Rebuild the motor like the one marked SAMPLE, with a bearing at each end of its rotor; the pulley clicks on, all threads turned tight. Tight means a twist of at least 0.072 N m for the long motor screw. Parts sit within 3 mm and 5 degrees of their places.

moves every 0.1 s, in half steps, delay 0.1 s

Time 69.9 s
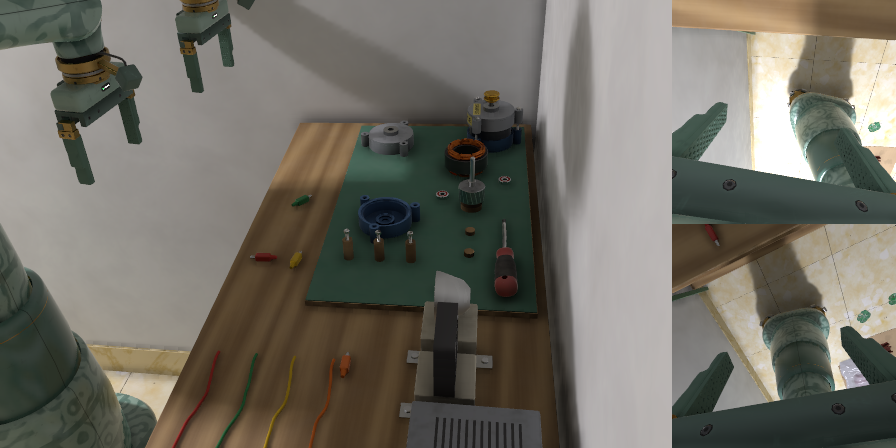C534 R407624485500600500466500406110e360554431 L432628570501600500466500406110e380568621

hold
B501500499
B503500497
R500500500 L500500500 B506501494
B508502491
B511502488
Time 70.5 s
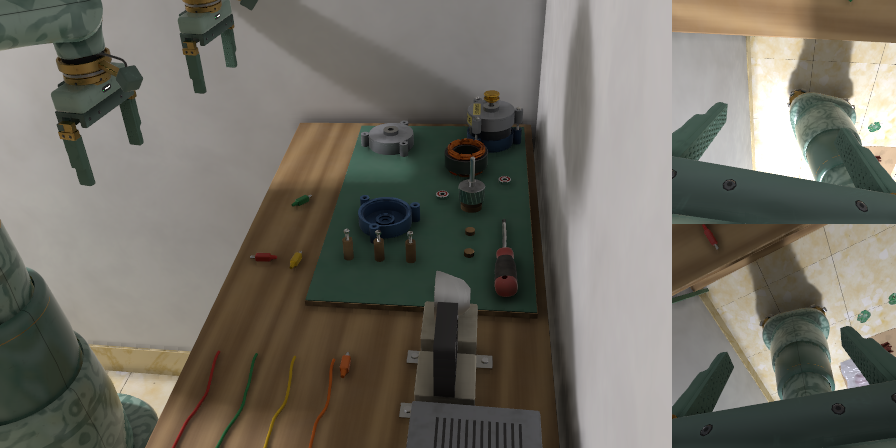C534 R408624484500600500464500407110e360554430 L434628568501600500465500406110e382568620

B514502485
B517502482
B519502480
B521503478
B523504475
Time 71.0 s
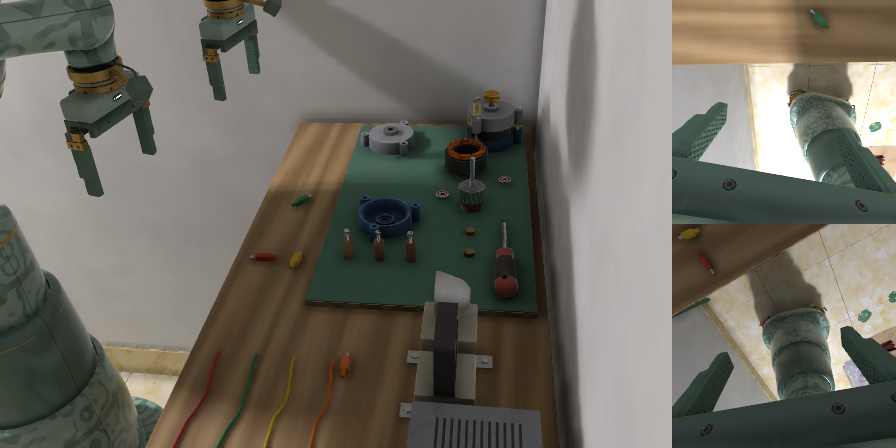C534 R414624475500600500458500409110e363554426 L446629558501600500459500409110e396568613

B524503473
B526503472
B527504471
B528504470
B529504469
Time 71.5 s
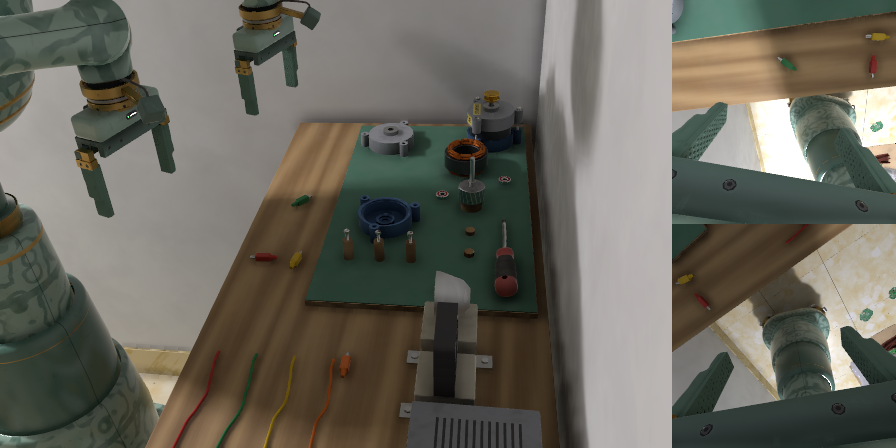C534 R423624461500600500449500414110e366554417 L463629539500600500449500414110e419568601

B530504469
B530504468
B529504468
B529504469
L498498500 B528503470
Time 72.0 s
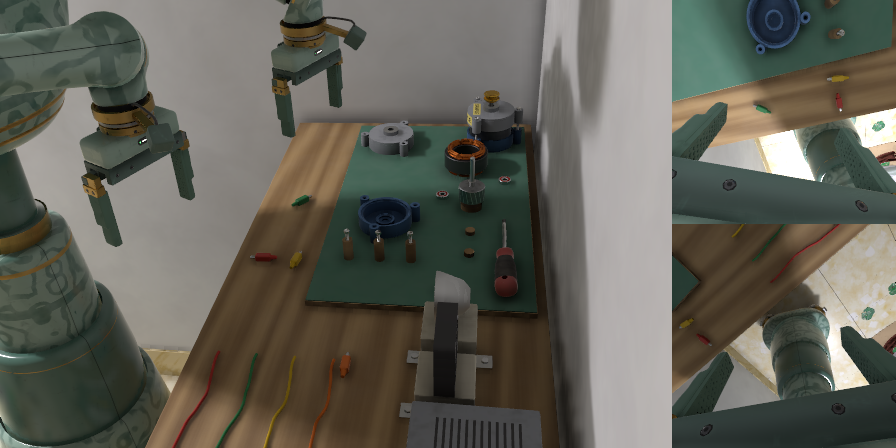C534 R431624443500600500439500421110e369554407 L480629516500600500439500421110e444568583

B527503471
B526504472
B525504473
B523503475
B521503477
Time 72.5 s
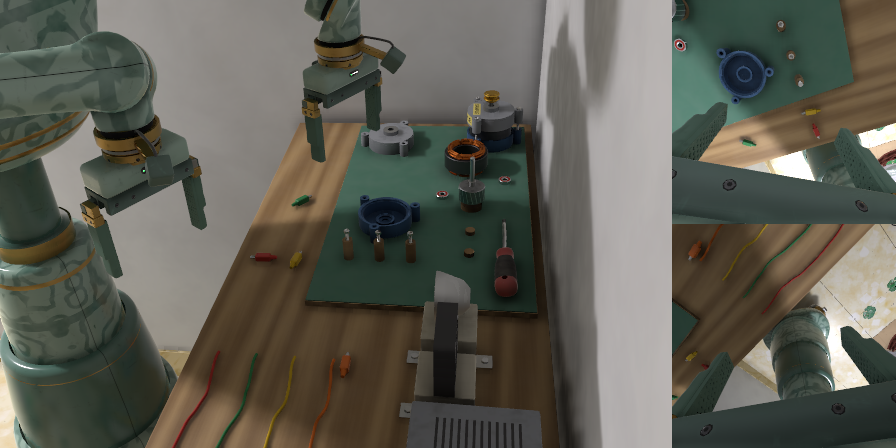C534 R436624427500600500430500428110e371554398 L493629494500600500431500428110e465568563

B519503480
B517502482
B515502485
B512502487
B509501490
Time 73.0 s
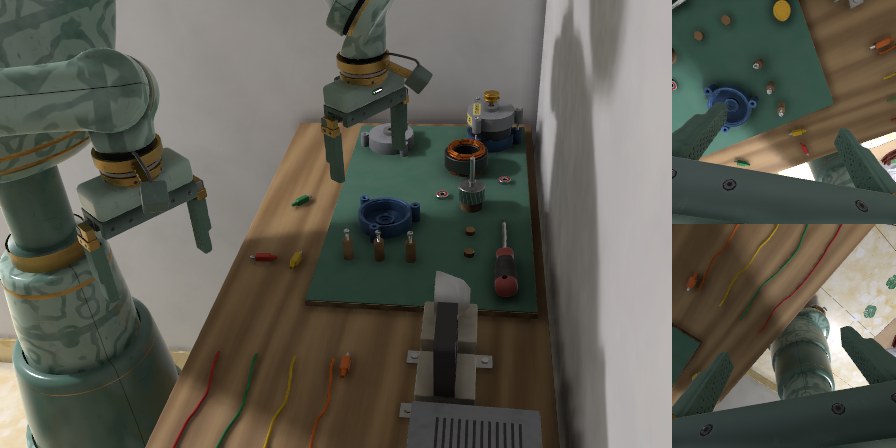C534 R438624416500600500425500433110e371554391 L500629479500600500426500433110e478568549

B506501493
hold
hold
hold
hold
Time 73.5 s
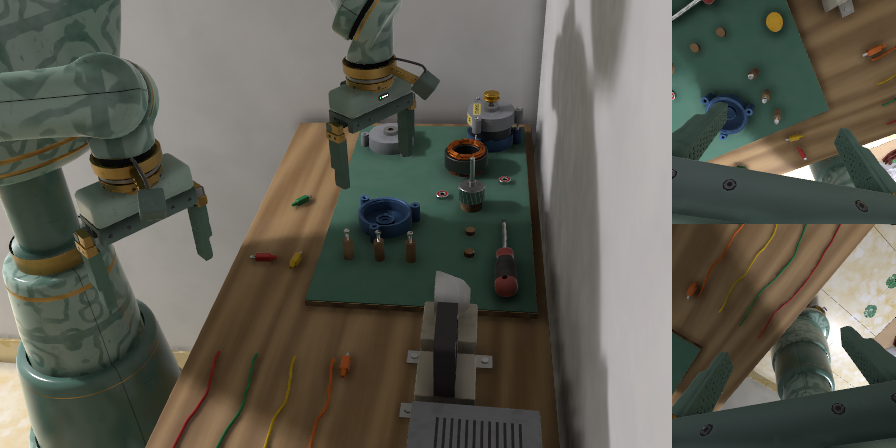C534 R439624414500600500424500435110e371554389 L502628475500600500425500434110e481568545

hold
R491474489 L508474525
R480446478 L514448553
R474430472 L518436569
R471426470 L518432575
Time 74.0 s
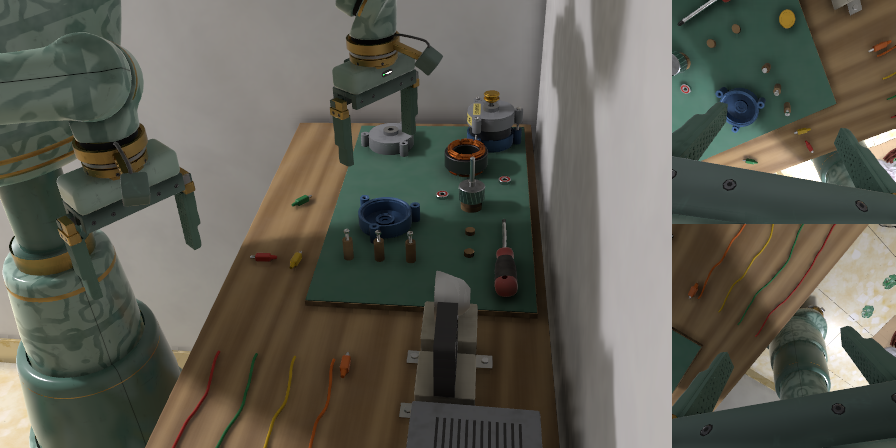C534 R436616410500600500424500435110e369550386 L504621483501600499424500434110e483563551

R471424466 L520430577
R471426466e467458471 L520428575
R475436470e472466478 L520428577
R480450478 L520428577
R489470489 L520428575500500502500
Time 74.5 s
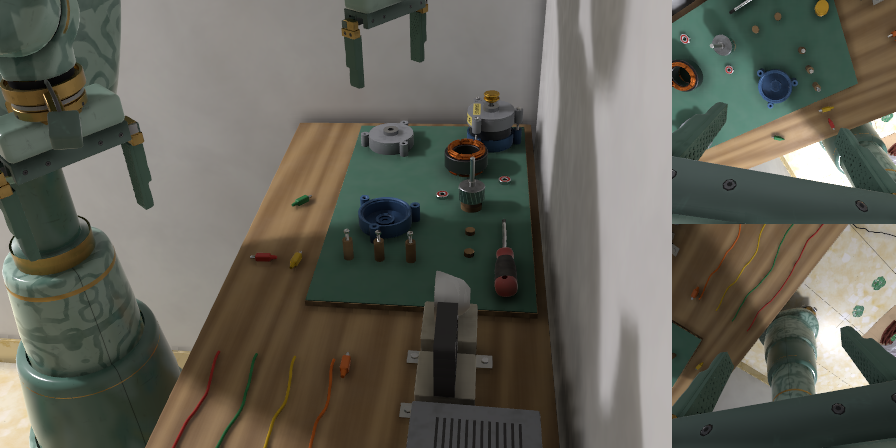C534 R429597401500600500424500435110e361538377 L509602504501600499424500435110e485536569

L522428572
L524426572e461374511
L522428574e453410516
L518438569e455438518
L513450555
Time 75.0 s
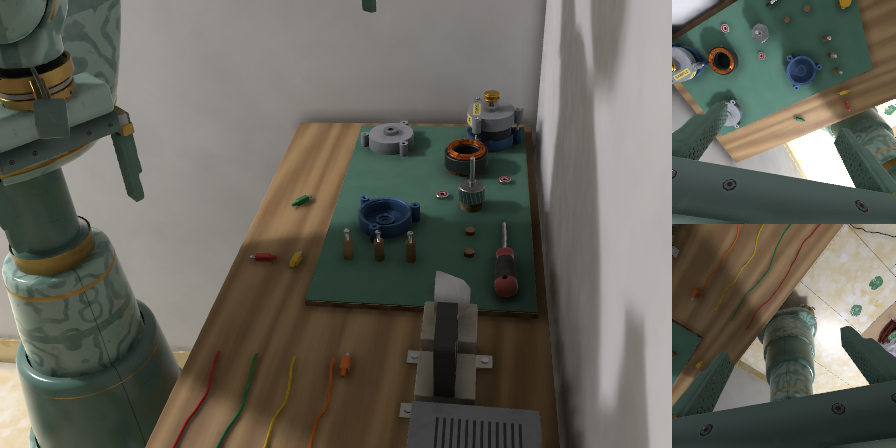C534 R428595400500600500424500435110e359536376 L515583524500600499424500435110e477496574

L509472531
hold
hold
hold
hold
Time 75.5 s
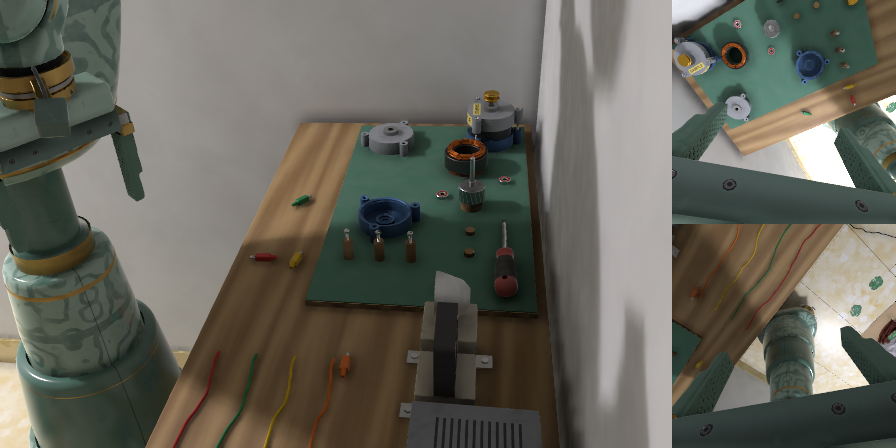C534 R428595400500600500424500435110e359536376 L517578529500600499424500435110e472491576

R498504502 L498504500
R498514500e502496498 L498514500e502508496
R500526500e504498496 L500524500e500518494
R500534500e504512496 L500532500e500528494
R500540500e504520496 L500540500e502534494
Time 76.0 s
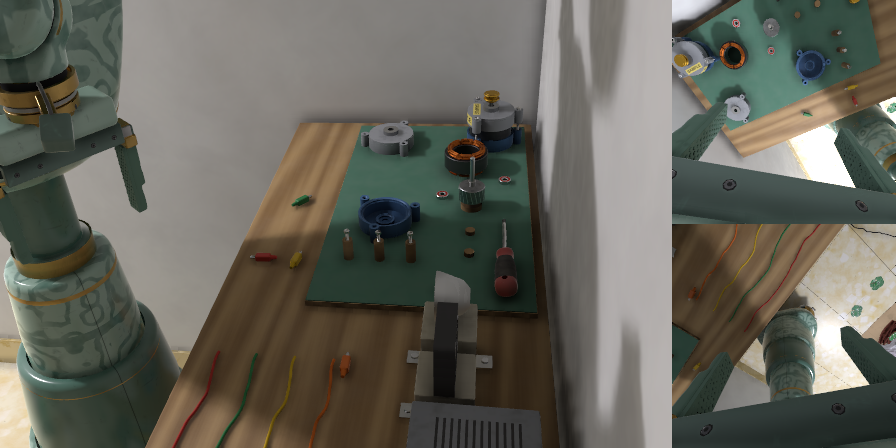C534 R428600401500600500424500435110e360536376 L517582529500600500424500435110e472493576

R498548500e504526498 L498550500e503538494
R498546500e504530498 L498548500e504540496
R500540500e504530498 L500540500e502536496
R500538500e504530498 L500538500e500534496
R498540500e504532496 L500538500e500536496
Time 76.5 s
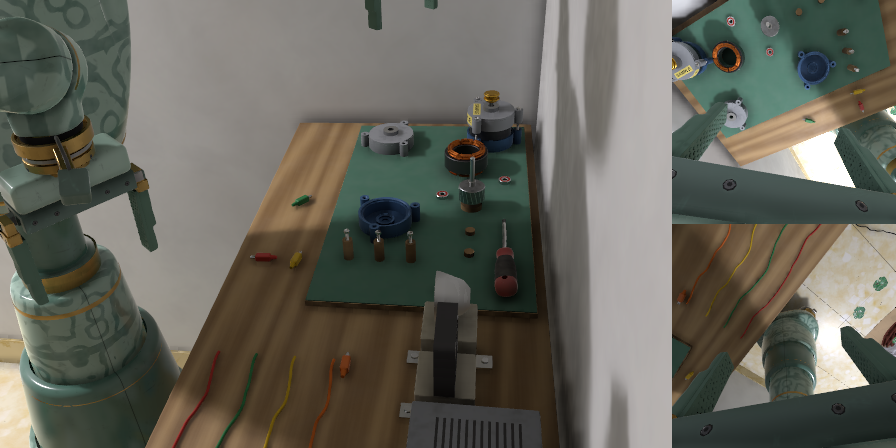C534 R428612401500600500424500435110e361543375 L517595529500600500424500435110e473503574

R498542500e504534496 L500540500e500538496
R500542500e504534496 L498542500e502538496
R500538500e504532496 L498538500e502534496
R500536500e504530496 L500536502e500532496
R498538500e504532496 L500538502e502536496
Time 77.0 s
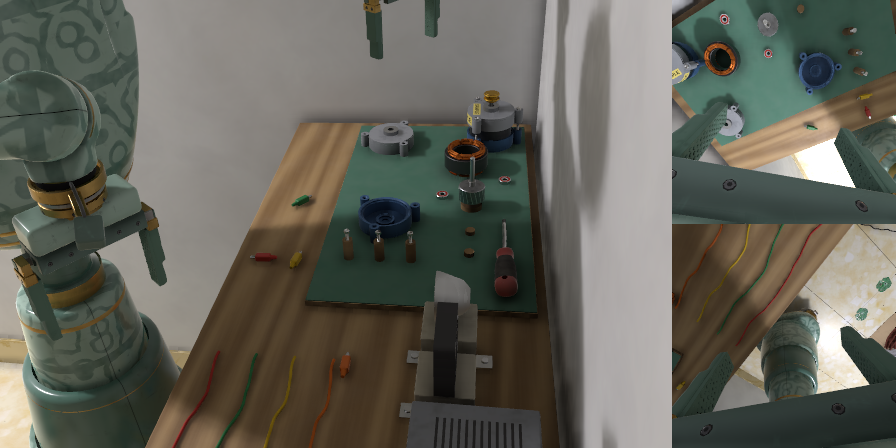C534 R428623400500600500424500435110e362552374 L517606529500600500424500435110e473513573

R498538502e504532496 L500538500e502534496
R500536500e504532496 L500536498e502532494
R500534500e504532496 L498534500e500532494
R500536500e503532494 L498534500e500534496
R500538500e503532494 L498536500e500534494
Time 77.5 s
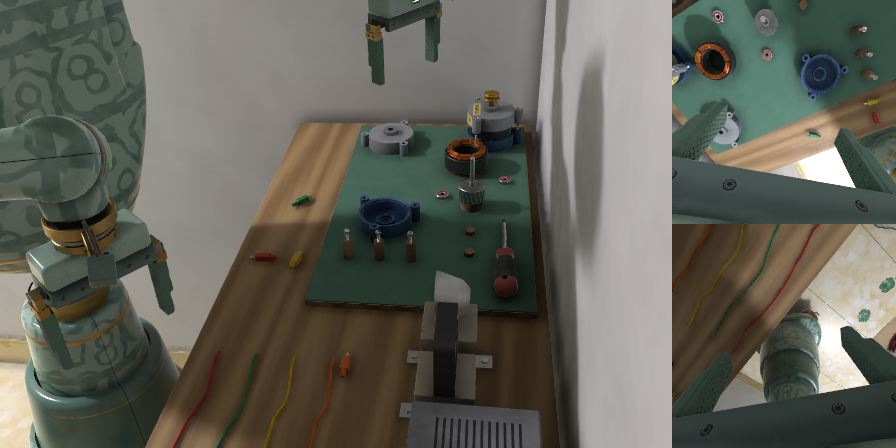C534 R428634401500600500424500435110e363561373 L517616529500600500424500435110e473522572

R498538500e505532494 L500540500e502534494
R498538500e505532494 L500540500e502534494
R500538500e505532494 L500538500e500534494
R500540500e505534494 L498538502e500534494
R500536500e505530494 L498536500e500532494
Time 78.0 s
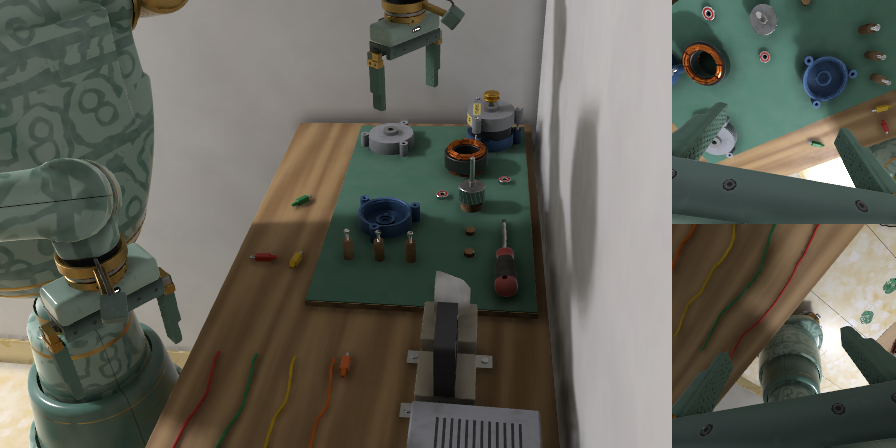C534 R428645400500600500424500435110e364570371 L517628529500600500424500435110e473532570

R498528502e505524494 L498528500e497528492
R498518502e503516494 L498518502e494520495
R498508500e502502498 L498508502e496510496
Le500502498
L500500500
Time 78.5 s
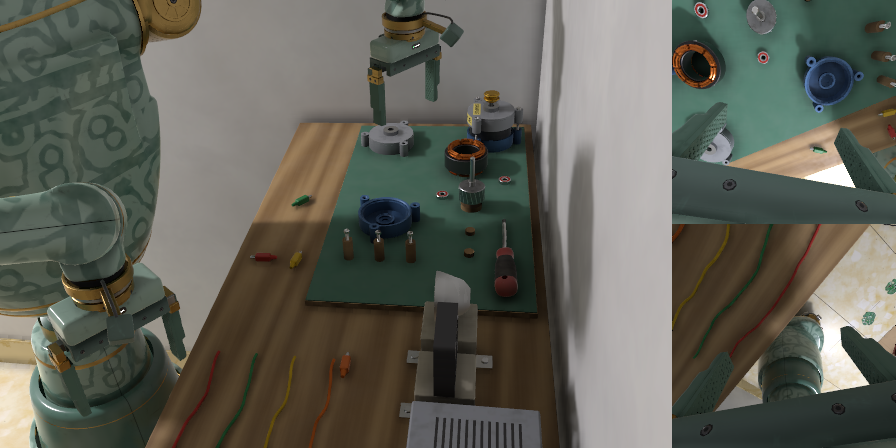C534 R428650400500600500424500435110e365575369 L516633529500600500424500435110e471538569

hold
hold
R500500500 L514524499500496500460
L528548498500494500460
L538564497500494500460
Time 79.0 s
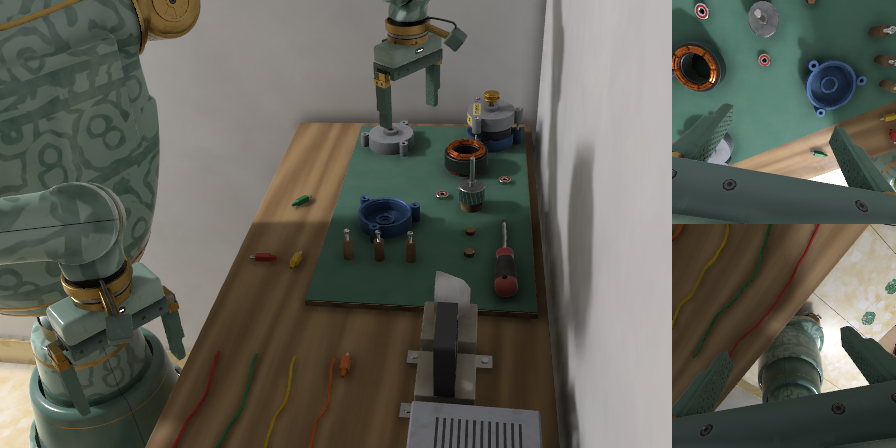C534 R428650401500600500424500435110e365575370 L519636529500600500425500433083e473539569

L542570497500494500468
L544570494500494498500
L542568495500494498500
L536558495500494498500
L528546498
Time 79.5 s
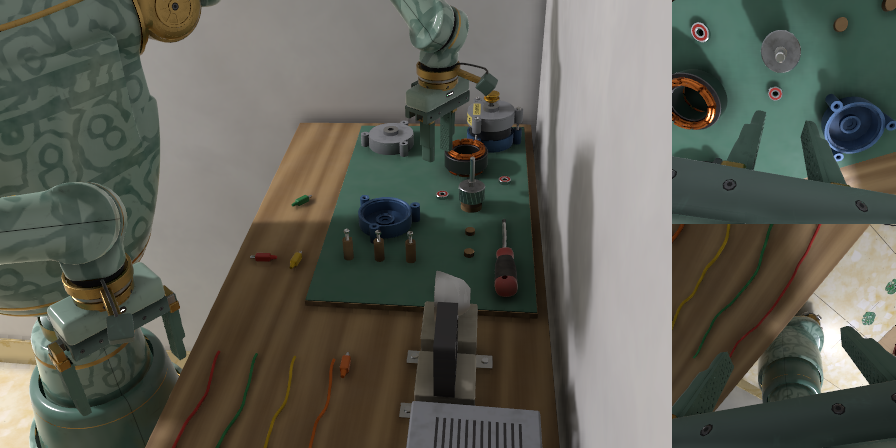C534 R428650401500600500424500435110e365575370 L530655528499600500429499429038e485557567

L516526499500498498500
hold
hold
hold
L496524504
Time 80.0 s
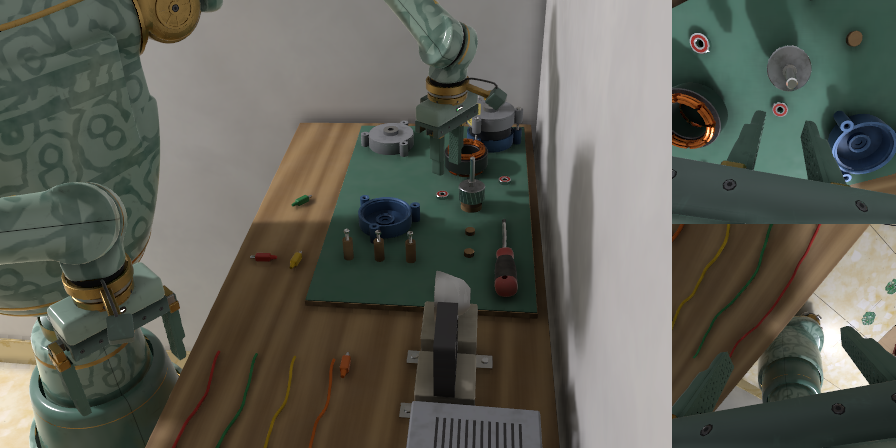C534 R428650401500600500424500435110e365575370 L533660527500600499431500428038e487565567

L493550511
L493558511
L493554509502500500500
L495540506
L498526502
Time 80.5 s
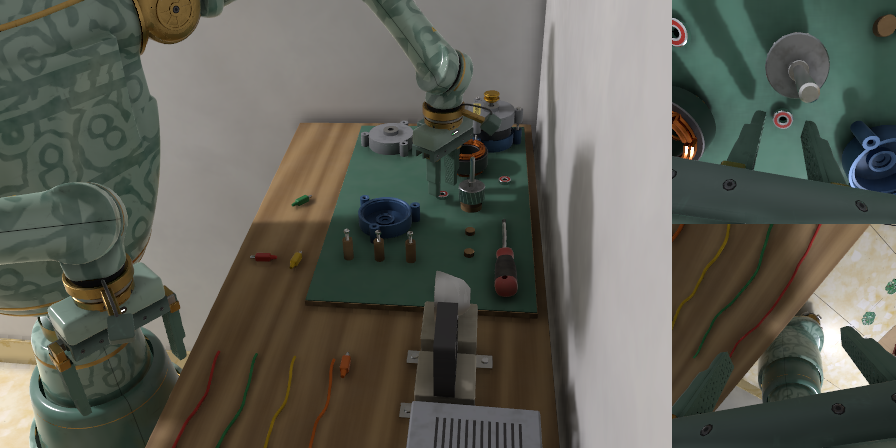C534 R428650401500600500424500435110e365575370 L532673529500600500431500428038e488573567

L500512500
L500504500
L500500500
hold
L498500500500500500462
hold
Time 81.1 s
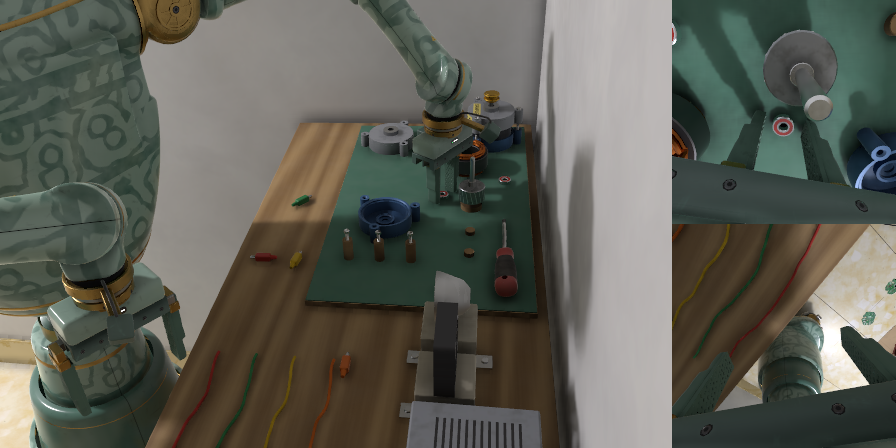C534 R428650401500600500424500435110e365575370 L532676529500600500431500428038e488577567

hold
hold
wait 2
L494466497
L483436489
L458442471
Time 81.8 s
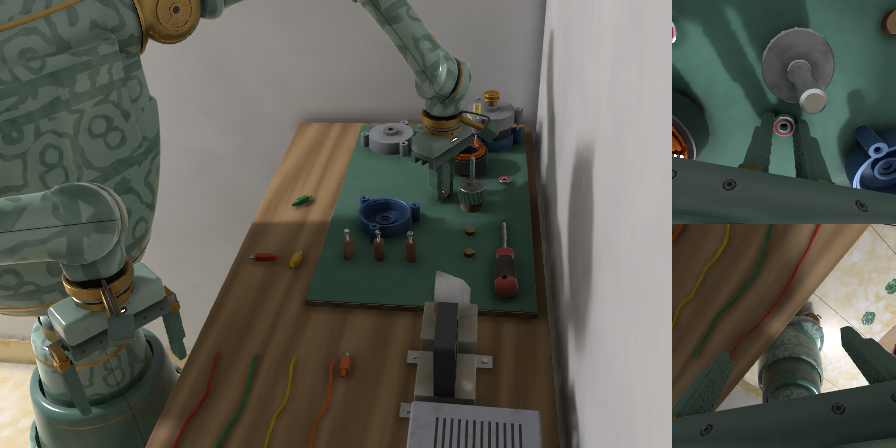C534 R428651401500600500424500435110e365575370 L531673529500600500431500428021e488573567

L432466453
L417484445
L415494443
L424498448
L436498459
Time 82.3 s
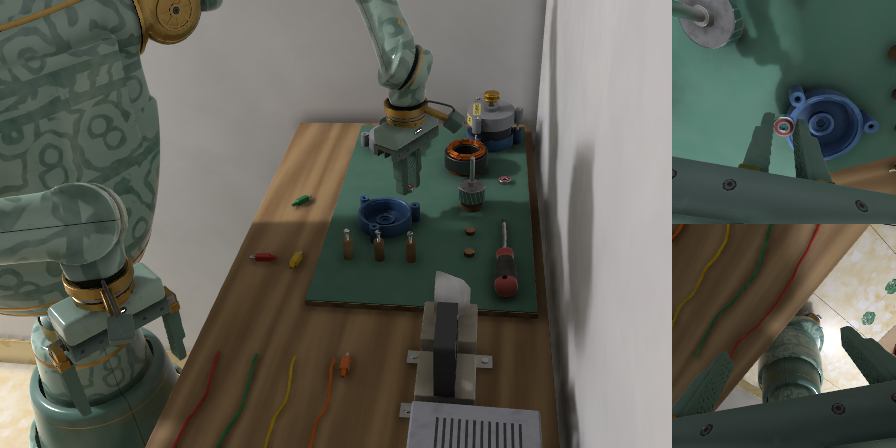C534 R428651401500600500424500435110e365575370 L513664517500600501431501428021e487563566

L464500477
L489500493
hold
L500498500
L500502500
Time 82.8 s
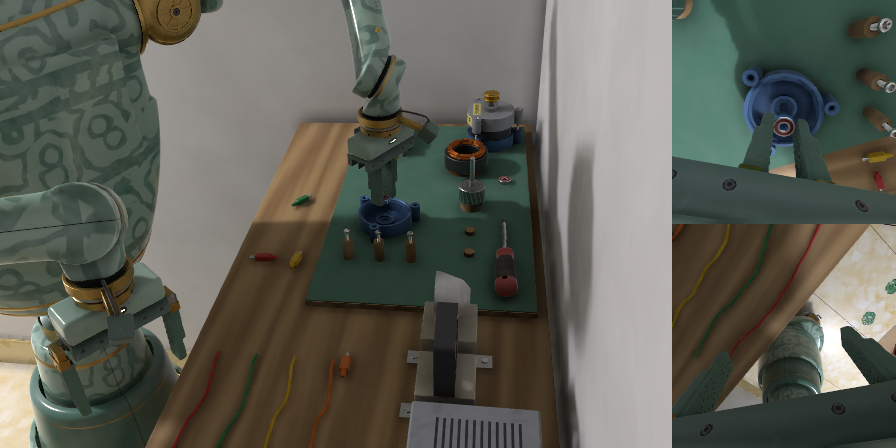C534 R428650401500600500424500435110e365575370 L505664511500600500431500428021e488564565

L500520500
L500538500
L500538500
L500530500
L500520500
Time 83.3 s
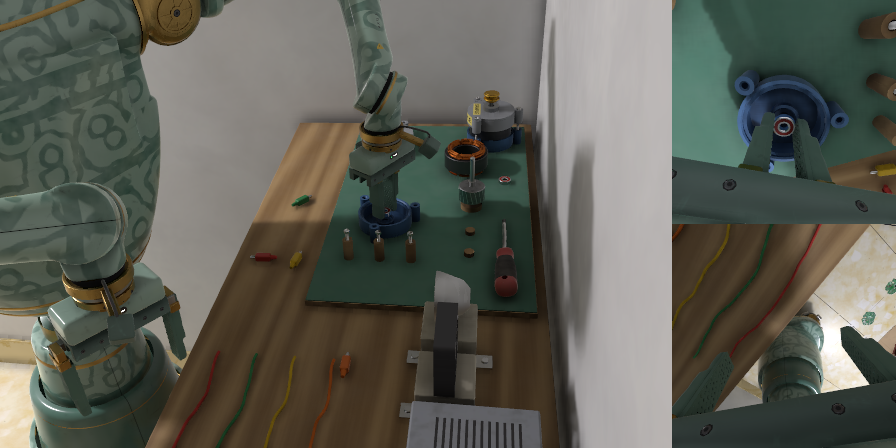C534 R428651401500600500424500435110e365575370 L505671511500600500431500428021e489571566

L498512500498500500500
hold
hold
L500502500500500500510
hold
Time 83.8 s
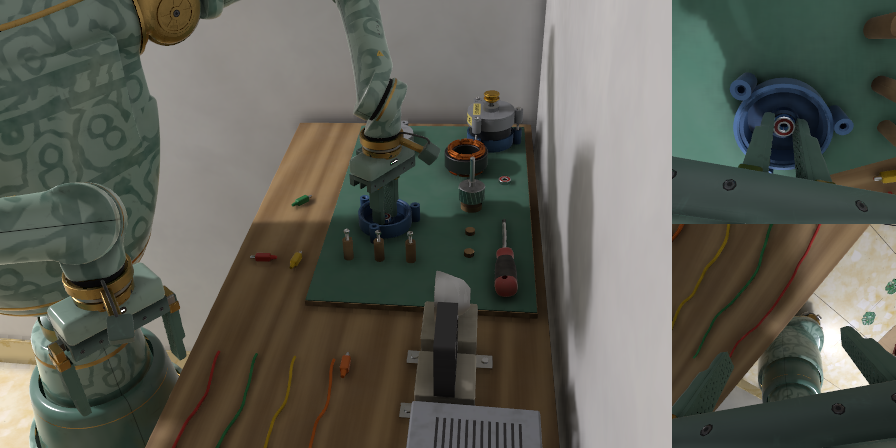C534 R428650401500600500424500435110e365575370 L505673511500600499431500428021e489574566

L500502502
hold
L500500502
L500492502
L500484502
L498488500
hold
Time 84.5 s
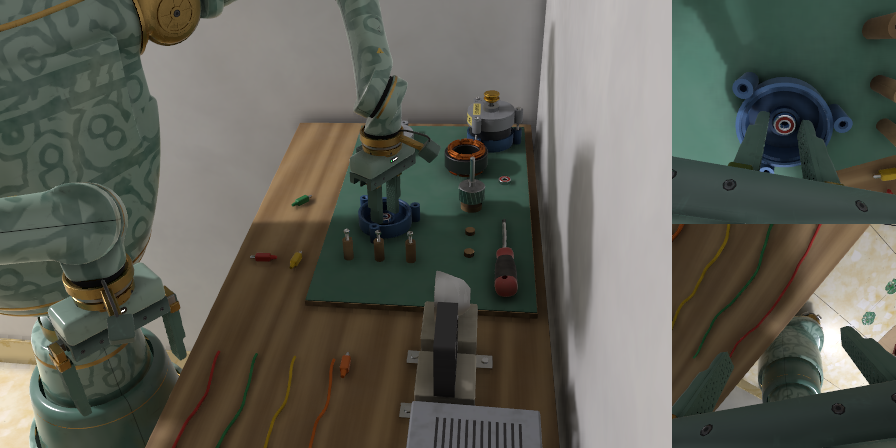C534 R428651401500600500424500435110e365575370 L505672511500600500431500428031e489572566

hold
L500498500500500500479
hold
hold
hold
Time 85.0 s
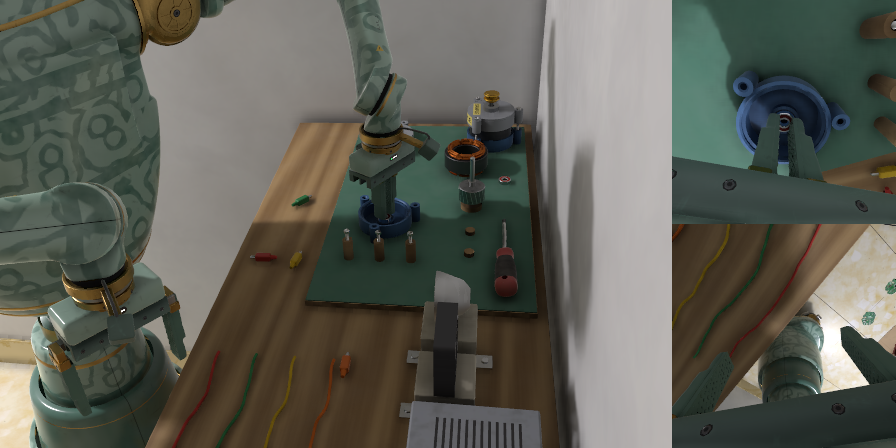C534 R428650401500600500424500435110e365575370 L505671511500600500431500428009e489572566

L500500500
L500508500
L498516500
L498520502
L498526502
L498532502
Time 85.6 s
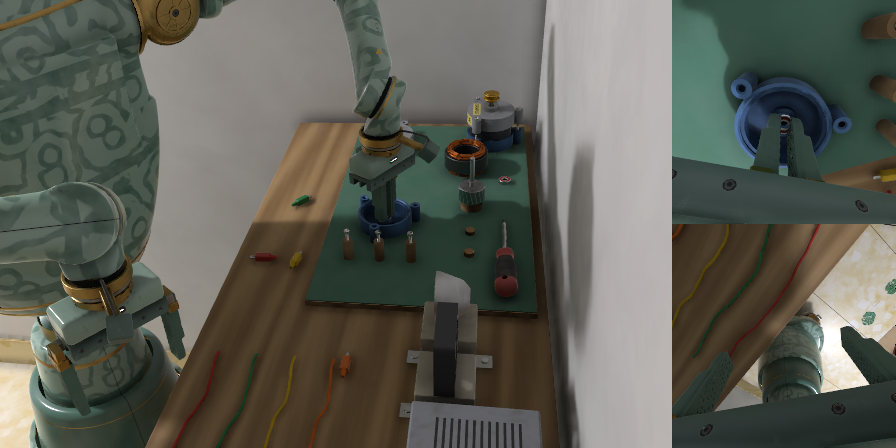C534 R428650401500600500424500435110e365575370 L505673511500600499430500428009e489574566

L498538502
L504502500500500500500
L506504500
hold
hold
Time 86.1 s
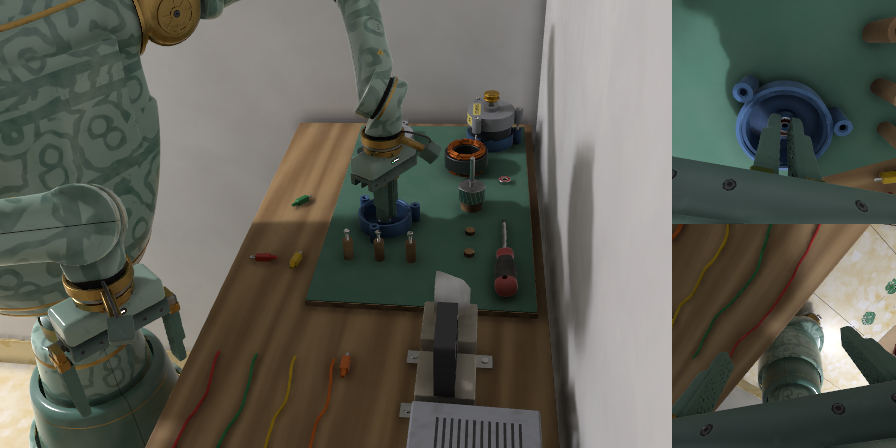C534 R429651401500600500424500435110e365575370 L506673511500600500430500428009e489574566

hold
hold
L498500502
hold
L502482504
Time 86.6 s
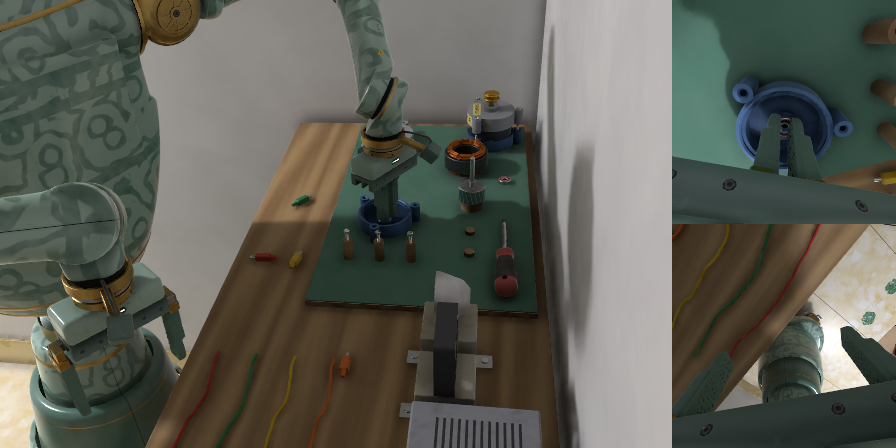C534 R428650401500600500424500435110e365575370 L506673511501600500430500428009e489574566

L507448507500502500500
L520434520500510500540
L544452547500524500540
L564476569500532502540
L573492580500536502540
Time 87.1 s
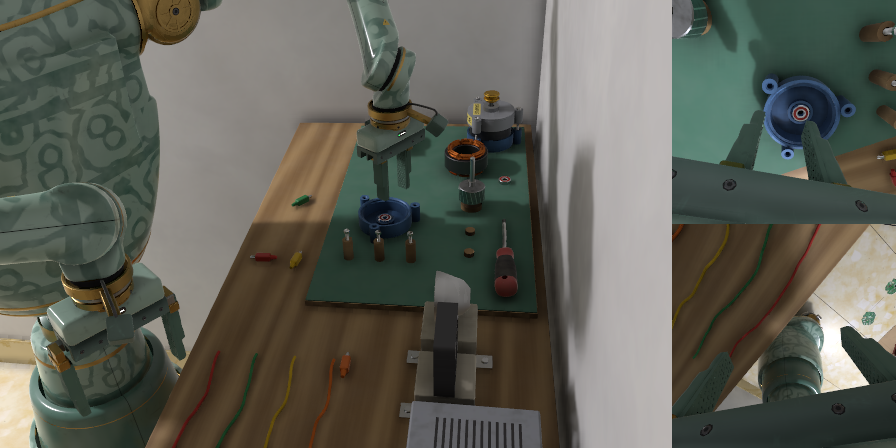C534 R428650400500600500424500435110e365575370 L511662516501600500424500435049e487559565

L577498582500538500540
L575498582502540500516
L573498580502540500500
L575500580500540500500
L570500576500536498500
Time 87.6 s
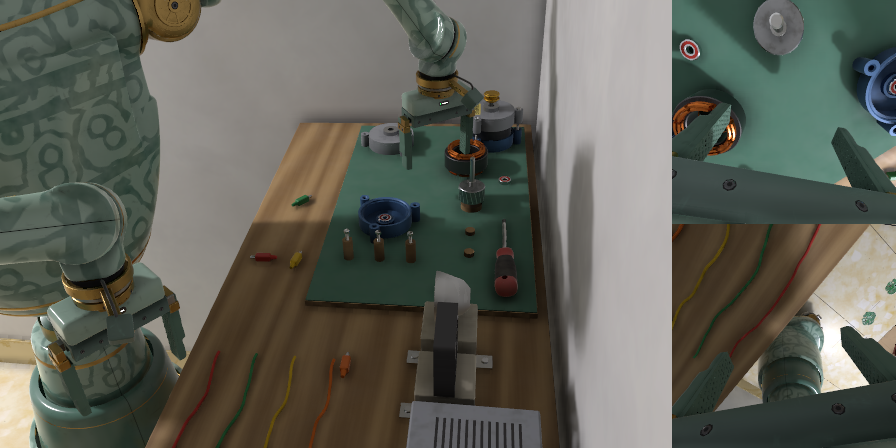C534 R428650401500600500424500435110e365575370 L532661539499600500406499465104e485560569

L562500567502532498500
L544500551502524500500
L520500524502512500500
hold
hold
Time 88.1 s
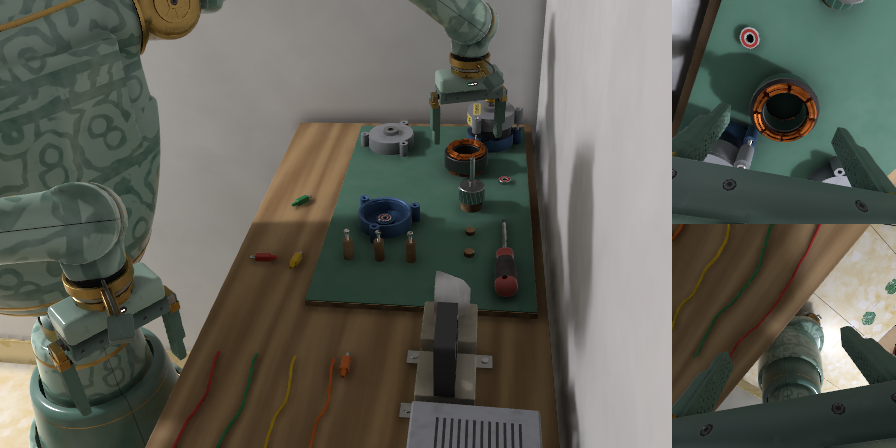C534 R428650401500600500424500435110e365575370 L546661554499600499401499489104e486569569

hold
L500526498
L498550498
L498548498
L498530500
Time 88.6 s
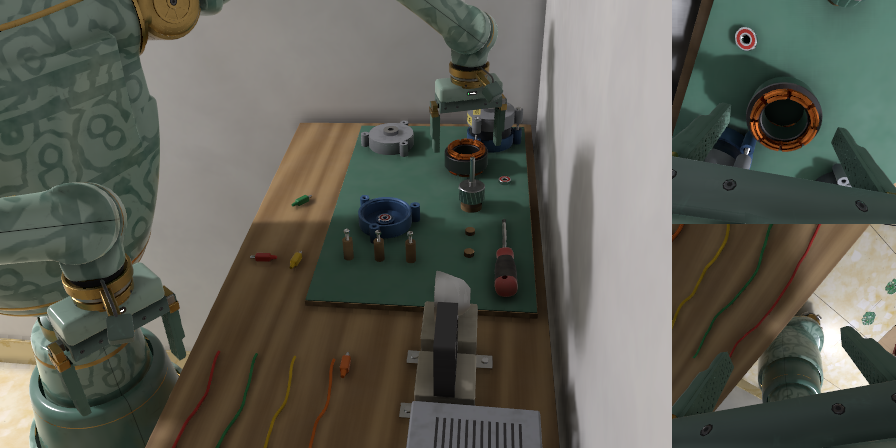C534 R428650401500600500424500435110e365575370 L546667553499600500401499490104e487573569

L498516500
hold
hold
L500500500500500498460
L500500500500500500460
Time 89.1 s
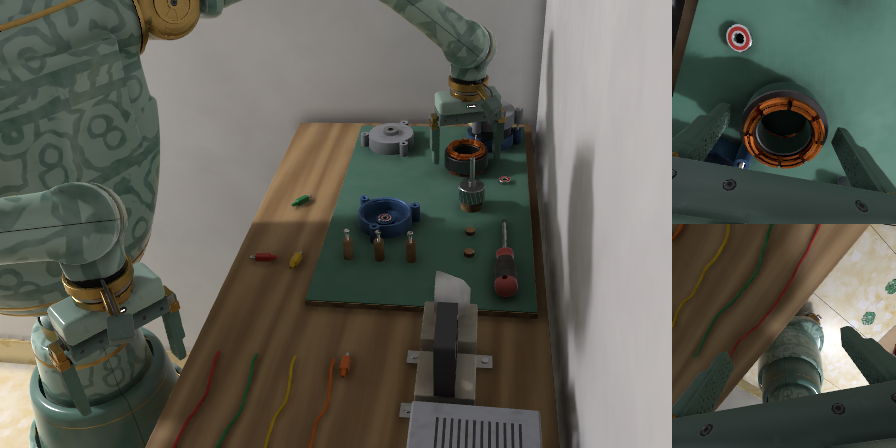C534 R428650401500600500424500435110e365575370 L546671553500600500401500490104e487576568

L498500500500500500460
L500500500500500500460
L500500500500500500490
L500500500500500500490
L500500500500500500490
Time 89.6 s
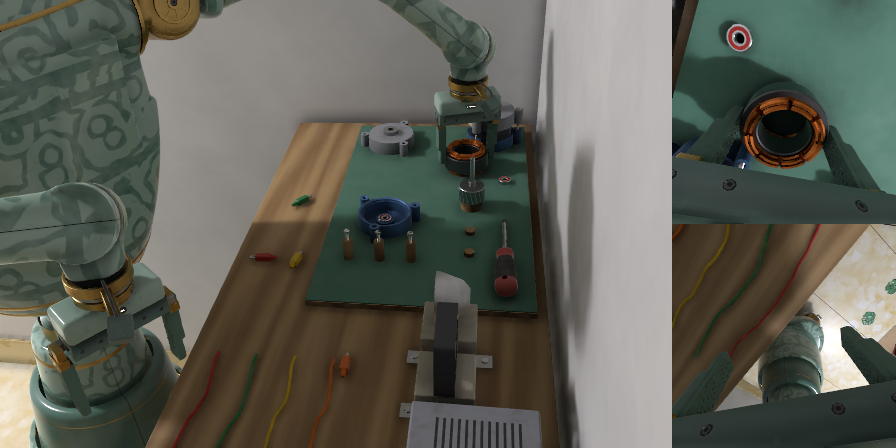C534 R428650401500600500424500435110e365575370 L546671554500600500401500490080e487576568

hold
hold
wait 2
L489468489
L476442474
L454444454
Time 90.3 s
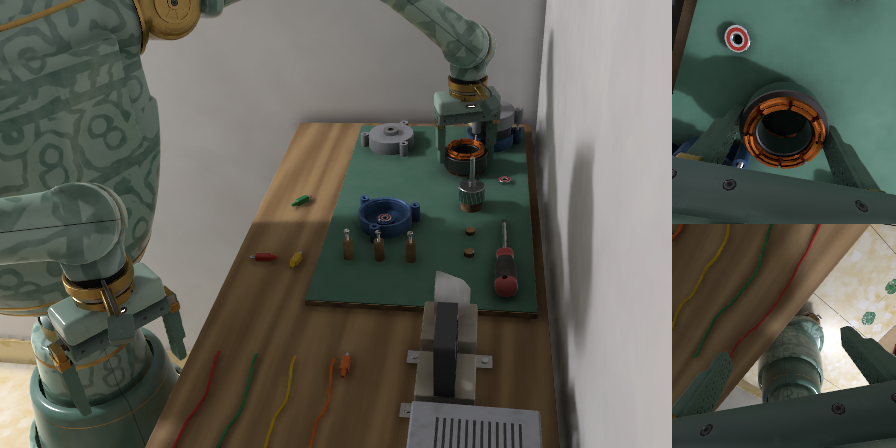C534 R429651401500600500424500435110e365575370 L545669553500600500401500490080e487574569

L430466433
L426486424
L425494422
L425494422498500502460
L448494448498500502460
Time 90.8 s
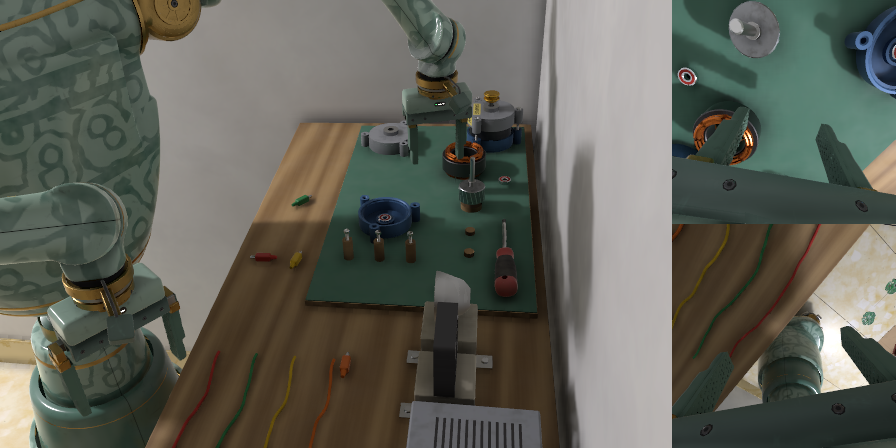C534 R428651401500600500424500435110e365575370 L530661537501600501401501490070e484559569

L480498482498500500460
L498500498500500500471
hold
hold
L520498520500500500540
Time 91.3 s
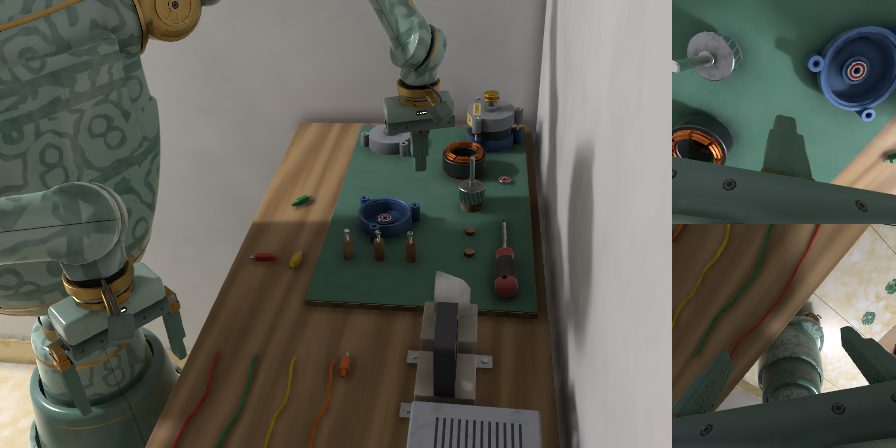C534 R428650401500600500424500435110e365575370 L522660528500600500401500490000e484558568

L539500541500500500540
L553502554500500500540
L559502559500500500540
L559500561500500500540
L557500558500500500528
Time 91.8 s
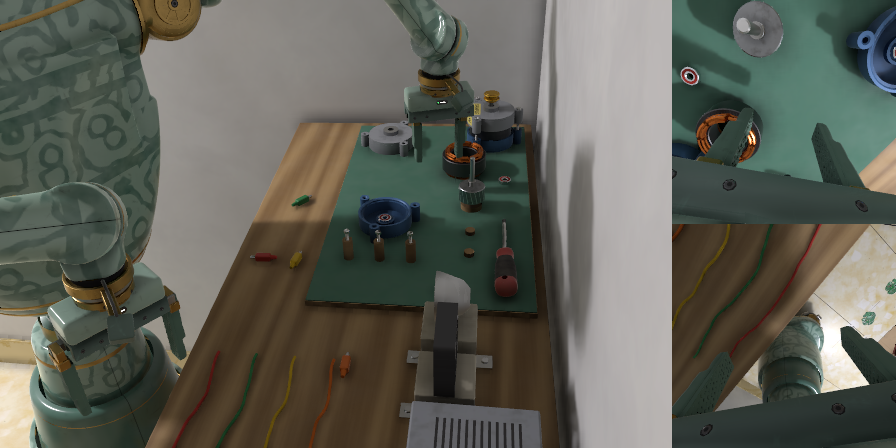C534 R428650401500600500424500435110e365575370 L533661539500600500401500489076e484561569

L548502550
L537500541
L522498522
hold
hold
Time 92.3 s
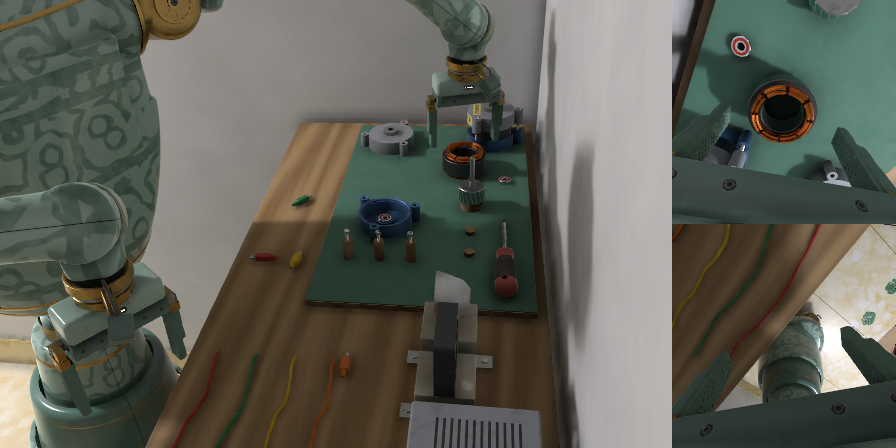C534 R428650401500600500424500435110e365575370 L544661551499600500401499489104e486568569

hold
L498526502
L498552502
L500550500
L500530500
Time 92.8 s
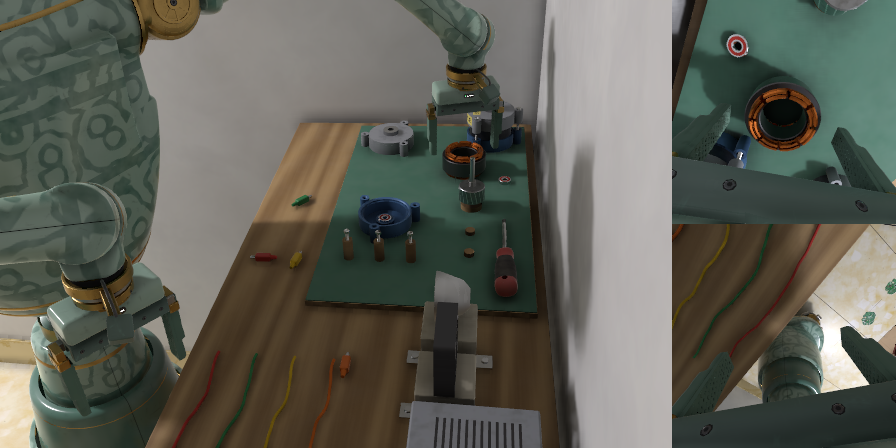C534 R428650401500600500424500435110e365575370 L544667551500600500401500489104e487572569

L498514500500500498500
L498504500
L500500500
L500500500
hold
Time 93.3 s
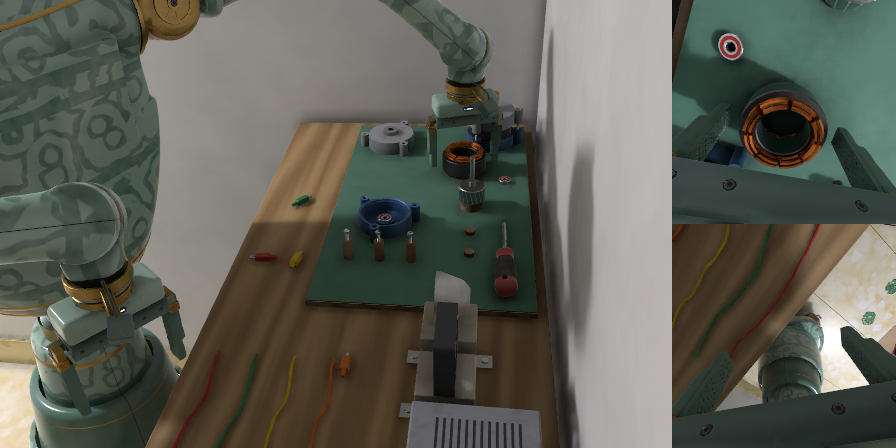C534 R428650401500600500424500435110e365575370 L544671551500600500401500490104e487575568

L498498500500500500460
L500498500500500500460
L500500500500500500460
L500500500500500500490
L500500500500500500490
L500500500500500500490
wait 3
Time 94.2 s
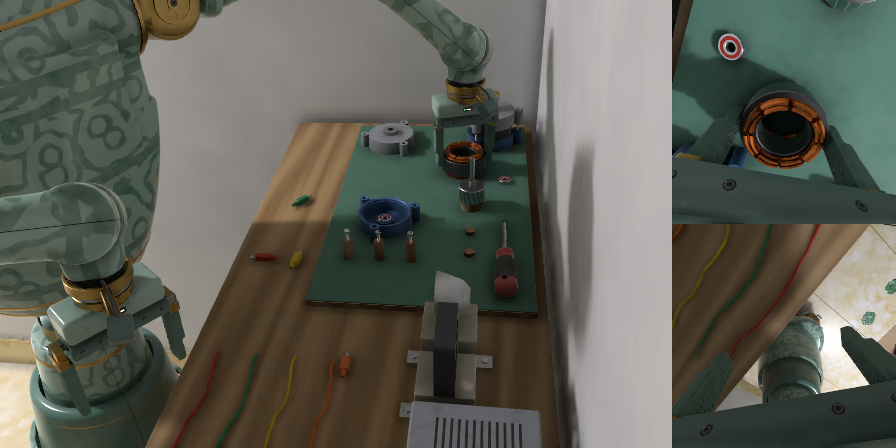C534 R428650401500600500424500435110e365575370 L544671551500600500401500490080e487575568

hold
L491470491
L478444478
L456444455
L434462435
L428478428
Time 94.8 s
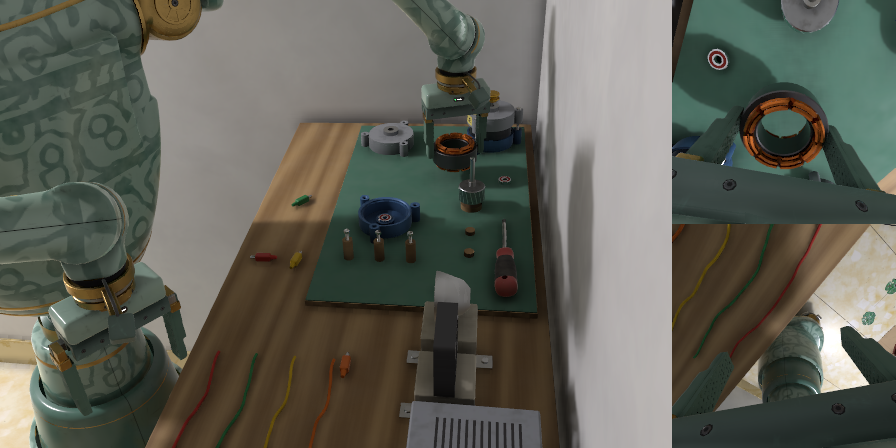C534 R428650401500600500424500435110e365575370 L537663544500600500401501490080e485566569

L426486426
L426486424
L426486426
L426486424
L428488426
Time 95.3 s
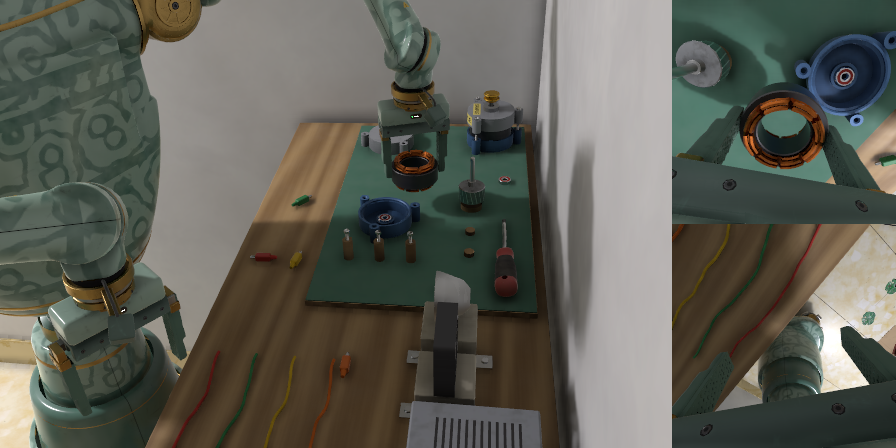C534 R428650401500600500424500435110e365575370 L517660524501600501401501490080e484558568

L439496441
L454504456
L476504476
L491500493
hold
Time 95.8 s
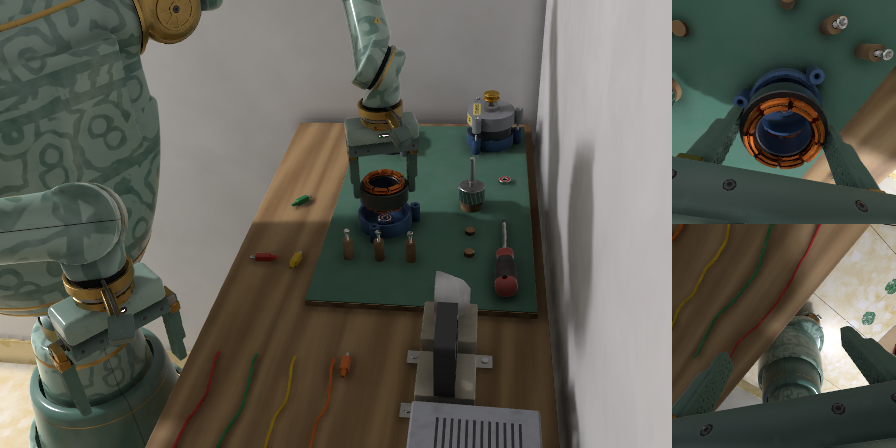C534 R428651401500600500424500435110e365575370 L505661511500600500401500490080e487562566

hold
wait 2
L498510500
L498522500
L498524500
L498518500
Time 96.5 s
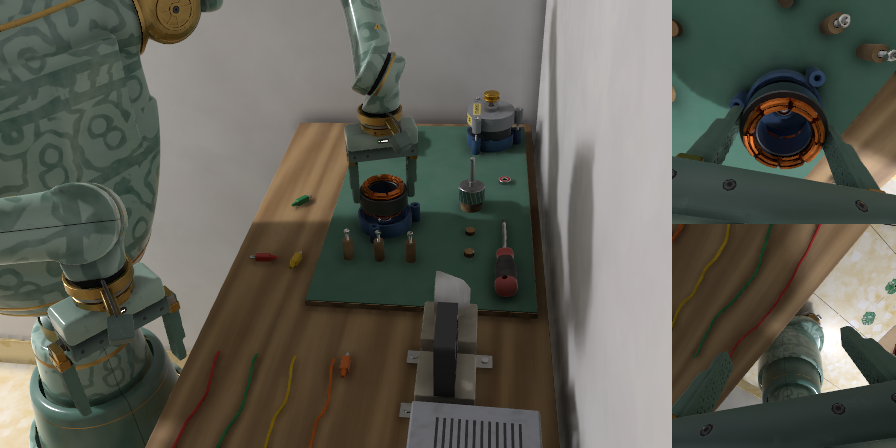C534 R428651401500600500424500435110e365575370 L505664511500600500401500490080e488565566

L498514500
L498510500
hold
L500500500
hold
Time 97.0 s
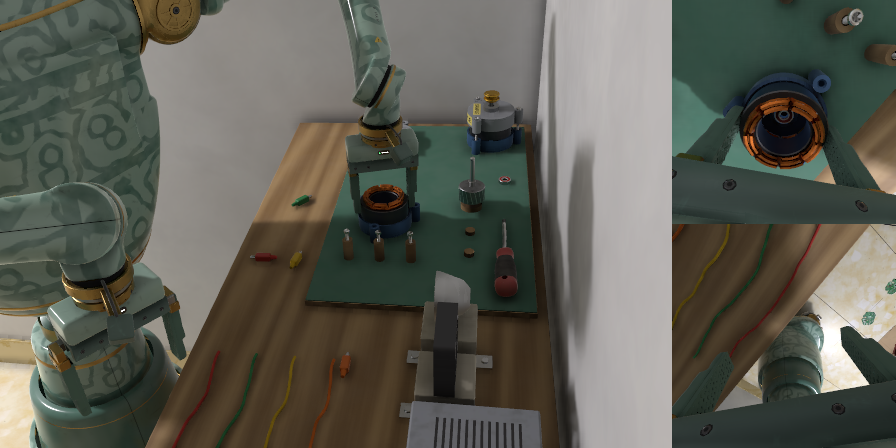C534 R428650401500600500424500435110e365575370 L505668511500600500401500490080e488569566

hold
L500504500500500500515
hold
hold
L498498500
hold
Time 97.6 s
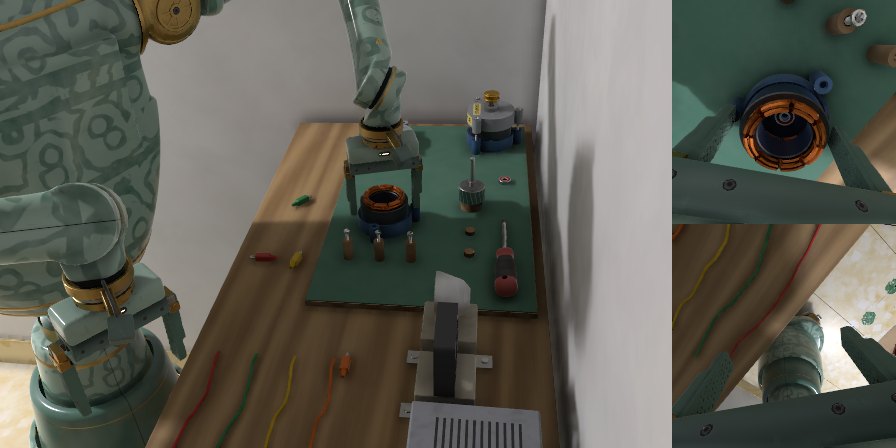C534 R428651401500600500424500435110e365575370 L505669511500600500401500490095e488570566

hold
hold
L500468500
L502438500
L510426503
L523428506500500500460
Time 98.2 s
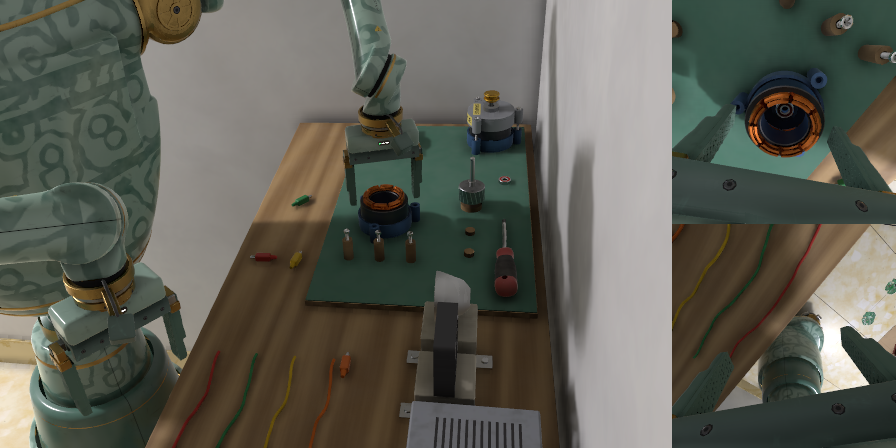C534 R428650401500600500424500435110e365575370 L505662511500600500401500490095e487563566

L549444512500500500460
L574466516500500502460
L586482519500500502475e506528505
L588490521
L590492521500500498500
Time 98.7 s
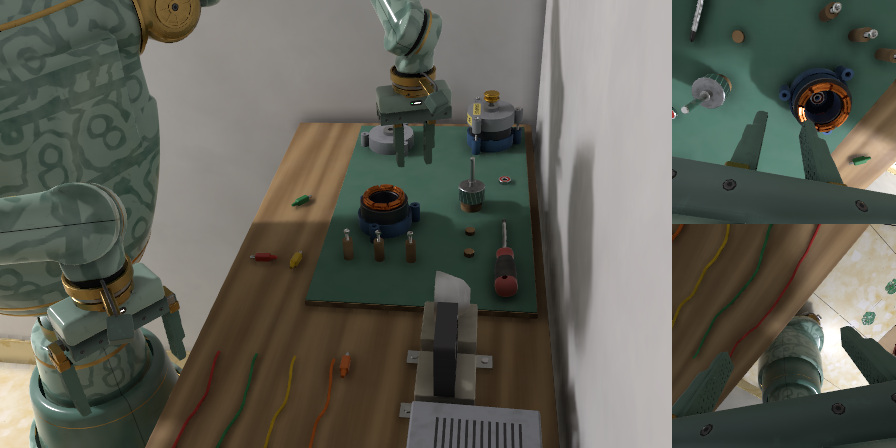C534 R428651401500600500424500435110e365575370 L521649515499600500401499490030e485558566

L588494519
L574498516
L557502513
L531504510
hold
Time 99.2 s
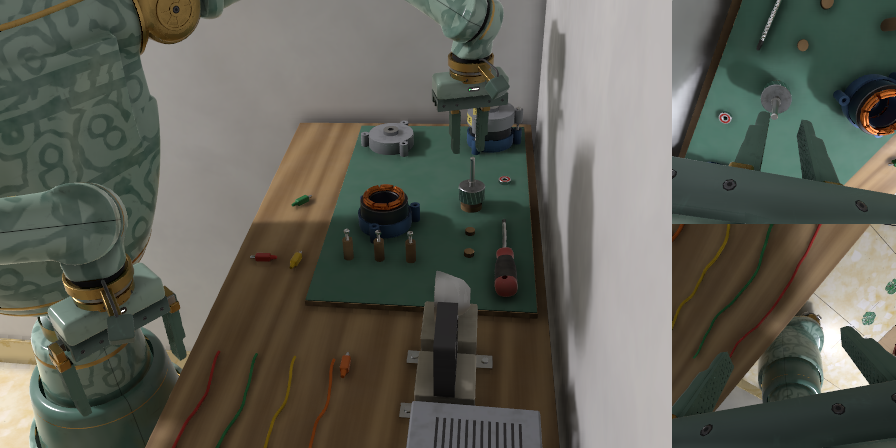C534 R428651401500600500424500435110e365575370 L542647519499600500401499490030e489575566

hold
hold
L500524500
L500546500
L500550500
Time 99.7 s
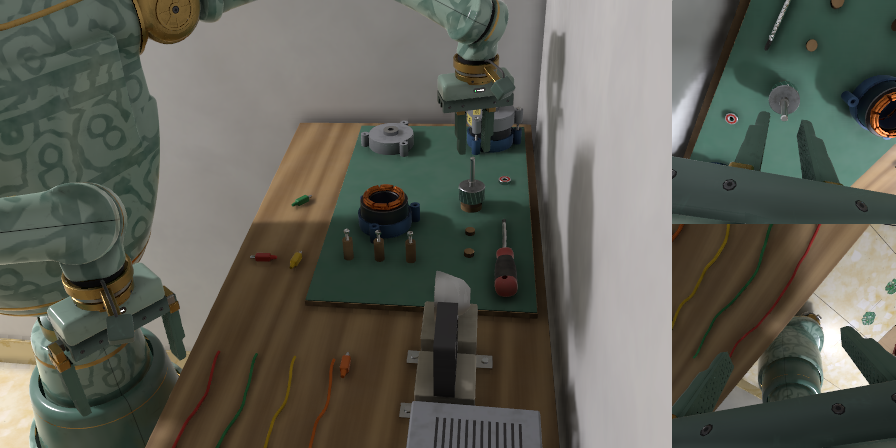C534 R428650401500600500424500435110e365575370 L543650520500600500401500490030e489579566

L498542500
L498530500
L500516500
L500508500
hold
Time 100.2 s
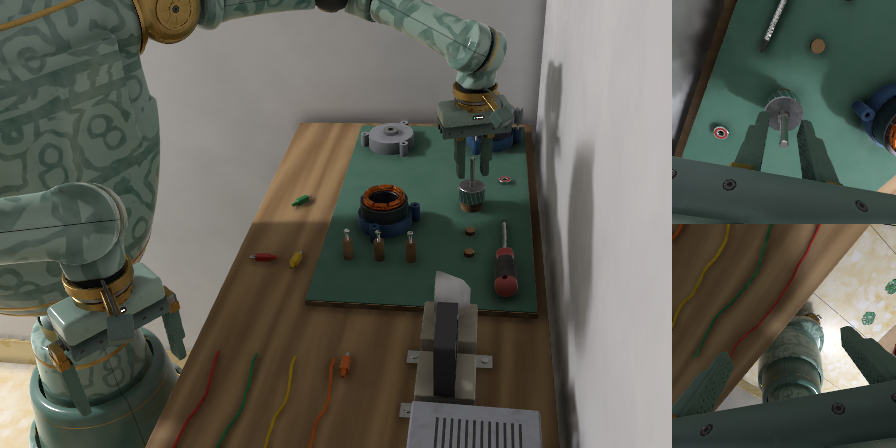C534 R428650401500600500424500435110e365575370 L543660520500600500401500490030e489589565

hold
L498500500500500500470
hold
hold
L500498500
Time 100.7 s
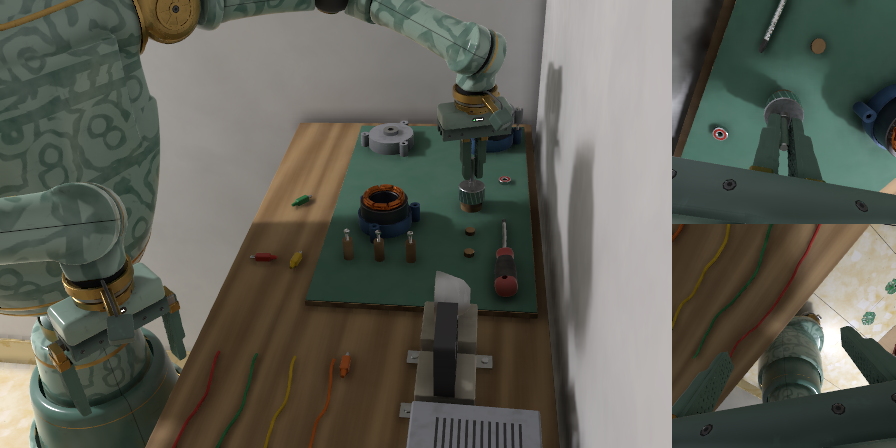C534 R428650401500600500424500435110e365575370 L543661520500600500401500490007e489589565

hold
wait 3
L498496500
hold
hold
L498460500
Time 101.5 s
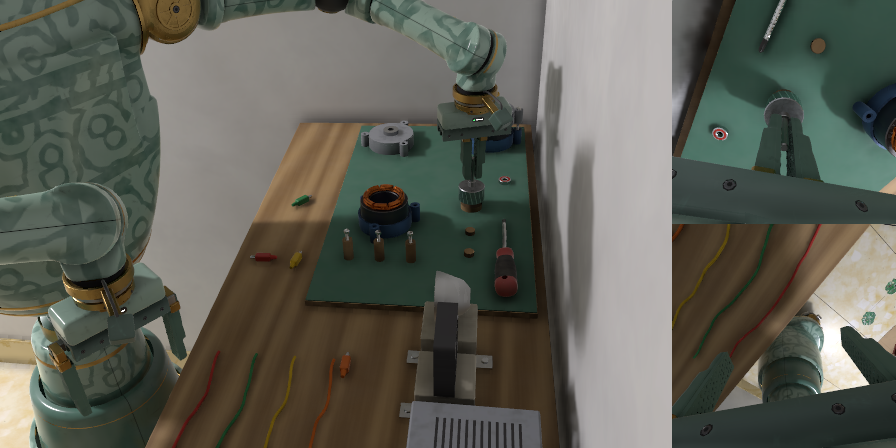C534 R428651401500600500424500435110e365575370 L543661520500600500401500490007e489589565

L494422498
L471414492
L443424487
L416450483
L398476480
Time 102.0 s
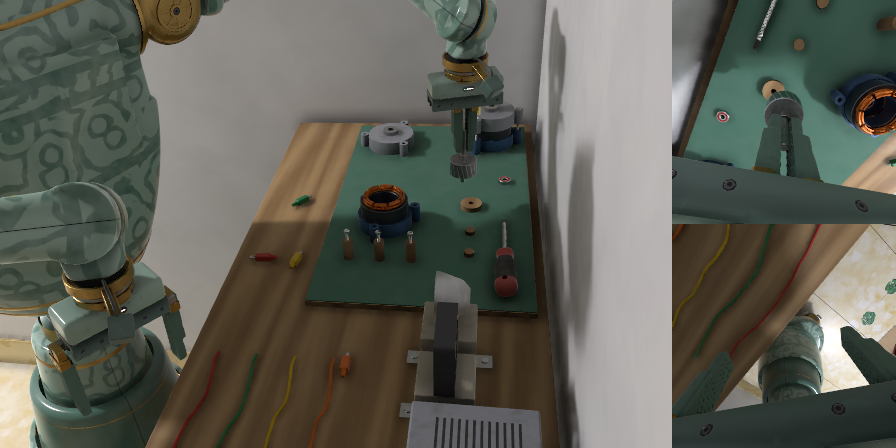C534 R428651401500600500424500435110e365575370 L537645518501600500401501490007e488564565

L390490479
L392492481
L408500481
L433508485
L463508493
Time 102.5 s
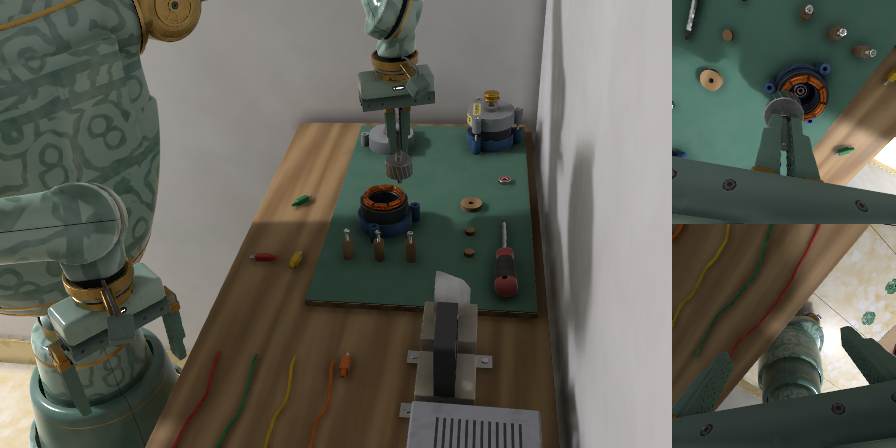C534 R428650401500600500424500435110e365575370 L510642512501600500401501490007e481547566

hold
hold
L498496500
L498500500
L498520500
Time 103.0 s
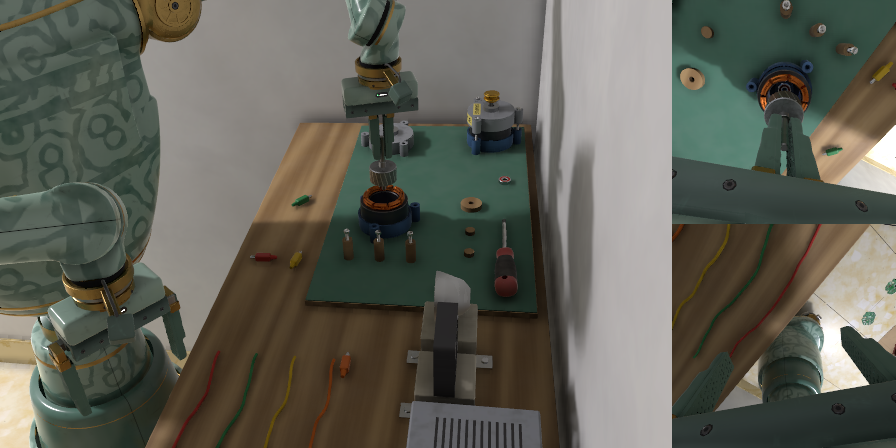C534 R428650401500600500424500435110e365575370 L505644511500600500401500490007e481547565

L498540500
L498548500
L500544500
L498532500
L498522500
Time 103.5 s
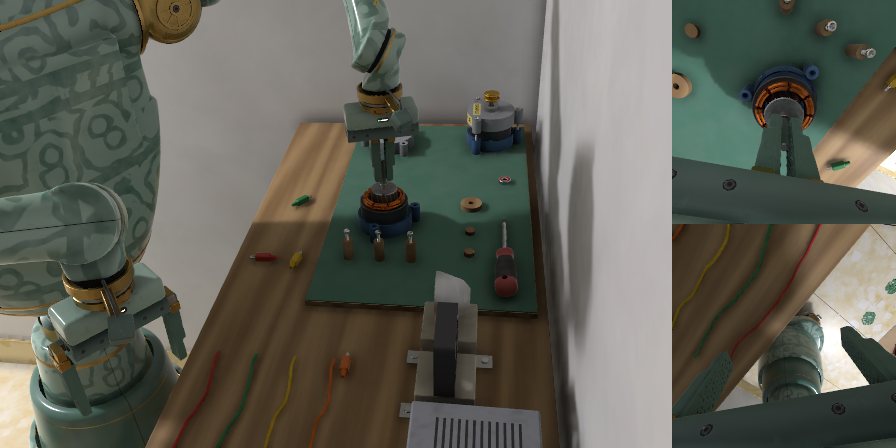C534 R428651401500600500424500435110e365575370 L505655511500600500401500490007e485555565

L498514500
L498510500
hold
hold
L500496502
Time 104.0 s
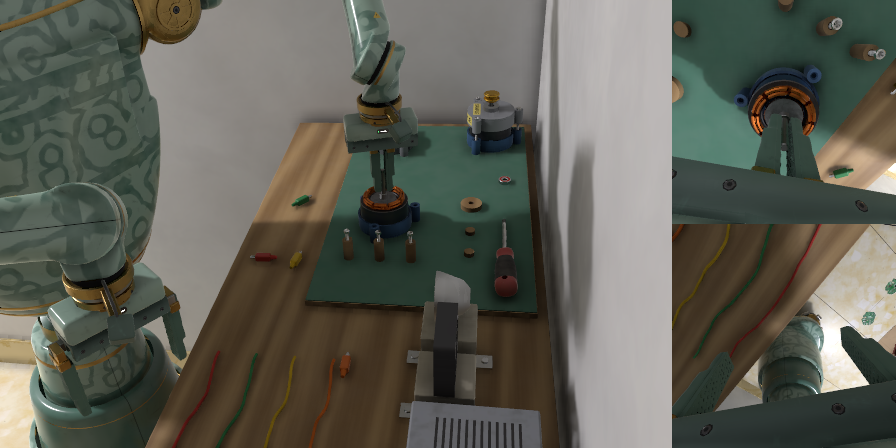C534 R428651401500600500424500435110e365575370 L505659511500600500401500490007e487559565

hold
L500498500
L498504500502500500500
L498510500502500500515
L500508502500500500500
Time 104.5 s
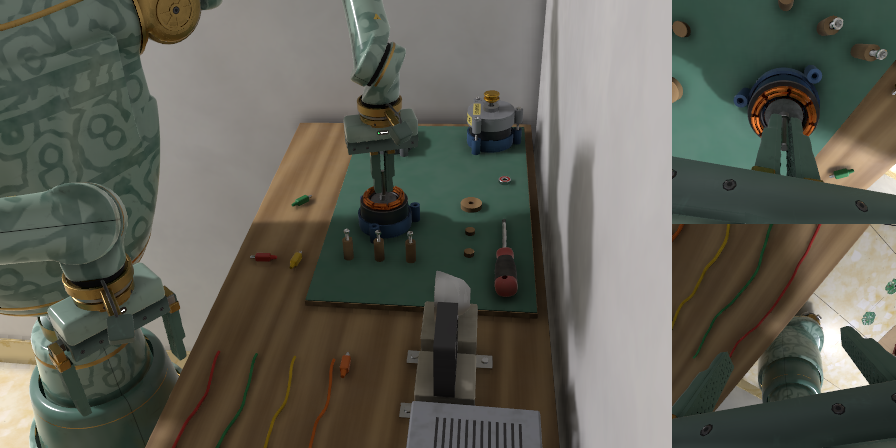C534 R428651401500600500424500435110e365575370 L505660511500600501401500490007e487560565

hold
L498498500
hold
hold
hold
L500466500
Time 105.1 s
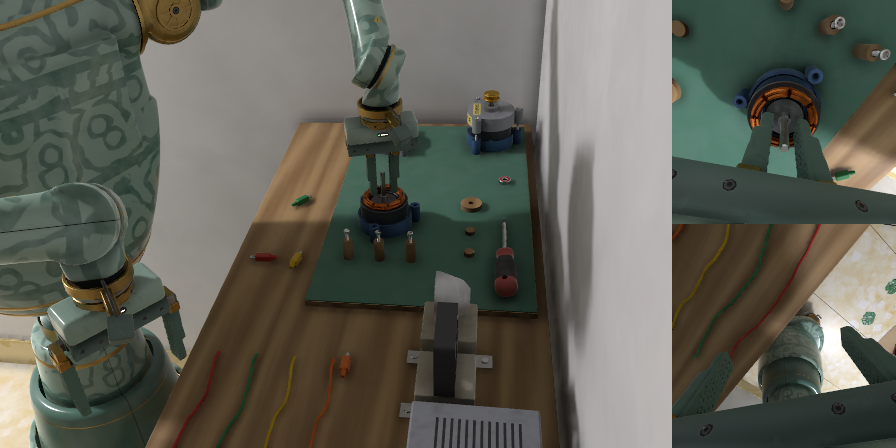C534 R428651401500600500424500435110e365575370 L505660511500600501401500490022e487561565

L502434502500498500516e480446502
L513424507500492500500
L527436514500484500500
L554476528500468500500
L575516538500456500500
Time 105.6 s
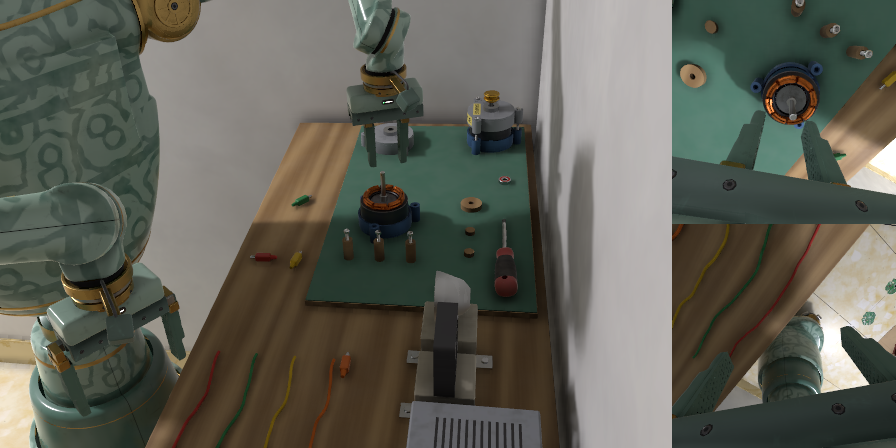C534 R428650401500600500424500435110e365575370 L508646513500600501401501483038e482549566

L584536541500452498500
L584538541500452498500
L582538541498452498500
L581538539500452496500
L583538539500452496500
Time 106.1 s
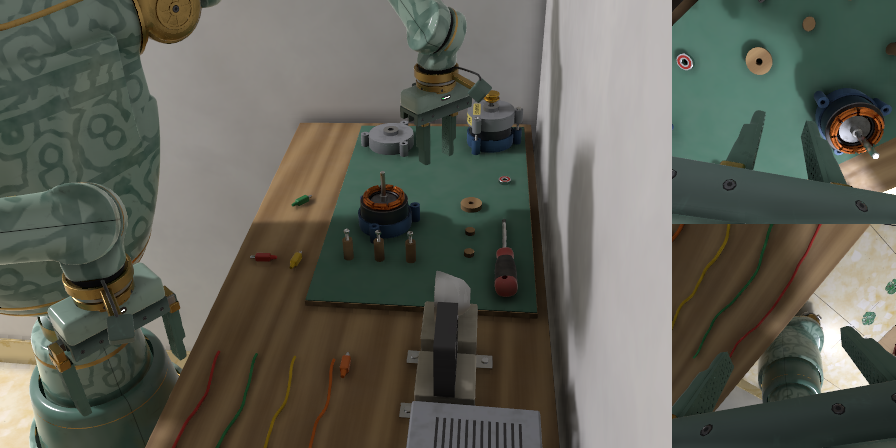C534 R428650401500600500424500435110e365575370 L530653524500600499418500443038e486558565

L583538539500452496500
L585538539500452496500
L582538543500452496500
L572536540500456498500
L556530525500464498500
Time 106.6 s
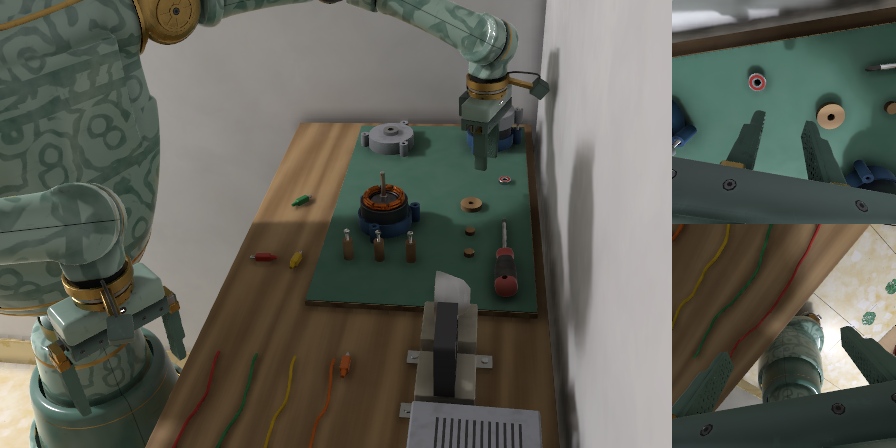C534 R428650401500600500424500435110e365575370 L553663535502600499452500412038e489589565

L531518512502480498500
hold
hold
hold
L500520500
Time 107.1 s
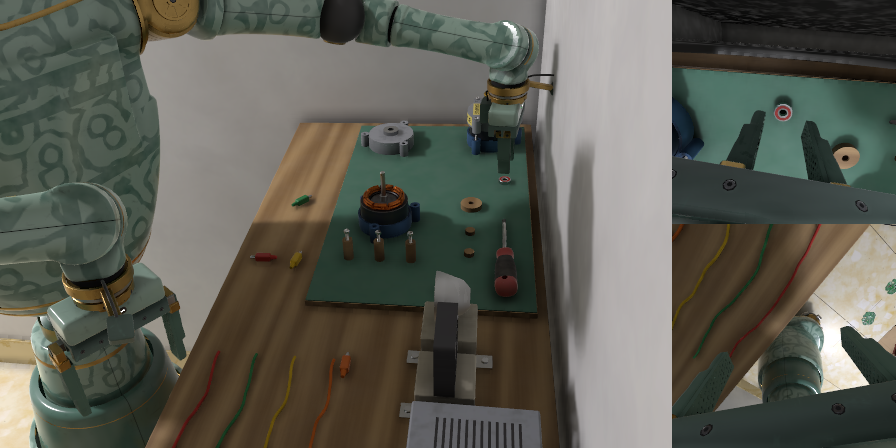C534 R428650401500600500424500435110e365575370 L561667538503600499467500405038e491600558

L500540502
L500536502
L500522500
L498510500
hold
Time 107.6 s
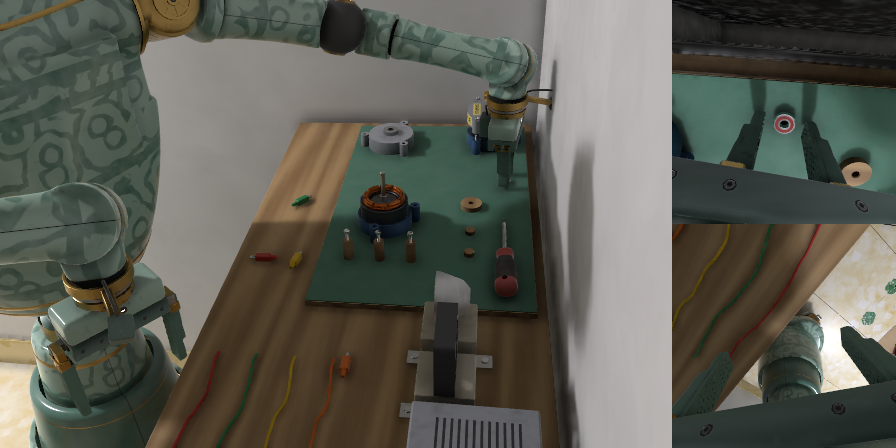C534 R428651401500600500424500435110e365575370 L561675539503600499467500405038e490604555

L500500500
hold
L500500500500500500462
hold
hold
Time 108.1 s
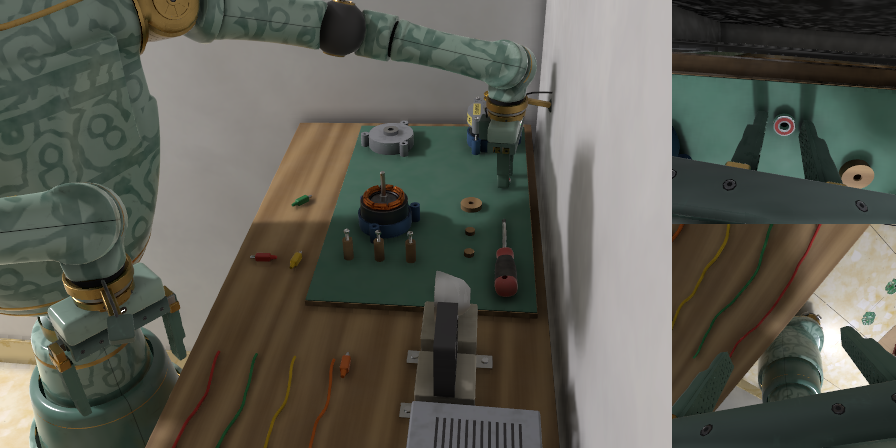C534 R428651401500600500424500435110e365575370 L561675539503600499467500405021e490605555

hold
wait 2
L490468495
L475442488
L450440478500500498500
L429450466
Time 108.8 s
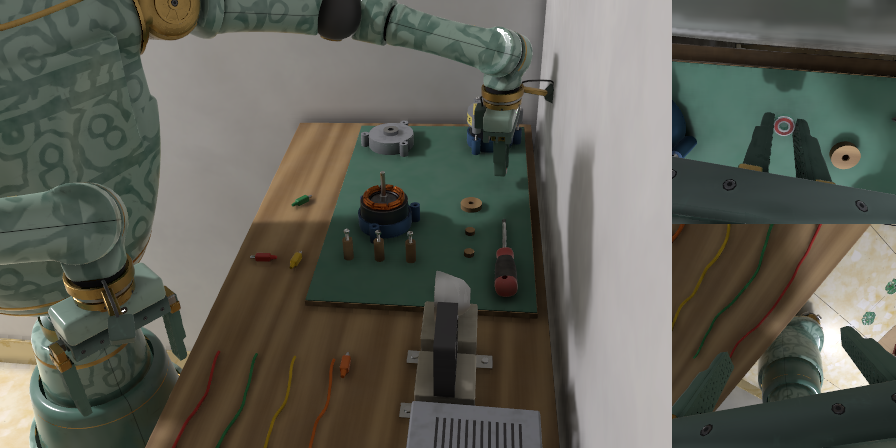C534 R428651401500600500424500435110e365575370 L558668537504600500468501405021e489599560

L418456453e508326505
L414460449
L414460457498500504500
L412462459
L414462459
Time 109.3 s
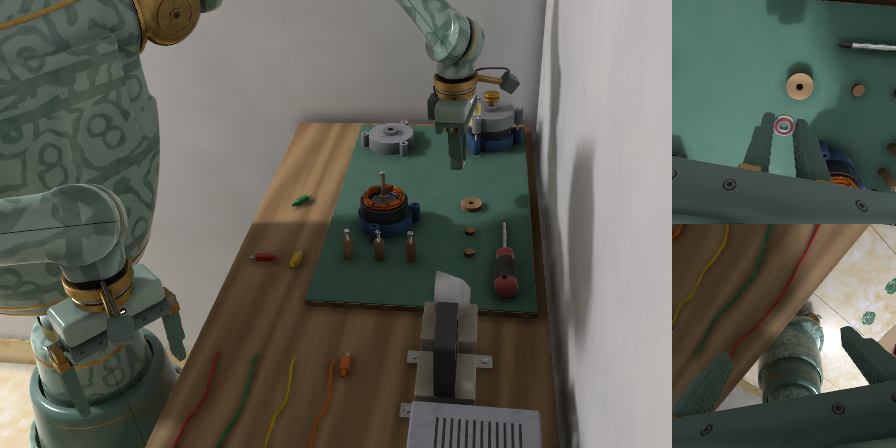C534 R428651400500600500424500435110e365575370 L536657524504600500467501406021e489561563

L416460459
L416460457
L418462457
L431476464
L448490474
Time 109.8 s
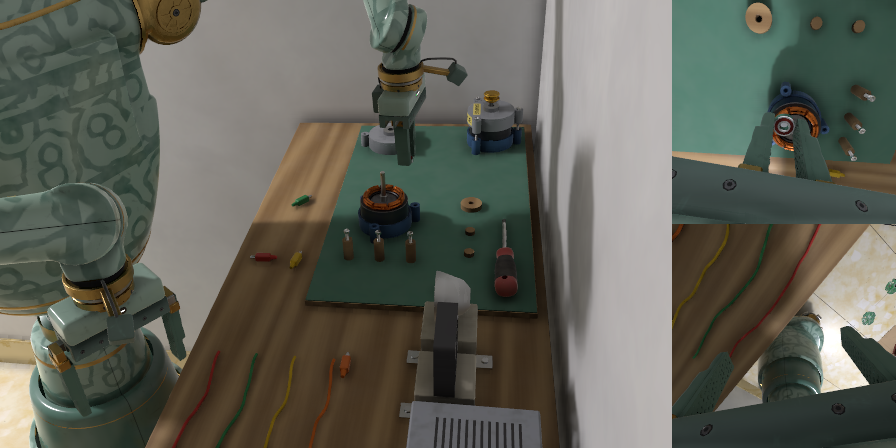C534 R428651401500600500424500435110e365575370 L513647513504600500467501406021e484543559

L473496484
L492498495
hold
hold
L486508505498500500500
L476516506
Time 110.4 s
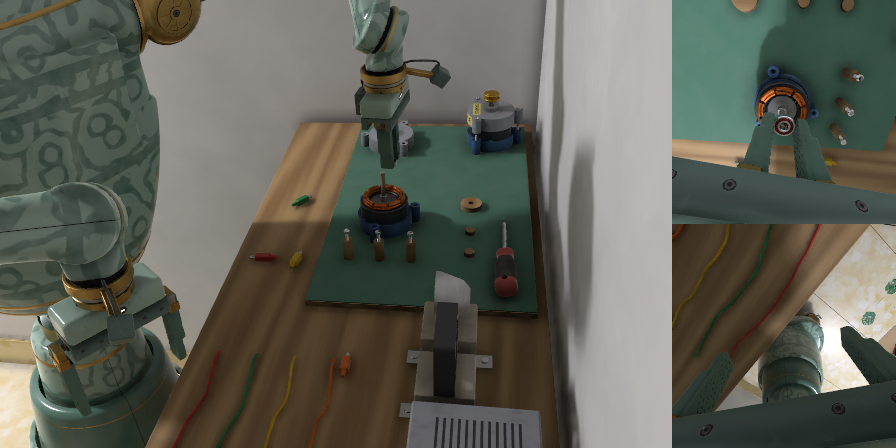C534 R428650401500600500424500435110e365575370 L508646510503600499467501406021e484540557

L482516505
L492514503
L496512500
L498510500
L500506500
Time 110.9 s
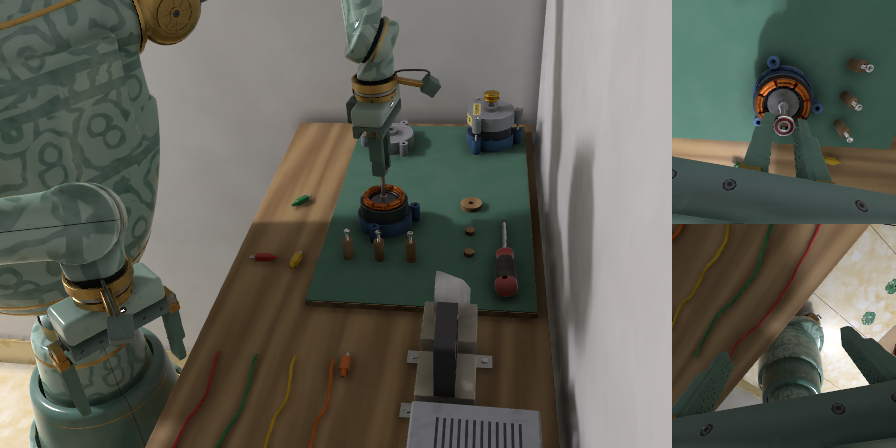C534 R428651401500600500424500435110e365575370 L505650511503600499467500406021e485542557

L500506502
L500506502
hold
L500506502500500500510
hold
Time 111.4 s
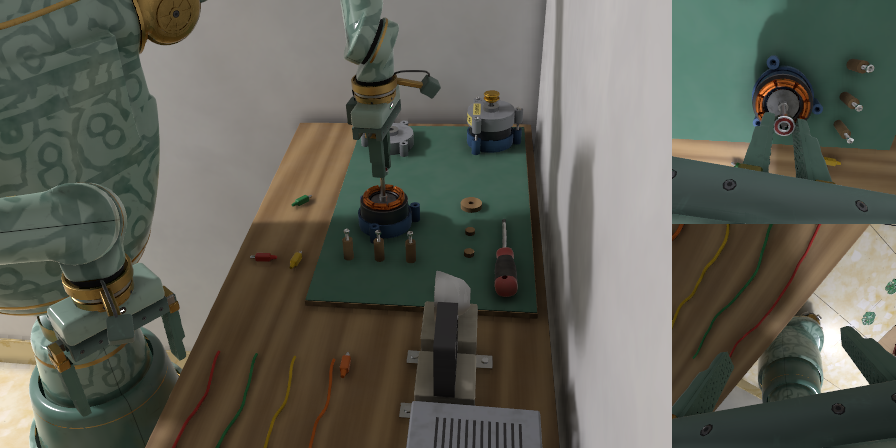C534 R428651401500600500424500435110e365575370 L505651511503600498467500406021e485542557

hold
hold
L498496500
L498488500502500504500
L500482500502500506500
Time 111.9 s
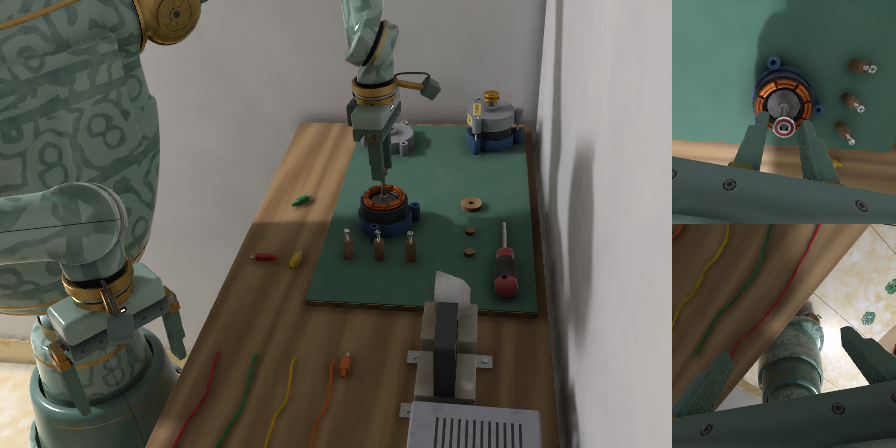C534 R428650401500600500424500435110e365575370 L505651511503600498467500406031e485542557

L500486500500500504500
hold
hold
L500498500500500500482
hold
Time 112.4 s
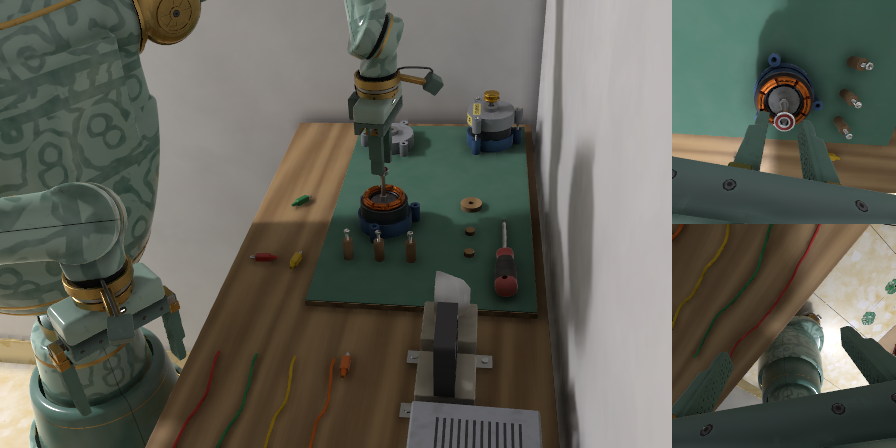C534 R428650401500600500424500435110e365575370 L505649511500600499467500406031e484541557

hold
L498500500
L498502500
L498508500
L500518500
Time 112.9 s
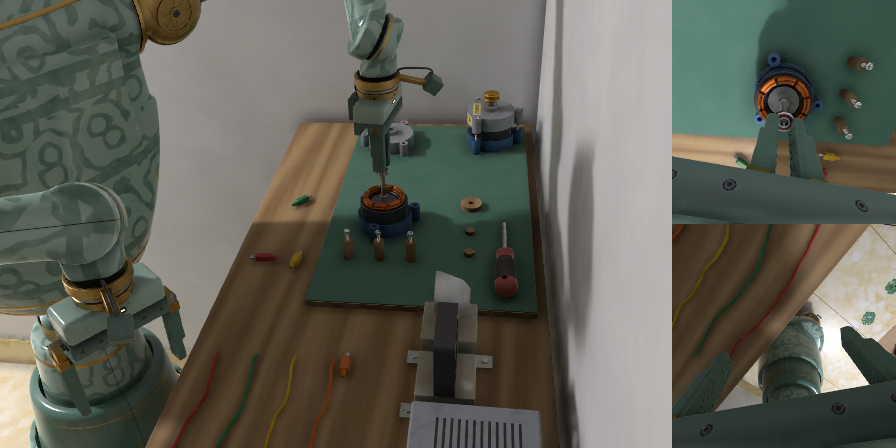C534 R428650401500600500424500435110e365575370 L505649511500600499467500406013e484541557

L500526500
L498538502
L500550504
L500552504
L500548504
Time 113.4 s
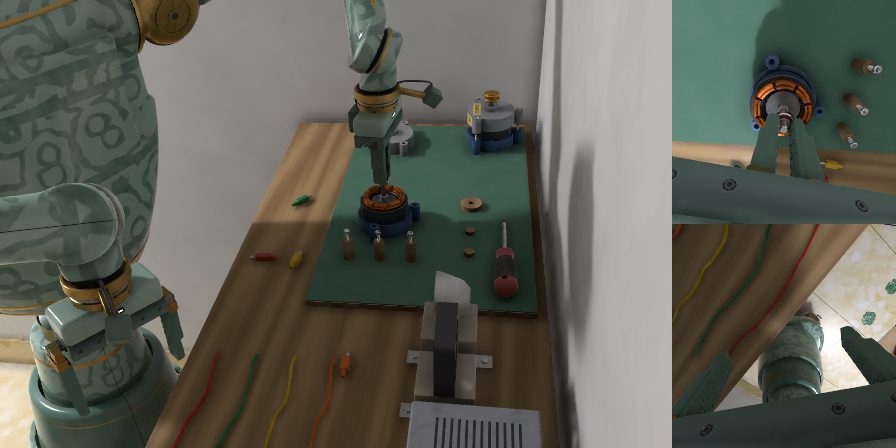C534 R428651401500600500424500435110e365575370 L505655511501600499467500406013e487546556

L498542504
L498536502
L500534502
L500536504
L498538504
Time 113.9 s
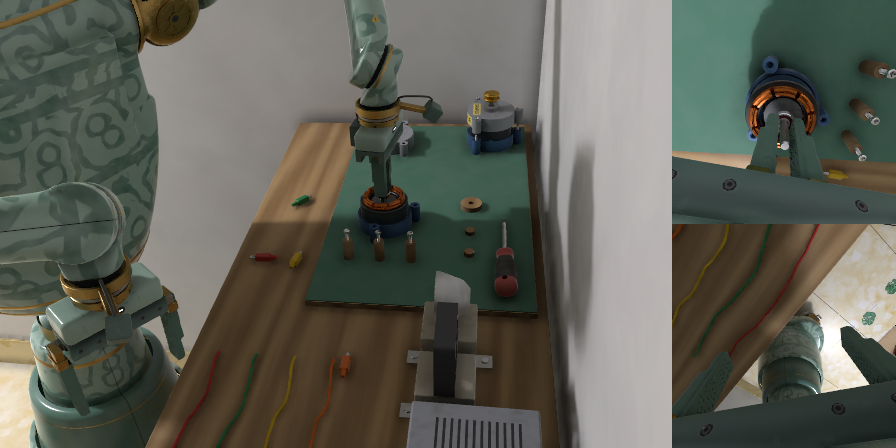C534 R428650401500600500424500435110e365575370 L505660511501600500467500406013e490551557

L504502500500500500500
L506504500
hold
hold
L498504502
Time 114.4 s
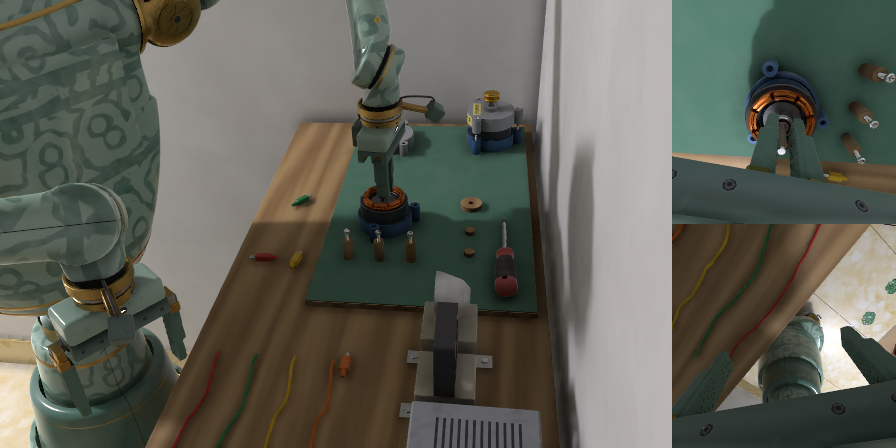C534 R428650401500600500424500435110e365575370 L506660511502600500467500406013e490551556

hold
L498488502
L498452502
L501426512500504500540
L503424532500510500540
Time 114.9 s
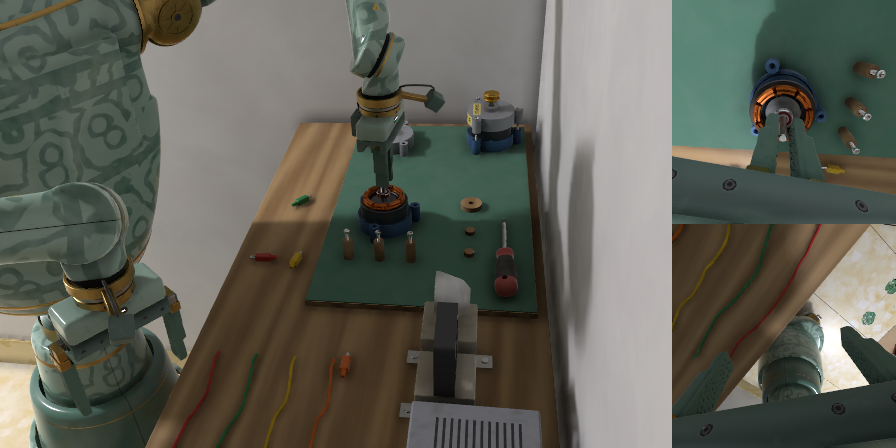C534 R428650401500600500424500435110e365575370 L506653511502600500466500406013e488547556

L505450560500518502540
L507492586500528502540
L510522601500532502540
L511532605502532500523
L509534606502534500500
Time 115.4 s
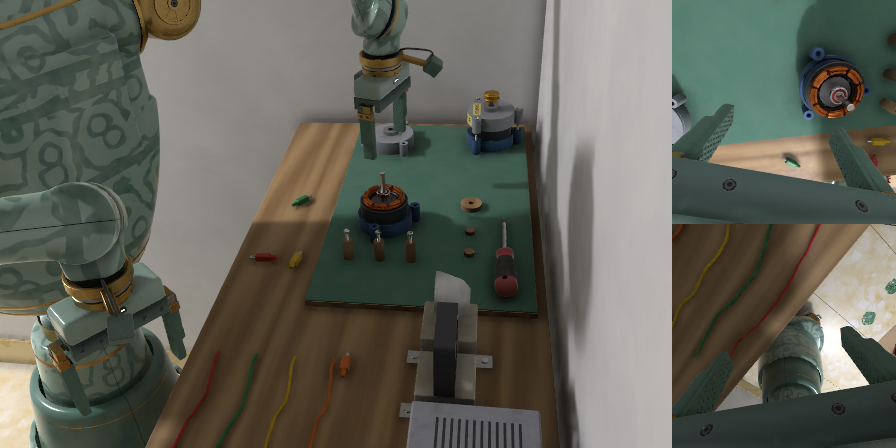C534 R428650401500600500424500435110e365575370 L508648532500600499446499416110e476538566

L507532606502534500500
L509532608502534500500
L511532607502534502500
L511532605502532502500
L509532606502532500500
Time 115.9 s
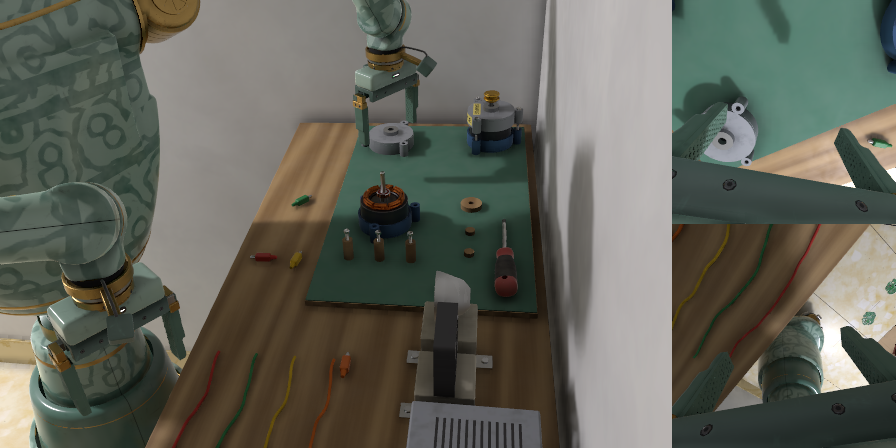C534 R428650401500600500424500435110e365575370 L510658561499600499422499437110e469545576

L508528600502532500500
L507524588502528500500
L505518564500522500500
L502508530
hold
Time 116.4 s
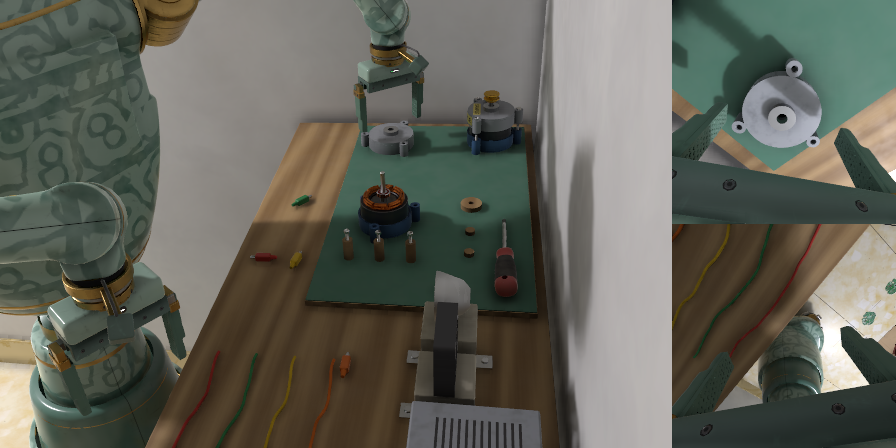C534 R428650401500600500424500435110e365575370 L512665583499600499409499458110e465554584

hold
hold
L500526500
L500550498502500498500
L502548498
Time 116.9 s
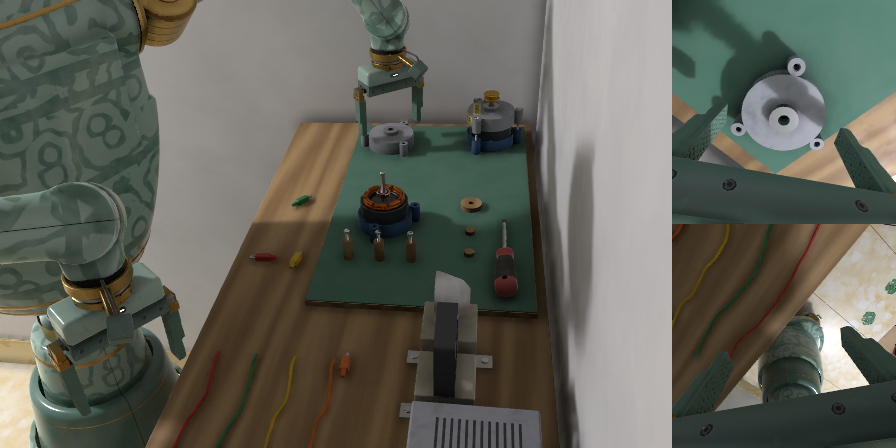C534 R428650401500600500424500435110e365575370 L512669583499600499409499458110e466556584

L500530500
L500514500
L498506500
hold
hold
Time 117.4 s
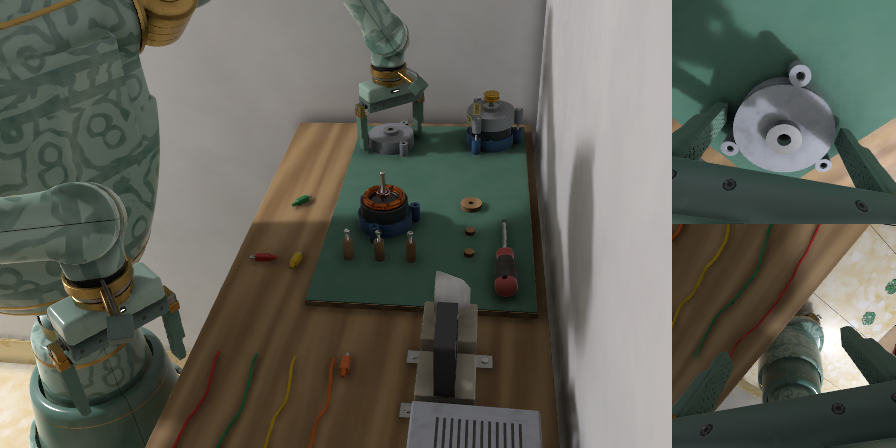C534 R428650401500600500424500435110e365575370 L512675583500600500409500458110e470561582

L500500500500500500460
L500498500500500500460
L498498500500500500460
L498498502500500500490
L500498502500500500490
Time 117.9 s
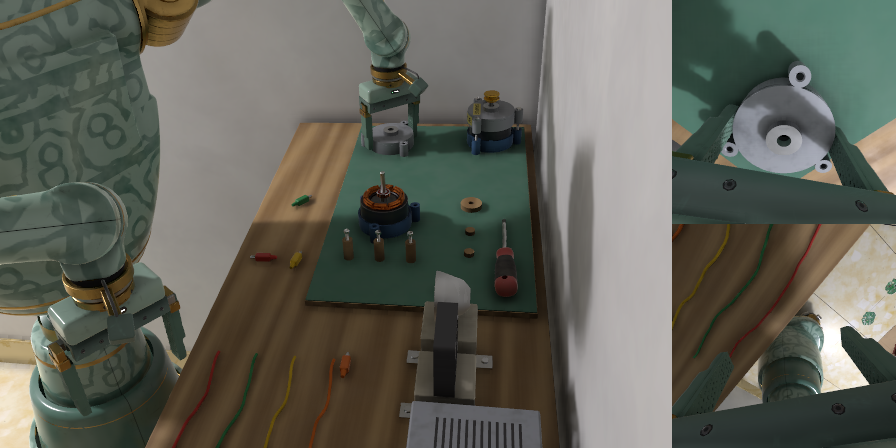C534 R428650401500600500424500435110e365575370 L512675583500600500409500458089e470561582

L500498500500500500490
hold
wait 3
L499466486500504500500
L495436468500510500500
L491436441500520500500
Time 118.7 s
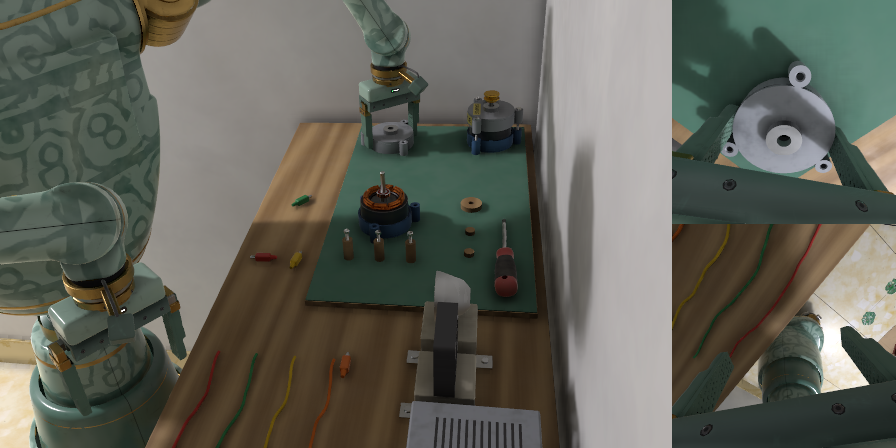C534 R428650401500600500424500435110e365575370 L512672582500600500409500459089e469559583

L489448413498528500500
L490456400498532502500
L490458400500532502500
L490458399500532500500
L488458399498534500500
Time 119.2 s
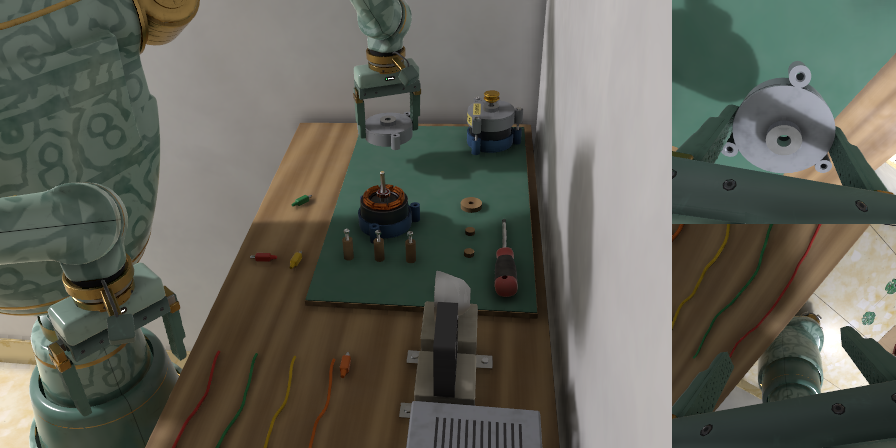C534 R428651401500600500424500435110e365575370 L510658559500600501401500484089e467548580

L488460399498534500500e511502493
L490460399498532500500
L490460400498532500500
L488460401498532502500
L490464404500532502500
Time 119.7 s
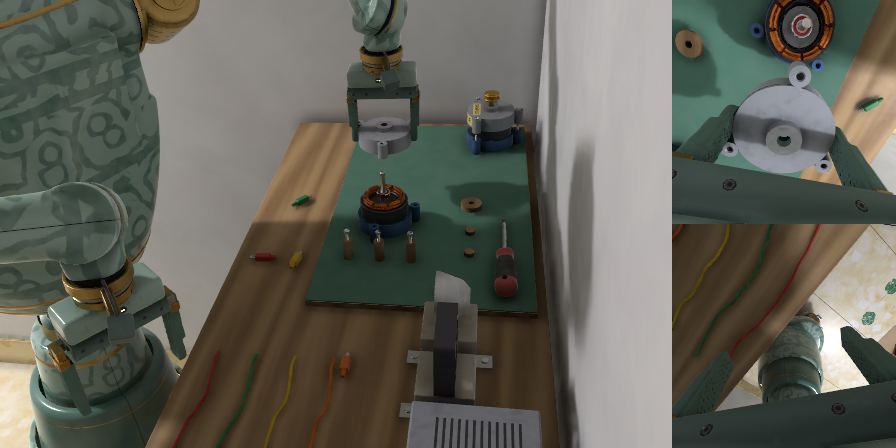C534 R428650401500600500424500435110e365575370 L507646531500600500401500516089e471548577

L491474414500528500500
L493502438498520500500
L495528466498512500500
L497526486
hold
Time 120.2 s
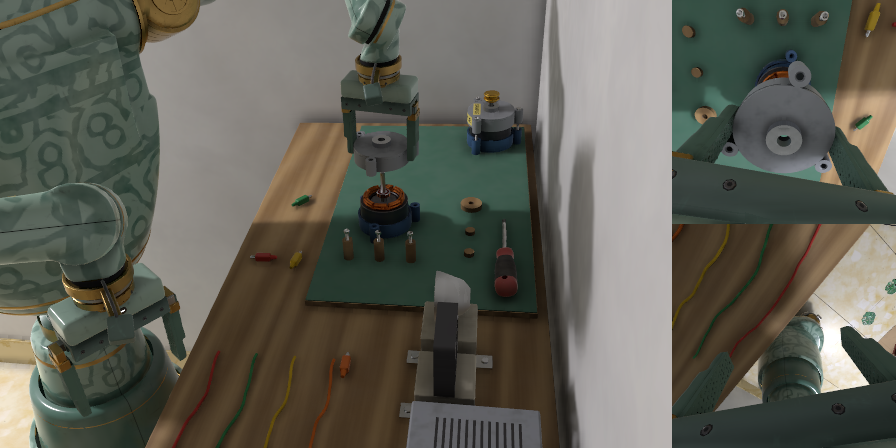C534 R428651401500600500424500435110e365575370 L505644512499600501407499537089e481558572

hold
hold
L500498500
hold
L500510500
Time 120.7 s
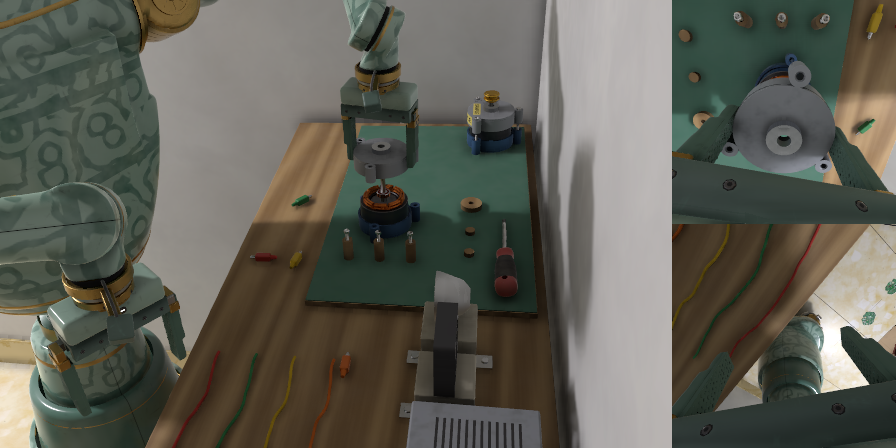C534 R428650401500600500424500435110e365575370 L505646511500600500407500538089e481559572

L500532502
L500546502
L500544502
L498540500
L498536500
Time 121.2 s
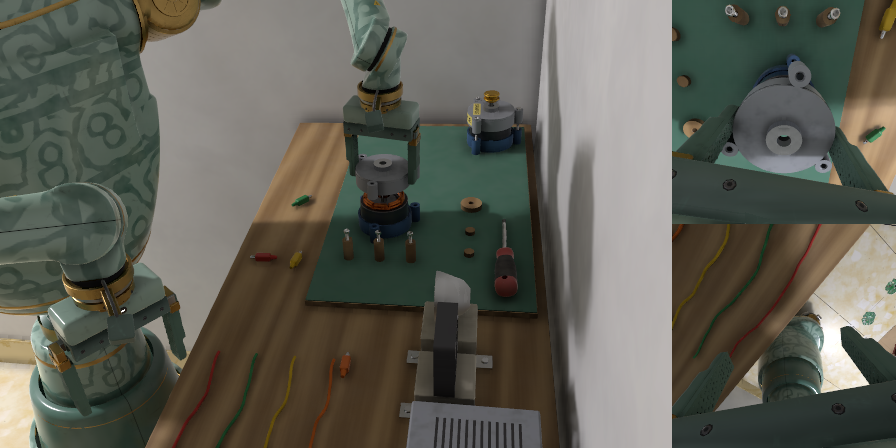C534 R428651401500600500424500435110e365575370 L505655512499600500407499538089e484564571

L498530500
L500522500
L500518500
L498518500
L498514502500500498500
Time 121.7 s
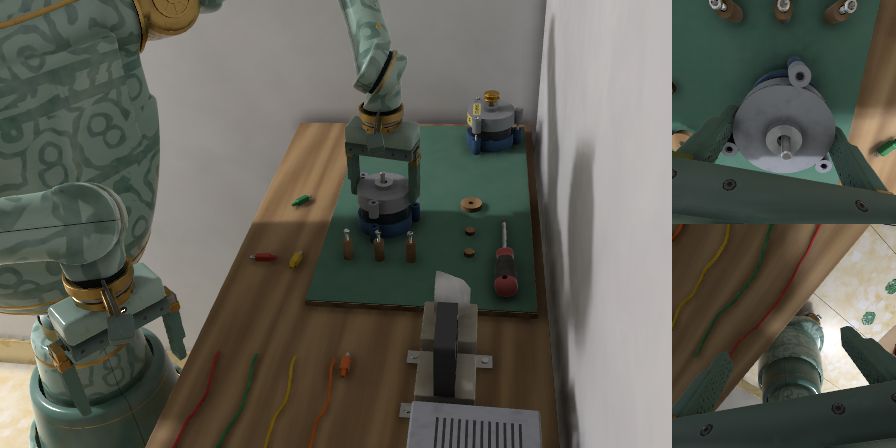C534 R428650401500600500424500435110e365575370 L505663511499600500407499538089e486570570

hold
hold
hold
hold
L500512502500500500515
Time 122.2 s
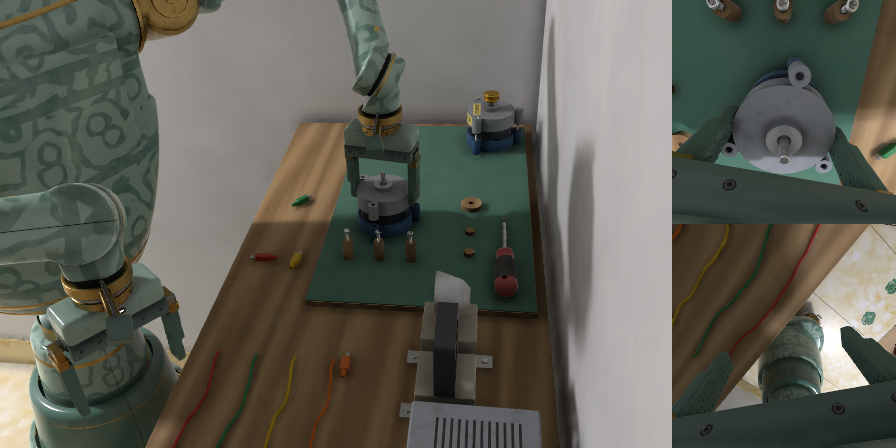C534 R428651401500600500424500435110e365575370 L505663511500600500407500538089e486570570

hold
hold
hold
hold
hold
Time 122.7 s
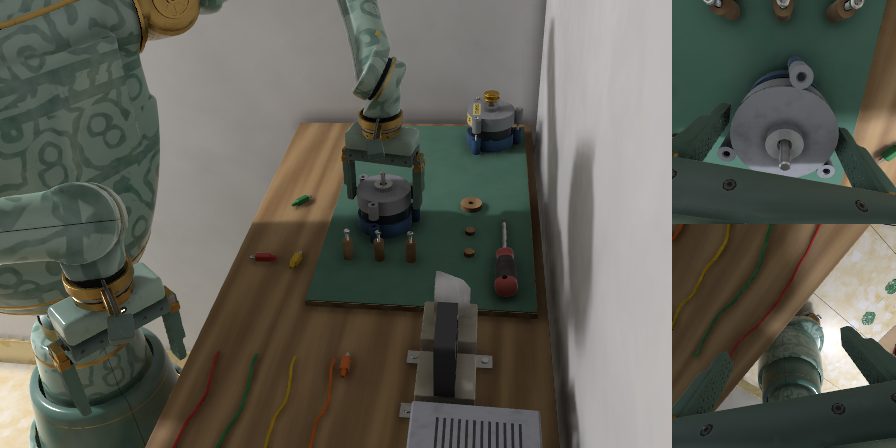C534 R428650401500600500424500435110e365575370 L505665512500600500407500538104e486571569

hold
L500464500
L500428498500498500460
L497414492500488500460e483458509
L497420484500472500460e487474507
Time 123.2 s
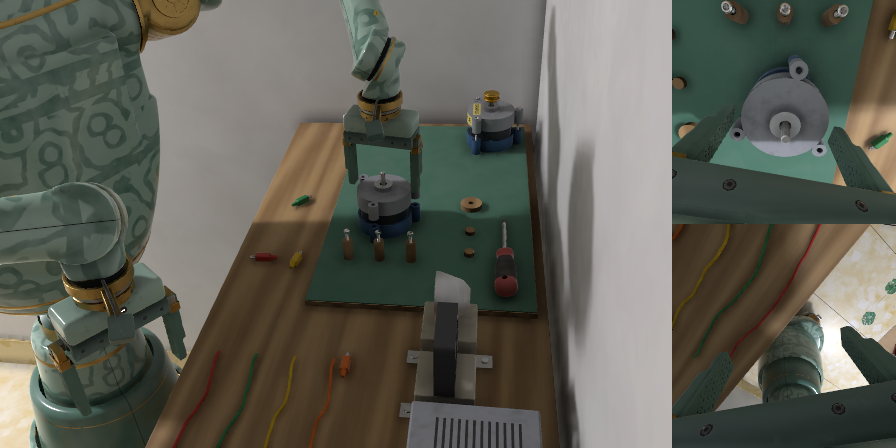C534 R428650401500600500424500435110e365575370 L505655511501600500407501536081e485565570

L495456466500444502460
L492496450500418502465
L491518445500404500500
L491522443500402500500
L489524443500402500500
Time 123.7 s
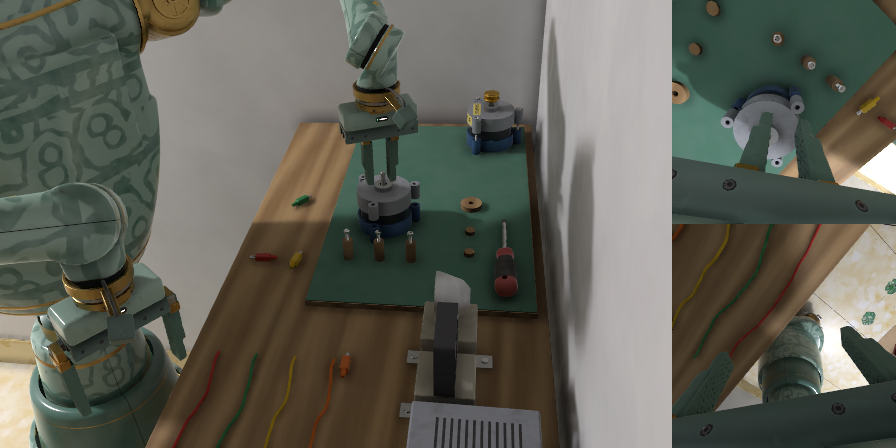C534 R428651401500600500424500435110e365575370 L504649500500600500405500470024e487571568

L489524445500404500500
L492520450500414500500
L493516460502430500500
L494510478500460498500
L497502492
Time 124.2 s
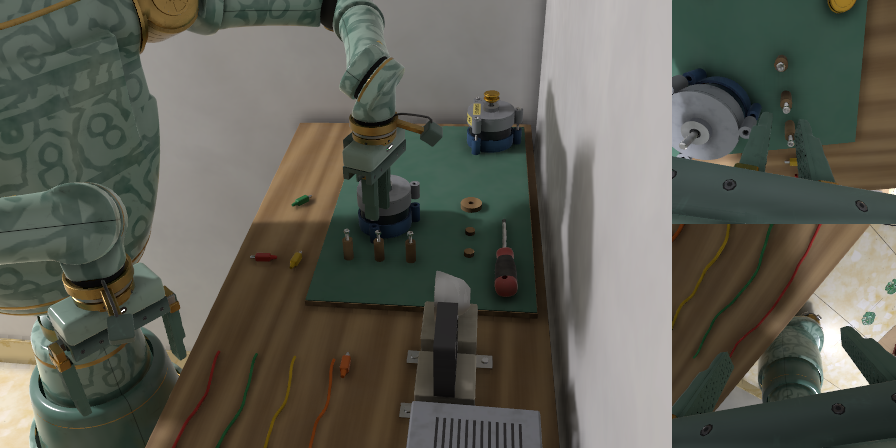C534 R428651401500600500424500435110e365575370 L502655487499600500453500412024e491595559

L498498500500498500500
hold
hold
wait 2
L500500502
L500502502
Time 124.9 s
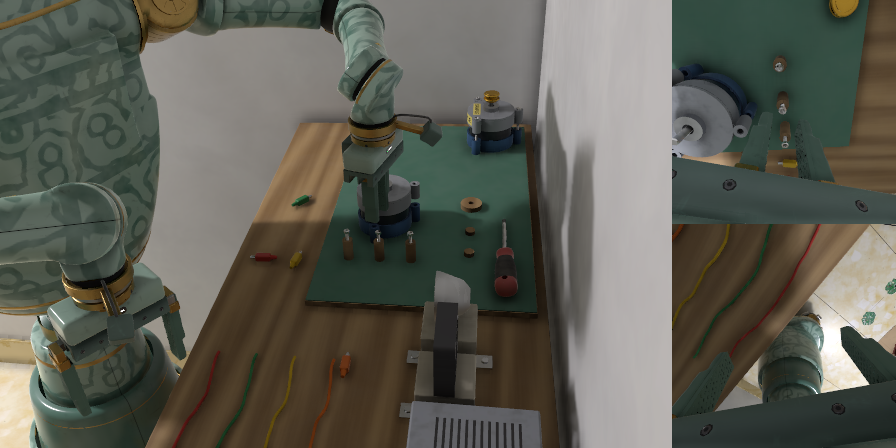C534 R428650401500600500424500435110e365575370 L501655486500600500455500411024e492596558

hold
hold
L498498502
hold
L500512500
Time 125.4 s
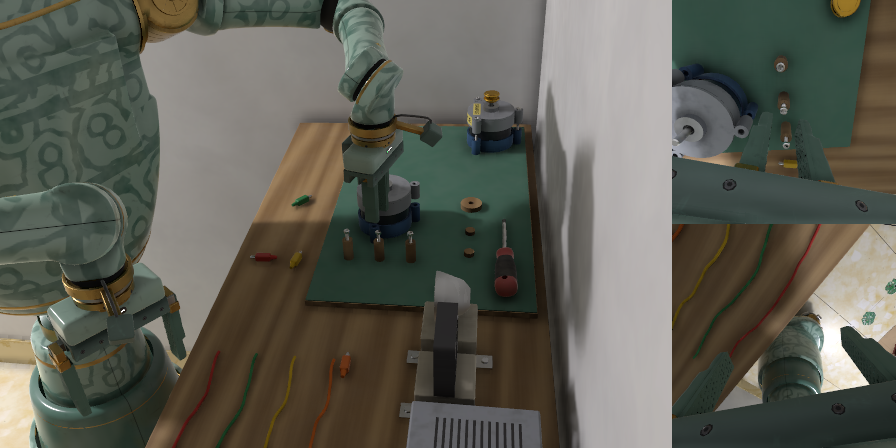C534 R428651401500600500424500435110e365575370 L501655487500600500455500411024e492596558

L500536502
L498542502
L498532502
L500518502
L500508500
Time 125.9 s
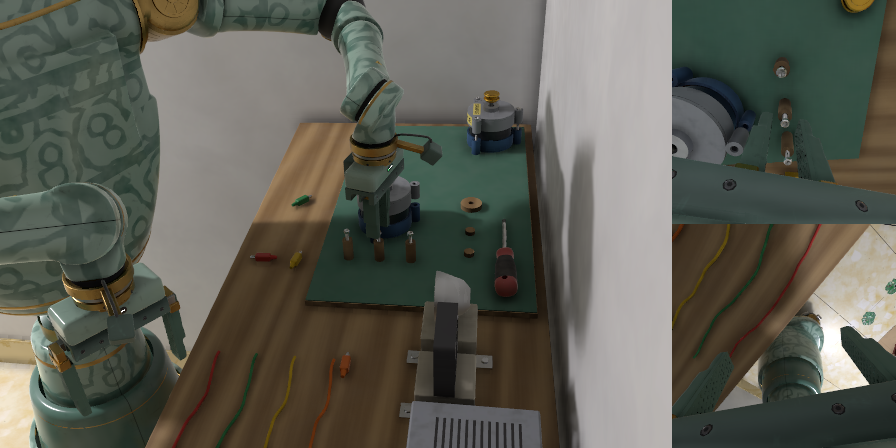C534 R428651401500600500424500435110e365575370 L501663487500600500455500411024e491599558

hold
L498500500
L498500500500500500476
hold
hold
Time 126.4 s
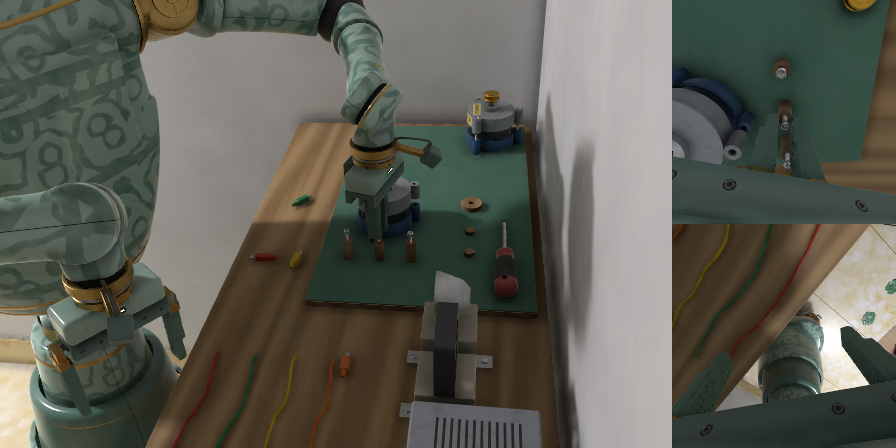C534 R428650401500600500424500435110e365575370 L501664487500600500455500411008e491600558

hold
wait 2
L500466500
L500432500
L502416504500494500500
L505418510500484500500
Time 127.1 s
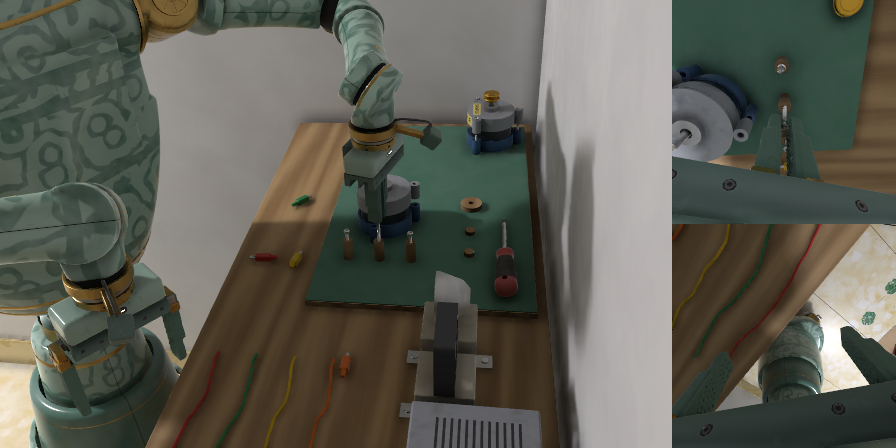C534 R428650401500600500424500435110e365575370 L502654487500600500455500411008e491596559

L514438527500454502500
L526462542500426502500
L530480550502412500500
L530490550502410500500
L532494550500410500500
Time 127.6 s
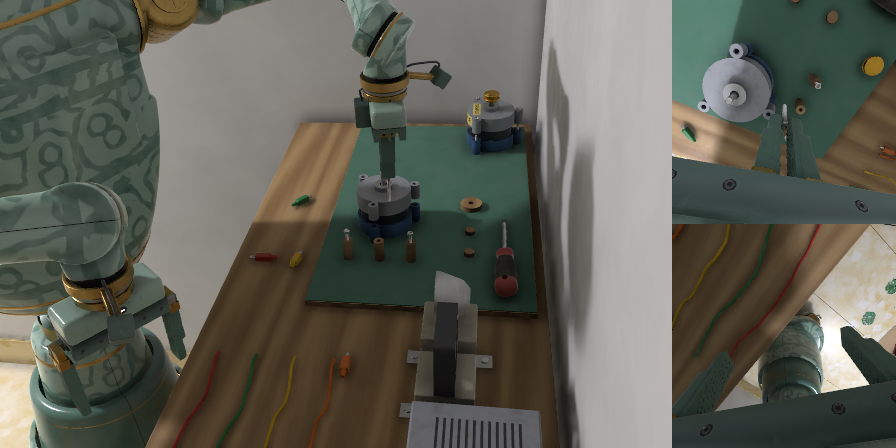C534 R428650401500600500424500435110e365575370 L507642497500600500513500401008e490580565

L530494550500410500500
L530492550500410498500
L530492550502412498500
L528494542502422500500e485466509
L521496534500438500500e487478509
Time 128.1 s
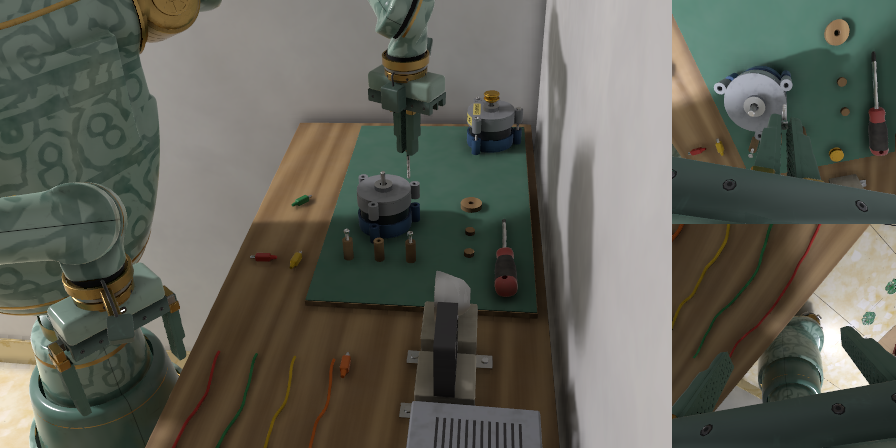C534 R428650401500600500424500435110e365575370 L516640510500600500583500445008e484564570

L512496519500464498500
hold
hold
hold
L500514500502500502500
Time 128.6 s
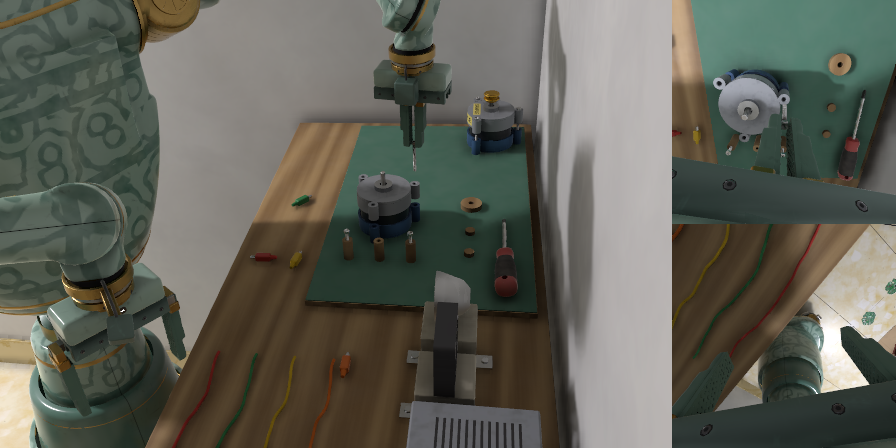C534 R428651401500600500424500435110e365575370 L518640513500600500594500465008e482561571

L498530500
L498528500500500502500
L498520500
L498514500
L498510500
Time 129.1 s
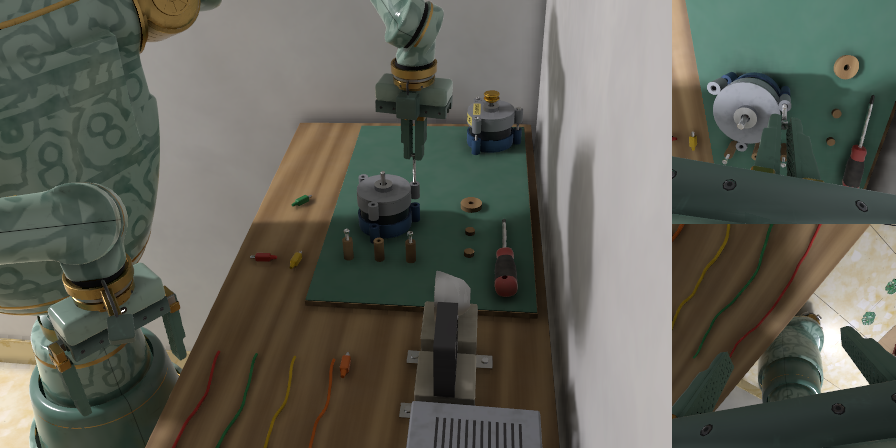C534 R428650401500600500424500435110e365575370 L518646513499600501594501465008e484564571

L500506500
hold
hold
hold
L498522500
L498542500
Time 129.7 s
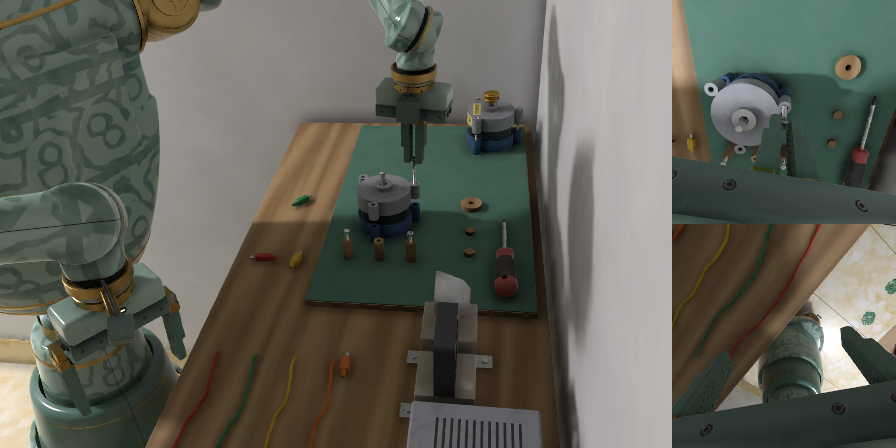C534 R428650401500600500424500435110e365575370 L518647513499600501594501465008e484565570

L500542500
L500530500
L498522502498500498500
L498516502498500496500
hold
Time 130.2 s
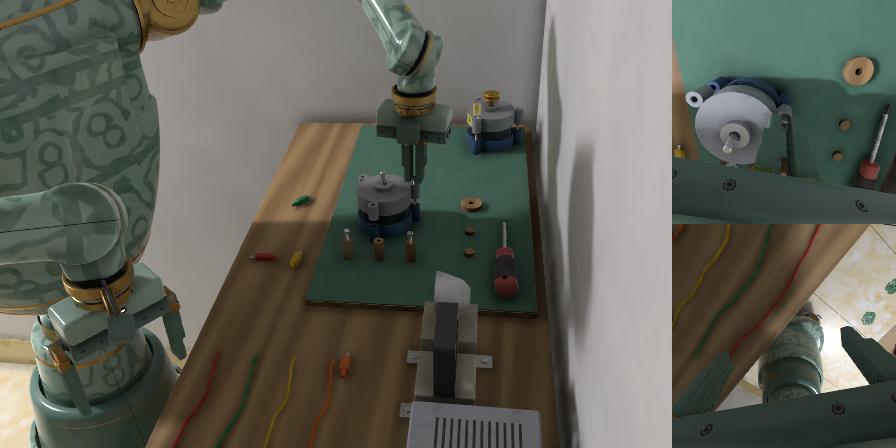C534 R428651401500600500424500435110e365575370 L518657513499600500594501465008e486570569

L498502500
hold
hold
L498502500500546500500
L498502500500592500500
L498502500500608500500
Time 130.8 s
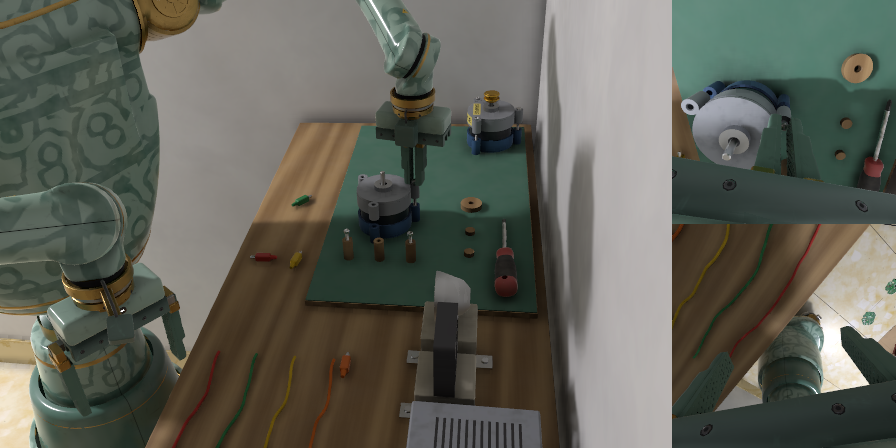C534 R428651401500600500424500435110e365575370 L518658513501600500588499452008e486569569

L498502500500610500500
L498502500500612500500
L498502500500610500500
L498502500500610500500
L498502502500610502500
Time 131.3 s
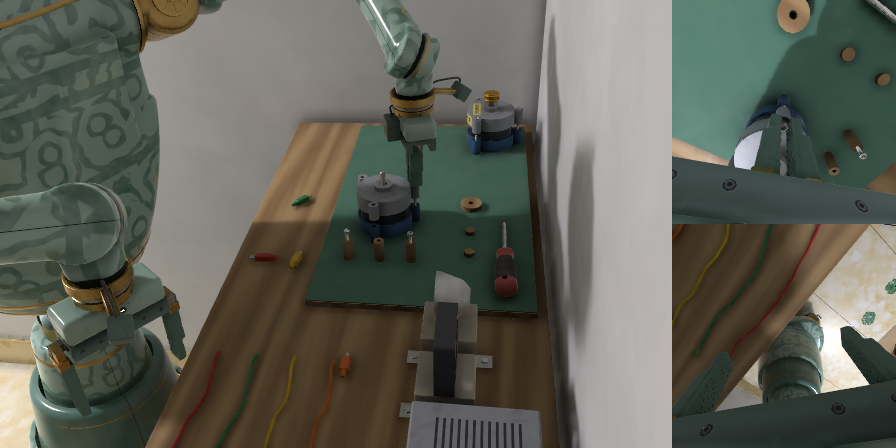C534 R428651401500600500424500435110e365575370 L518658513501600499504499400008e486570570

L498502502500610502500
L498502502500610500500
L498502502500610500500
L498502502502610500500
L498502502502610500500
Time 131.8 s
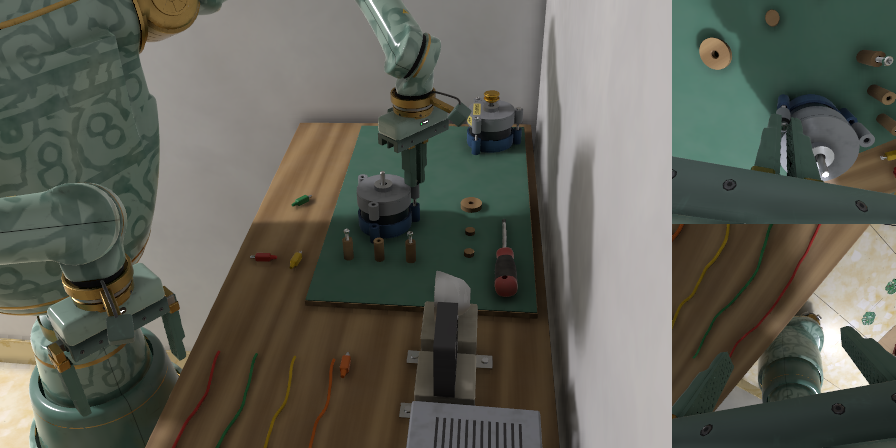C534 R428651401500600500424500435110e365575370 L518658513500600499416500446008e486570570

L498502502500612500500
L498502502500612500500
L498502502500610500500e497508506
L498502502500610500500
L498502502500610500500
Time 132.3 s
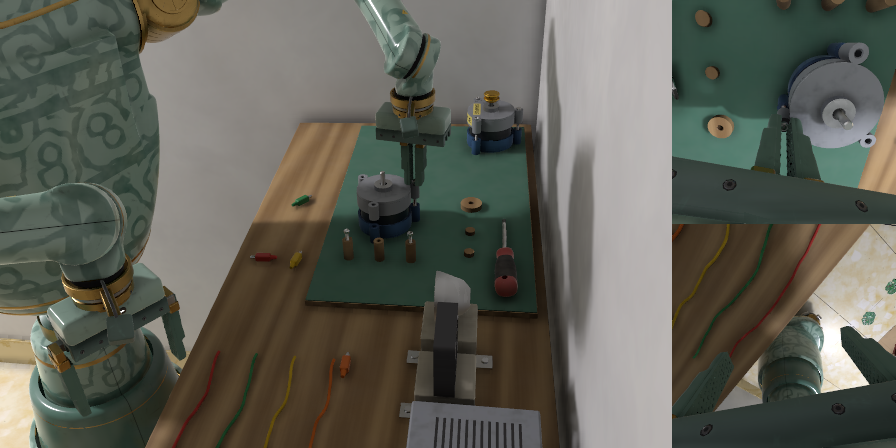C534 R428651401500600500424500435110e365575370 L518658513500600499411500546008e486571570

L500502502500610500500
L500502502500610500500
L500502502500610500500
L500502502500610500500
L500502502500610500500
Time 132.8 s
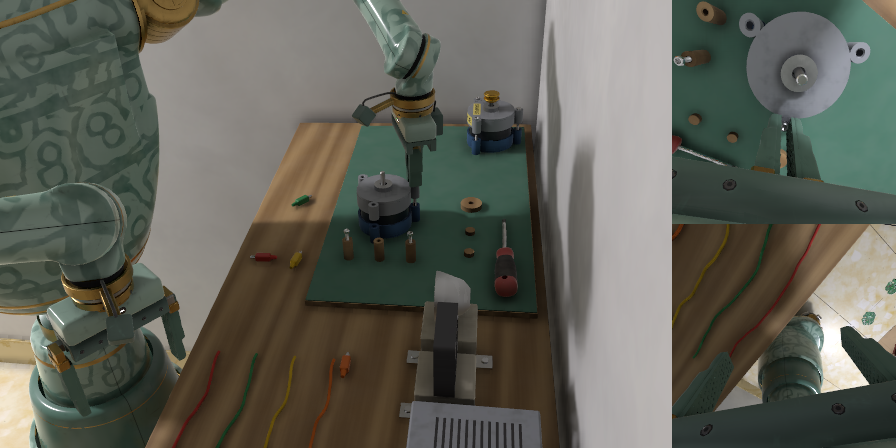C534 R428651401500600500424500435110e365575370 L518658513500600500496500600008e486572570

L500502502500610500500
L500502500500610500500
L500502500500602500510
L500502500500564500506
L500500500500514500500
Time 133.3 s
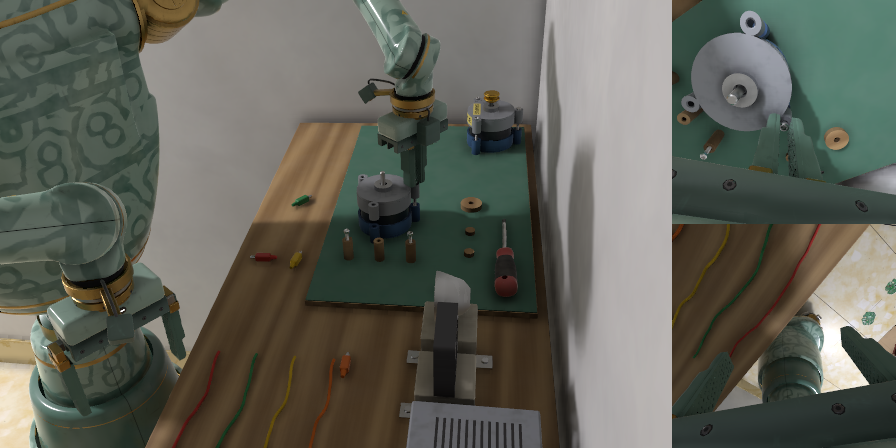C534 R428650401500600500424500435110e365575370 L518658513500600500583500556018e486572570

L498500500500456500500
L498500500500412500500
L500500500500394500500
L500498500500392500500
L500500500500392500500
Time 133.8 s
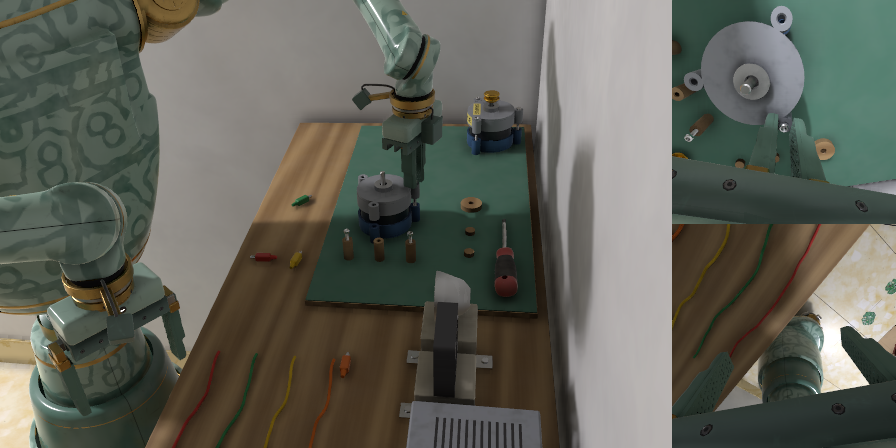C534 R428650401500600500424500435110e365575370 L518658513500600500549500587014e486572570

L500500500500390500500
L498500500500390500500
L498500502500392500500
L498500502502390500500e500504500
L500500500502390500500
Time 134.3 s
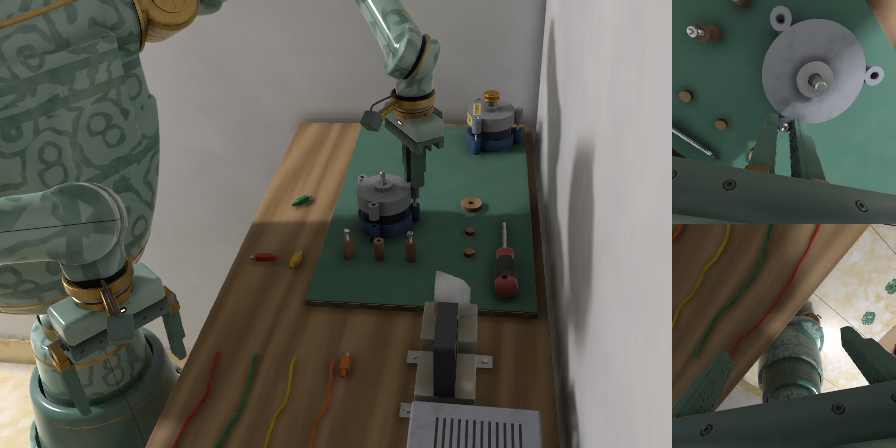C534 R428650401500600500424500435110e365575370 L518658513500600499450501587014e486571570

L500500500500392500500
L500500500500392500500
L498500500500390500500
L500500500500390500500
L500500502500392500500
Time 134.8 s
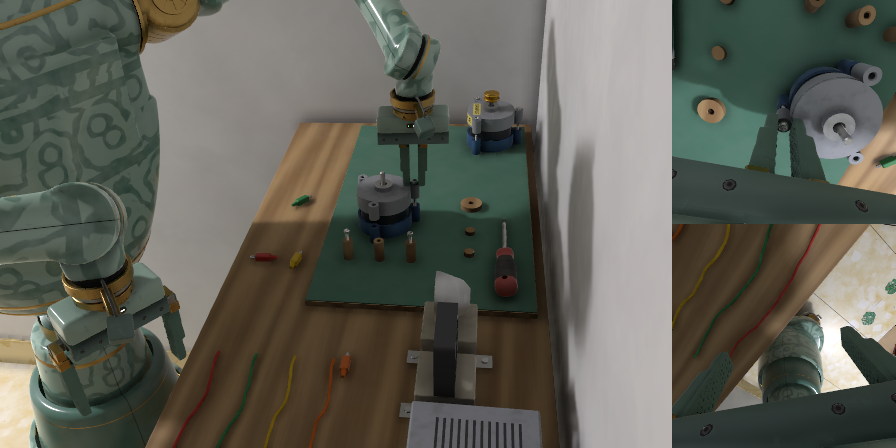C534 R428650401500600500424500435110e365575370 L518658513500600500400500500014e486571570

L500500502500392500500
L498500500500390500500
L498500500500390500500e500502500
L500500500500392500500
L500500500500392500500
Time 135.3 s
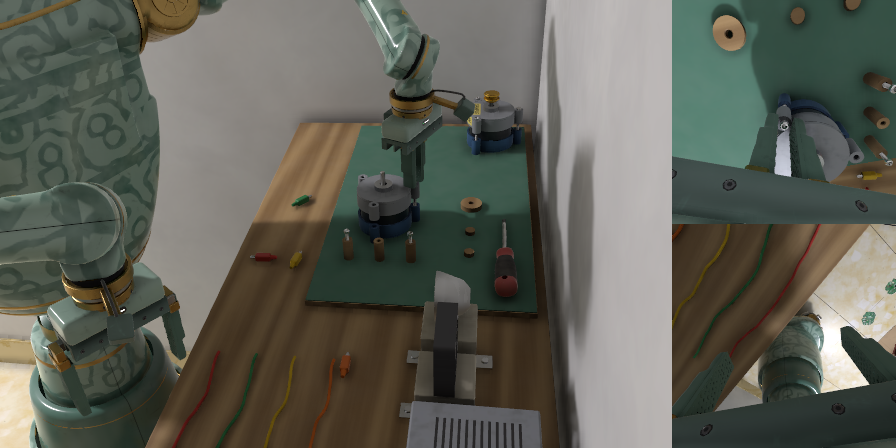C534 R428651401500600500424500435110e365575370 L518658513500600500450500413014e486570570

L500500500500390500500
L500500500500390500500
L500500500500392500500
L500500500500392500500e500500500
L500500500500392500500
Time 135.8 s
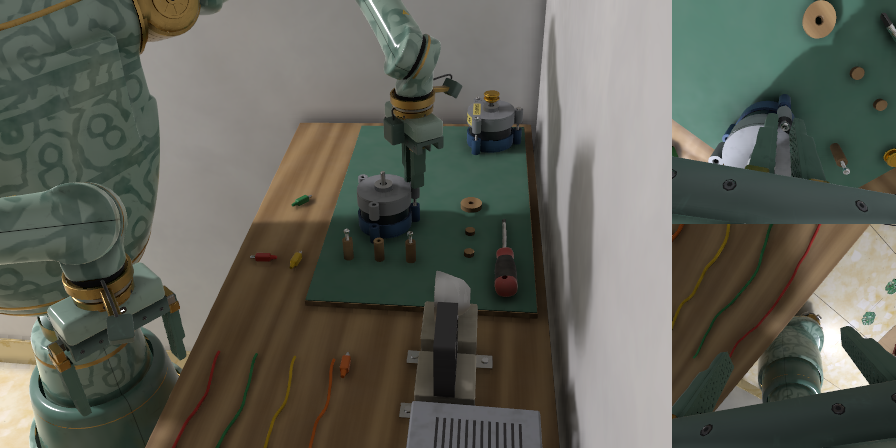C534 R428650401500600500424500435110e365575370 L518658513500600500549500413014e486570569

L500500500500398500500
L500500502500436500500
hold
hold
hold
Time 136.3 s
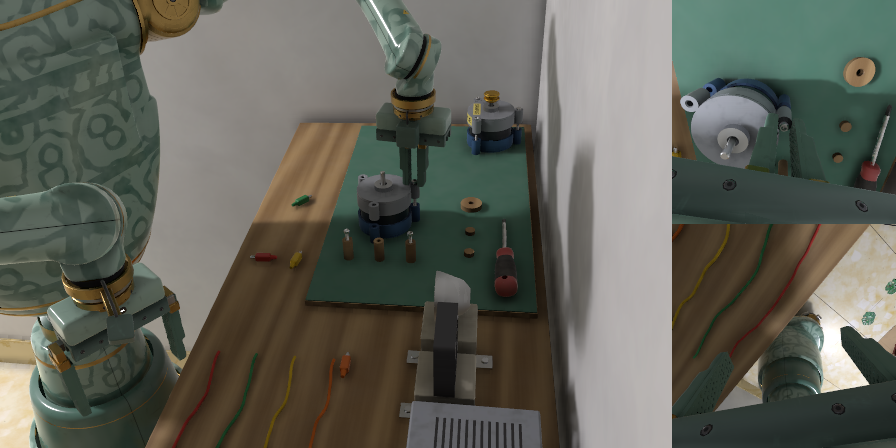C534 R428650401500600500424500435110e365575370 L518658513500600499594500465014e486569569

L498500500500500500486
hold
hold
hold
L498500500500524500500
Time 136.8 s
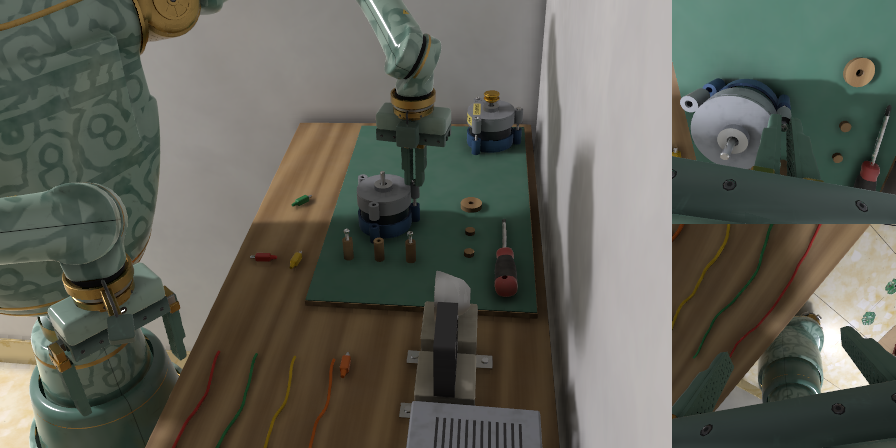C534 R428651401500600500424500435110e365575370 L518658513500600499594500465008e486569569

L498500500500570500500
L498500500500600500500
L498500500500608500500
L498500500500608500500
L498500500500608500500
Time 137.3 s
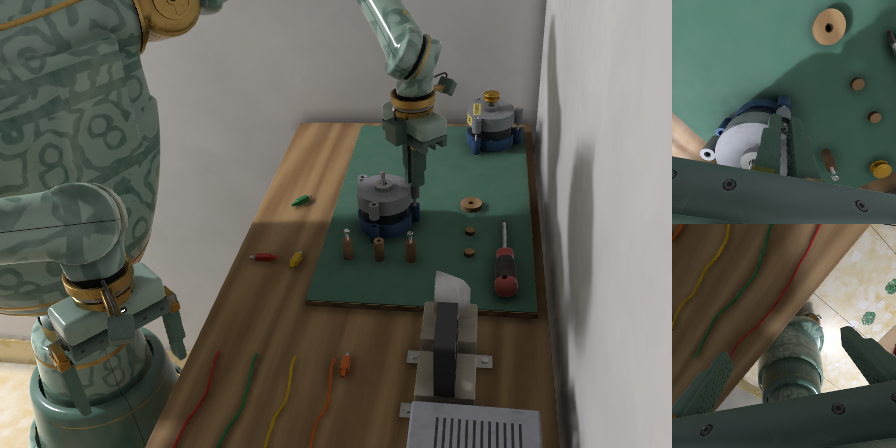C534 R428651401500600500424500435110e365575370 L518658513500600500543500410008e486570569

L498500500500610500500
L498500500500610500500e498508504
L498500500500608500500
L498500502500608500500
L498500502500610500500
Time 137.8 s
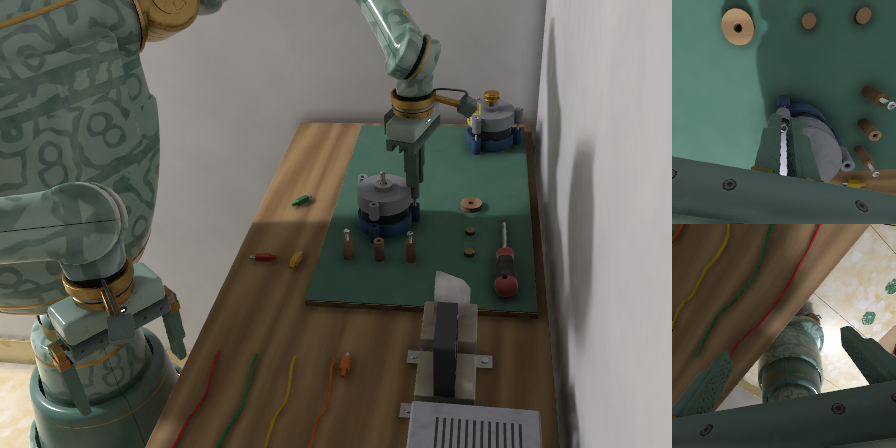C534 R428650401500600500424500435110e365575370 L518658513500600499444500417008e486571570

L498498502500608500500
L498498502500608498500
L498498502500610498500
L498498502500610498500
L498498502500608500500
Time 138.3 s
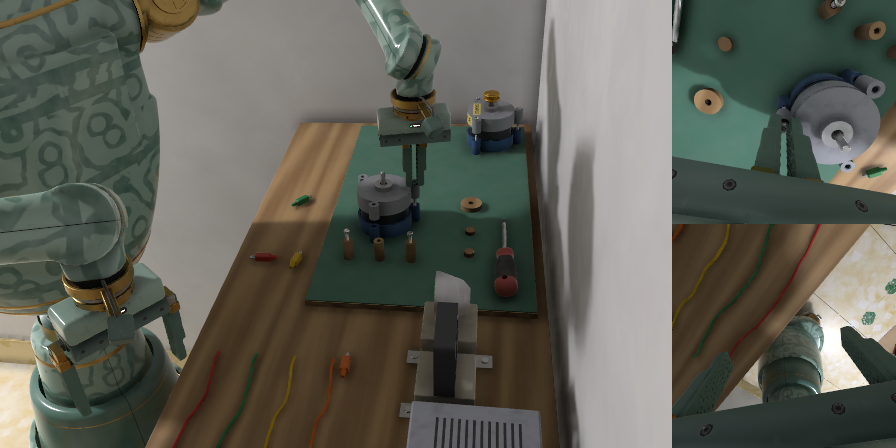C534 R428651401500600500424500435110e365575370 L518658513500600499400500507008e486571570

L498500502500608500500
L500498502500610498500
L500498502500610498500
L500498502500608500500
L500498502500608500500
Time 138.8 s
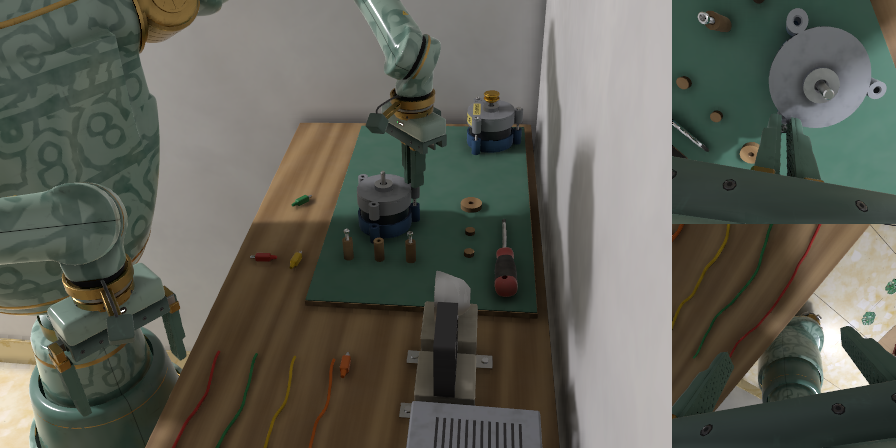C534 R428651401500600500424500435110e365575370 L518658513500600500455500590008e486571570

L500498502500610498500
L500498502500610498500
L500500500500610500500
L500500500500608500500
L500500500500608500500e497508506
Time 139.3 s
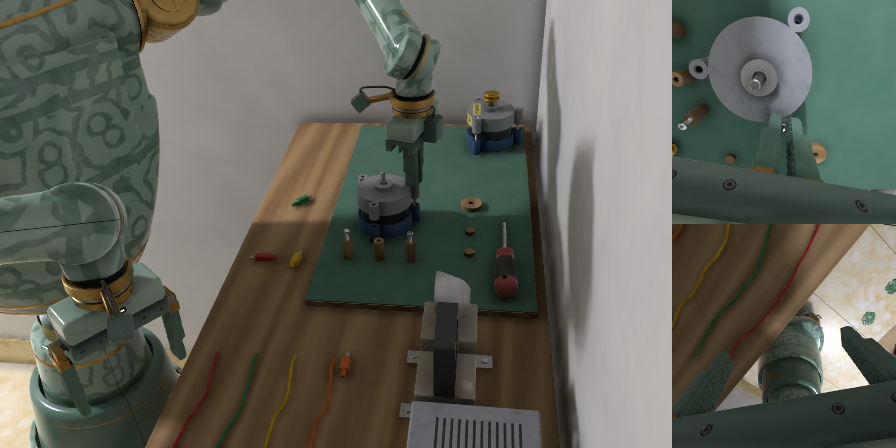C534 R428650401500600500424500435110e365575370 L518658513500600500555500583008e486571570

L500500500500584500510
L500500500500540500506
L500500500500510500500
hold
L498500500500474500500
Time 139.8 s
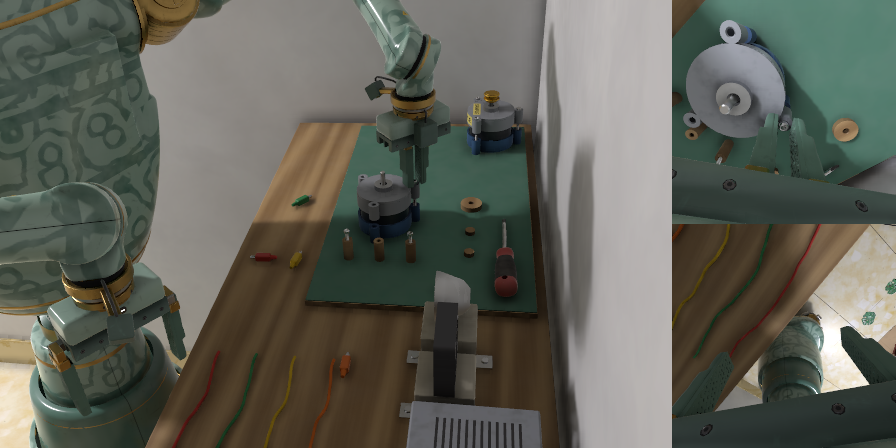C534 R428650401500600500424500435110e365575370 L518658513500600500588500548014e485573570

L498500500500430500500
L498500502500402500500
L500500502500392500500
L500500500500390500500
L498500500500390500500
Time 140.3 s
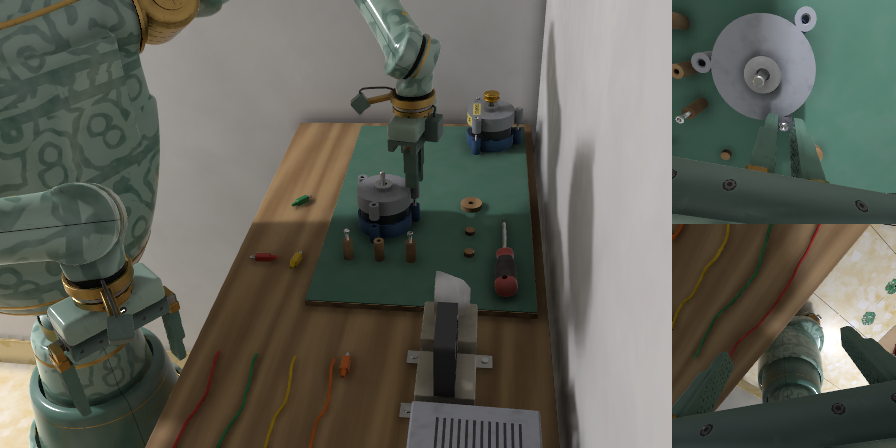C534 R428651401500600500424500435110e365575370 L518658513500600499531500595014e485572570

L498500500500390500500
L498500500502392500500
L500500500502392500500
L500500500500390500500
L500500500500390500500
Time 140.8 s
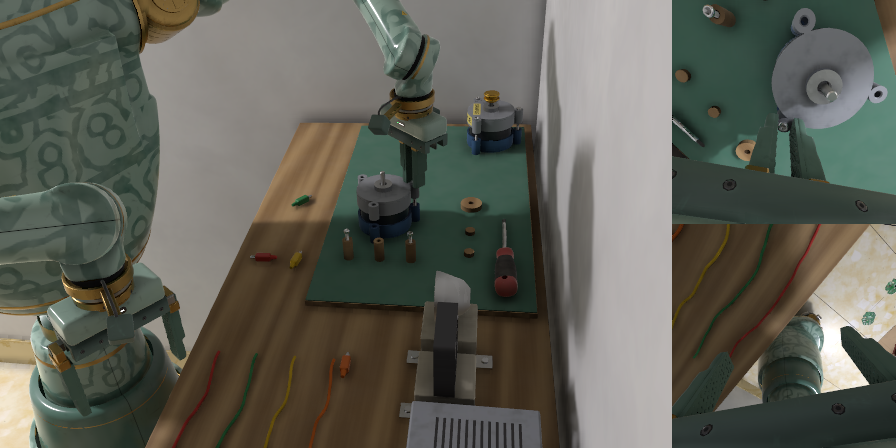C534 R428650401500600500424500435110e365575370 L518658513500600500433500574014e486572570

L500500502500392500500
L500500502500392500500
L500500500500392500500
L500500500500390500500
L498500502500390500500
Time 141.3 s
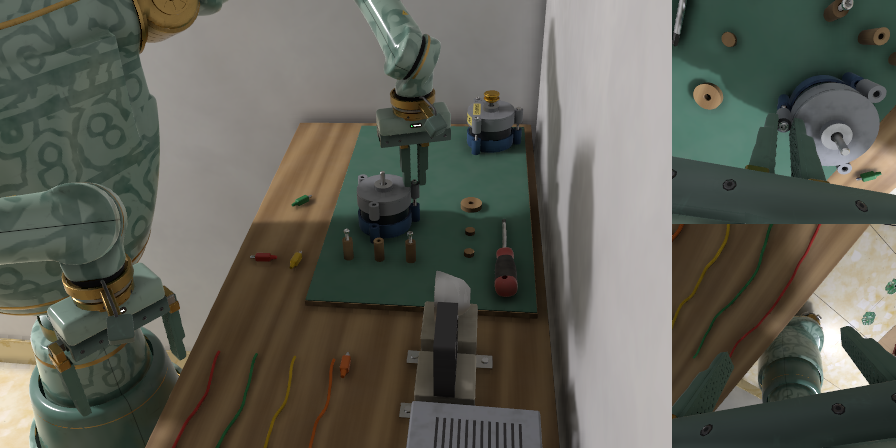C534 R428650401500600500424500435110e365575370 L518658513500600500402500480014e486571570

L498500502500392500500e500504500
L498500500500392500500
L500500498500390500500
L500500500500390500500
L500500500500390500500
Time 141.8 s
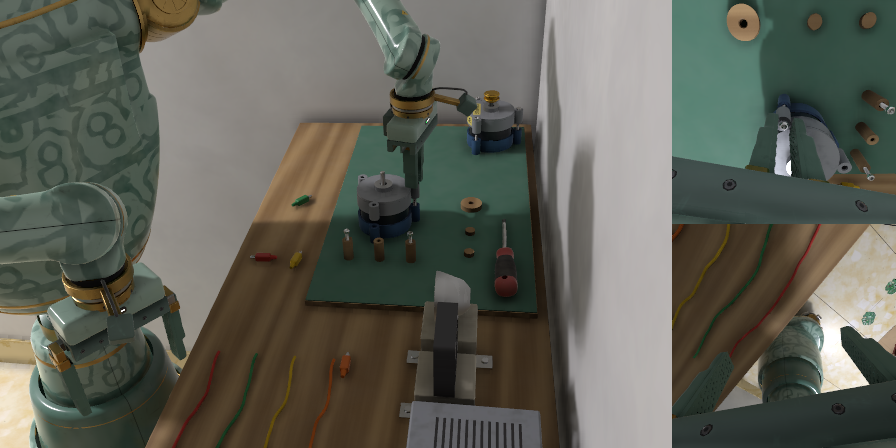C534 R428651401500600500424500435110e365575370 L518658513500600500469500405014e486571570

L500500500500392500500
L500500500500392500500
L500500500500390500500
L500500502500390500500
L500500502500392500500
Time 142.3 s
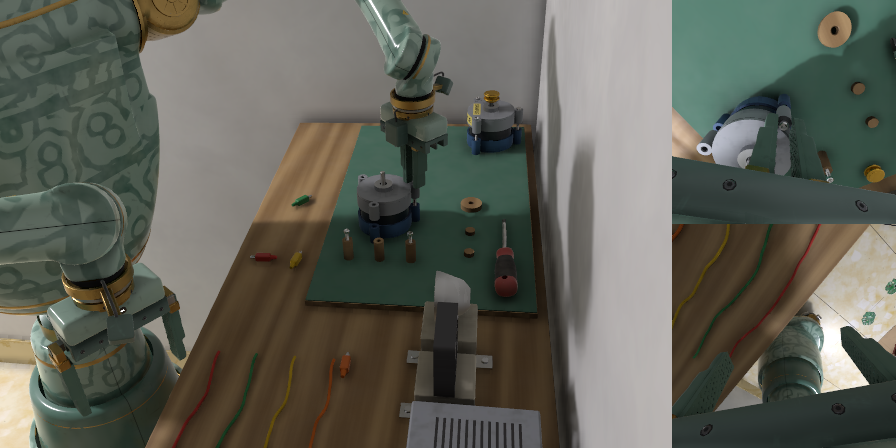C534 R428651401500600500424500435110e365575370 L518658513500600500566500425014e486570569

L500500500500416500500
L500500500500460500500
hold
hold
L498500500500502500486
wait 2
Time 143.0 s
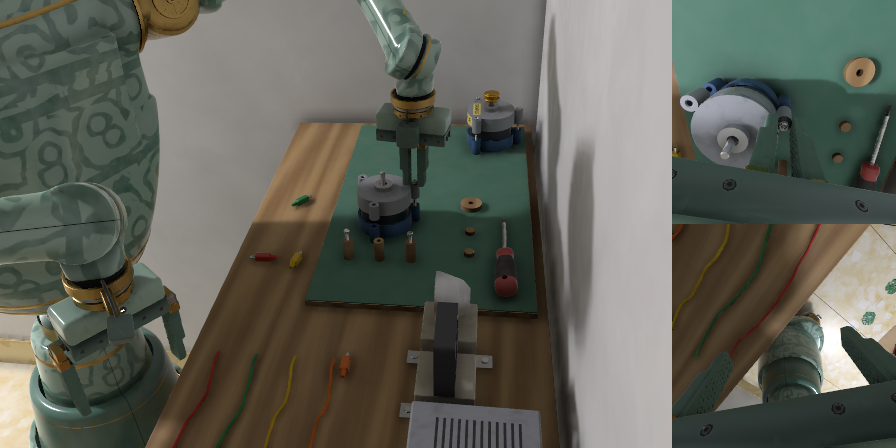C534 R428650401500600500424500435110e365575370 L518658513500600500594500465014e486569569

hold
hold
hold
L498500500500508500500
L498500500500546500500
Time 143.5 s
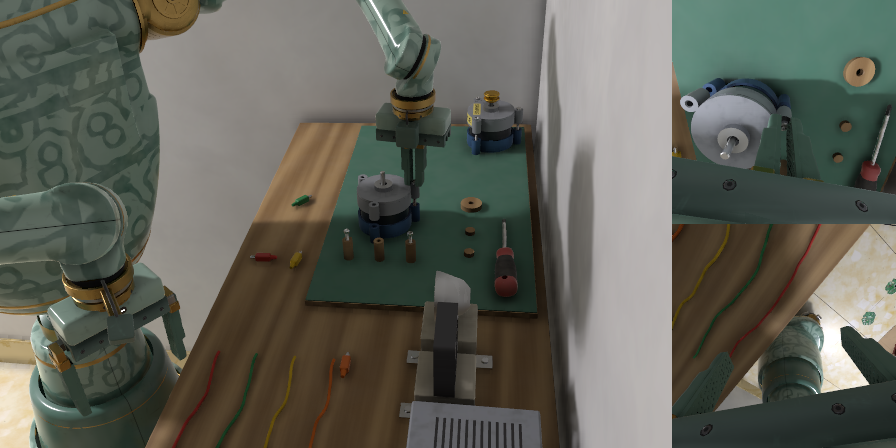C534 R428650401500600500424500435110e365575370 L518658513500600500593500464008e486569569

L498500500500586500500
L498500500500604500500
L500500500500610500500e497508506
L500500500500610500500
L500500500500608500500
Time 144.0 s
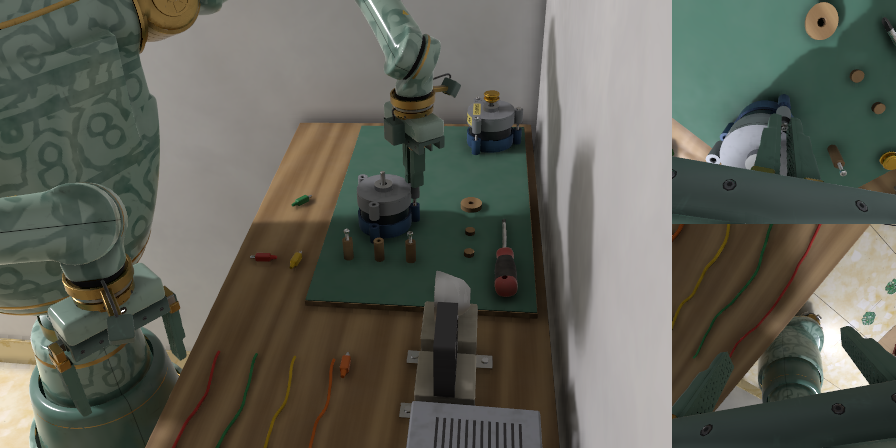C534 R428651401500600500424500435110e365575370 L518658513500600500534500406008e486570569

L498500500500608500500
L498500500500610500500
L498500500500610500500
L498500500500608500500
L500500500500608500500
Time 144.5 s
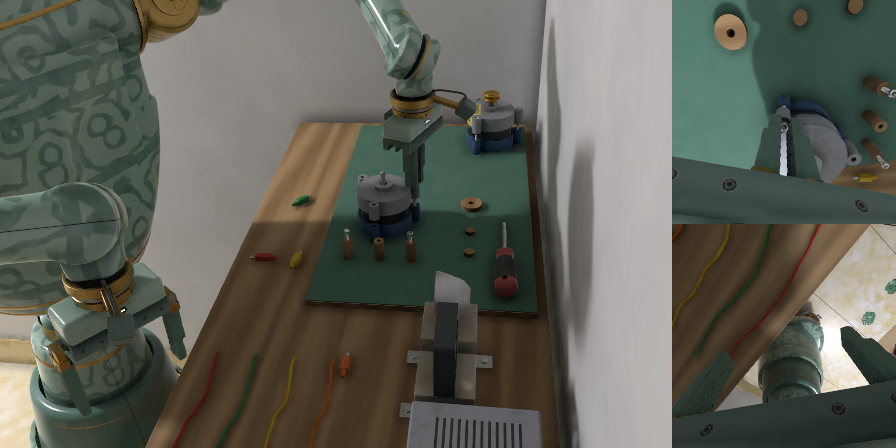C534 R428650401500600500424500435110e365575370 L518658513500600500436500423008e486571570

L500500500500610500500
L498500500500610500500
L498500500500608500500
L498500500500608500500
L498498500500610500500
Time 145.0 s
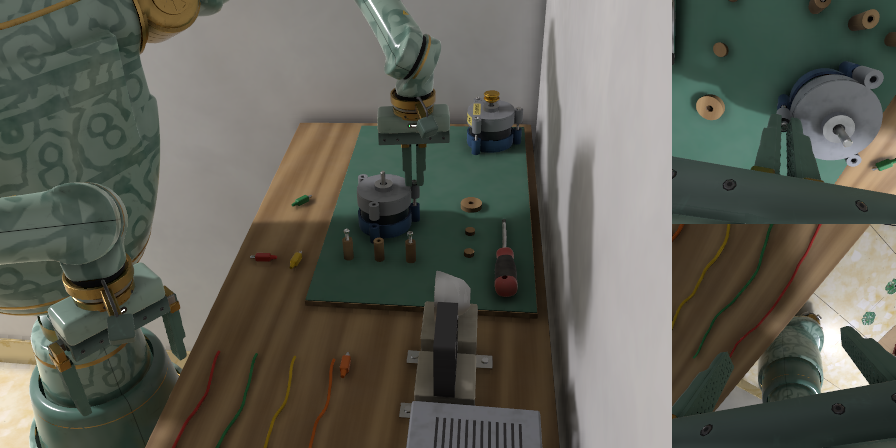C534 R428651401500600500424500435110e365575370 L518658513500600500401500517008e486571570

L498498500500610500500
L498498500500610500500
L498498500500608500500
L498498500500608500500
L498498500500610500500
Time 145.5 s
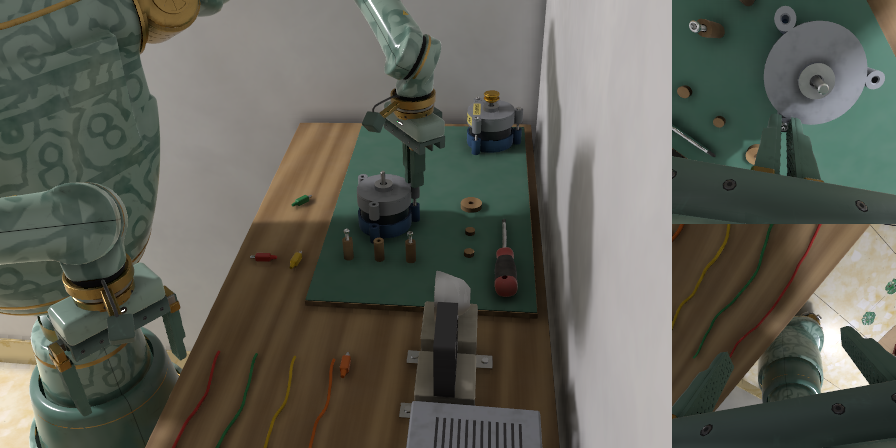C534 R428650401500600500424500435110e365575370 L518658513500600500465500594008e486571570

L498498500500610500500
L498500500500610500500
L498500500500608500500
L498500500500608500500e497506506
L498500500500602500510
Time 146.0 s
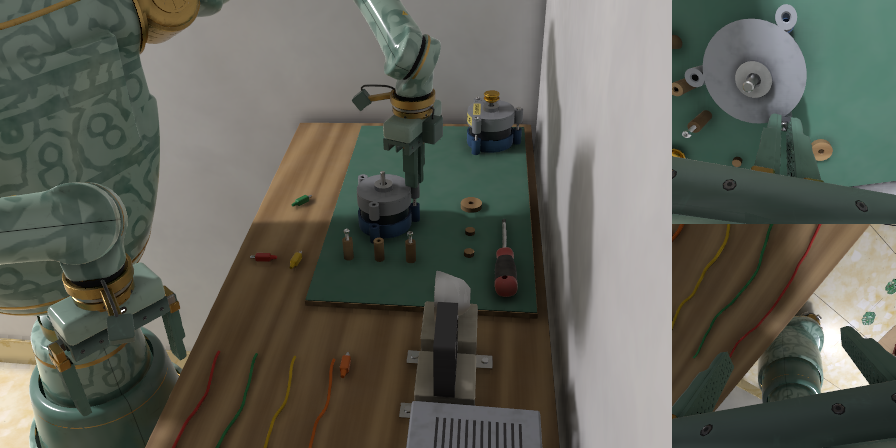C534 R428650401500600500424500435110e365575370 L518658513500600500563500578008e486572570

L498500500500564500506
L500500502500514500500
L500500502500456500500
L500500500500412500500
L500500500500394500500
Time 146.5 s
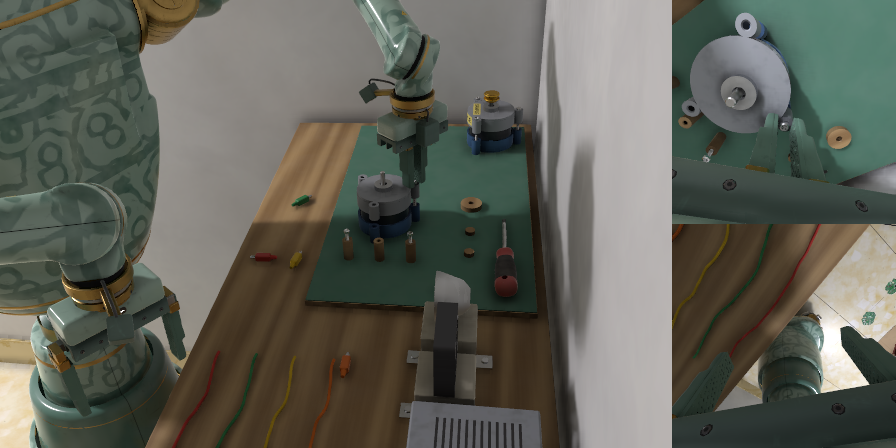C534 R428651401500600500424500435110e365575370 L518658513500600500574500568014e485572570

L500500500500390500500
L500500502500390500500
L500500502500392500500
L498500500500392500500
L498500500500390500500
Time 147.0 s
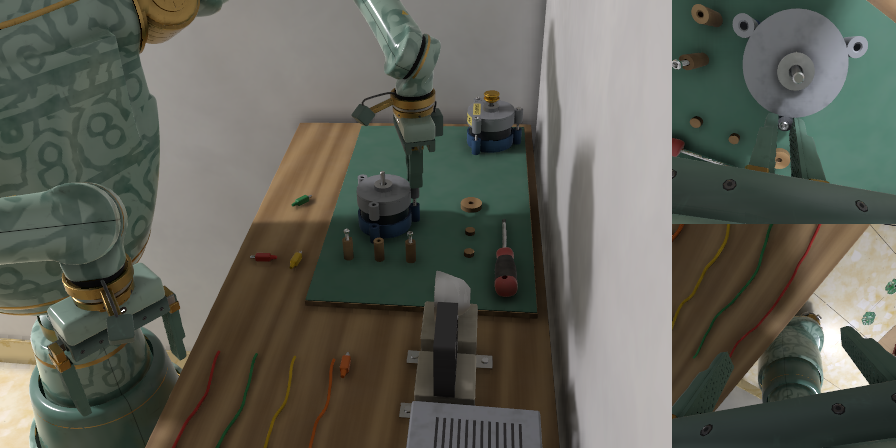C534 R428650401500600500424500435110e365575370 L518658513501600499479501598014e486571570

L498500500500390500500
L500500500500392500500
L500500500500392500500
L500500500500390502500
L500500500500390500500
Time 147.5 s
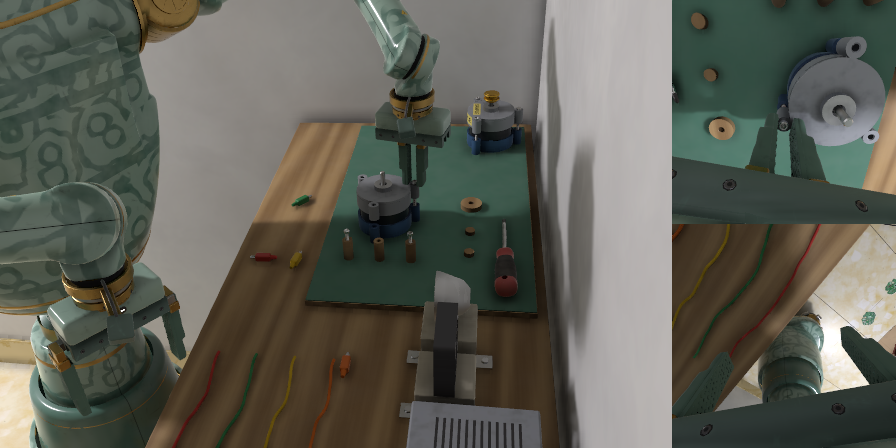C534 R428650401500600500424500435110e365575370 L518658513501600500405501531014e486571570

L498500500500392500500e500504500
L498500500500392500500
L500500500500390500500
L500500500500390500500
L500500500500392500500
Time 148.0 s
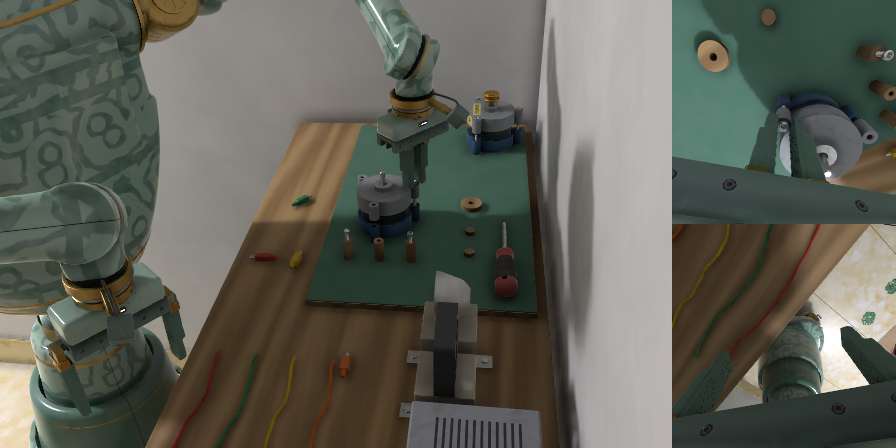C534 R428650401500600500424500435110e365575370 L518658513500600500426500433014e486571570

L498500502500392500500
L500500500500390500500
L500500500500390500500
L500500500500392500500
L500500500500392500500
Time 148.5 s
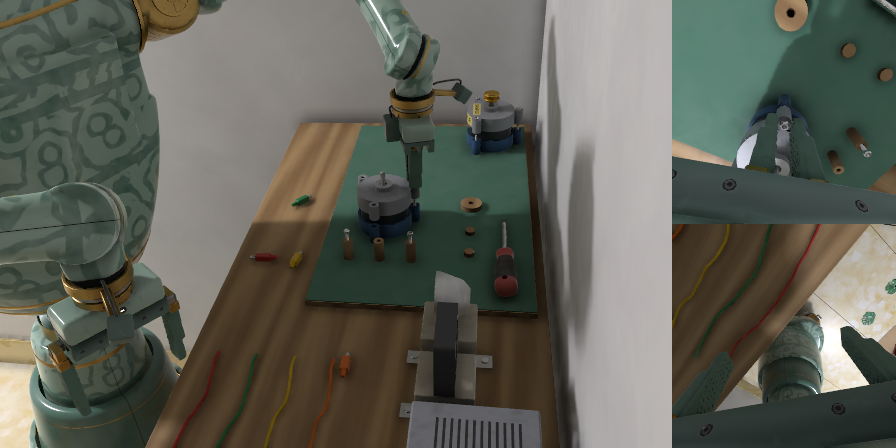C534 R428651401500600500424500435110e365575370 L518658513500600500520500402014e486570569

L500500500500390500500
L500500500500390500500e500502500
L500500502500398500500
L498500500500438500500
L498500500500478500500
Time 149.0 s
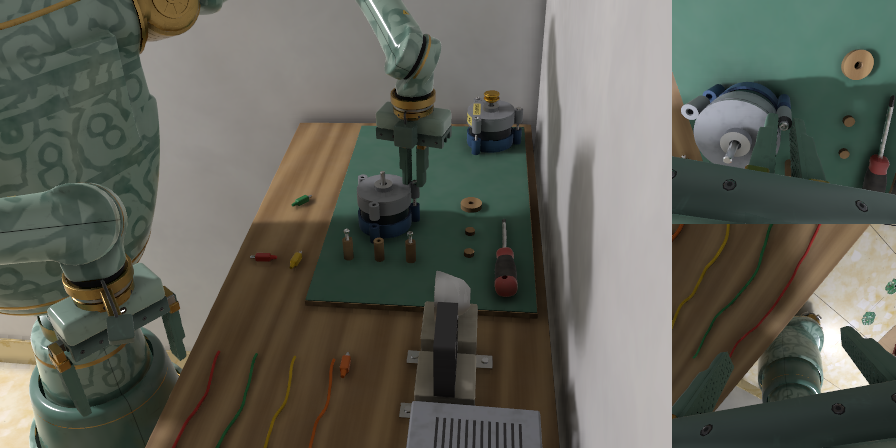C534 R428651401500600500424500435110e365575370 L518658513500600500592500461014e486570569

hold
hold
L500500500500502500486
hold
hold
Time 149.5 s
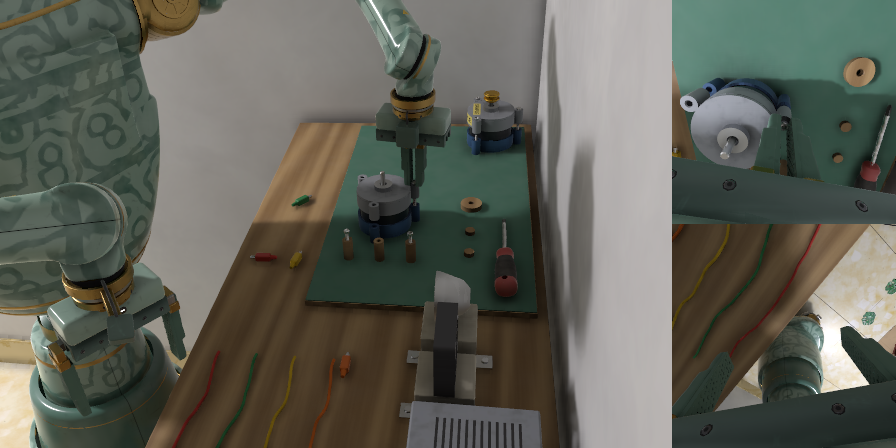C534 R428650401500600500424500435110e365575370 L518658513500600500594500465008e486570569

hold
L500500500500508500500
L500500500500546500500
L500500500500588500500
L500500500500606500500
L500500500500608500500
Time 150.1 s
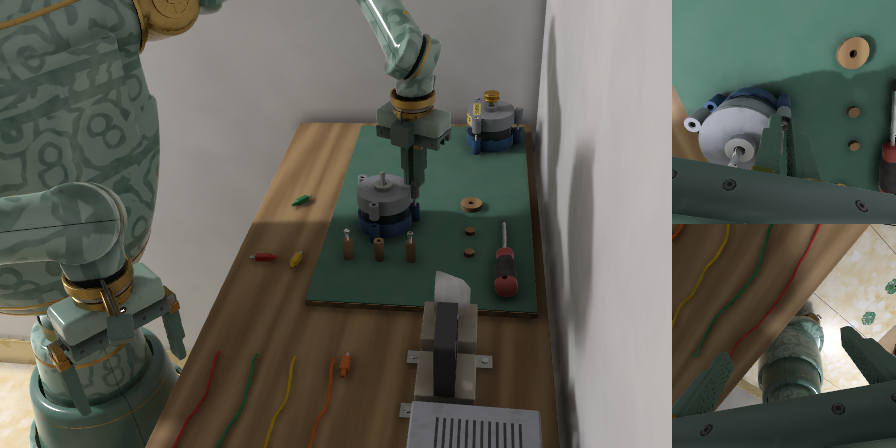C534 R428650401500600500424500435110e365575370 L518658513500600500576500435008e486570569

L500500500500608500500
L500500500500610500500
L500500500500610500500
L500500500500608500500
L500500500500608500500
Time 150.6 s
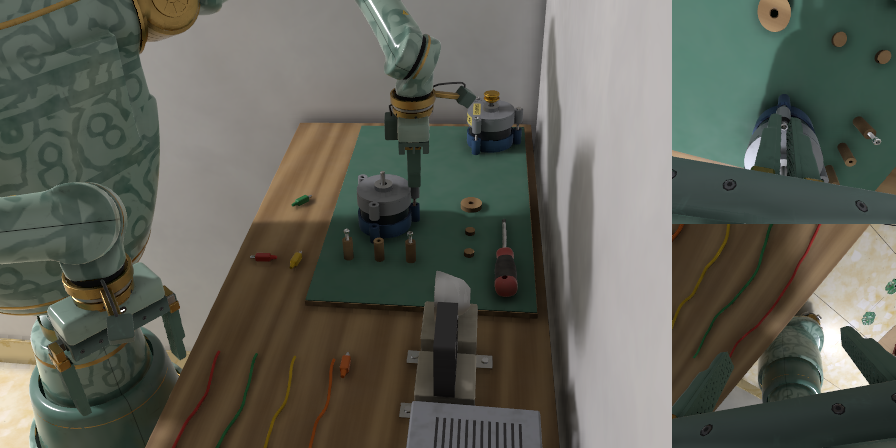C534 R428650401500600500424500435110e365575370 L518658513500600500482500402008e486570569

L500500500500610500500
L500500500500610500500e497506506
L500500500500608500500
L500500500500610500500
L500500500500610500500
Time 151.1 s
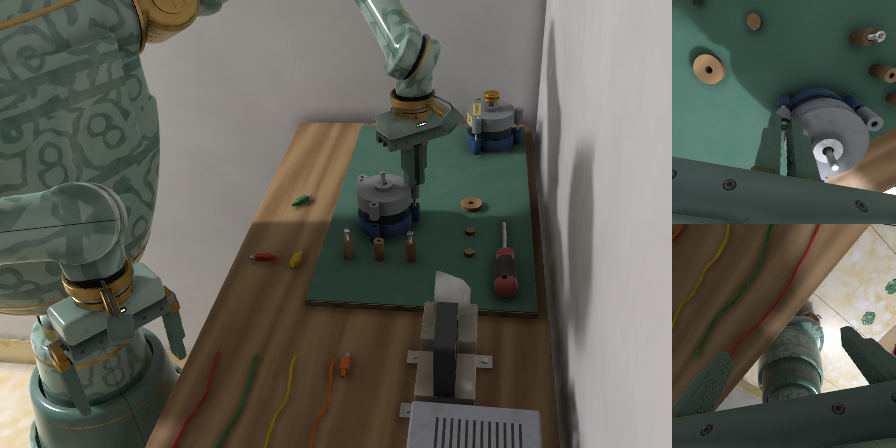C534 R428650401500600500424500435110e365575370 L518658513500600500406500466008e486571570

L500500500500608500500
L500500500500608500500
L500500500500610500500
L500500500500610500500
L500498500500608500500
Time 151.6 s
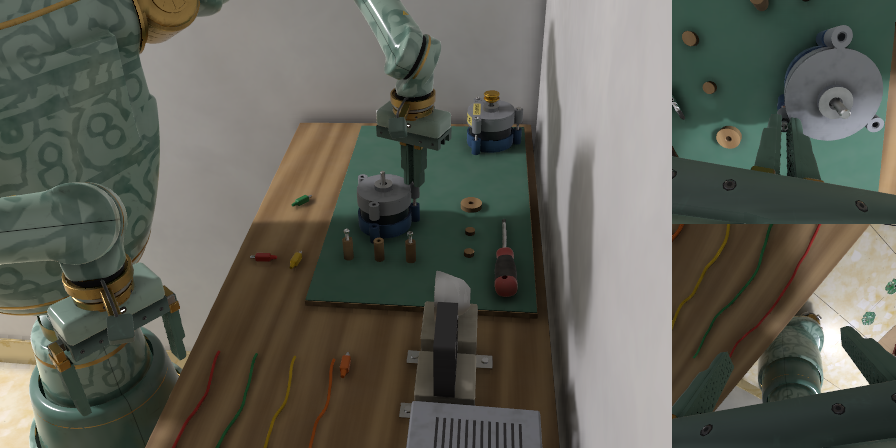C534 R428650401500600500424500435110e365575370 L518658513500600500423500564008e486572570

L500498500500608500500
L498498500500610498500
L498498500500610498500
L498500500500610500500
L498500500500610500500
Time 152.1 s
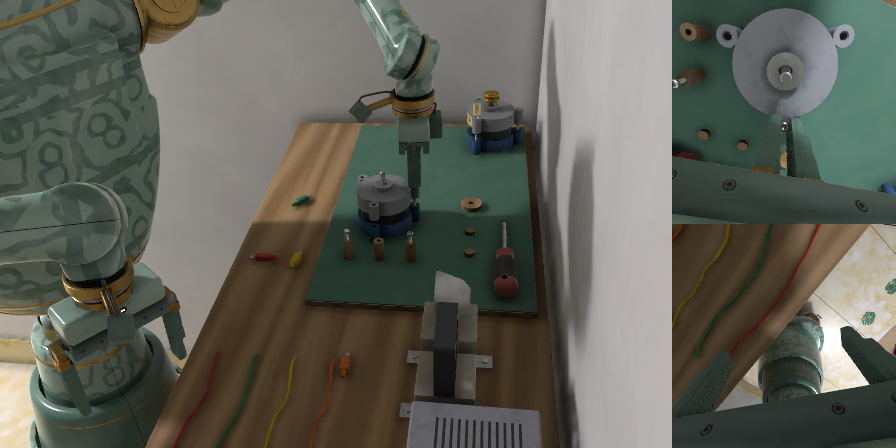C534 R428650401500600500424500435110e365575370 L518658513501600500516500599008e486571570

L500500500500608500500
L500500500500602500510
L500500500500564500506
hold
hold
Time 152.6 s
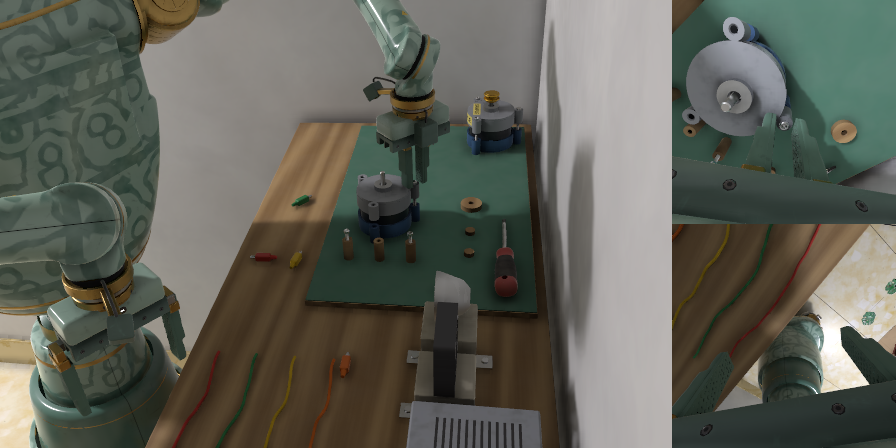C534 R428650401500600500424500435110e365575370 L518658513500600500587500549014e486572570

L498500502500492500500
L498500502500454500500
L498500500500412500500
L500500500500394500500e500504500
L500500500500392500500
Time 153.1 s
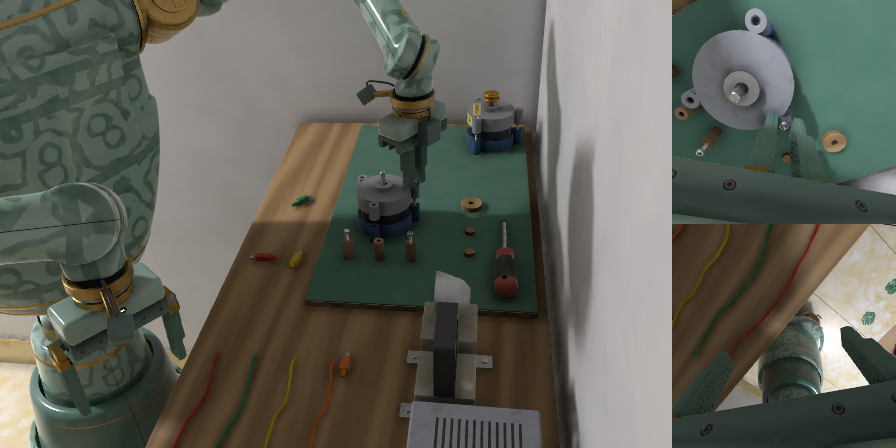C534 R428650401500600500424500435110e365575370 L518658513500600500566500575014e486571570

L498500500500390500500
L498500500500390500500
L500500500500392500500
L500500500500392500500
L498500500500392500500
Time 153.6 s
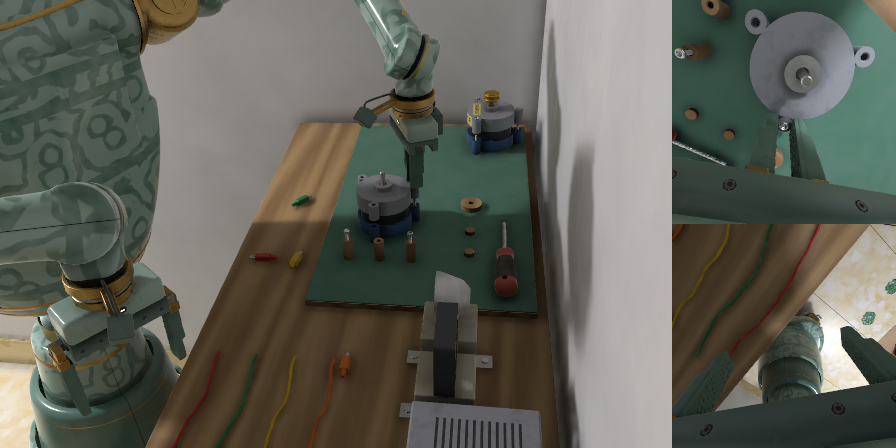C534 R428650401500600500424500435110e365575370 L518658513501600500469501595014e486571570

L498500500500390500500
L500500500500390500500e498506504
L500500500500390500500
L500500500500392500500
L498500500500392500500
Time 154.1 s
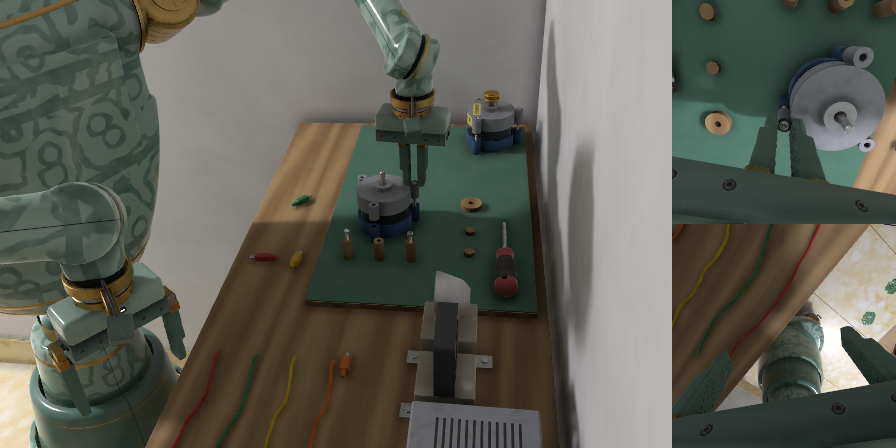C534 R428650401500600500424500435110e365575370 L518658513501600500402501521014e486572570

L500500500500392500500
L500500500500390500500
L500500500500390500500
L500500500500392500500
L500500500500392500500
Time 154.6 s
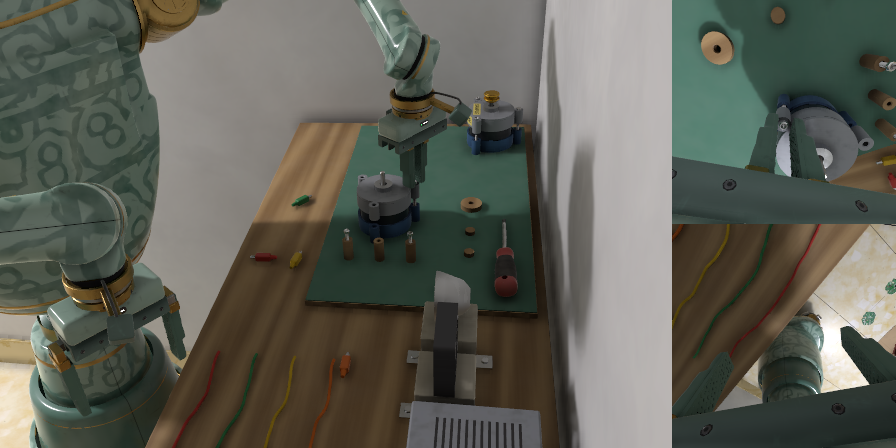C534 R428650401500600500424500435110e365575370 L518658513500600500433500426014e486571570

L500500502500390500500
L498500502500390500500
L500500500500390500500
L500500500500390500500
L500500500500392500500
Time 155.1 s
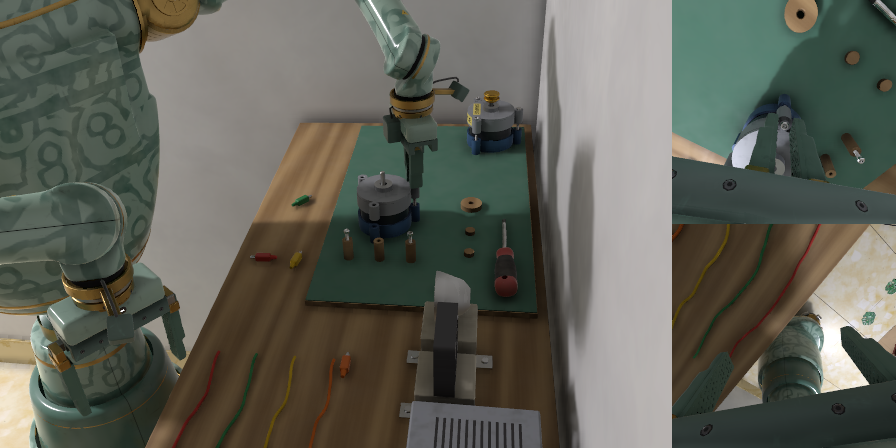C534 R428650401500600500424500435110e365575370 L518658513500600500530500405014e486570569

L500500500500392500500
L500500500500398500500
L500500502500438500500
L498500502500480500500
hold
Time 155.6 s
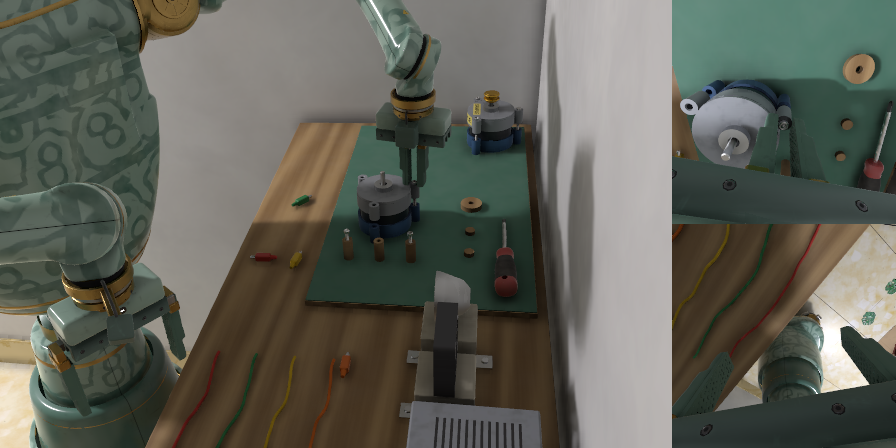C534 R428651401500600500424500435110e365575370 L518658513500600500593500464014e486569569

hold
L500500500500500500486
hold
hold
hold
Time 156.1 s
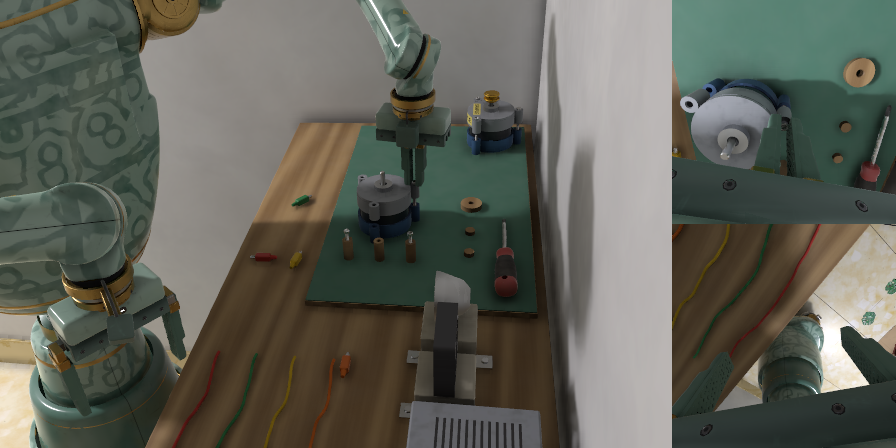C534 R428650401500600500424500435110e365575370 L518658513500600500594500465008e486569569

L498500500500508500500
L498500500500546500500
L498500500500588500500
L498500500500606500500
L498500500500608500500e497510506
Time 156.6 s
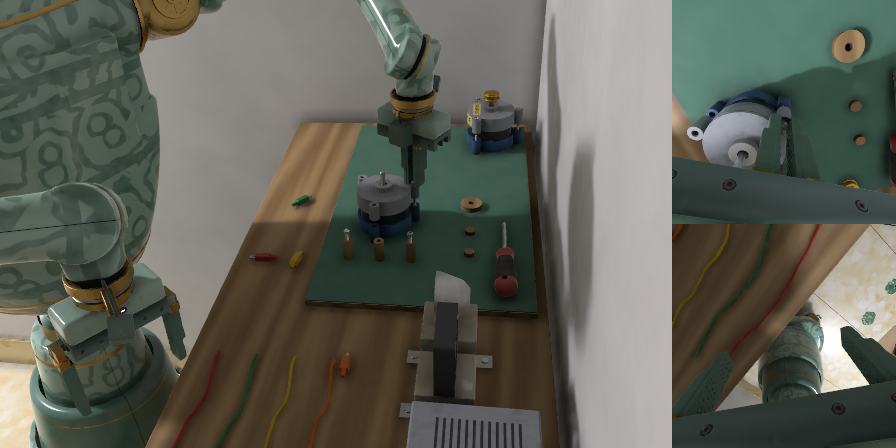C534 R428651401500600500424500435110e365575370 L518658513500600500569500428008e486569569

L498500500500608500500
L498500500500610500500
L498500500500610500500
L498500500500608500500
L498500500500610500500
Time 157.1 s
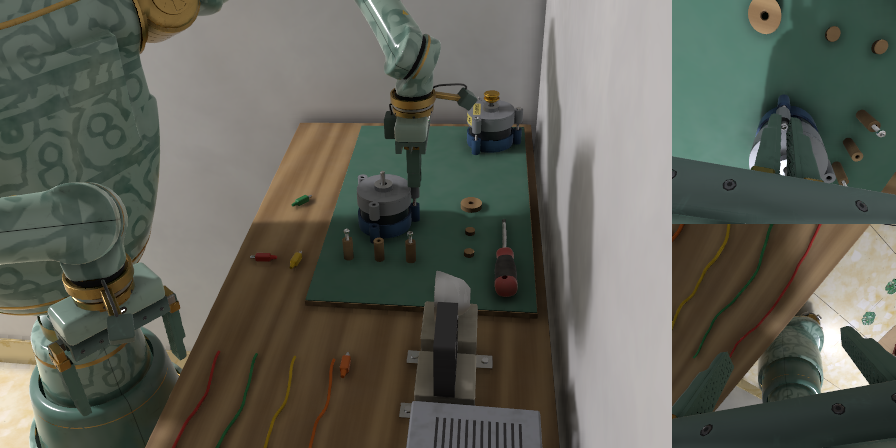C534 R428650401500600500424500435110e365575370 L518658513500600500473500404008e486571570

L498500500500610500500
L498500500500608500500
L498500500500608500500
L498500500500610500500
L498500502500610500500
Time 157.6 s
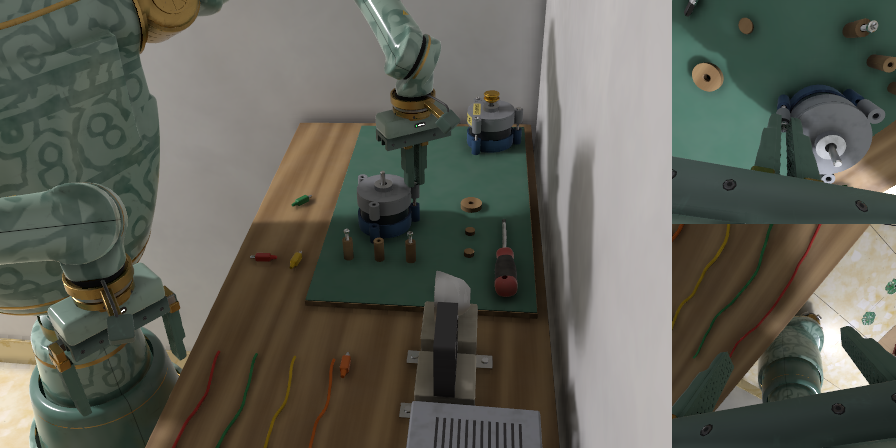C534 R428650401500600500424500435110e365575370 L518658513500600500403500475008e486571570

L500500502500610500500
L500498502500608500500
L500498500500608498500
L500498500500608498500
L500498500500610500500
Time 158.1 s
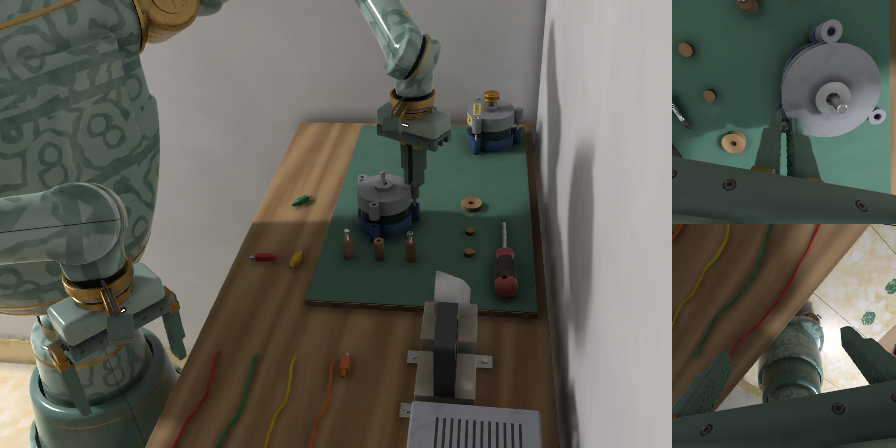C534 R428650401500600500424500435110e365575370 L518658513500600500430500571008e486571570

L500500500500610500500
L500498500500608498500
L500498500500608498500
L500500500500610500500
L500500500500610500500
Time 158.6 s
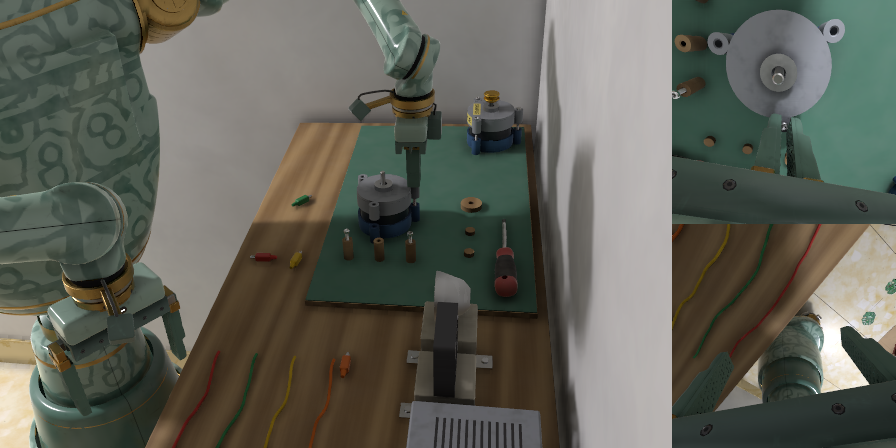C534 R428650401500600500424500435110e365575370 L518658513500600500526500596008e486571570

L500500500500610500500
L500500500500602500516
L500500500500562500500
L500500500500522500500
hold
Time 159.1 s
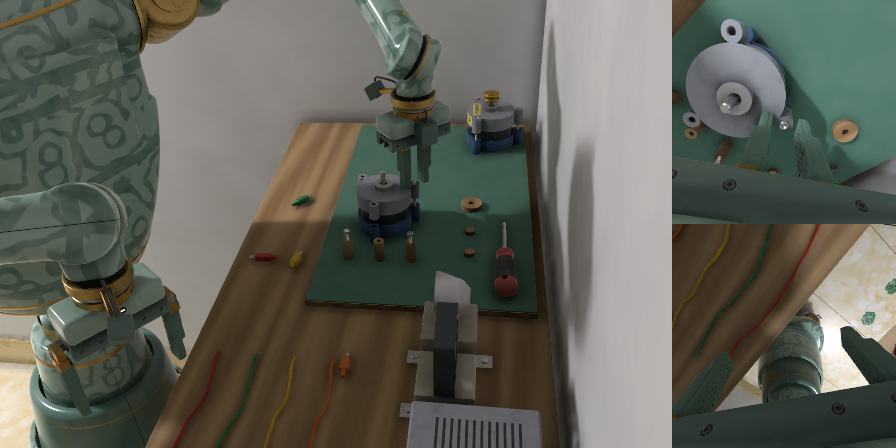C534 R428651401500600500424500435110e365575370 L518658513500600500588500548024e486572570

hold
hold
L494466497500488500500e491492511
L489436493500472500500
L479442484500444498500
L468466475500418500500
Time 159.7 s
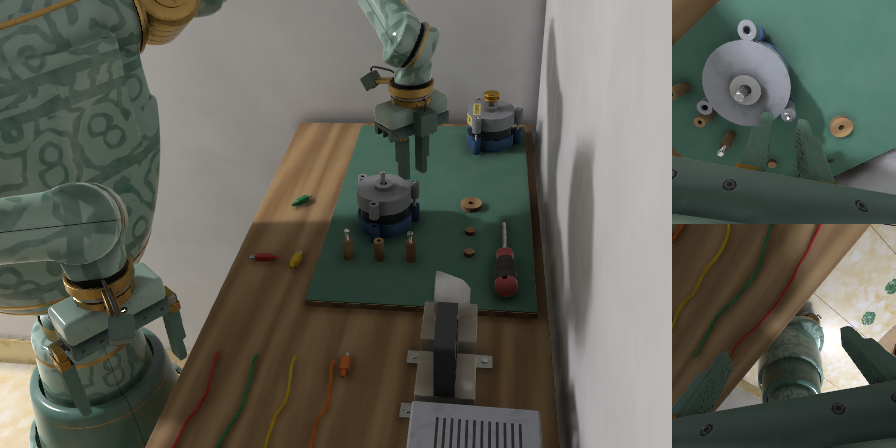C534 R428650401500600500424500435110e365575370 L517651513500600500583500556024e484570572

L465484471500408502500
L465494471500406502500
L463500471500406500500
L463502471500404500500
L465502471502404500500
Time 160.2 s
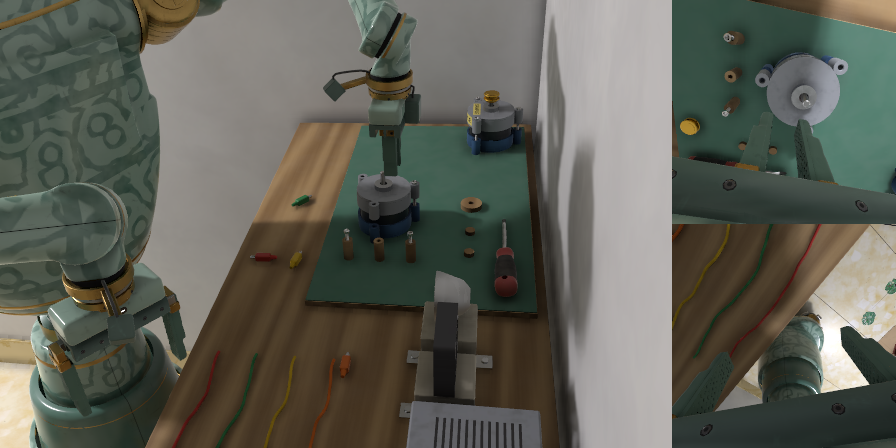C534 R428651401500600500424500435110e365575370 L508647505500600500513500599024e485570570

L465502471502406500500
L463504471500404500500
L463502471500404500500
L463502471500406500500
L465504471500406500500
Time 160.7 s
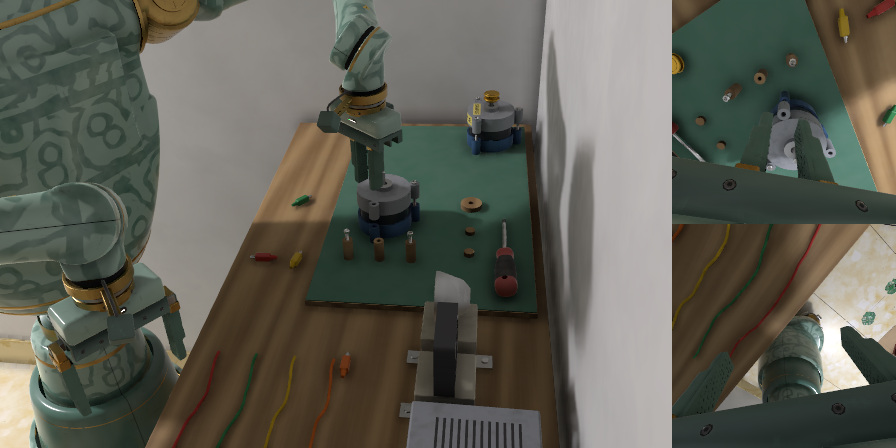C534 R428650401500600500424500435110e365575370 L498647497500600500430500571024e489578567

L465512471500408500500
L468520475500416502500
L476534482500440502500
L487542489500464500500
L492530497500482500500
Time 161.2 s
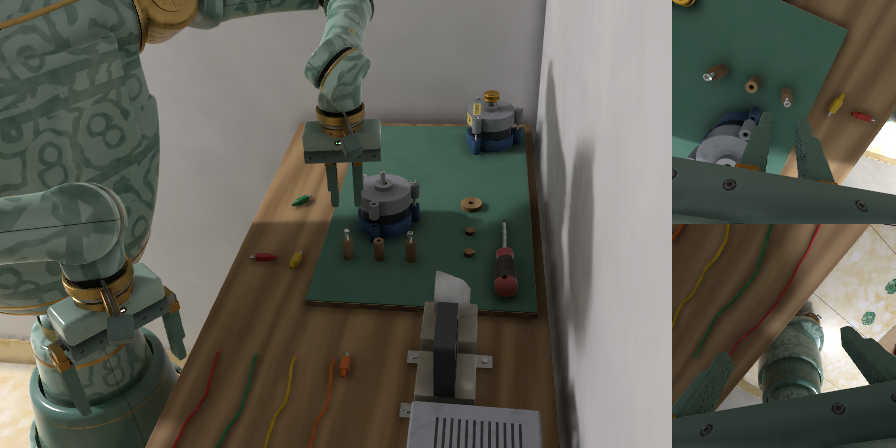C534 R428650401500600500424500435110e365575370 L490652489500600500400500502024e491589561

hold
hold
L500498500
L500502500
L500520500
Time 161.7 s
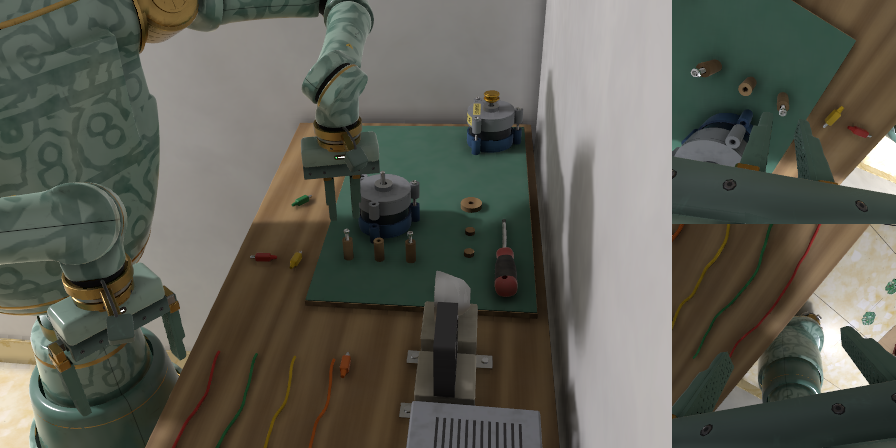C534 R428650401500600500424500435110e365575370 L489656489500600500400500494024e491591561

L500536502
L500532502
L500520500
L500510500
L500504500
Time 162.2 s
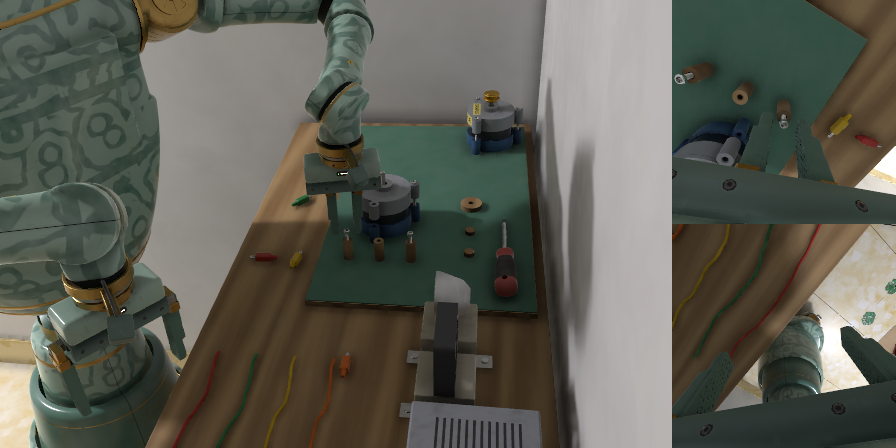C534 R428651401500600500424500435110e365575370 L489663489499600500400499494024e491594560

hold
hold
L500500502500500500476
hold
hold
L498498500
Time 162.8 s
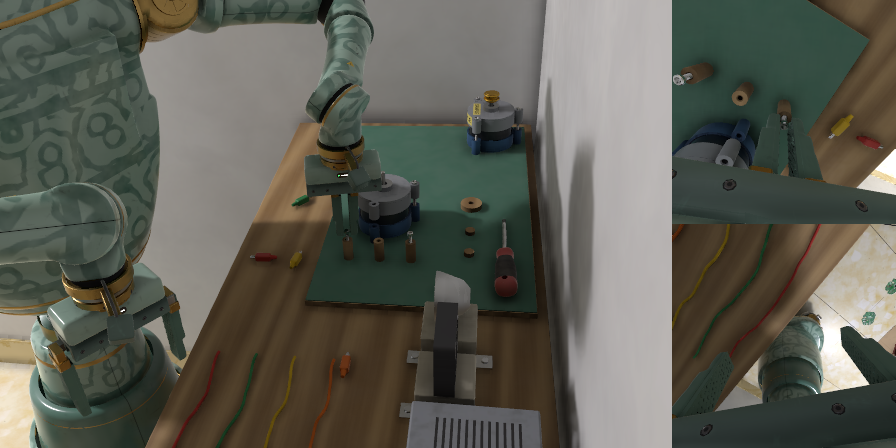C534 R428650401500600500424500435110e365575370 L489664489499600500400499494008e491594560

hold
hold
L500464500
L500428500500498500500
L500412506500486500500
L503416514500470500500
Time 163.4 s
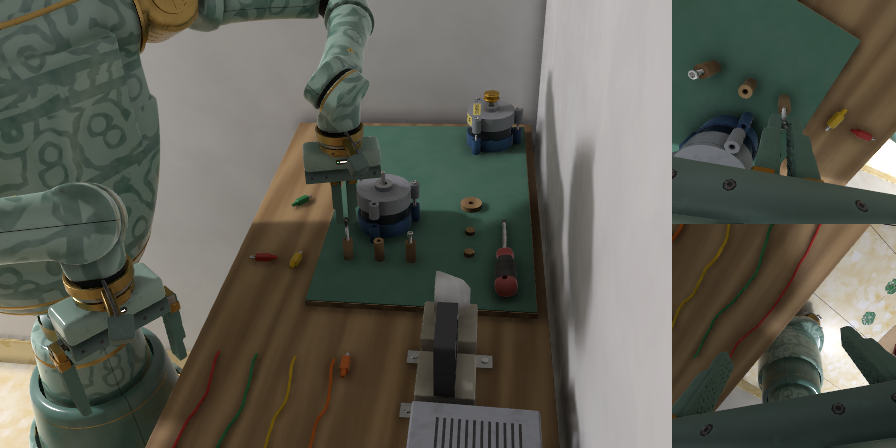C534 R428650401500600500424500435110e365575370 L489656489500600500400500493008e491591561

L506442526500442500500
L507470538502416500500
L510484543502404500500
L510492543500402500500
L509494541500402500500e472442528
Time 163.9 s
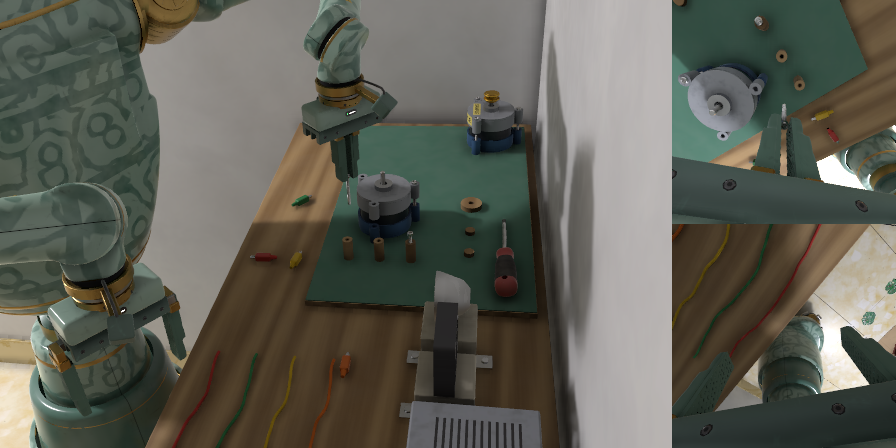C534 R428651401500600500424500435110e365575370 L491643497500600500422500437008e488575568

L507496542500404500500e470450527
L509496541500404500500
L510494543500404500500
L510494543502404500500
L509494541502404500500
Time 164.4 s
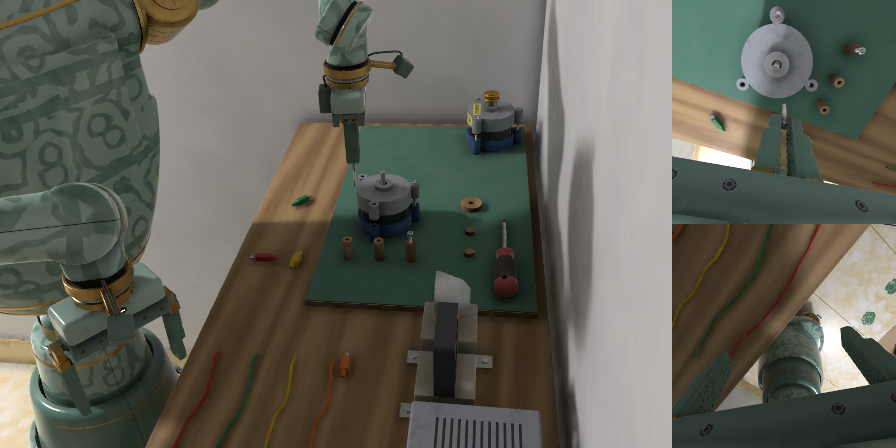C534 R428651401500600500424500435110e365575370 L494641508500600500504500400008e479559574

L509494541500404500500e469458511
L509496541500406500500e469464511
L509496537500416500500e474466504
L506496530502432500500e482470501
L503496518502460500500e490484501
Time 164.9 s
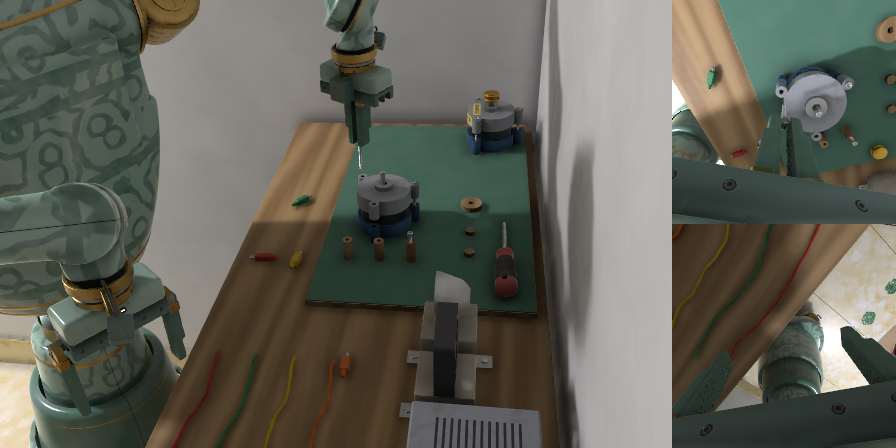C534 R428650401500600500424500435110e365575370 L496640520500600500580500441008e471548576

hold
hold
hold
L498500500500500500500
L498502500
L498514500498500500500
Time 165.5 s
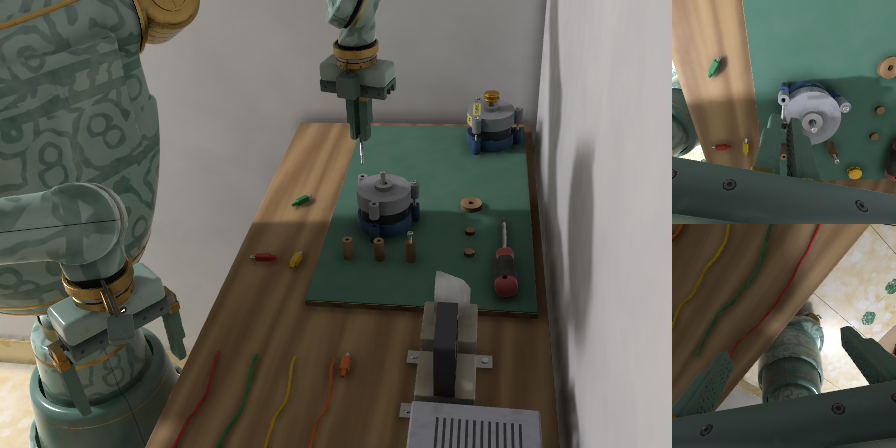C534 R428651401500600500424500435110e365575370 L497640522500600500590500456008e470546576

L500528498
L500528500
L500520500
L498514500
L498510500
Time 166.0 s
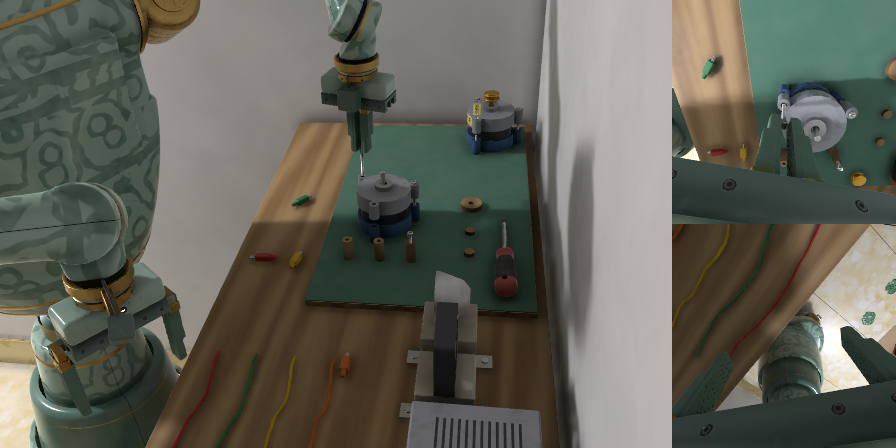C534 R428651401500600500424500435110e365575370 L497646522499600499590500456008e473549576

L500506500
hold
hold
hold
L498522500
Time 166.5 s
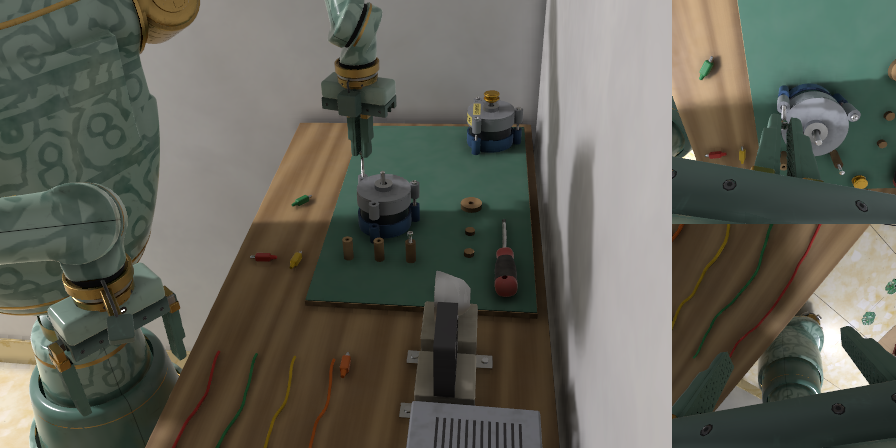C534 R428650401500600500424500435110e365575370 L497647522499600499590500456008e474550575

L498542500
L500540502
L500530500500500500500
L498522500
L500516500
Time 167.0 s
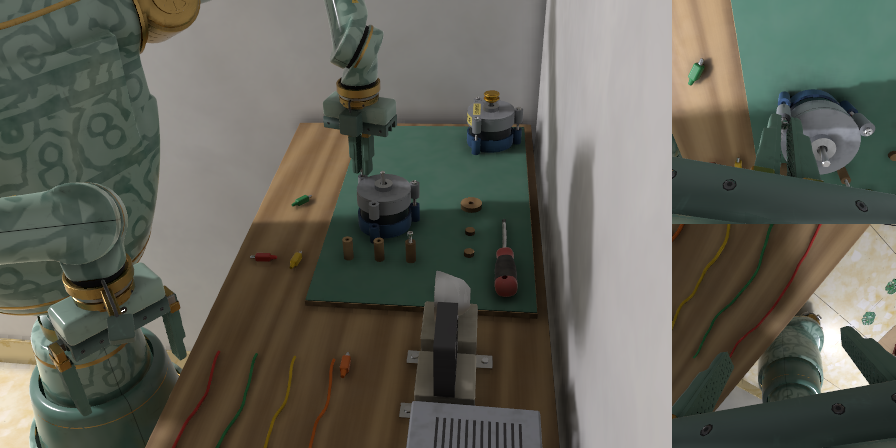C534 R428650401500600500424500435110e365575370 L497657522499600500590501456008e478555574

L500508500
L500502500500500500500
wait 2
L500502500500546500500
L500502500498592500500e498510504
L500502500498608500500
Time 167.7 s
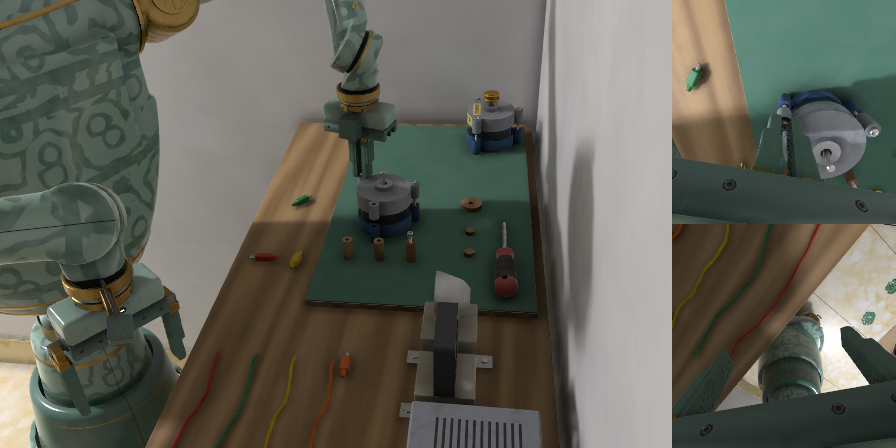C534 R428650401500600500424500435110e365575370 L497658522499600500583501444008e478556574

L500502500498610500500
L500502500498612500500
L500502500498610500500
L502502500498610500500e498510506
L502502500498610500500
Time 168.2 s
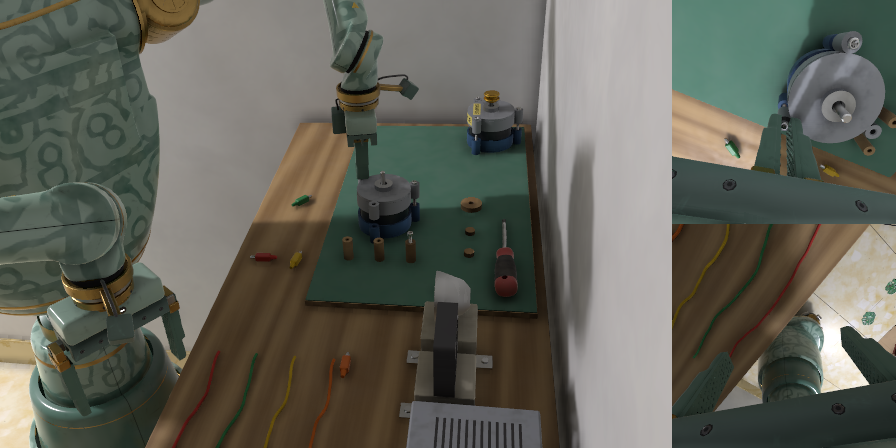C534 R428650401500600500424500435110e365575370 L497658522499600500504500400008e478557575

L502502498498610500500
L500502498498610500500
L500502498498612500500
L500502498498612500500e498508504
L500502498496610500500
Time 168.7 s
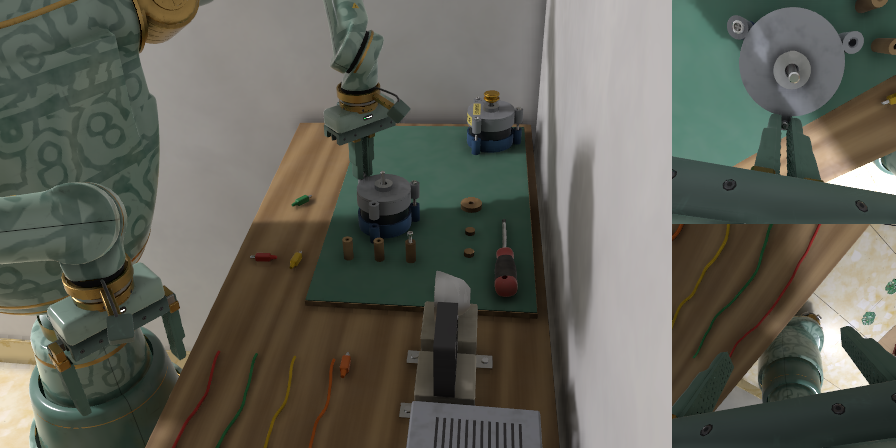C534 R428650401500600500424500435110e365575370 L497658522499600500411499455008e478559575

L500502498496610500500
L500502498498610500500
L500502498498610500500
L500502498498610500500e498508504
L500502498498610500500
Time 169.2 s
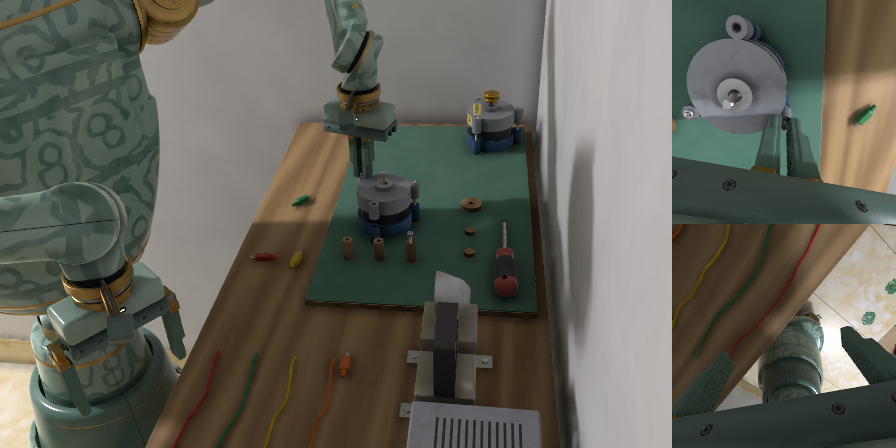C534 R428650401500600500424500435110e365575370 L497658522499600500416499555008e478559576

L500502498498610500500
L500502498496612500500
L500502498496612500500e498506504
L500502498498610500500
L500502498498610500500
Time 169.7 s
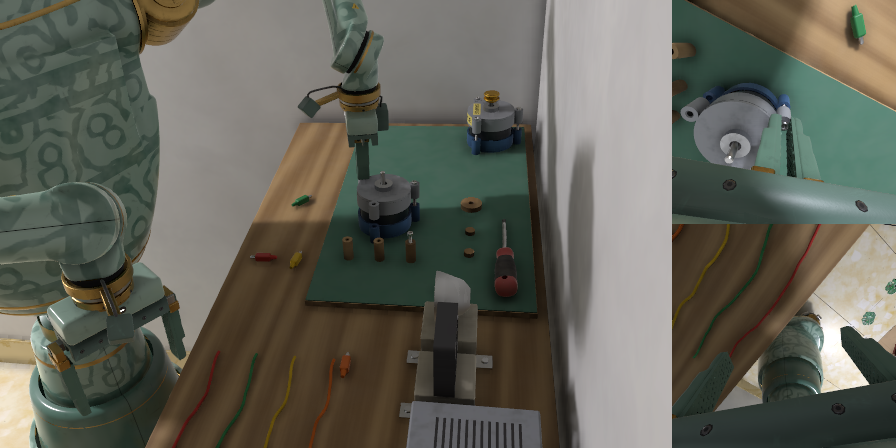C534 R428650401500600500424500435110e365575370 L497658522499600500505500600008e477561577

L500502500498610500500
L500502500498610500500e496506504
L500502500498604500510
L500502500498564500506
L500500500498522500500
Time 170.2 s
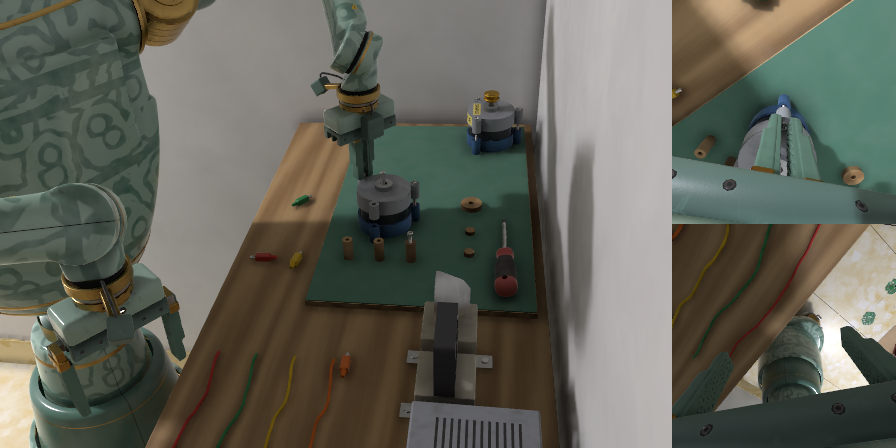C534 R428651401500600500424500435110e365575370 L497658522499600500588500548016e477562577

L500500500
L500500500500492500500
L500500500500454500500
L500500500502414500500
L500500502502394500500
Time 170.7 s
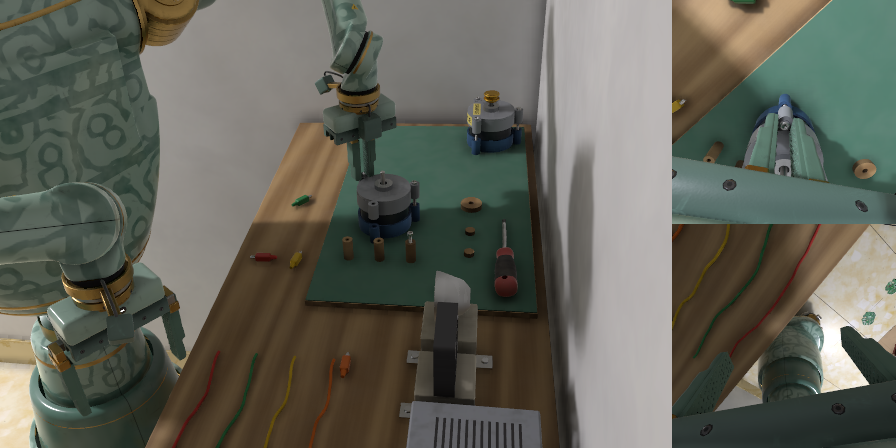C534 R428650401500600500424500435110e365575370 L497658521499600500585501552014e477561577

L500500500500390500500e500502500
L502500500500392500500
L504500500502392500500
L500500500502390500500
L498500500502390500500
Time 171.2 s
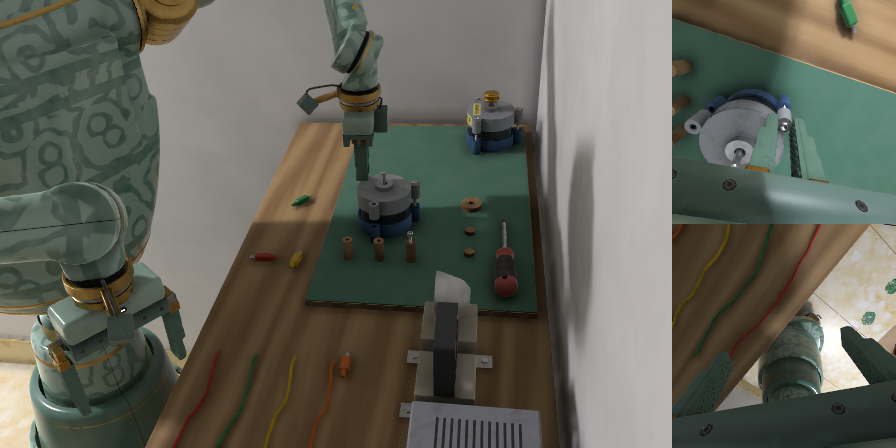C534 R428651401500600500424500435110e365575370 L497658522499600500499500600014e477561577

L500500500502392500500e500502500
L500500500502392500500
L500500500502390500500
L500500500502390500500
L500500502502392500500
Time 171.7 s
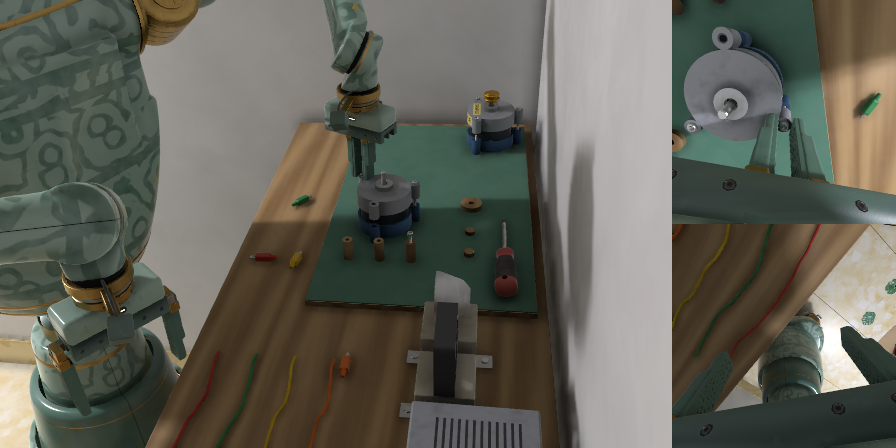C534 R428650401500600500424500435110e365575370 L497658522499600500413499550014e477560576

L500500500502392500500e502502500
L500500500502390500500
L500500500500390500500
L498500500500392500500
L498500500502392500500e500500500
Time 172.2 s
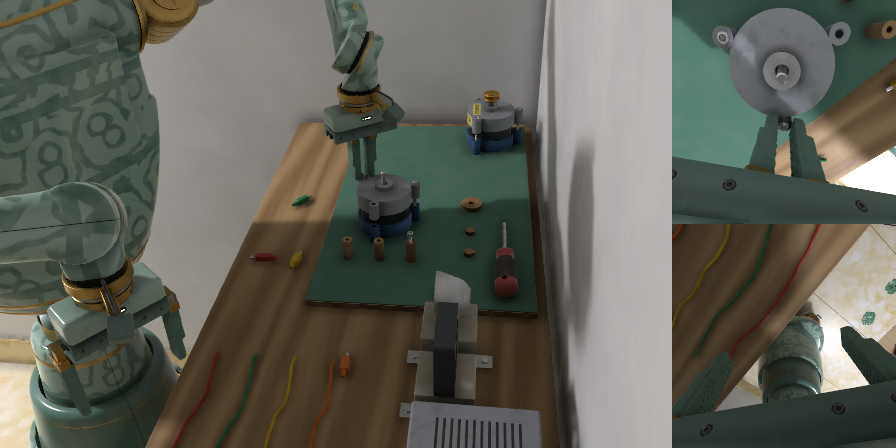C534 R428650401500600500424500435110e365575370 L497658522499600500413499450014e478559576

L500500500502390500500
L500500500502390500500
L500500500502392500500
L500500500500392500500
L502500500500390500500e498500502
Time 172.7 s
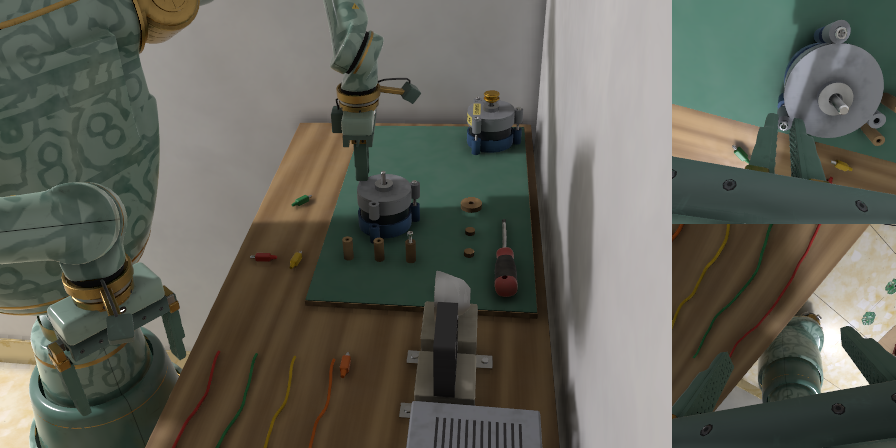C534 R428650401500600500424500435110e365575370 L497658522499600500500500400014e478558575

L502500500502390500500
L500500500502392500500
L498500500502400500500
L500500502502436500500
L500500502
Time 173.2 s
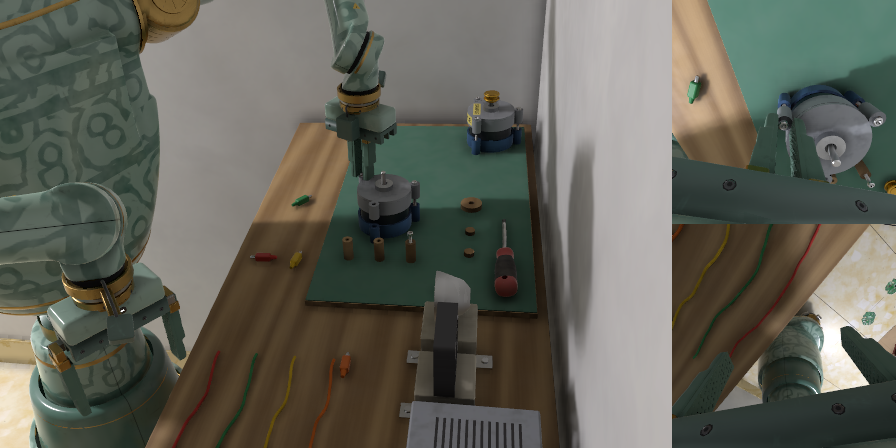C534 R428650401500600500424500435110e365575370 L497658521499600500585501447014e479557574

hold
hold
L500500500500500500486
hold
hold
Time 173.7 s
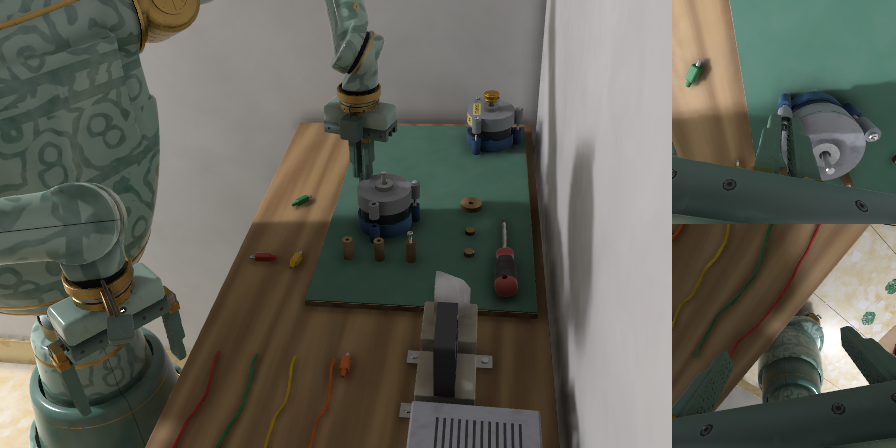C534 R428650401500600500424500435110e365575370 L497658522499600500590501456008e479557574

hold
L500500500500526498500
L500500500498570498500e496506504
L500500500498598500500
L500500500498606500500
L500500500498610500500
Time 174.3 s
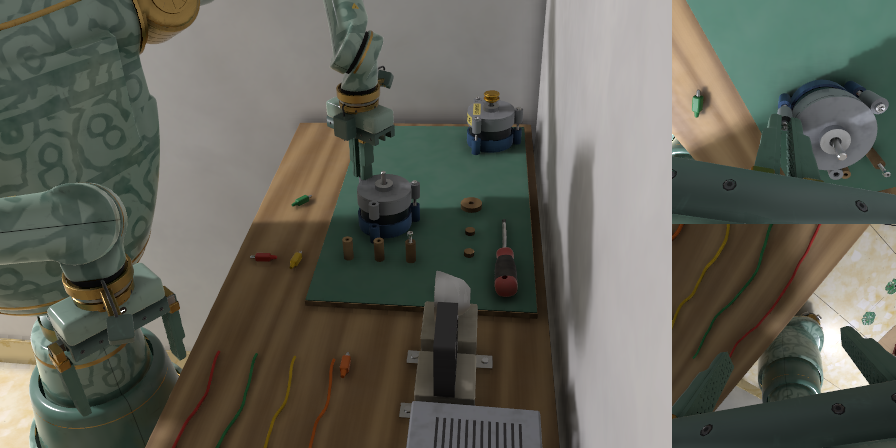C534 R428651401500600500424500435110e365575370 L497658522499600500562500421008e478557575

L500500500498610500500
L500500500498610500500e497508508
L500500500498610500500
L500500500498608500500
L500500498498608500500
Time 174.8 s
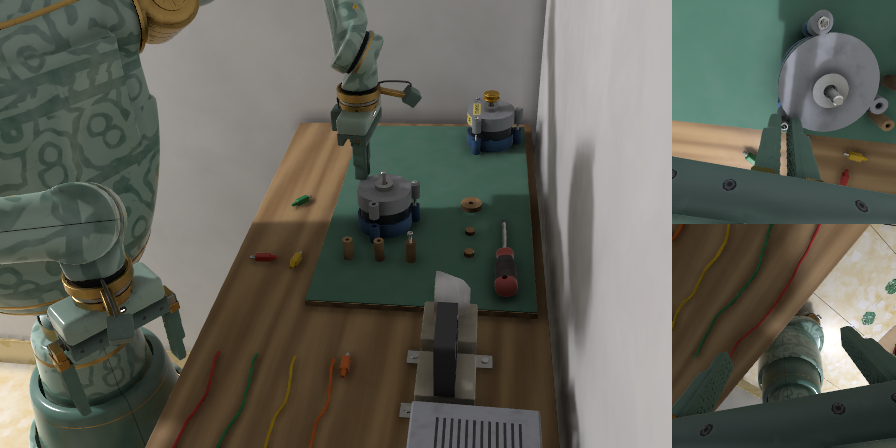C534 R428650401500600500424500435110e365575370 L497658522499600500462499407008e478559575

L500500498498608500500
L500500498498610500500
L500500498498610500500e498508504
L500500498498610500500
L500500498498608500500
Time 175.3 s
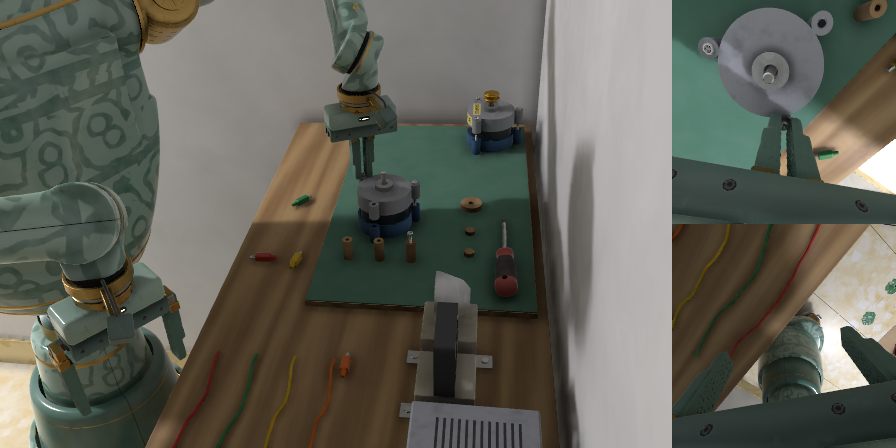C534 R428651401500600500424500435110e365575370 L497658522499600500401499486008e478559576

L500500498498608500500
L500500498498610500500
L500500498498610500500e498508504
L498500498498610500500
L498500498498610500500
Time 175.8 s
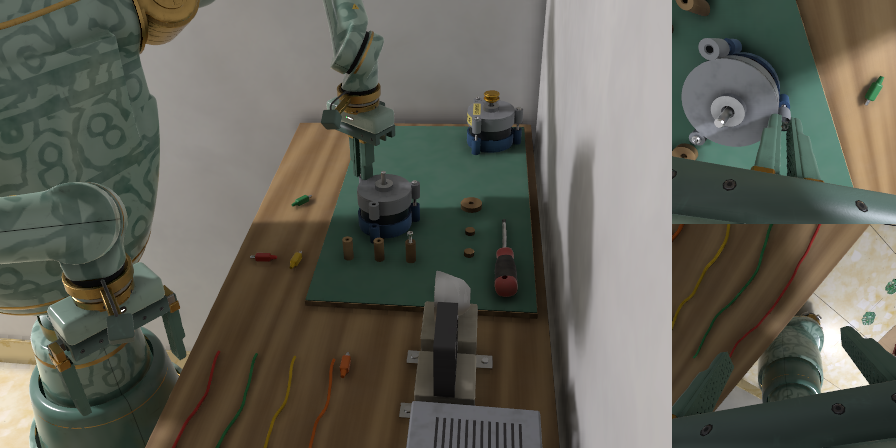C534 R428650401500600500424500435110e365575370 L497658522499600500438499578008e477560576

L498500498498610500500
L498500498498608500500e497506506
L498500498498608500500
L498500500498610500500
L498500500498610500500
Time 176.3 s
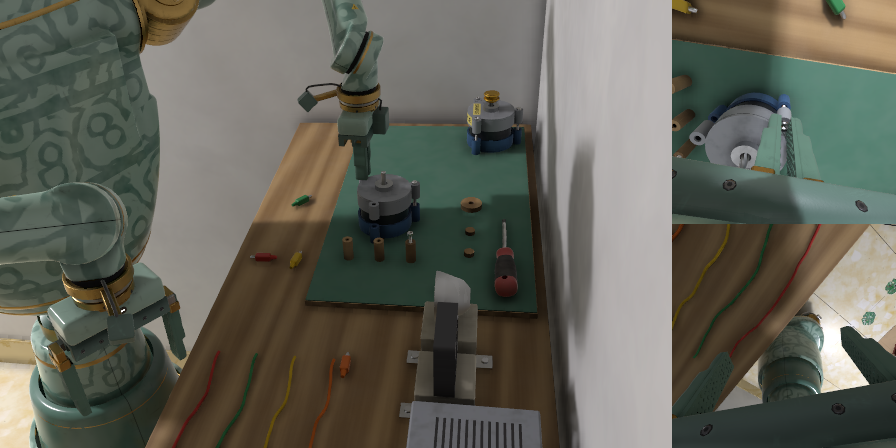C534 R428650401500600500424500435110e365575370 L497658522500600500536500593008e477561577

L498500500500610500500
L498500500500584500510
L498500500500540502506
L498500500
L500500500500500500500
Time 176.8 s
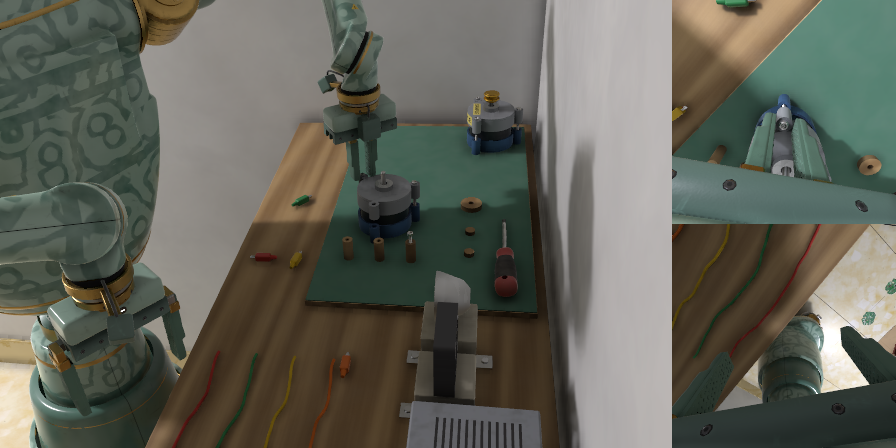C534 R428650401500600500424500435110e365575370 L497658522499600500592501539015e477561577

L500500500500474500500e497504506
L500500500500430500500
L500500500502400500500
L500500500502392500500
L500500500502392500500
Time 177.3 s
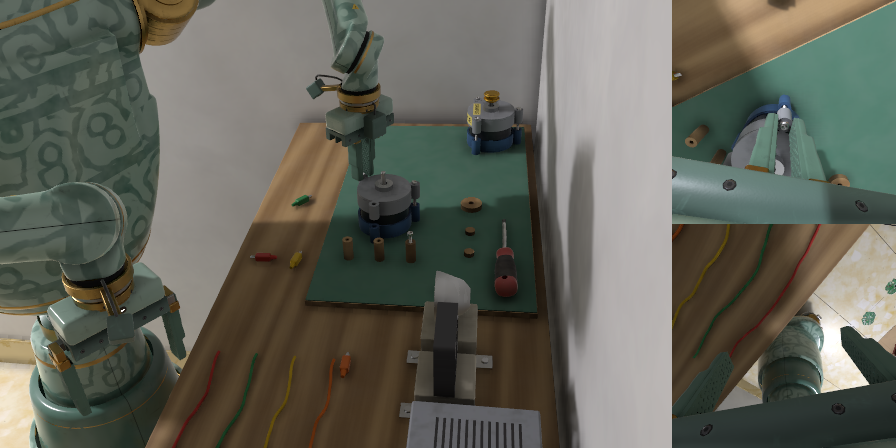C534 R428650401500600500424500435110e365575370 L497658522499600500566501575014e477561577

L500500500502392500500e500500500
L500500500502390500500
L500500500502390500500
L500500502502390500500
L500500502502392500500e500500500
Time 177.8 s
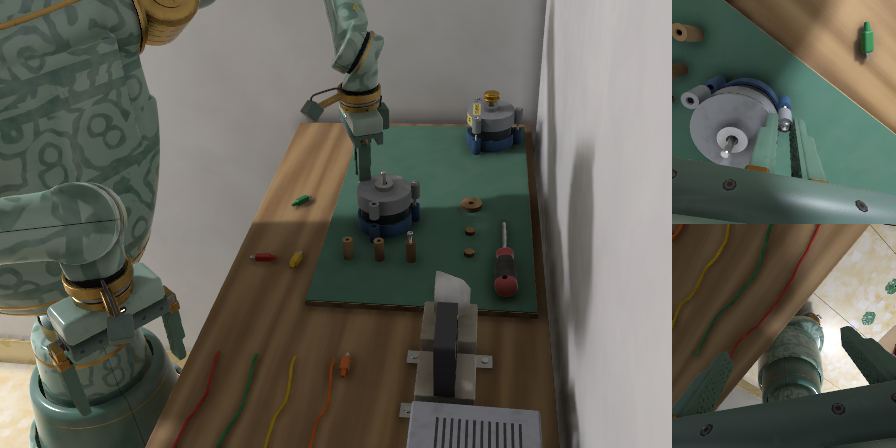C534 R428650401500600500424500435110e365575370 L497658521499600500468500595014e477560576

L500500500502392500500
L500500500502390500500
L498500500502390500500
L500500500502392500500
L500500500502392500500e502502498
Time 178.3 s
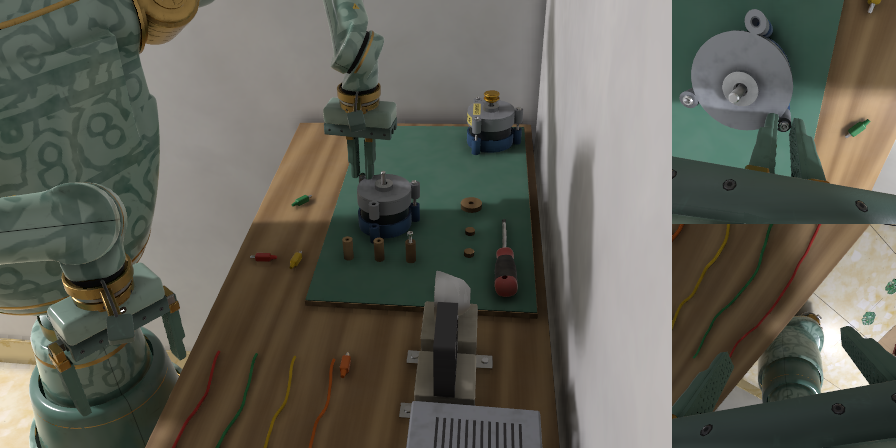C534 R428651401500600500424500435110e365575370 L497658522499600500402499520014e478559576

L500500500502390500500
L500500500502390500500
L500500500502392500500
L500500500502392500500e500500500
L500500500500390500500
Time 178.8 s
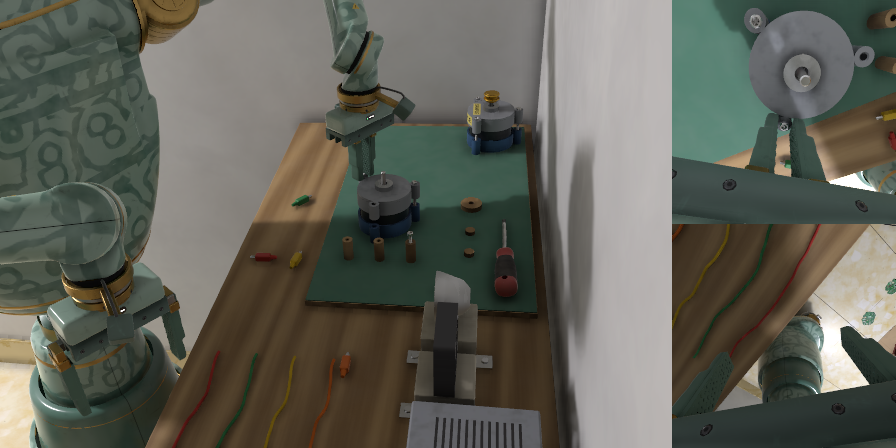C534 R428650401500600500424500435110e365575370 L497658522499600500433499426014e478558575

L500500500500390500500
L500500500502390500500
L500500500502392500500e500502502
L500500500502392500500
L500500500502390500500
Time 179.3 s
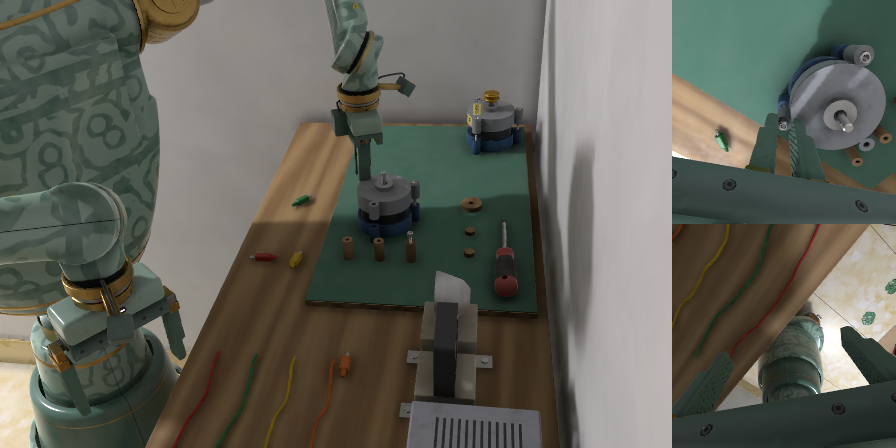C534 R428650401500600500424500435110e365575370 L497658522499600500530500405014e478558575

L498500500502390500500
L500500500500416500500
L500500502500460500500
hold
hold
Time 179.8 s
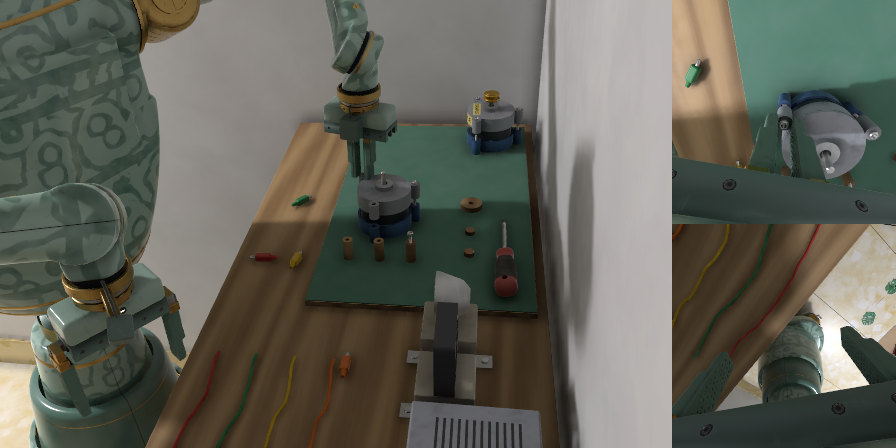C534 R428651401500600500424500435110e365575370 L497658521499600499590501456014e479557574

hold
L500500500500500500486
hold
hold
hold
L500500500500526500500
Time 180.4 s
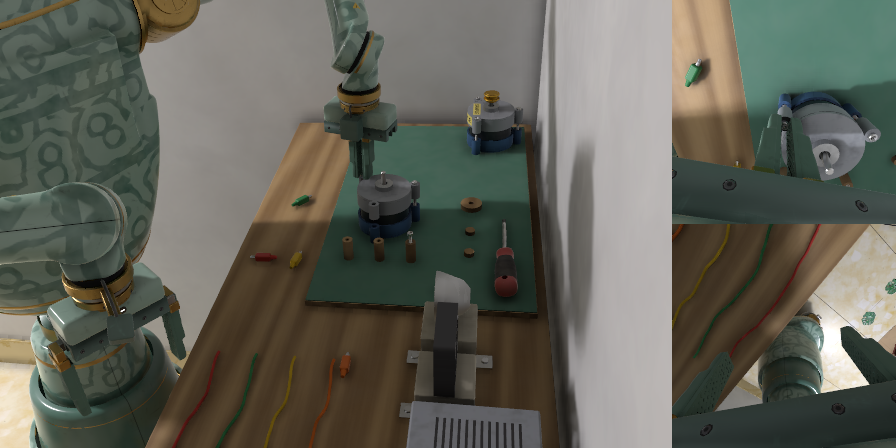C534 R428650401500600500424500435110e365575370 L497658522499600500590501456008e479557574

L500500500500570498500
L500500500498600498500e497508506
L500500500498608500500
L500500500498608500500
L500500500498610500500
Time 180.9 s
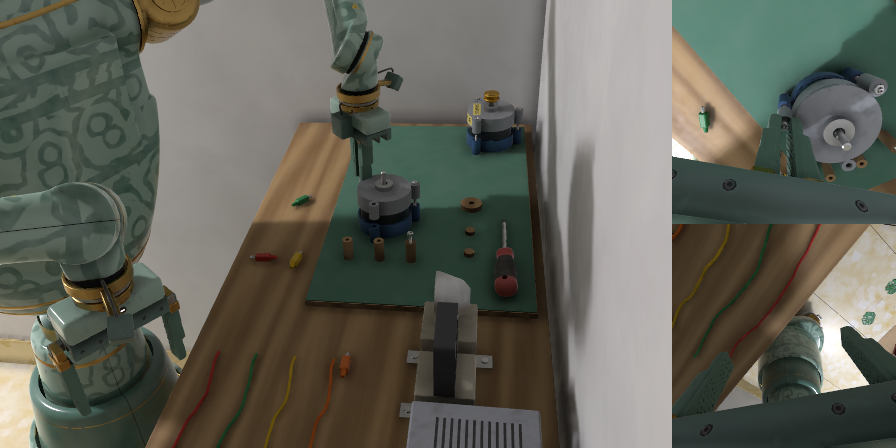C534 R428650401500600500424500435110e365575370 L497658522499600500544500410008e478558575

L500500500500610500500
L500500500498608500500e498508504
L500500500498608500500
L500500500498610500500
L500500500498610500500
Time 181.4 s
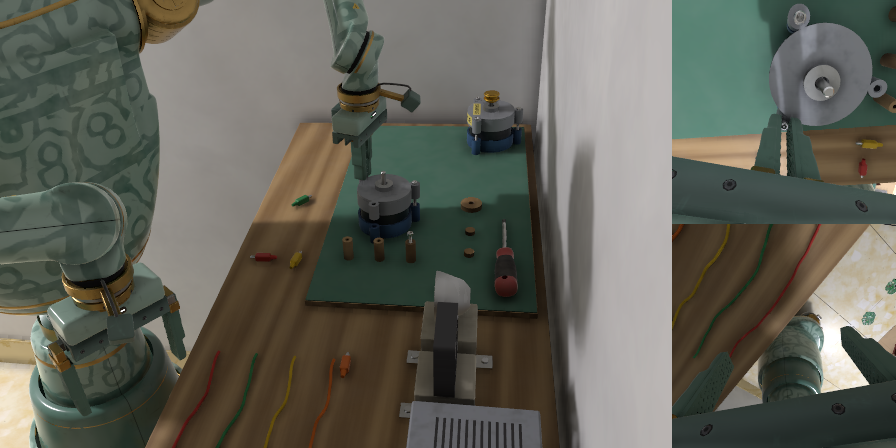C534 R428650401500600500424500435110e365575370 L497658522499600500445499417008e478559575

L500500498498608498500
L500500498498610500500e498508504
L500500498498610500500
L500500498498610500500
L500500498498608500500
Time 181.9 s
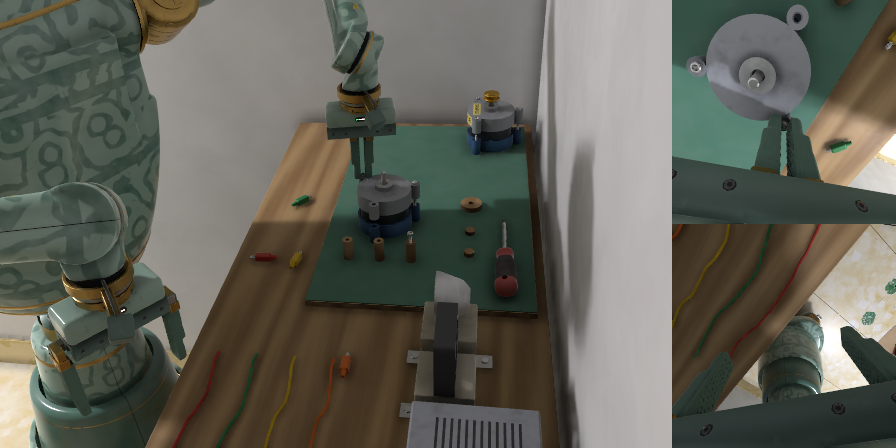C534 R428651401500600500424500435110e365575370 L497658522499600500400499506008e477559576

L500500498498608500500
L500500498498610500500e498508504
L500500498498610500500
L498500498498610500500
L498500500498608500500
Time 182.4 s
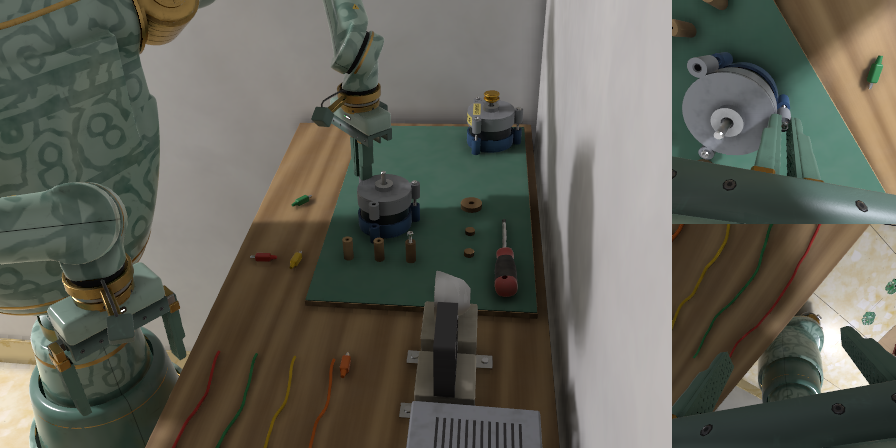C534 R428650401500600500424500435110e365575370 L497658522499600500446499584008e477560576

L498500500498610500500
L498500500498610500500e497508506
L500500500498608500500
L500500500498610500500
L500500500500610500500
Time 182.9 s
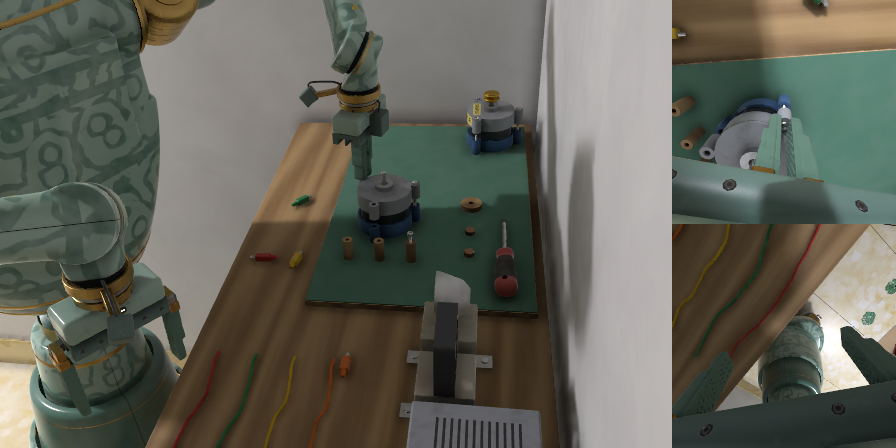C534 R428650401500600500424500435110e365575370 L497658522499600499555501584008e477561577

L500500500500584500510
L500500500500540500506
L498500500
hold
L500500500500474500500
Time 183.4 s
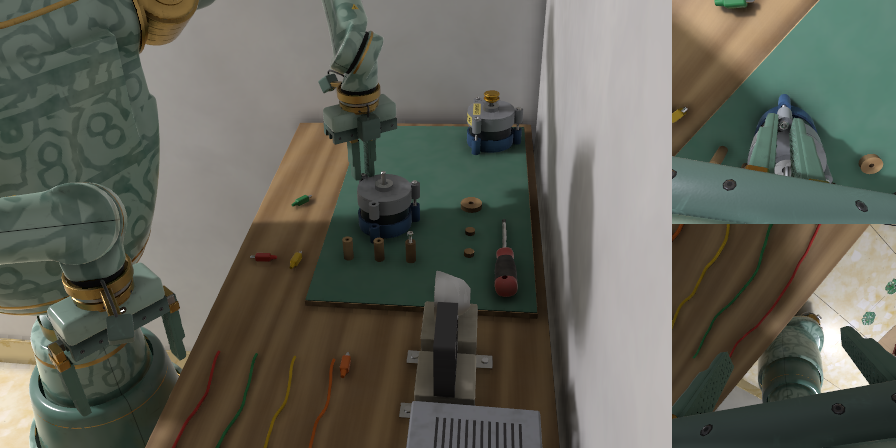C534 R428651401500600500424500435110e365575370 L497658522499600500592501538014e477561577

L500500500500430500500
L500500500500400500500e498502502
L500500500502392500500
L500500500502390500500
L500500500502390500500
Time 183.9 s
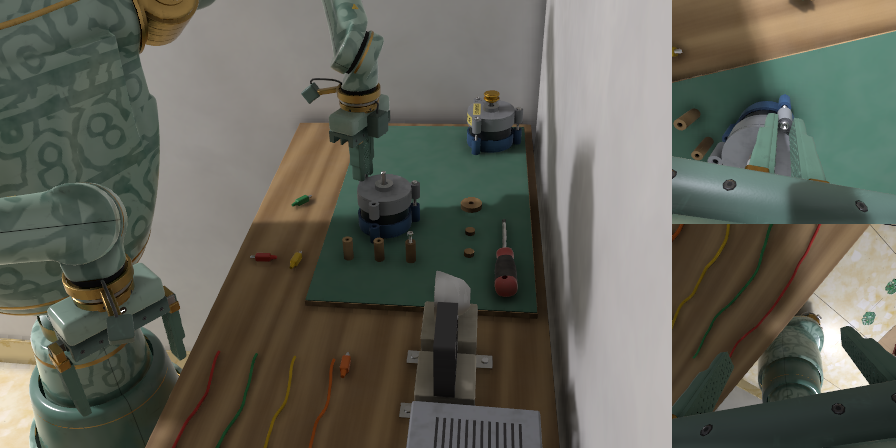C534 R428651401500600500424500435110e365575370 L497658522499600500550501587014e477561577

L500500500502392500500
L500500500502392500500e502500498
L500500502502390500500
L500500502502390500500
L500500500502390500500e500500500
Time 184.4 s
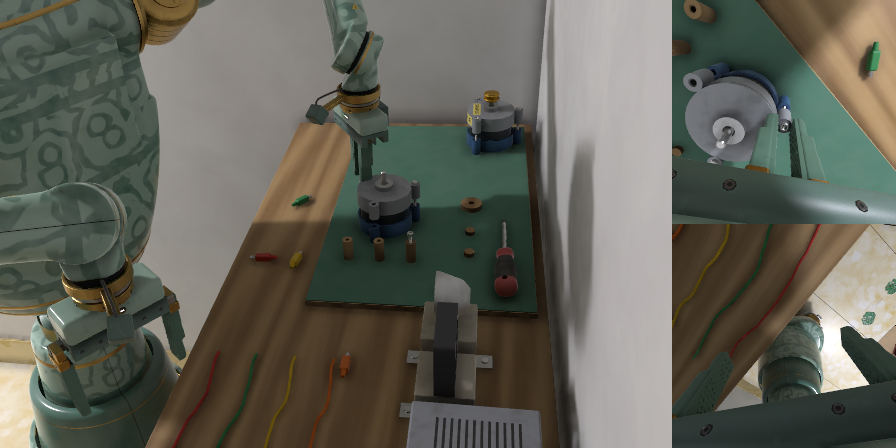C534 R428650401500600500424500435110e365575370 L497658522499600500450500586014e477560576

L500500500502392500500
L500500500502392500500
L500500500502390500500
L498500500502390500500e500500502
L498500500502392500500
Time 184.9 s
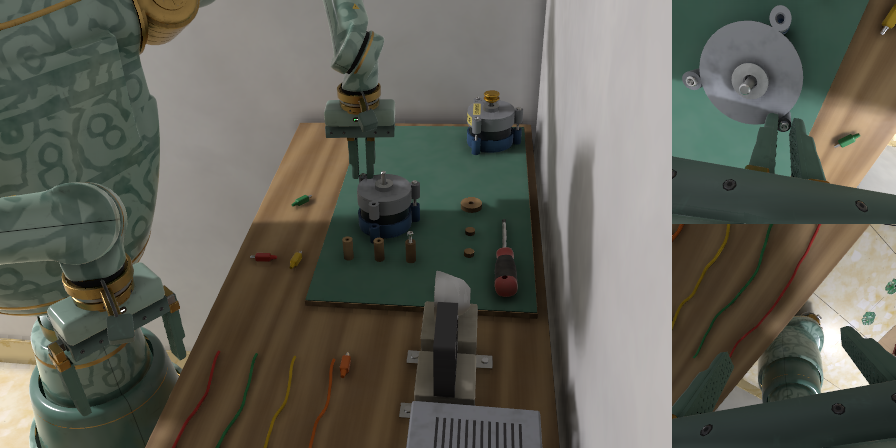C534 R428650401500600500424500435110e365575370 L497658522499600500400499500014e478559576

L500500500500392500500
L500500500500390500500
L500500502502390500500
L498500500502392500500
L500500500502392500500e500502500
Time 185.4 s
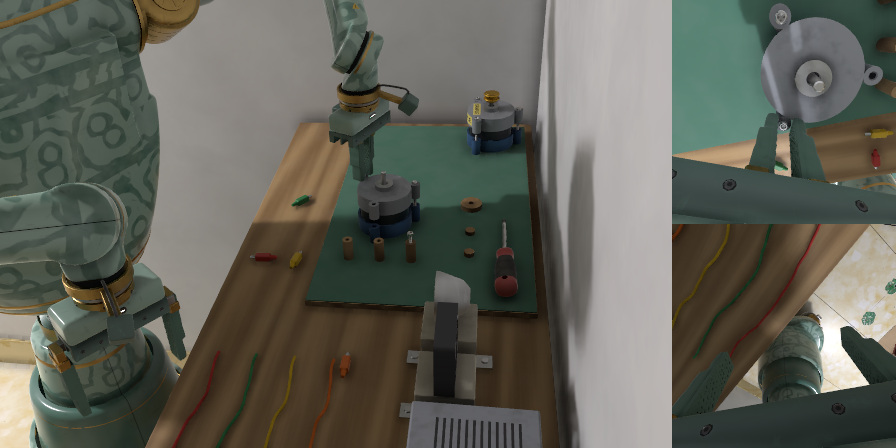C534 R428651401500600500424500435110e365575370 L497658522499600500450499413014e478558575

L500500500502390500500
L500500500502390500500
L500500500500392500500
L502500500500392500500e500498500
L500500502502390500500
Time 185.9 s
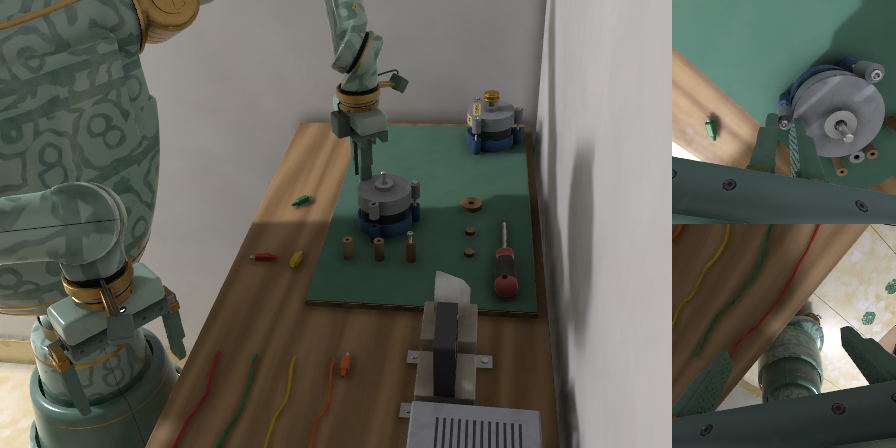C534 R428650401500600500424500435110e365575370 L497658521499600500549500413014e478557574

L500500502502416500500
L498500500500460500500
L500500500
hold
hold
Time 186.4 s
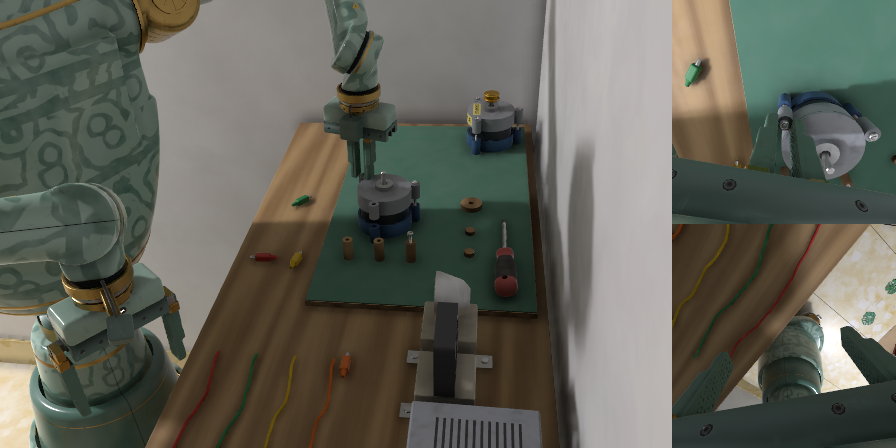C534 R428651401500600500424500435110e365575370 L497658522499600499590501456014e478557574

L500500500500500500486
hold
hold
hold
L500500500500526500500
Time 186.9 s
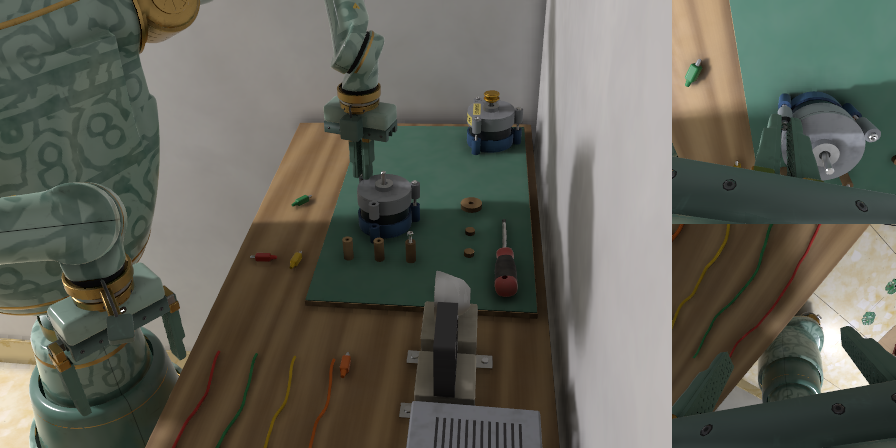C534 R428650401500600500424500435110e365575370 L497658522499600499590501456008e478557574

L500500500500570500500
L500500500498600498500e497508506
L500500500498608500500
L500500500498608500500
L500500500498608500500
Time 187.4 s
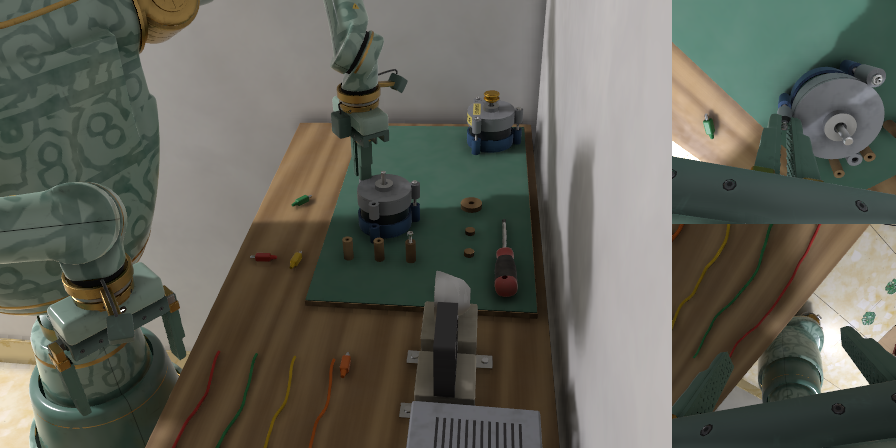C534 R428650401500600500424500435110e365575370 L497658522499600500534500406008e478558575

L500500500498610500500
L500500500498610500500
L500500500498608500500e498508504
L500500500498608498500
L500500498498610498500
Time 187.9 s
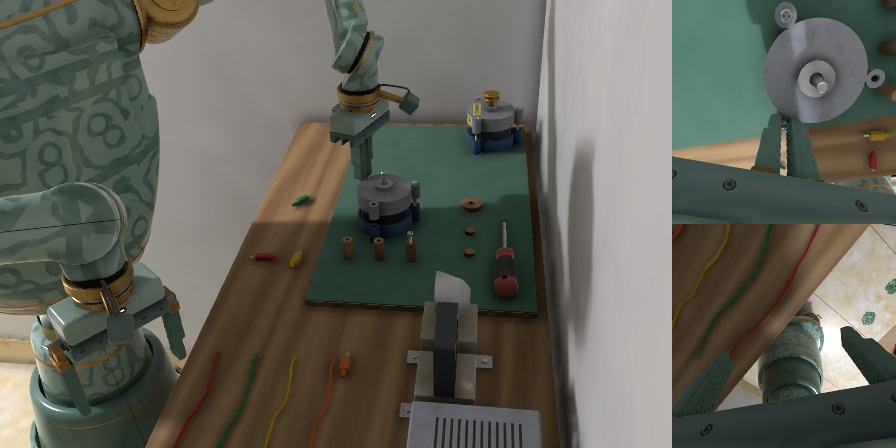C534 R428650401500600500424500435110e365575370 L497658522499600500436499423008e478558575

L500500498498610500500
L500500498498608500500e498508504
L500500498498608500500
L500500498498610500500
L500500498498610500500
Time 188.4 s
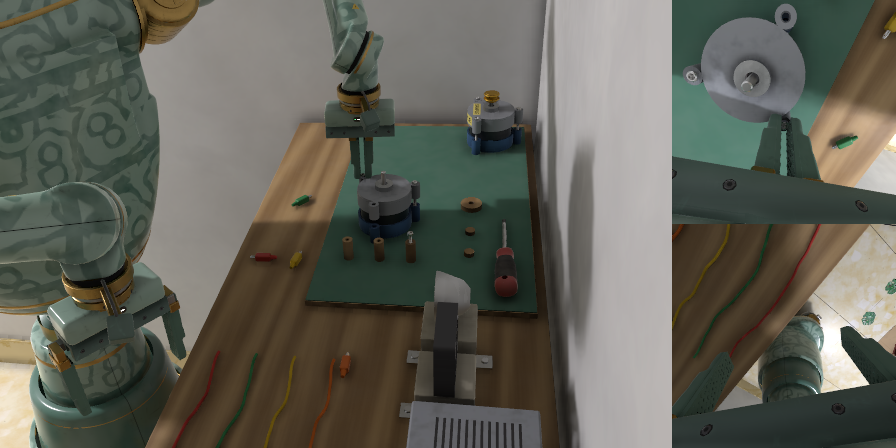C534 R428650401500600500424500435110e365575370 L497658522499600500401499516008e477560576

L500500498498608500500
L498500498498610500500e498508504
L498500498498610500500
L498500498498610500500
L498500498498610500500
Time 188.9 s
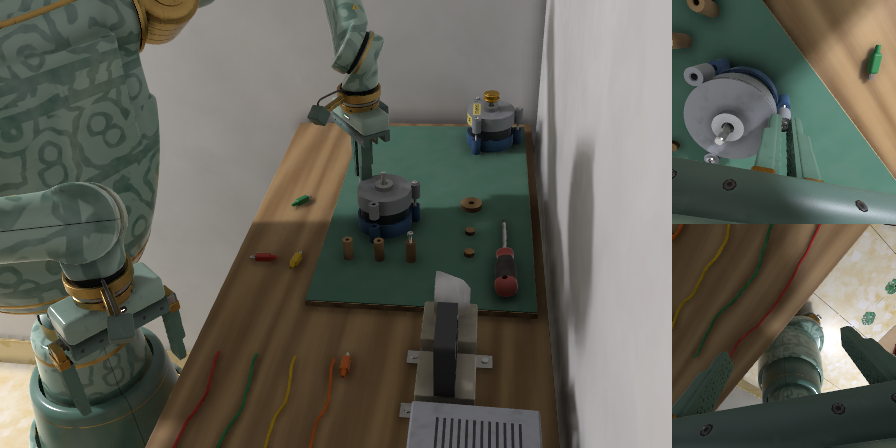C534 R428650401500600500424500435110e365575370 L497658522499600500465500594008e477561577

L498500498498608500500
L498500500498608500500e496506504
L498498500498610500500
L498498500498610500500
L498498500498610500500
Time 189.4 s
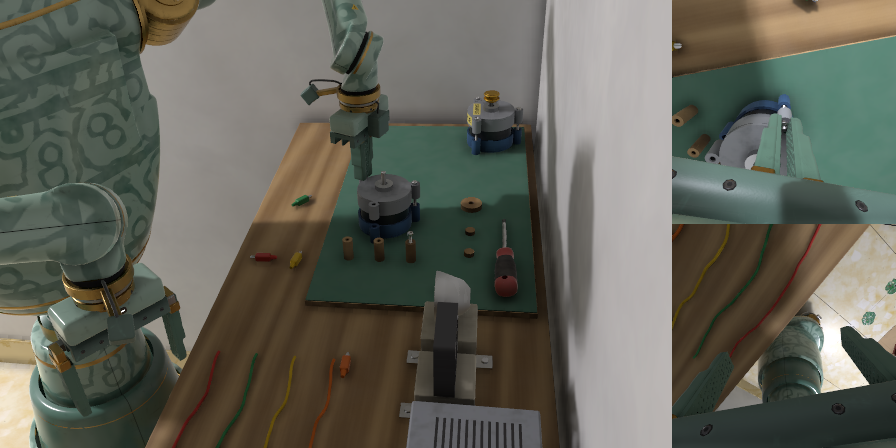C534 R428651401500600500424500435110e365575370 L497658522500600500563500578008e477561577

L498498500498584502510
L498498500500538502506
L500500500500510500500
L500500500
L500500500500474500500
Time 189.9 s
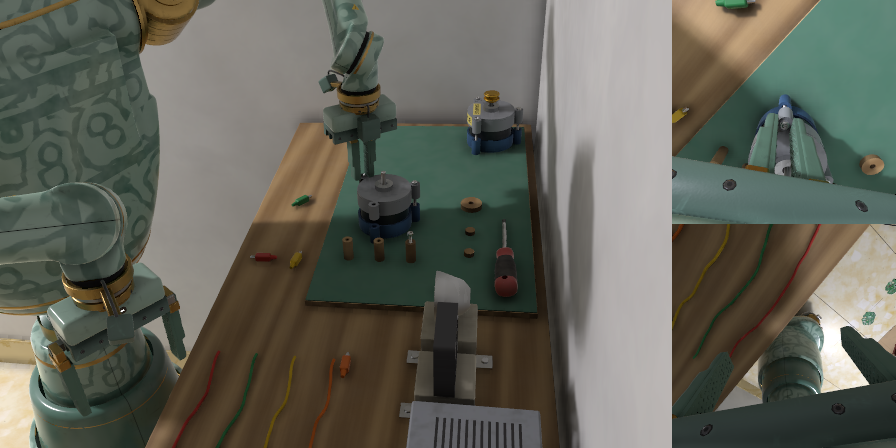C534 R428650401500600500424500435110e365575370 L497658522499600500592501538014e477561577

L500500500500430500500e498504502
L500498500502400500500
L500498500502392500500
L498500500502390500500
L498500500502390500500
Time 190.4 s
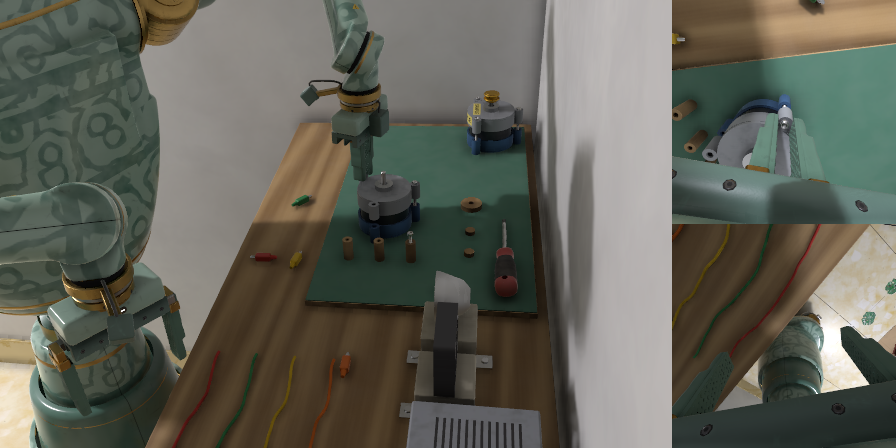C534 R428650401500600500424500435110e365575370 L497658522499600500540501592014e477561577

L500500502502392500500e500500500
L500498502502392500500
L500500500502390500500
L498500500502390500500
L500498500502392500500e500500500
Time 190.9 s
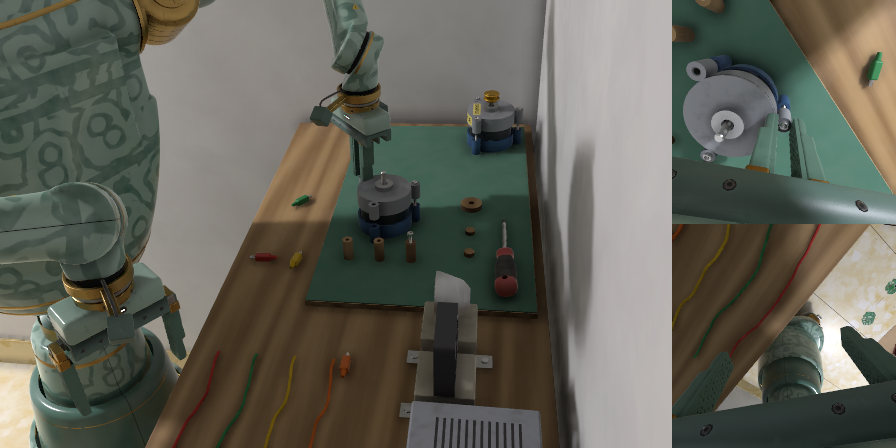C534 R428650401500600500424500435110e365575370 L497658522499600500441500581014e477560576

L500500500502392500500
L500500500502390500500
L498500500502390500500
L498500500500390500500e498500502
L498500500500390500500
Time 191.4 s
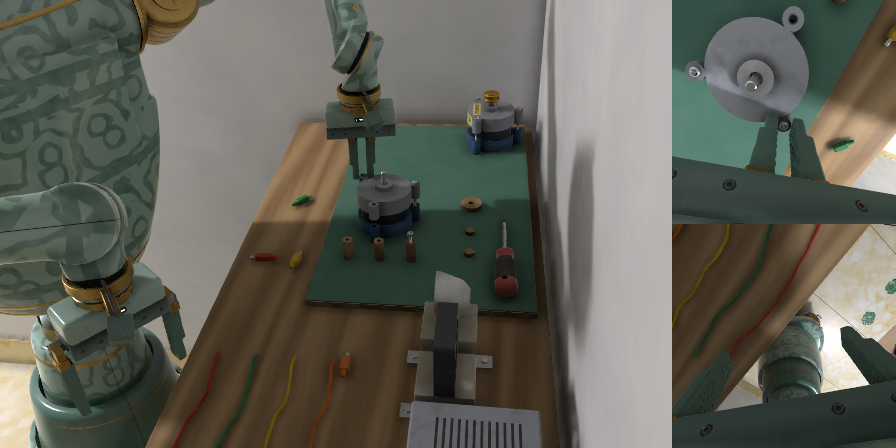C534 R428650401500600500424500435110e365575370 L497658522499600500401499489014e478559576

L500498500502392500500
L500498500502392500500
L500500500502392500500
L500500500502392500500
L498500500500390500500e500500500
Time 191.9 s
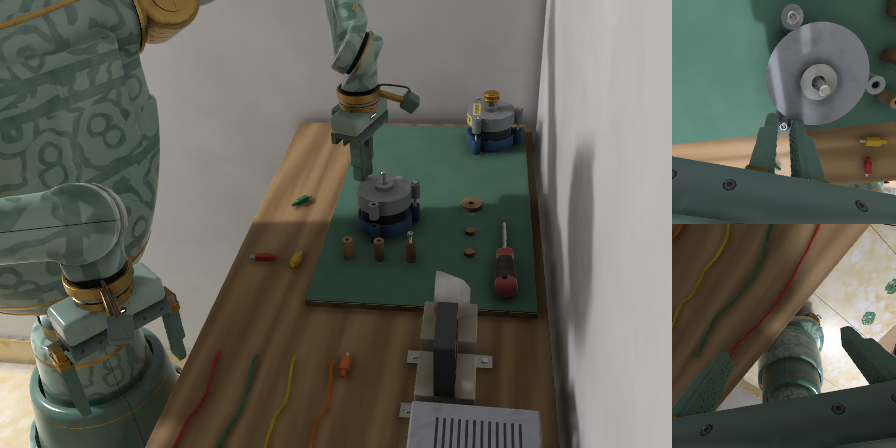C534 R428651401500600500424500435110e365575370 L497658522499600500459500409014e478558575

L498500502500390500500
L500500500500392500500
L500498500502390500500
L500498500502390500500
L500500500502392500500e500500500
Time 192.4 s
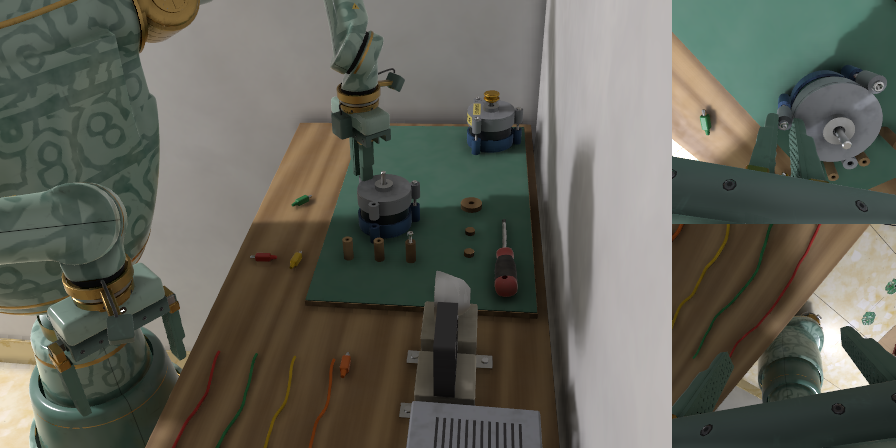C534 R428651401500600500424500435110e365575370 L497658522499600500550500413014e478557574

L498500500500416500500
L498498500500460500500
hold
hold
L500500500500502500486
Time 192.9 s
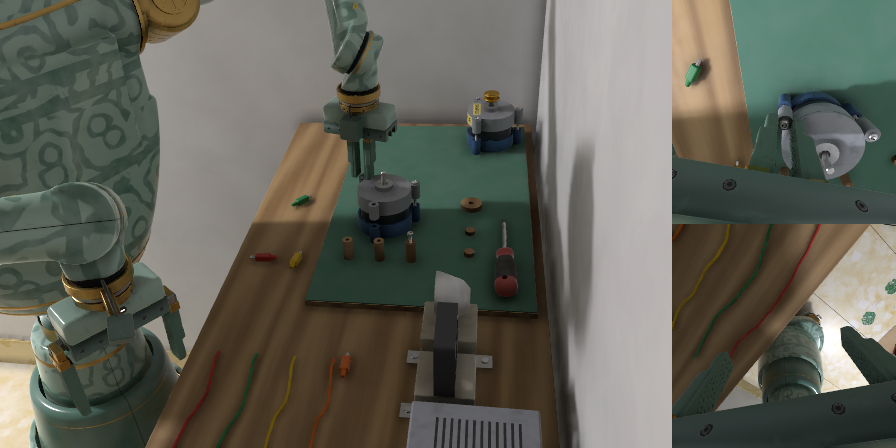C534 R428650401500600500424500435110e365575370 L497658522499600500590501456014e478557574

hold
hold
hold
L500500500500506500500
L500500500498546500500
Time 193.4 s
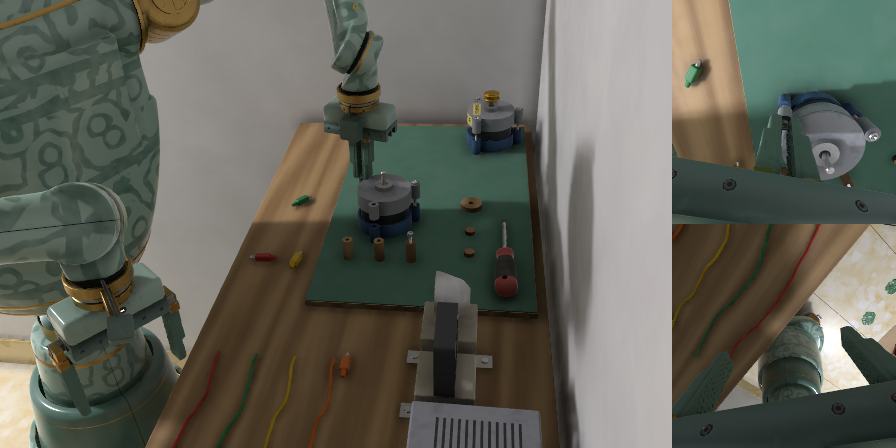C534 R428650401500600500424500435110e365575370 L497658522499600500589501455007e478557574

L500500500498588500500
L500500500498606500500
L500500500498608500500e498508504
L500500500498608500500
L500500500498610500500
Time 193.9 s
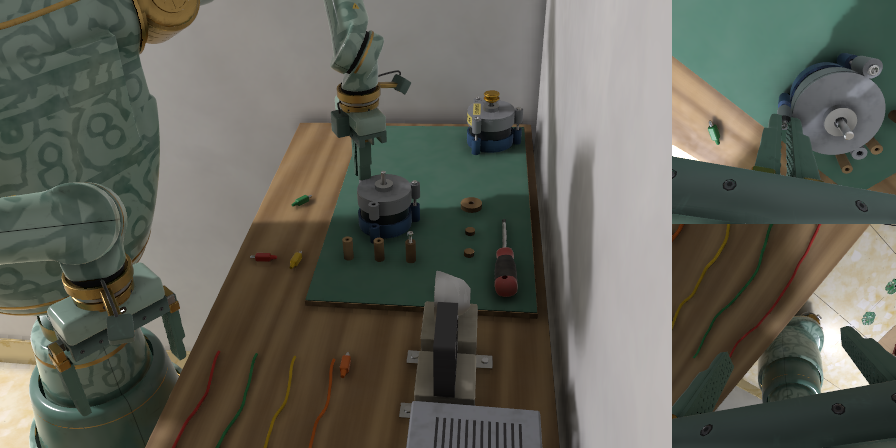C534 R428650401500600500424500435110e365575370 L497658522499600500525500403007e478558575

L500500500498610500500
L500500500498608500500e498508504
L500500500498608500500
L500500498498610498500
L500500498498610498500
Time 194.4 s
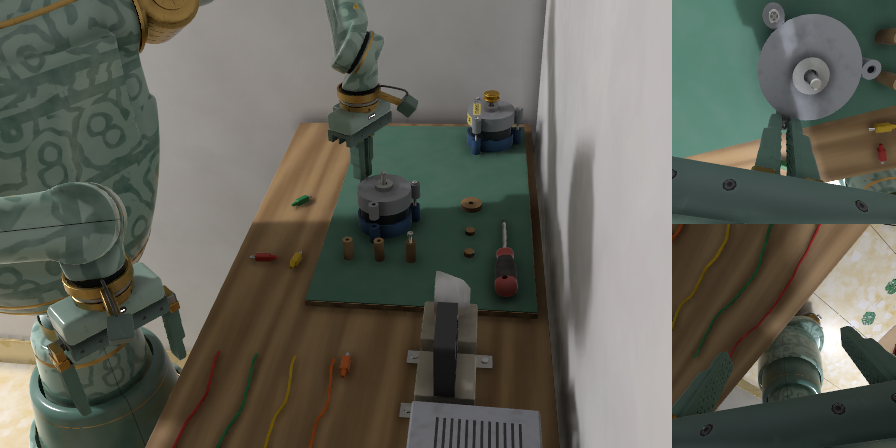C534 R428650401500600500424500435110e365575370 L497658522499600500429499430007e478559576

L500500498498610500500
L500500498498610500500e498508504
L500500498498610500500
L500500498498610500500
L500500498498610500500
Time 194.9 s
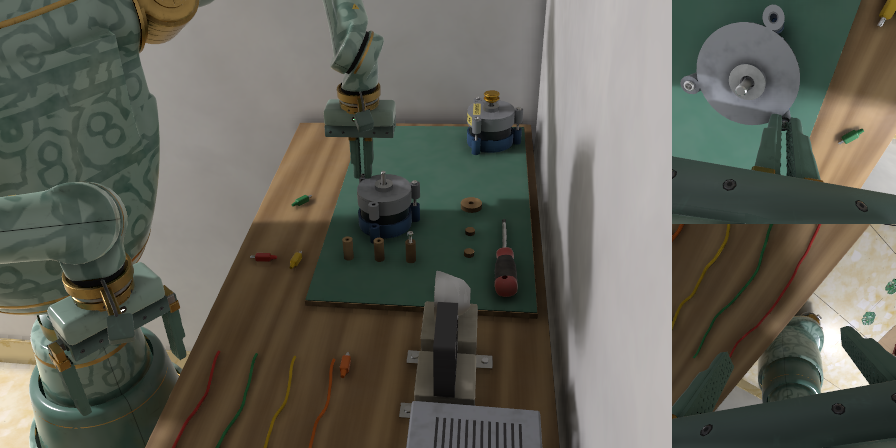C534 R428650401500600500424500435110e365575370 L497658522499600500404499527007e478560576

L498500498498610500500e496506504
L498500498498608500500
L498500498498608500500
L498500498498610500500
L498500498498610500500
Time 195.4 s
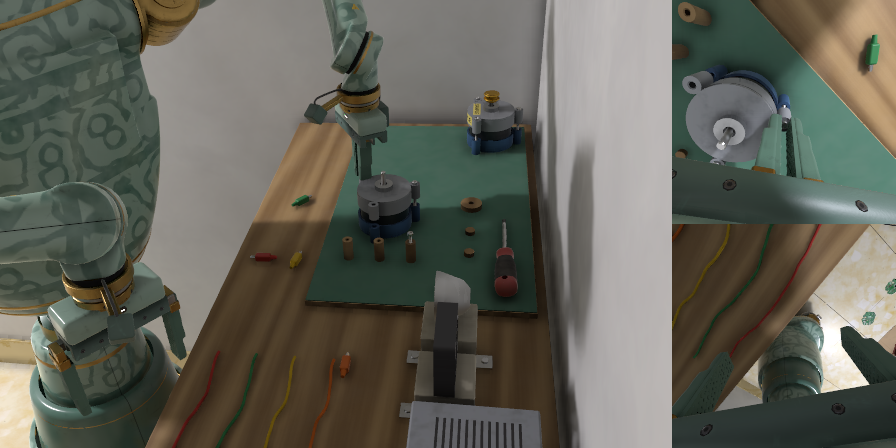C534 R428650401500600500424500435110e365575370 L497658522500600500474500597007e477560577

L498500500498610502500e498506504
L500500500498610502500
L500500500498610500500
L500500498498610500500
L500500500498602500516
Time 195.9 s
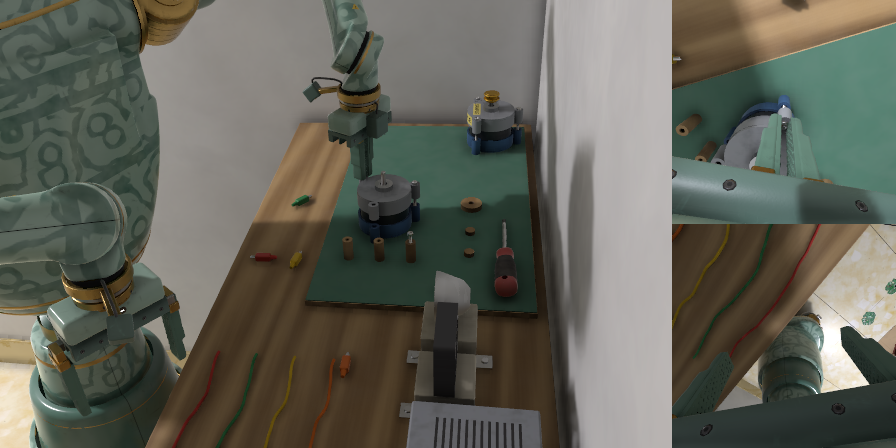C534 R428651401500600500424500435110e365575370 L497658522499600500571501571008e477561577

L500500500498564500500
L498500500
L498500500500504500500
hold
L500498500
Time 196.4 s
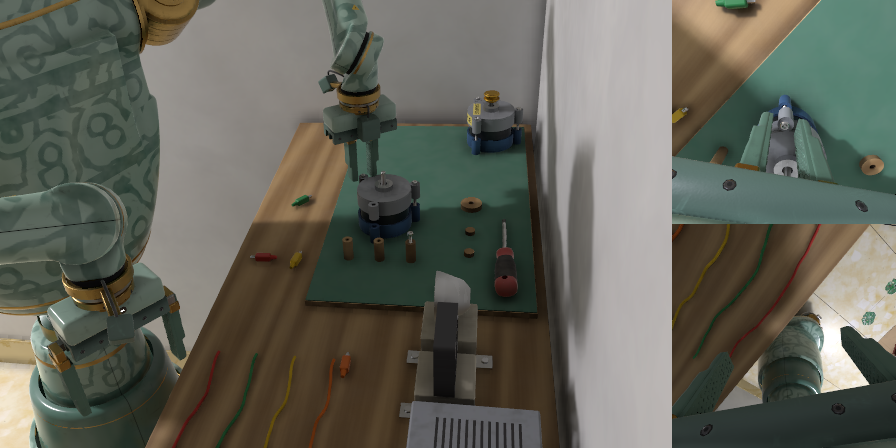C534 R428650401500600500424500435110e365575370 L497658522499600500592501538024e477561577

hold
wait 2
L503464494500484500500e489494509
L509434483500466500500
L513442467500438500500
L518468454502412500500
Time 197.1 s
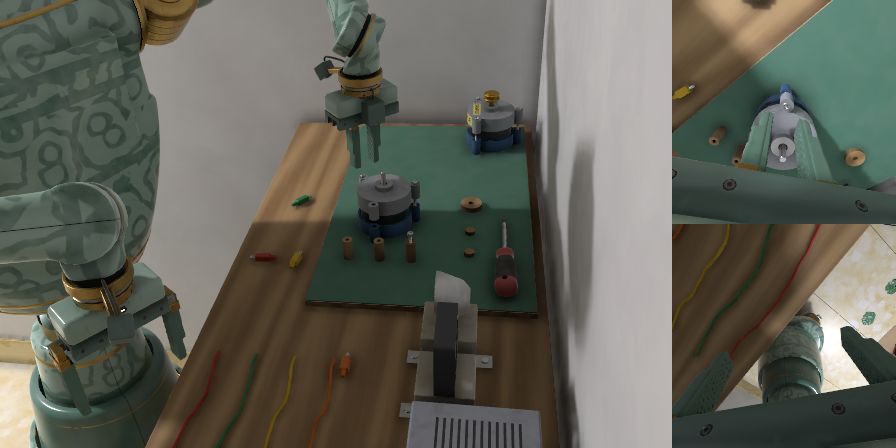C534 R428650401500600500424500435110e365575370 L498649519499600500584501555024e475560578

L524488448502400500500
L524498448502398500500
L522502448502398500500
L520502448500400498500
L522502448500398498500
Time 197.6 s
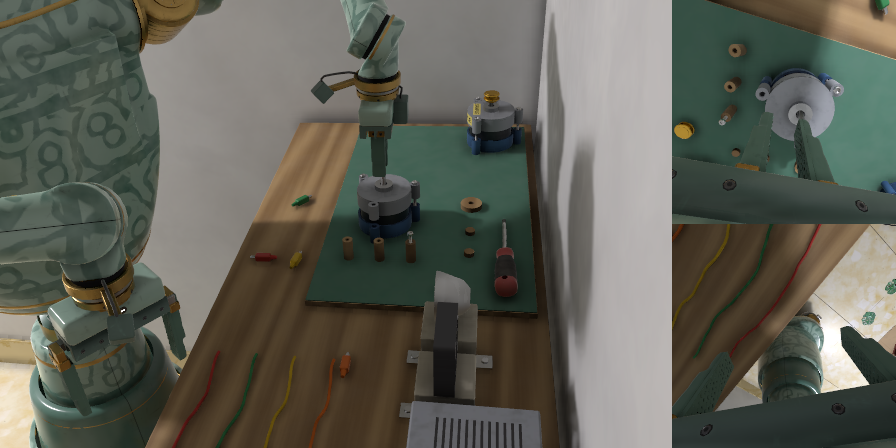C534 R428650401500600500424500435110e365575370 L504647505499600500505500600024e484568571

L524504450502398498500
L522504450502398500500
L522504448500400498500
L520508450500404498500
L518518454500410498500
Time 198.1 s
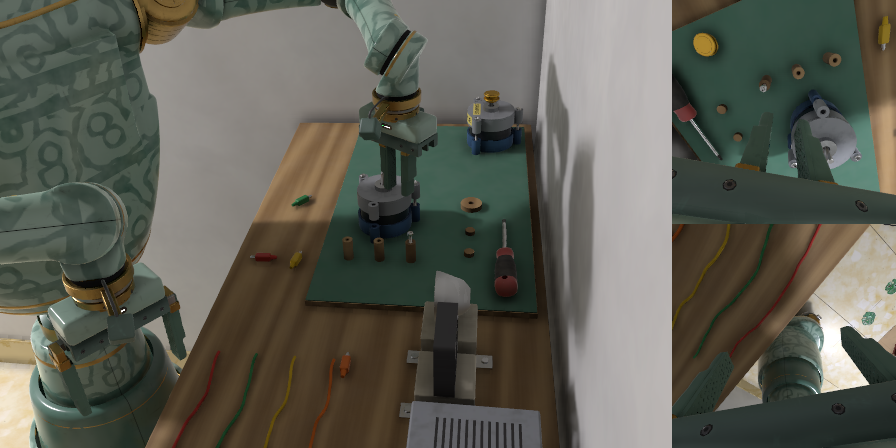C534 R428650401500600500424500435110e365575370 L511648491500600500421500561024e492586562

L513534467500434500500e513532465
L508544481500460500500
L503530492500482498500
hold
hold
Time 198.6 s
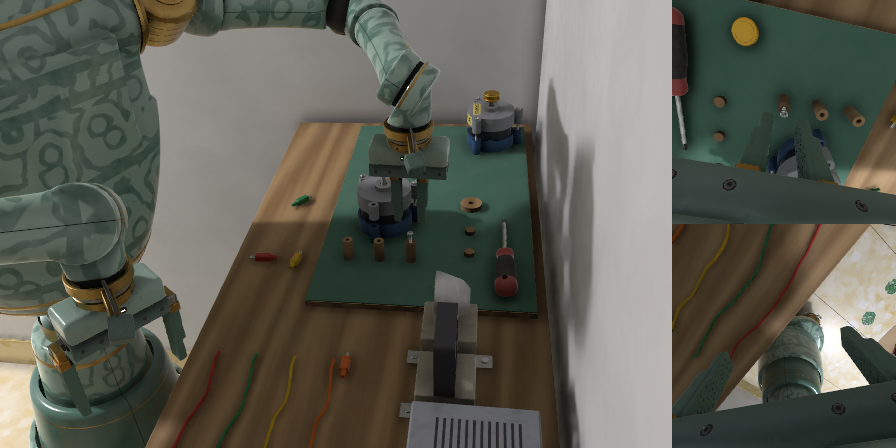C534 R428650401500600500424500435110e365575370 L514656484500600500402500521024e494595554

L498500502500500500500
L500504502
L500520502
L500536504
L500534502
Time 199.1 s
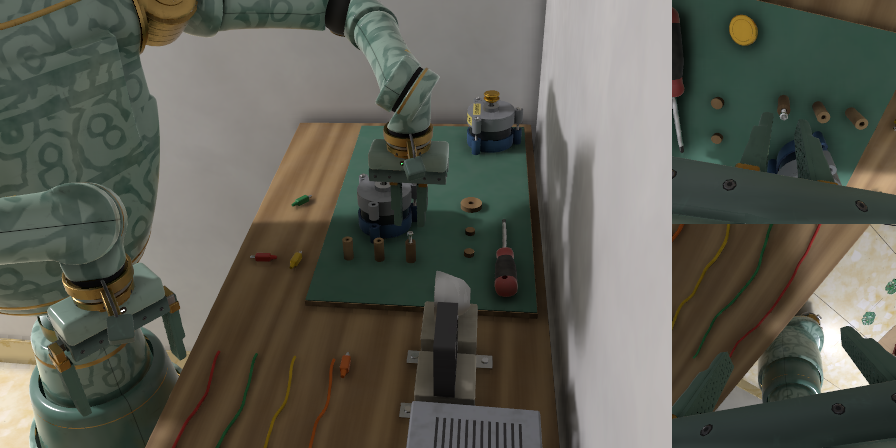C534 R428650401500600500424500435110e365575370 L514659484500600500402500521024e494595554

L500522500
L500510500
L498504500
hold
hold
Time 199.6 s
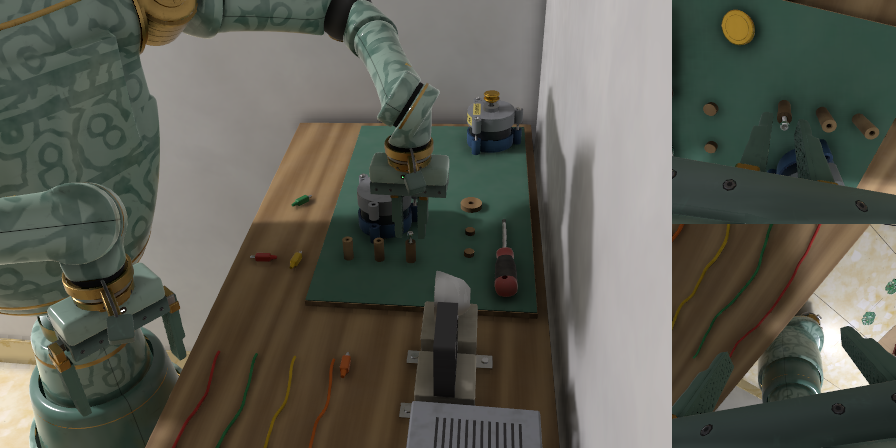C534 R428650401500600500424500435110e365575370 L514664485500600500402500521024e494598553

L500498502500500500476
hold
hold
hold
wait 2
L500464500
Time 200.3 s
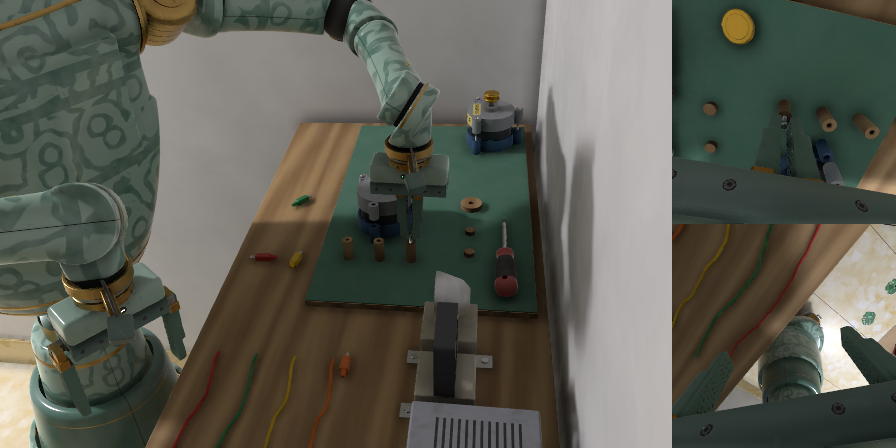C534 R428651401500600500424500435110e365575370 L514664485500600500402500521008e494597553

L500430500500498500500
L496416502500486500500
L493420507500468500500
L489442513500442500500
L485466515500418502500
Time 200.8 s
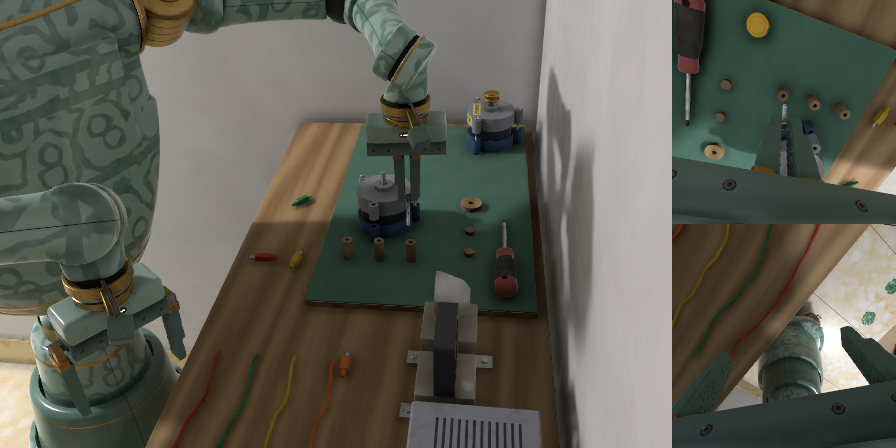C534 R428650401500600500424500435110e365575370 L513646486501600499400501503008e494591556

L484482519502408502500
L482490520502404500500
L482494520500404500500
L484494519500404500500
L484494519500406500500
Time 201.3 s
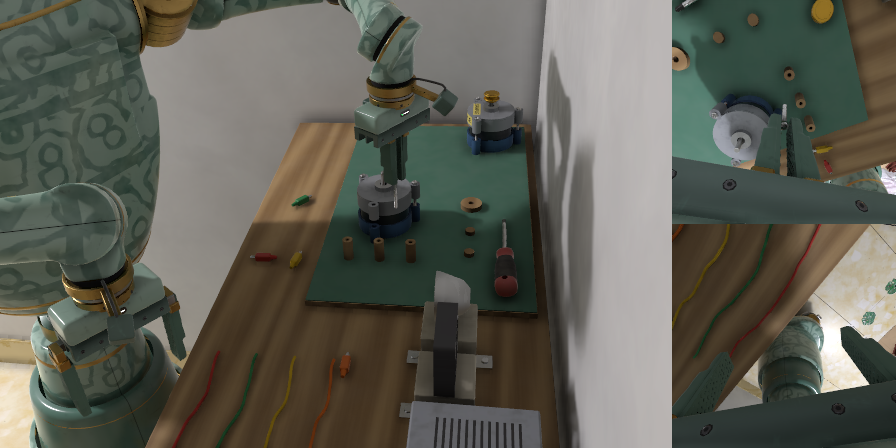C534 R428651401500600500424500435110e365575370 L508642491500600500434500424008e492584561

L481494518500406500500
L482496520500406500500
L484496519500404500500
L484494519500404502500
L481494518500408502500
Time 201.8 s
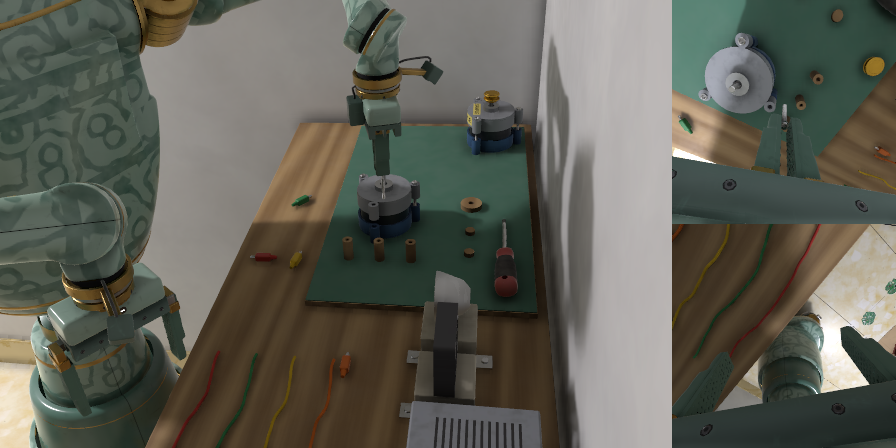C534 R428650401500600500424500435110e365575370 L504641496500600500520500402008e489579566

L485496515500418500500
L487496513500434500500
L493498509500462500500
hold
hold
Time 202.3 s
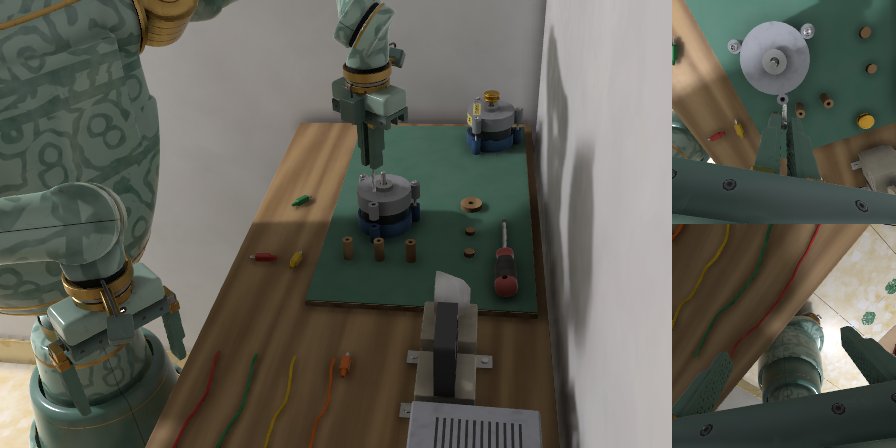C534 R428650401500600500424500435110e365575370 L501640499500600500570500429008e486574569

hold
hold
L498514500502500502500
L496528500502500504500
L498526502500500504500
L498518502
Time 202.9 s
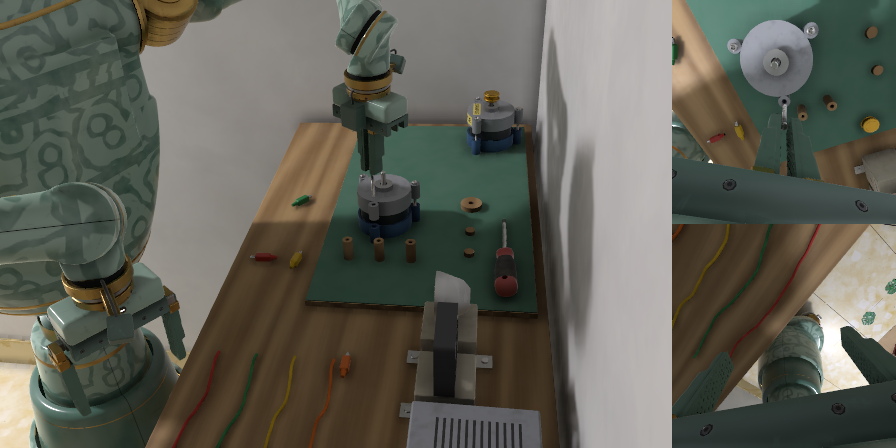C534 R428650401500600500424500435110e365575370 L500643499498600501570502429008e487575569

L498514500
L498510500
L500504500
L500500500
hold
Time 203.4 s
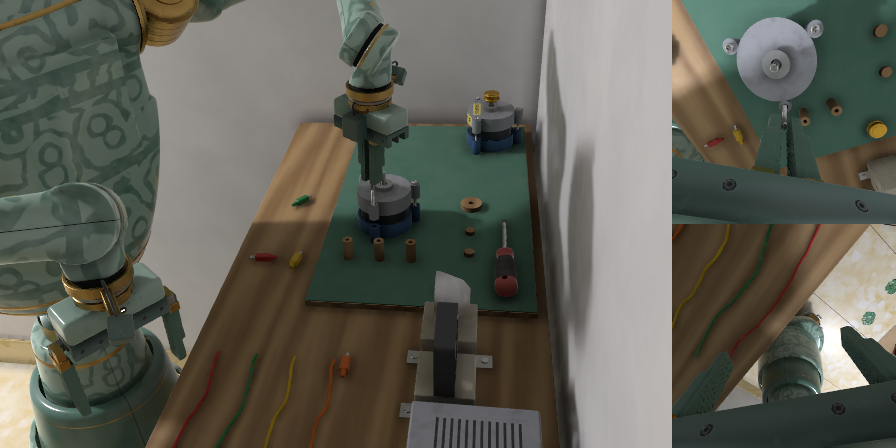C534 R428651401500600500424500435110e365575370 L500647499497600500570502429008e487576568

hold
L498522500
L498544500
L500542502
L500530502500500498500
L498522502500500496500
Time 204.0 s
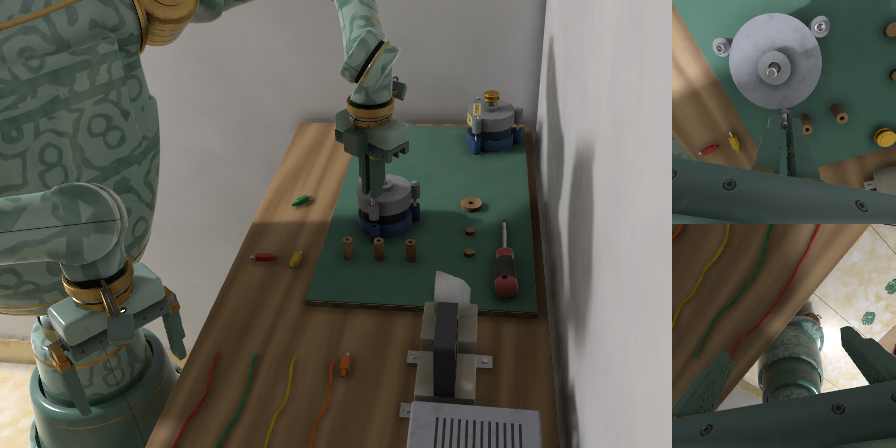C534 R428651401500600500424500435110e365575370 L500654499497600500570502429008e488578567

L498516500498500496500
L500508500
hold
hold
L500502502500546500500
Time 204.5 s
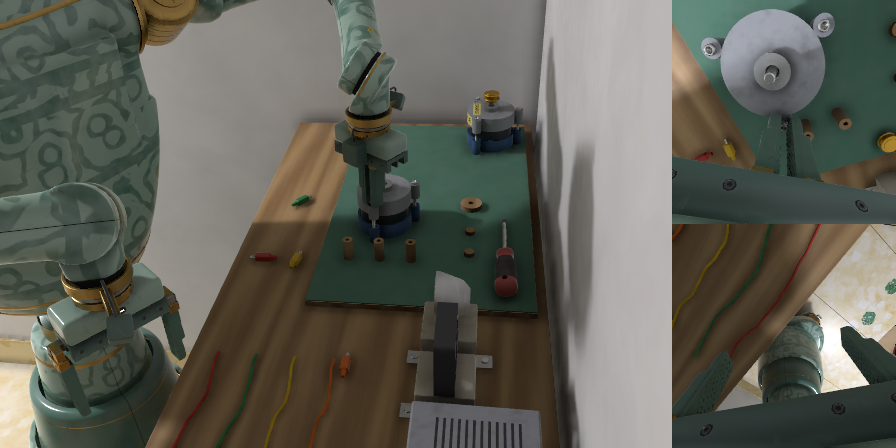C534 R428650401500600500424500435110e365575370 L500658499499600499570500429008e488579567

L500502502500592500500
L500502502500608500500
L500502502498610500500
L500502502498610500500
L500502502500610500500
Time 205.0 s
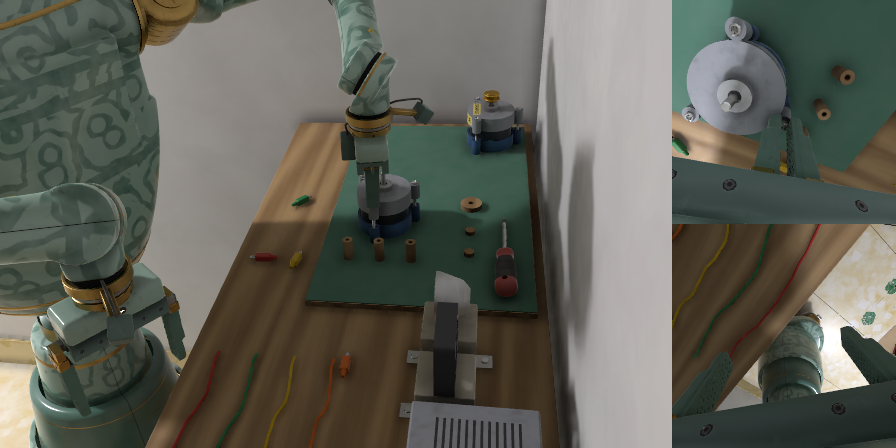C534 R428651401500600500424500435110e365575370 L500658499499600499491499400008e488579567

L500500502500610500500
L500500502498610500500
L500500502498610500500
L500500504500608498500
L502500504500610498500
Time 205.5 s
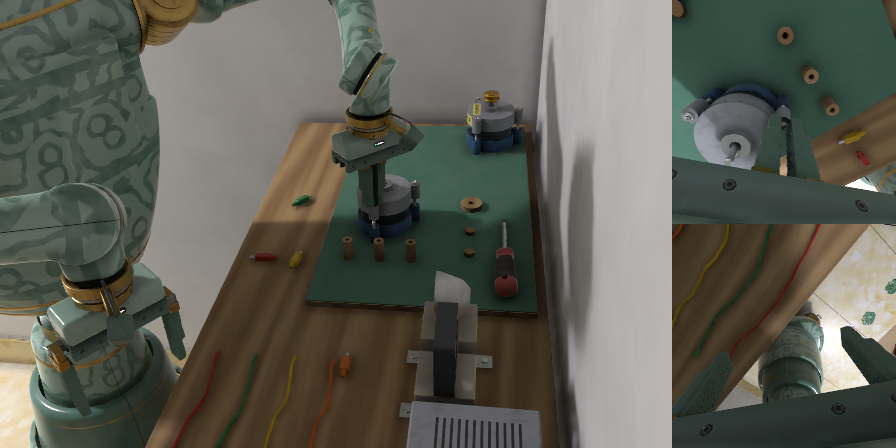C534 R428651401500600500424500435110e365575370 L500658499499600499410499457008e488579567

L502500504500610500500
L502500504500610500500
L502500504498610500500
L502500504498610498500
L502500504500608498500
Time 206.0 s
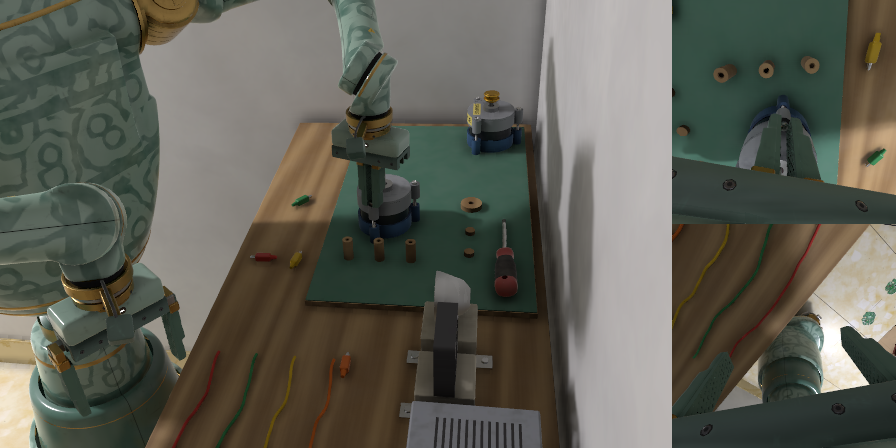C534 R428650401500600500424500435110e365575370 L500658499499600499418499557008e488579567

L502500504500608498500
L502500504500610498500
L502500504500610498500
L502500502498610500500
L502500502498610500500
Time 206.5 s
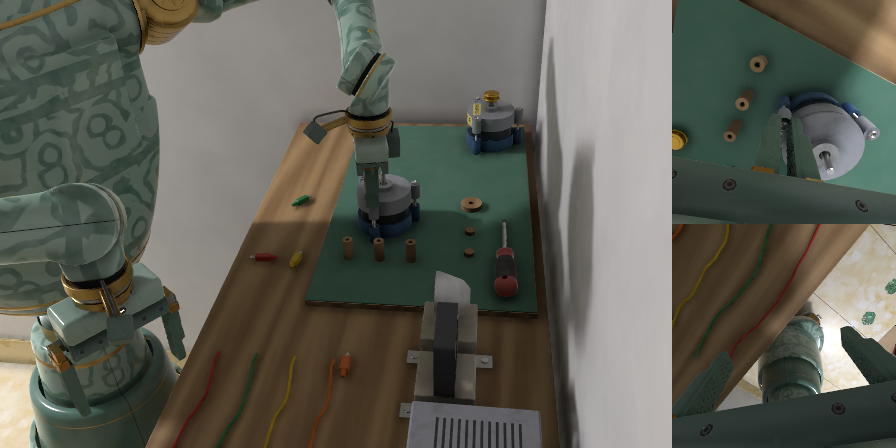C534 R428651401500600500424500435110e365575370 L500658499499600500508500600008e489579567

L502500502498608498500
L502500502498610498500
L502500502500610500500
L502500502500608500500
L502500502498602500510
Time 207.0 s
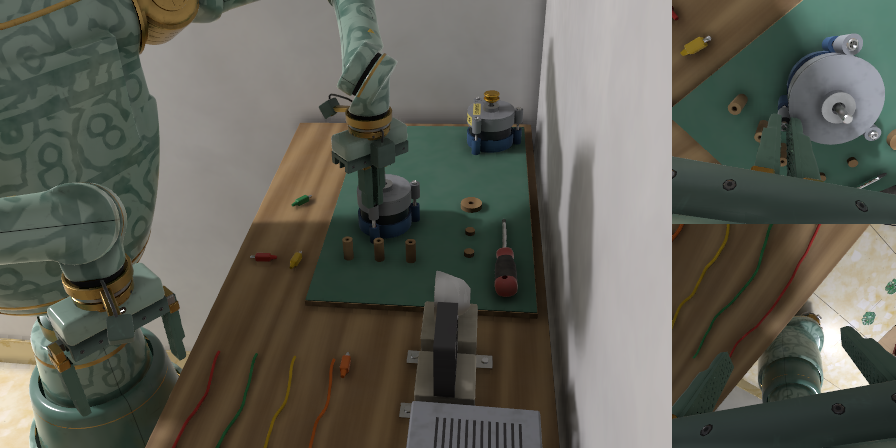C534 R428650401500600500424500435110e365575370 L500658499499600500590501544008e489579567

L502500502498564500506
hold
hold
L498498500500492500500
L500498500500454500500
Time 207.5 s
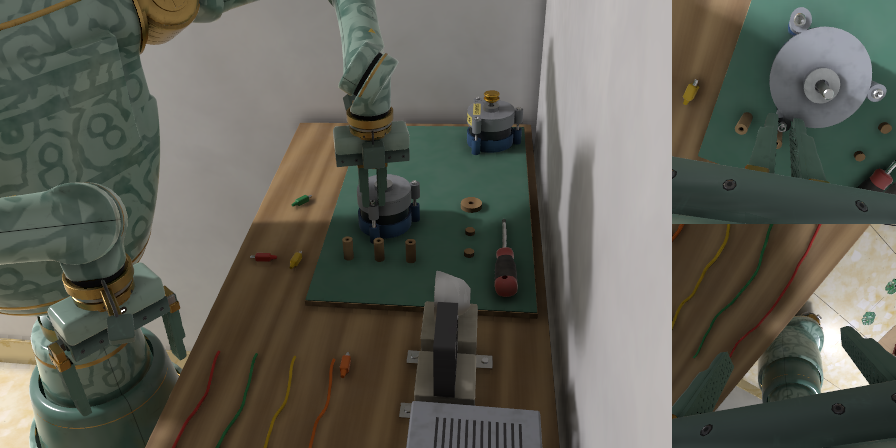C534 R428650401500600500424500435110e365575370 L500658500499600500600501507014e488579567

L500500500502412500500
L500500500502394500500
L498498500502392500500
L498498500502390500500
L500500500502390498500
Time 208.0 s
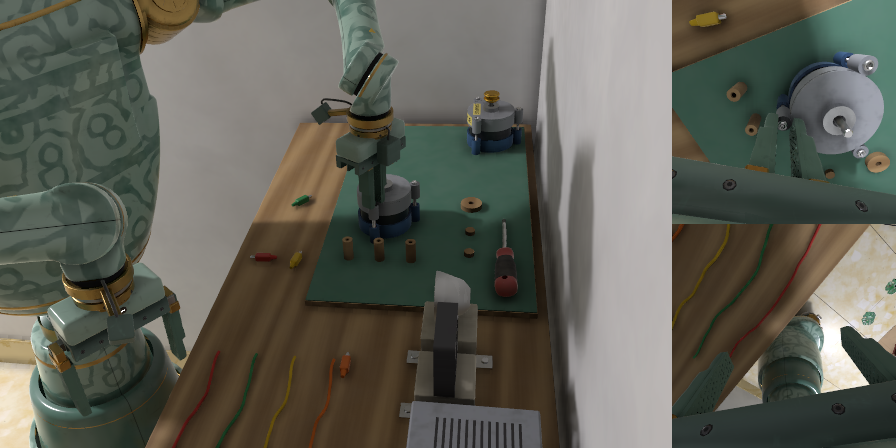C534 R428650401500600500424500435110e365575370 L500658499499600500560501580014e489579567

L500500500502392498500
L498500500500392500500
L498498500500392500500
L500498500502390500500
L500500500502390500500
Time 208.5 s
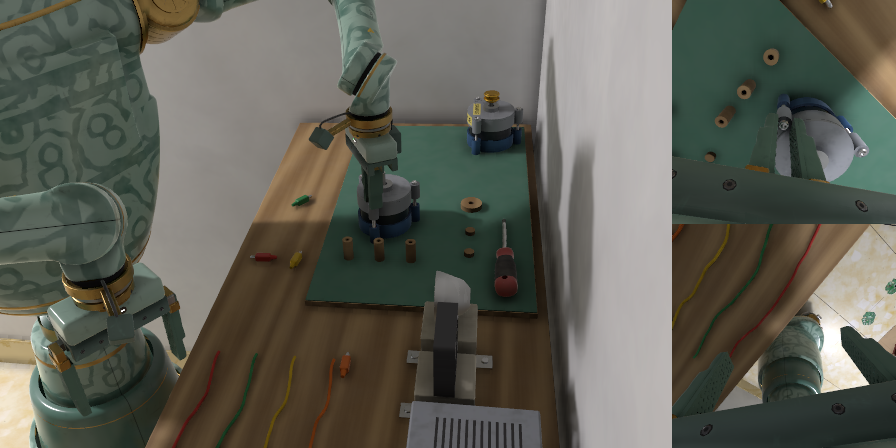C534 R428650401500600500424500435110e365575370 L500658499500600500461500592014e488579567

L500500502500392500500
L498498502500392500500
L498498500502392500500
L500500500502390502500
L500500500500390500500
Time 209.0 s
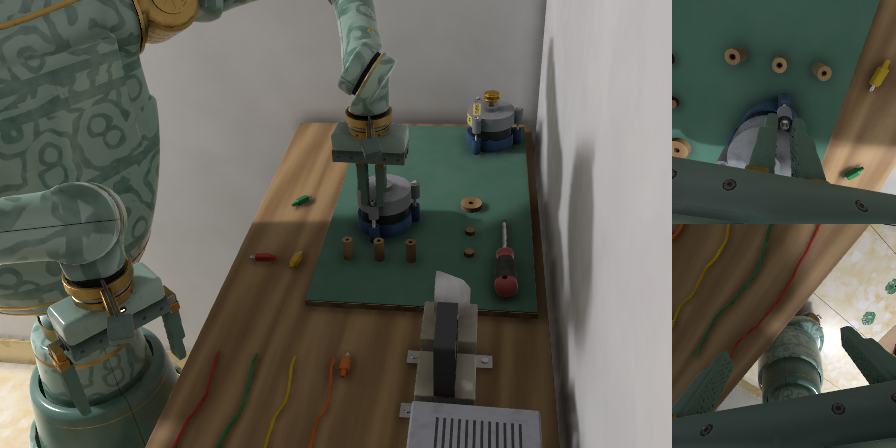C534 R428650401500600500424500435110e365575370 L500658500500600500401500512014e488579567

L500500500500392500500
L498498500502392500500
L498498500502390500500
L500500500500390500500
L500500500500392500500
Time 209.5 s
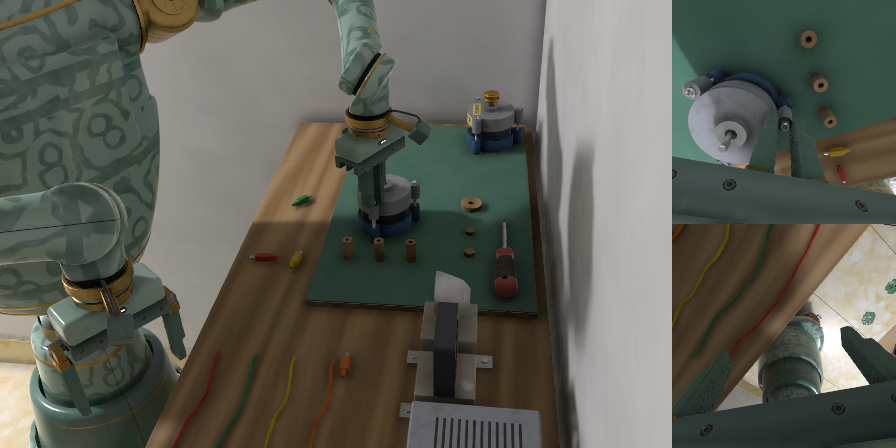C534 R428651401500600500424500435110e365575370 L500658499500600500440500420014e489579567

L498500500502392500500
L498500500502392500500
L500498500500390500500
L500498500500390500500
L500498500500398500500
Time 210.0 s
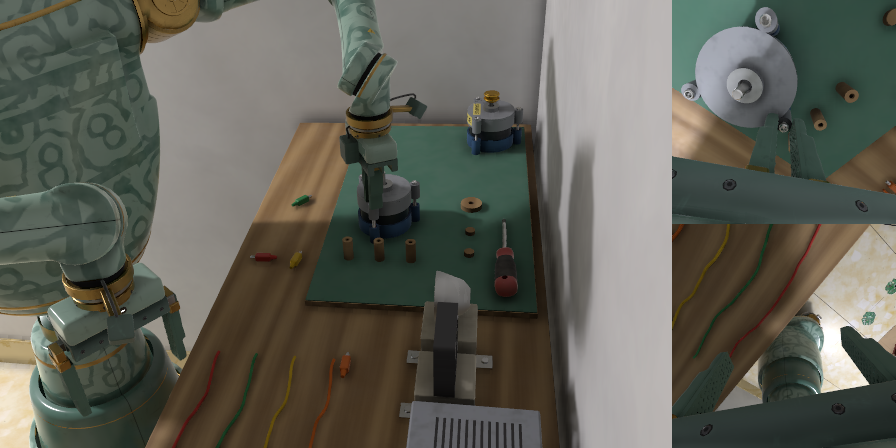C534 R428651401500600500424500435110e365575370 L501658499500600500539500408014e489579567

L498500500500438500500
hold
L500500502500498500500
hold
L498498500
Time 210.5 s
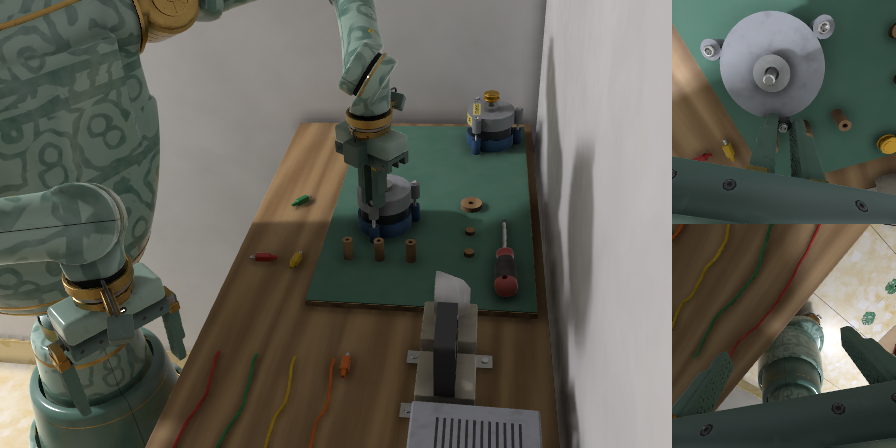C534 R428650401500600500424500435110e365575370 L501658500499600499570500429014e489579567

hold
L498500498
L498500498500500500486
hold
hold
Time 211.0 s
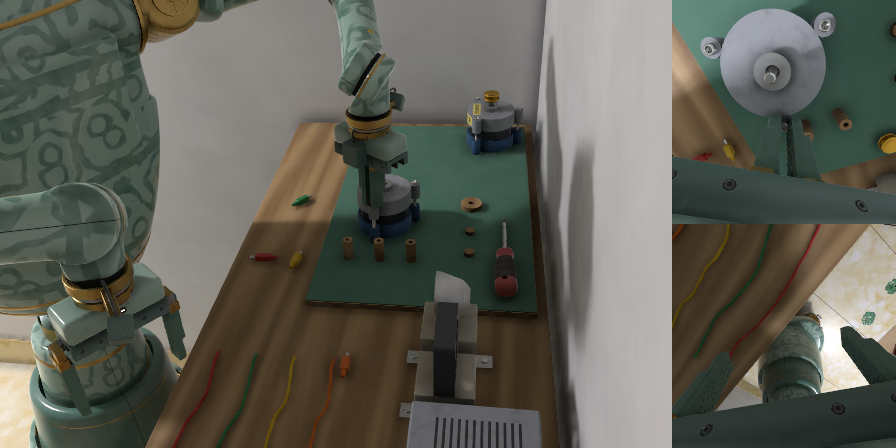C534 R428651401500600500424500435110e365575370 L500658499499600500570500429008e489579567

hold
L498500500500508500500
L498500500500546500500
L498500500498588500500
L498500500498606500500
L498500500500608500500
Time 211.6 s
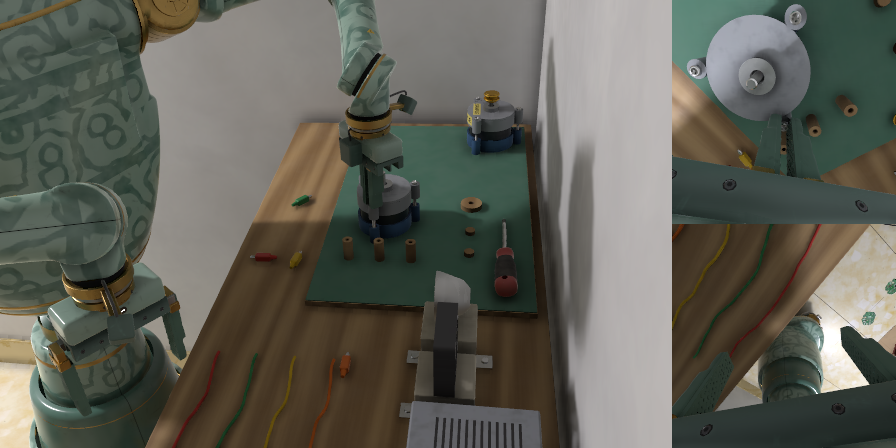C534 R428651401500600500424500435110e365575370 L500658499499600499542500409008e489579567

L498500500500608500500
L498498500498608500500
L498498500498610500500
L498498500498610500500
L498498500500608500500
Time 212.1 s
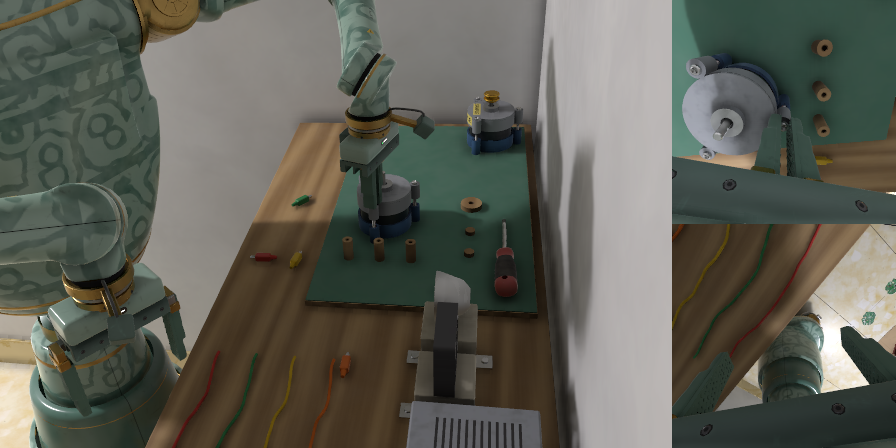C534 R428651401500600500424500435110e365575370 L500658499500600500443499418008e489579567

L498498500500608500500
L500498500498608500500
L500498502498610500500
L500498502498610500500
L500498502500608500500
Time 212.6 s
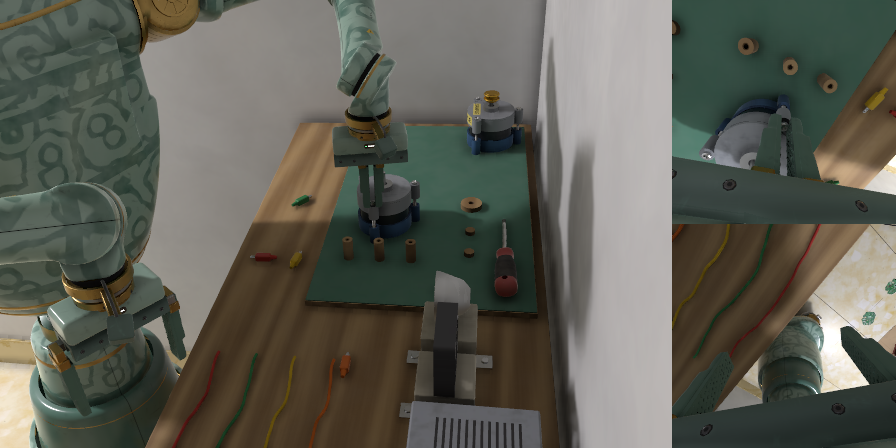C534 R428650401500600500424500435110e365575370 L500658499500600499400500508008e489579567

L500498500500608500500
L500498500498610500500
L500498500498610500500
L500498502500608500500
L500498500498610500500
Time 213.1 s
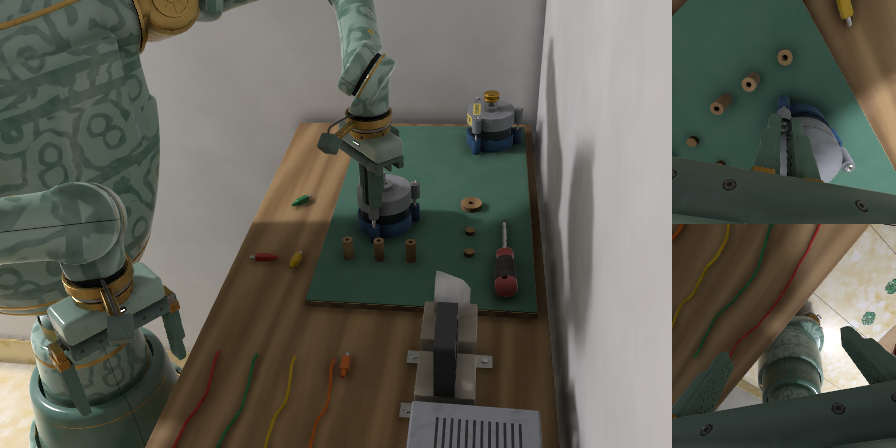C534 R428650401500600500424500435110e365575370 L500658499499600500457500590008e489579567

L500498500498610500500
L500498500498608500500
L500498500498608500500
L500498500498610500500
L500498500498610500500
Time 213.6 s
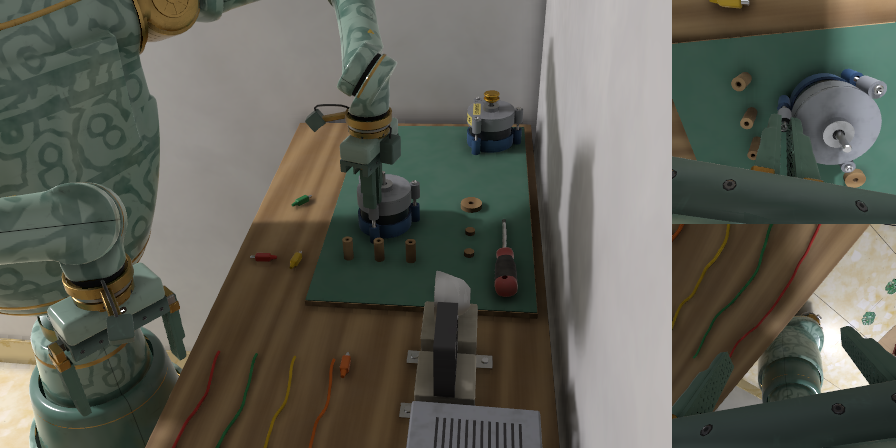C534 R428650401500600500424500435110e365575370 L500658499499600500556500583008e489579567

L500498500498608500500
L500498500498602500510
L500498500498564500506
hold
hold
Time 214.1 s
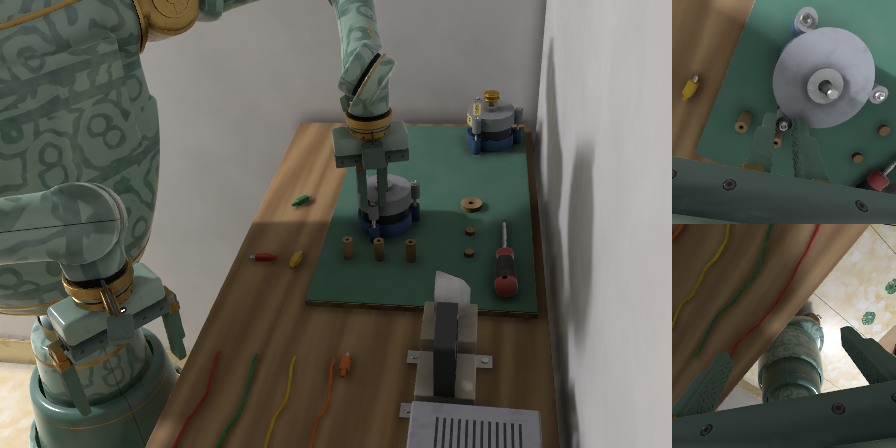C534 R428650401500600500424500435110e365575370 L500658499500600500600500507013e489579567

L498500500500492500500
L498500500500454500500
L498500500500412500500
L500500500502394500500
L500498500502392500500
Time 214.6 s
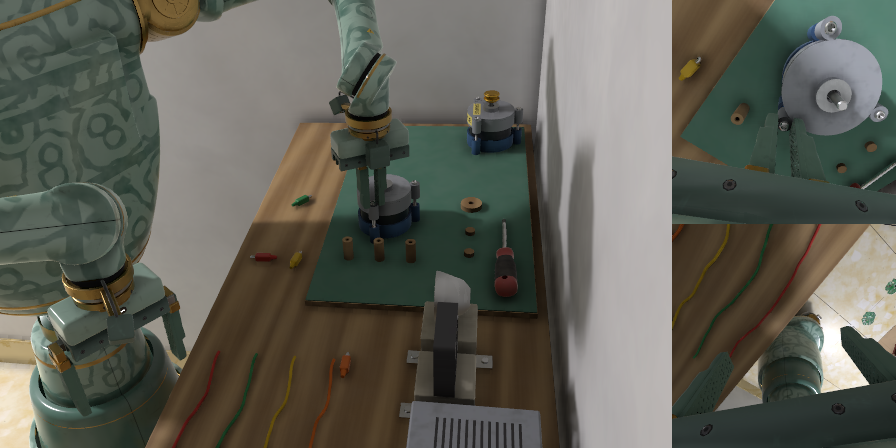C534 R428651401500600500424500435110e365575370 L500658499499600499592501540014e489579567

L500498500502392500500
L498500502500390500500
L498500502500390500500
L500500500502392500500
L500500500502392500500
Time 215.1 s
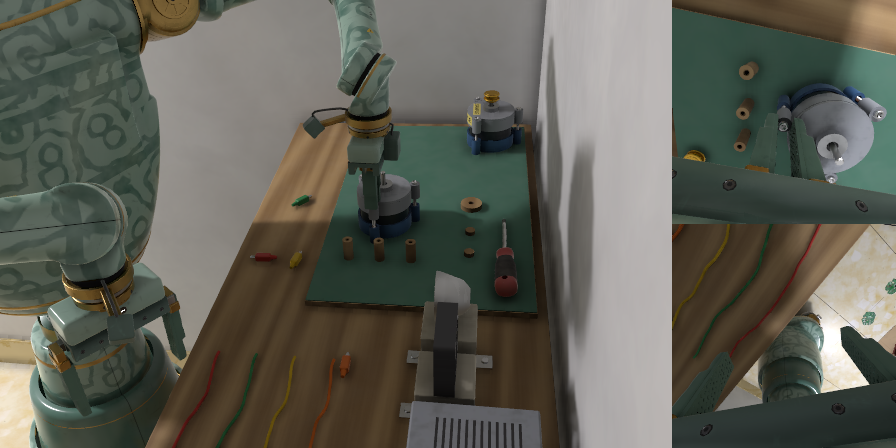C534 R428650401500600500424500435110e365575370 L500658499500600499511501599014e489578567

L500498500502390500500
L498498500500390500500
L498500500500392500500
L498500500502392500500
L500500500502392502500
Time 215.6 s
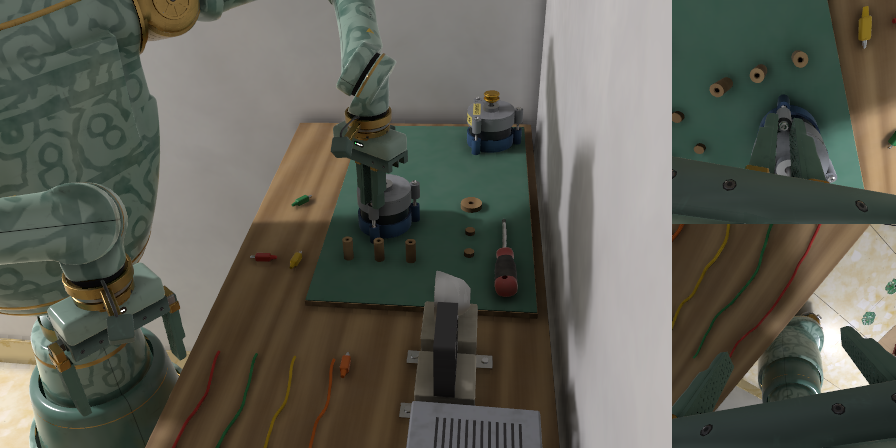C534 R428650401500600500424500435110e365575370 L500658499500600499420500560014e489579567

L500500500500392500500
L500498502502390500500
L498498502502390500500
L498500500500392500500
L500500500500392500500
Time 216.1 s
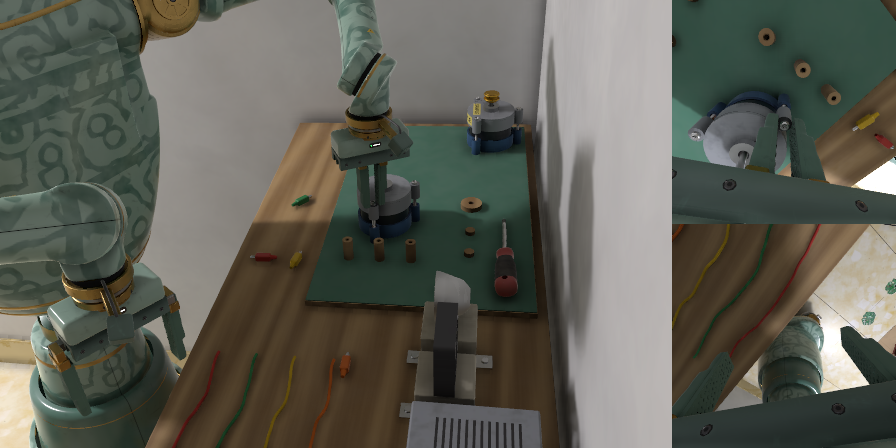C534 R428650401500600500424500435110e365575370 L500658499500600500408500461014e489579567

L500498500502390500500
L500500500502390500500
L498500500500392500500
L498498500500392500500
L500498500500392500500
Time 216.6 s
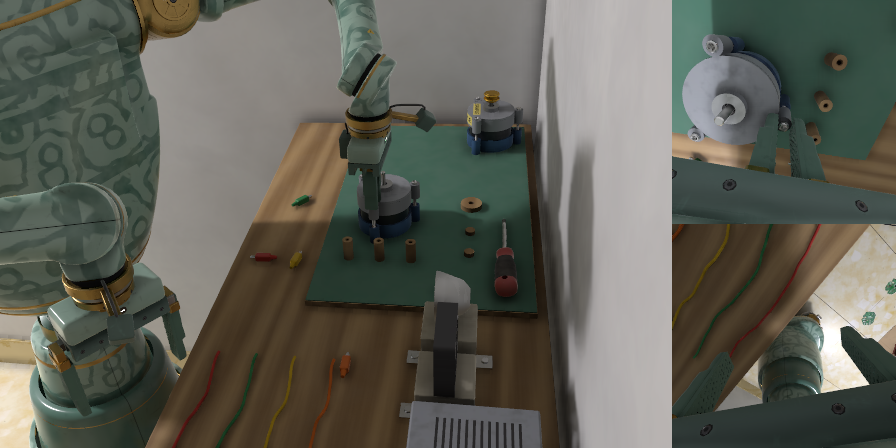C534 R428651401500600500424500435110e365575370 L500658499500600500487500401014e489579567

L500500500500390500500
L500500500502398500500
L498500500502438500500
L498500500500478500500
hold
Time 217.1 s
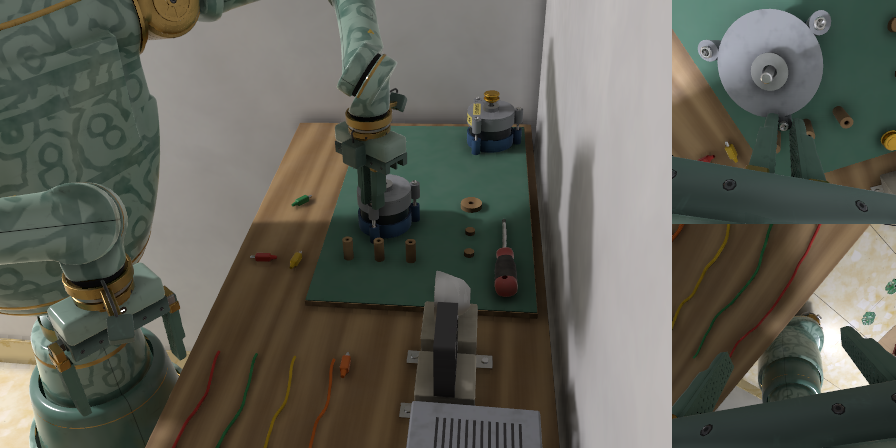C534 R428651401500600500424500435110e365575370 L500658499500600500569500428014e489579566

hold
L500498500500502500486
hold
hold
hold
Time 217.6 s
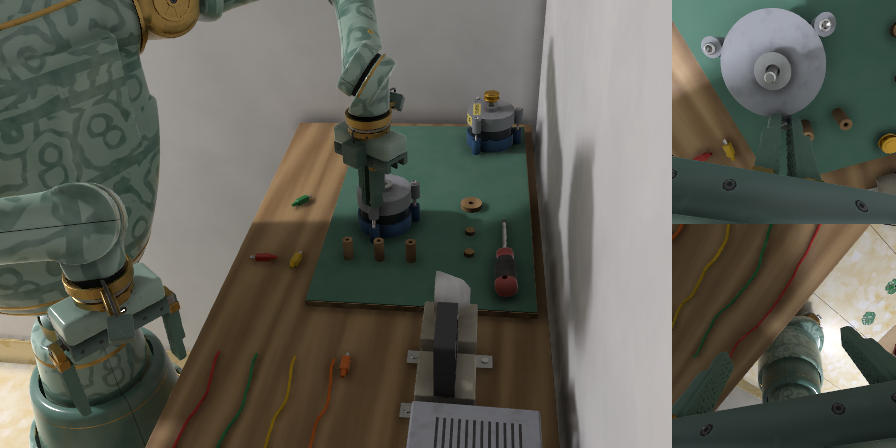C534 R428651401500600500424500435110e365575370 L500658499499600500570500429008e489579567

L500500500500508500500
L500500500498546500500
L500500500498586500500
L500500500498604500500
L500500500498610500500
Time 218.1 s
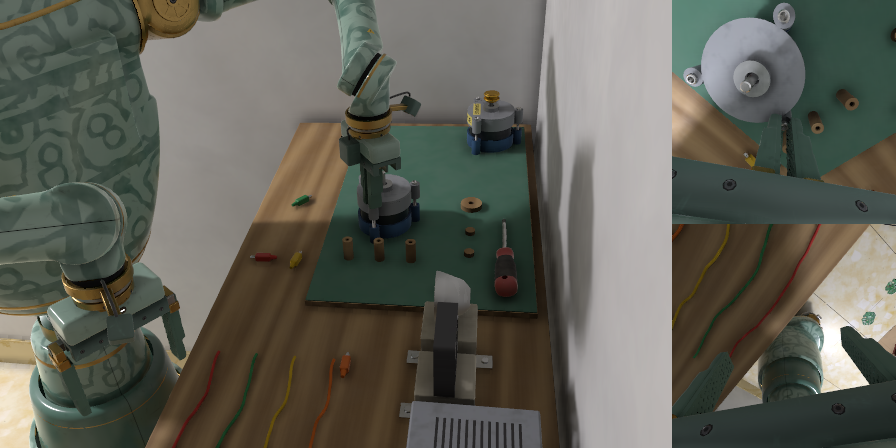C534 R428650401500600500424500435110e365575370 L500658499499600500533500405008e489579567

L500500500498610500500
L500500500498608498500
L500498500498608498500
L500498500500610500500
L500498500500610500500
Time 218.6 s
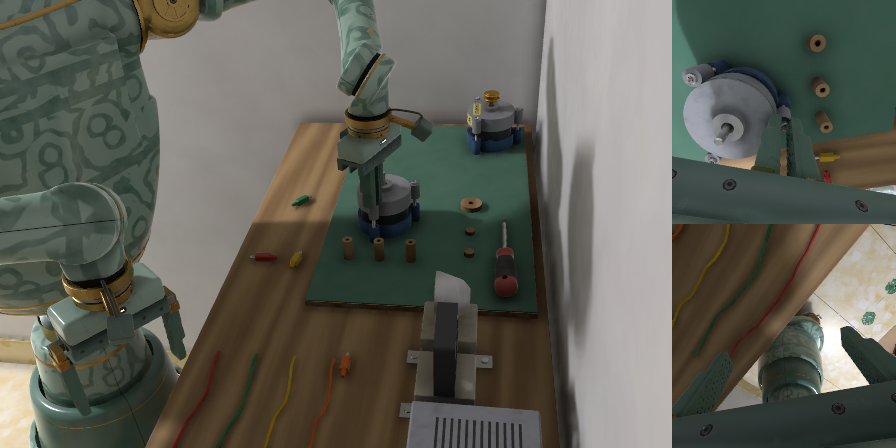C534 R428651401500600500424500435110e365575370 L500658499500600499435499424008e489578567

L500498500498610500500
L500498500498608500500
L500498500498608500500
L500498500498608500500
L500498500498610500500
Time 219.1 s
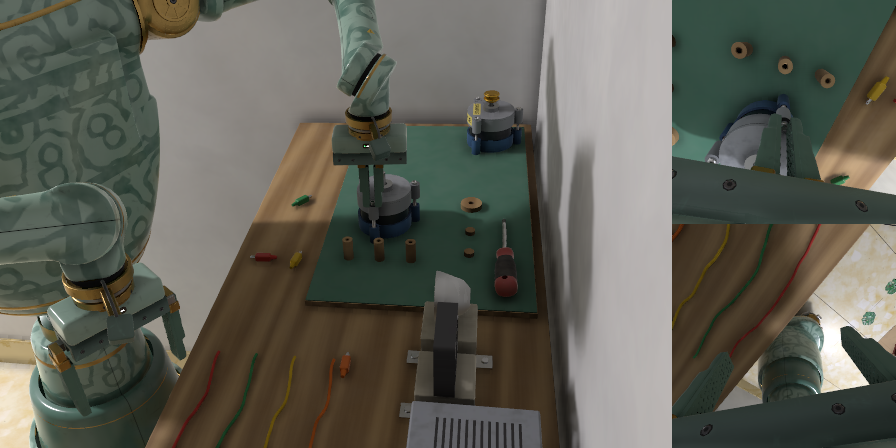C534 R428650401500600500424500435110e365575370 L500658499499600500402499519008e489579567

L500498500498610500500
L500498500498608500500
L500498500498608500500
L500498500498610500500
L500498500498610500500
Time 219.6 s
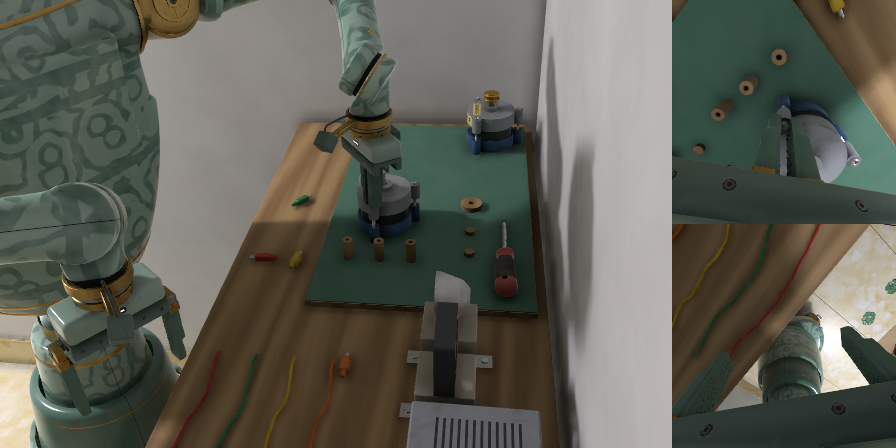C534 R428650401500600500424500435110e365575370 L500658499499600500466500594008e489579567

L500498500498610498500
L500498500498608500500
L500498500498608500500
L500498500498610500500
L500498500498610500500
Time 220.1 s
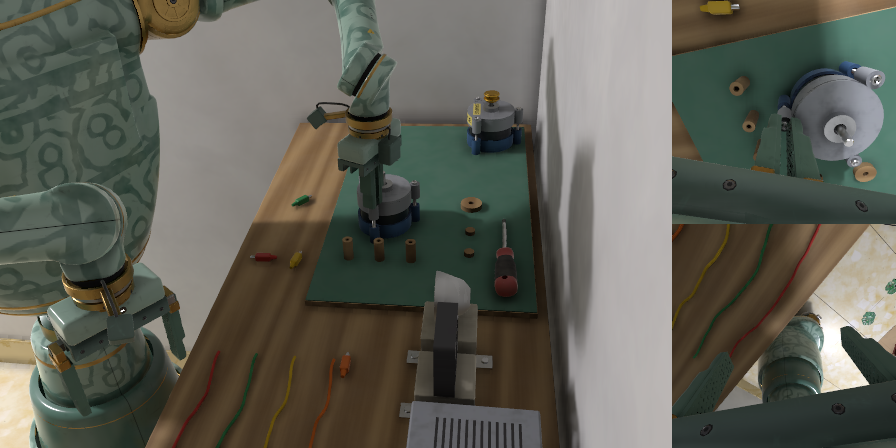C534 R428650401500600500424500435110e365575370 L500658499499600500565501576008e489579567

L500498500498610500500
L500498500498602500510
L500498500498562500506
L498500500500514500500
L498500502500456500500
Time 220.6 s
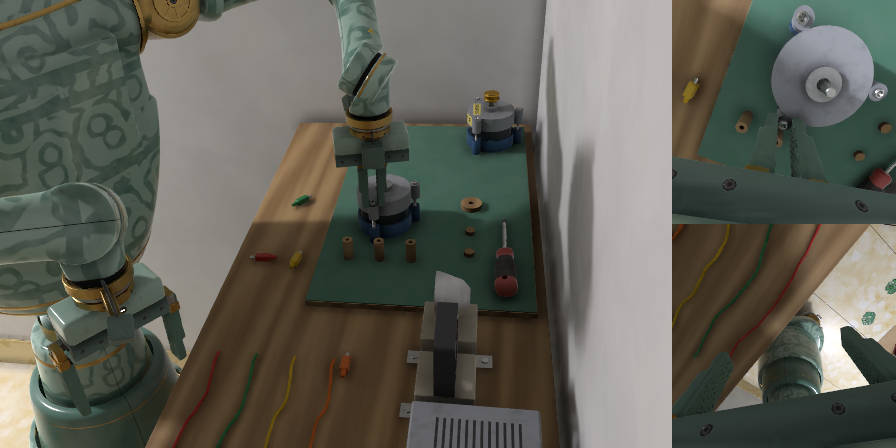C534 R428650401500600500424500435110e365575370 L500658499499600500600501507014e489579567

L498500500500412500500
L498500500502394500500
L500500500502390500500
L500498500500390500500
L498498502500392500500
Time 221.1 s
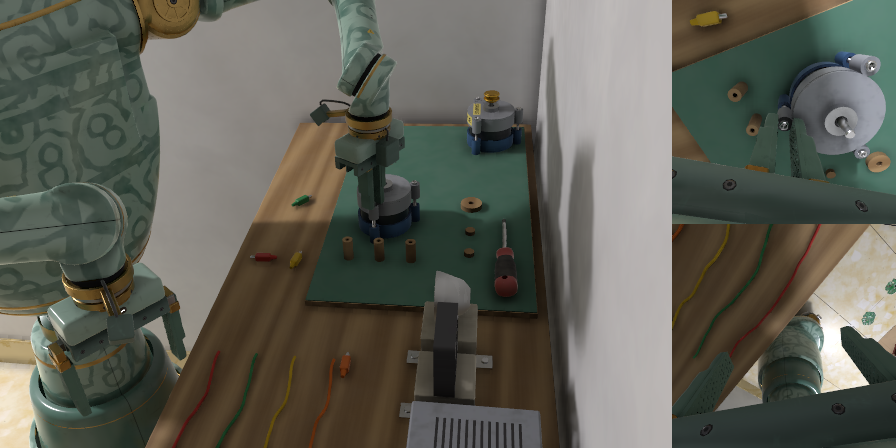C534 R428651401500600500424500435110e365575370 L500658499500600500560501580014e489579566

L498500502502392500500
L500500500502390500500
L500500500502390500500
L500498500500392500500
L498498500500392500500
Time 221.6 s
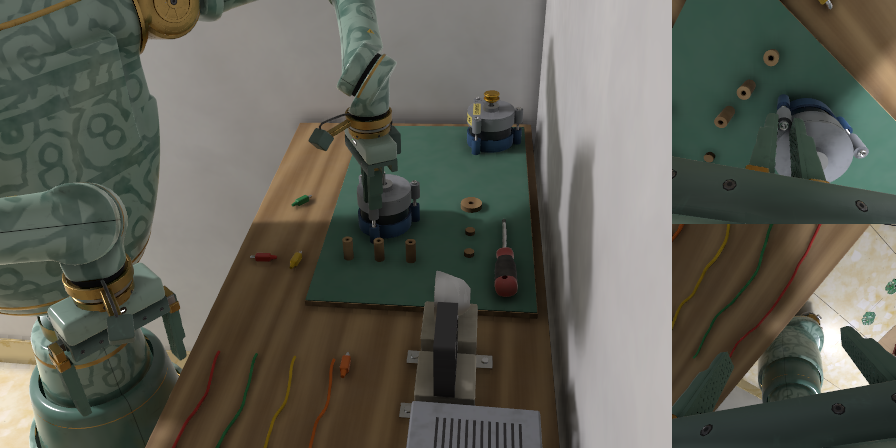C534 R428651401500600500424500435110e365575370 L500658499500600500461500592014e489579567

L498500500502390500500
L500500500502390500500
L500500500500392500500
L500498500500392500500
L498498502502392502500
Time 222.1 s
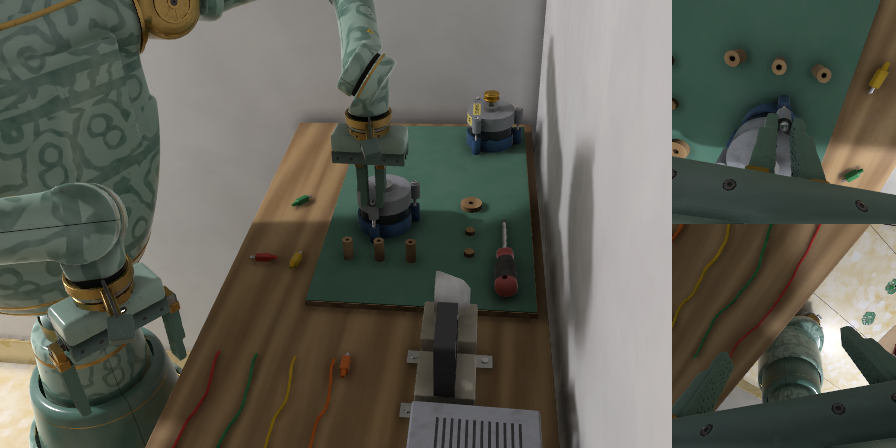C534 R428651401500600500424500435110e365575370 L500658499500600499401500512014e489578567

L498500500502390502500
L500500500502390500500
L500500500500392500500
L500500500500392500500
L498500502502390500500
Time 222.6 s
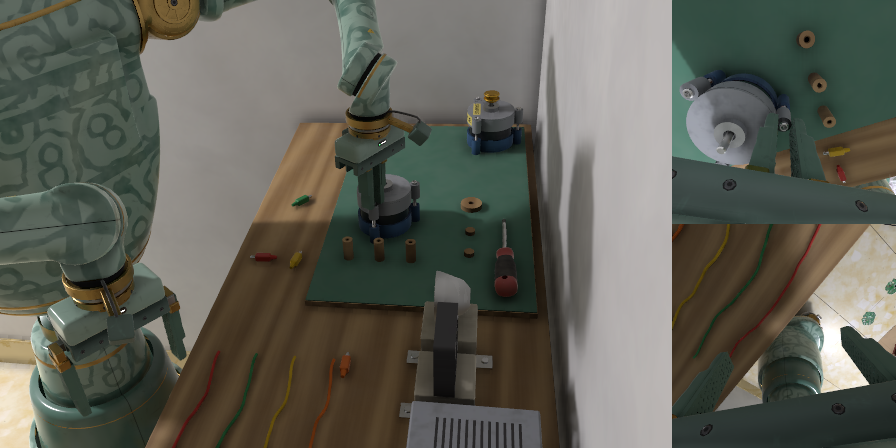C534 R428651401500600500424500435110e365575370 L500658499499600499439499421014e489579567

L498500500502390500500
L498498500500392500500
L498498500500392500500
L500500500502390500500
L500500500502398500500
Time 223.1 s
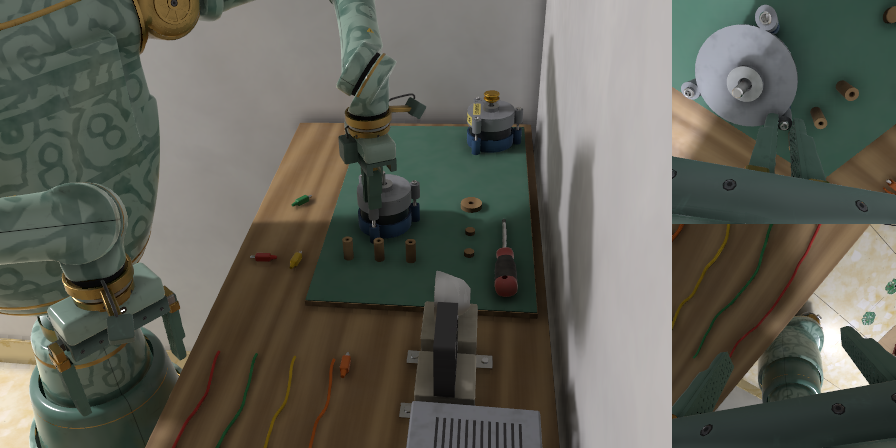C534 R428650401500600500424500435110e365575370 L500658499500600500538500408014e489578567

L500500500500438500500
L500500500500478500500
hold
hold
L498498500500502500486
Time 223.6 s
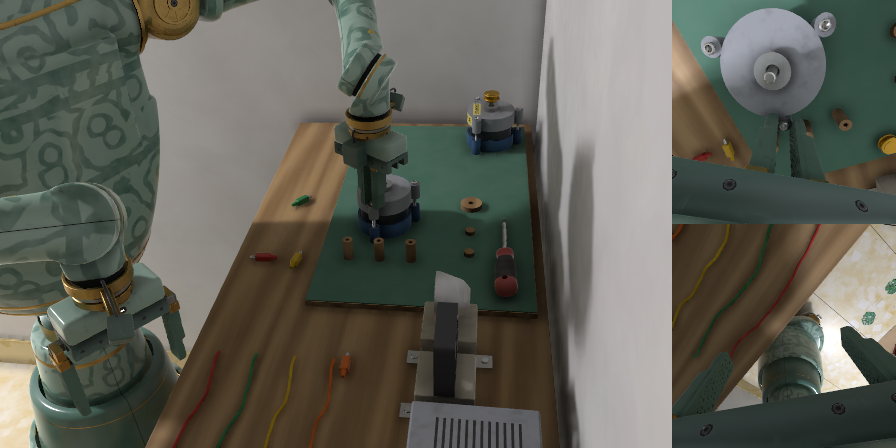C534 R428650401500600500424500435110e365575370 L500658499499600500571500429014e489579566

hold
hold
hold
L500500500498508500500
L500500500498546500500
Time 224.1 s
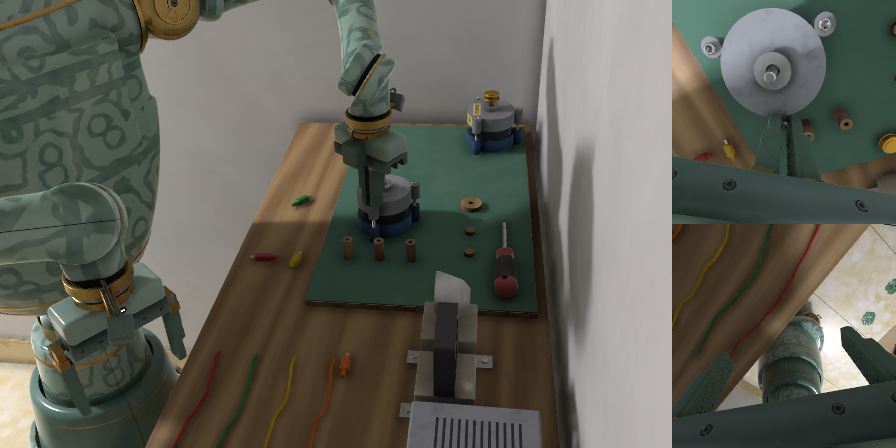C534 R428650401500600500424500435110e365575370 L500658499499600500569500428008e489579566

L500500500500586500500
L500500500500604500500
L500500500498608500500
L500500500498610500500
L500500500498610500500
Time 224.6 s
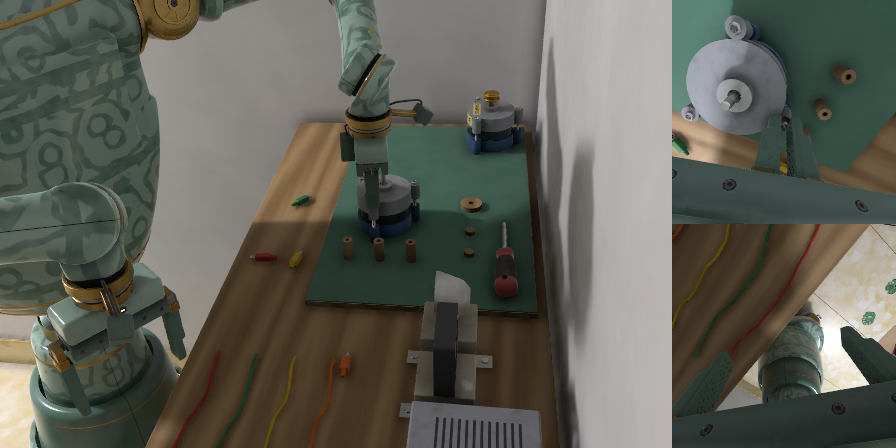C534 R428650401500600500424500435110e365575370 L500658499499600500491500400008e489579566

L500500500498608500500
L500498500498608500500
L500498500498608500500
L500498500498610500500
L500498500498610500500
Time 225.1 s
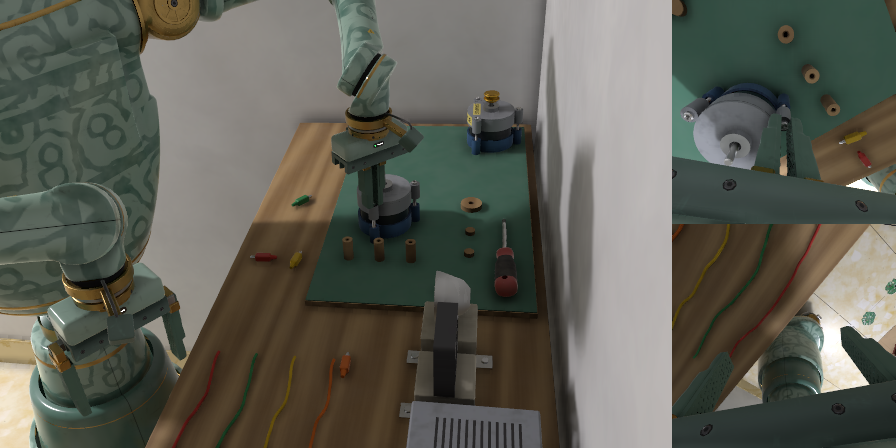C534 R428651401500600500424500435110e365575370 L500658499499600500410499457008e489579566

L500498500498610500500
L500498500498610500500
L500498500498608500500
L500498500498608500500
L500498500498610500500
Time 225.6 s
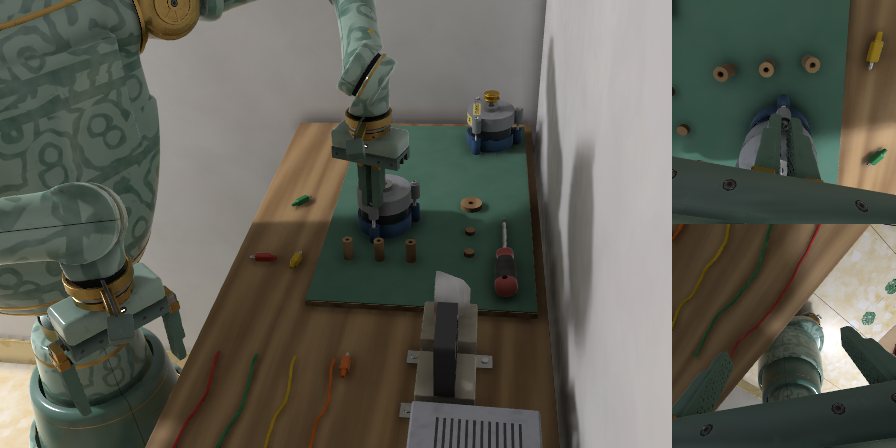C534 R428650401500600500424500435110e365575370 L500658499499600500418499557008e489579566

L500498500498610500500
L500498500498608500500
L500498500498608500500
L500498500498610500500
L500498500498610500500
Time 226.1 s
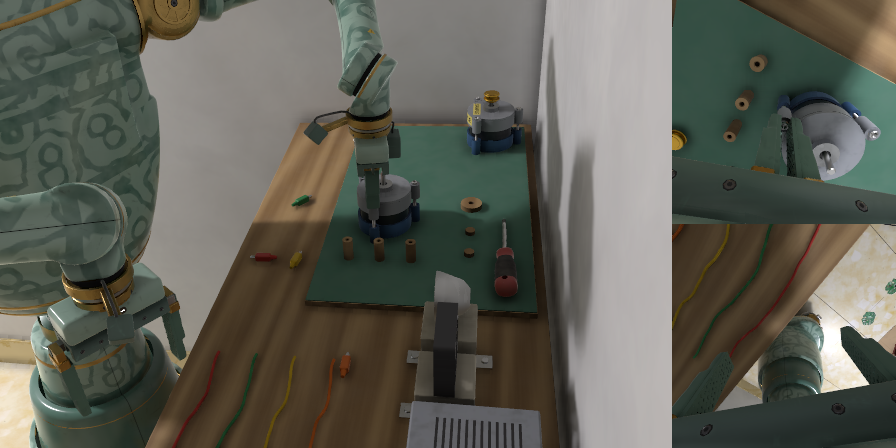C534 R428651401500600500424500435110e365575370 L500658499499600500507500600008e489579566

L500498500498610500500
L500498500498610500500
L500498500498608500500
L500498500498608500500
L500498500498602500510
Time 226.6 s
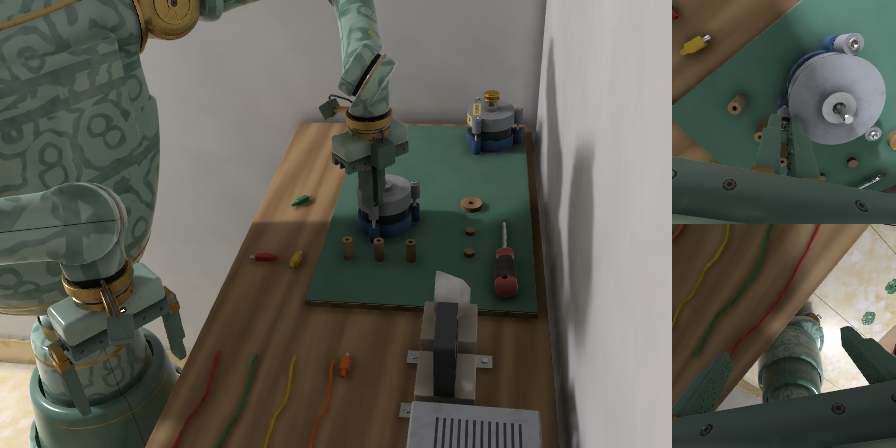C534 R428650401500600500424500435110e365575370 L500658499499600500590501544008e489579566

L500498500498562500506
L500498502498522500500
L498500502
L498500500500492500500
L498500500500452500500
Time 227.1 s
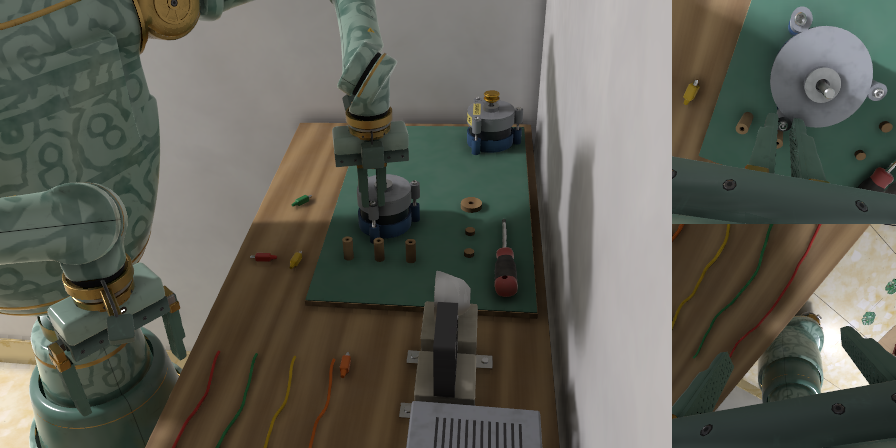C534 R428650401500600500424500435110e365575370 L500658499499600499600501507014e489578567

L498500500502412500500
L498500500502394500500
L500500500502392500500
L500498500500392500500
L500498500500390500500
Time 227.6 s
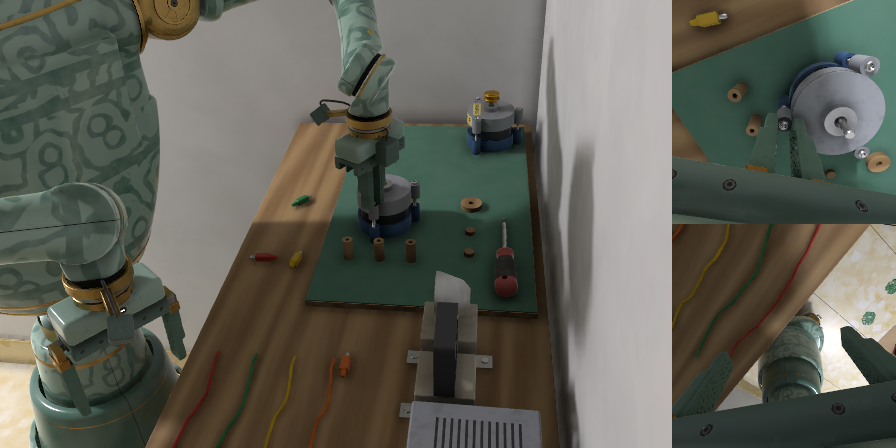C534 R428651401500600500424500435110e365575370 L500658499499600500560501580014e489579566

L498500502502390500500
L498500500502392500500
L500498500502392500500
L500498500500390500500
L500500500500390500500
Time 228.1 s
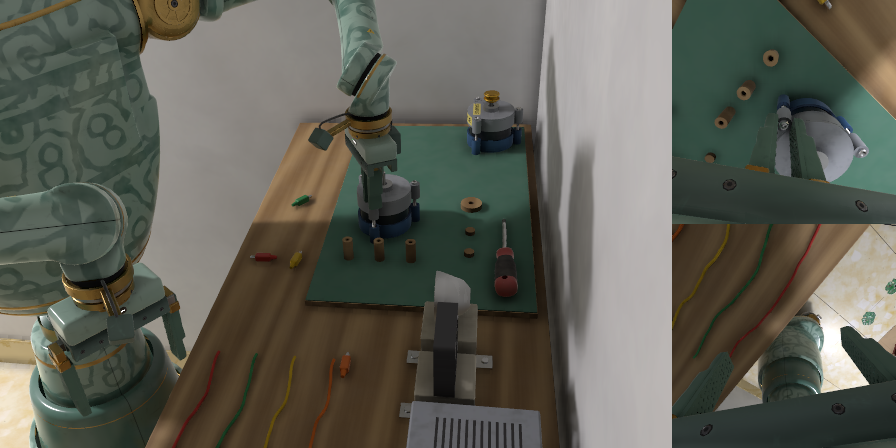C534 R428651401500600500424500435110e365575370 L500658499499600500461500592014e489579566

L498500500502392500500
L498500500502392500500
L500500500502390500500
L500498502500390500500
L498498502500392500500
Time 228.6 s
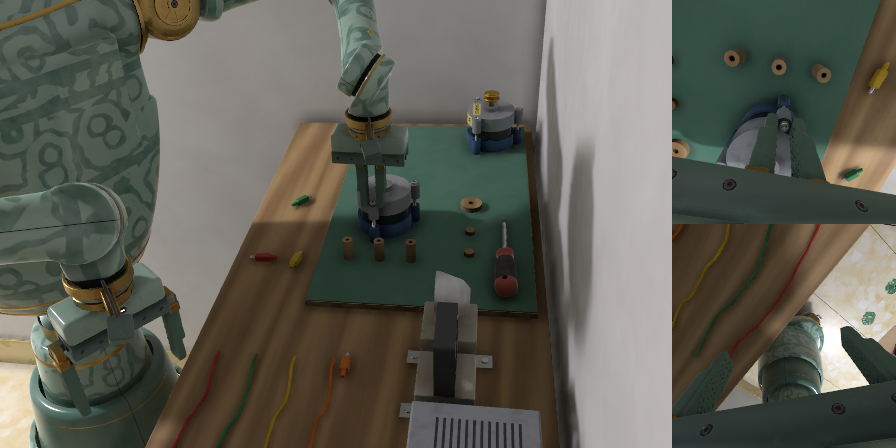C534 R428651401500600500424500435110e365575370 L500658499500600500401500512014e489579566

L498500500502392502500
L500500500502390502500
L500500500502390500500
L500500500500392500500
L498498500500392500500
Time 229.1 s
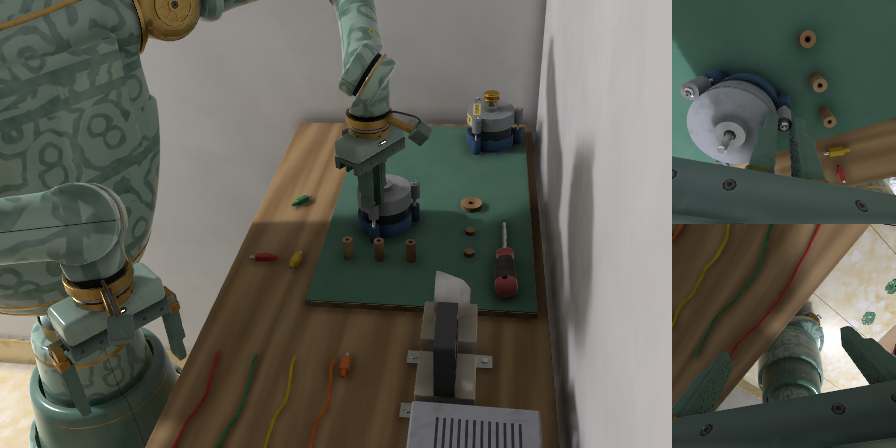C534 R428651401500600500424500435110e365575370 L500658499499600500440499420014e489579566

L498500502502390500500
L500500500502390500500
L500498500502392500500
L500498500500392500500
L500500500500398500500
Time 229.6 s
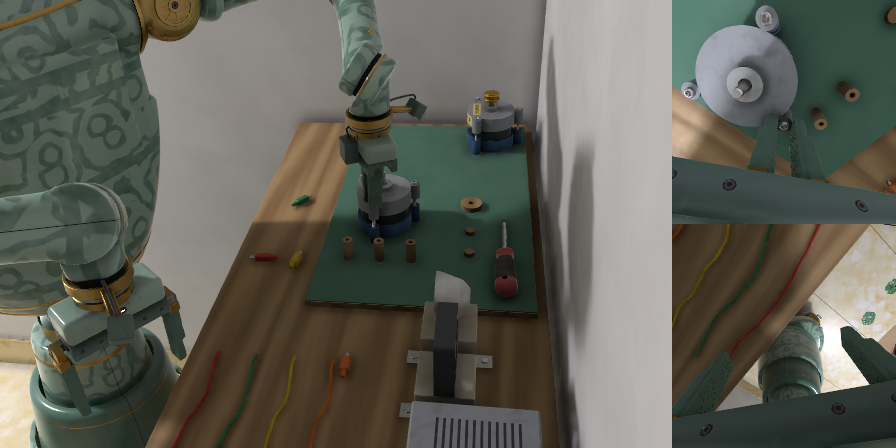C534 R428651401500600500424500435110e365575370 L500658499499600500538500408014e489579566

L498500500502436500500
hold
hold
hold
L500500500500500500486
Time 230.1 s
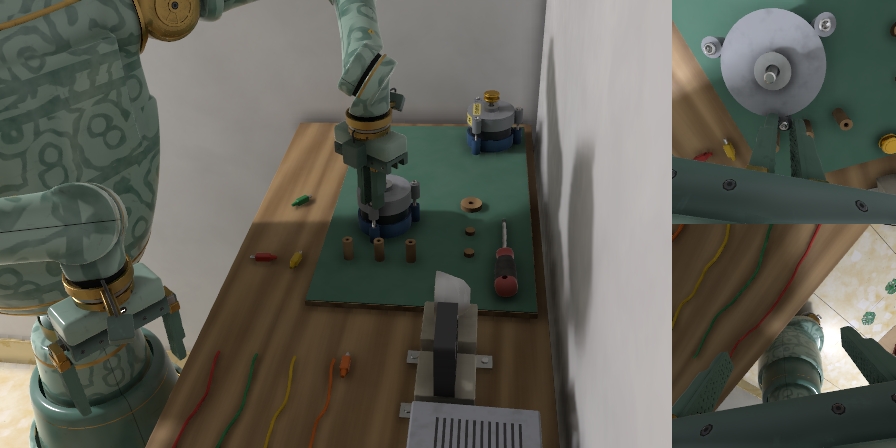C534 R428651401500600500424500435110e365575370 L500658499499600500570501429014e489579566

hold
hold
hold
L500498500498526500500
L500498500498570500500
L500498500498598498500
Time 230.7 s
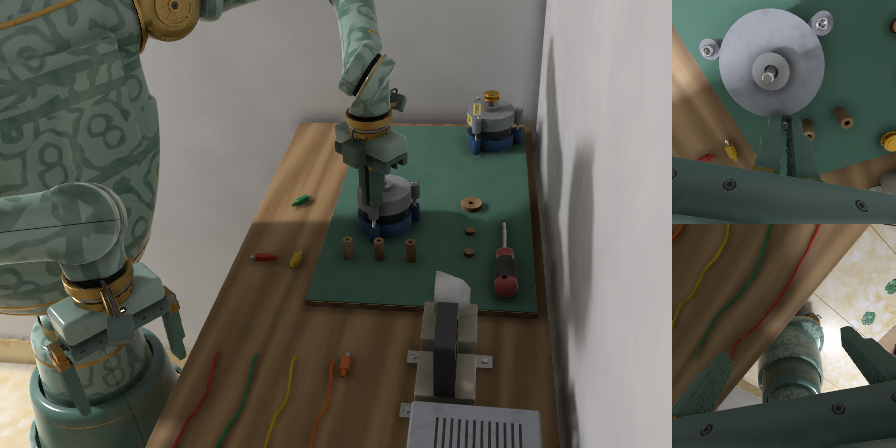C534 R428651401500600500424500435110e365575370 L500658499499600500564501423008e489579566

L500498500498606498500
L500498500498608500500
L500498500500610500500
L500498500498610500500
L500498500498610500500
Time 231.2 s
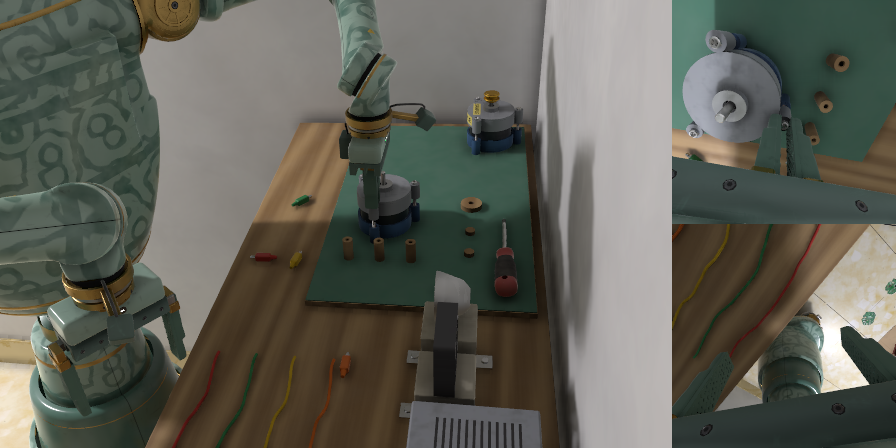C534 R428650401500600500424500435110e365575370 L500658499499600500471500404008e489579566

L500498500498608500500
L500498500498608500500
L500498500498610500500
L500498500498610500500
L500498500498608500500
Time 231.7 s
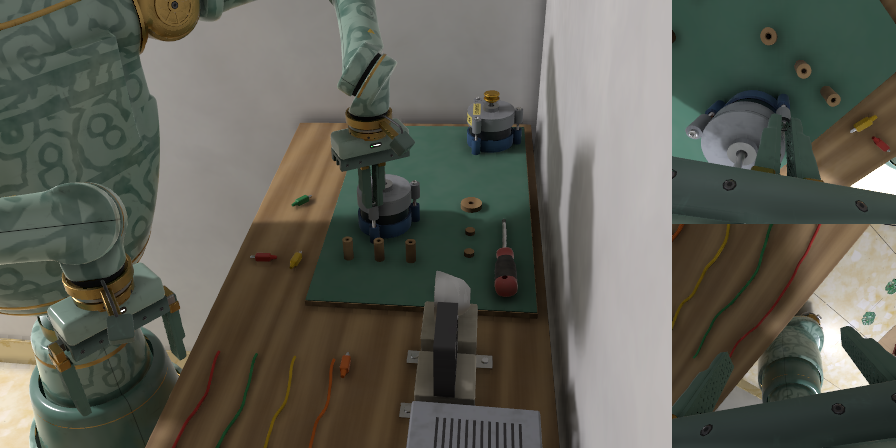C534 R428650401500600500424500435110e365575370 L500658499499600500403499477008e489578566

L500498500498608500500
L500498500498610500500
L500498500498610500500
L500498500498608498500
L500498500498608498500
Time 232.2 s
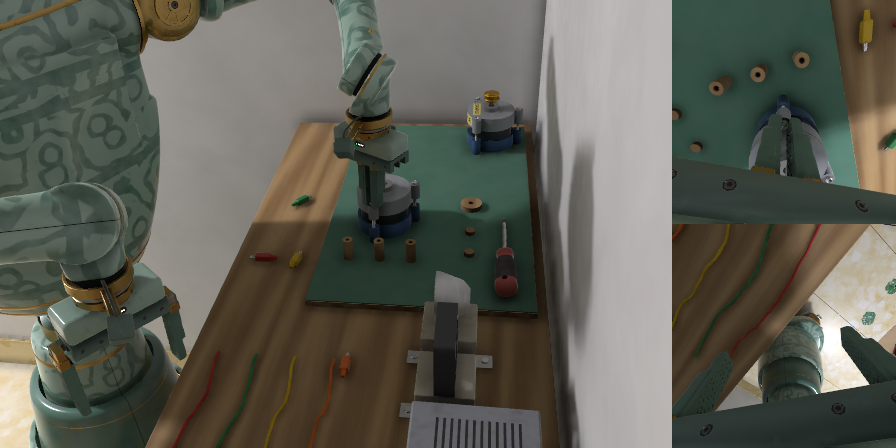C534 R428650401500600500424500435110e365575370 L500658499499600500432499573008e489578566

L500498500498610500500
L500498500498610500500
L500498500498608500500
L498498500500610500500
L498498500500610498500
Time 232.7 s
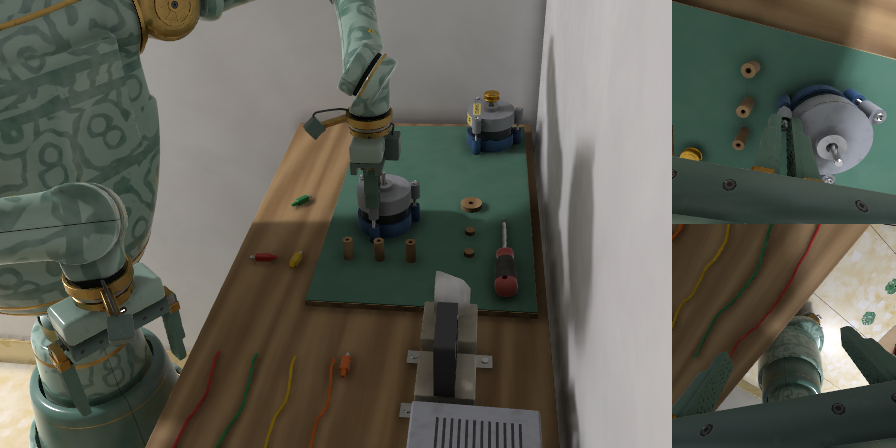C534 R428650401500600500424500435110e365575370 L500658499499600499528501596008e489578566

L498498500498610500500
L498500500498610500500
L500500500498610500500
L500500502498584500516
L500498502500540500500
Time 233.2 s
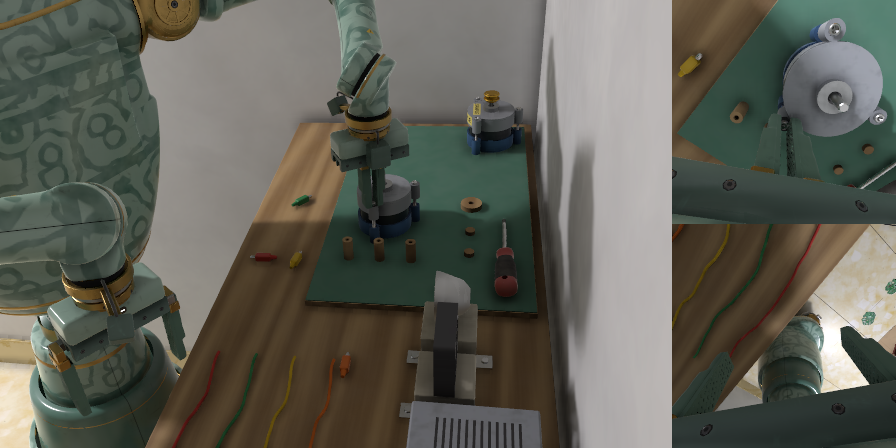C534 R428650401500600500424500435110e365575370 L500658499500600500597500524008e489579566

hold
hold
L498500500
hold
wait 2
L511476491500480500518
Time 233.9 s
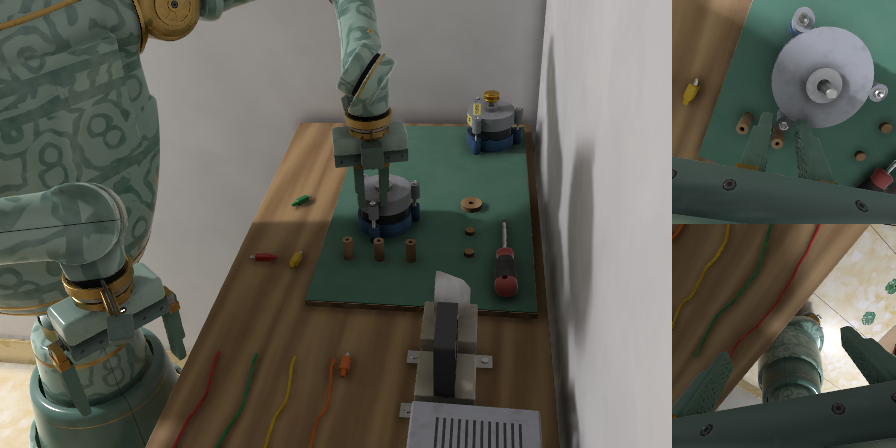C534 R428650401500600500424500435110e365575370 L500658499500600500600500507024e489578566

L524456480500458500500
L536472471500436500500
L545498464500418500500
L551510462502408500500
L551512460502408500500
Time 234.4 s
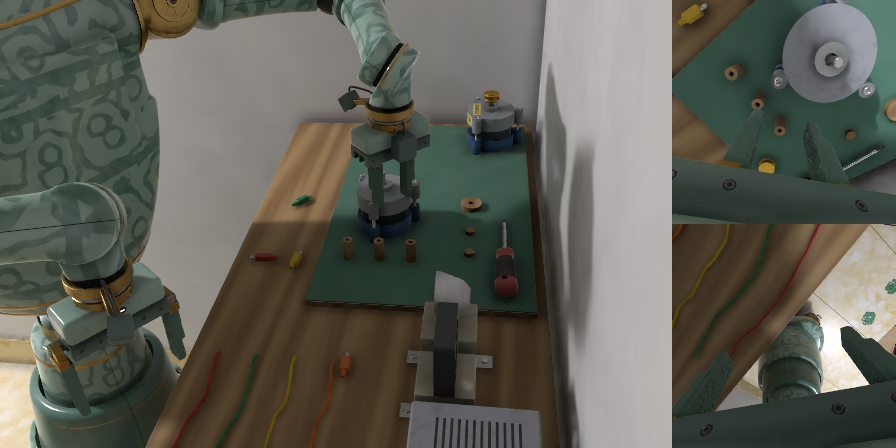C534 R428650401500600500424500435110e365575370 L509653492499600499581501558042e490589563

L551512458502408498500
L551514460502408498500
L551514460502408498500
L553512460502406498500
L553512460502406498500
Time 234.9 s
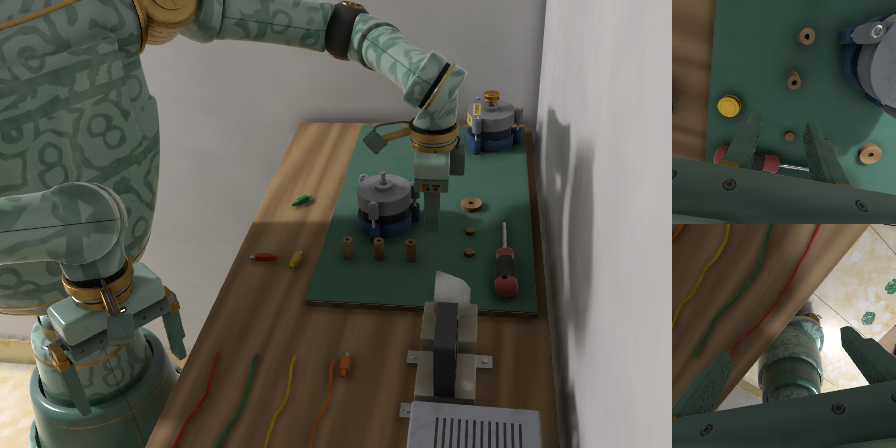C534 R428650401500600500424500435110e365575370 L523657481499600500506500600042e494604549

L551512462502408498500
L551512462500408496500
L551514460500408496500
L551514460502408498500
L551512462502408498500
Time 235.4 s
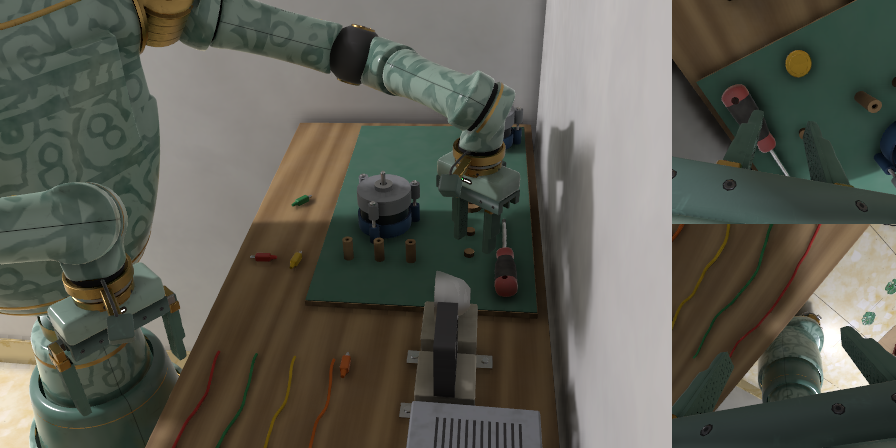C534 R428650401500600500424500435110e365575370 L538660470499600500427499568042e497608532

L545510466500418496500
L538508473500436496500
L521504486500464498500
hold
L502500502500498498500
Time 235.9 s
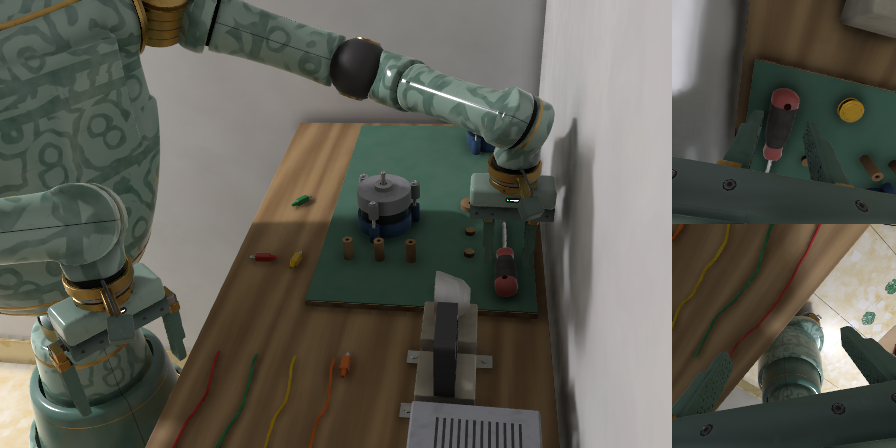C534 R428651401500600500424500435110e365575370 L547663463499600500401499517042e498608516

hold
L500504500
L500522504
L501540508
L501548508
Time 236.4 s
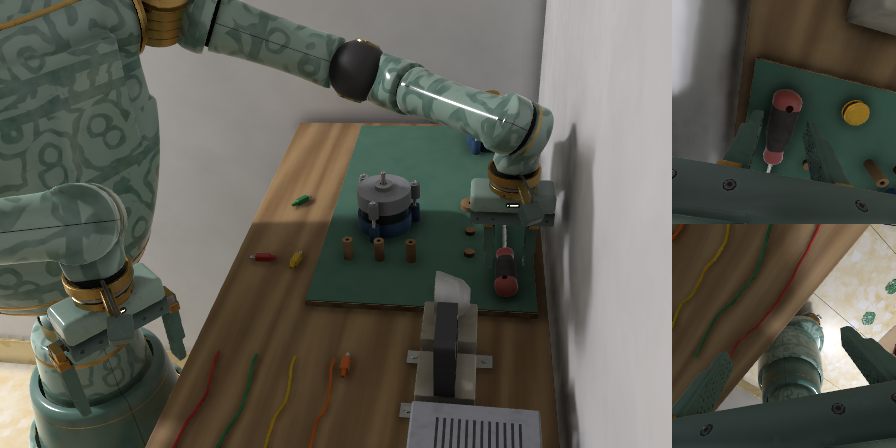C534 R428651401500600500424500435110e365575370 L547666464500600500401500517042e497609516

L500544504
L500532500
L500518500
L498510500
hold
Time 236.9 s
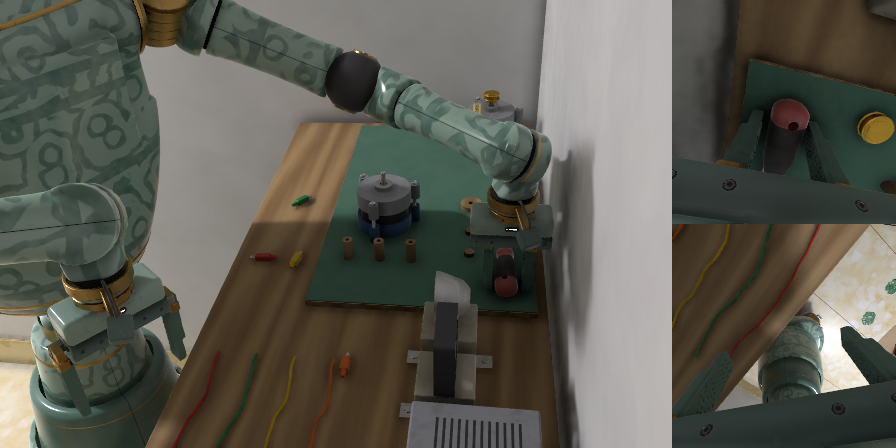C534 R428651401500600500424500435110e365575370 L547675464500600500401500517042e496612514

hold
L500498502500500500496
hold
L500498500500500500496
hold
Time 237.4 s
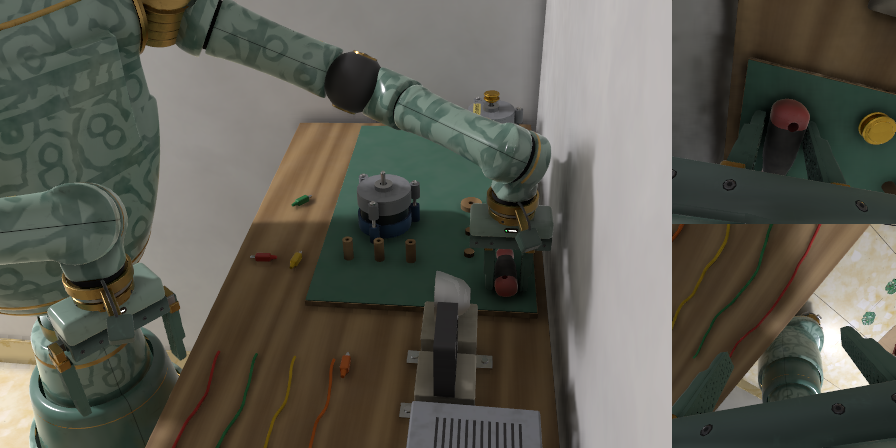C534 R428651401500600500424500435110e365575370 L547676464500600500401500517034e496612514

L498500500500500498496
hold
L500500500500500500500
L500498500500500502506
hold
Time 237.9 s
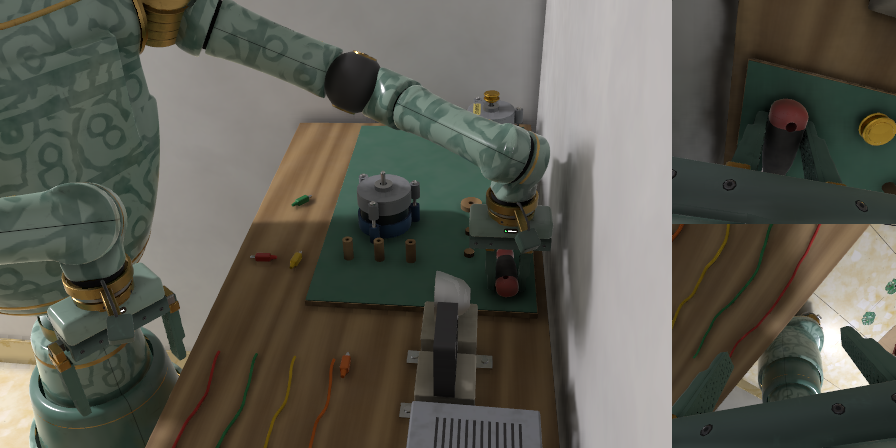C534 R428650401500600500424500435110e365575370 L547676464500600500401500517033e496612514

hold
L498460500
L498422500500498498500
L498402502497490490500
L498398504492482481500
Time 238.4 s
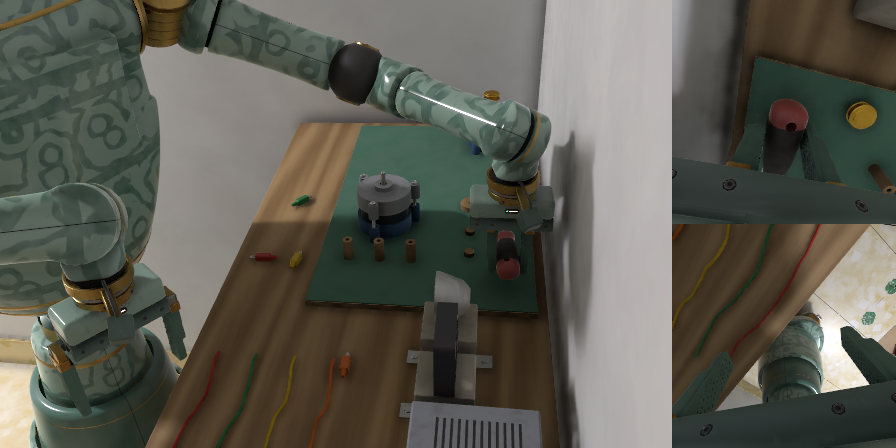C534 R428651401500600500424500435110e365575370 L547665464502600500401502515033e497610517

L497412508486470471500
L495430508479462464500
L493446509475460462500
L493454509471462462500
L493460507467462465500
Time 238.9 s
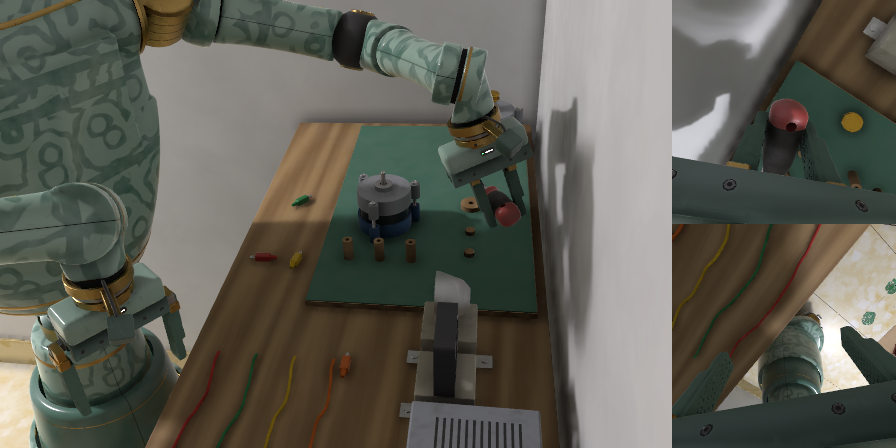C534 R428651401500600500424500435110e365575370 L546645466535593488407532481033e498604536

L493462509465464465500
L493466509463466465500
L491466509459468467500
L491466509455470468500
L491466509453472468500
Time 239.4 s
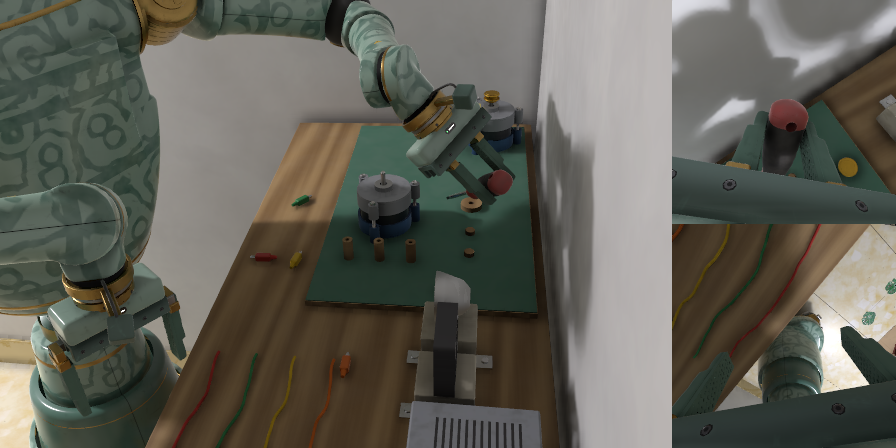C534 R428651401500600500424500435110e365575370 L544635468569568475434544439033e494599552

L491466511453476470500
L491466511451480470500
L489464511449482470500
L487466509447484470500
L487470511448488472500
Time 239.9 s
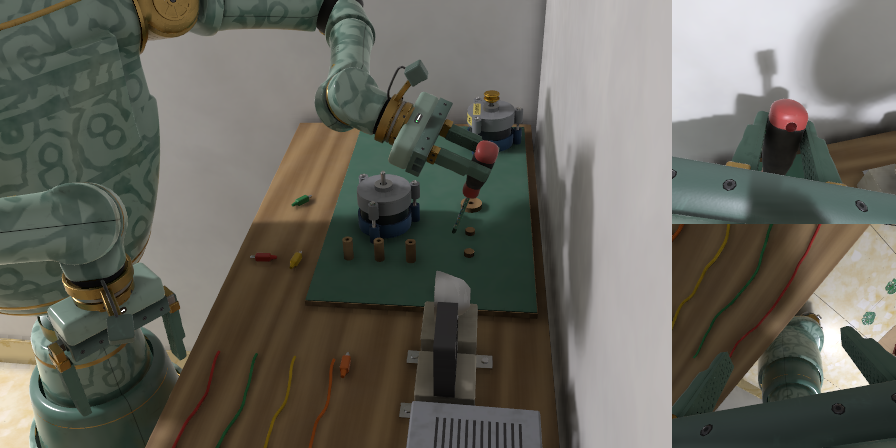C534 R428650401500600500424500435110e365575370 L541626471589531467460523411033e490598560

L489480511452492474500
L493512507468496483500
L496540502485498491500
L498542502
L498532502
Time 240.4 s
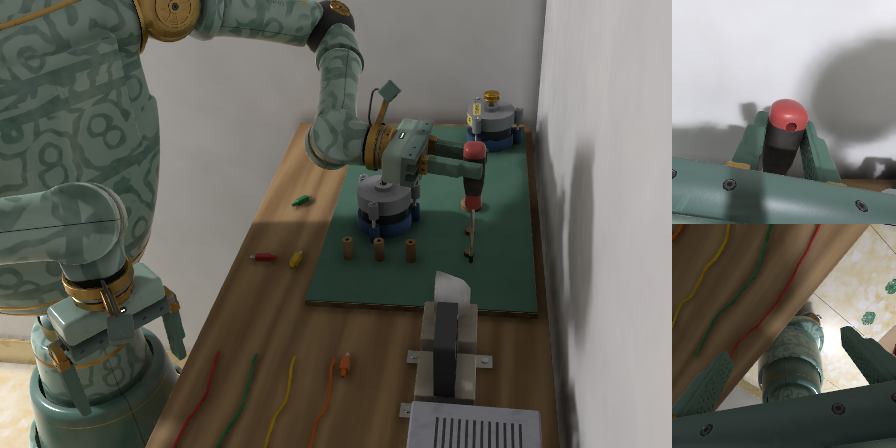C534 R428651401500600500424500435110e365575370 L539629472594506466466500406033e486607561

L498524500500500500500e500508496
L498516500
L500508500
hold
hold
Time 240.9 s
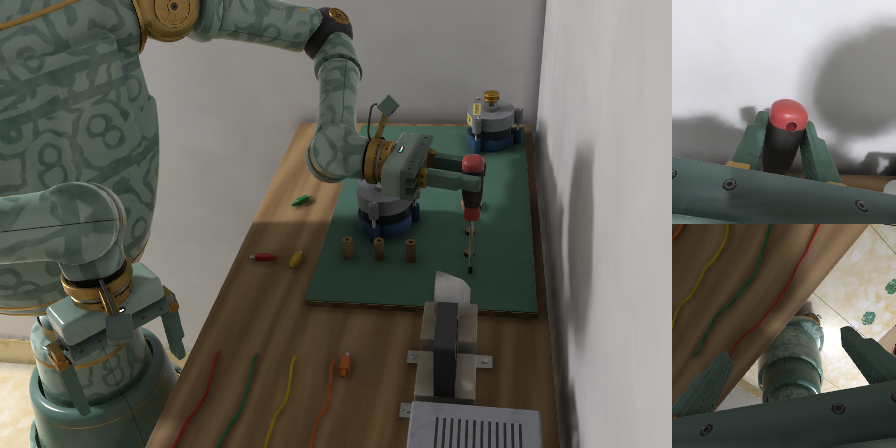C534 R428650401500600500424500435110e365575370 L539632472594505466466500406033e485609560

L502510502505500514500
L502512502508500525500
L498514502511500531500
L496516500511500535500
L498516500513500535500
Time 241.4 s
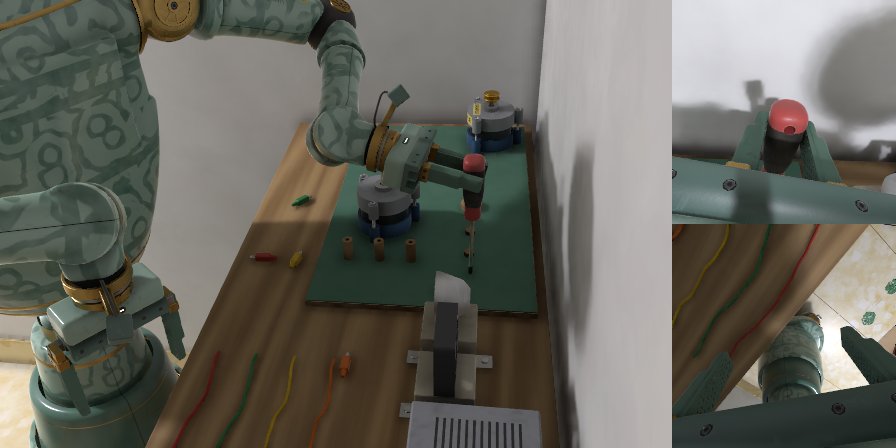C534 R428650401500600500424500435110e365575370 L539633473592522468467500406033e487605561

L498516500513502535500
L496516502513502535506
L496516504513500535500
L496516504515500535500
L496514502517500537500
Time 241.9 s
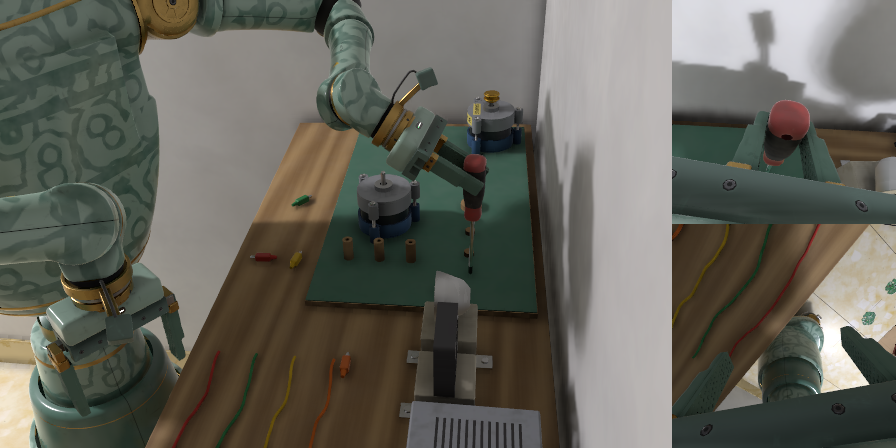C534 R428650401500600500424500435110e365575370 L539635473580552471466499406032e489599561

L496514502515500535500
L494514502515500535500
L494514504515500535500
L494514504515502535500
L494514502515502535500
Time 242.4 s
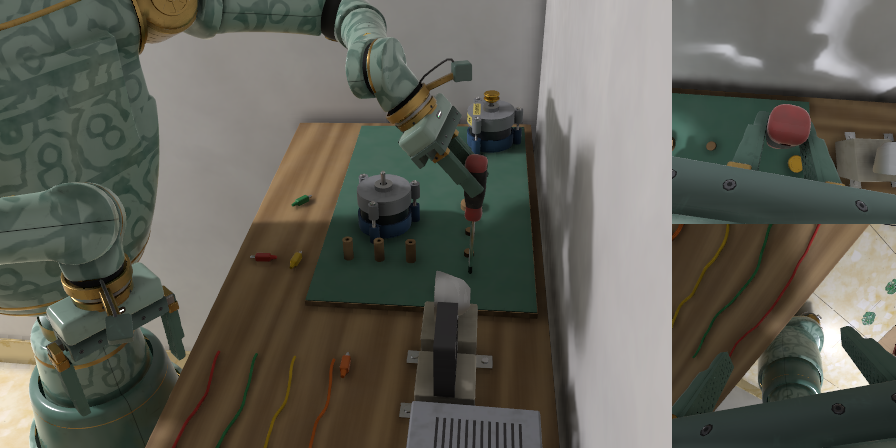C534 R428650401500600500424500435110e365575370 L538636473560577478467499406032e492599556

L494514504515500537500
L494514504515500537500
L494512502515502535500
L494512502515502535500
L494514502515502535500
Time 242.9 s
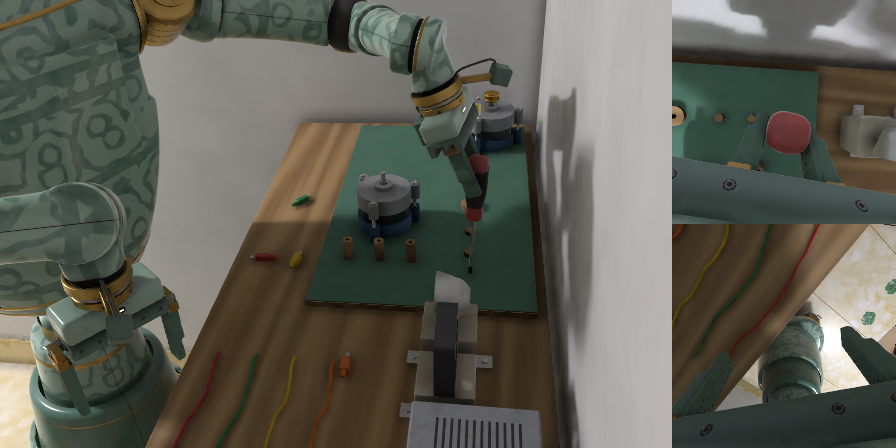C534 R428650401500600500424500435110e365575370 L537637473533594488467500406032e495601548

L494514502515500535500
L494514502515500535500
L494512504513502531500
L494512504510502525500
L496512502507502515500
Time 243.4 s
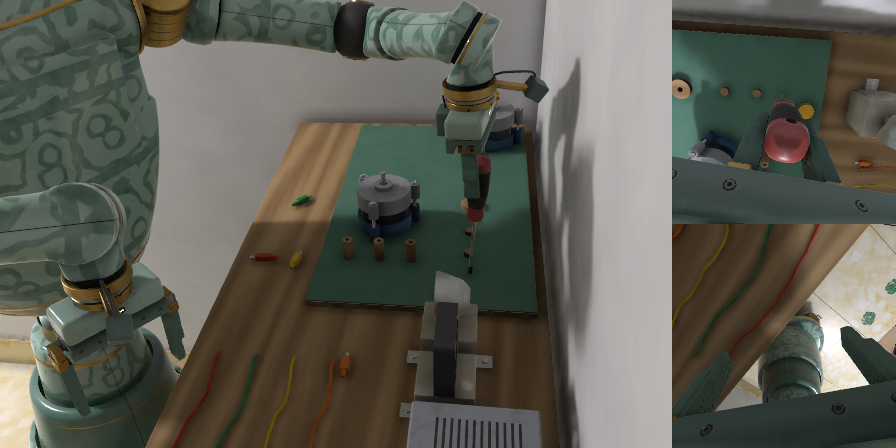C534 R428650401500600500424500435110e365575370 L536638474505600498466500406032e499600537

L496512502505500508500
hold
hold
L498498502502502504490
L496480502
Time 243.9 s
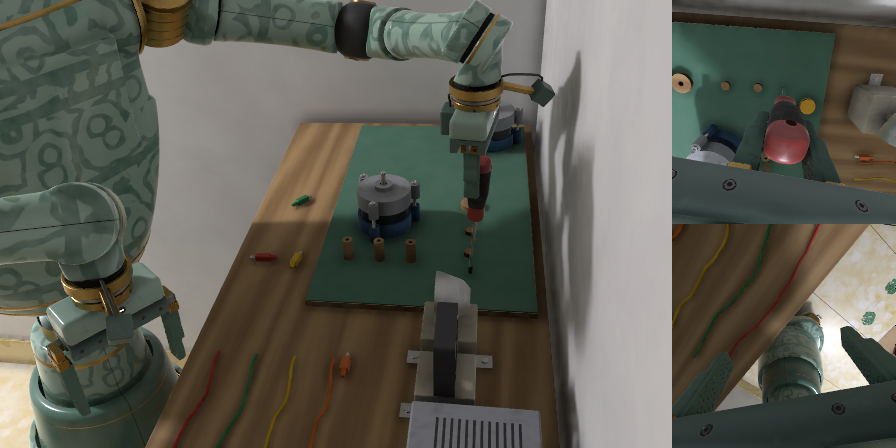C534 R428650401500600500424500435110e365575370 L536638474501600500466500406032e499600535

L495454506500504502500
L488436519500510500500
L475440540500522500500
L465452561498534500500
L458462574498542502500
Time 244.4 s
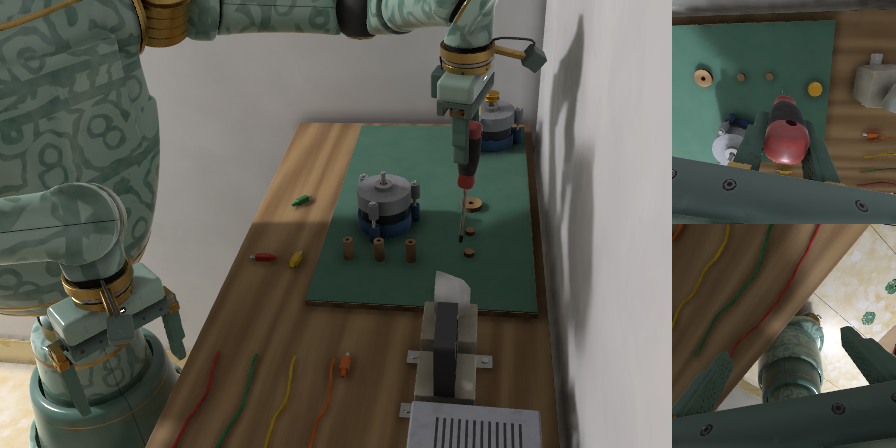C534 R428650401500600500424500435110e365575370 L532626480501600500455501411031e500593539

L452468580500544502500
L452470580502544502500
L452470580500544502500
L452468580500544502500
L454470578500544502500
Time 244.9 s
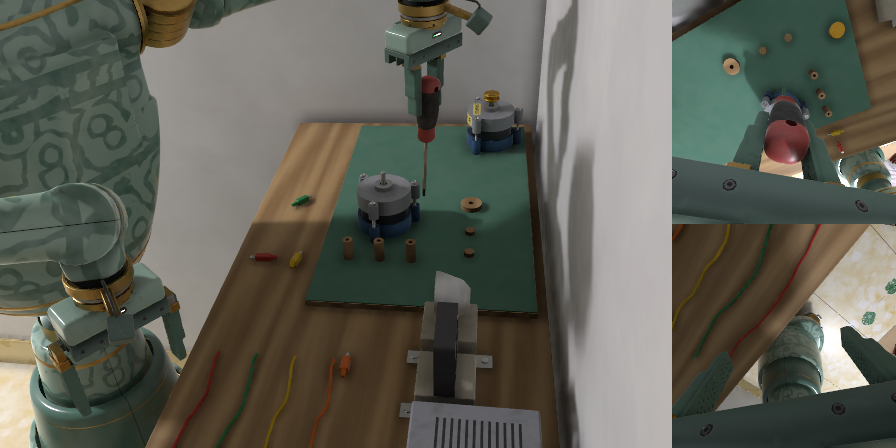C534 R428651401500600500424500435110e365575370 L520617501500600500423500436031e491579563

L461482565500536502500
L472494548500526500500
L486500525500514500500
L495500508
hold
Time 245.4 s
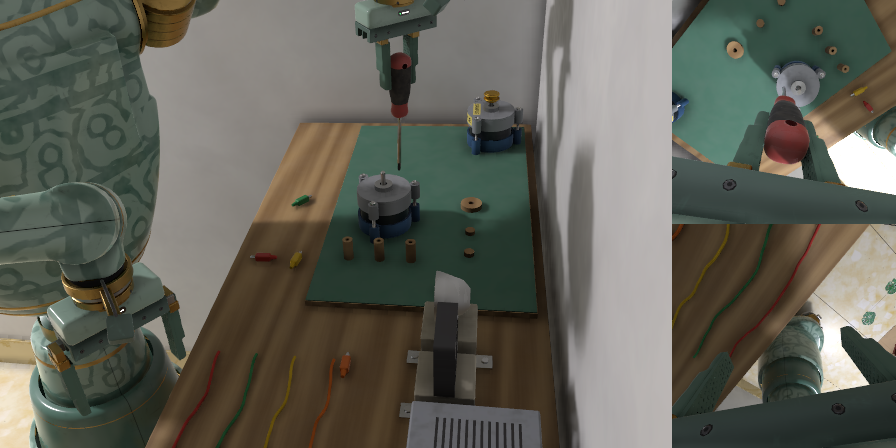C534 R428650401500600500424500435110e365575370 L512614514500600500410500457031e477564577

hold
L518506497500496500500
L534512493500492500500
L529514492500492500500
L518514495
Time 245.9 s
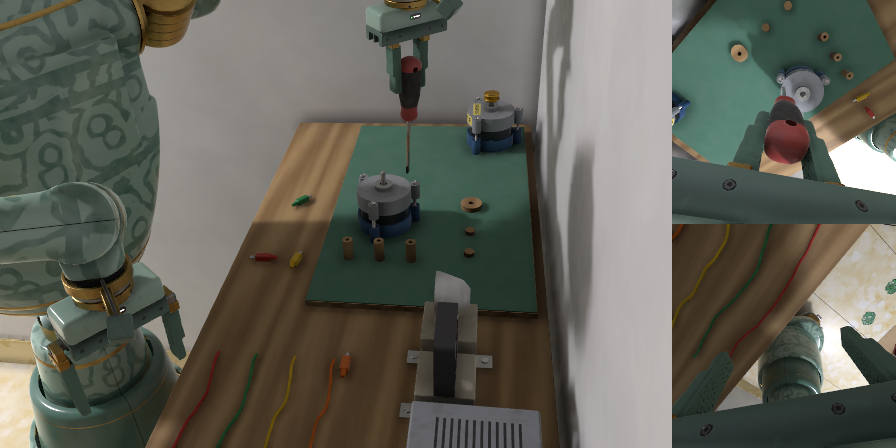C534 R428650401500600500424500435110e365575370 L517616513499600500411500454031e480565576

L508512499500498498500
L502510500
L500508500
L498508500
hold
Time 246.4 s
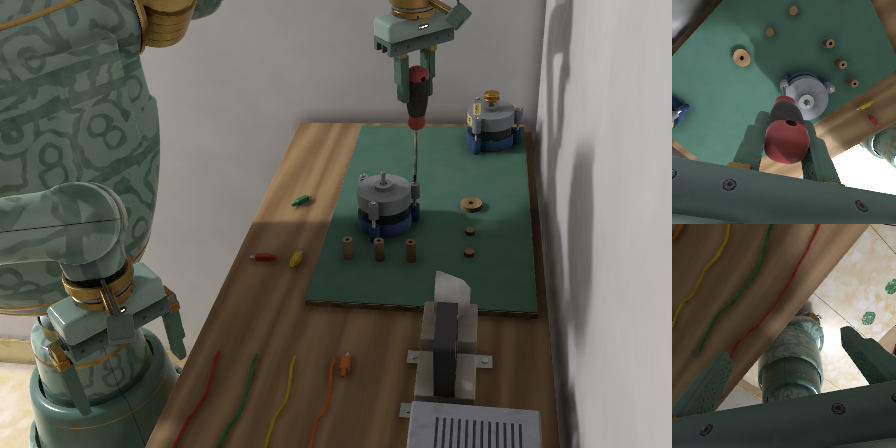C534 R428650401500600500424500435110e365575370 L519620513500600500412500452031e481567574

hold
hold
L500500500500524500500
L500500500500546500500
L498500500500554500500
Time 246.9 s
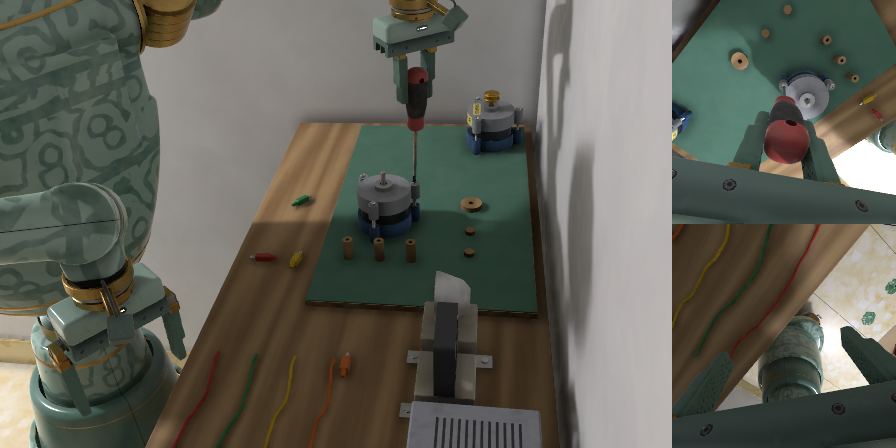C534 R428650401500600500424500435110e365575370 L519620513500600500407500463031e481567575

L498500500500554498500
L498500502502534498500
L500500502
hold
hold
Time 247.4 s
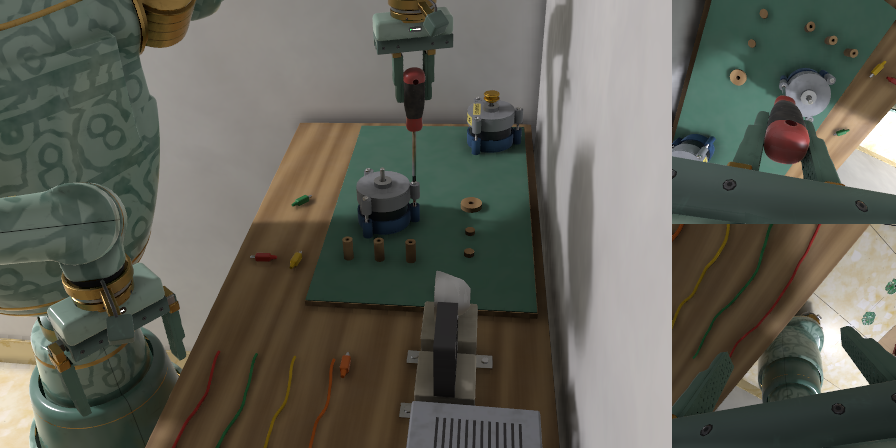C534 R428651401500600500424500435110e365575370 L518620512500600500400500492031e481568575

L500502502502506498500
L500504502502514498500
L500506502502518500500
L500506502502518500500
hold
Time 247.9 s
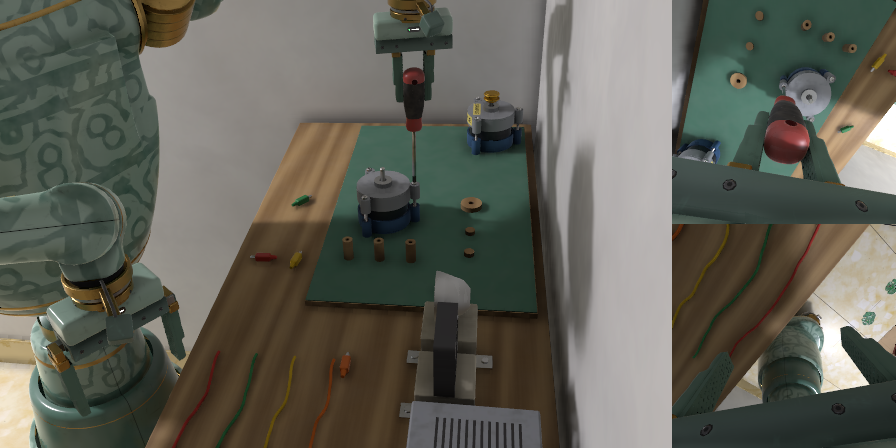C534 R428650401500600500424500435110e365575370 L518620512500600499400500500031e481568575

hold
L500492502
L500476502
L497452506502498498500
L487438511502490496500
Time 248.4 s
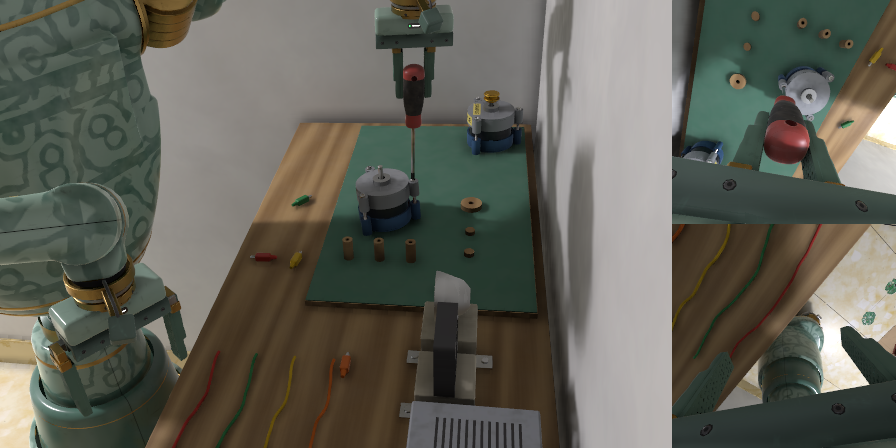C534 R429651401500600500424500435110e365575370 L518617513499600500400499503031e481568574

L464452523500472498500e470472523
L447474536500456500500
L439492543498448502500
L443508541498450502500
L460524529500466502500
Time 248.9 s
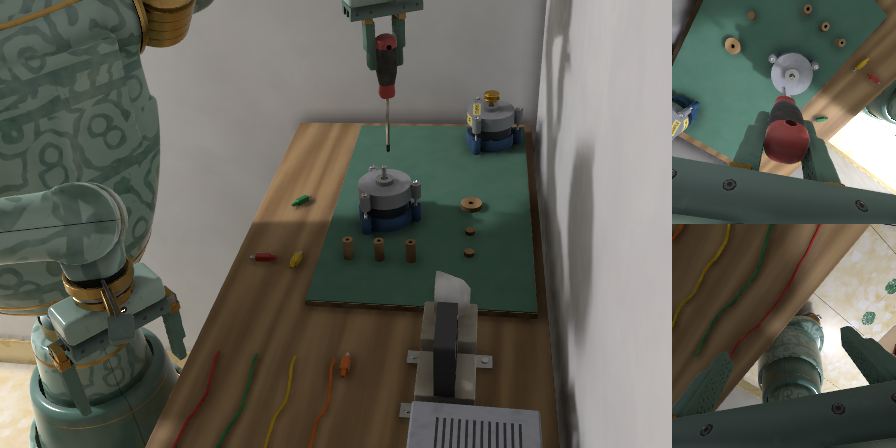C534 R428650401500600500424500435110e365575370 L506609521501600500405501469031e470558582

L479532516500482500500
L492522505500492500500
L496506502
Le502506500
hold
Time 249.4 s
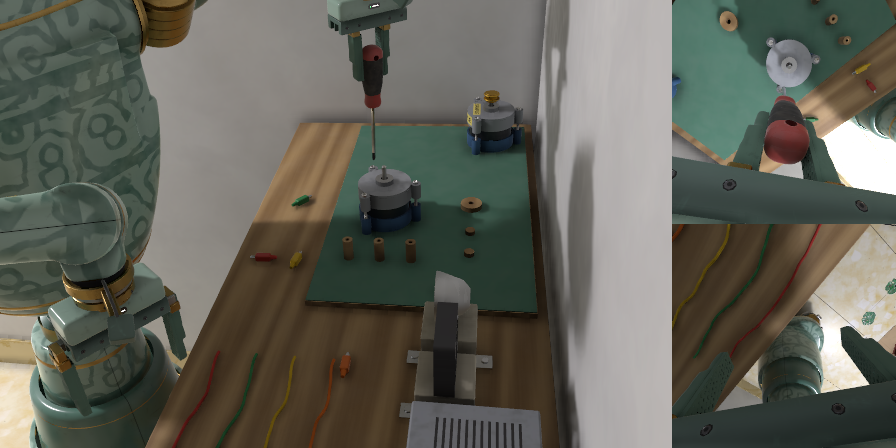C534 R428651401500600500424500435110e365575370 L502614524500600500410500457031e463556585

hold
L499510512500522500500
L496520524500540500500
L495520518500530500500
L497516508
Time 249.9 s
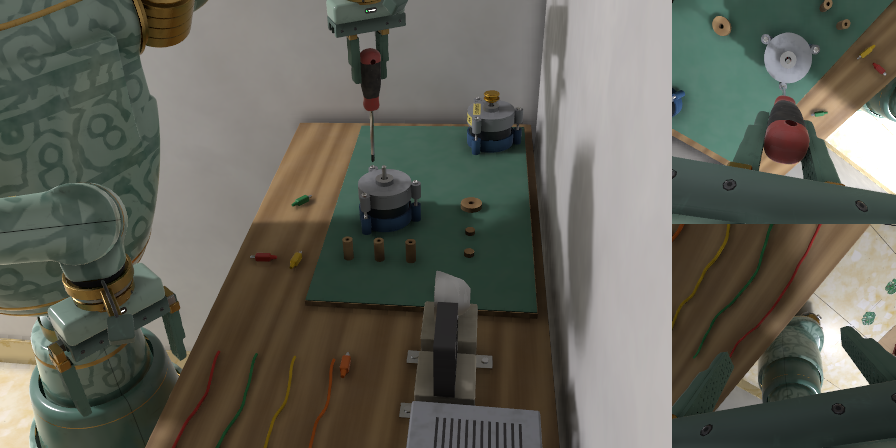C534 R428650401500600500424500435110e365575370 L502617527500600500403500474031e462558587

L500512502
L500510500500500500500
hold
hold
L500502500
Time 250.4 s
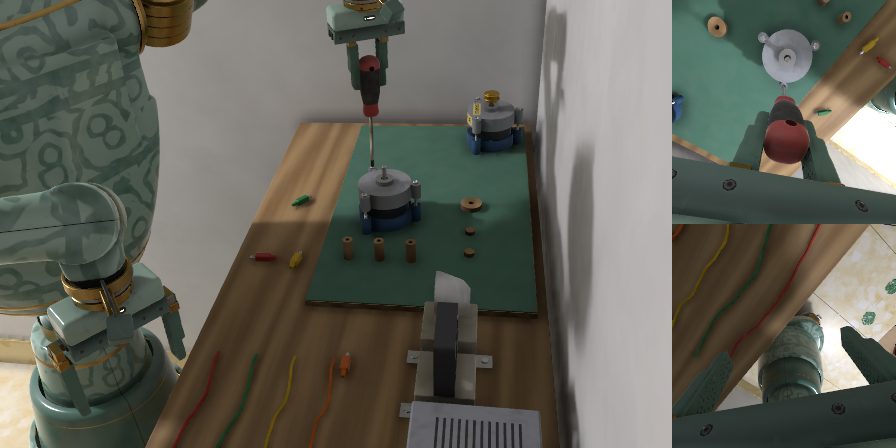C534 R428650401500600500424500435110e365575370 L502620528500600500403500476031e461559587

hold
L500502500500504500500
L498502502500528500500e502514502
L498502500500550500500
L500502500500538500500
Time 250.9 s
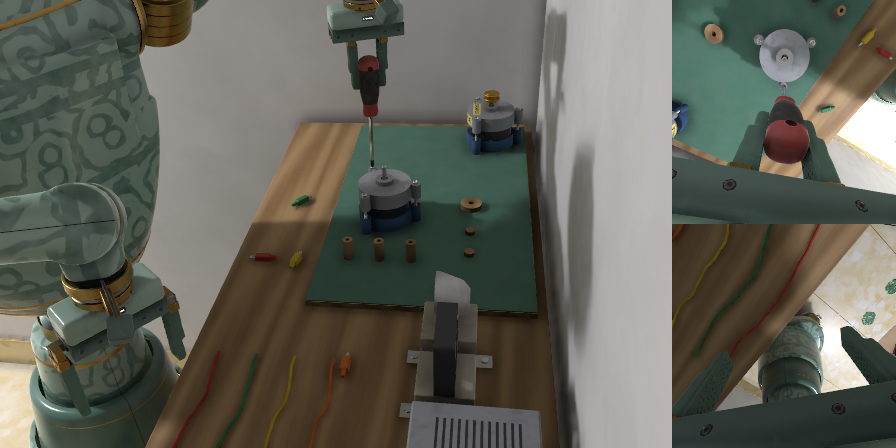C534 R428650401500600500424500435110e365575370 L501620528500600500400500491031e461560588

L500502500500514500500
hold
hold
L500502502500520500500
L498502502500536500500
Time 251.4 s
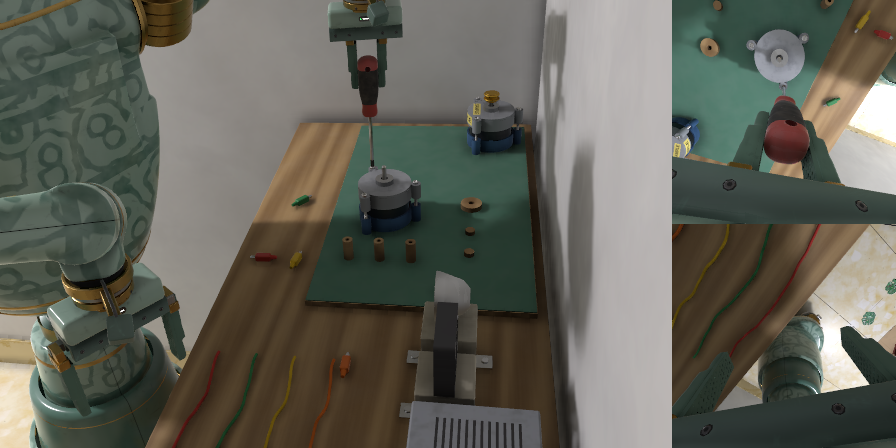C534 R428651401500600500424500435110e365575370 L501620528500600500400500504031e462561588

L498502500500526500500
hold
L500502500
hold
L500502500500504500500
L500502500500524500500e502514502
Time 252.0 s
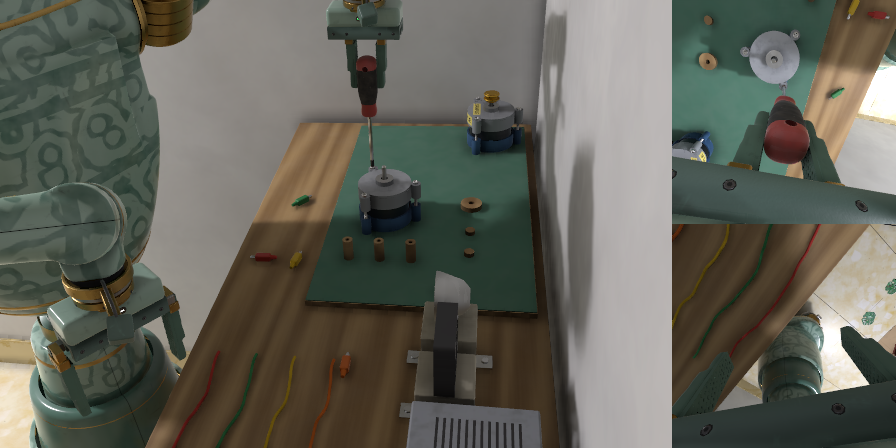C534 R428650401500600500424500435110e365575370 L501620528500600500402500520031e462562588

L498502502500540500500
L498502502500530500500
hold
hold
hold
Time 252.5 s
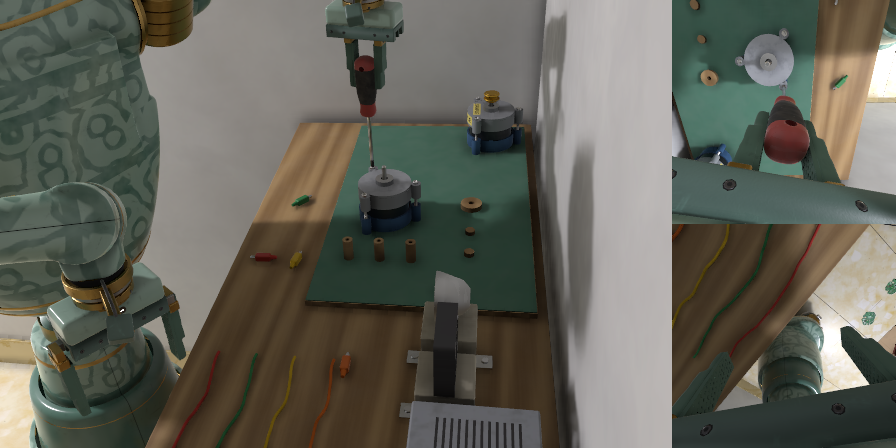C534 R428650401500600500424500435110e365575370 L501620528500600500408500540031e462565588

L500502500500526500500
L498502502500550500500
L500502502500536500500
hold
L500502500
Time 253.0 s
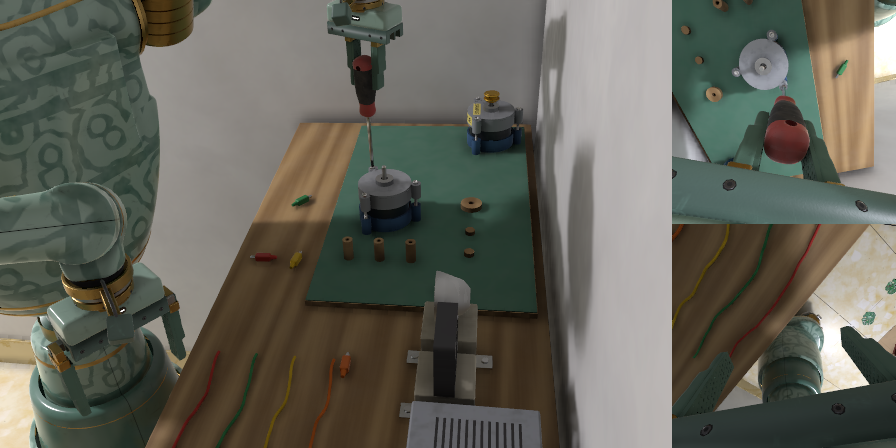C534 R428650401500600500424500435110e365575370 L501620528500600500420500560031e462566589

hold
L500502500500506498500
L500502502500532498500e500516502
L500502502500554500500
L500502502500540500500
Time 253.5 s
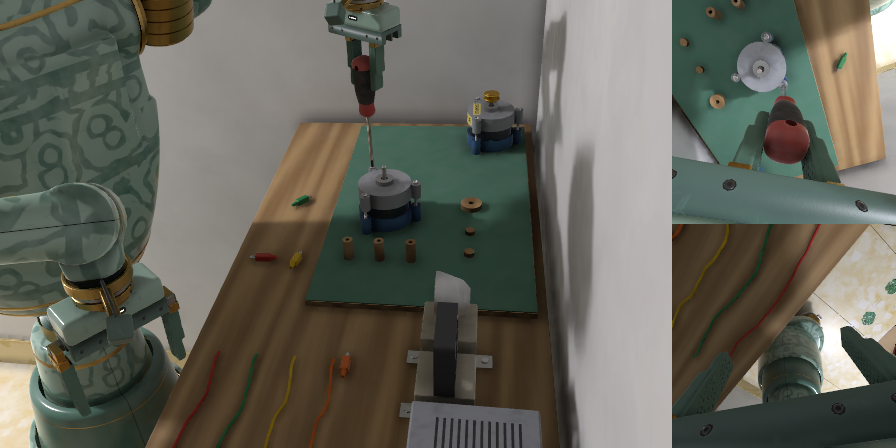C534 R428651401500600500424500435110e365575370 L501620528500600500431500572031e462567589

hold
hold
hold
L500502500500536500500
L500502502500566498500e502522502
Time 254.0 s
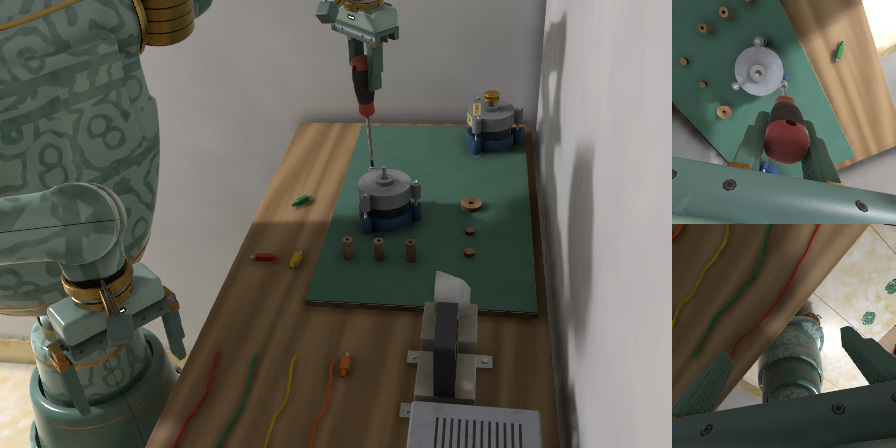C534 R428650401500600500424500435110e365575370 L501620528500600500440500580031e462568589

L500502502500546498500
L500500500500516498500
L500500500
hold
L500500500500506500500
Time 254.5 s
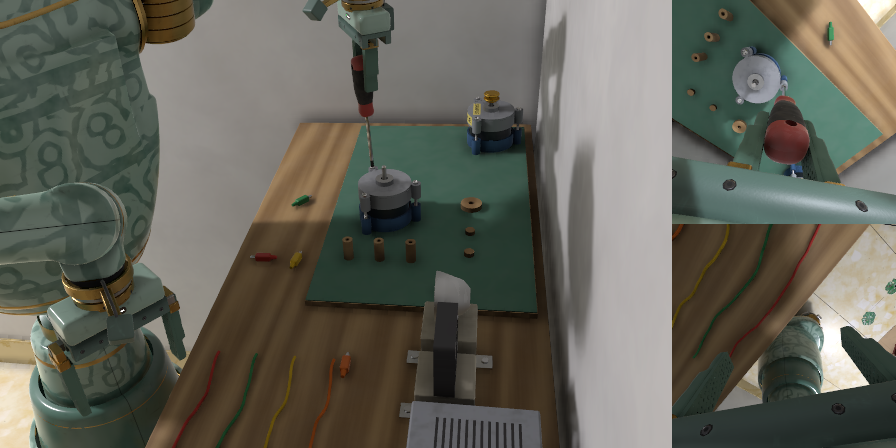C534 R428651401500600500424500435110e365575370 L501620528500600500468500595031e462571589

L500500502500534500500
L500500502500560498500
L498500502500546500500
L500500500500518500500
L500500500
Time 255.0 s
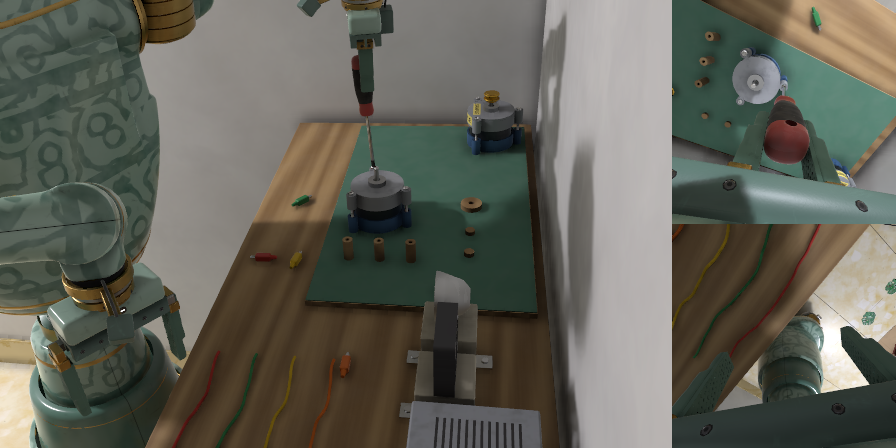C534 R428650401500600500424500435110e365575370 L501620528500600500499500600031e462573589

hold
L498498500
L498486500
L498472496
L488466475500496500500e519492488
L478472450500492500500e536492477
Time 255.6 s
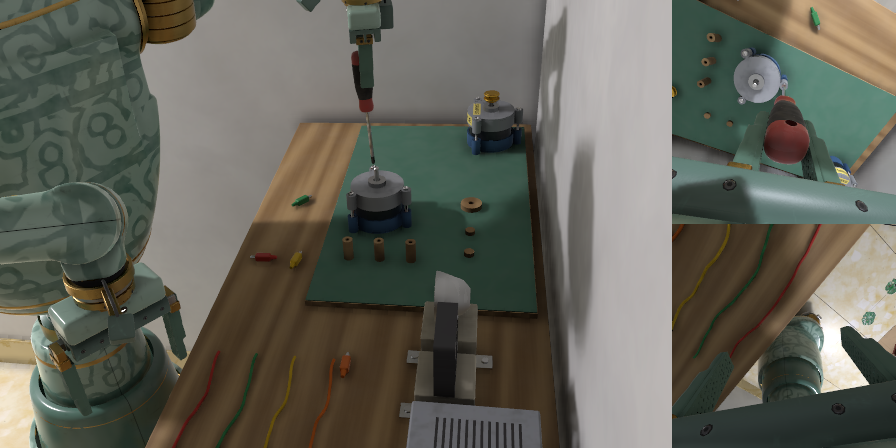C534 R428650401500600500424500435110e365575370 L501617528500600500499500600031e463572589

L473486436500490500500e546496470
L473500436500490502500
L483504461
L493502489
hold
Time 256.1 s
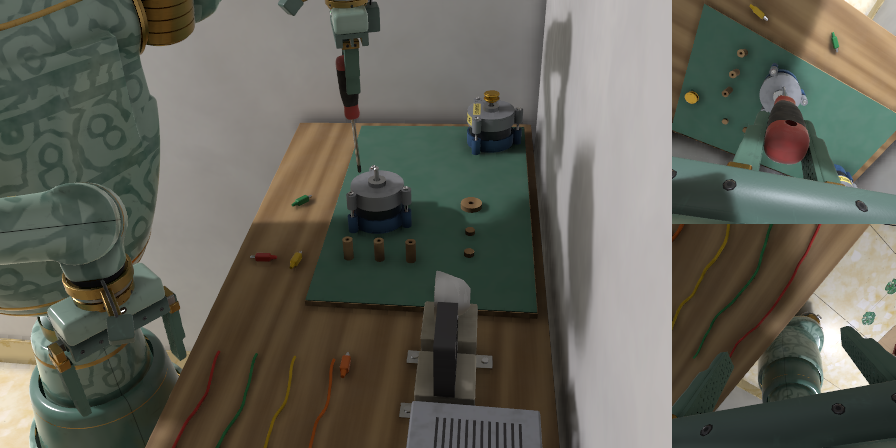C534 R428651400500600500424500435110e365575370 L495614514500600501492499600031e473571582

hold
L491506485500498498500
L481512469500494500500
L481514469
L486512481500498500500
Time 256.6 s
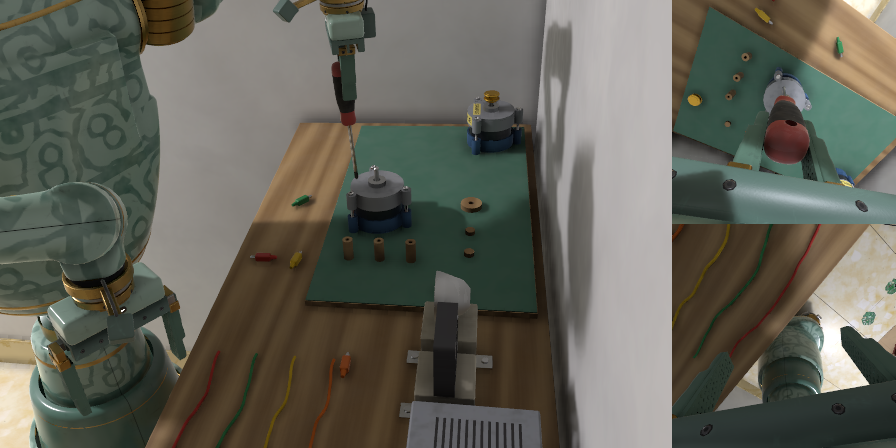C534 R428650401500600500424500435110e365575370 L493616511500600500489500599031e476571580

L493512493
L498510498
L500510500
L498510500
hold
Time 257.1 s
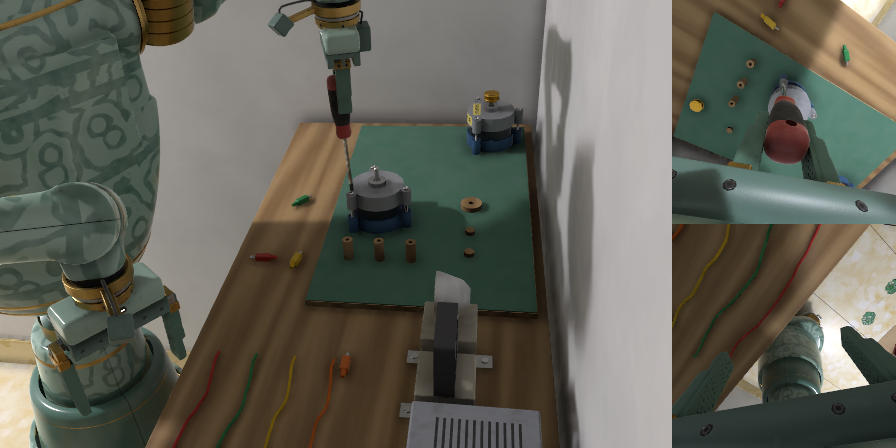C534 R428650401500600500424500435110e365575370 L491619508500600500489500599031e478572578

hold
hold
L500506500498528500500
L500506500498552500500
L500506500498538500500
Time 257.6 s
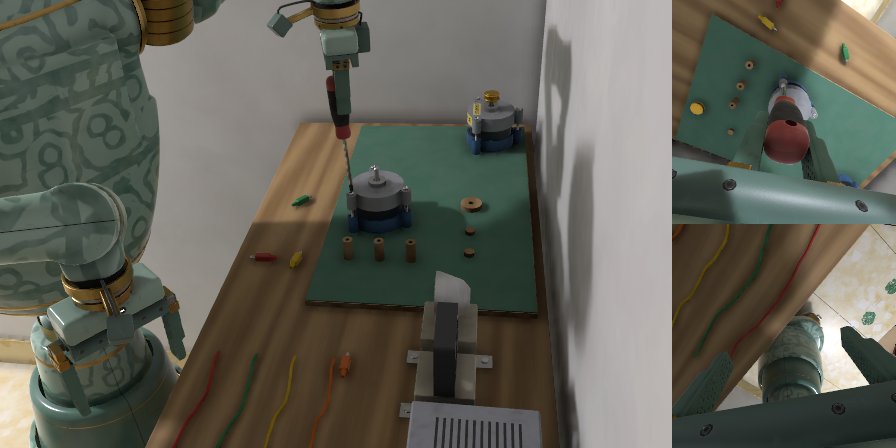C534 R428651401500600500424500435110e365575370 L491619508500600501497499600031e478572578

L500506500498514500500
hold
hold
L502506500500520500500
L502506500500536502500
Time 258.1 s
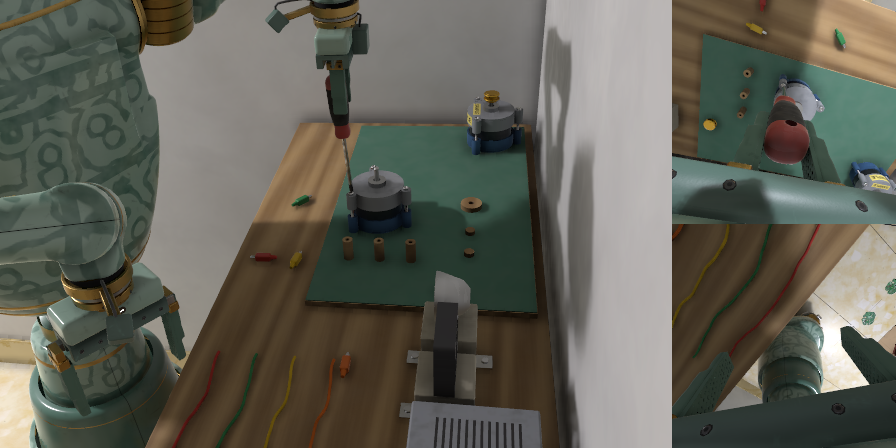C534 R428650401500600500424500435110e365575370 L491619508501600500514500599031e477572579

L502506500498526500500
L500506500498510500500
hold
hold
L500506500498524500500
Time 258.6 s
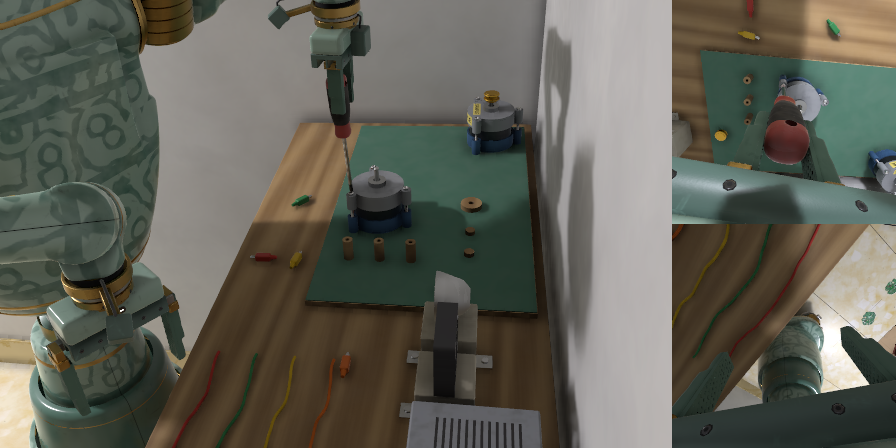C534 R428650401500600500424500435110e365575370 L491619508500600501531499595031e478572579

L500506500498542500500e498512504
L500506500498532500500
hold
hold
L500506500498528500500
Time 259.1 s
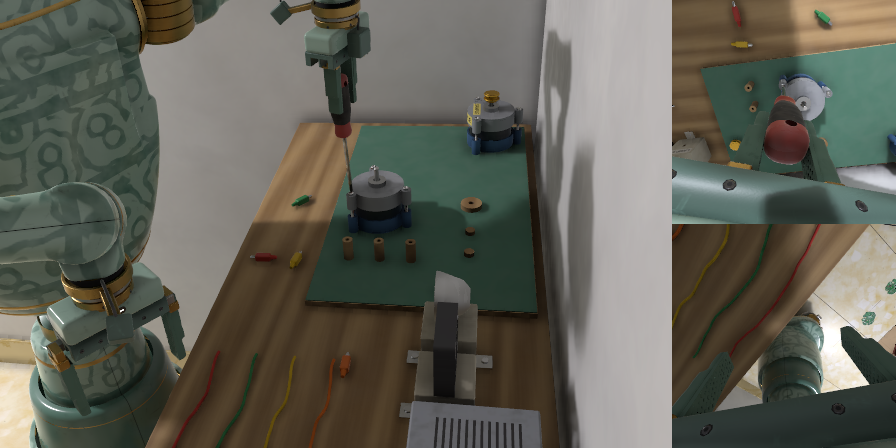C534 R428650401500600500424500435110e365575370 L491619508500600501550499586031e478574579

L500506500498550500500
L502506500498536500500
hold
L500502500500502498500
hold
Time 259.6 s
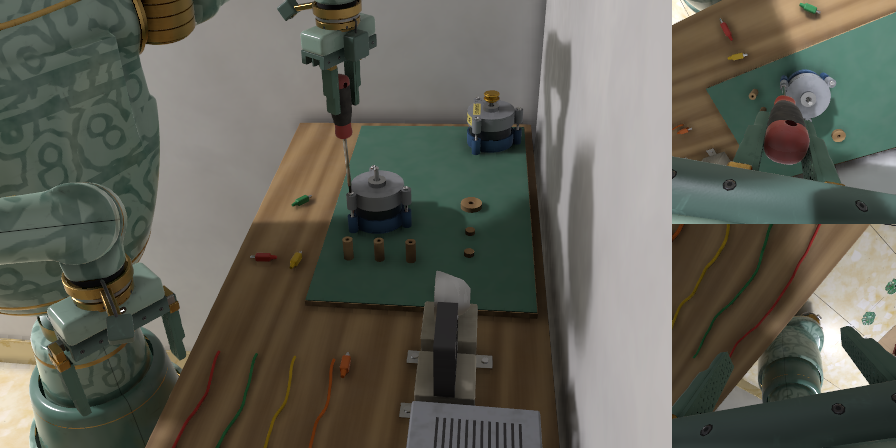C534 R428650401500600500424500435110e365575370 L491620508499600500570501572031e478574579

L502502500500506498500
L502502502500530498500
L502502502500552498500
L502502502500540498500
hold
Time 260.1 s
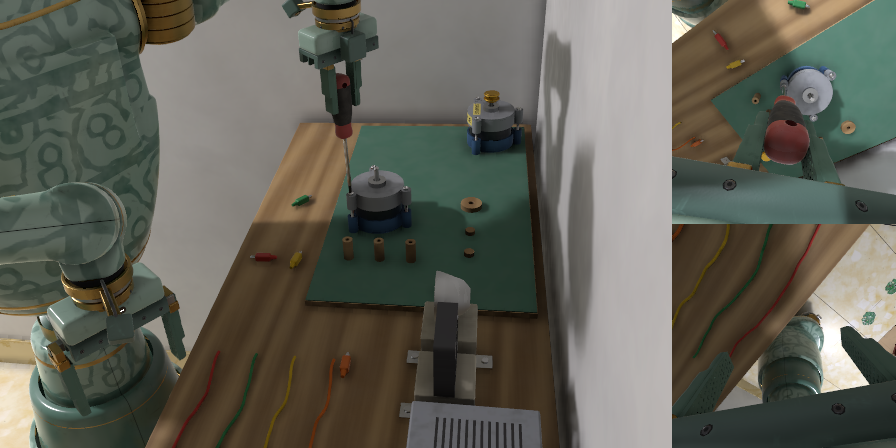C534 R428650401500600500424500435110e365575370 L491620509500600500583500556031e477574579

hold
hold
L502502502500536498500
L502502502500564498500
L502502500500546498500
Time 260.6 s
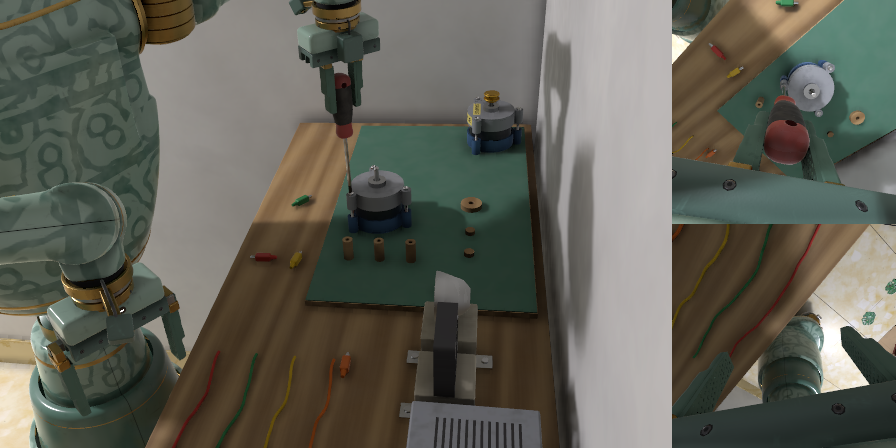C534 R428650401500600500424500435110e365575370 L491620509500600500592500540031e477574579

L502502500
hold
hold
L502502502500536498500
L502502502500566498500e500512502
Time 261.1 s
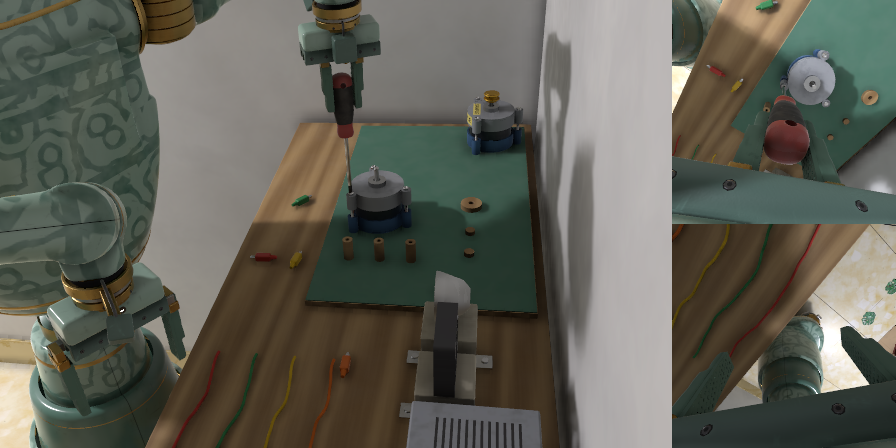C534 R428650401500600500424500435110e365575370 L491620509500600500598500521031e478575579

L502500500500546500500
L502500500
L500500500500504498500
hold
L500498502
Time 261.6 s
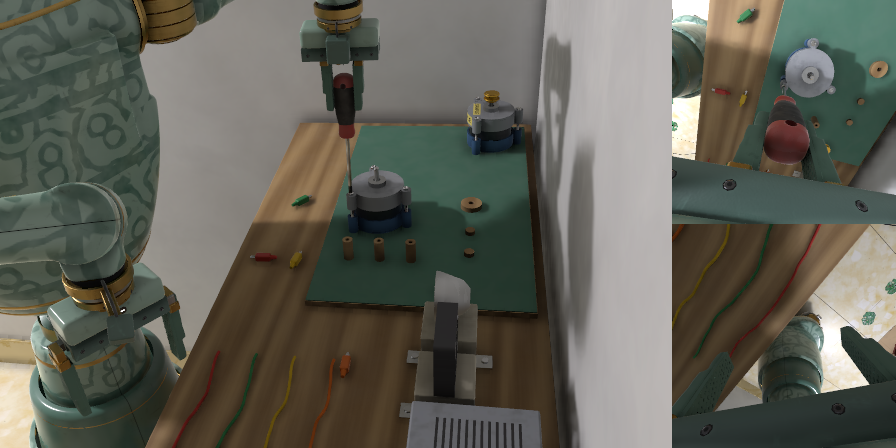C534 R428650401500600500424500435110e365575370 L492620509500600500599500489031e478576579

L502486502
L502472502500494498500
L500466504500466500500
L501470508500436500500
L501482512500416500500
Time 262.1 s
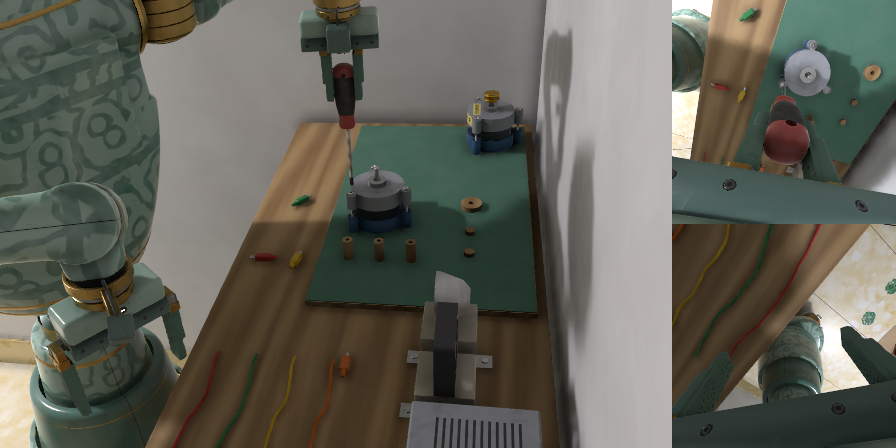C534 R428650401500600500424500435110e365575370 L492615509500600500600500500031e478575579

L501494514500406500500
L503500514500402500500e487492509
L503500514500402500500e487494509
L503502516502402500500
L501502516502404500500
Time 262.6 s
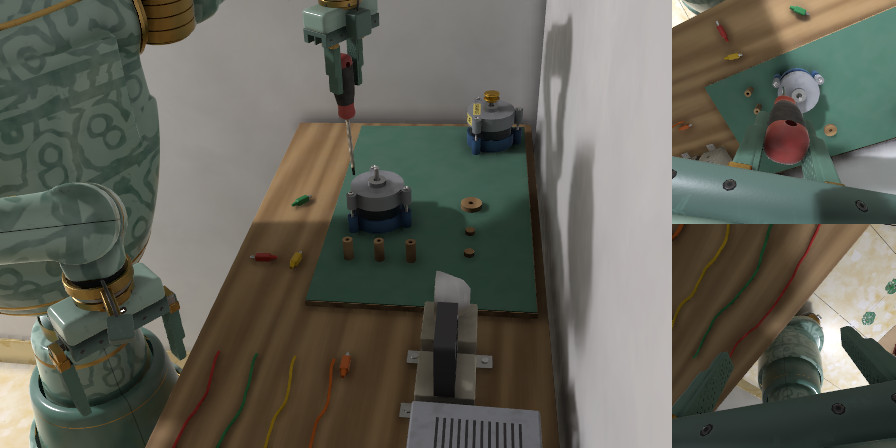C534 R428651401500600500424500435110e365575370 L493613513500600500563500577031e474572581

L501502512500414498500
L501502510500430498500
L500500506500460500500e494500504
L500500502500486500500
hold
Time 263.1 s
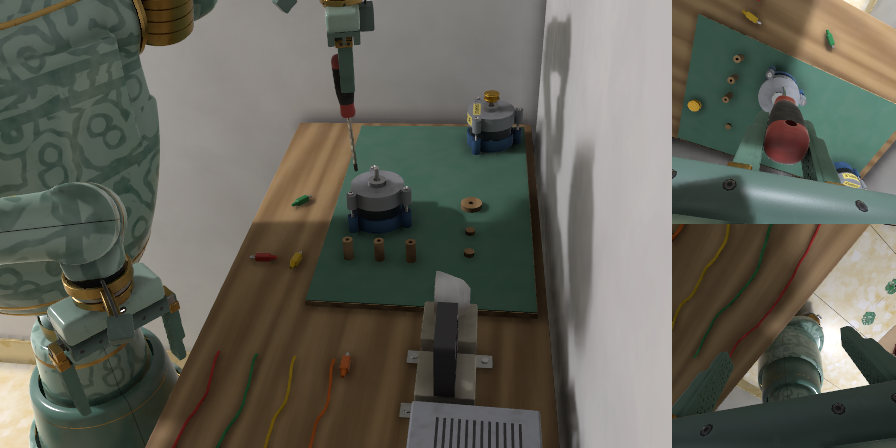C534 R428650401500600500424500435110e365575370 L493614516500600500498500600031e470569584

hold
L498498500
hold
L495502490
L490508473
L487512465
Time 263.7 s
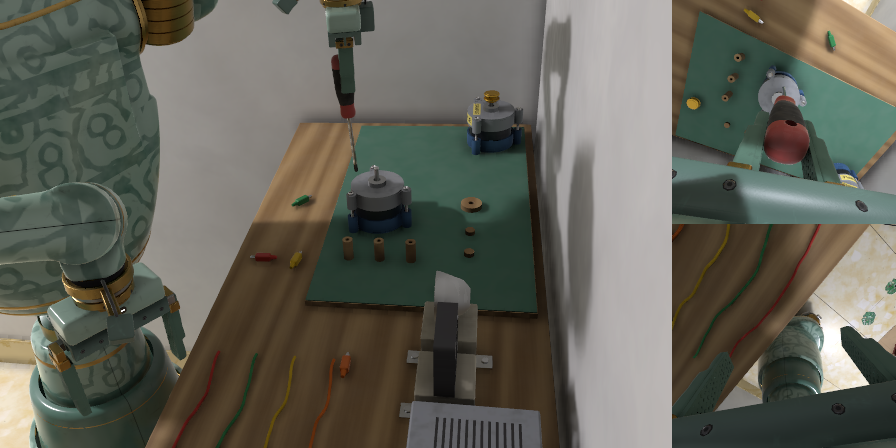C534 R428650401500600500424500435110e365575370 L493614515501600500498500600031e471569583

L489512467
L492512479
L495512492
L498512500
L498512500
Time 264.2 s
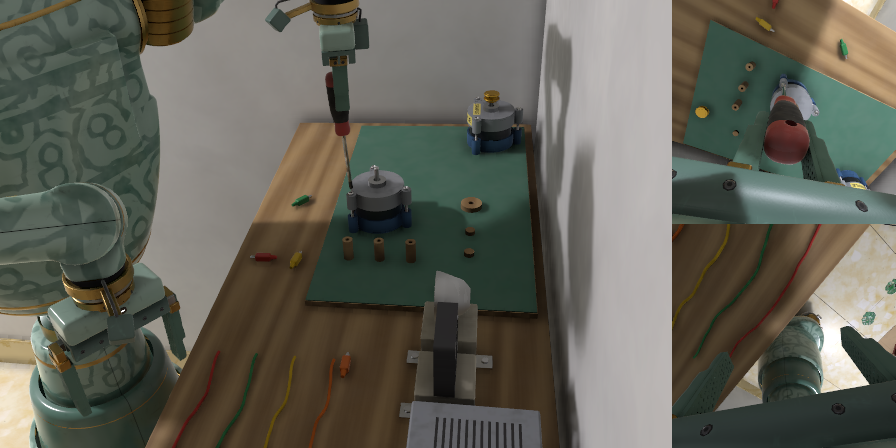C534 R428651401500600500424500435110e365575370 L491618508500600500498500600031e477571579

L498508500
hold
hold
L500500502500530500500
L500500502500554500500
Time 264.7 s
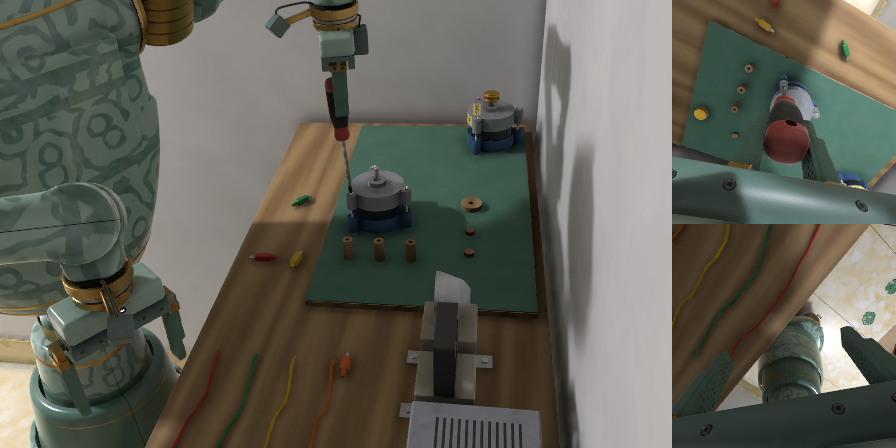C534 R428650401500600500424500435110e365575370 L491620508500600500498500600031e477571579

L500500502500538500500
hold
hold
L500486500500502500500
L504470500500500500500
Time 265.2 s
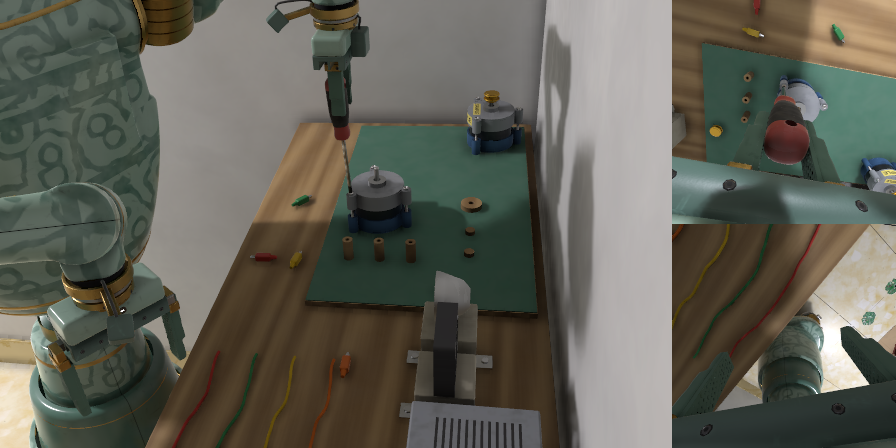C534 R428650401500600500424500435110e365575370 L491620508500600500523500597031e477571579

L516454499500488500500
L534454499502472500500
L564478499502452500500
L588506499500436500500
L598518498500428498500
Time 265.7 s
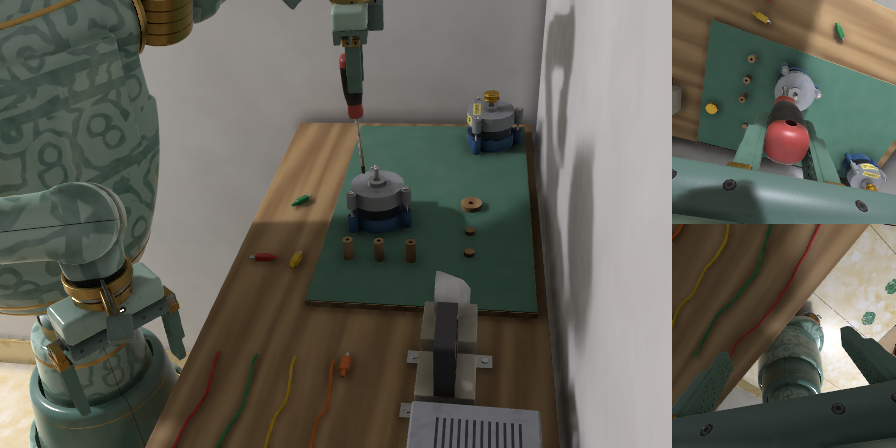C534 R428650401500600500424500435110e365575370 L499611508500600500503500600031e480571576

L600518498500426498500
L598518498500428498500
L598520498502428498500
L598520498502426498500
L598520498502426496500
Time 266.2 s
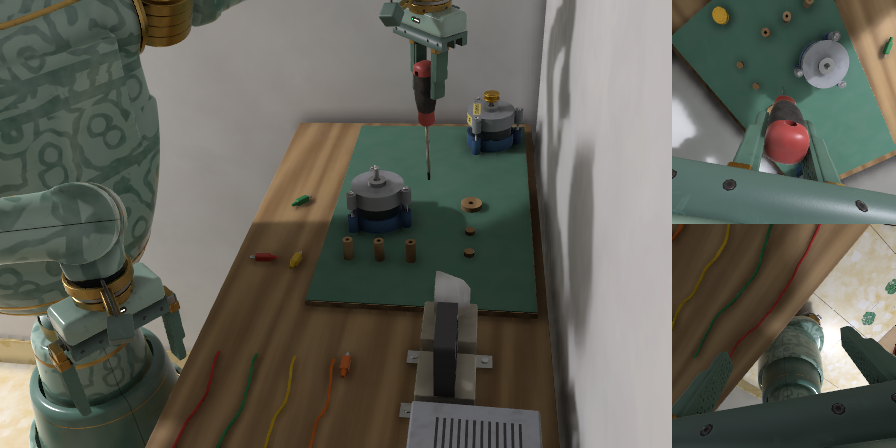C534 R428650401500600500424500435110e365575370 L526616508499600500439499579031e488576567

L598520500502428496500
L594520498500432498500e531520441
L574530498500446498500e524510452
L550540500502462496500e513514469
L526550500502478496500
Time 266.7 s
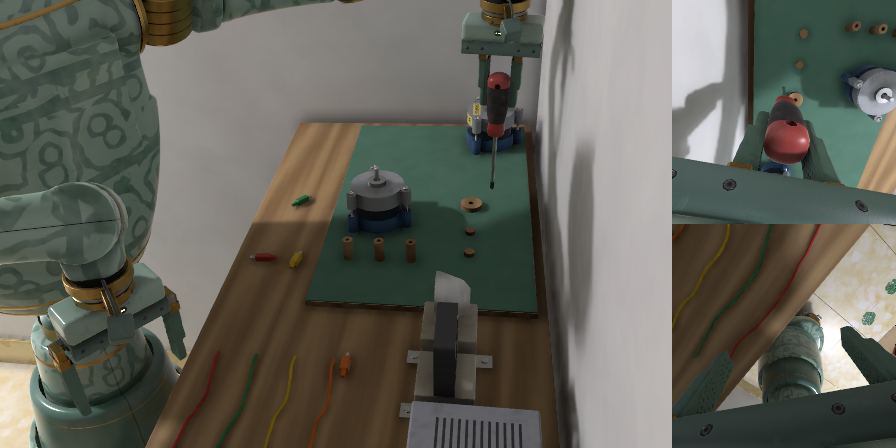C534 R428651401500600500424500435110e365575370 L551623507498600500404499527031e497582552

L510554501
L502546502
L498534500
L498524500
L498514500
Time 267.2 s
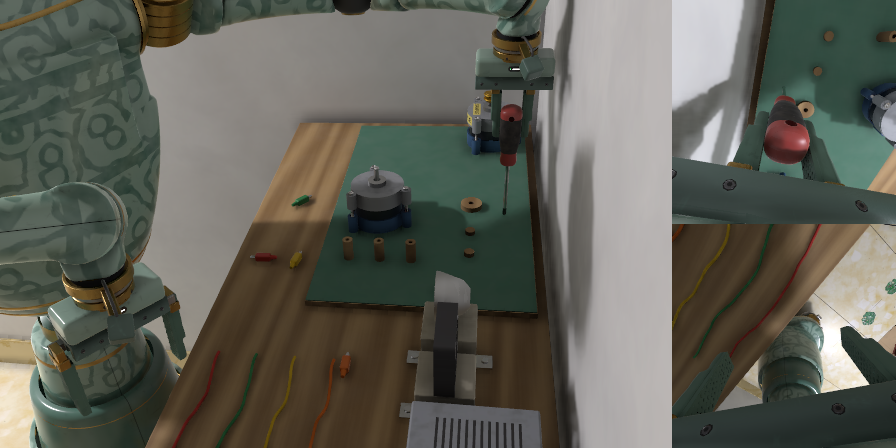C534 R428650401500600500424500435110e365575370 L555636507500600500402500517031e497586551

L498506500
hold
hold
hold
L496506470500500500509
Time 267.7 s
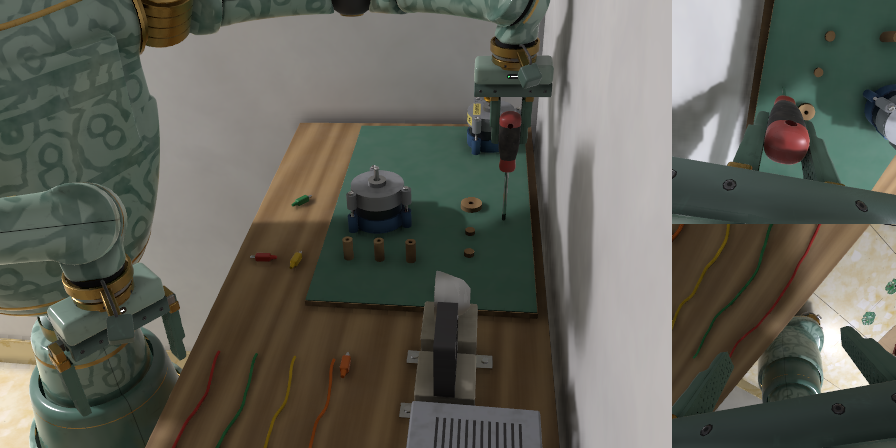C534 R428651401500600500424500435110e365575370 L555638507500600500402500518031e497587551

L489512439
L485520419
L485528421
L486536425
L486542429
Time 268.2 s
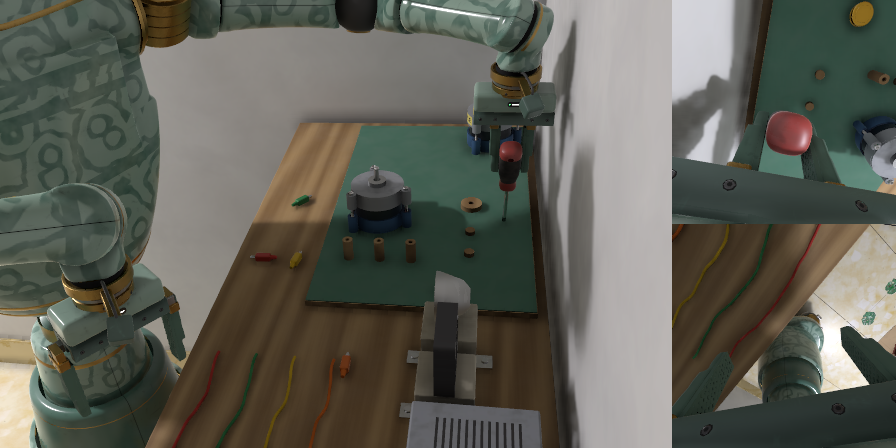C534 R428651400500600500424500435110e365575370 L552643490500600501402500518032e500590542

L488550433
L489556439
L490562447
L490566453
L491566463
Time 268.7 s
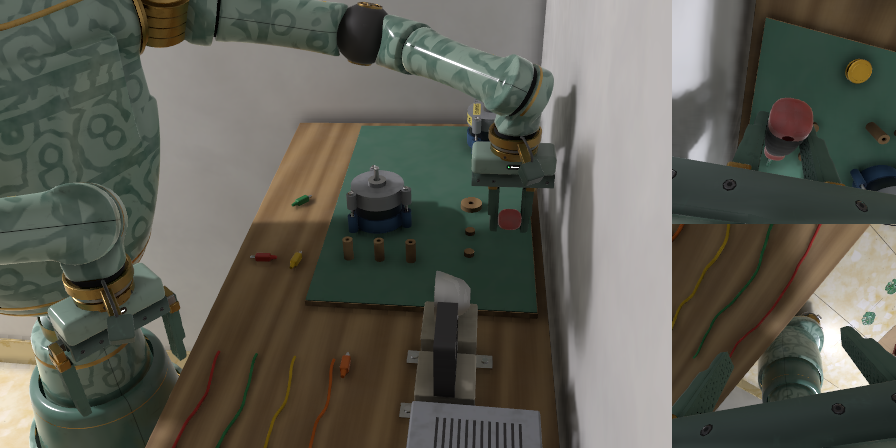C534 R428650401500600500424500435110e365575370 L549658473500600501402500518032e501598528

L494564472
L497550482
L497536488
L498528494
L498524496
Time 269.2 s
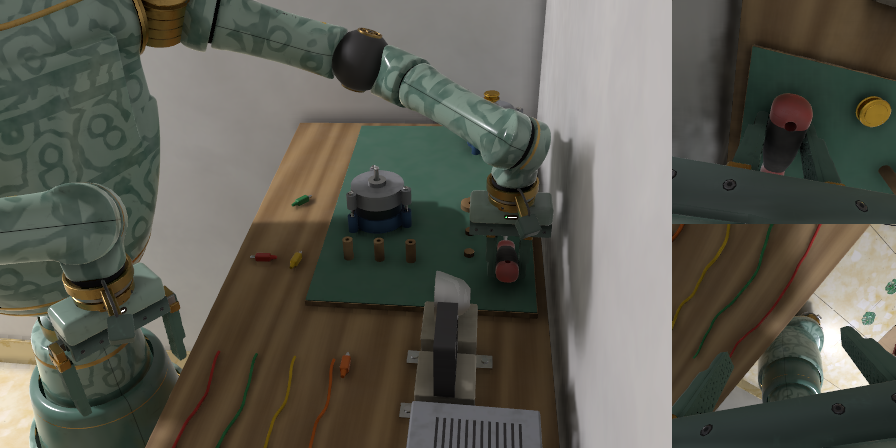C534 R428650401500600500424500435110e365575370 L548673467500600500402500518032e499606519

L500514498
L500506500500500500510
hold
hold
hold
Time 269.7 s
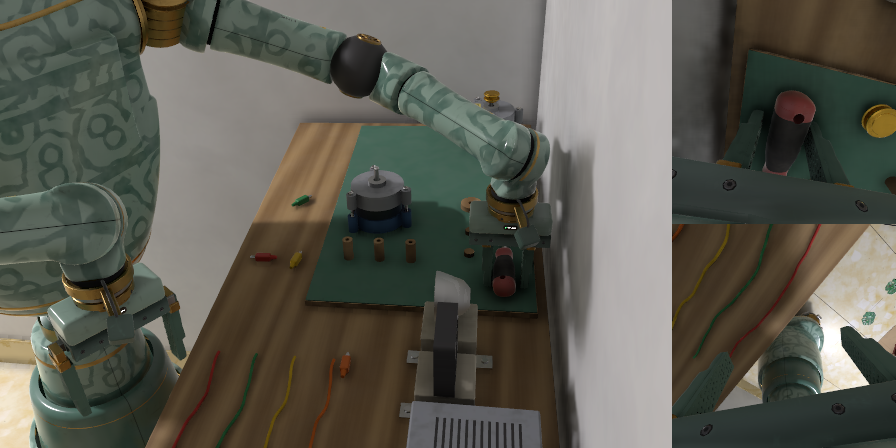C534 R428650401500600500424500435110e365575370 L547676466500600500402500518042e498607517

hold
hold
L500468500
L496438498500500500504
L472438496
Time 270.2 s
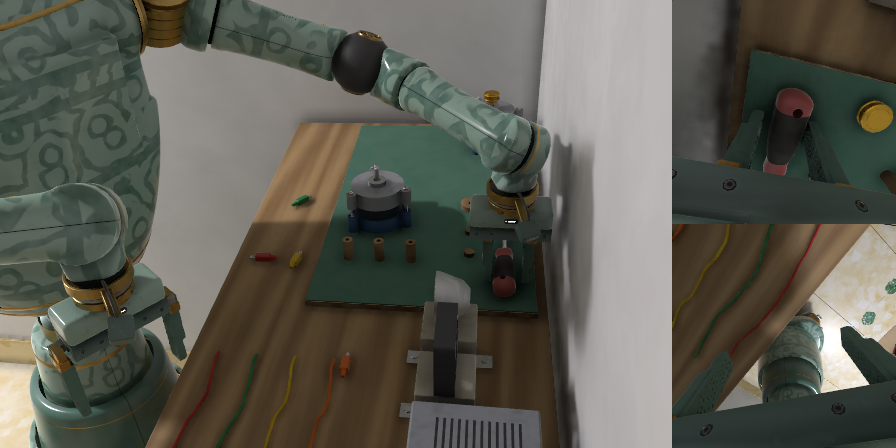C534 R428651401500600500424500435110e365575370 L548671466500600500402500518044e499606518

L445456492
L425484492e501488542
L415506489
L425520490
L445524492
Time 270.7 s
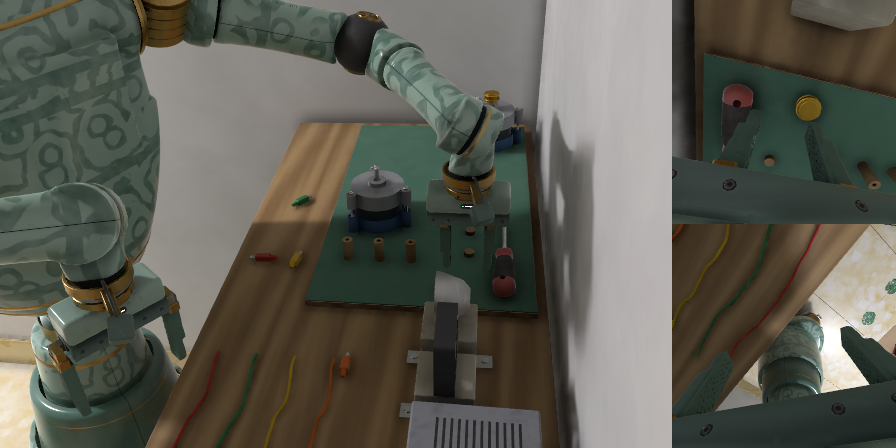C534 R428651401500600500424500435110e365575370 L530665464501600500402501518046e500602528

L470516496
hold
hold
hold
L500520502
L500538504
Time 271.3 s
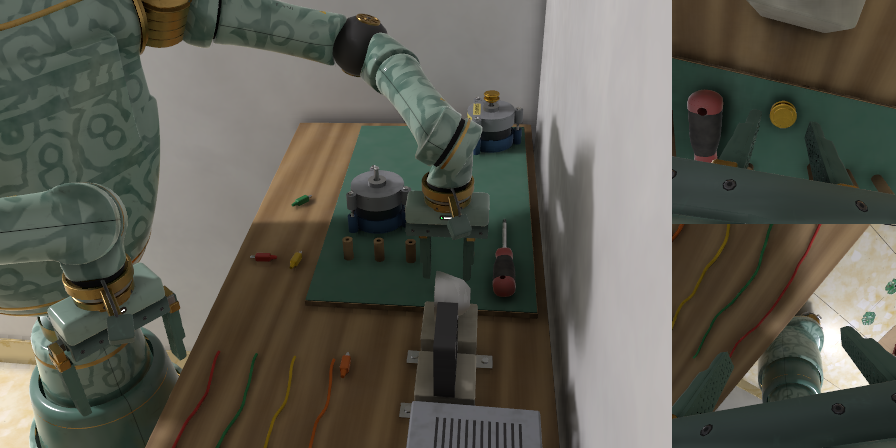C534 R428650401500600500424500435110e365575370 L525668463500600500402500518046e499604530

L500534504
L500522502498500500500
L498510500
L498504500
hold
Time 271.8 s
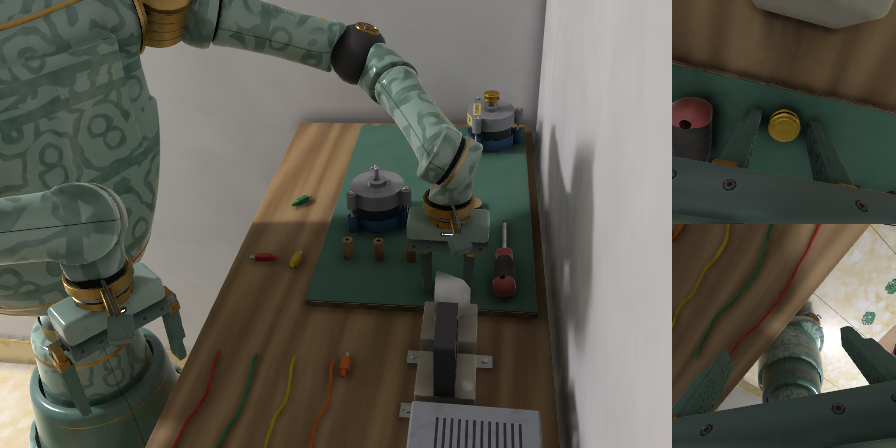C534 R428650401500600500424500435110e365575370 L525675463500600500402500517046e498607529

hold
L500500500500500500460
L500500502500500500460
L498498502500500500460
L498498500500500500490
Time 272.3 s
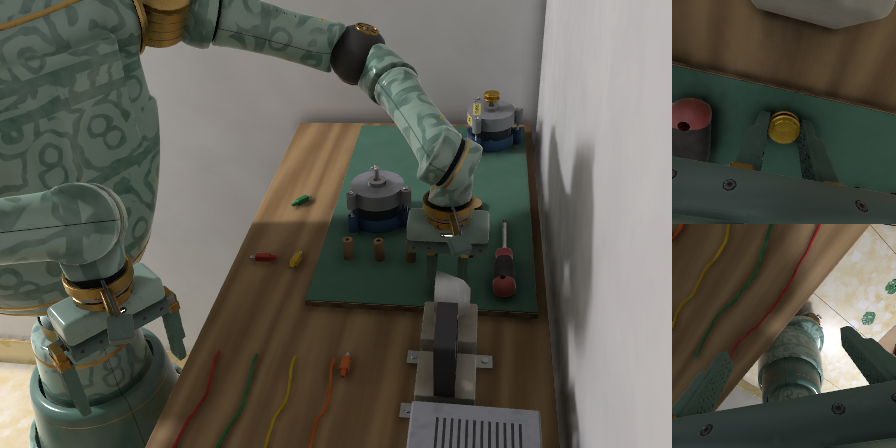C534 R428651401500600500424500435110e365575370 L525676463500600500402500518029e498607529

L500498500500500500490
L500498500500500500490
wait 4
L493470513
L485440531
L473438556
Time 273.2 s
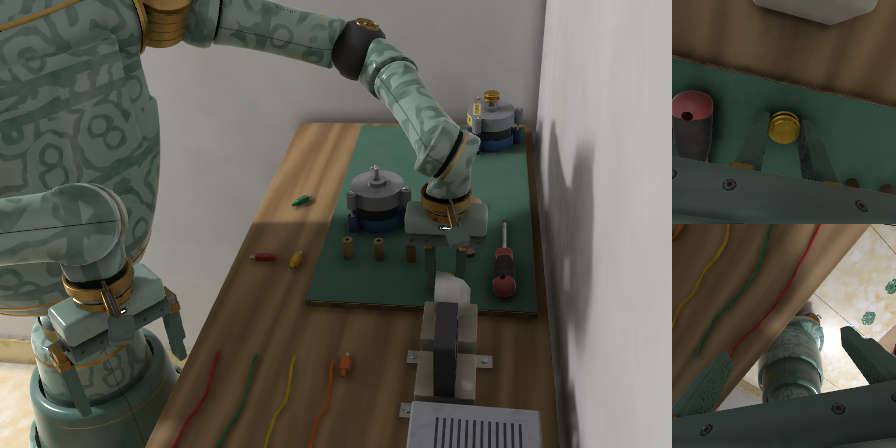C534 R428651400500600500424500435110e365575370 L524671465500600500402500517029e498606531

L462448575
L459454586
L457454588
L457454588
L457454588
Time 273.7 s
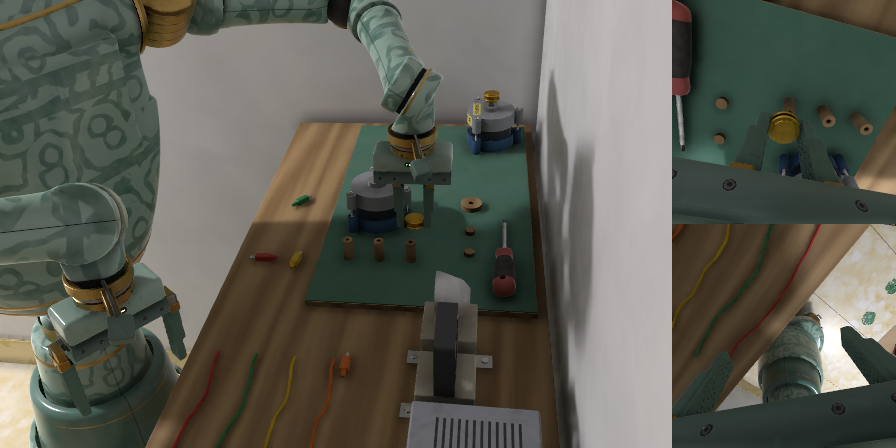C534 R428651401500600500424500435110e365575370 L514657486501600499402501518029e495592553

L457454588
L457458586
L462466575
L469476561
L483486536
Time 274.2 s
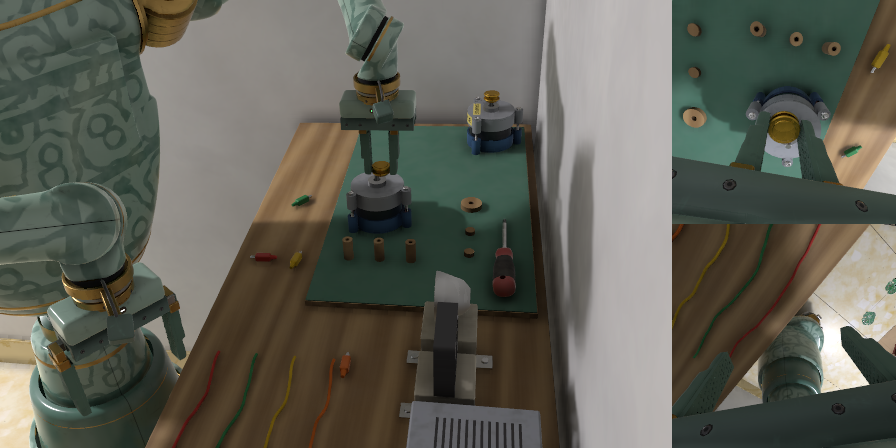C534 R428650401500600500424500435110e365575370 L504647508500600500402500518029e483571573

hold
hold
hold
L501508516
L502516528
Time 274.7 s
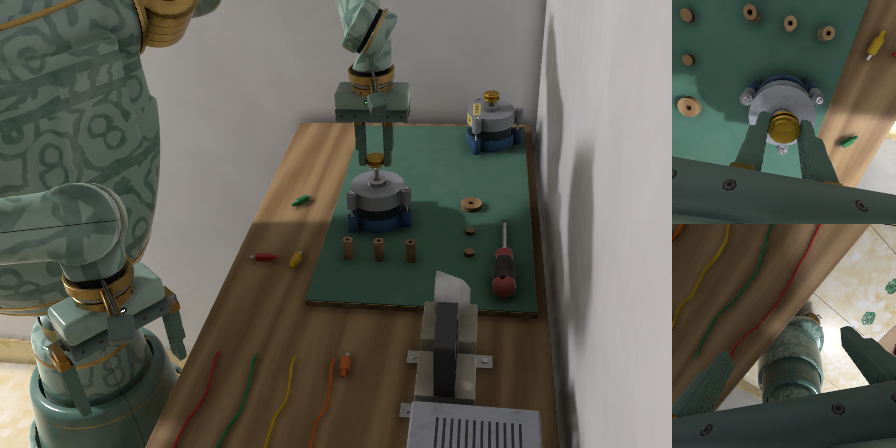C534 R428651401500600500424500435110e365575370 L502646511500600500402500518029e480567575

L502516522
L499516512
L500514504
L500512500
hold
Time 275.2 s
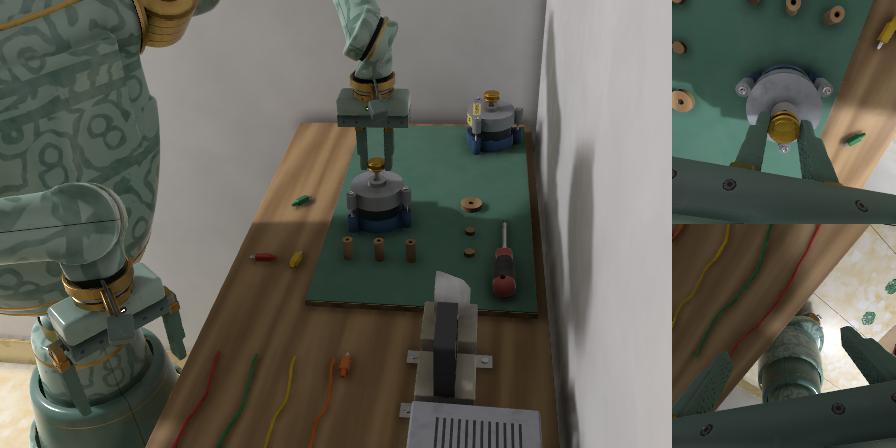C534 R428651401500600500424500435110e365575370 L503651515500600500402500518029e479566577

hold
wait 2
L498504500
L498510500500500500510
L500508500500500500509
L500500500
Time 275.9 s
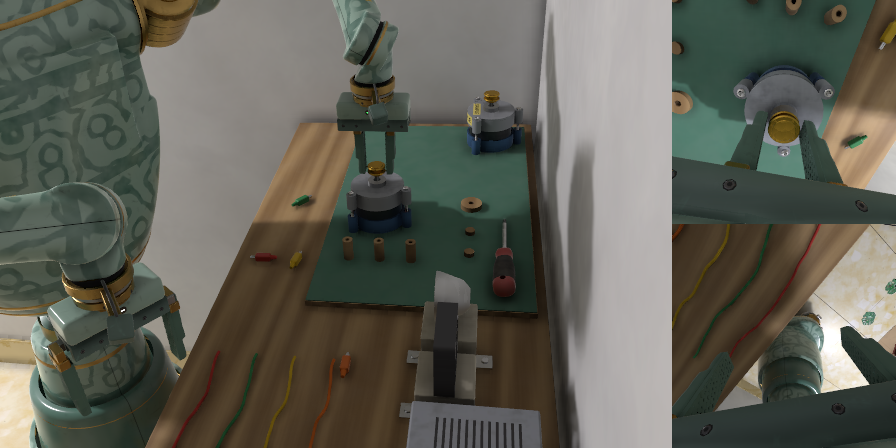C534 R428650401500600500424500435110e365575370 L503653515500600500402500518039e479567576

L498482500
L498466500
L500474500
hold
hold
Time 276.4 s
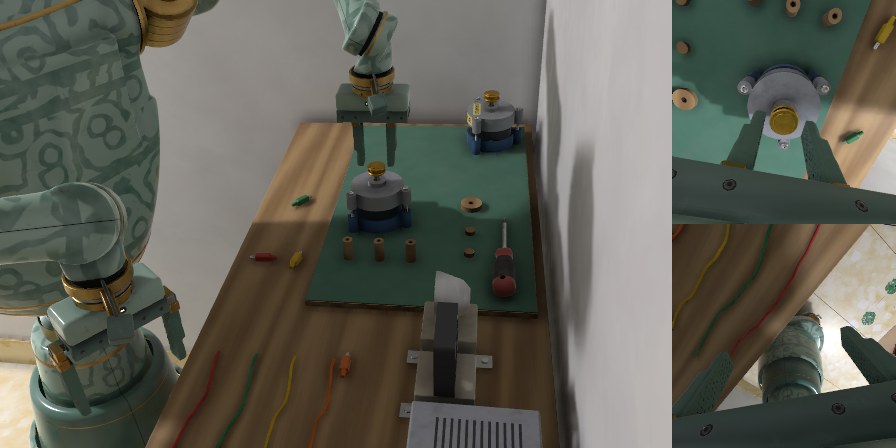C534 R428650401500600500424500435110e365575370 L503648515500600500402500518038e478565577

L500500500500500500471
hold
hold
hold
L498500500
L498508500
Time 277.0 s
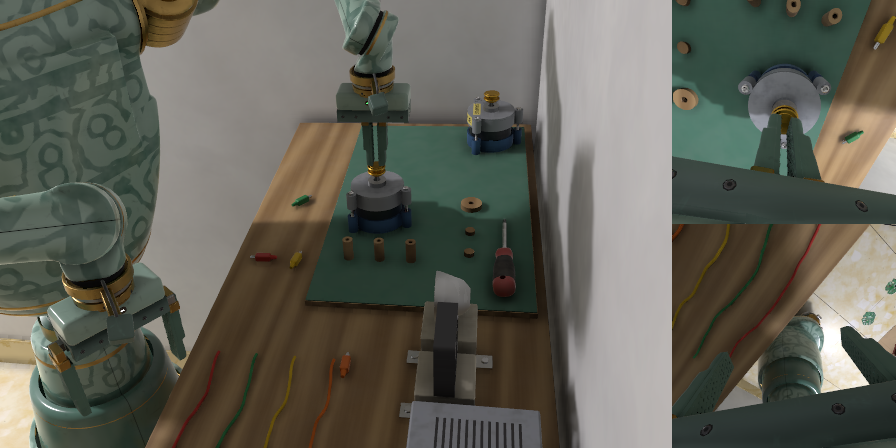C534 R428650401500600500424500435110e365575370 L503648515500600500402500518008e478565577

L498516500
L500518502
L500524502
L500532502
L500538502
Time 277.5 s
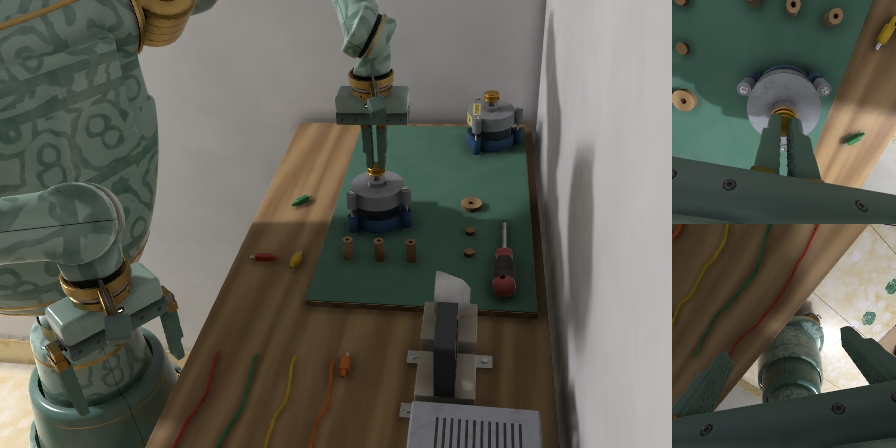C534 R428650401500600500424500435110e365575370 L503650515501600500402501518008e479565577

L500538502
L506502502500500500500
hold
hold
L496504500
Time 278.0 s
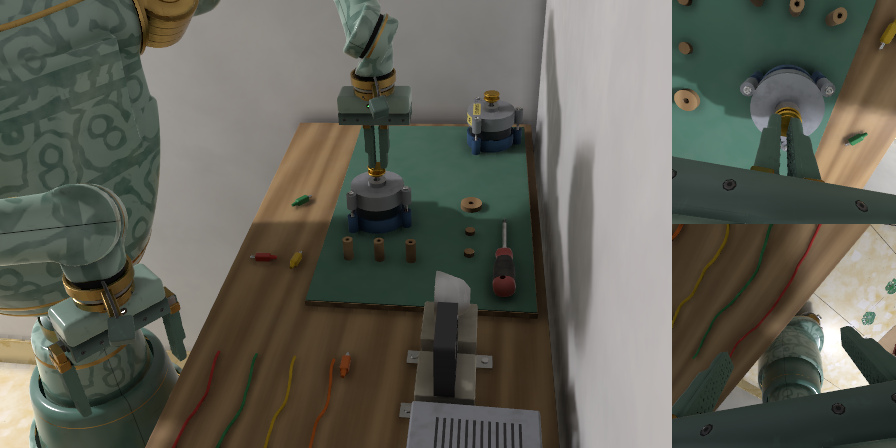C534 R429651401500600500424500435110e365575370 L504650515501600500402501518008e479565576

hold
L498492498
L495460492
L488434479500500502540
L474434454500500502540
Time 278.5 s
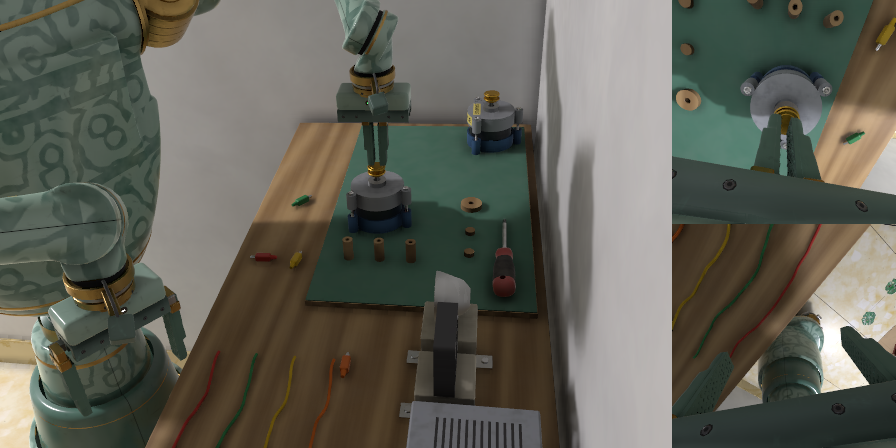C534 R428651401500600500424500435110e365575370 L503646514501600500402501518008e478564577

L467448437500500502540
L467462437500500502532
L474474450
L486488475
hold
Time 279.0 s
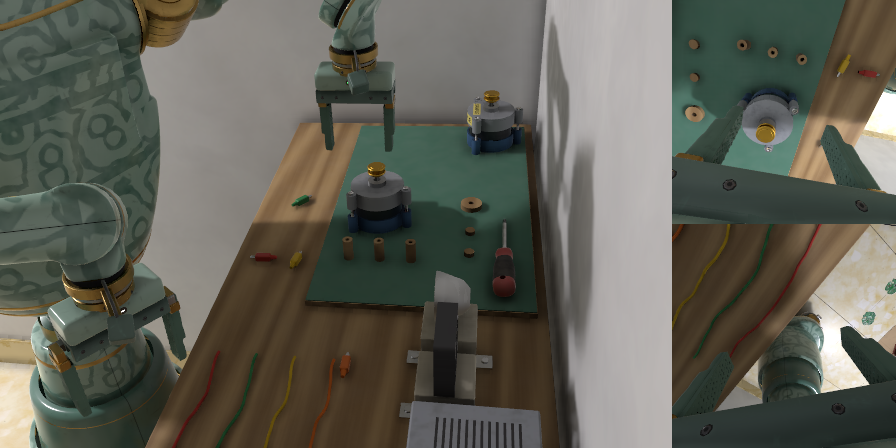C534 R428651401500600500424500435110e365575370 L496633500500600500402500518080e485570571

hold
hold
hold
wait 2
L500500498
hold
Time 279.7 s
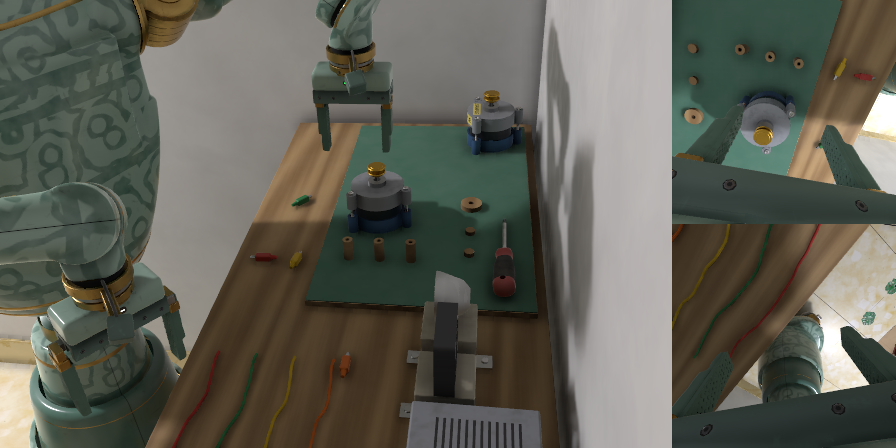C534 R428650401500600500424500435110e365575370 L495633499500600500402500518080e485571571

hold
hold
hold
hold
hold
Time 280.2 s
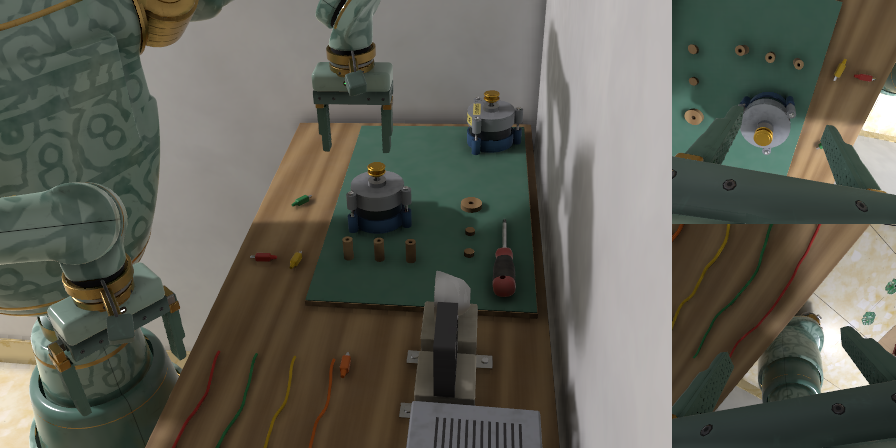C534 R428650401500600500424500435110e365575370 L495633499500600500402500518080e485572570

hold
hold
hold
hold
hold
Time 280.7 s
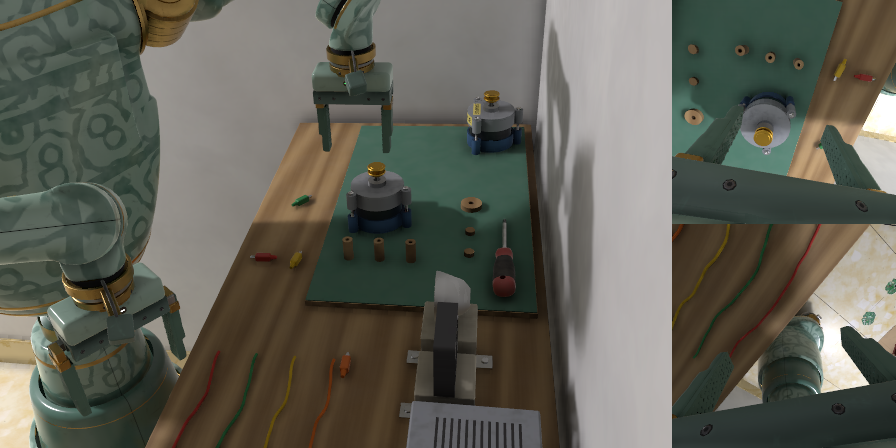C534 R428650401500600500424500435110e365575370 L495633499500600500402500518080e485572570

done
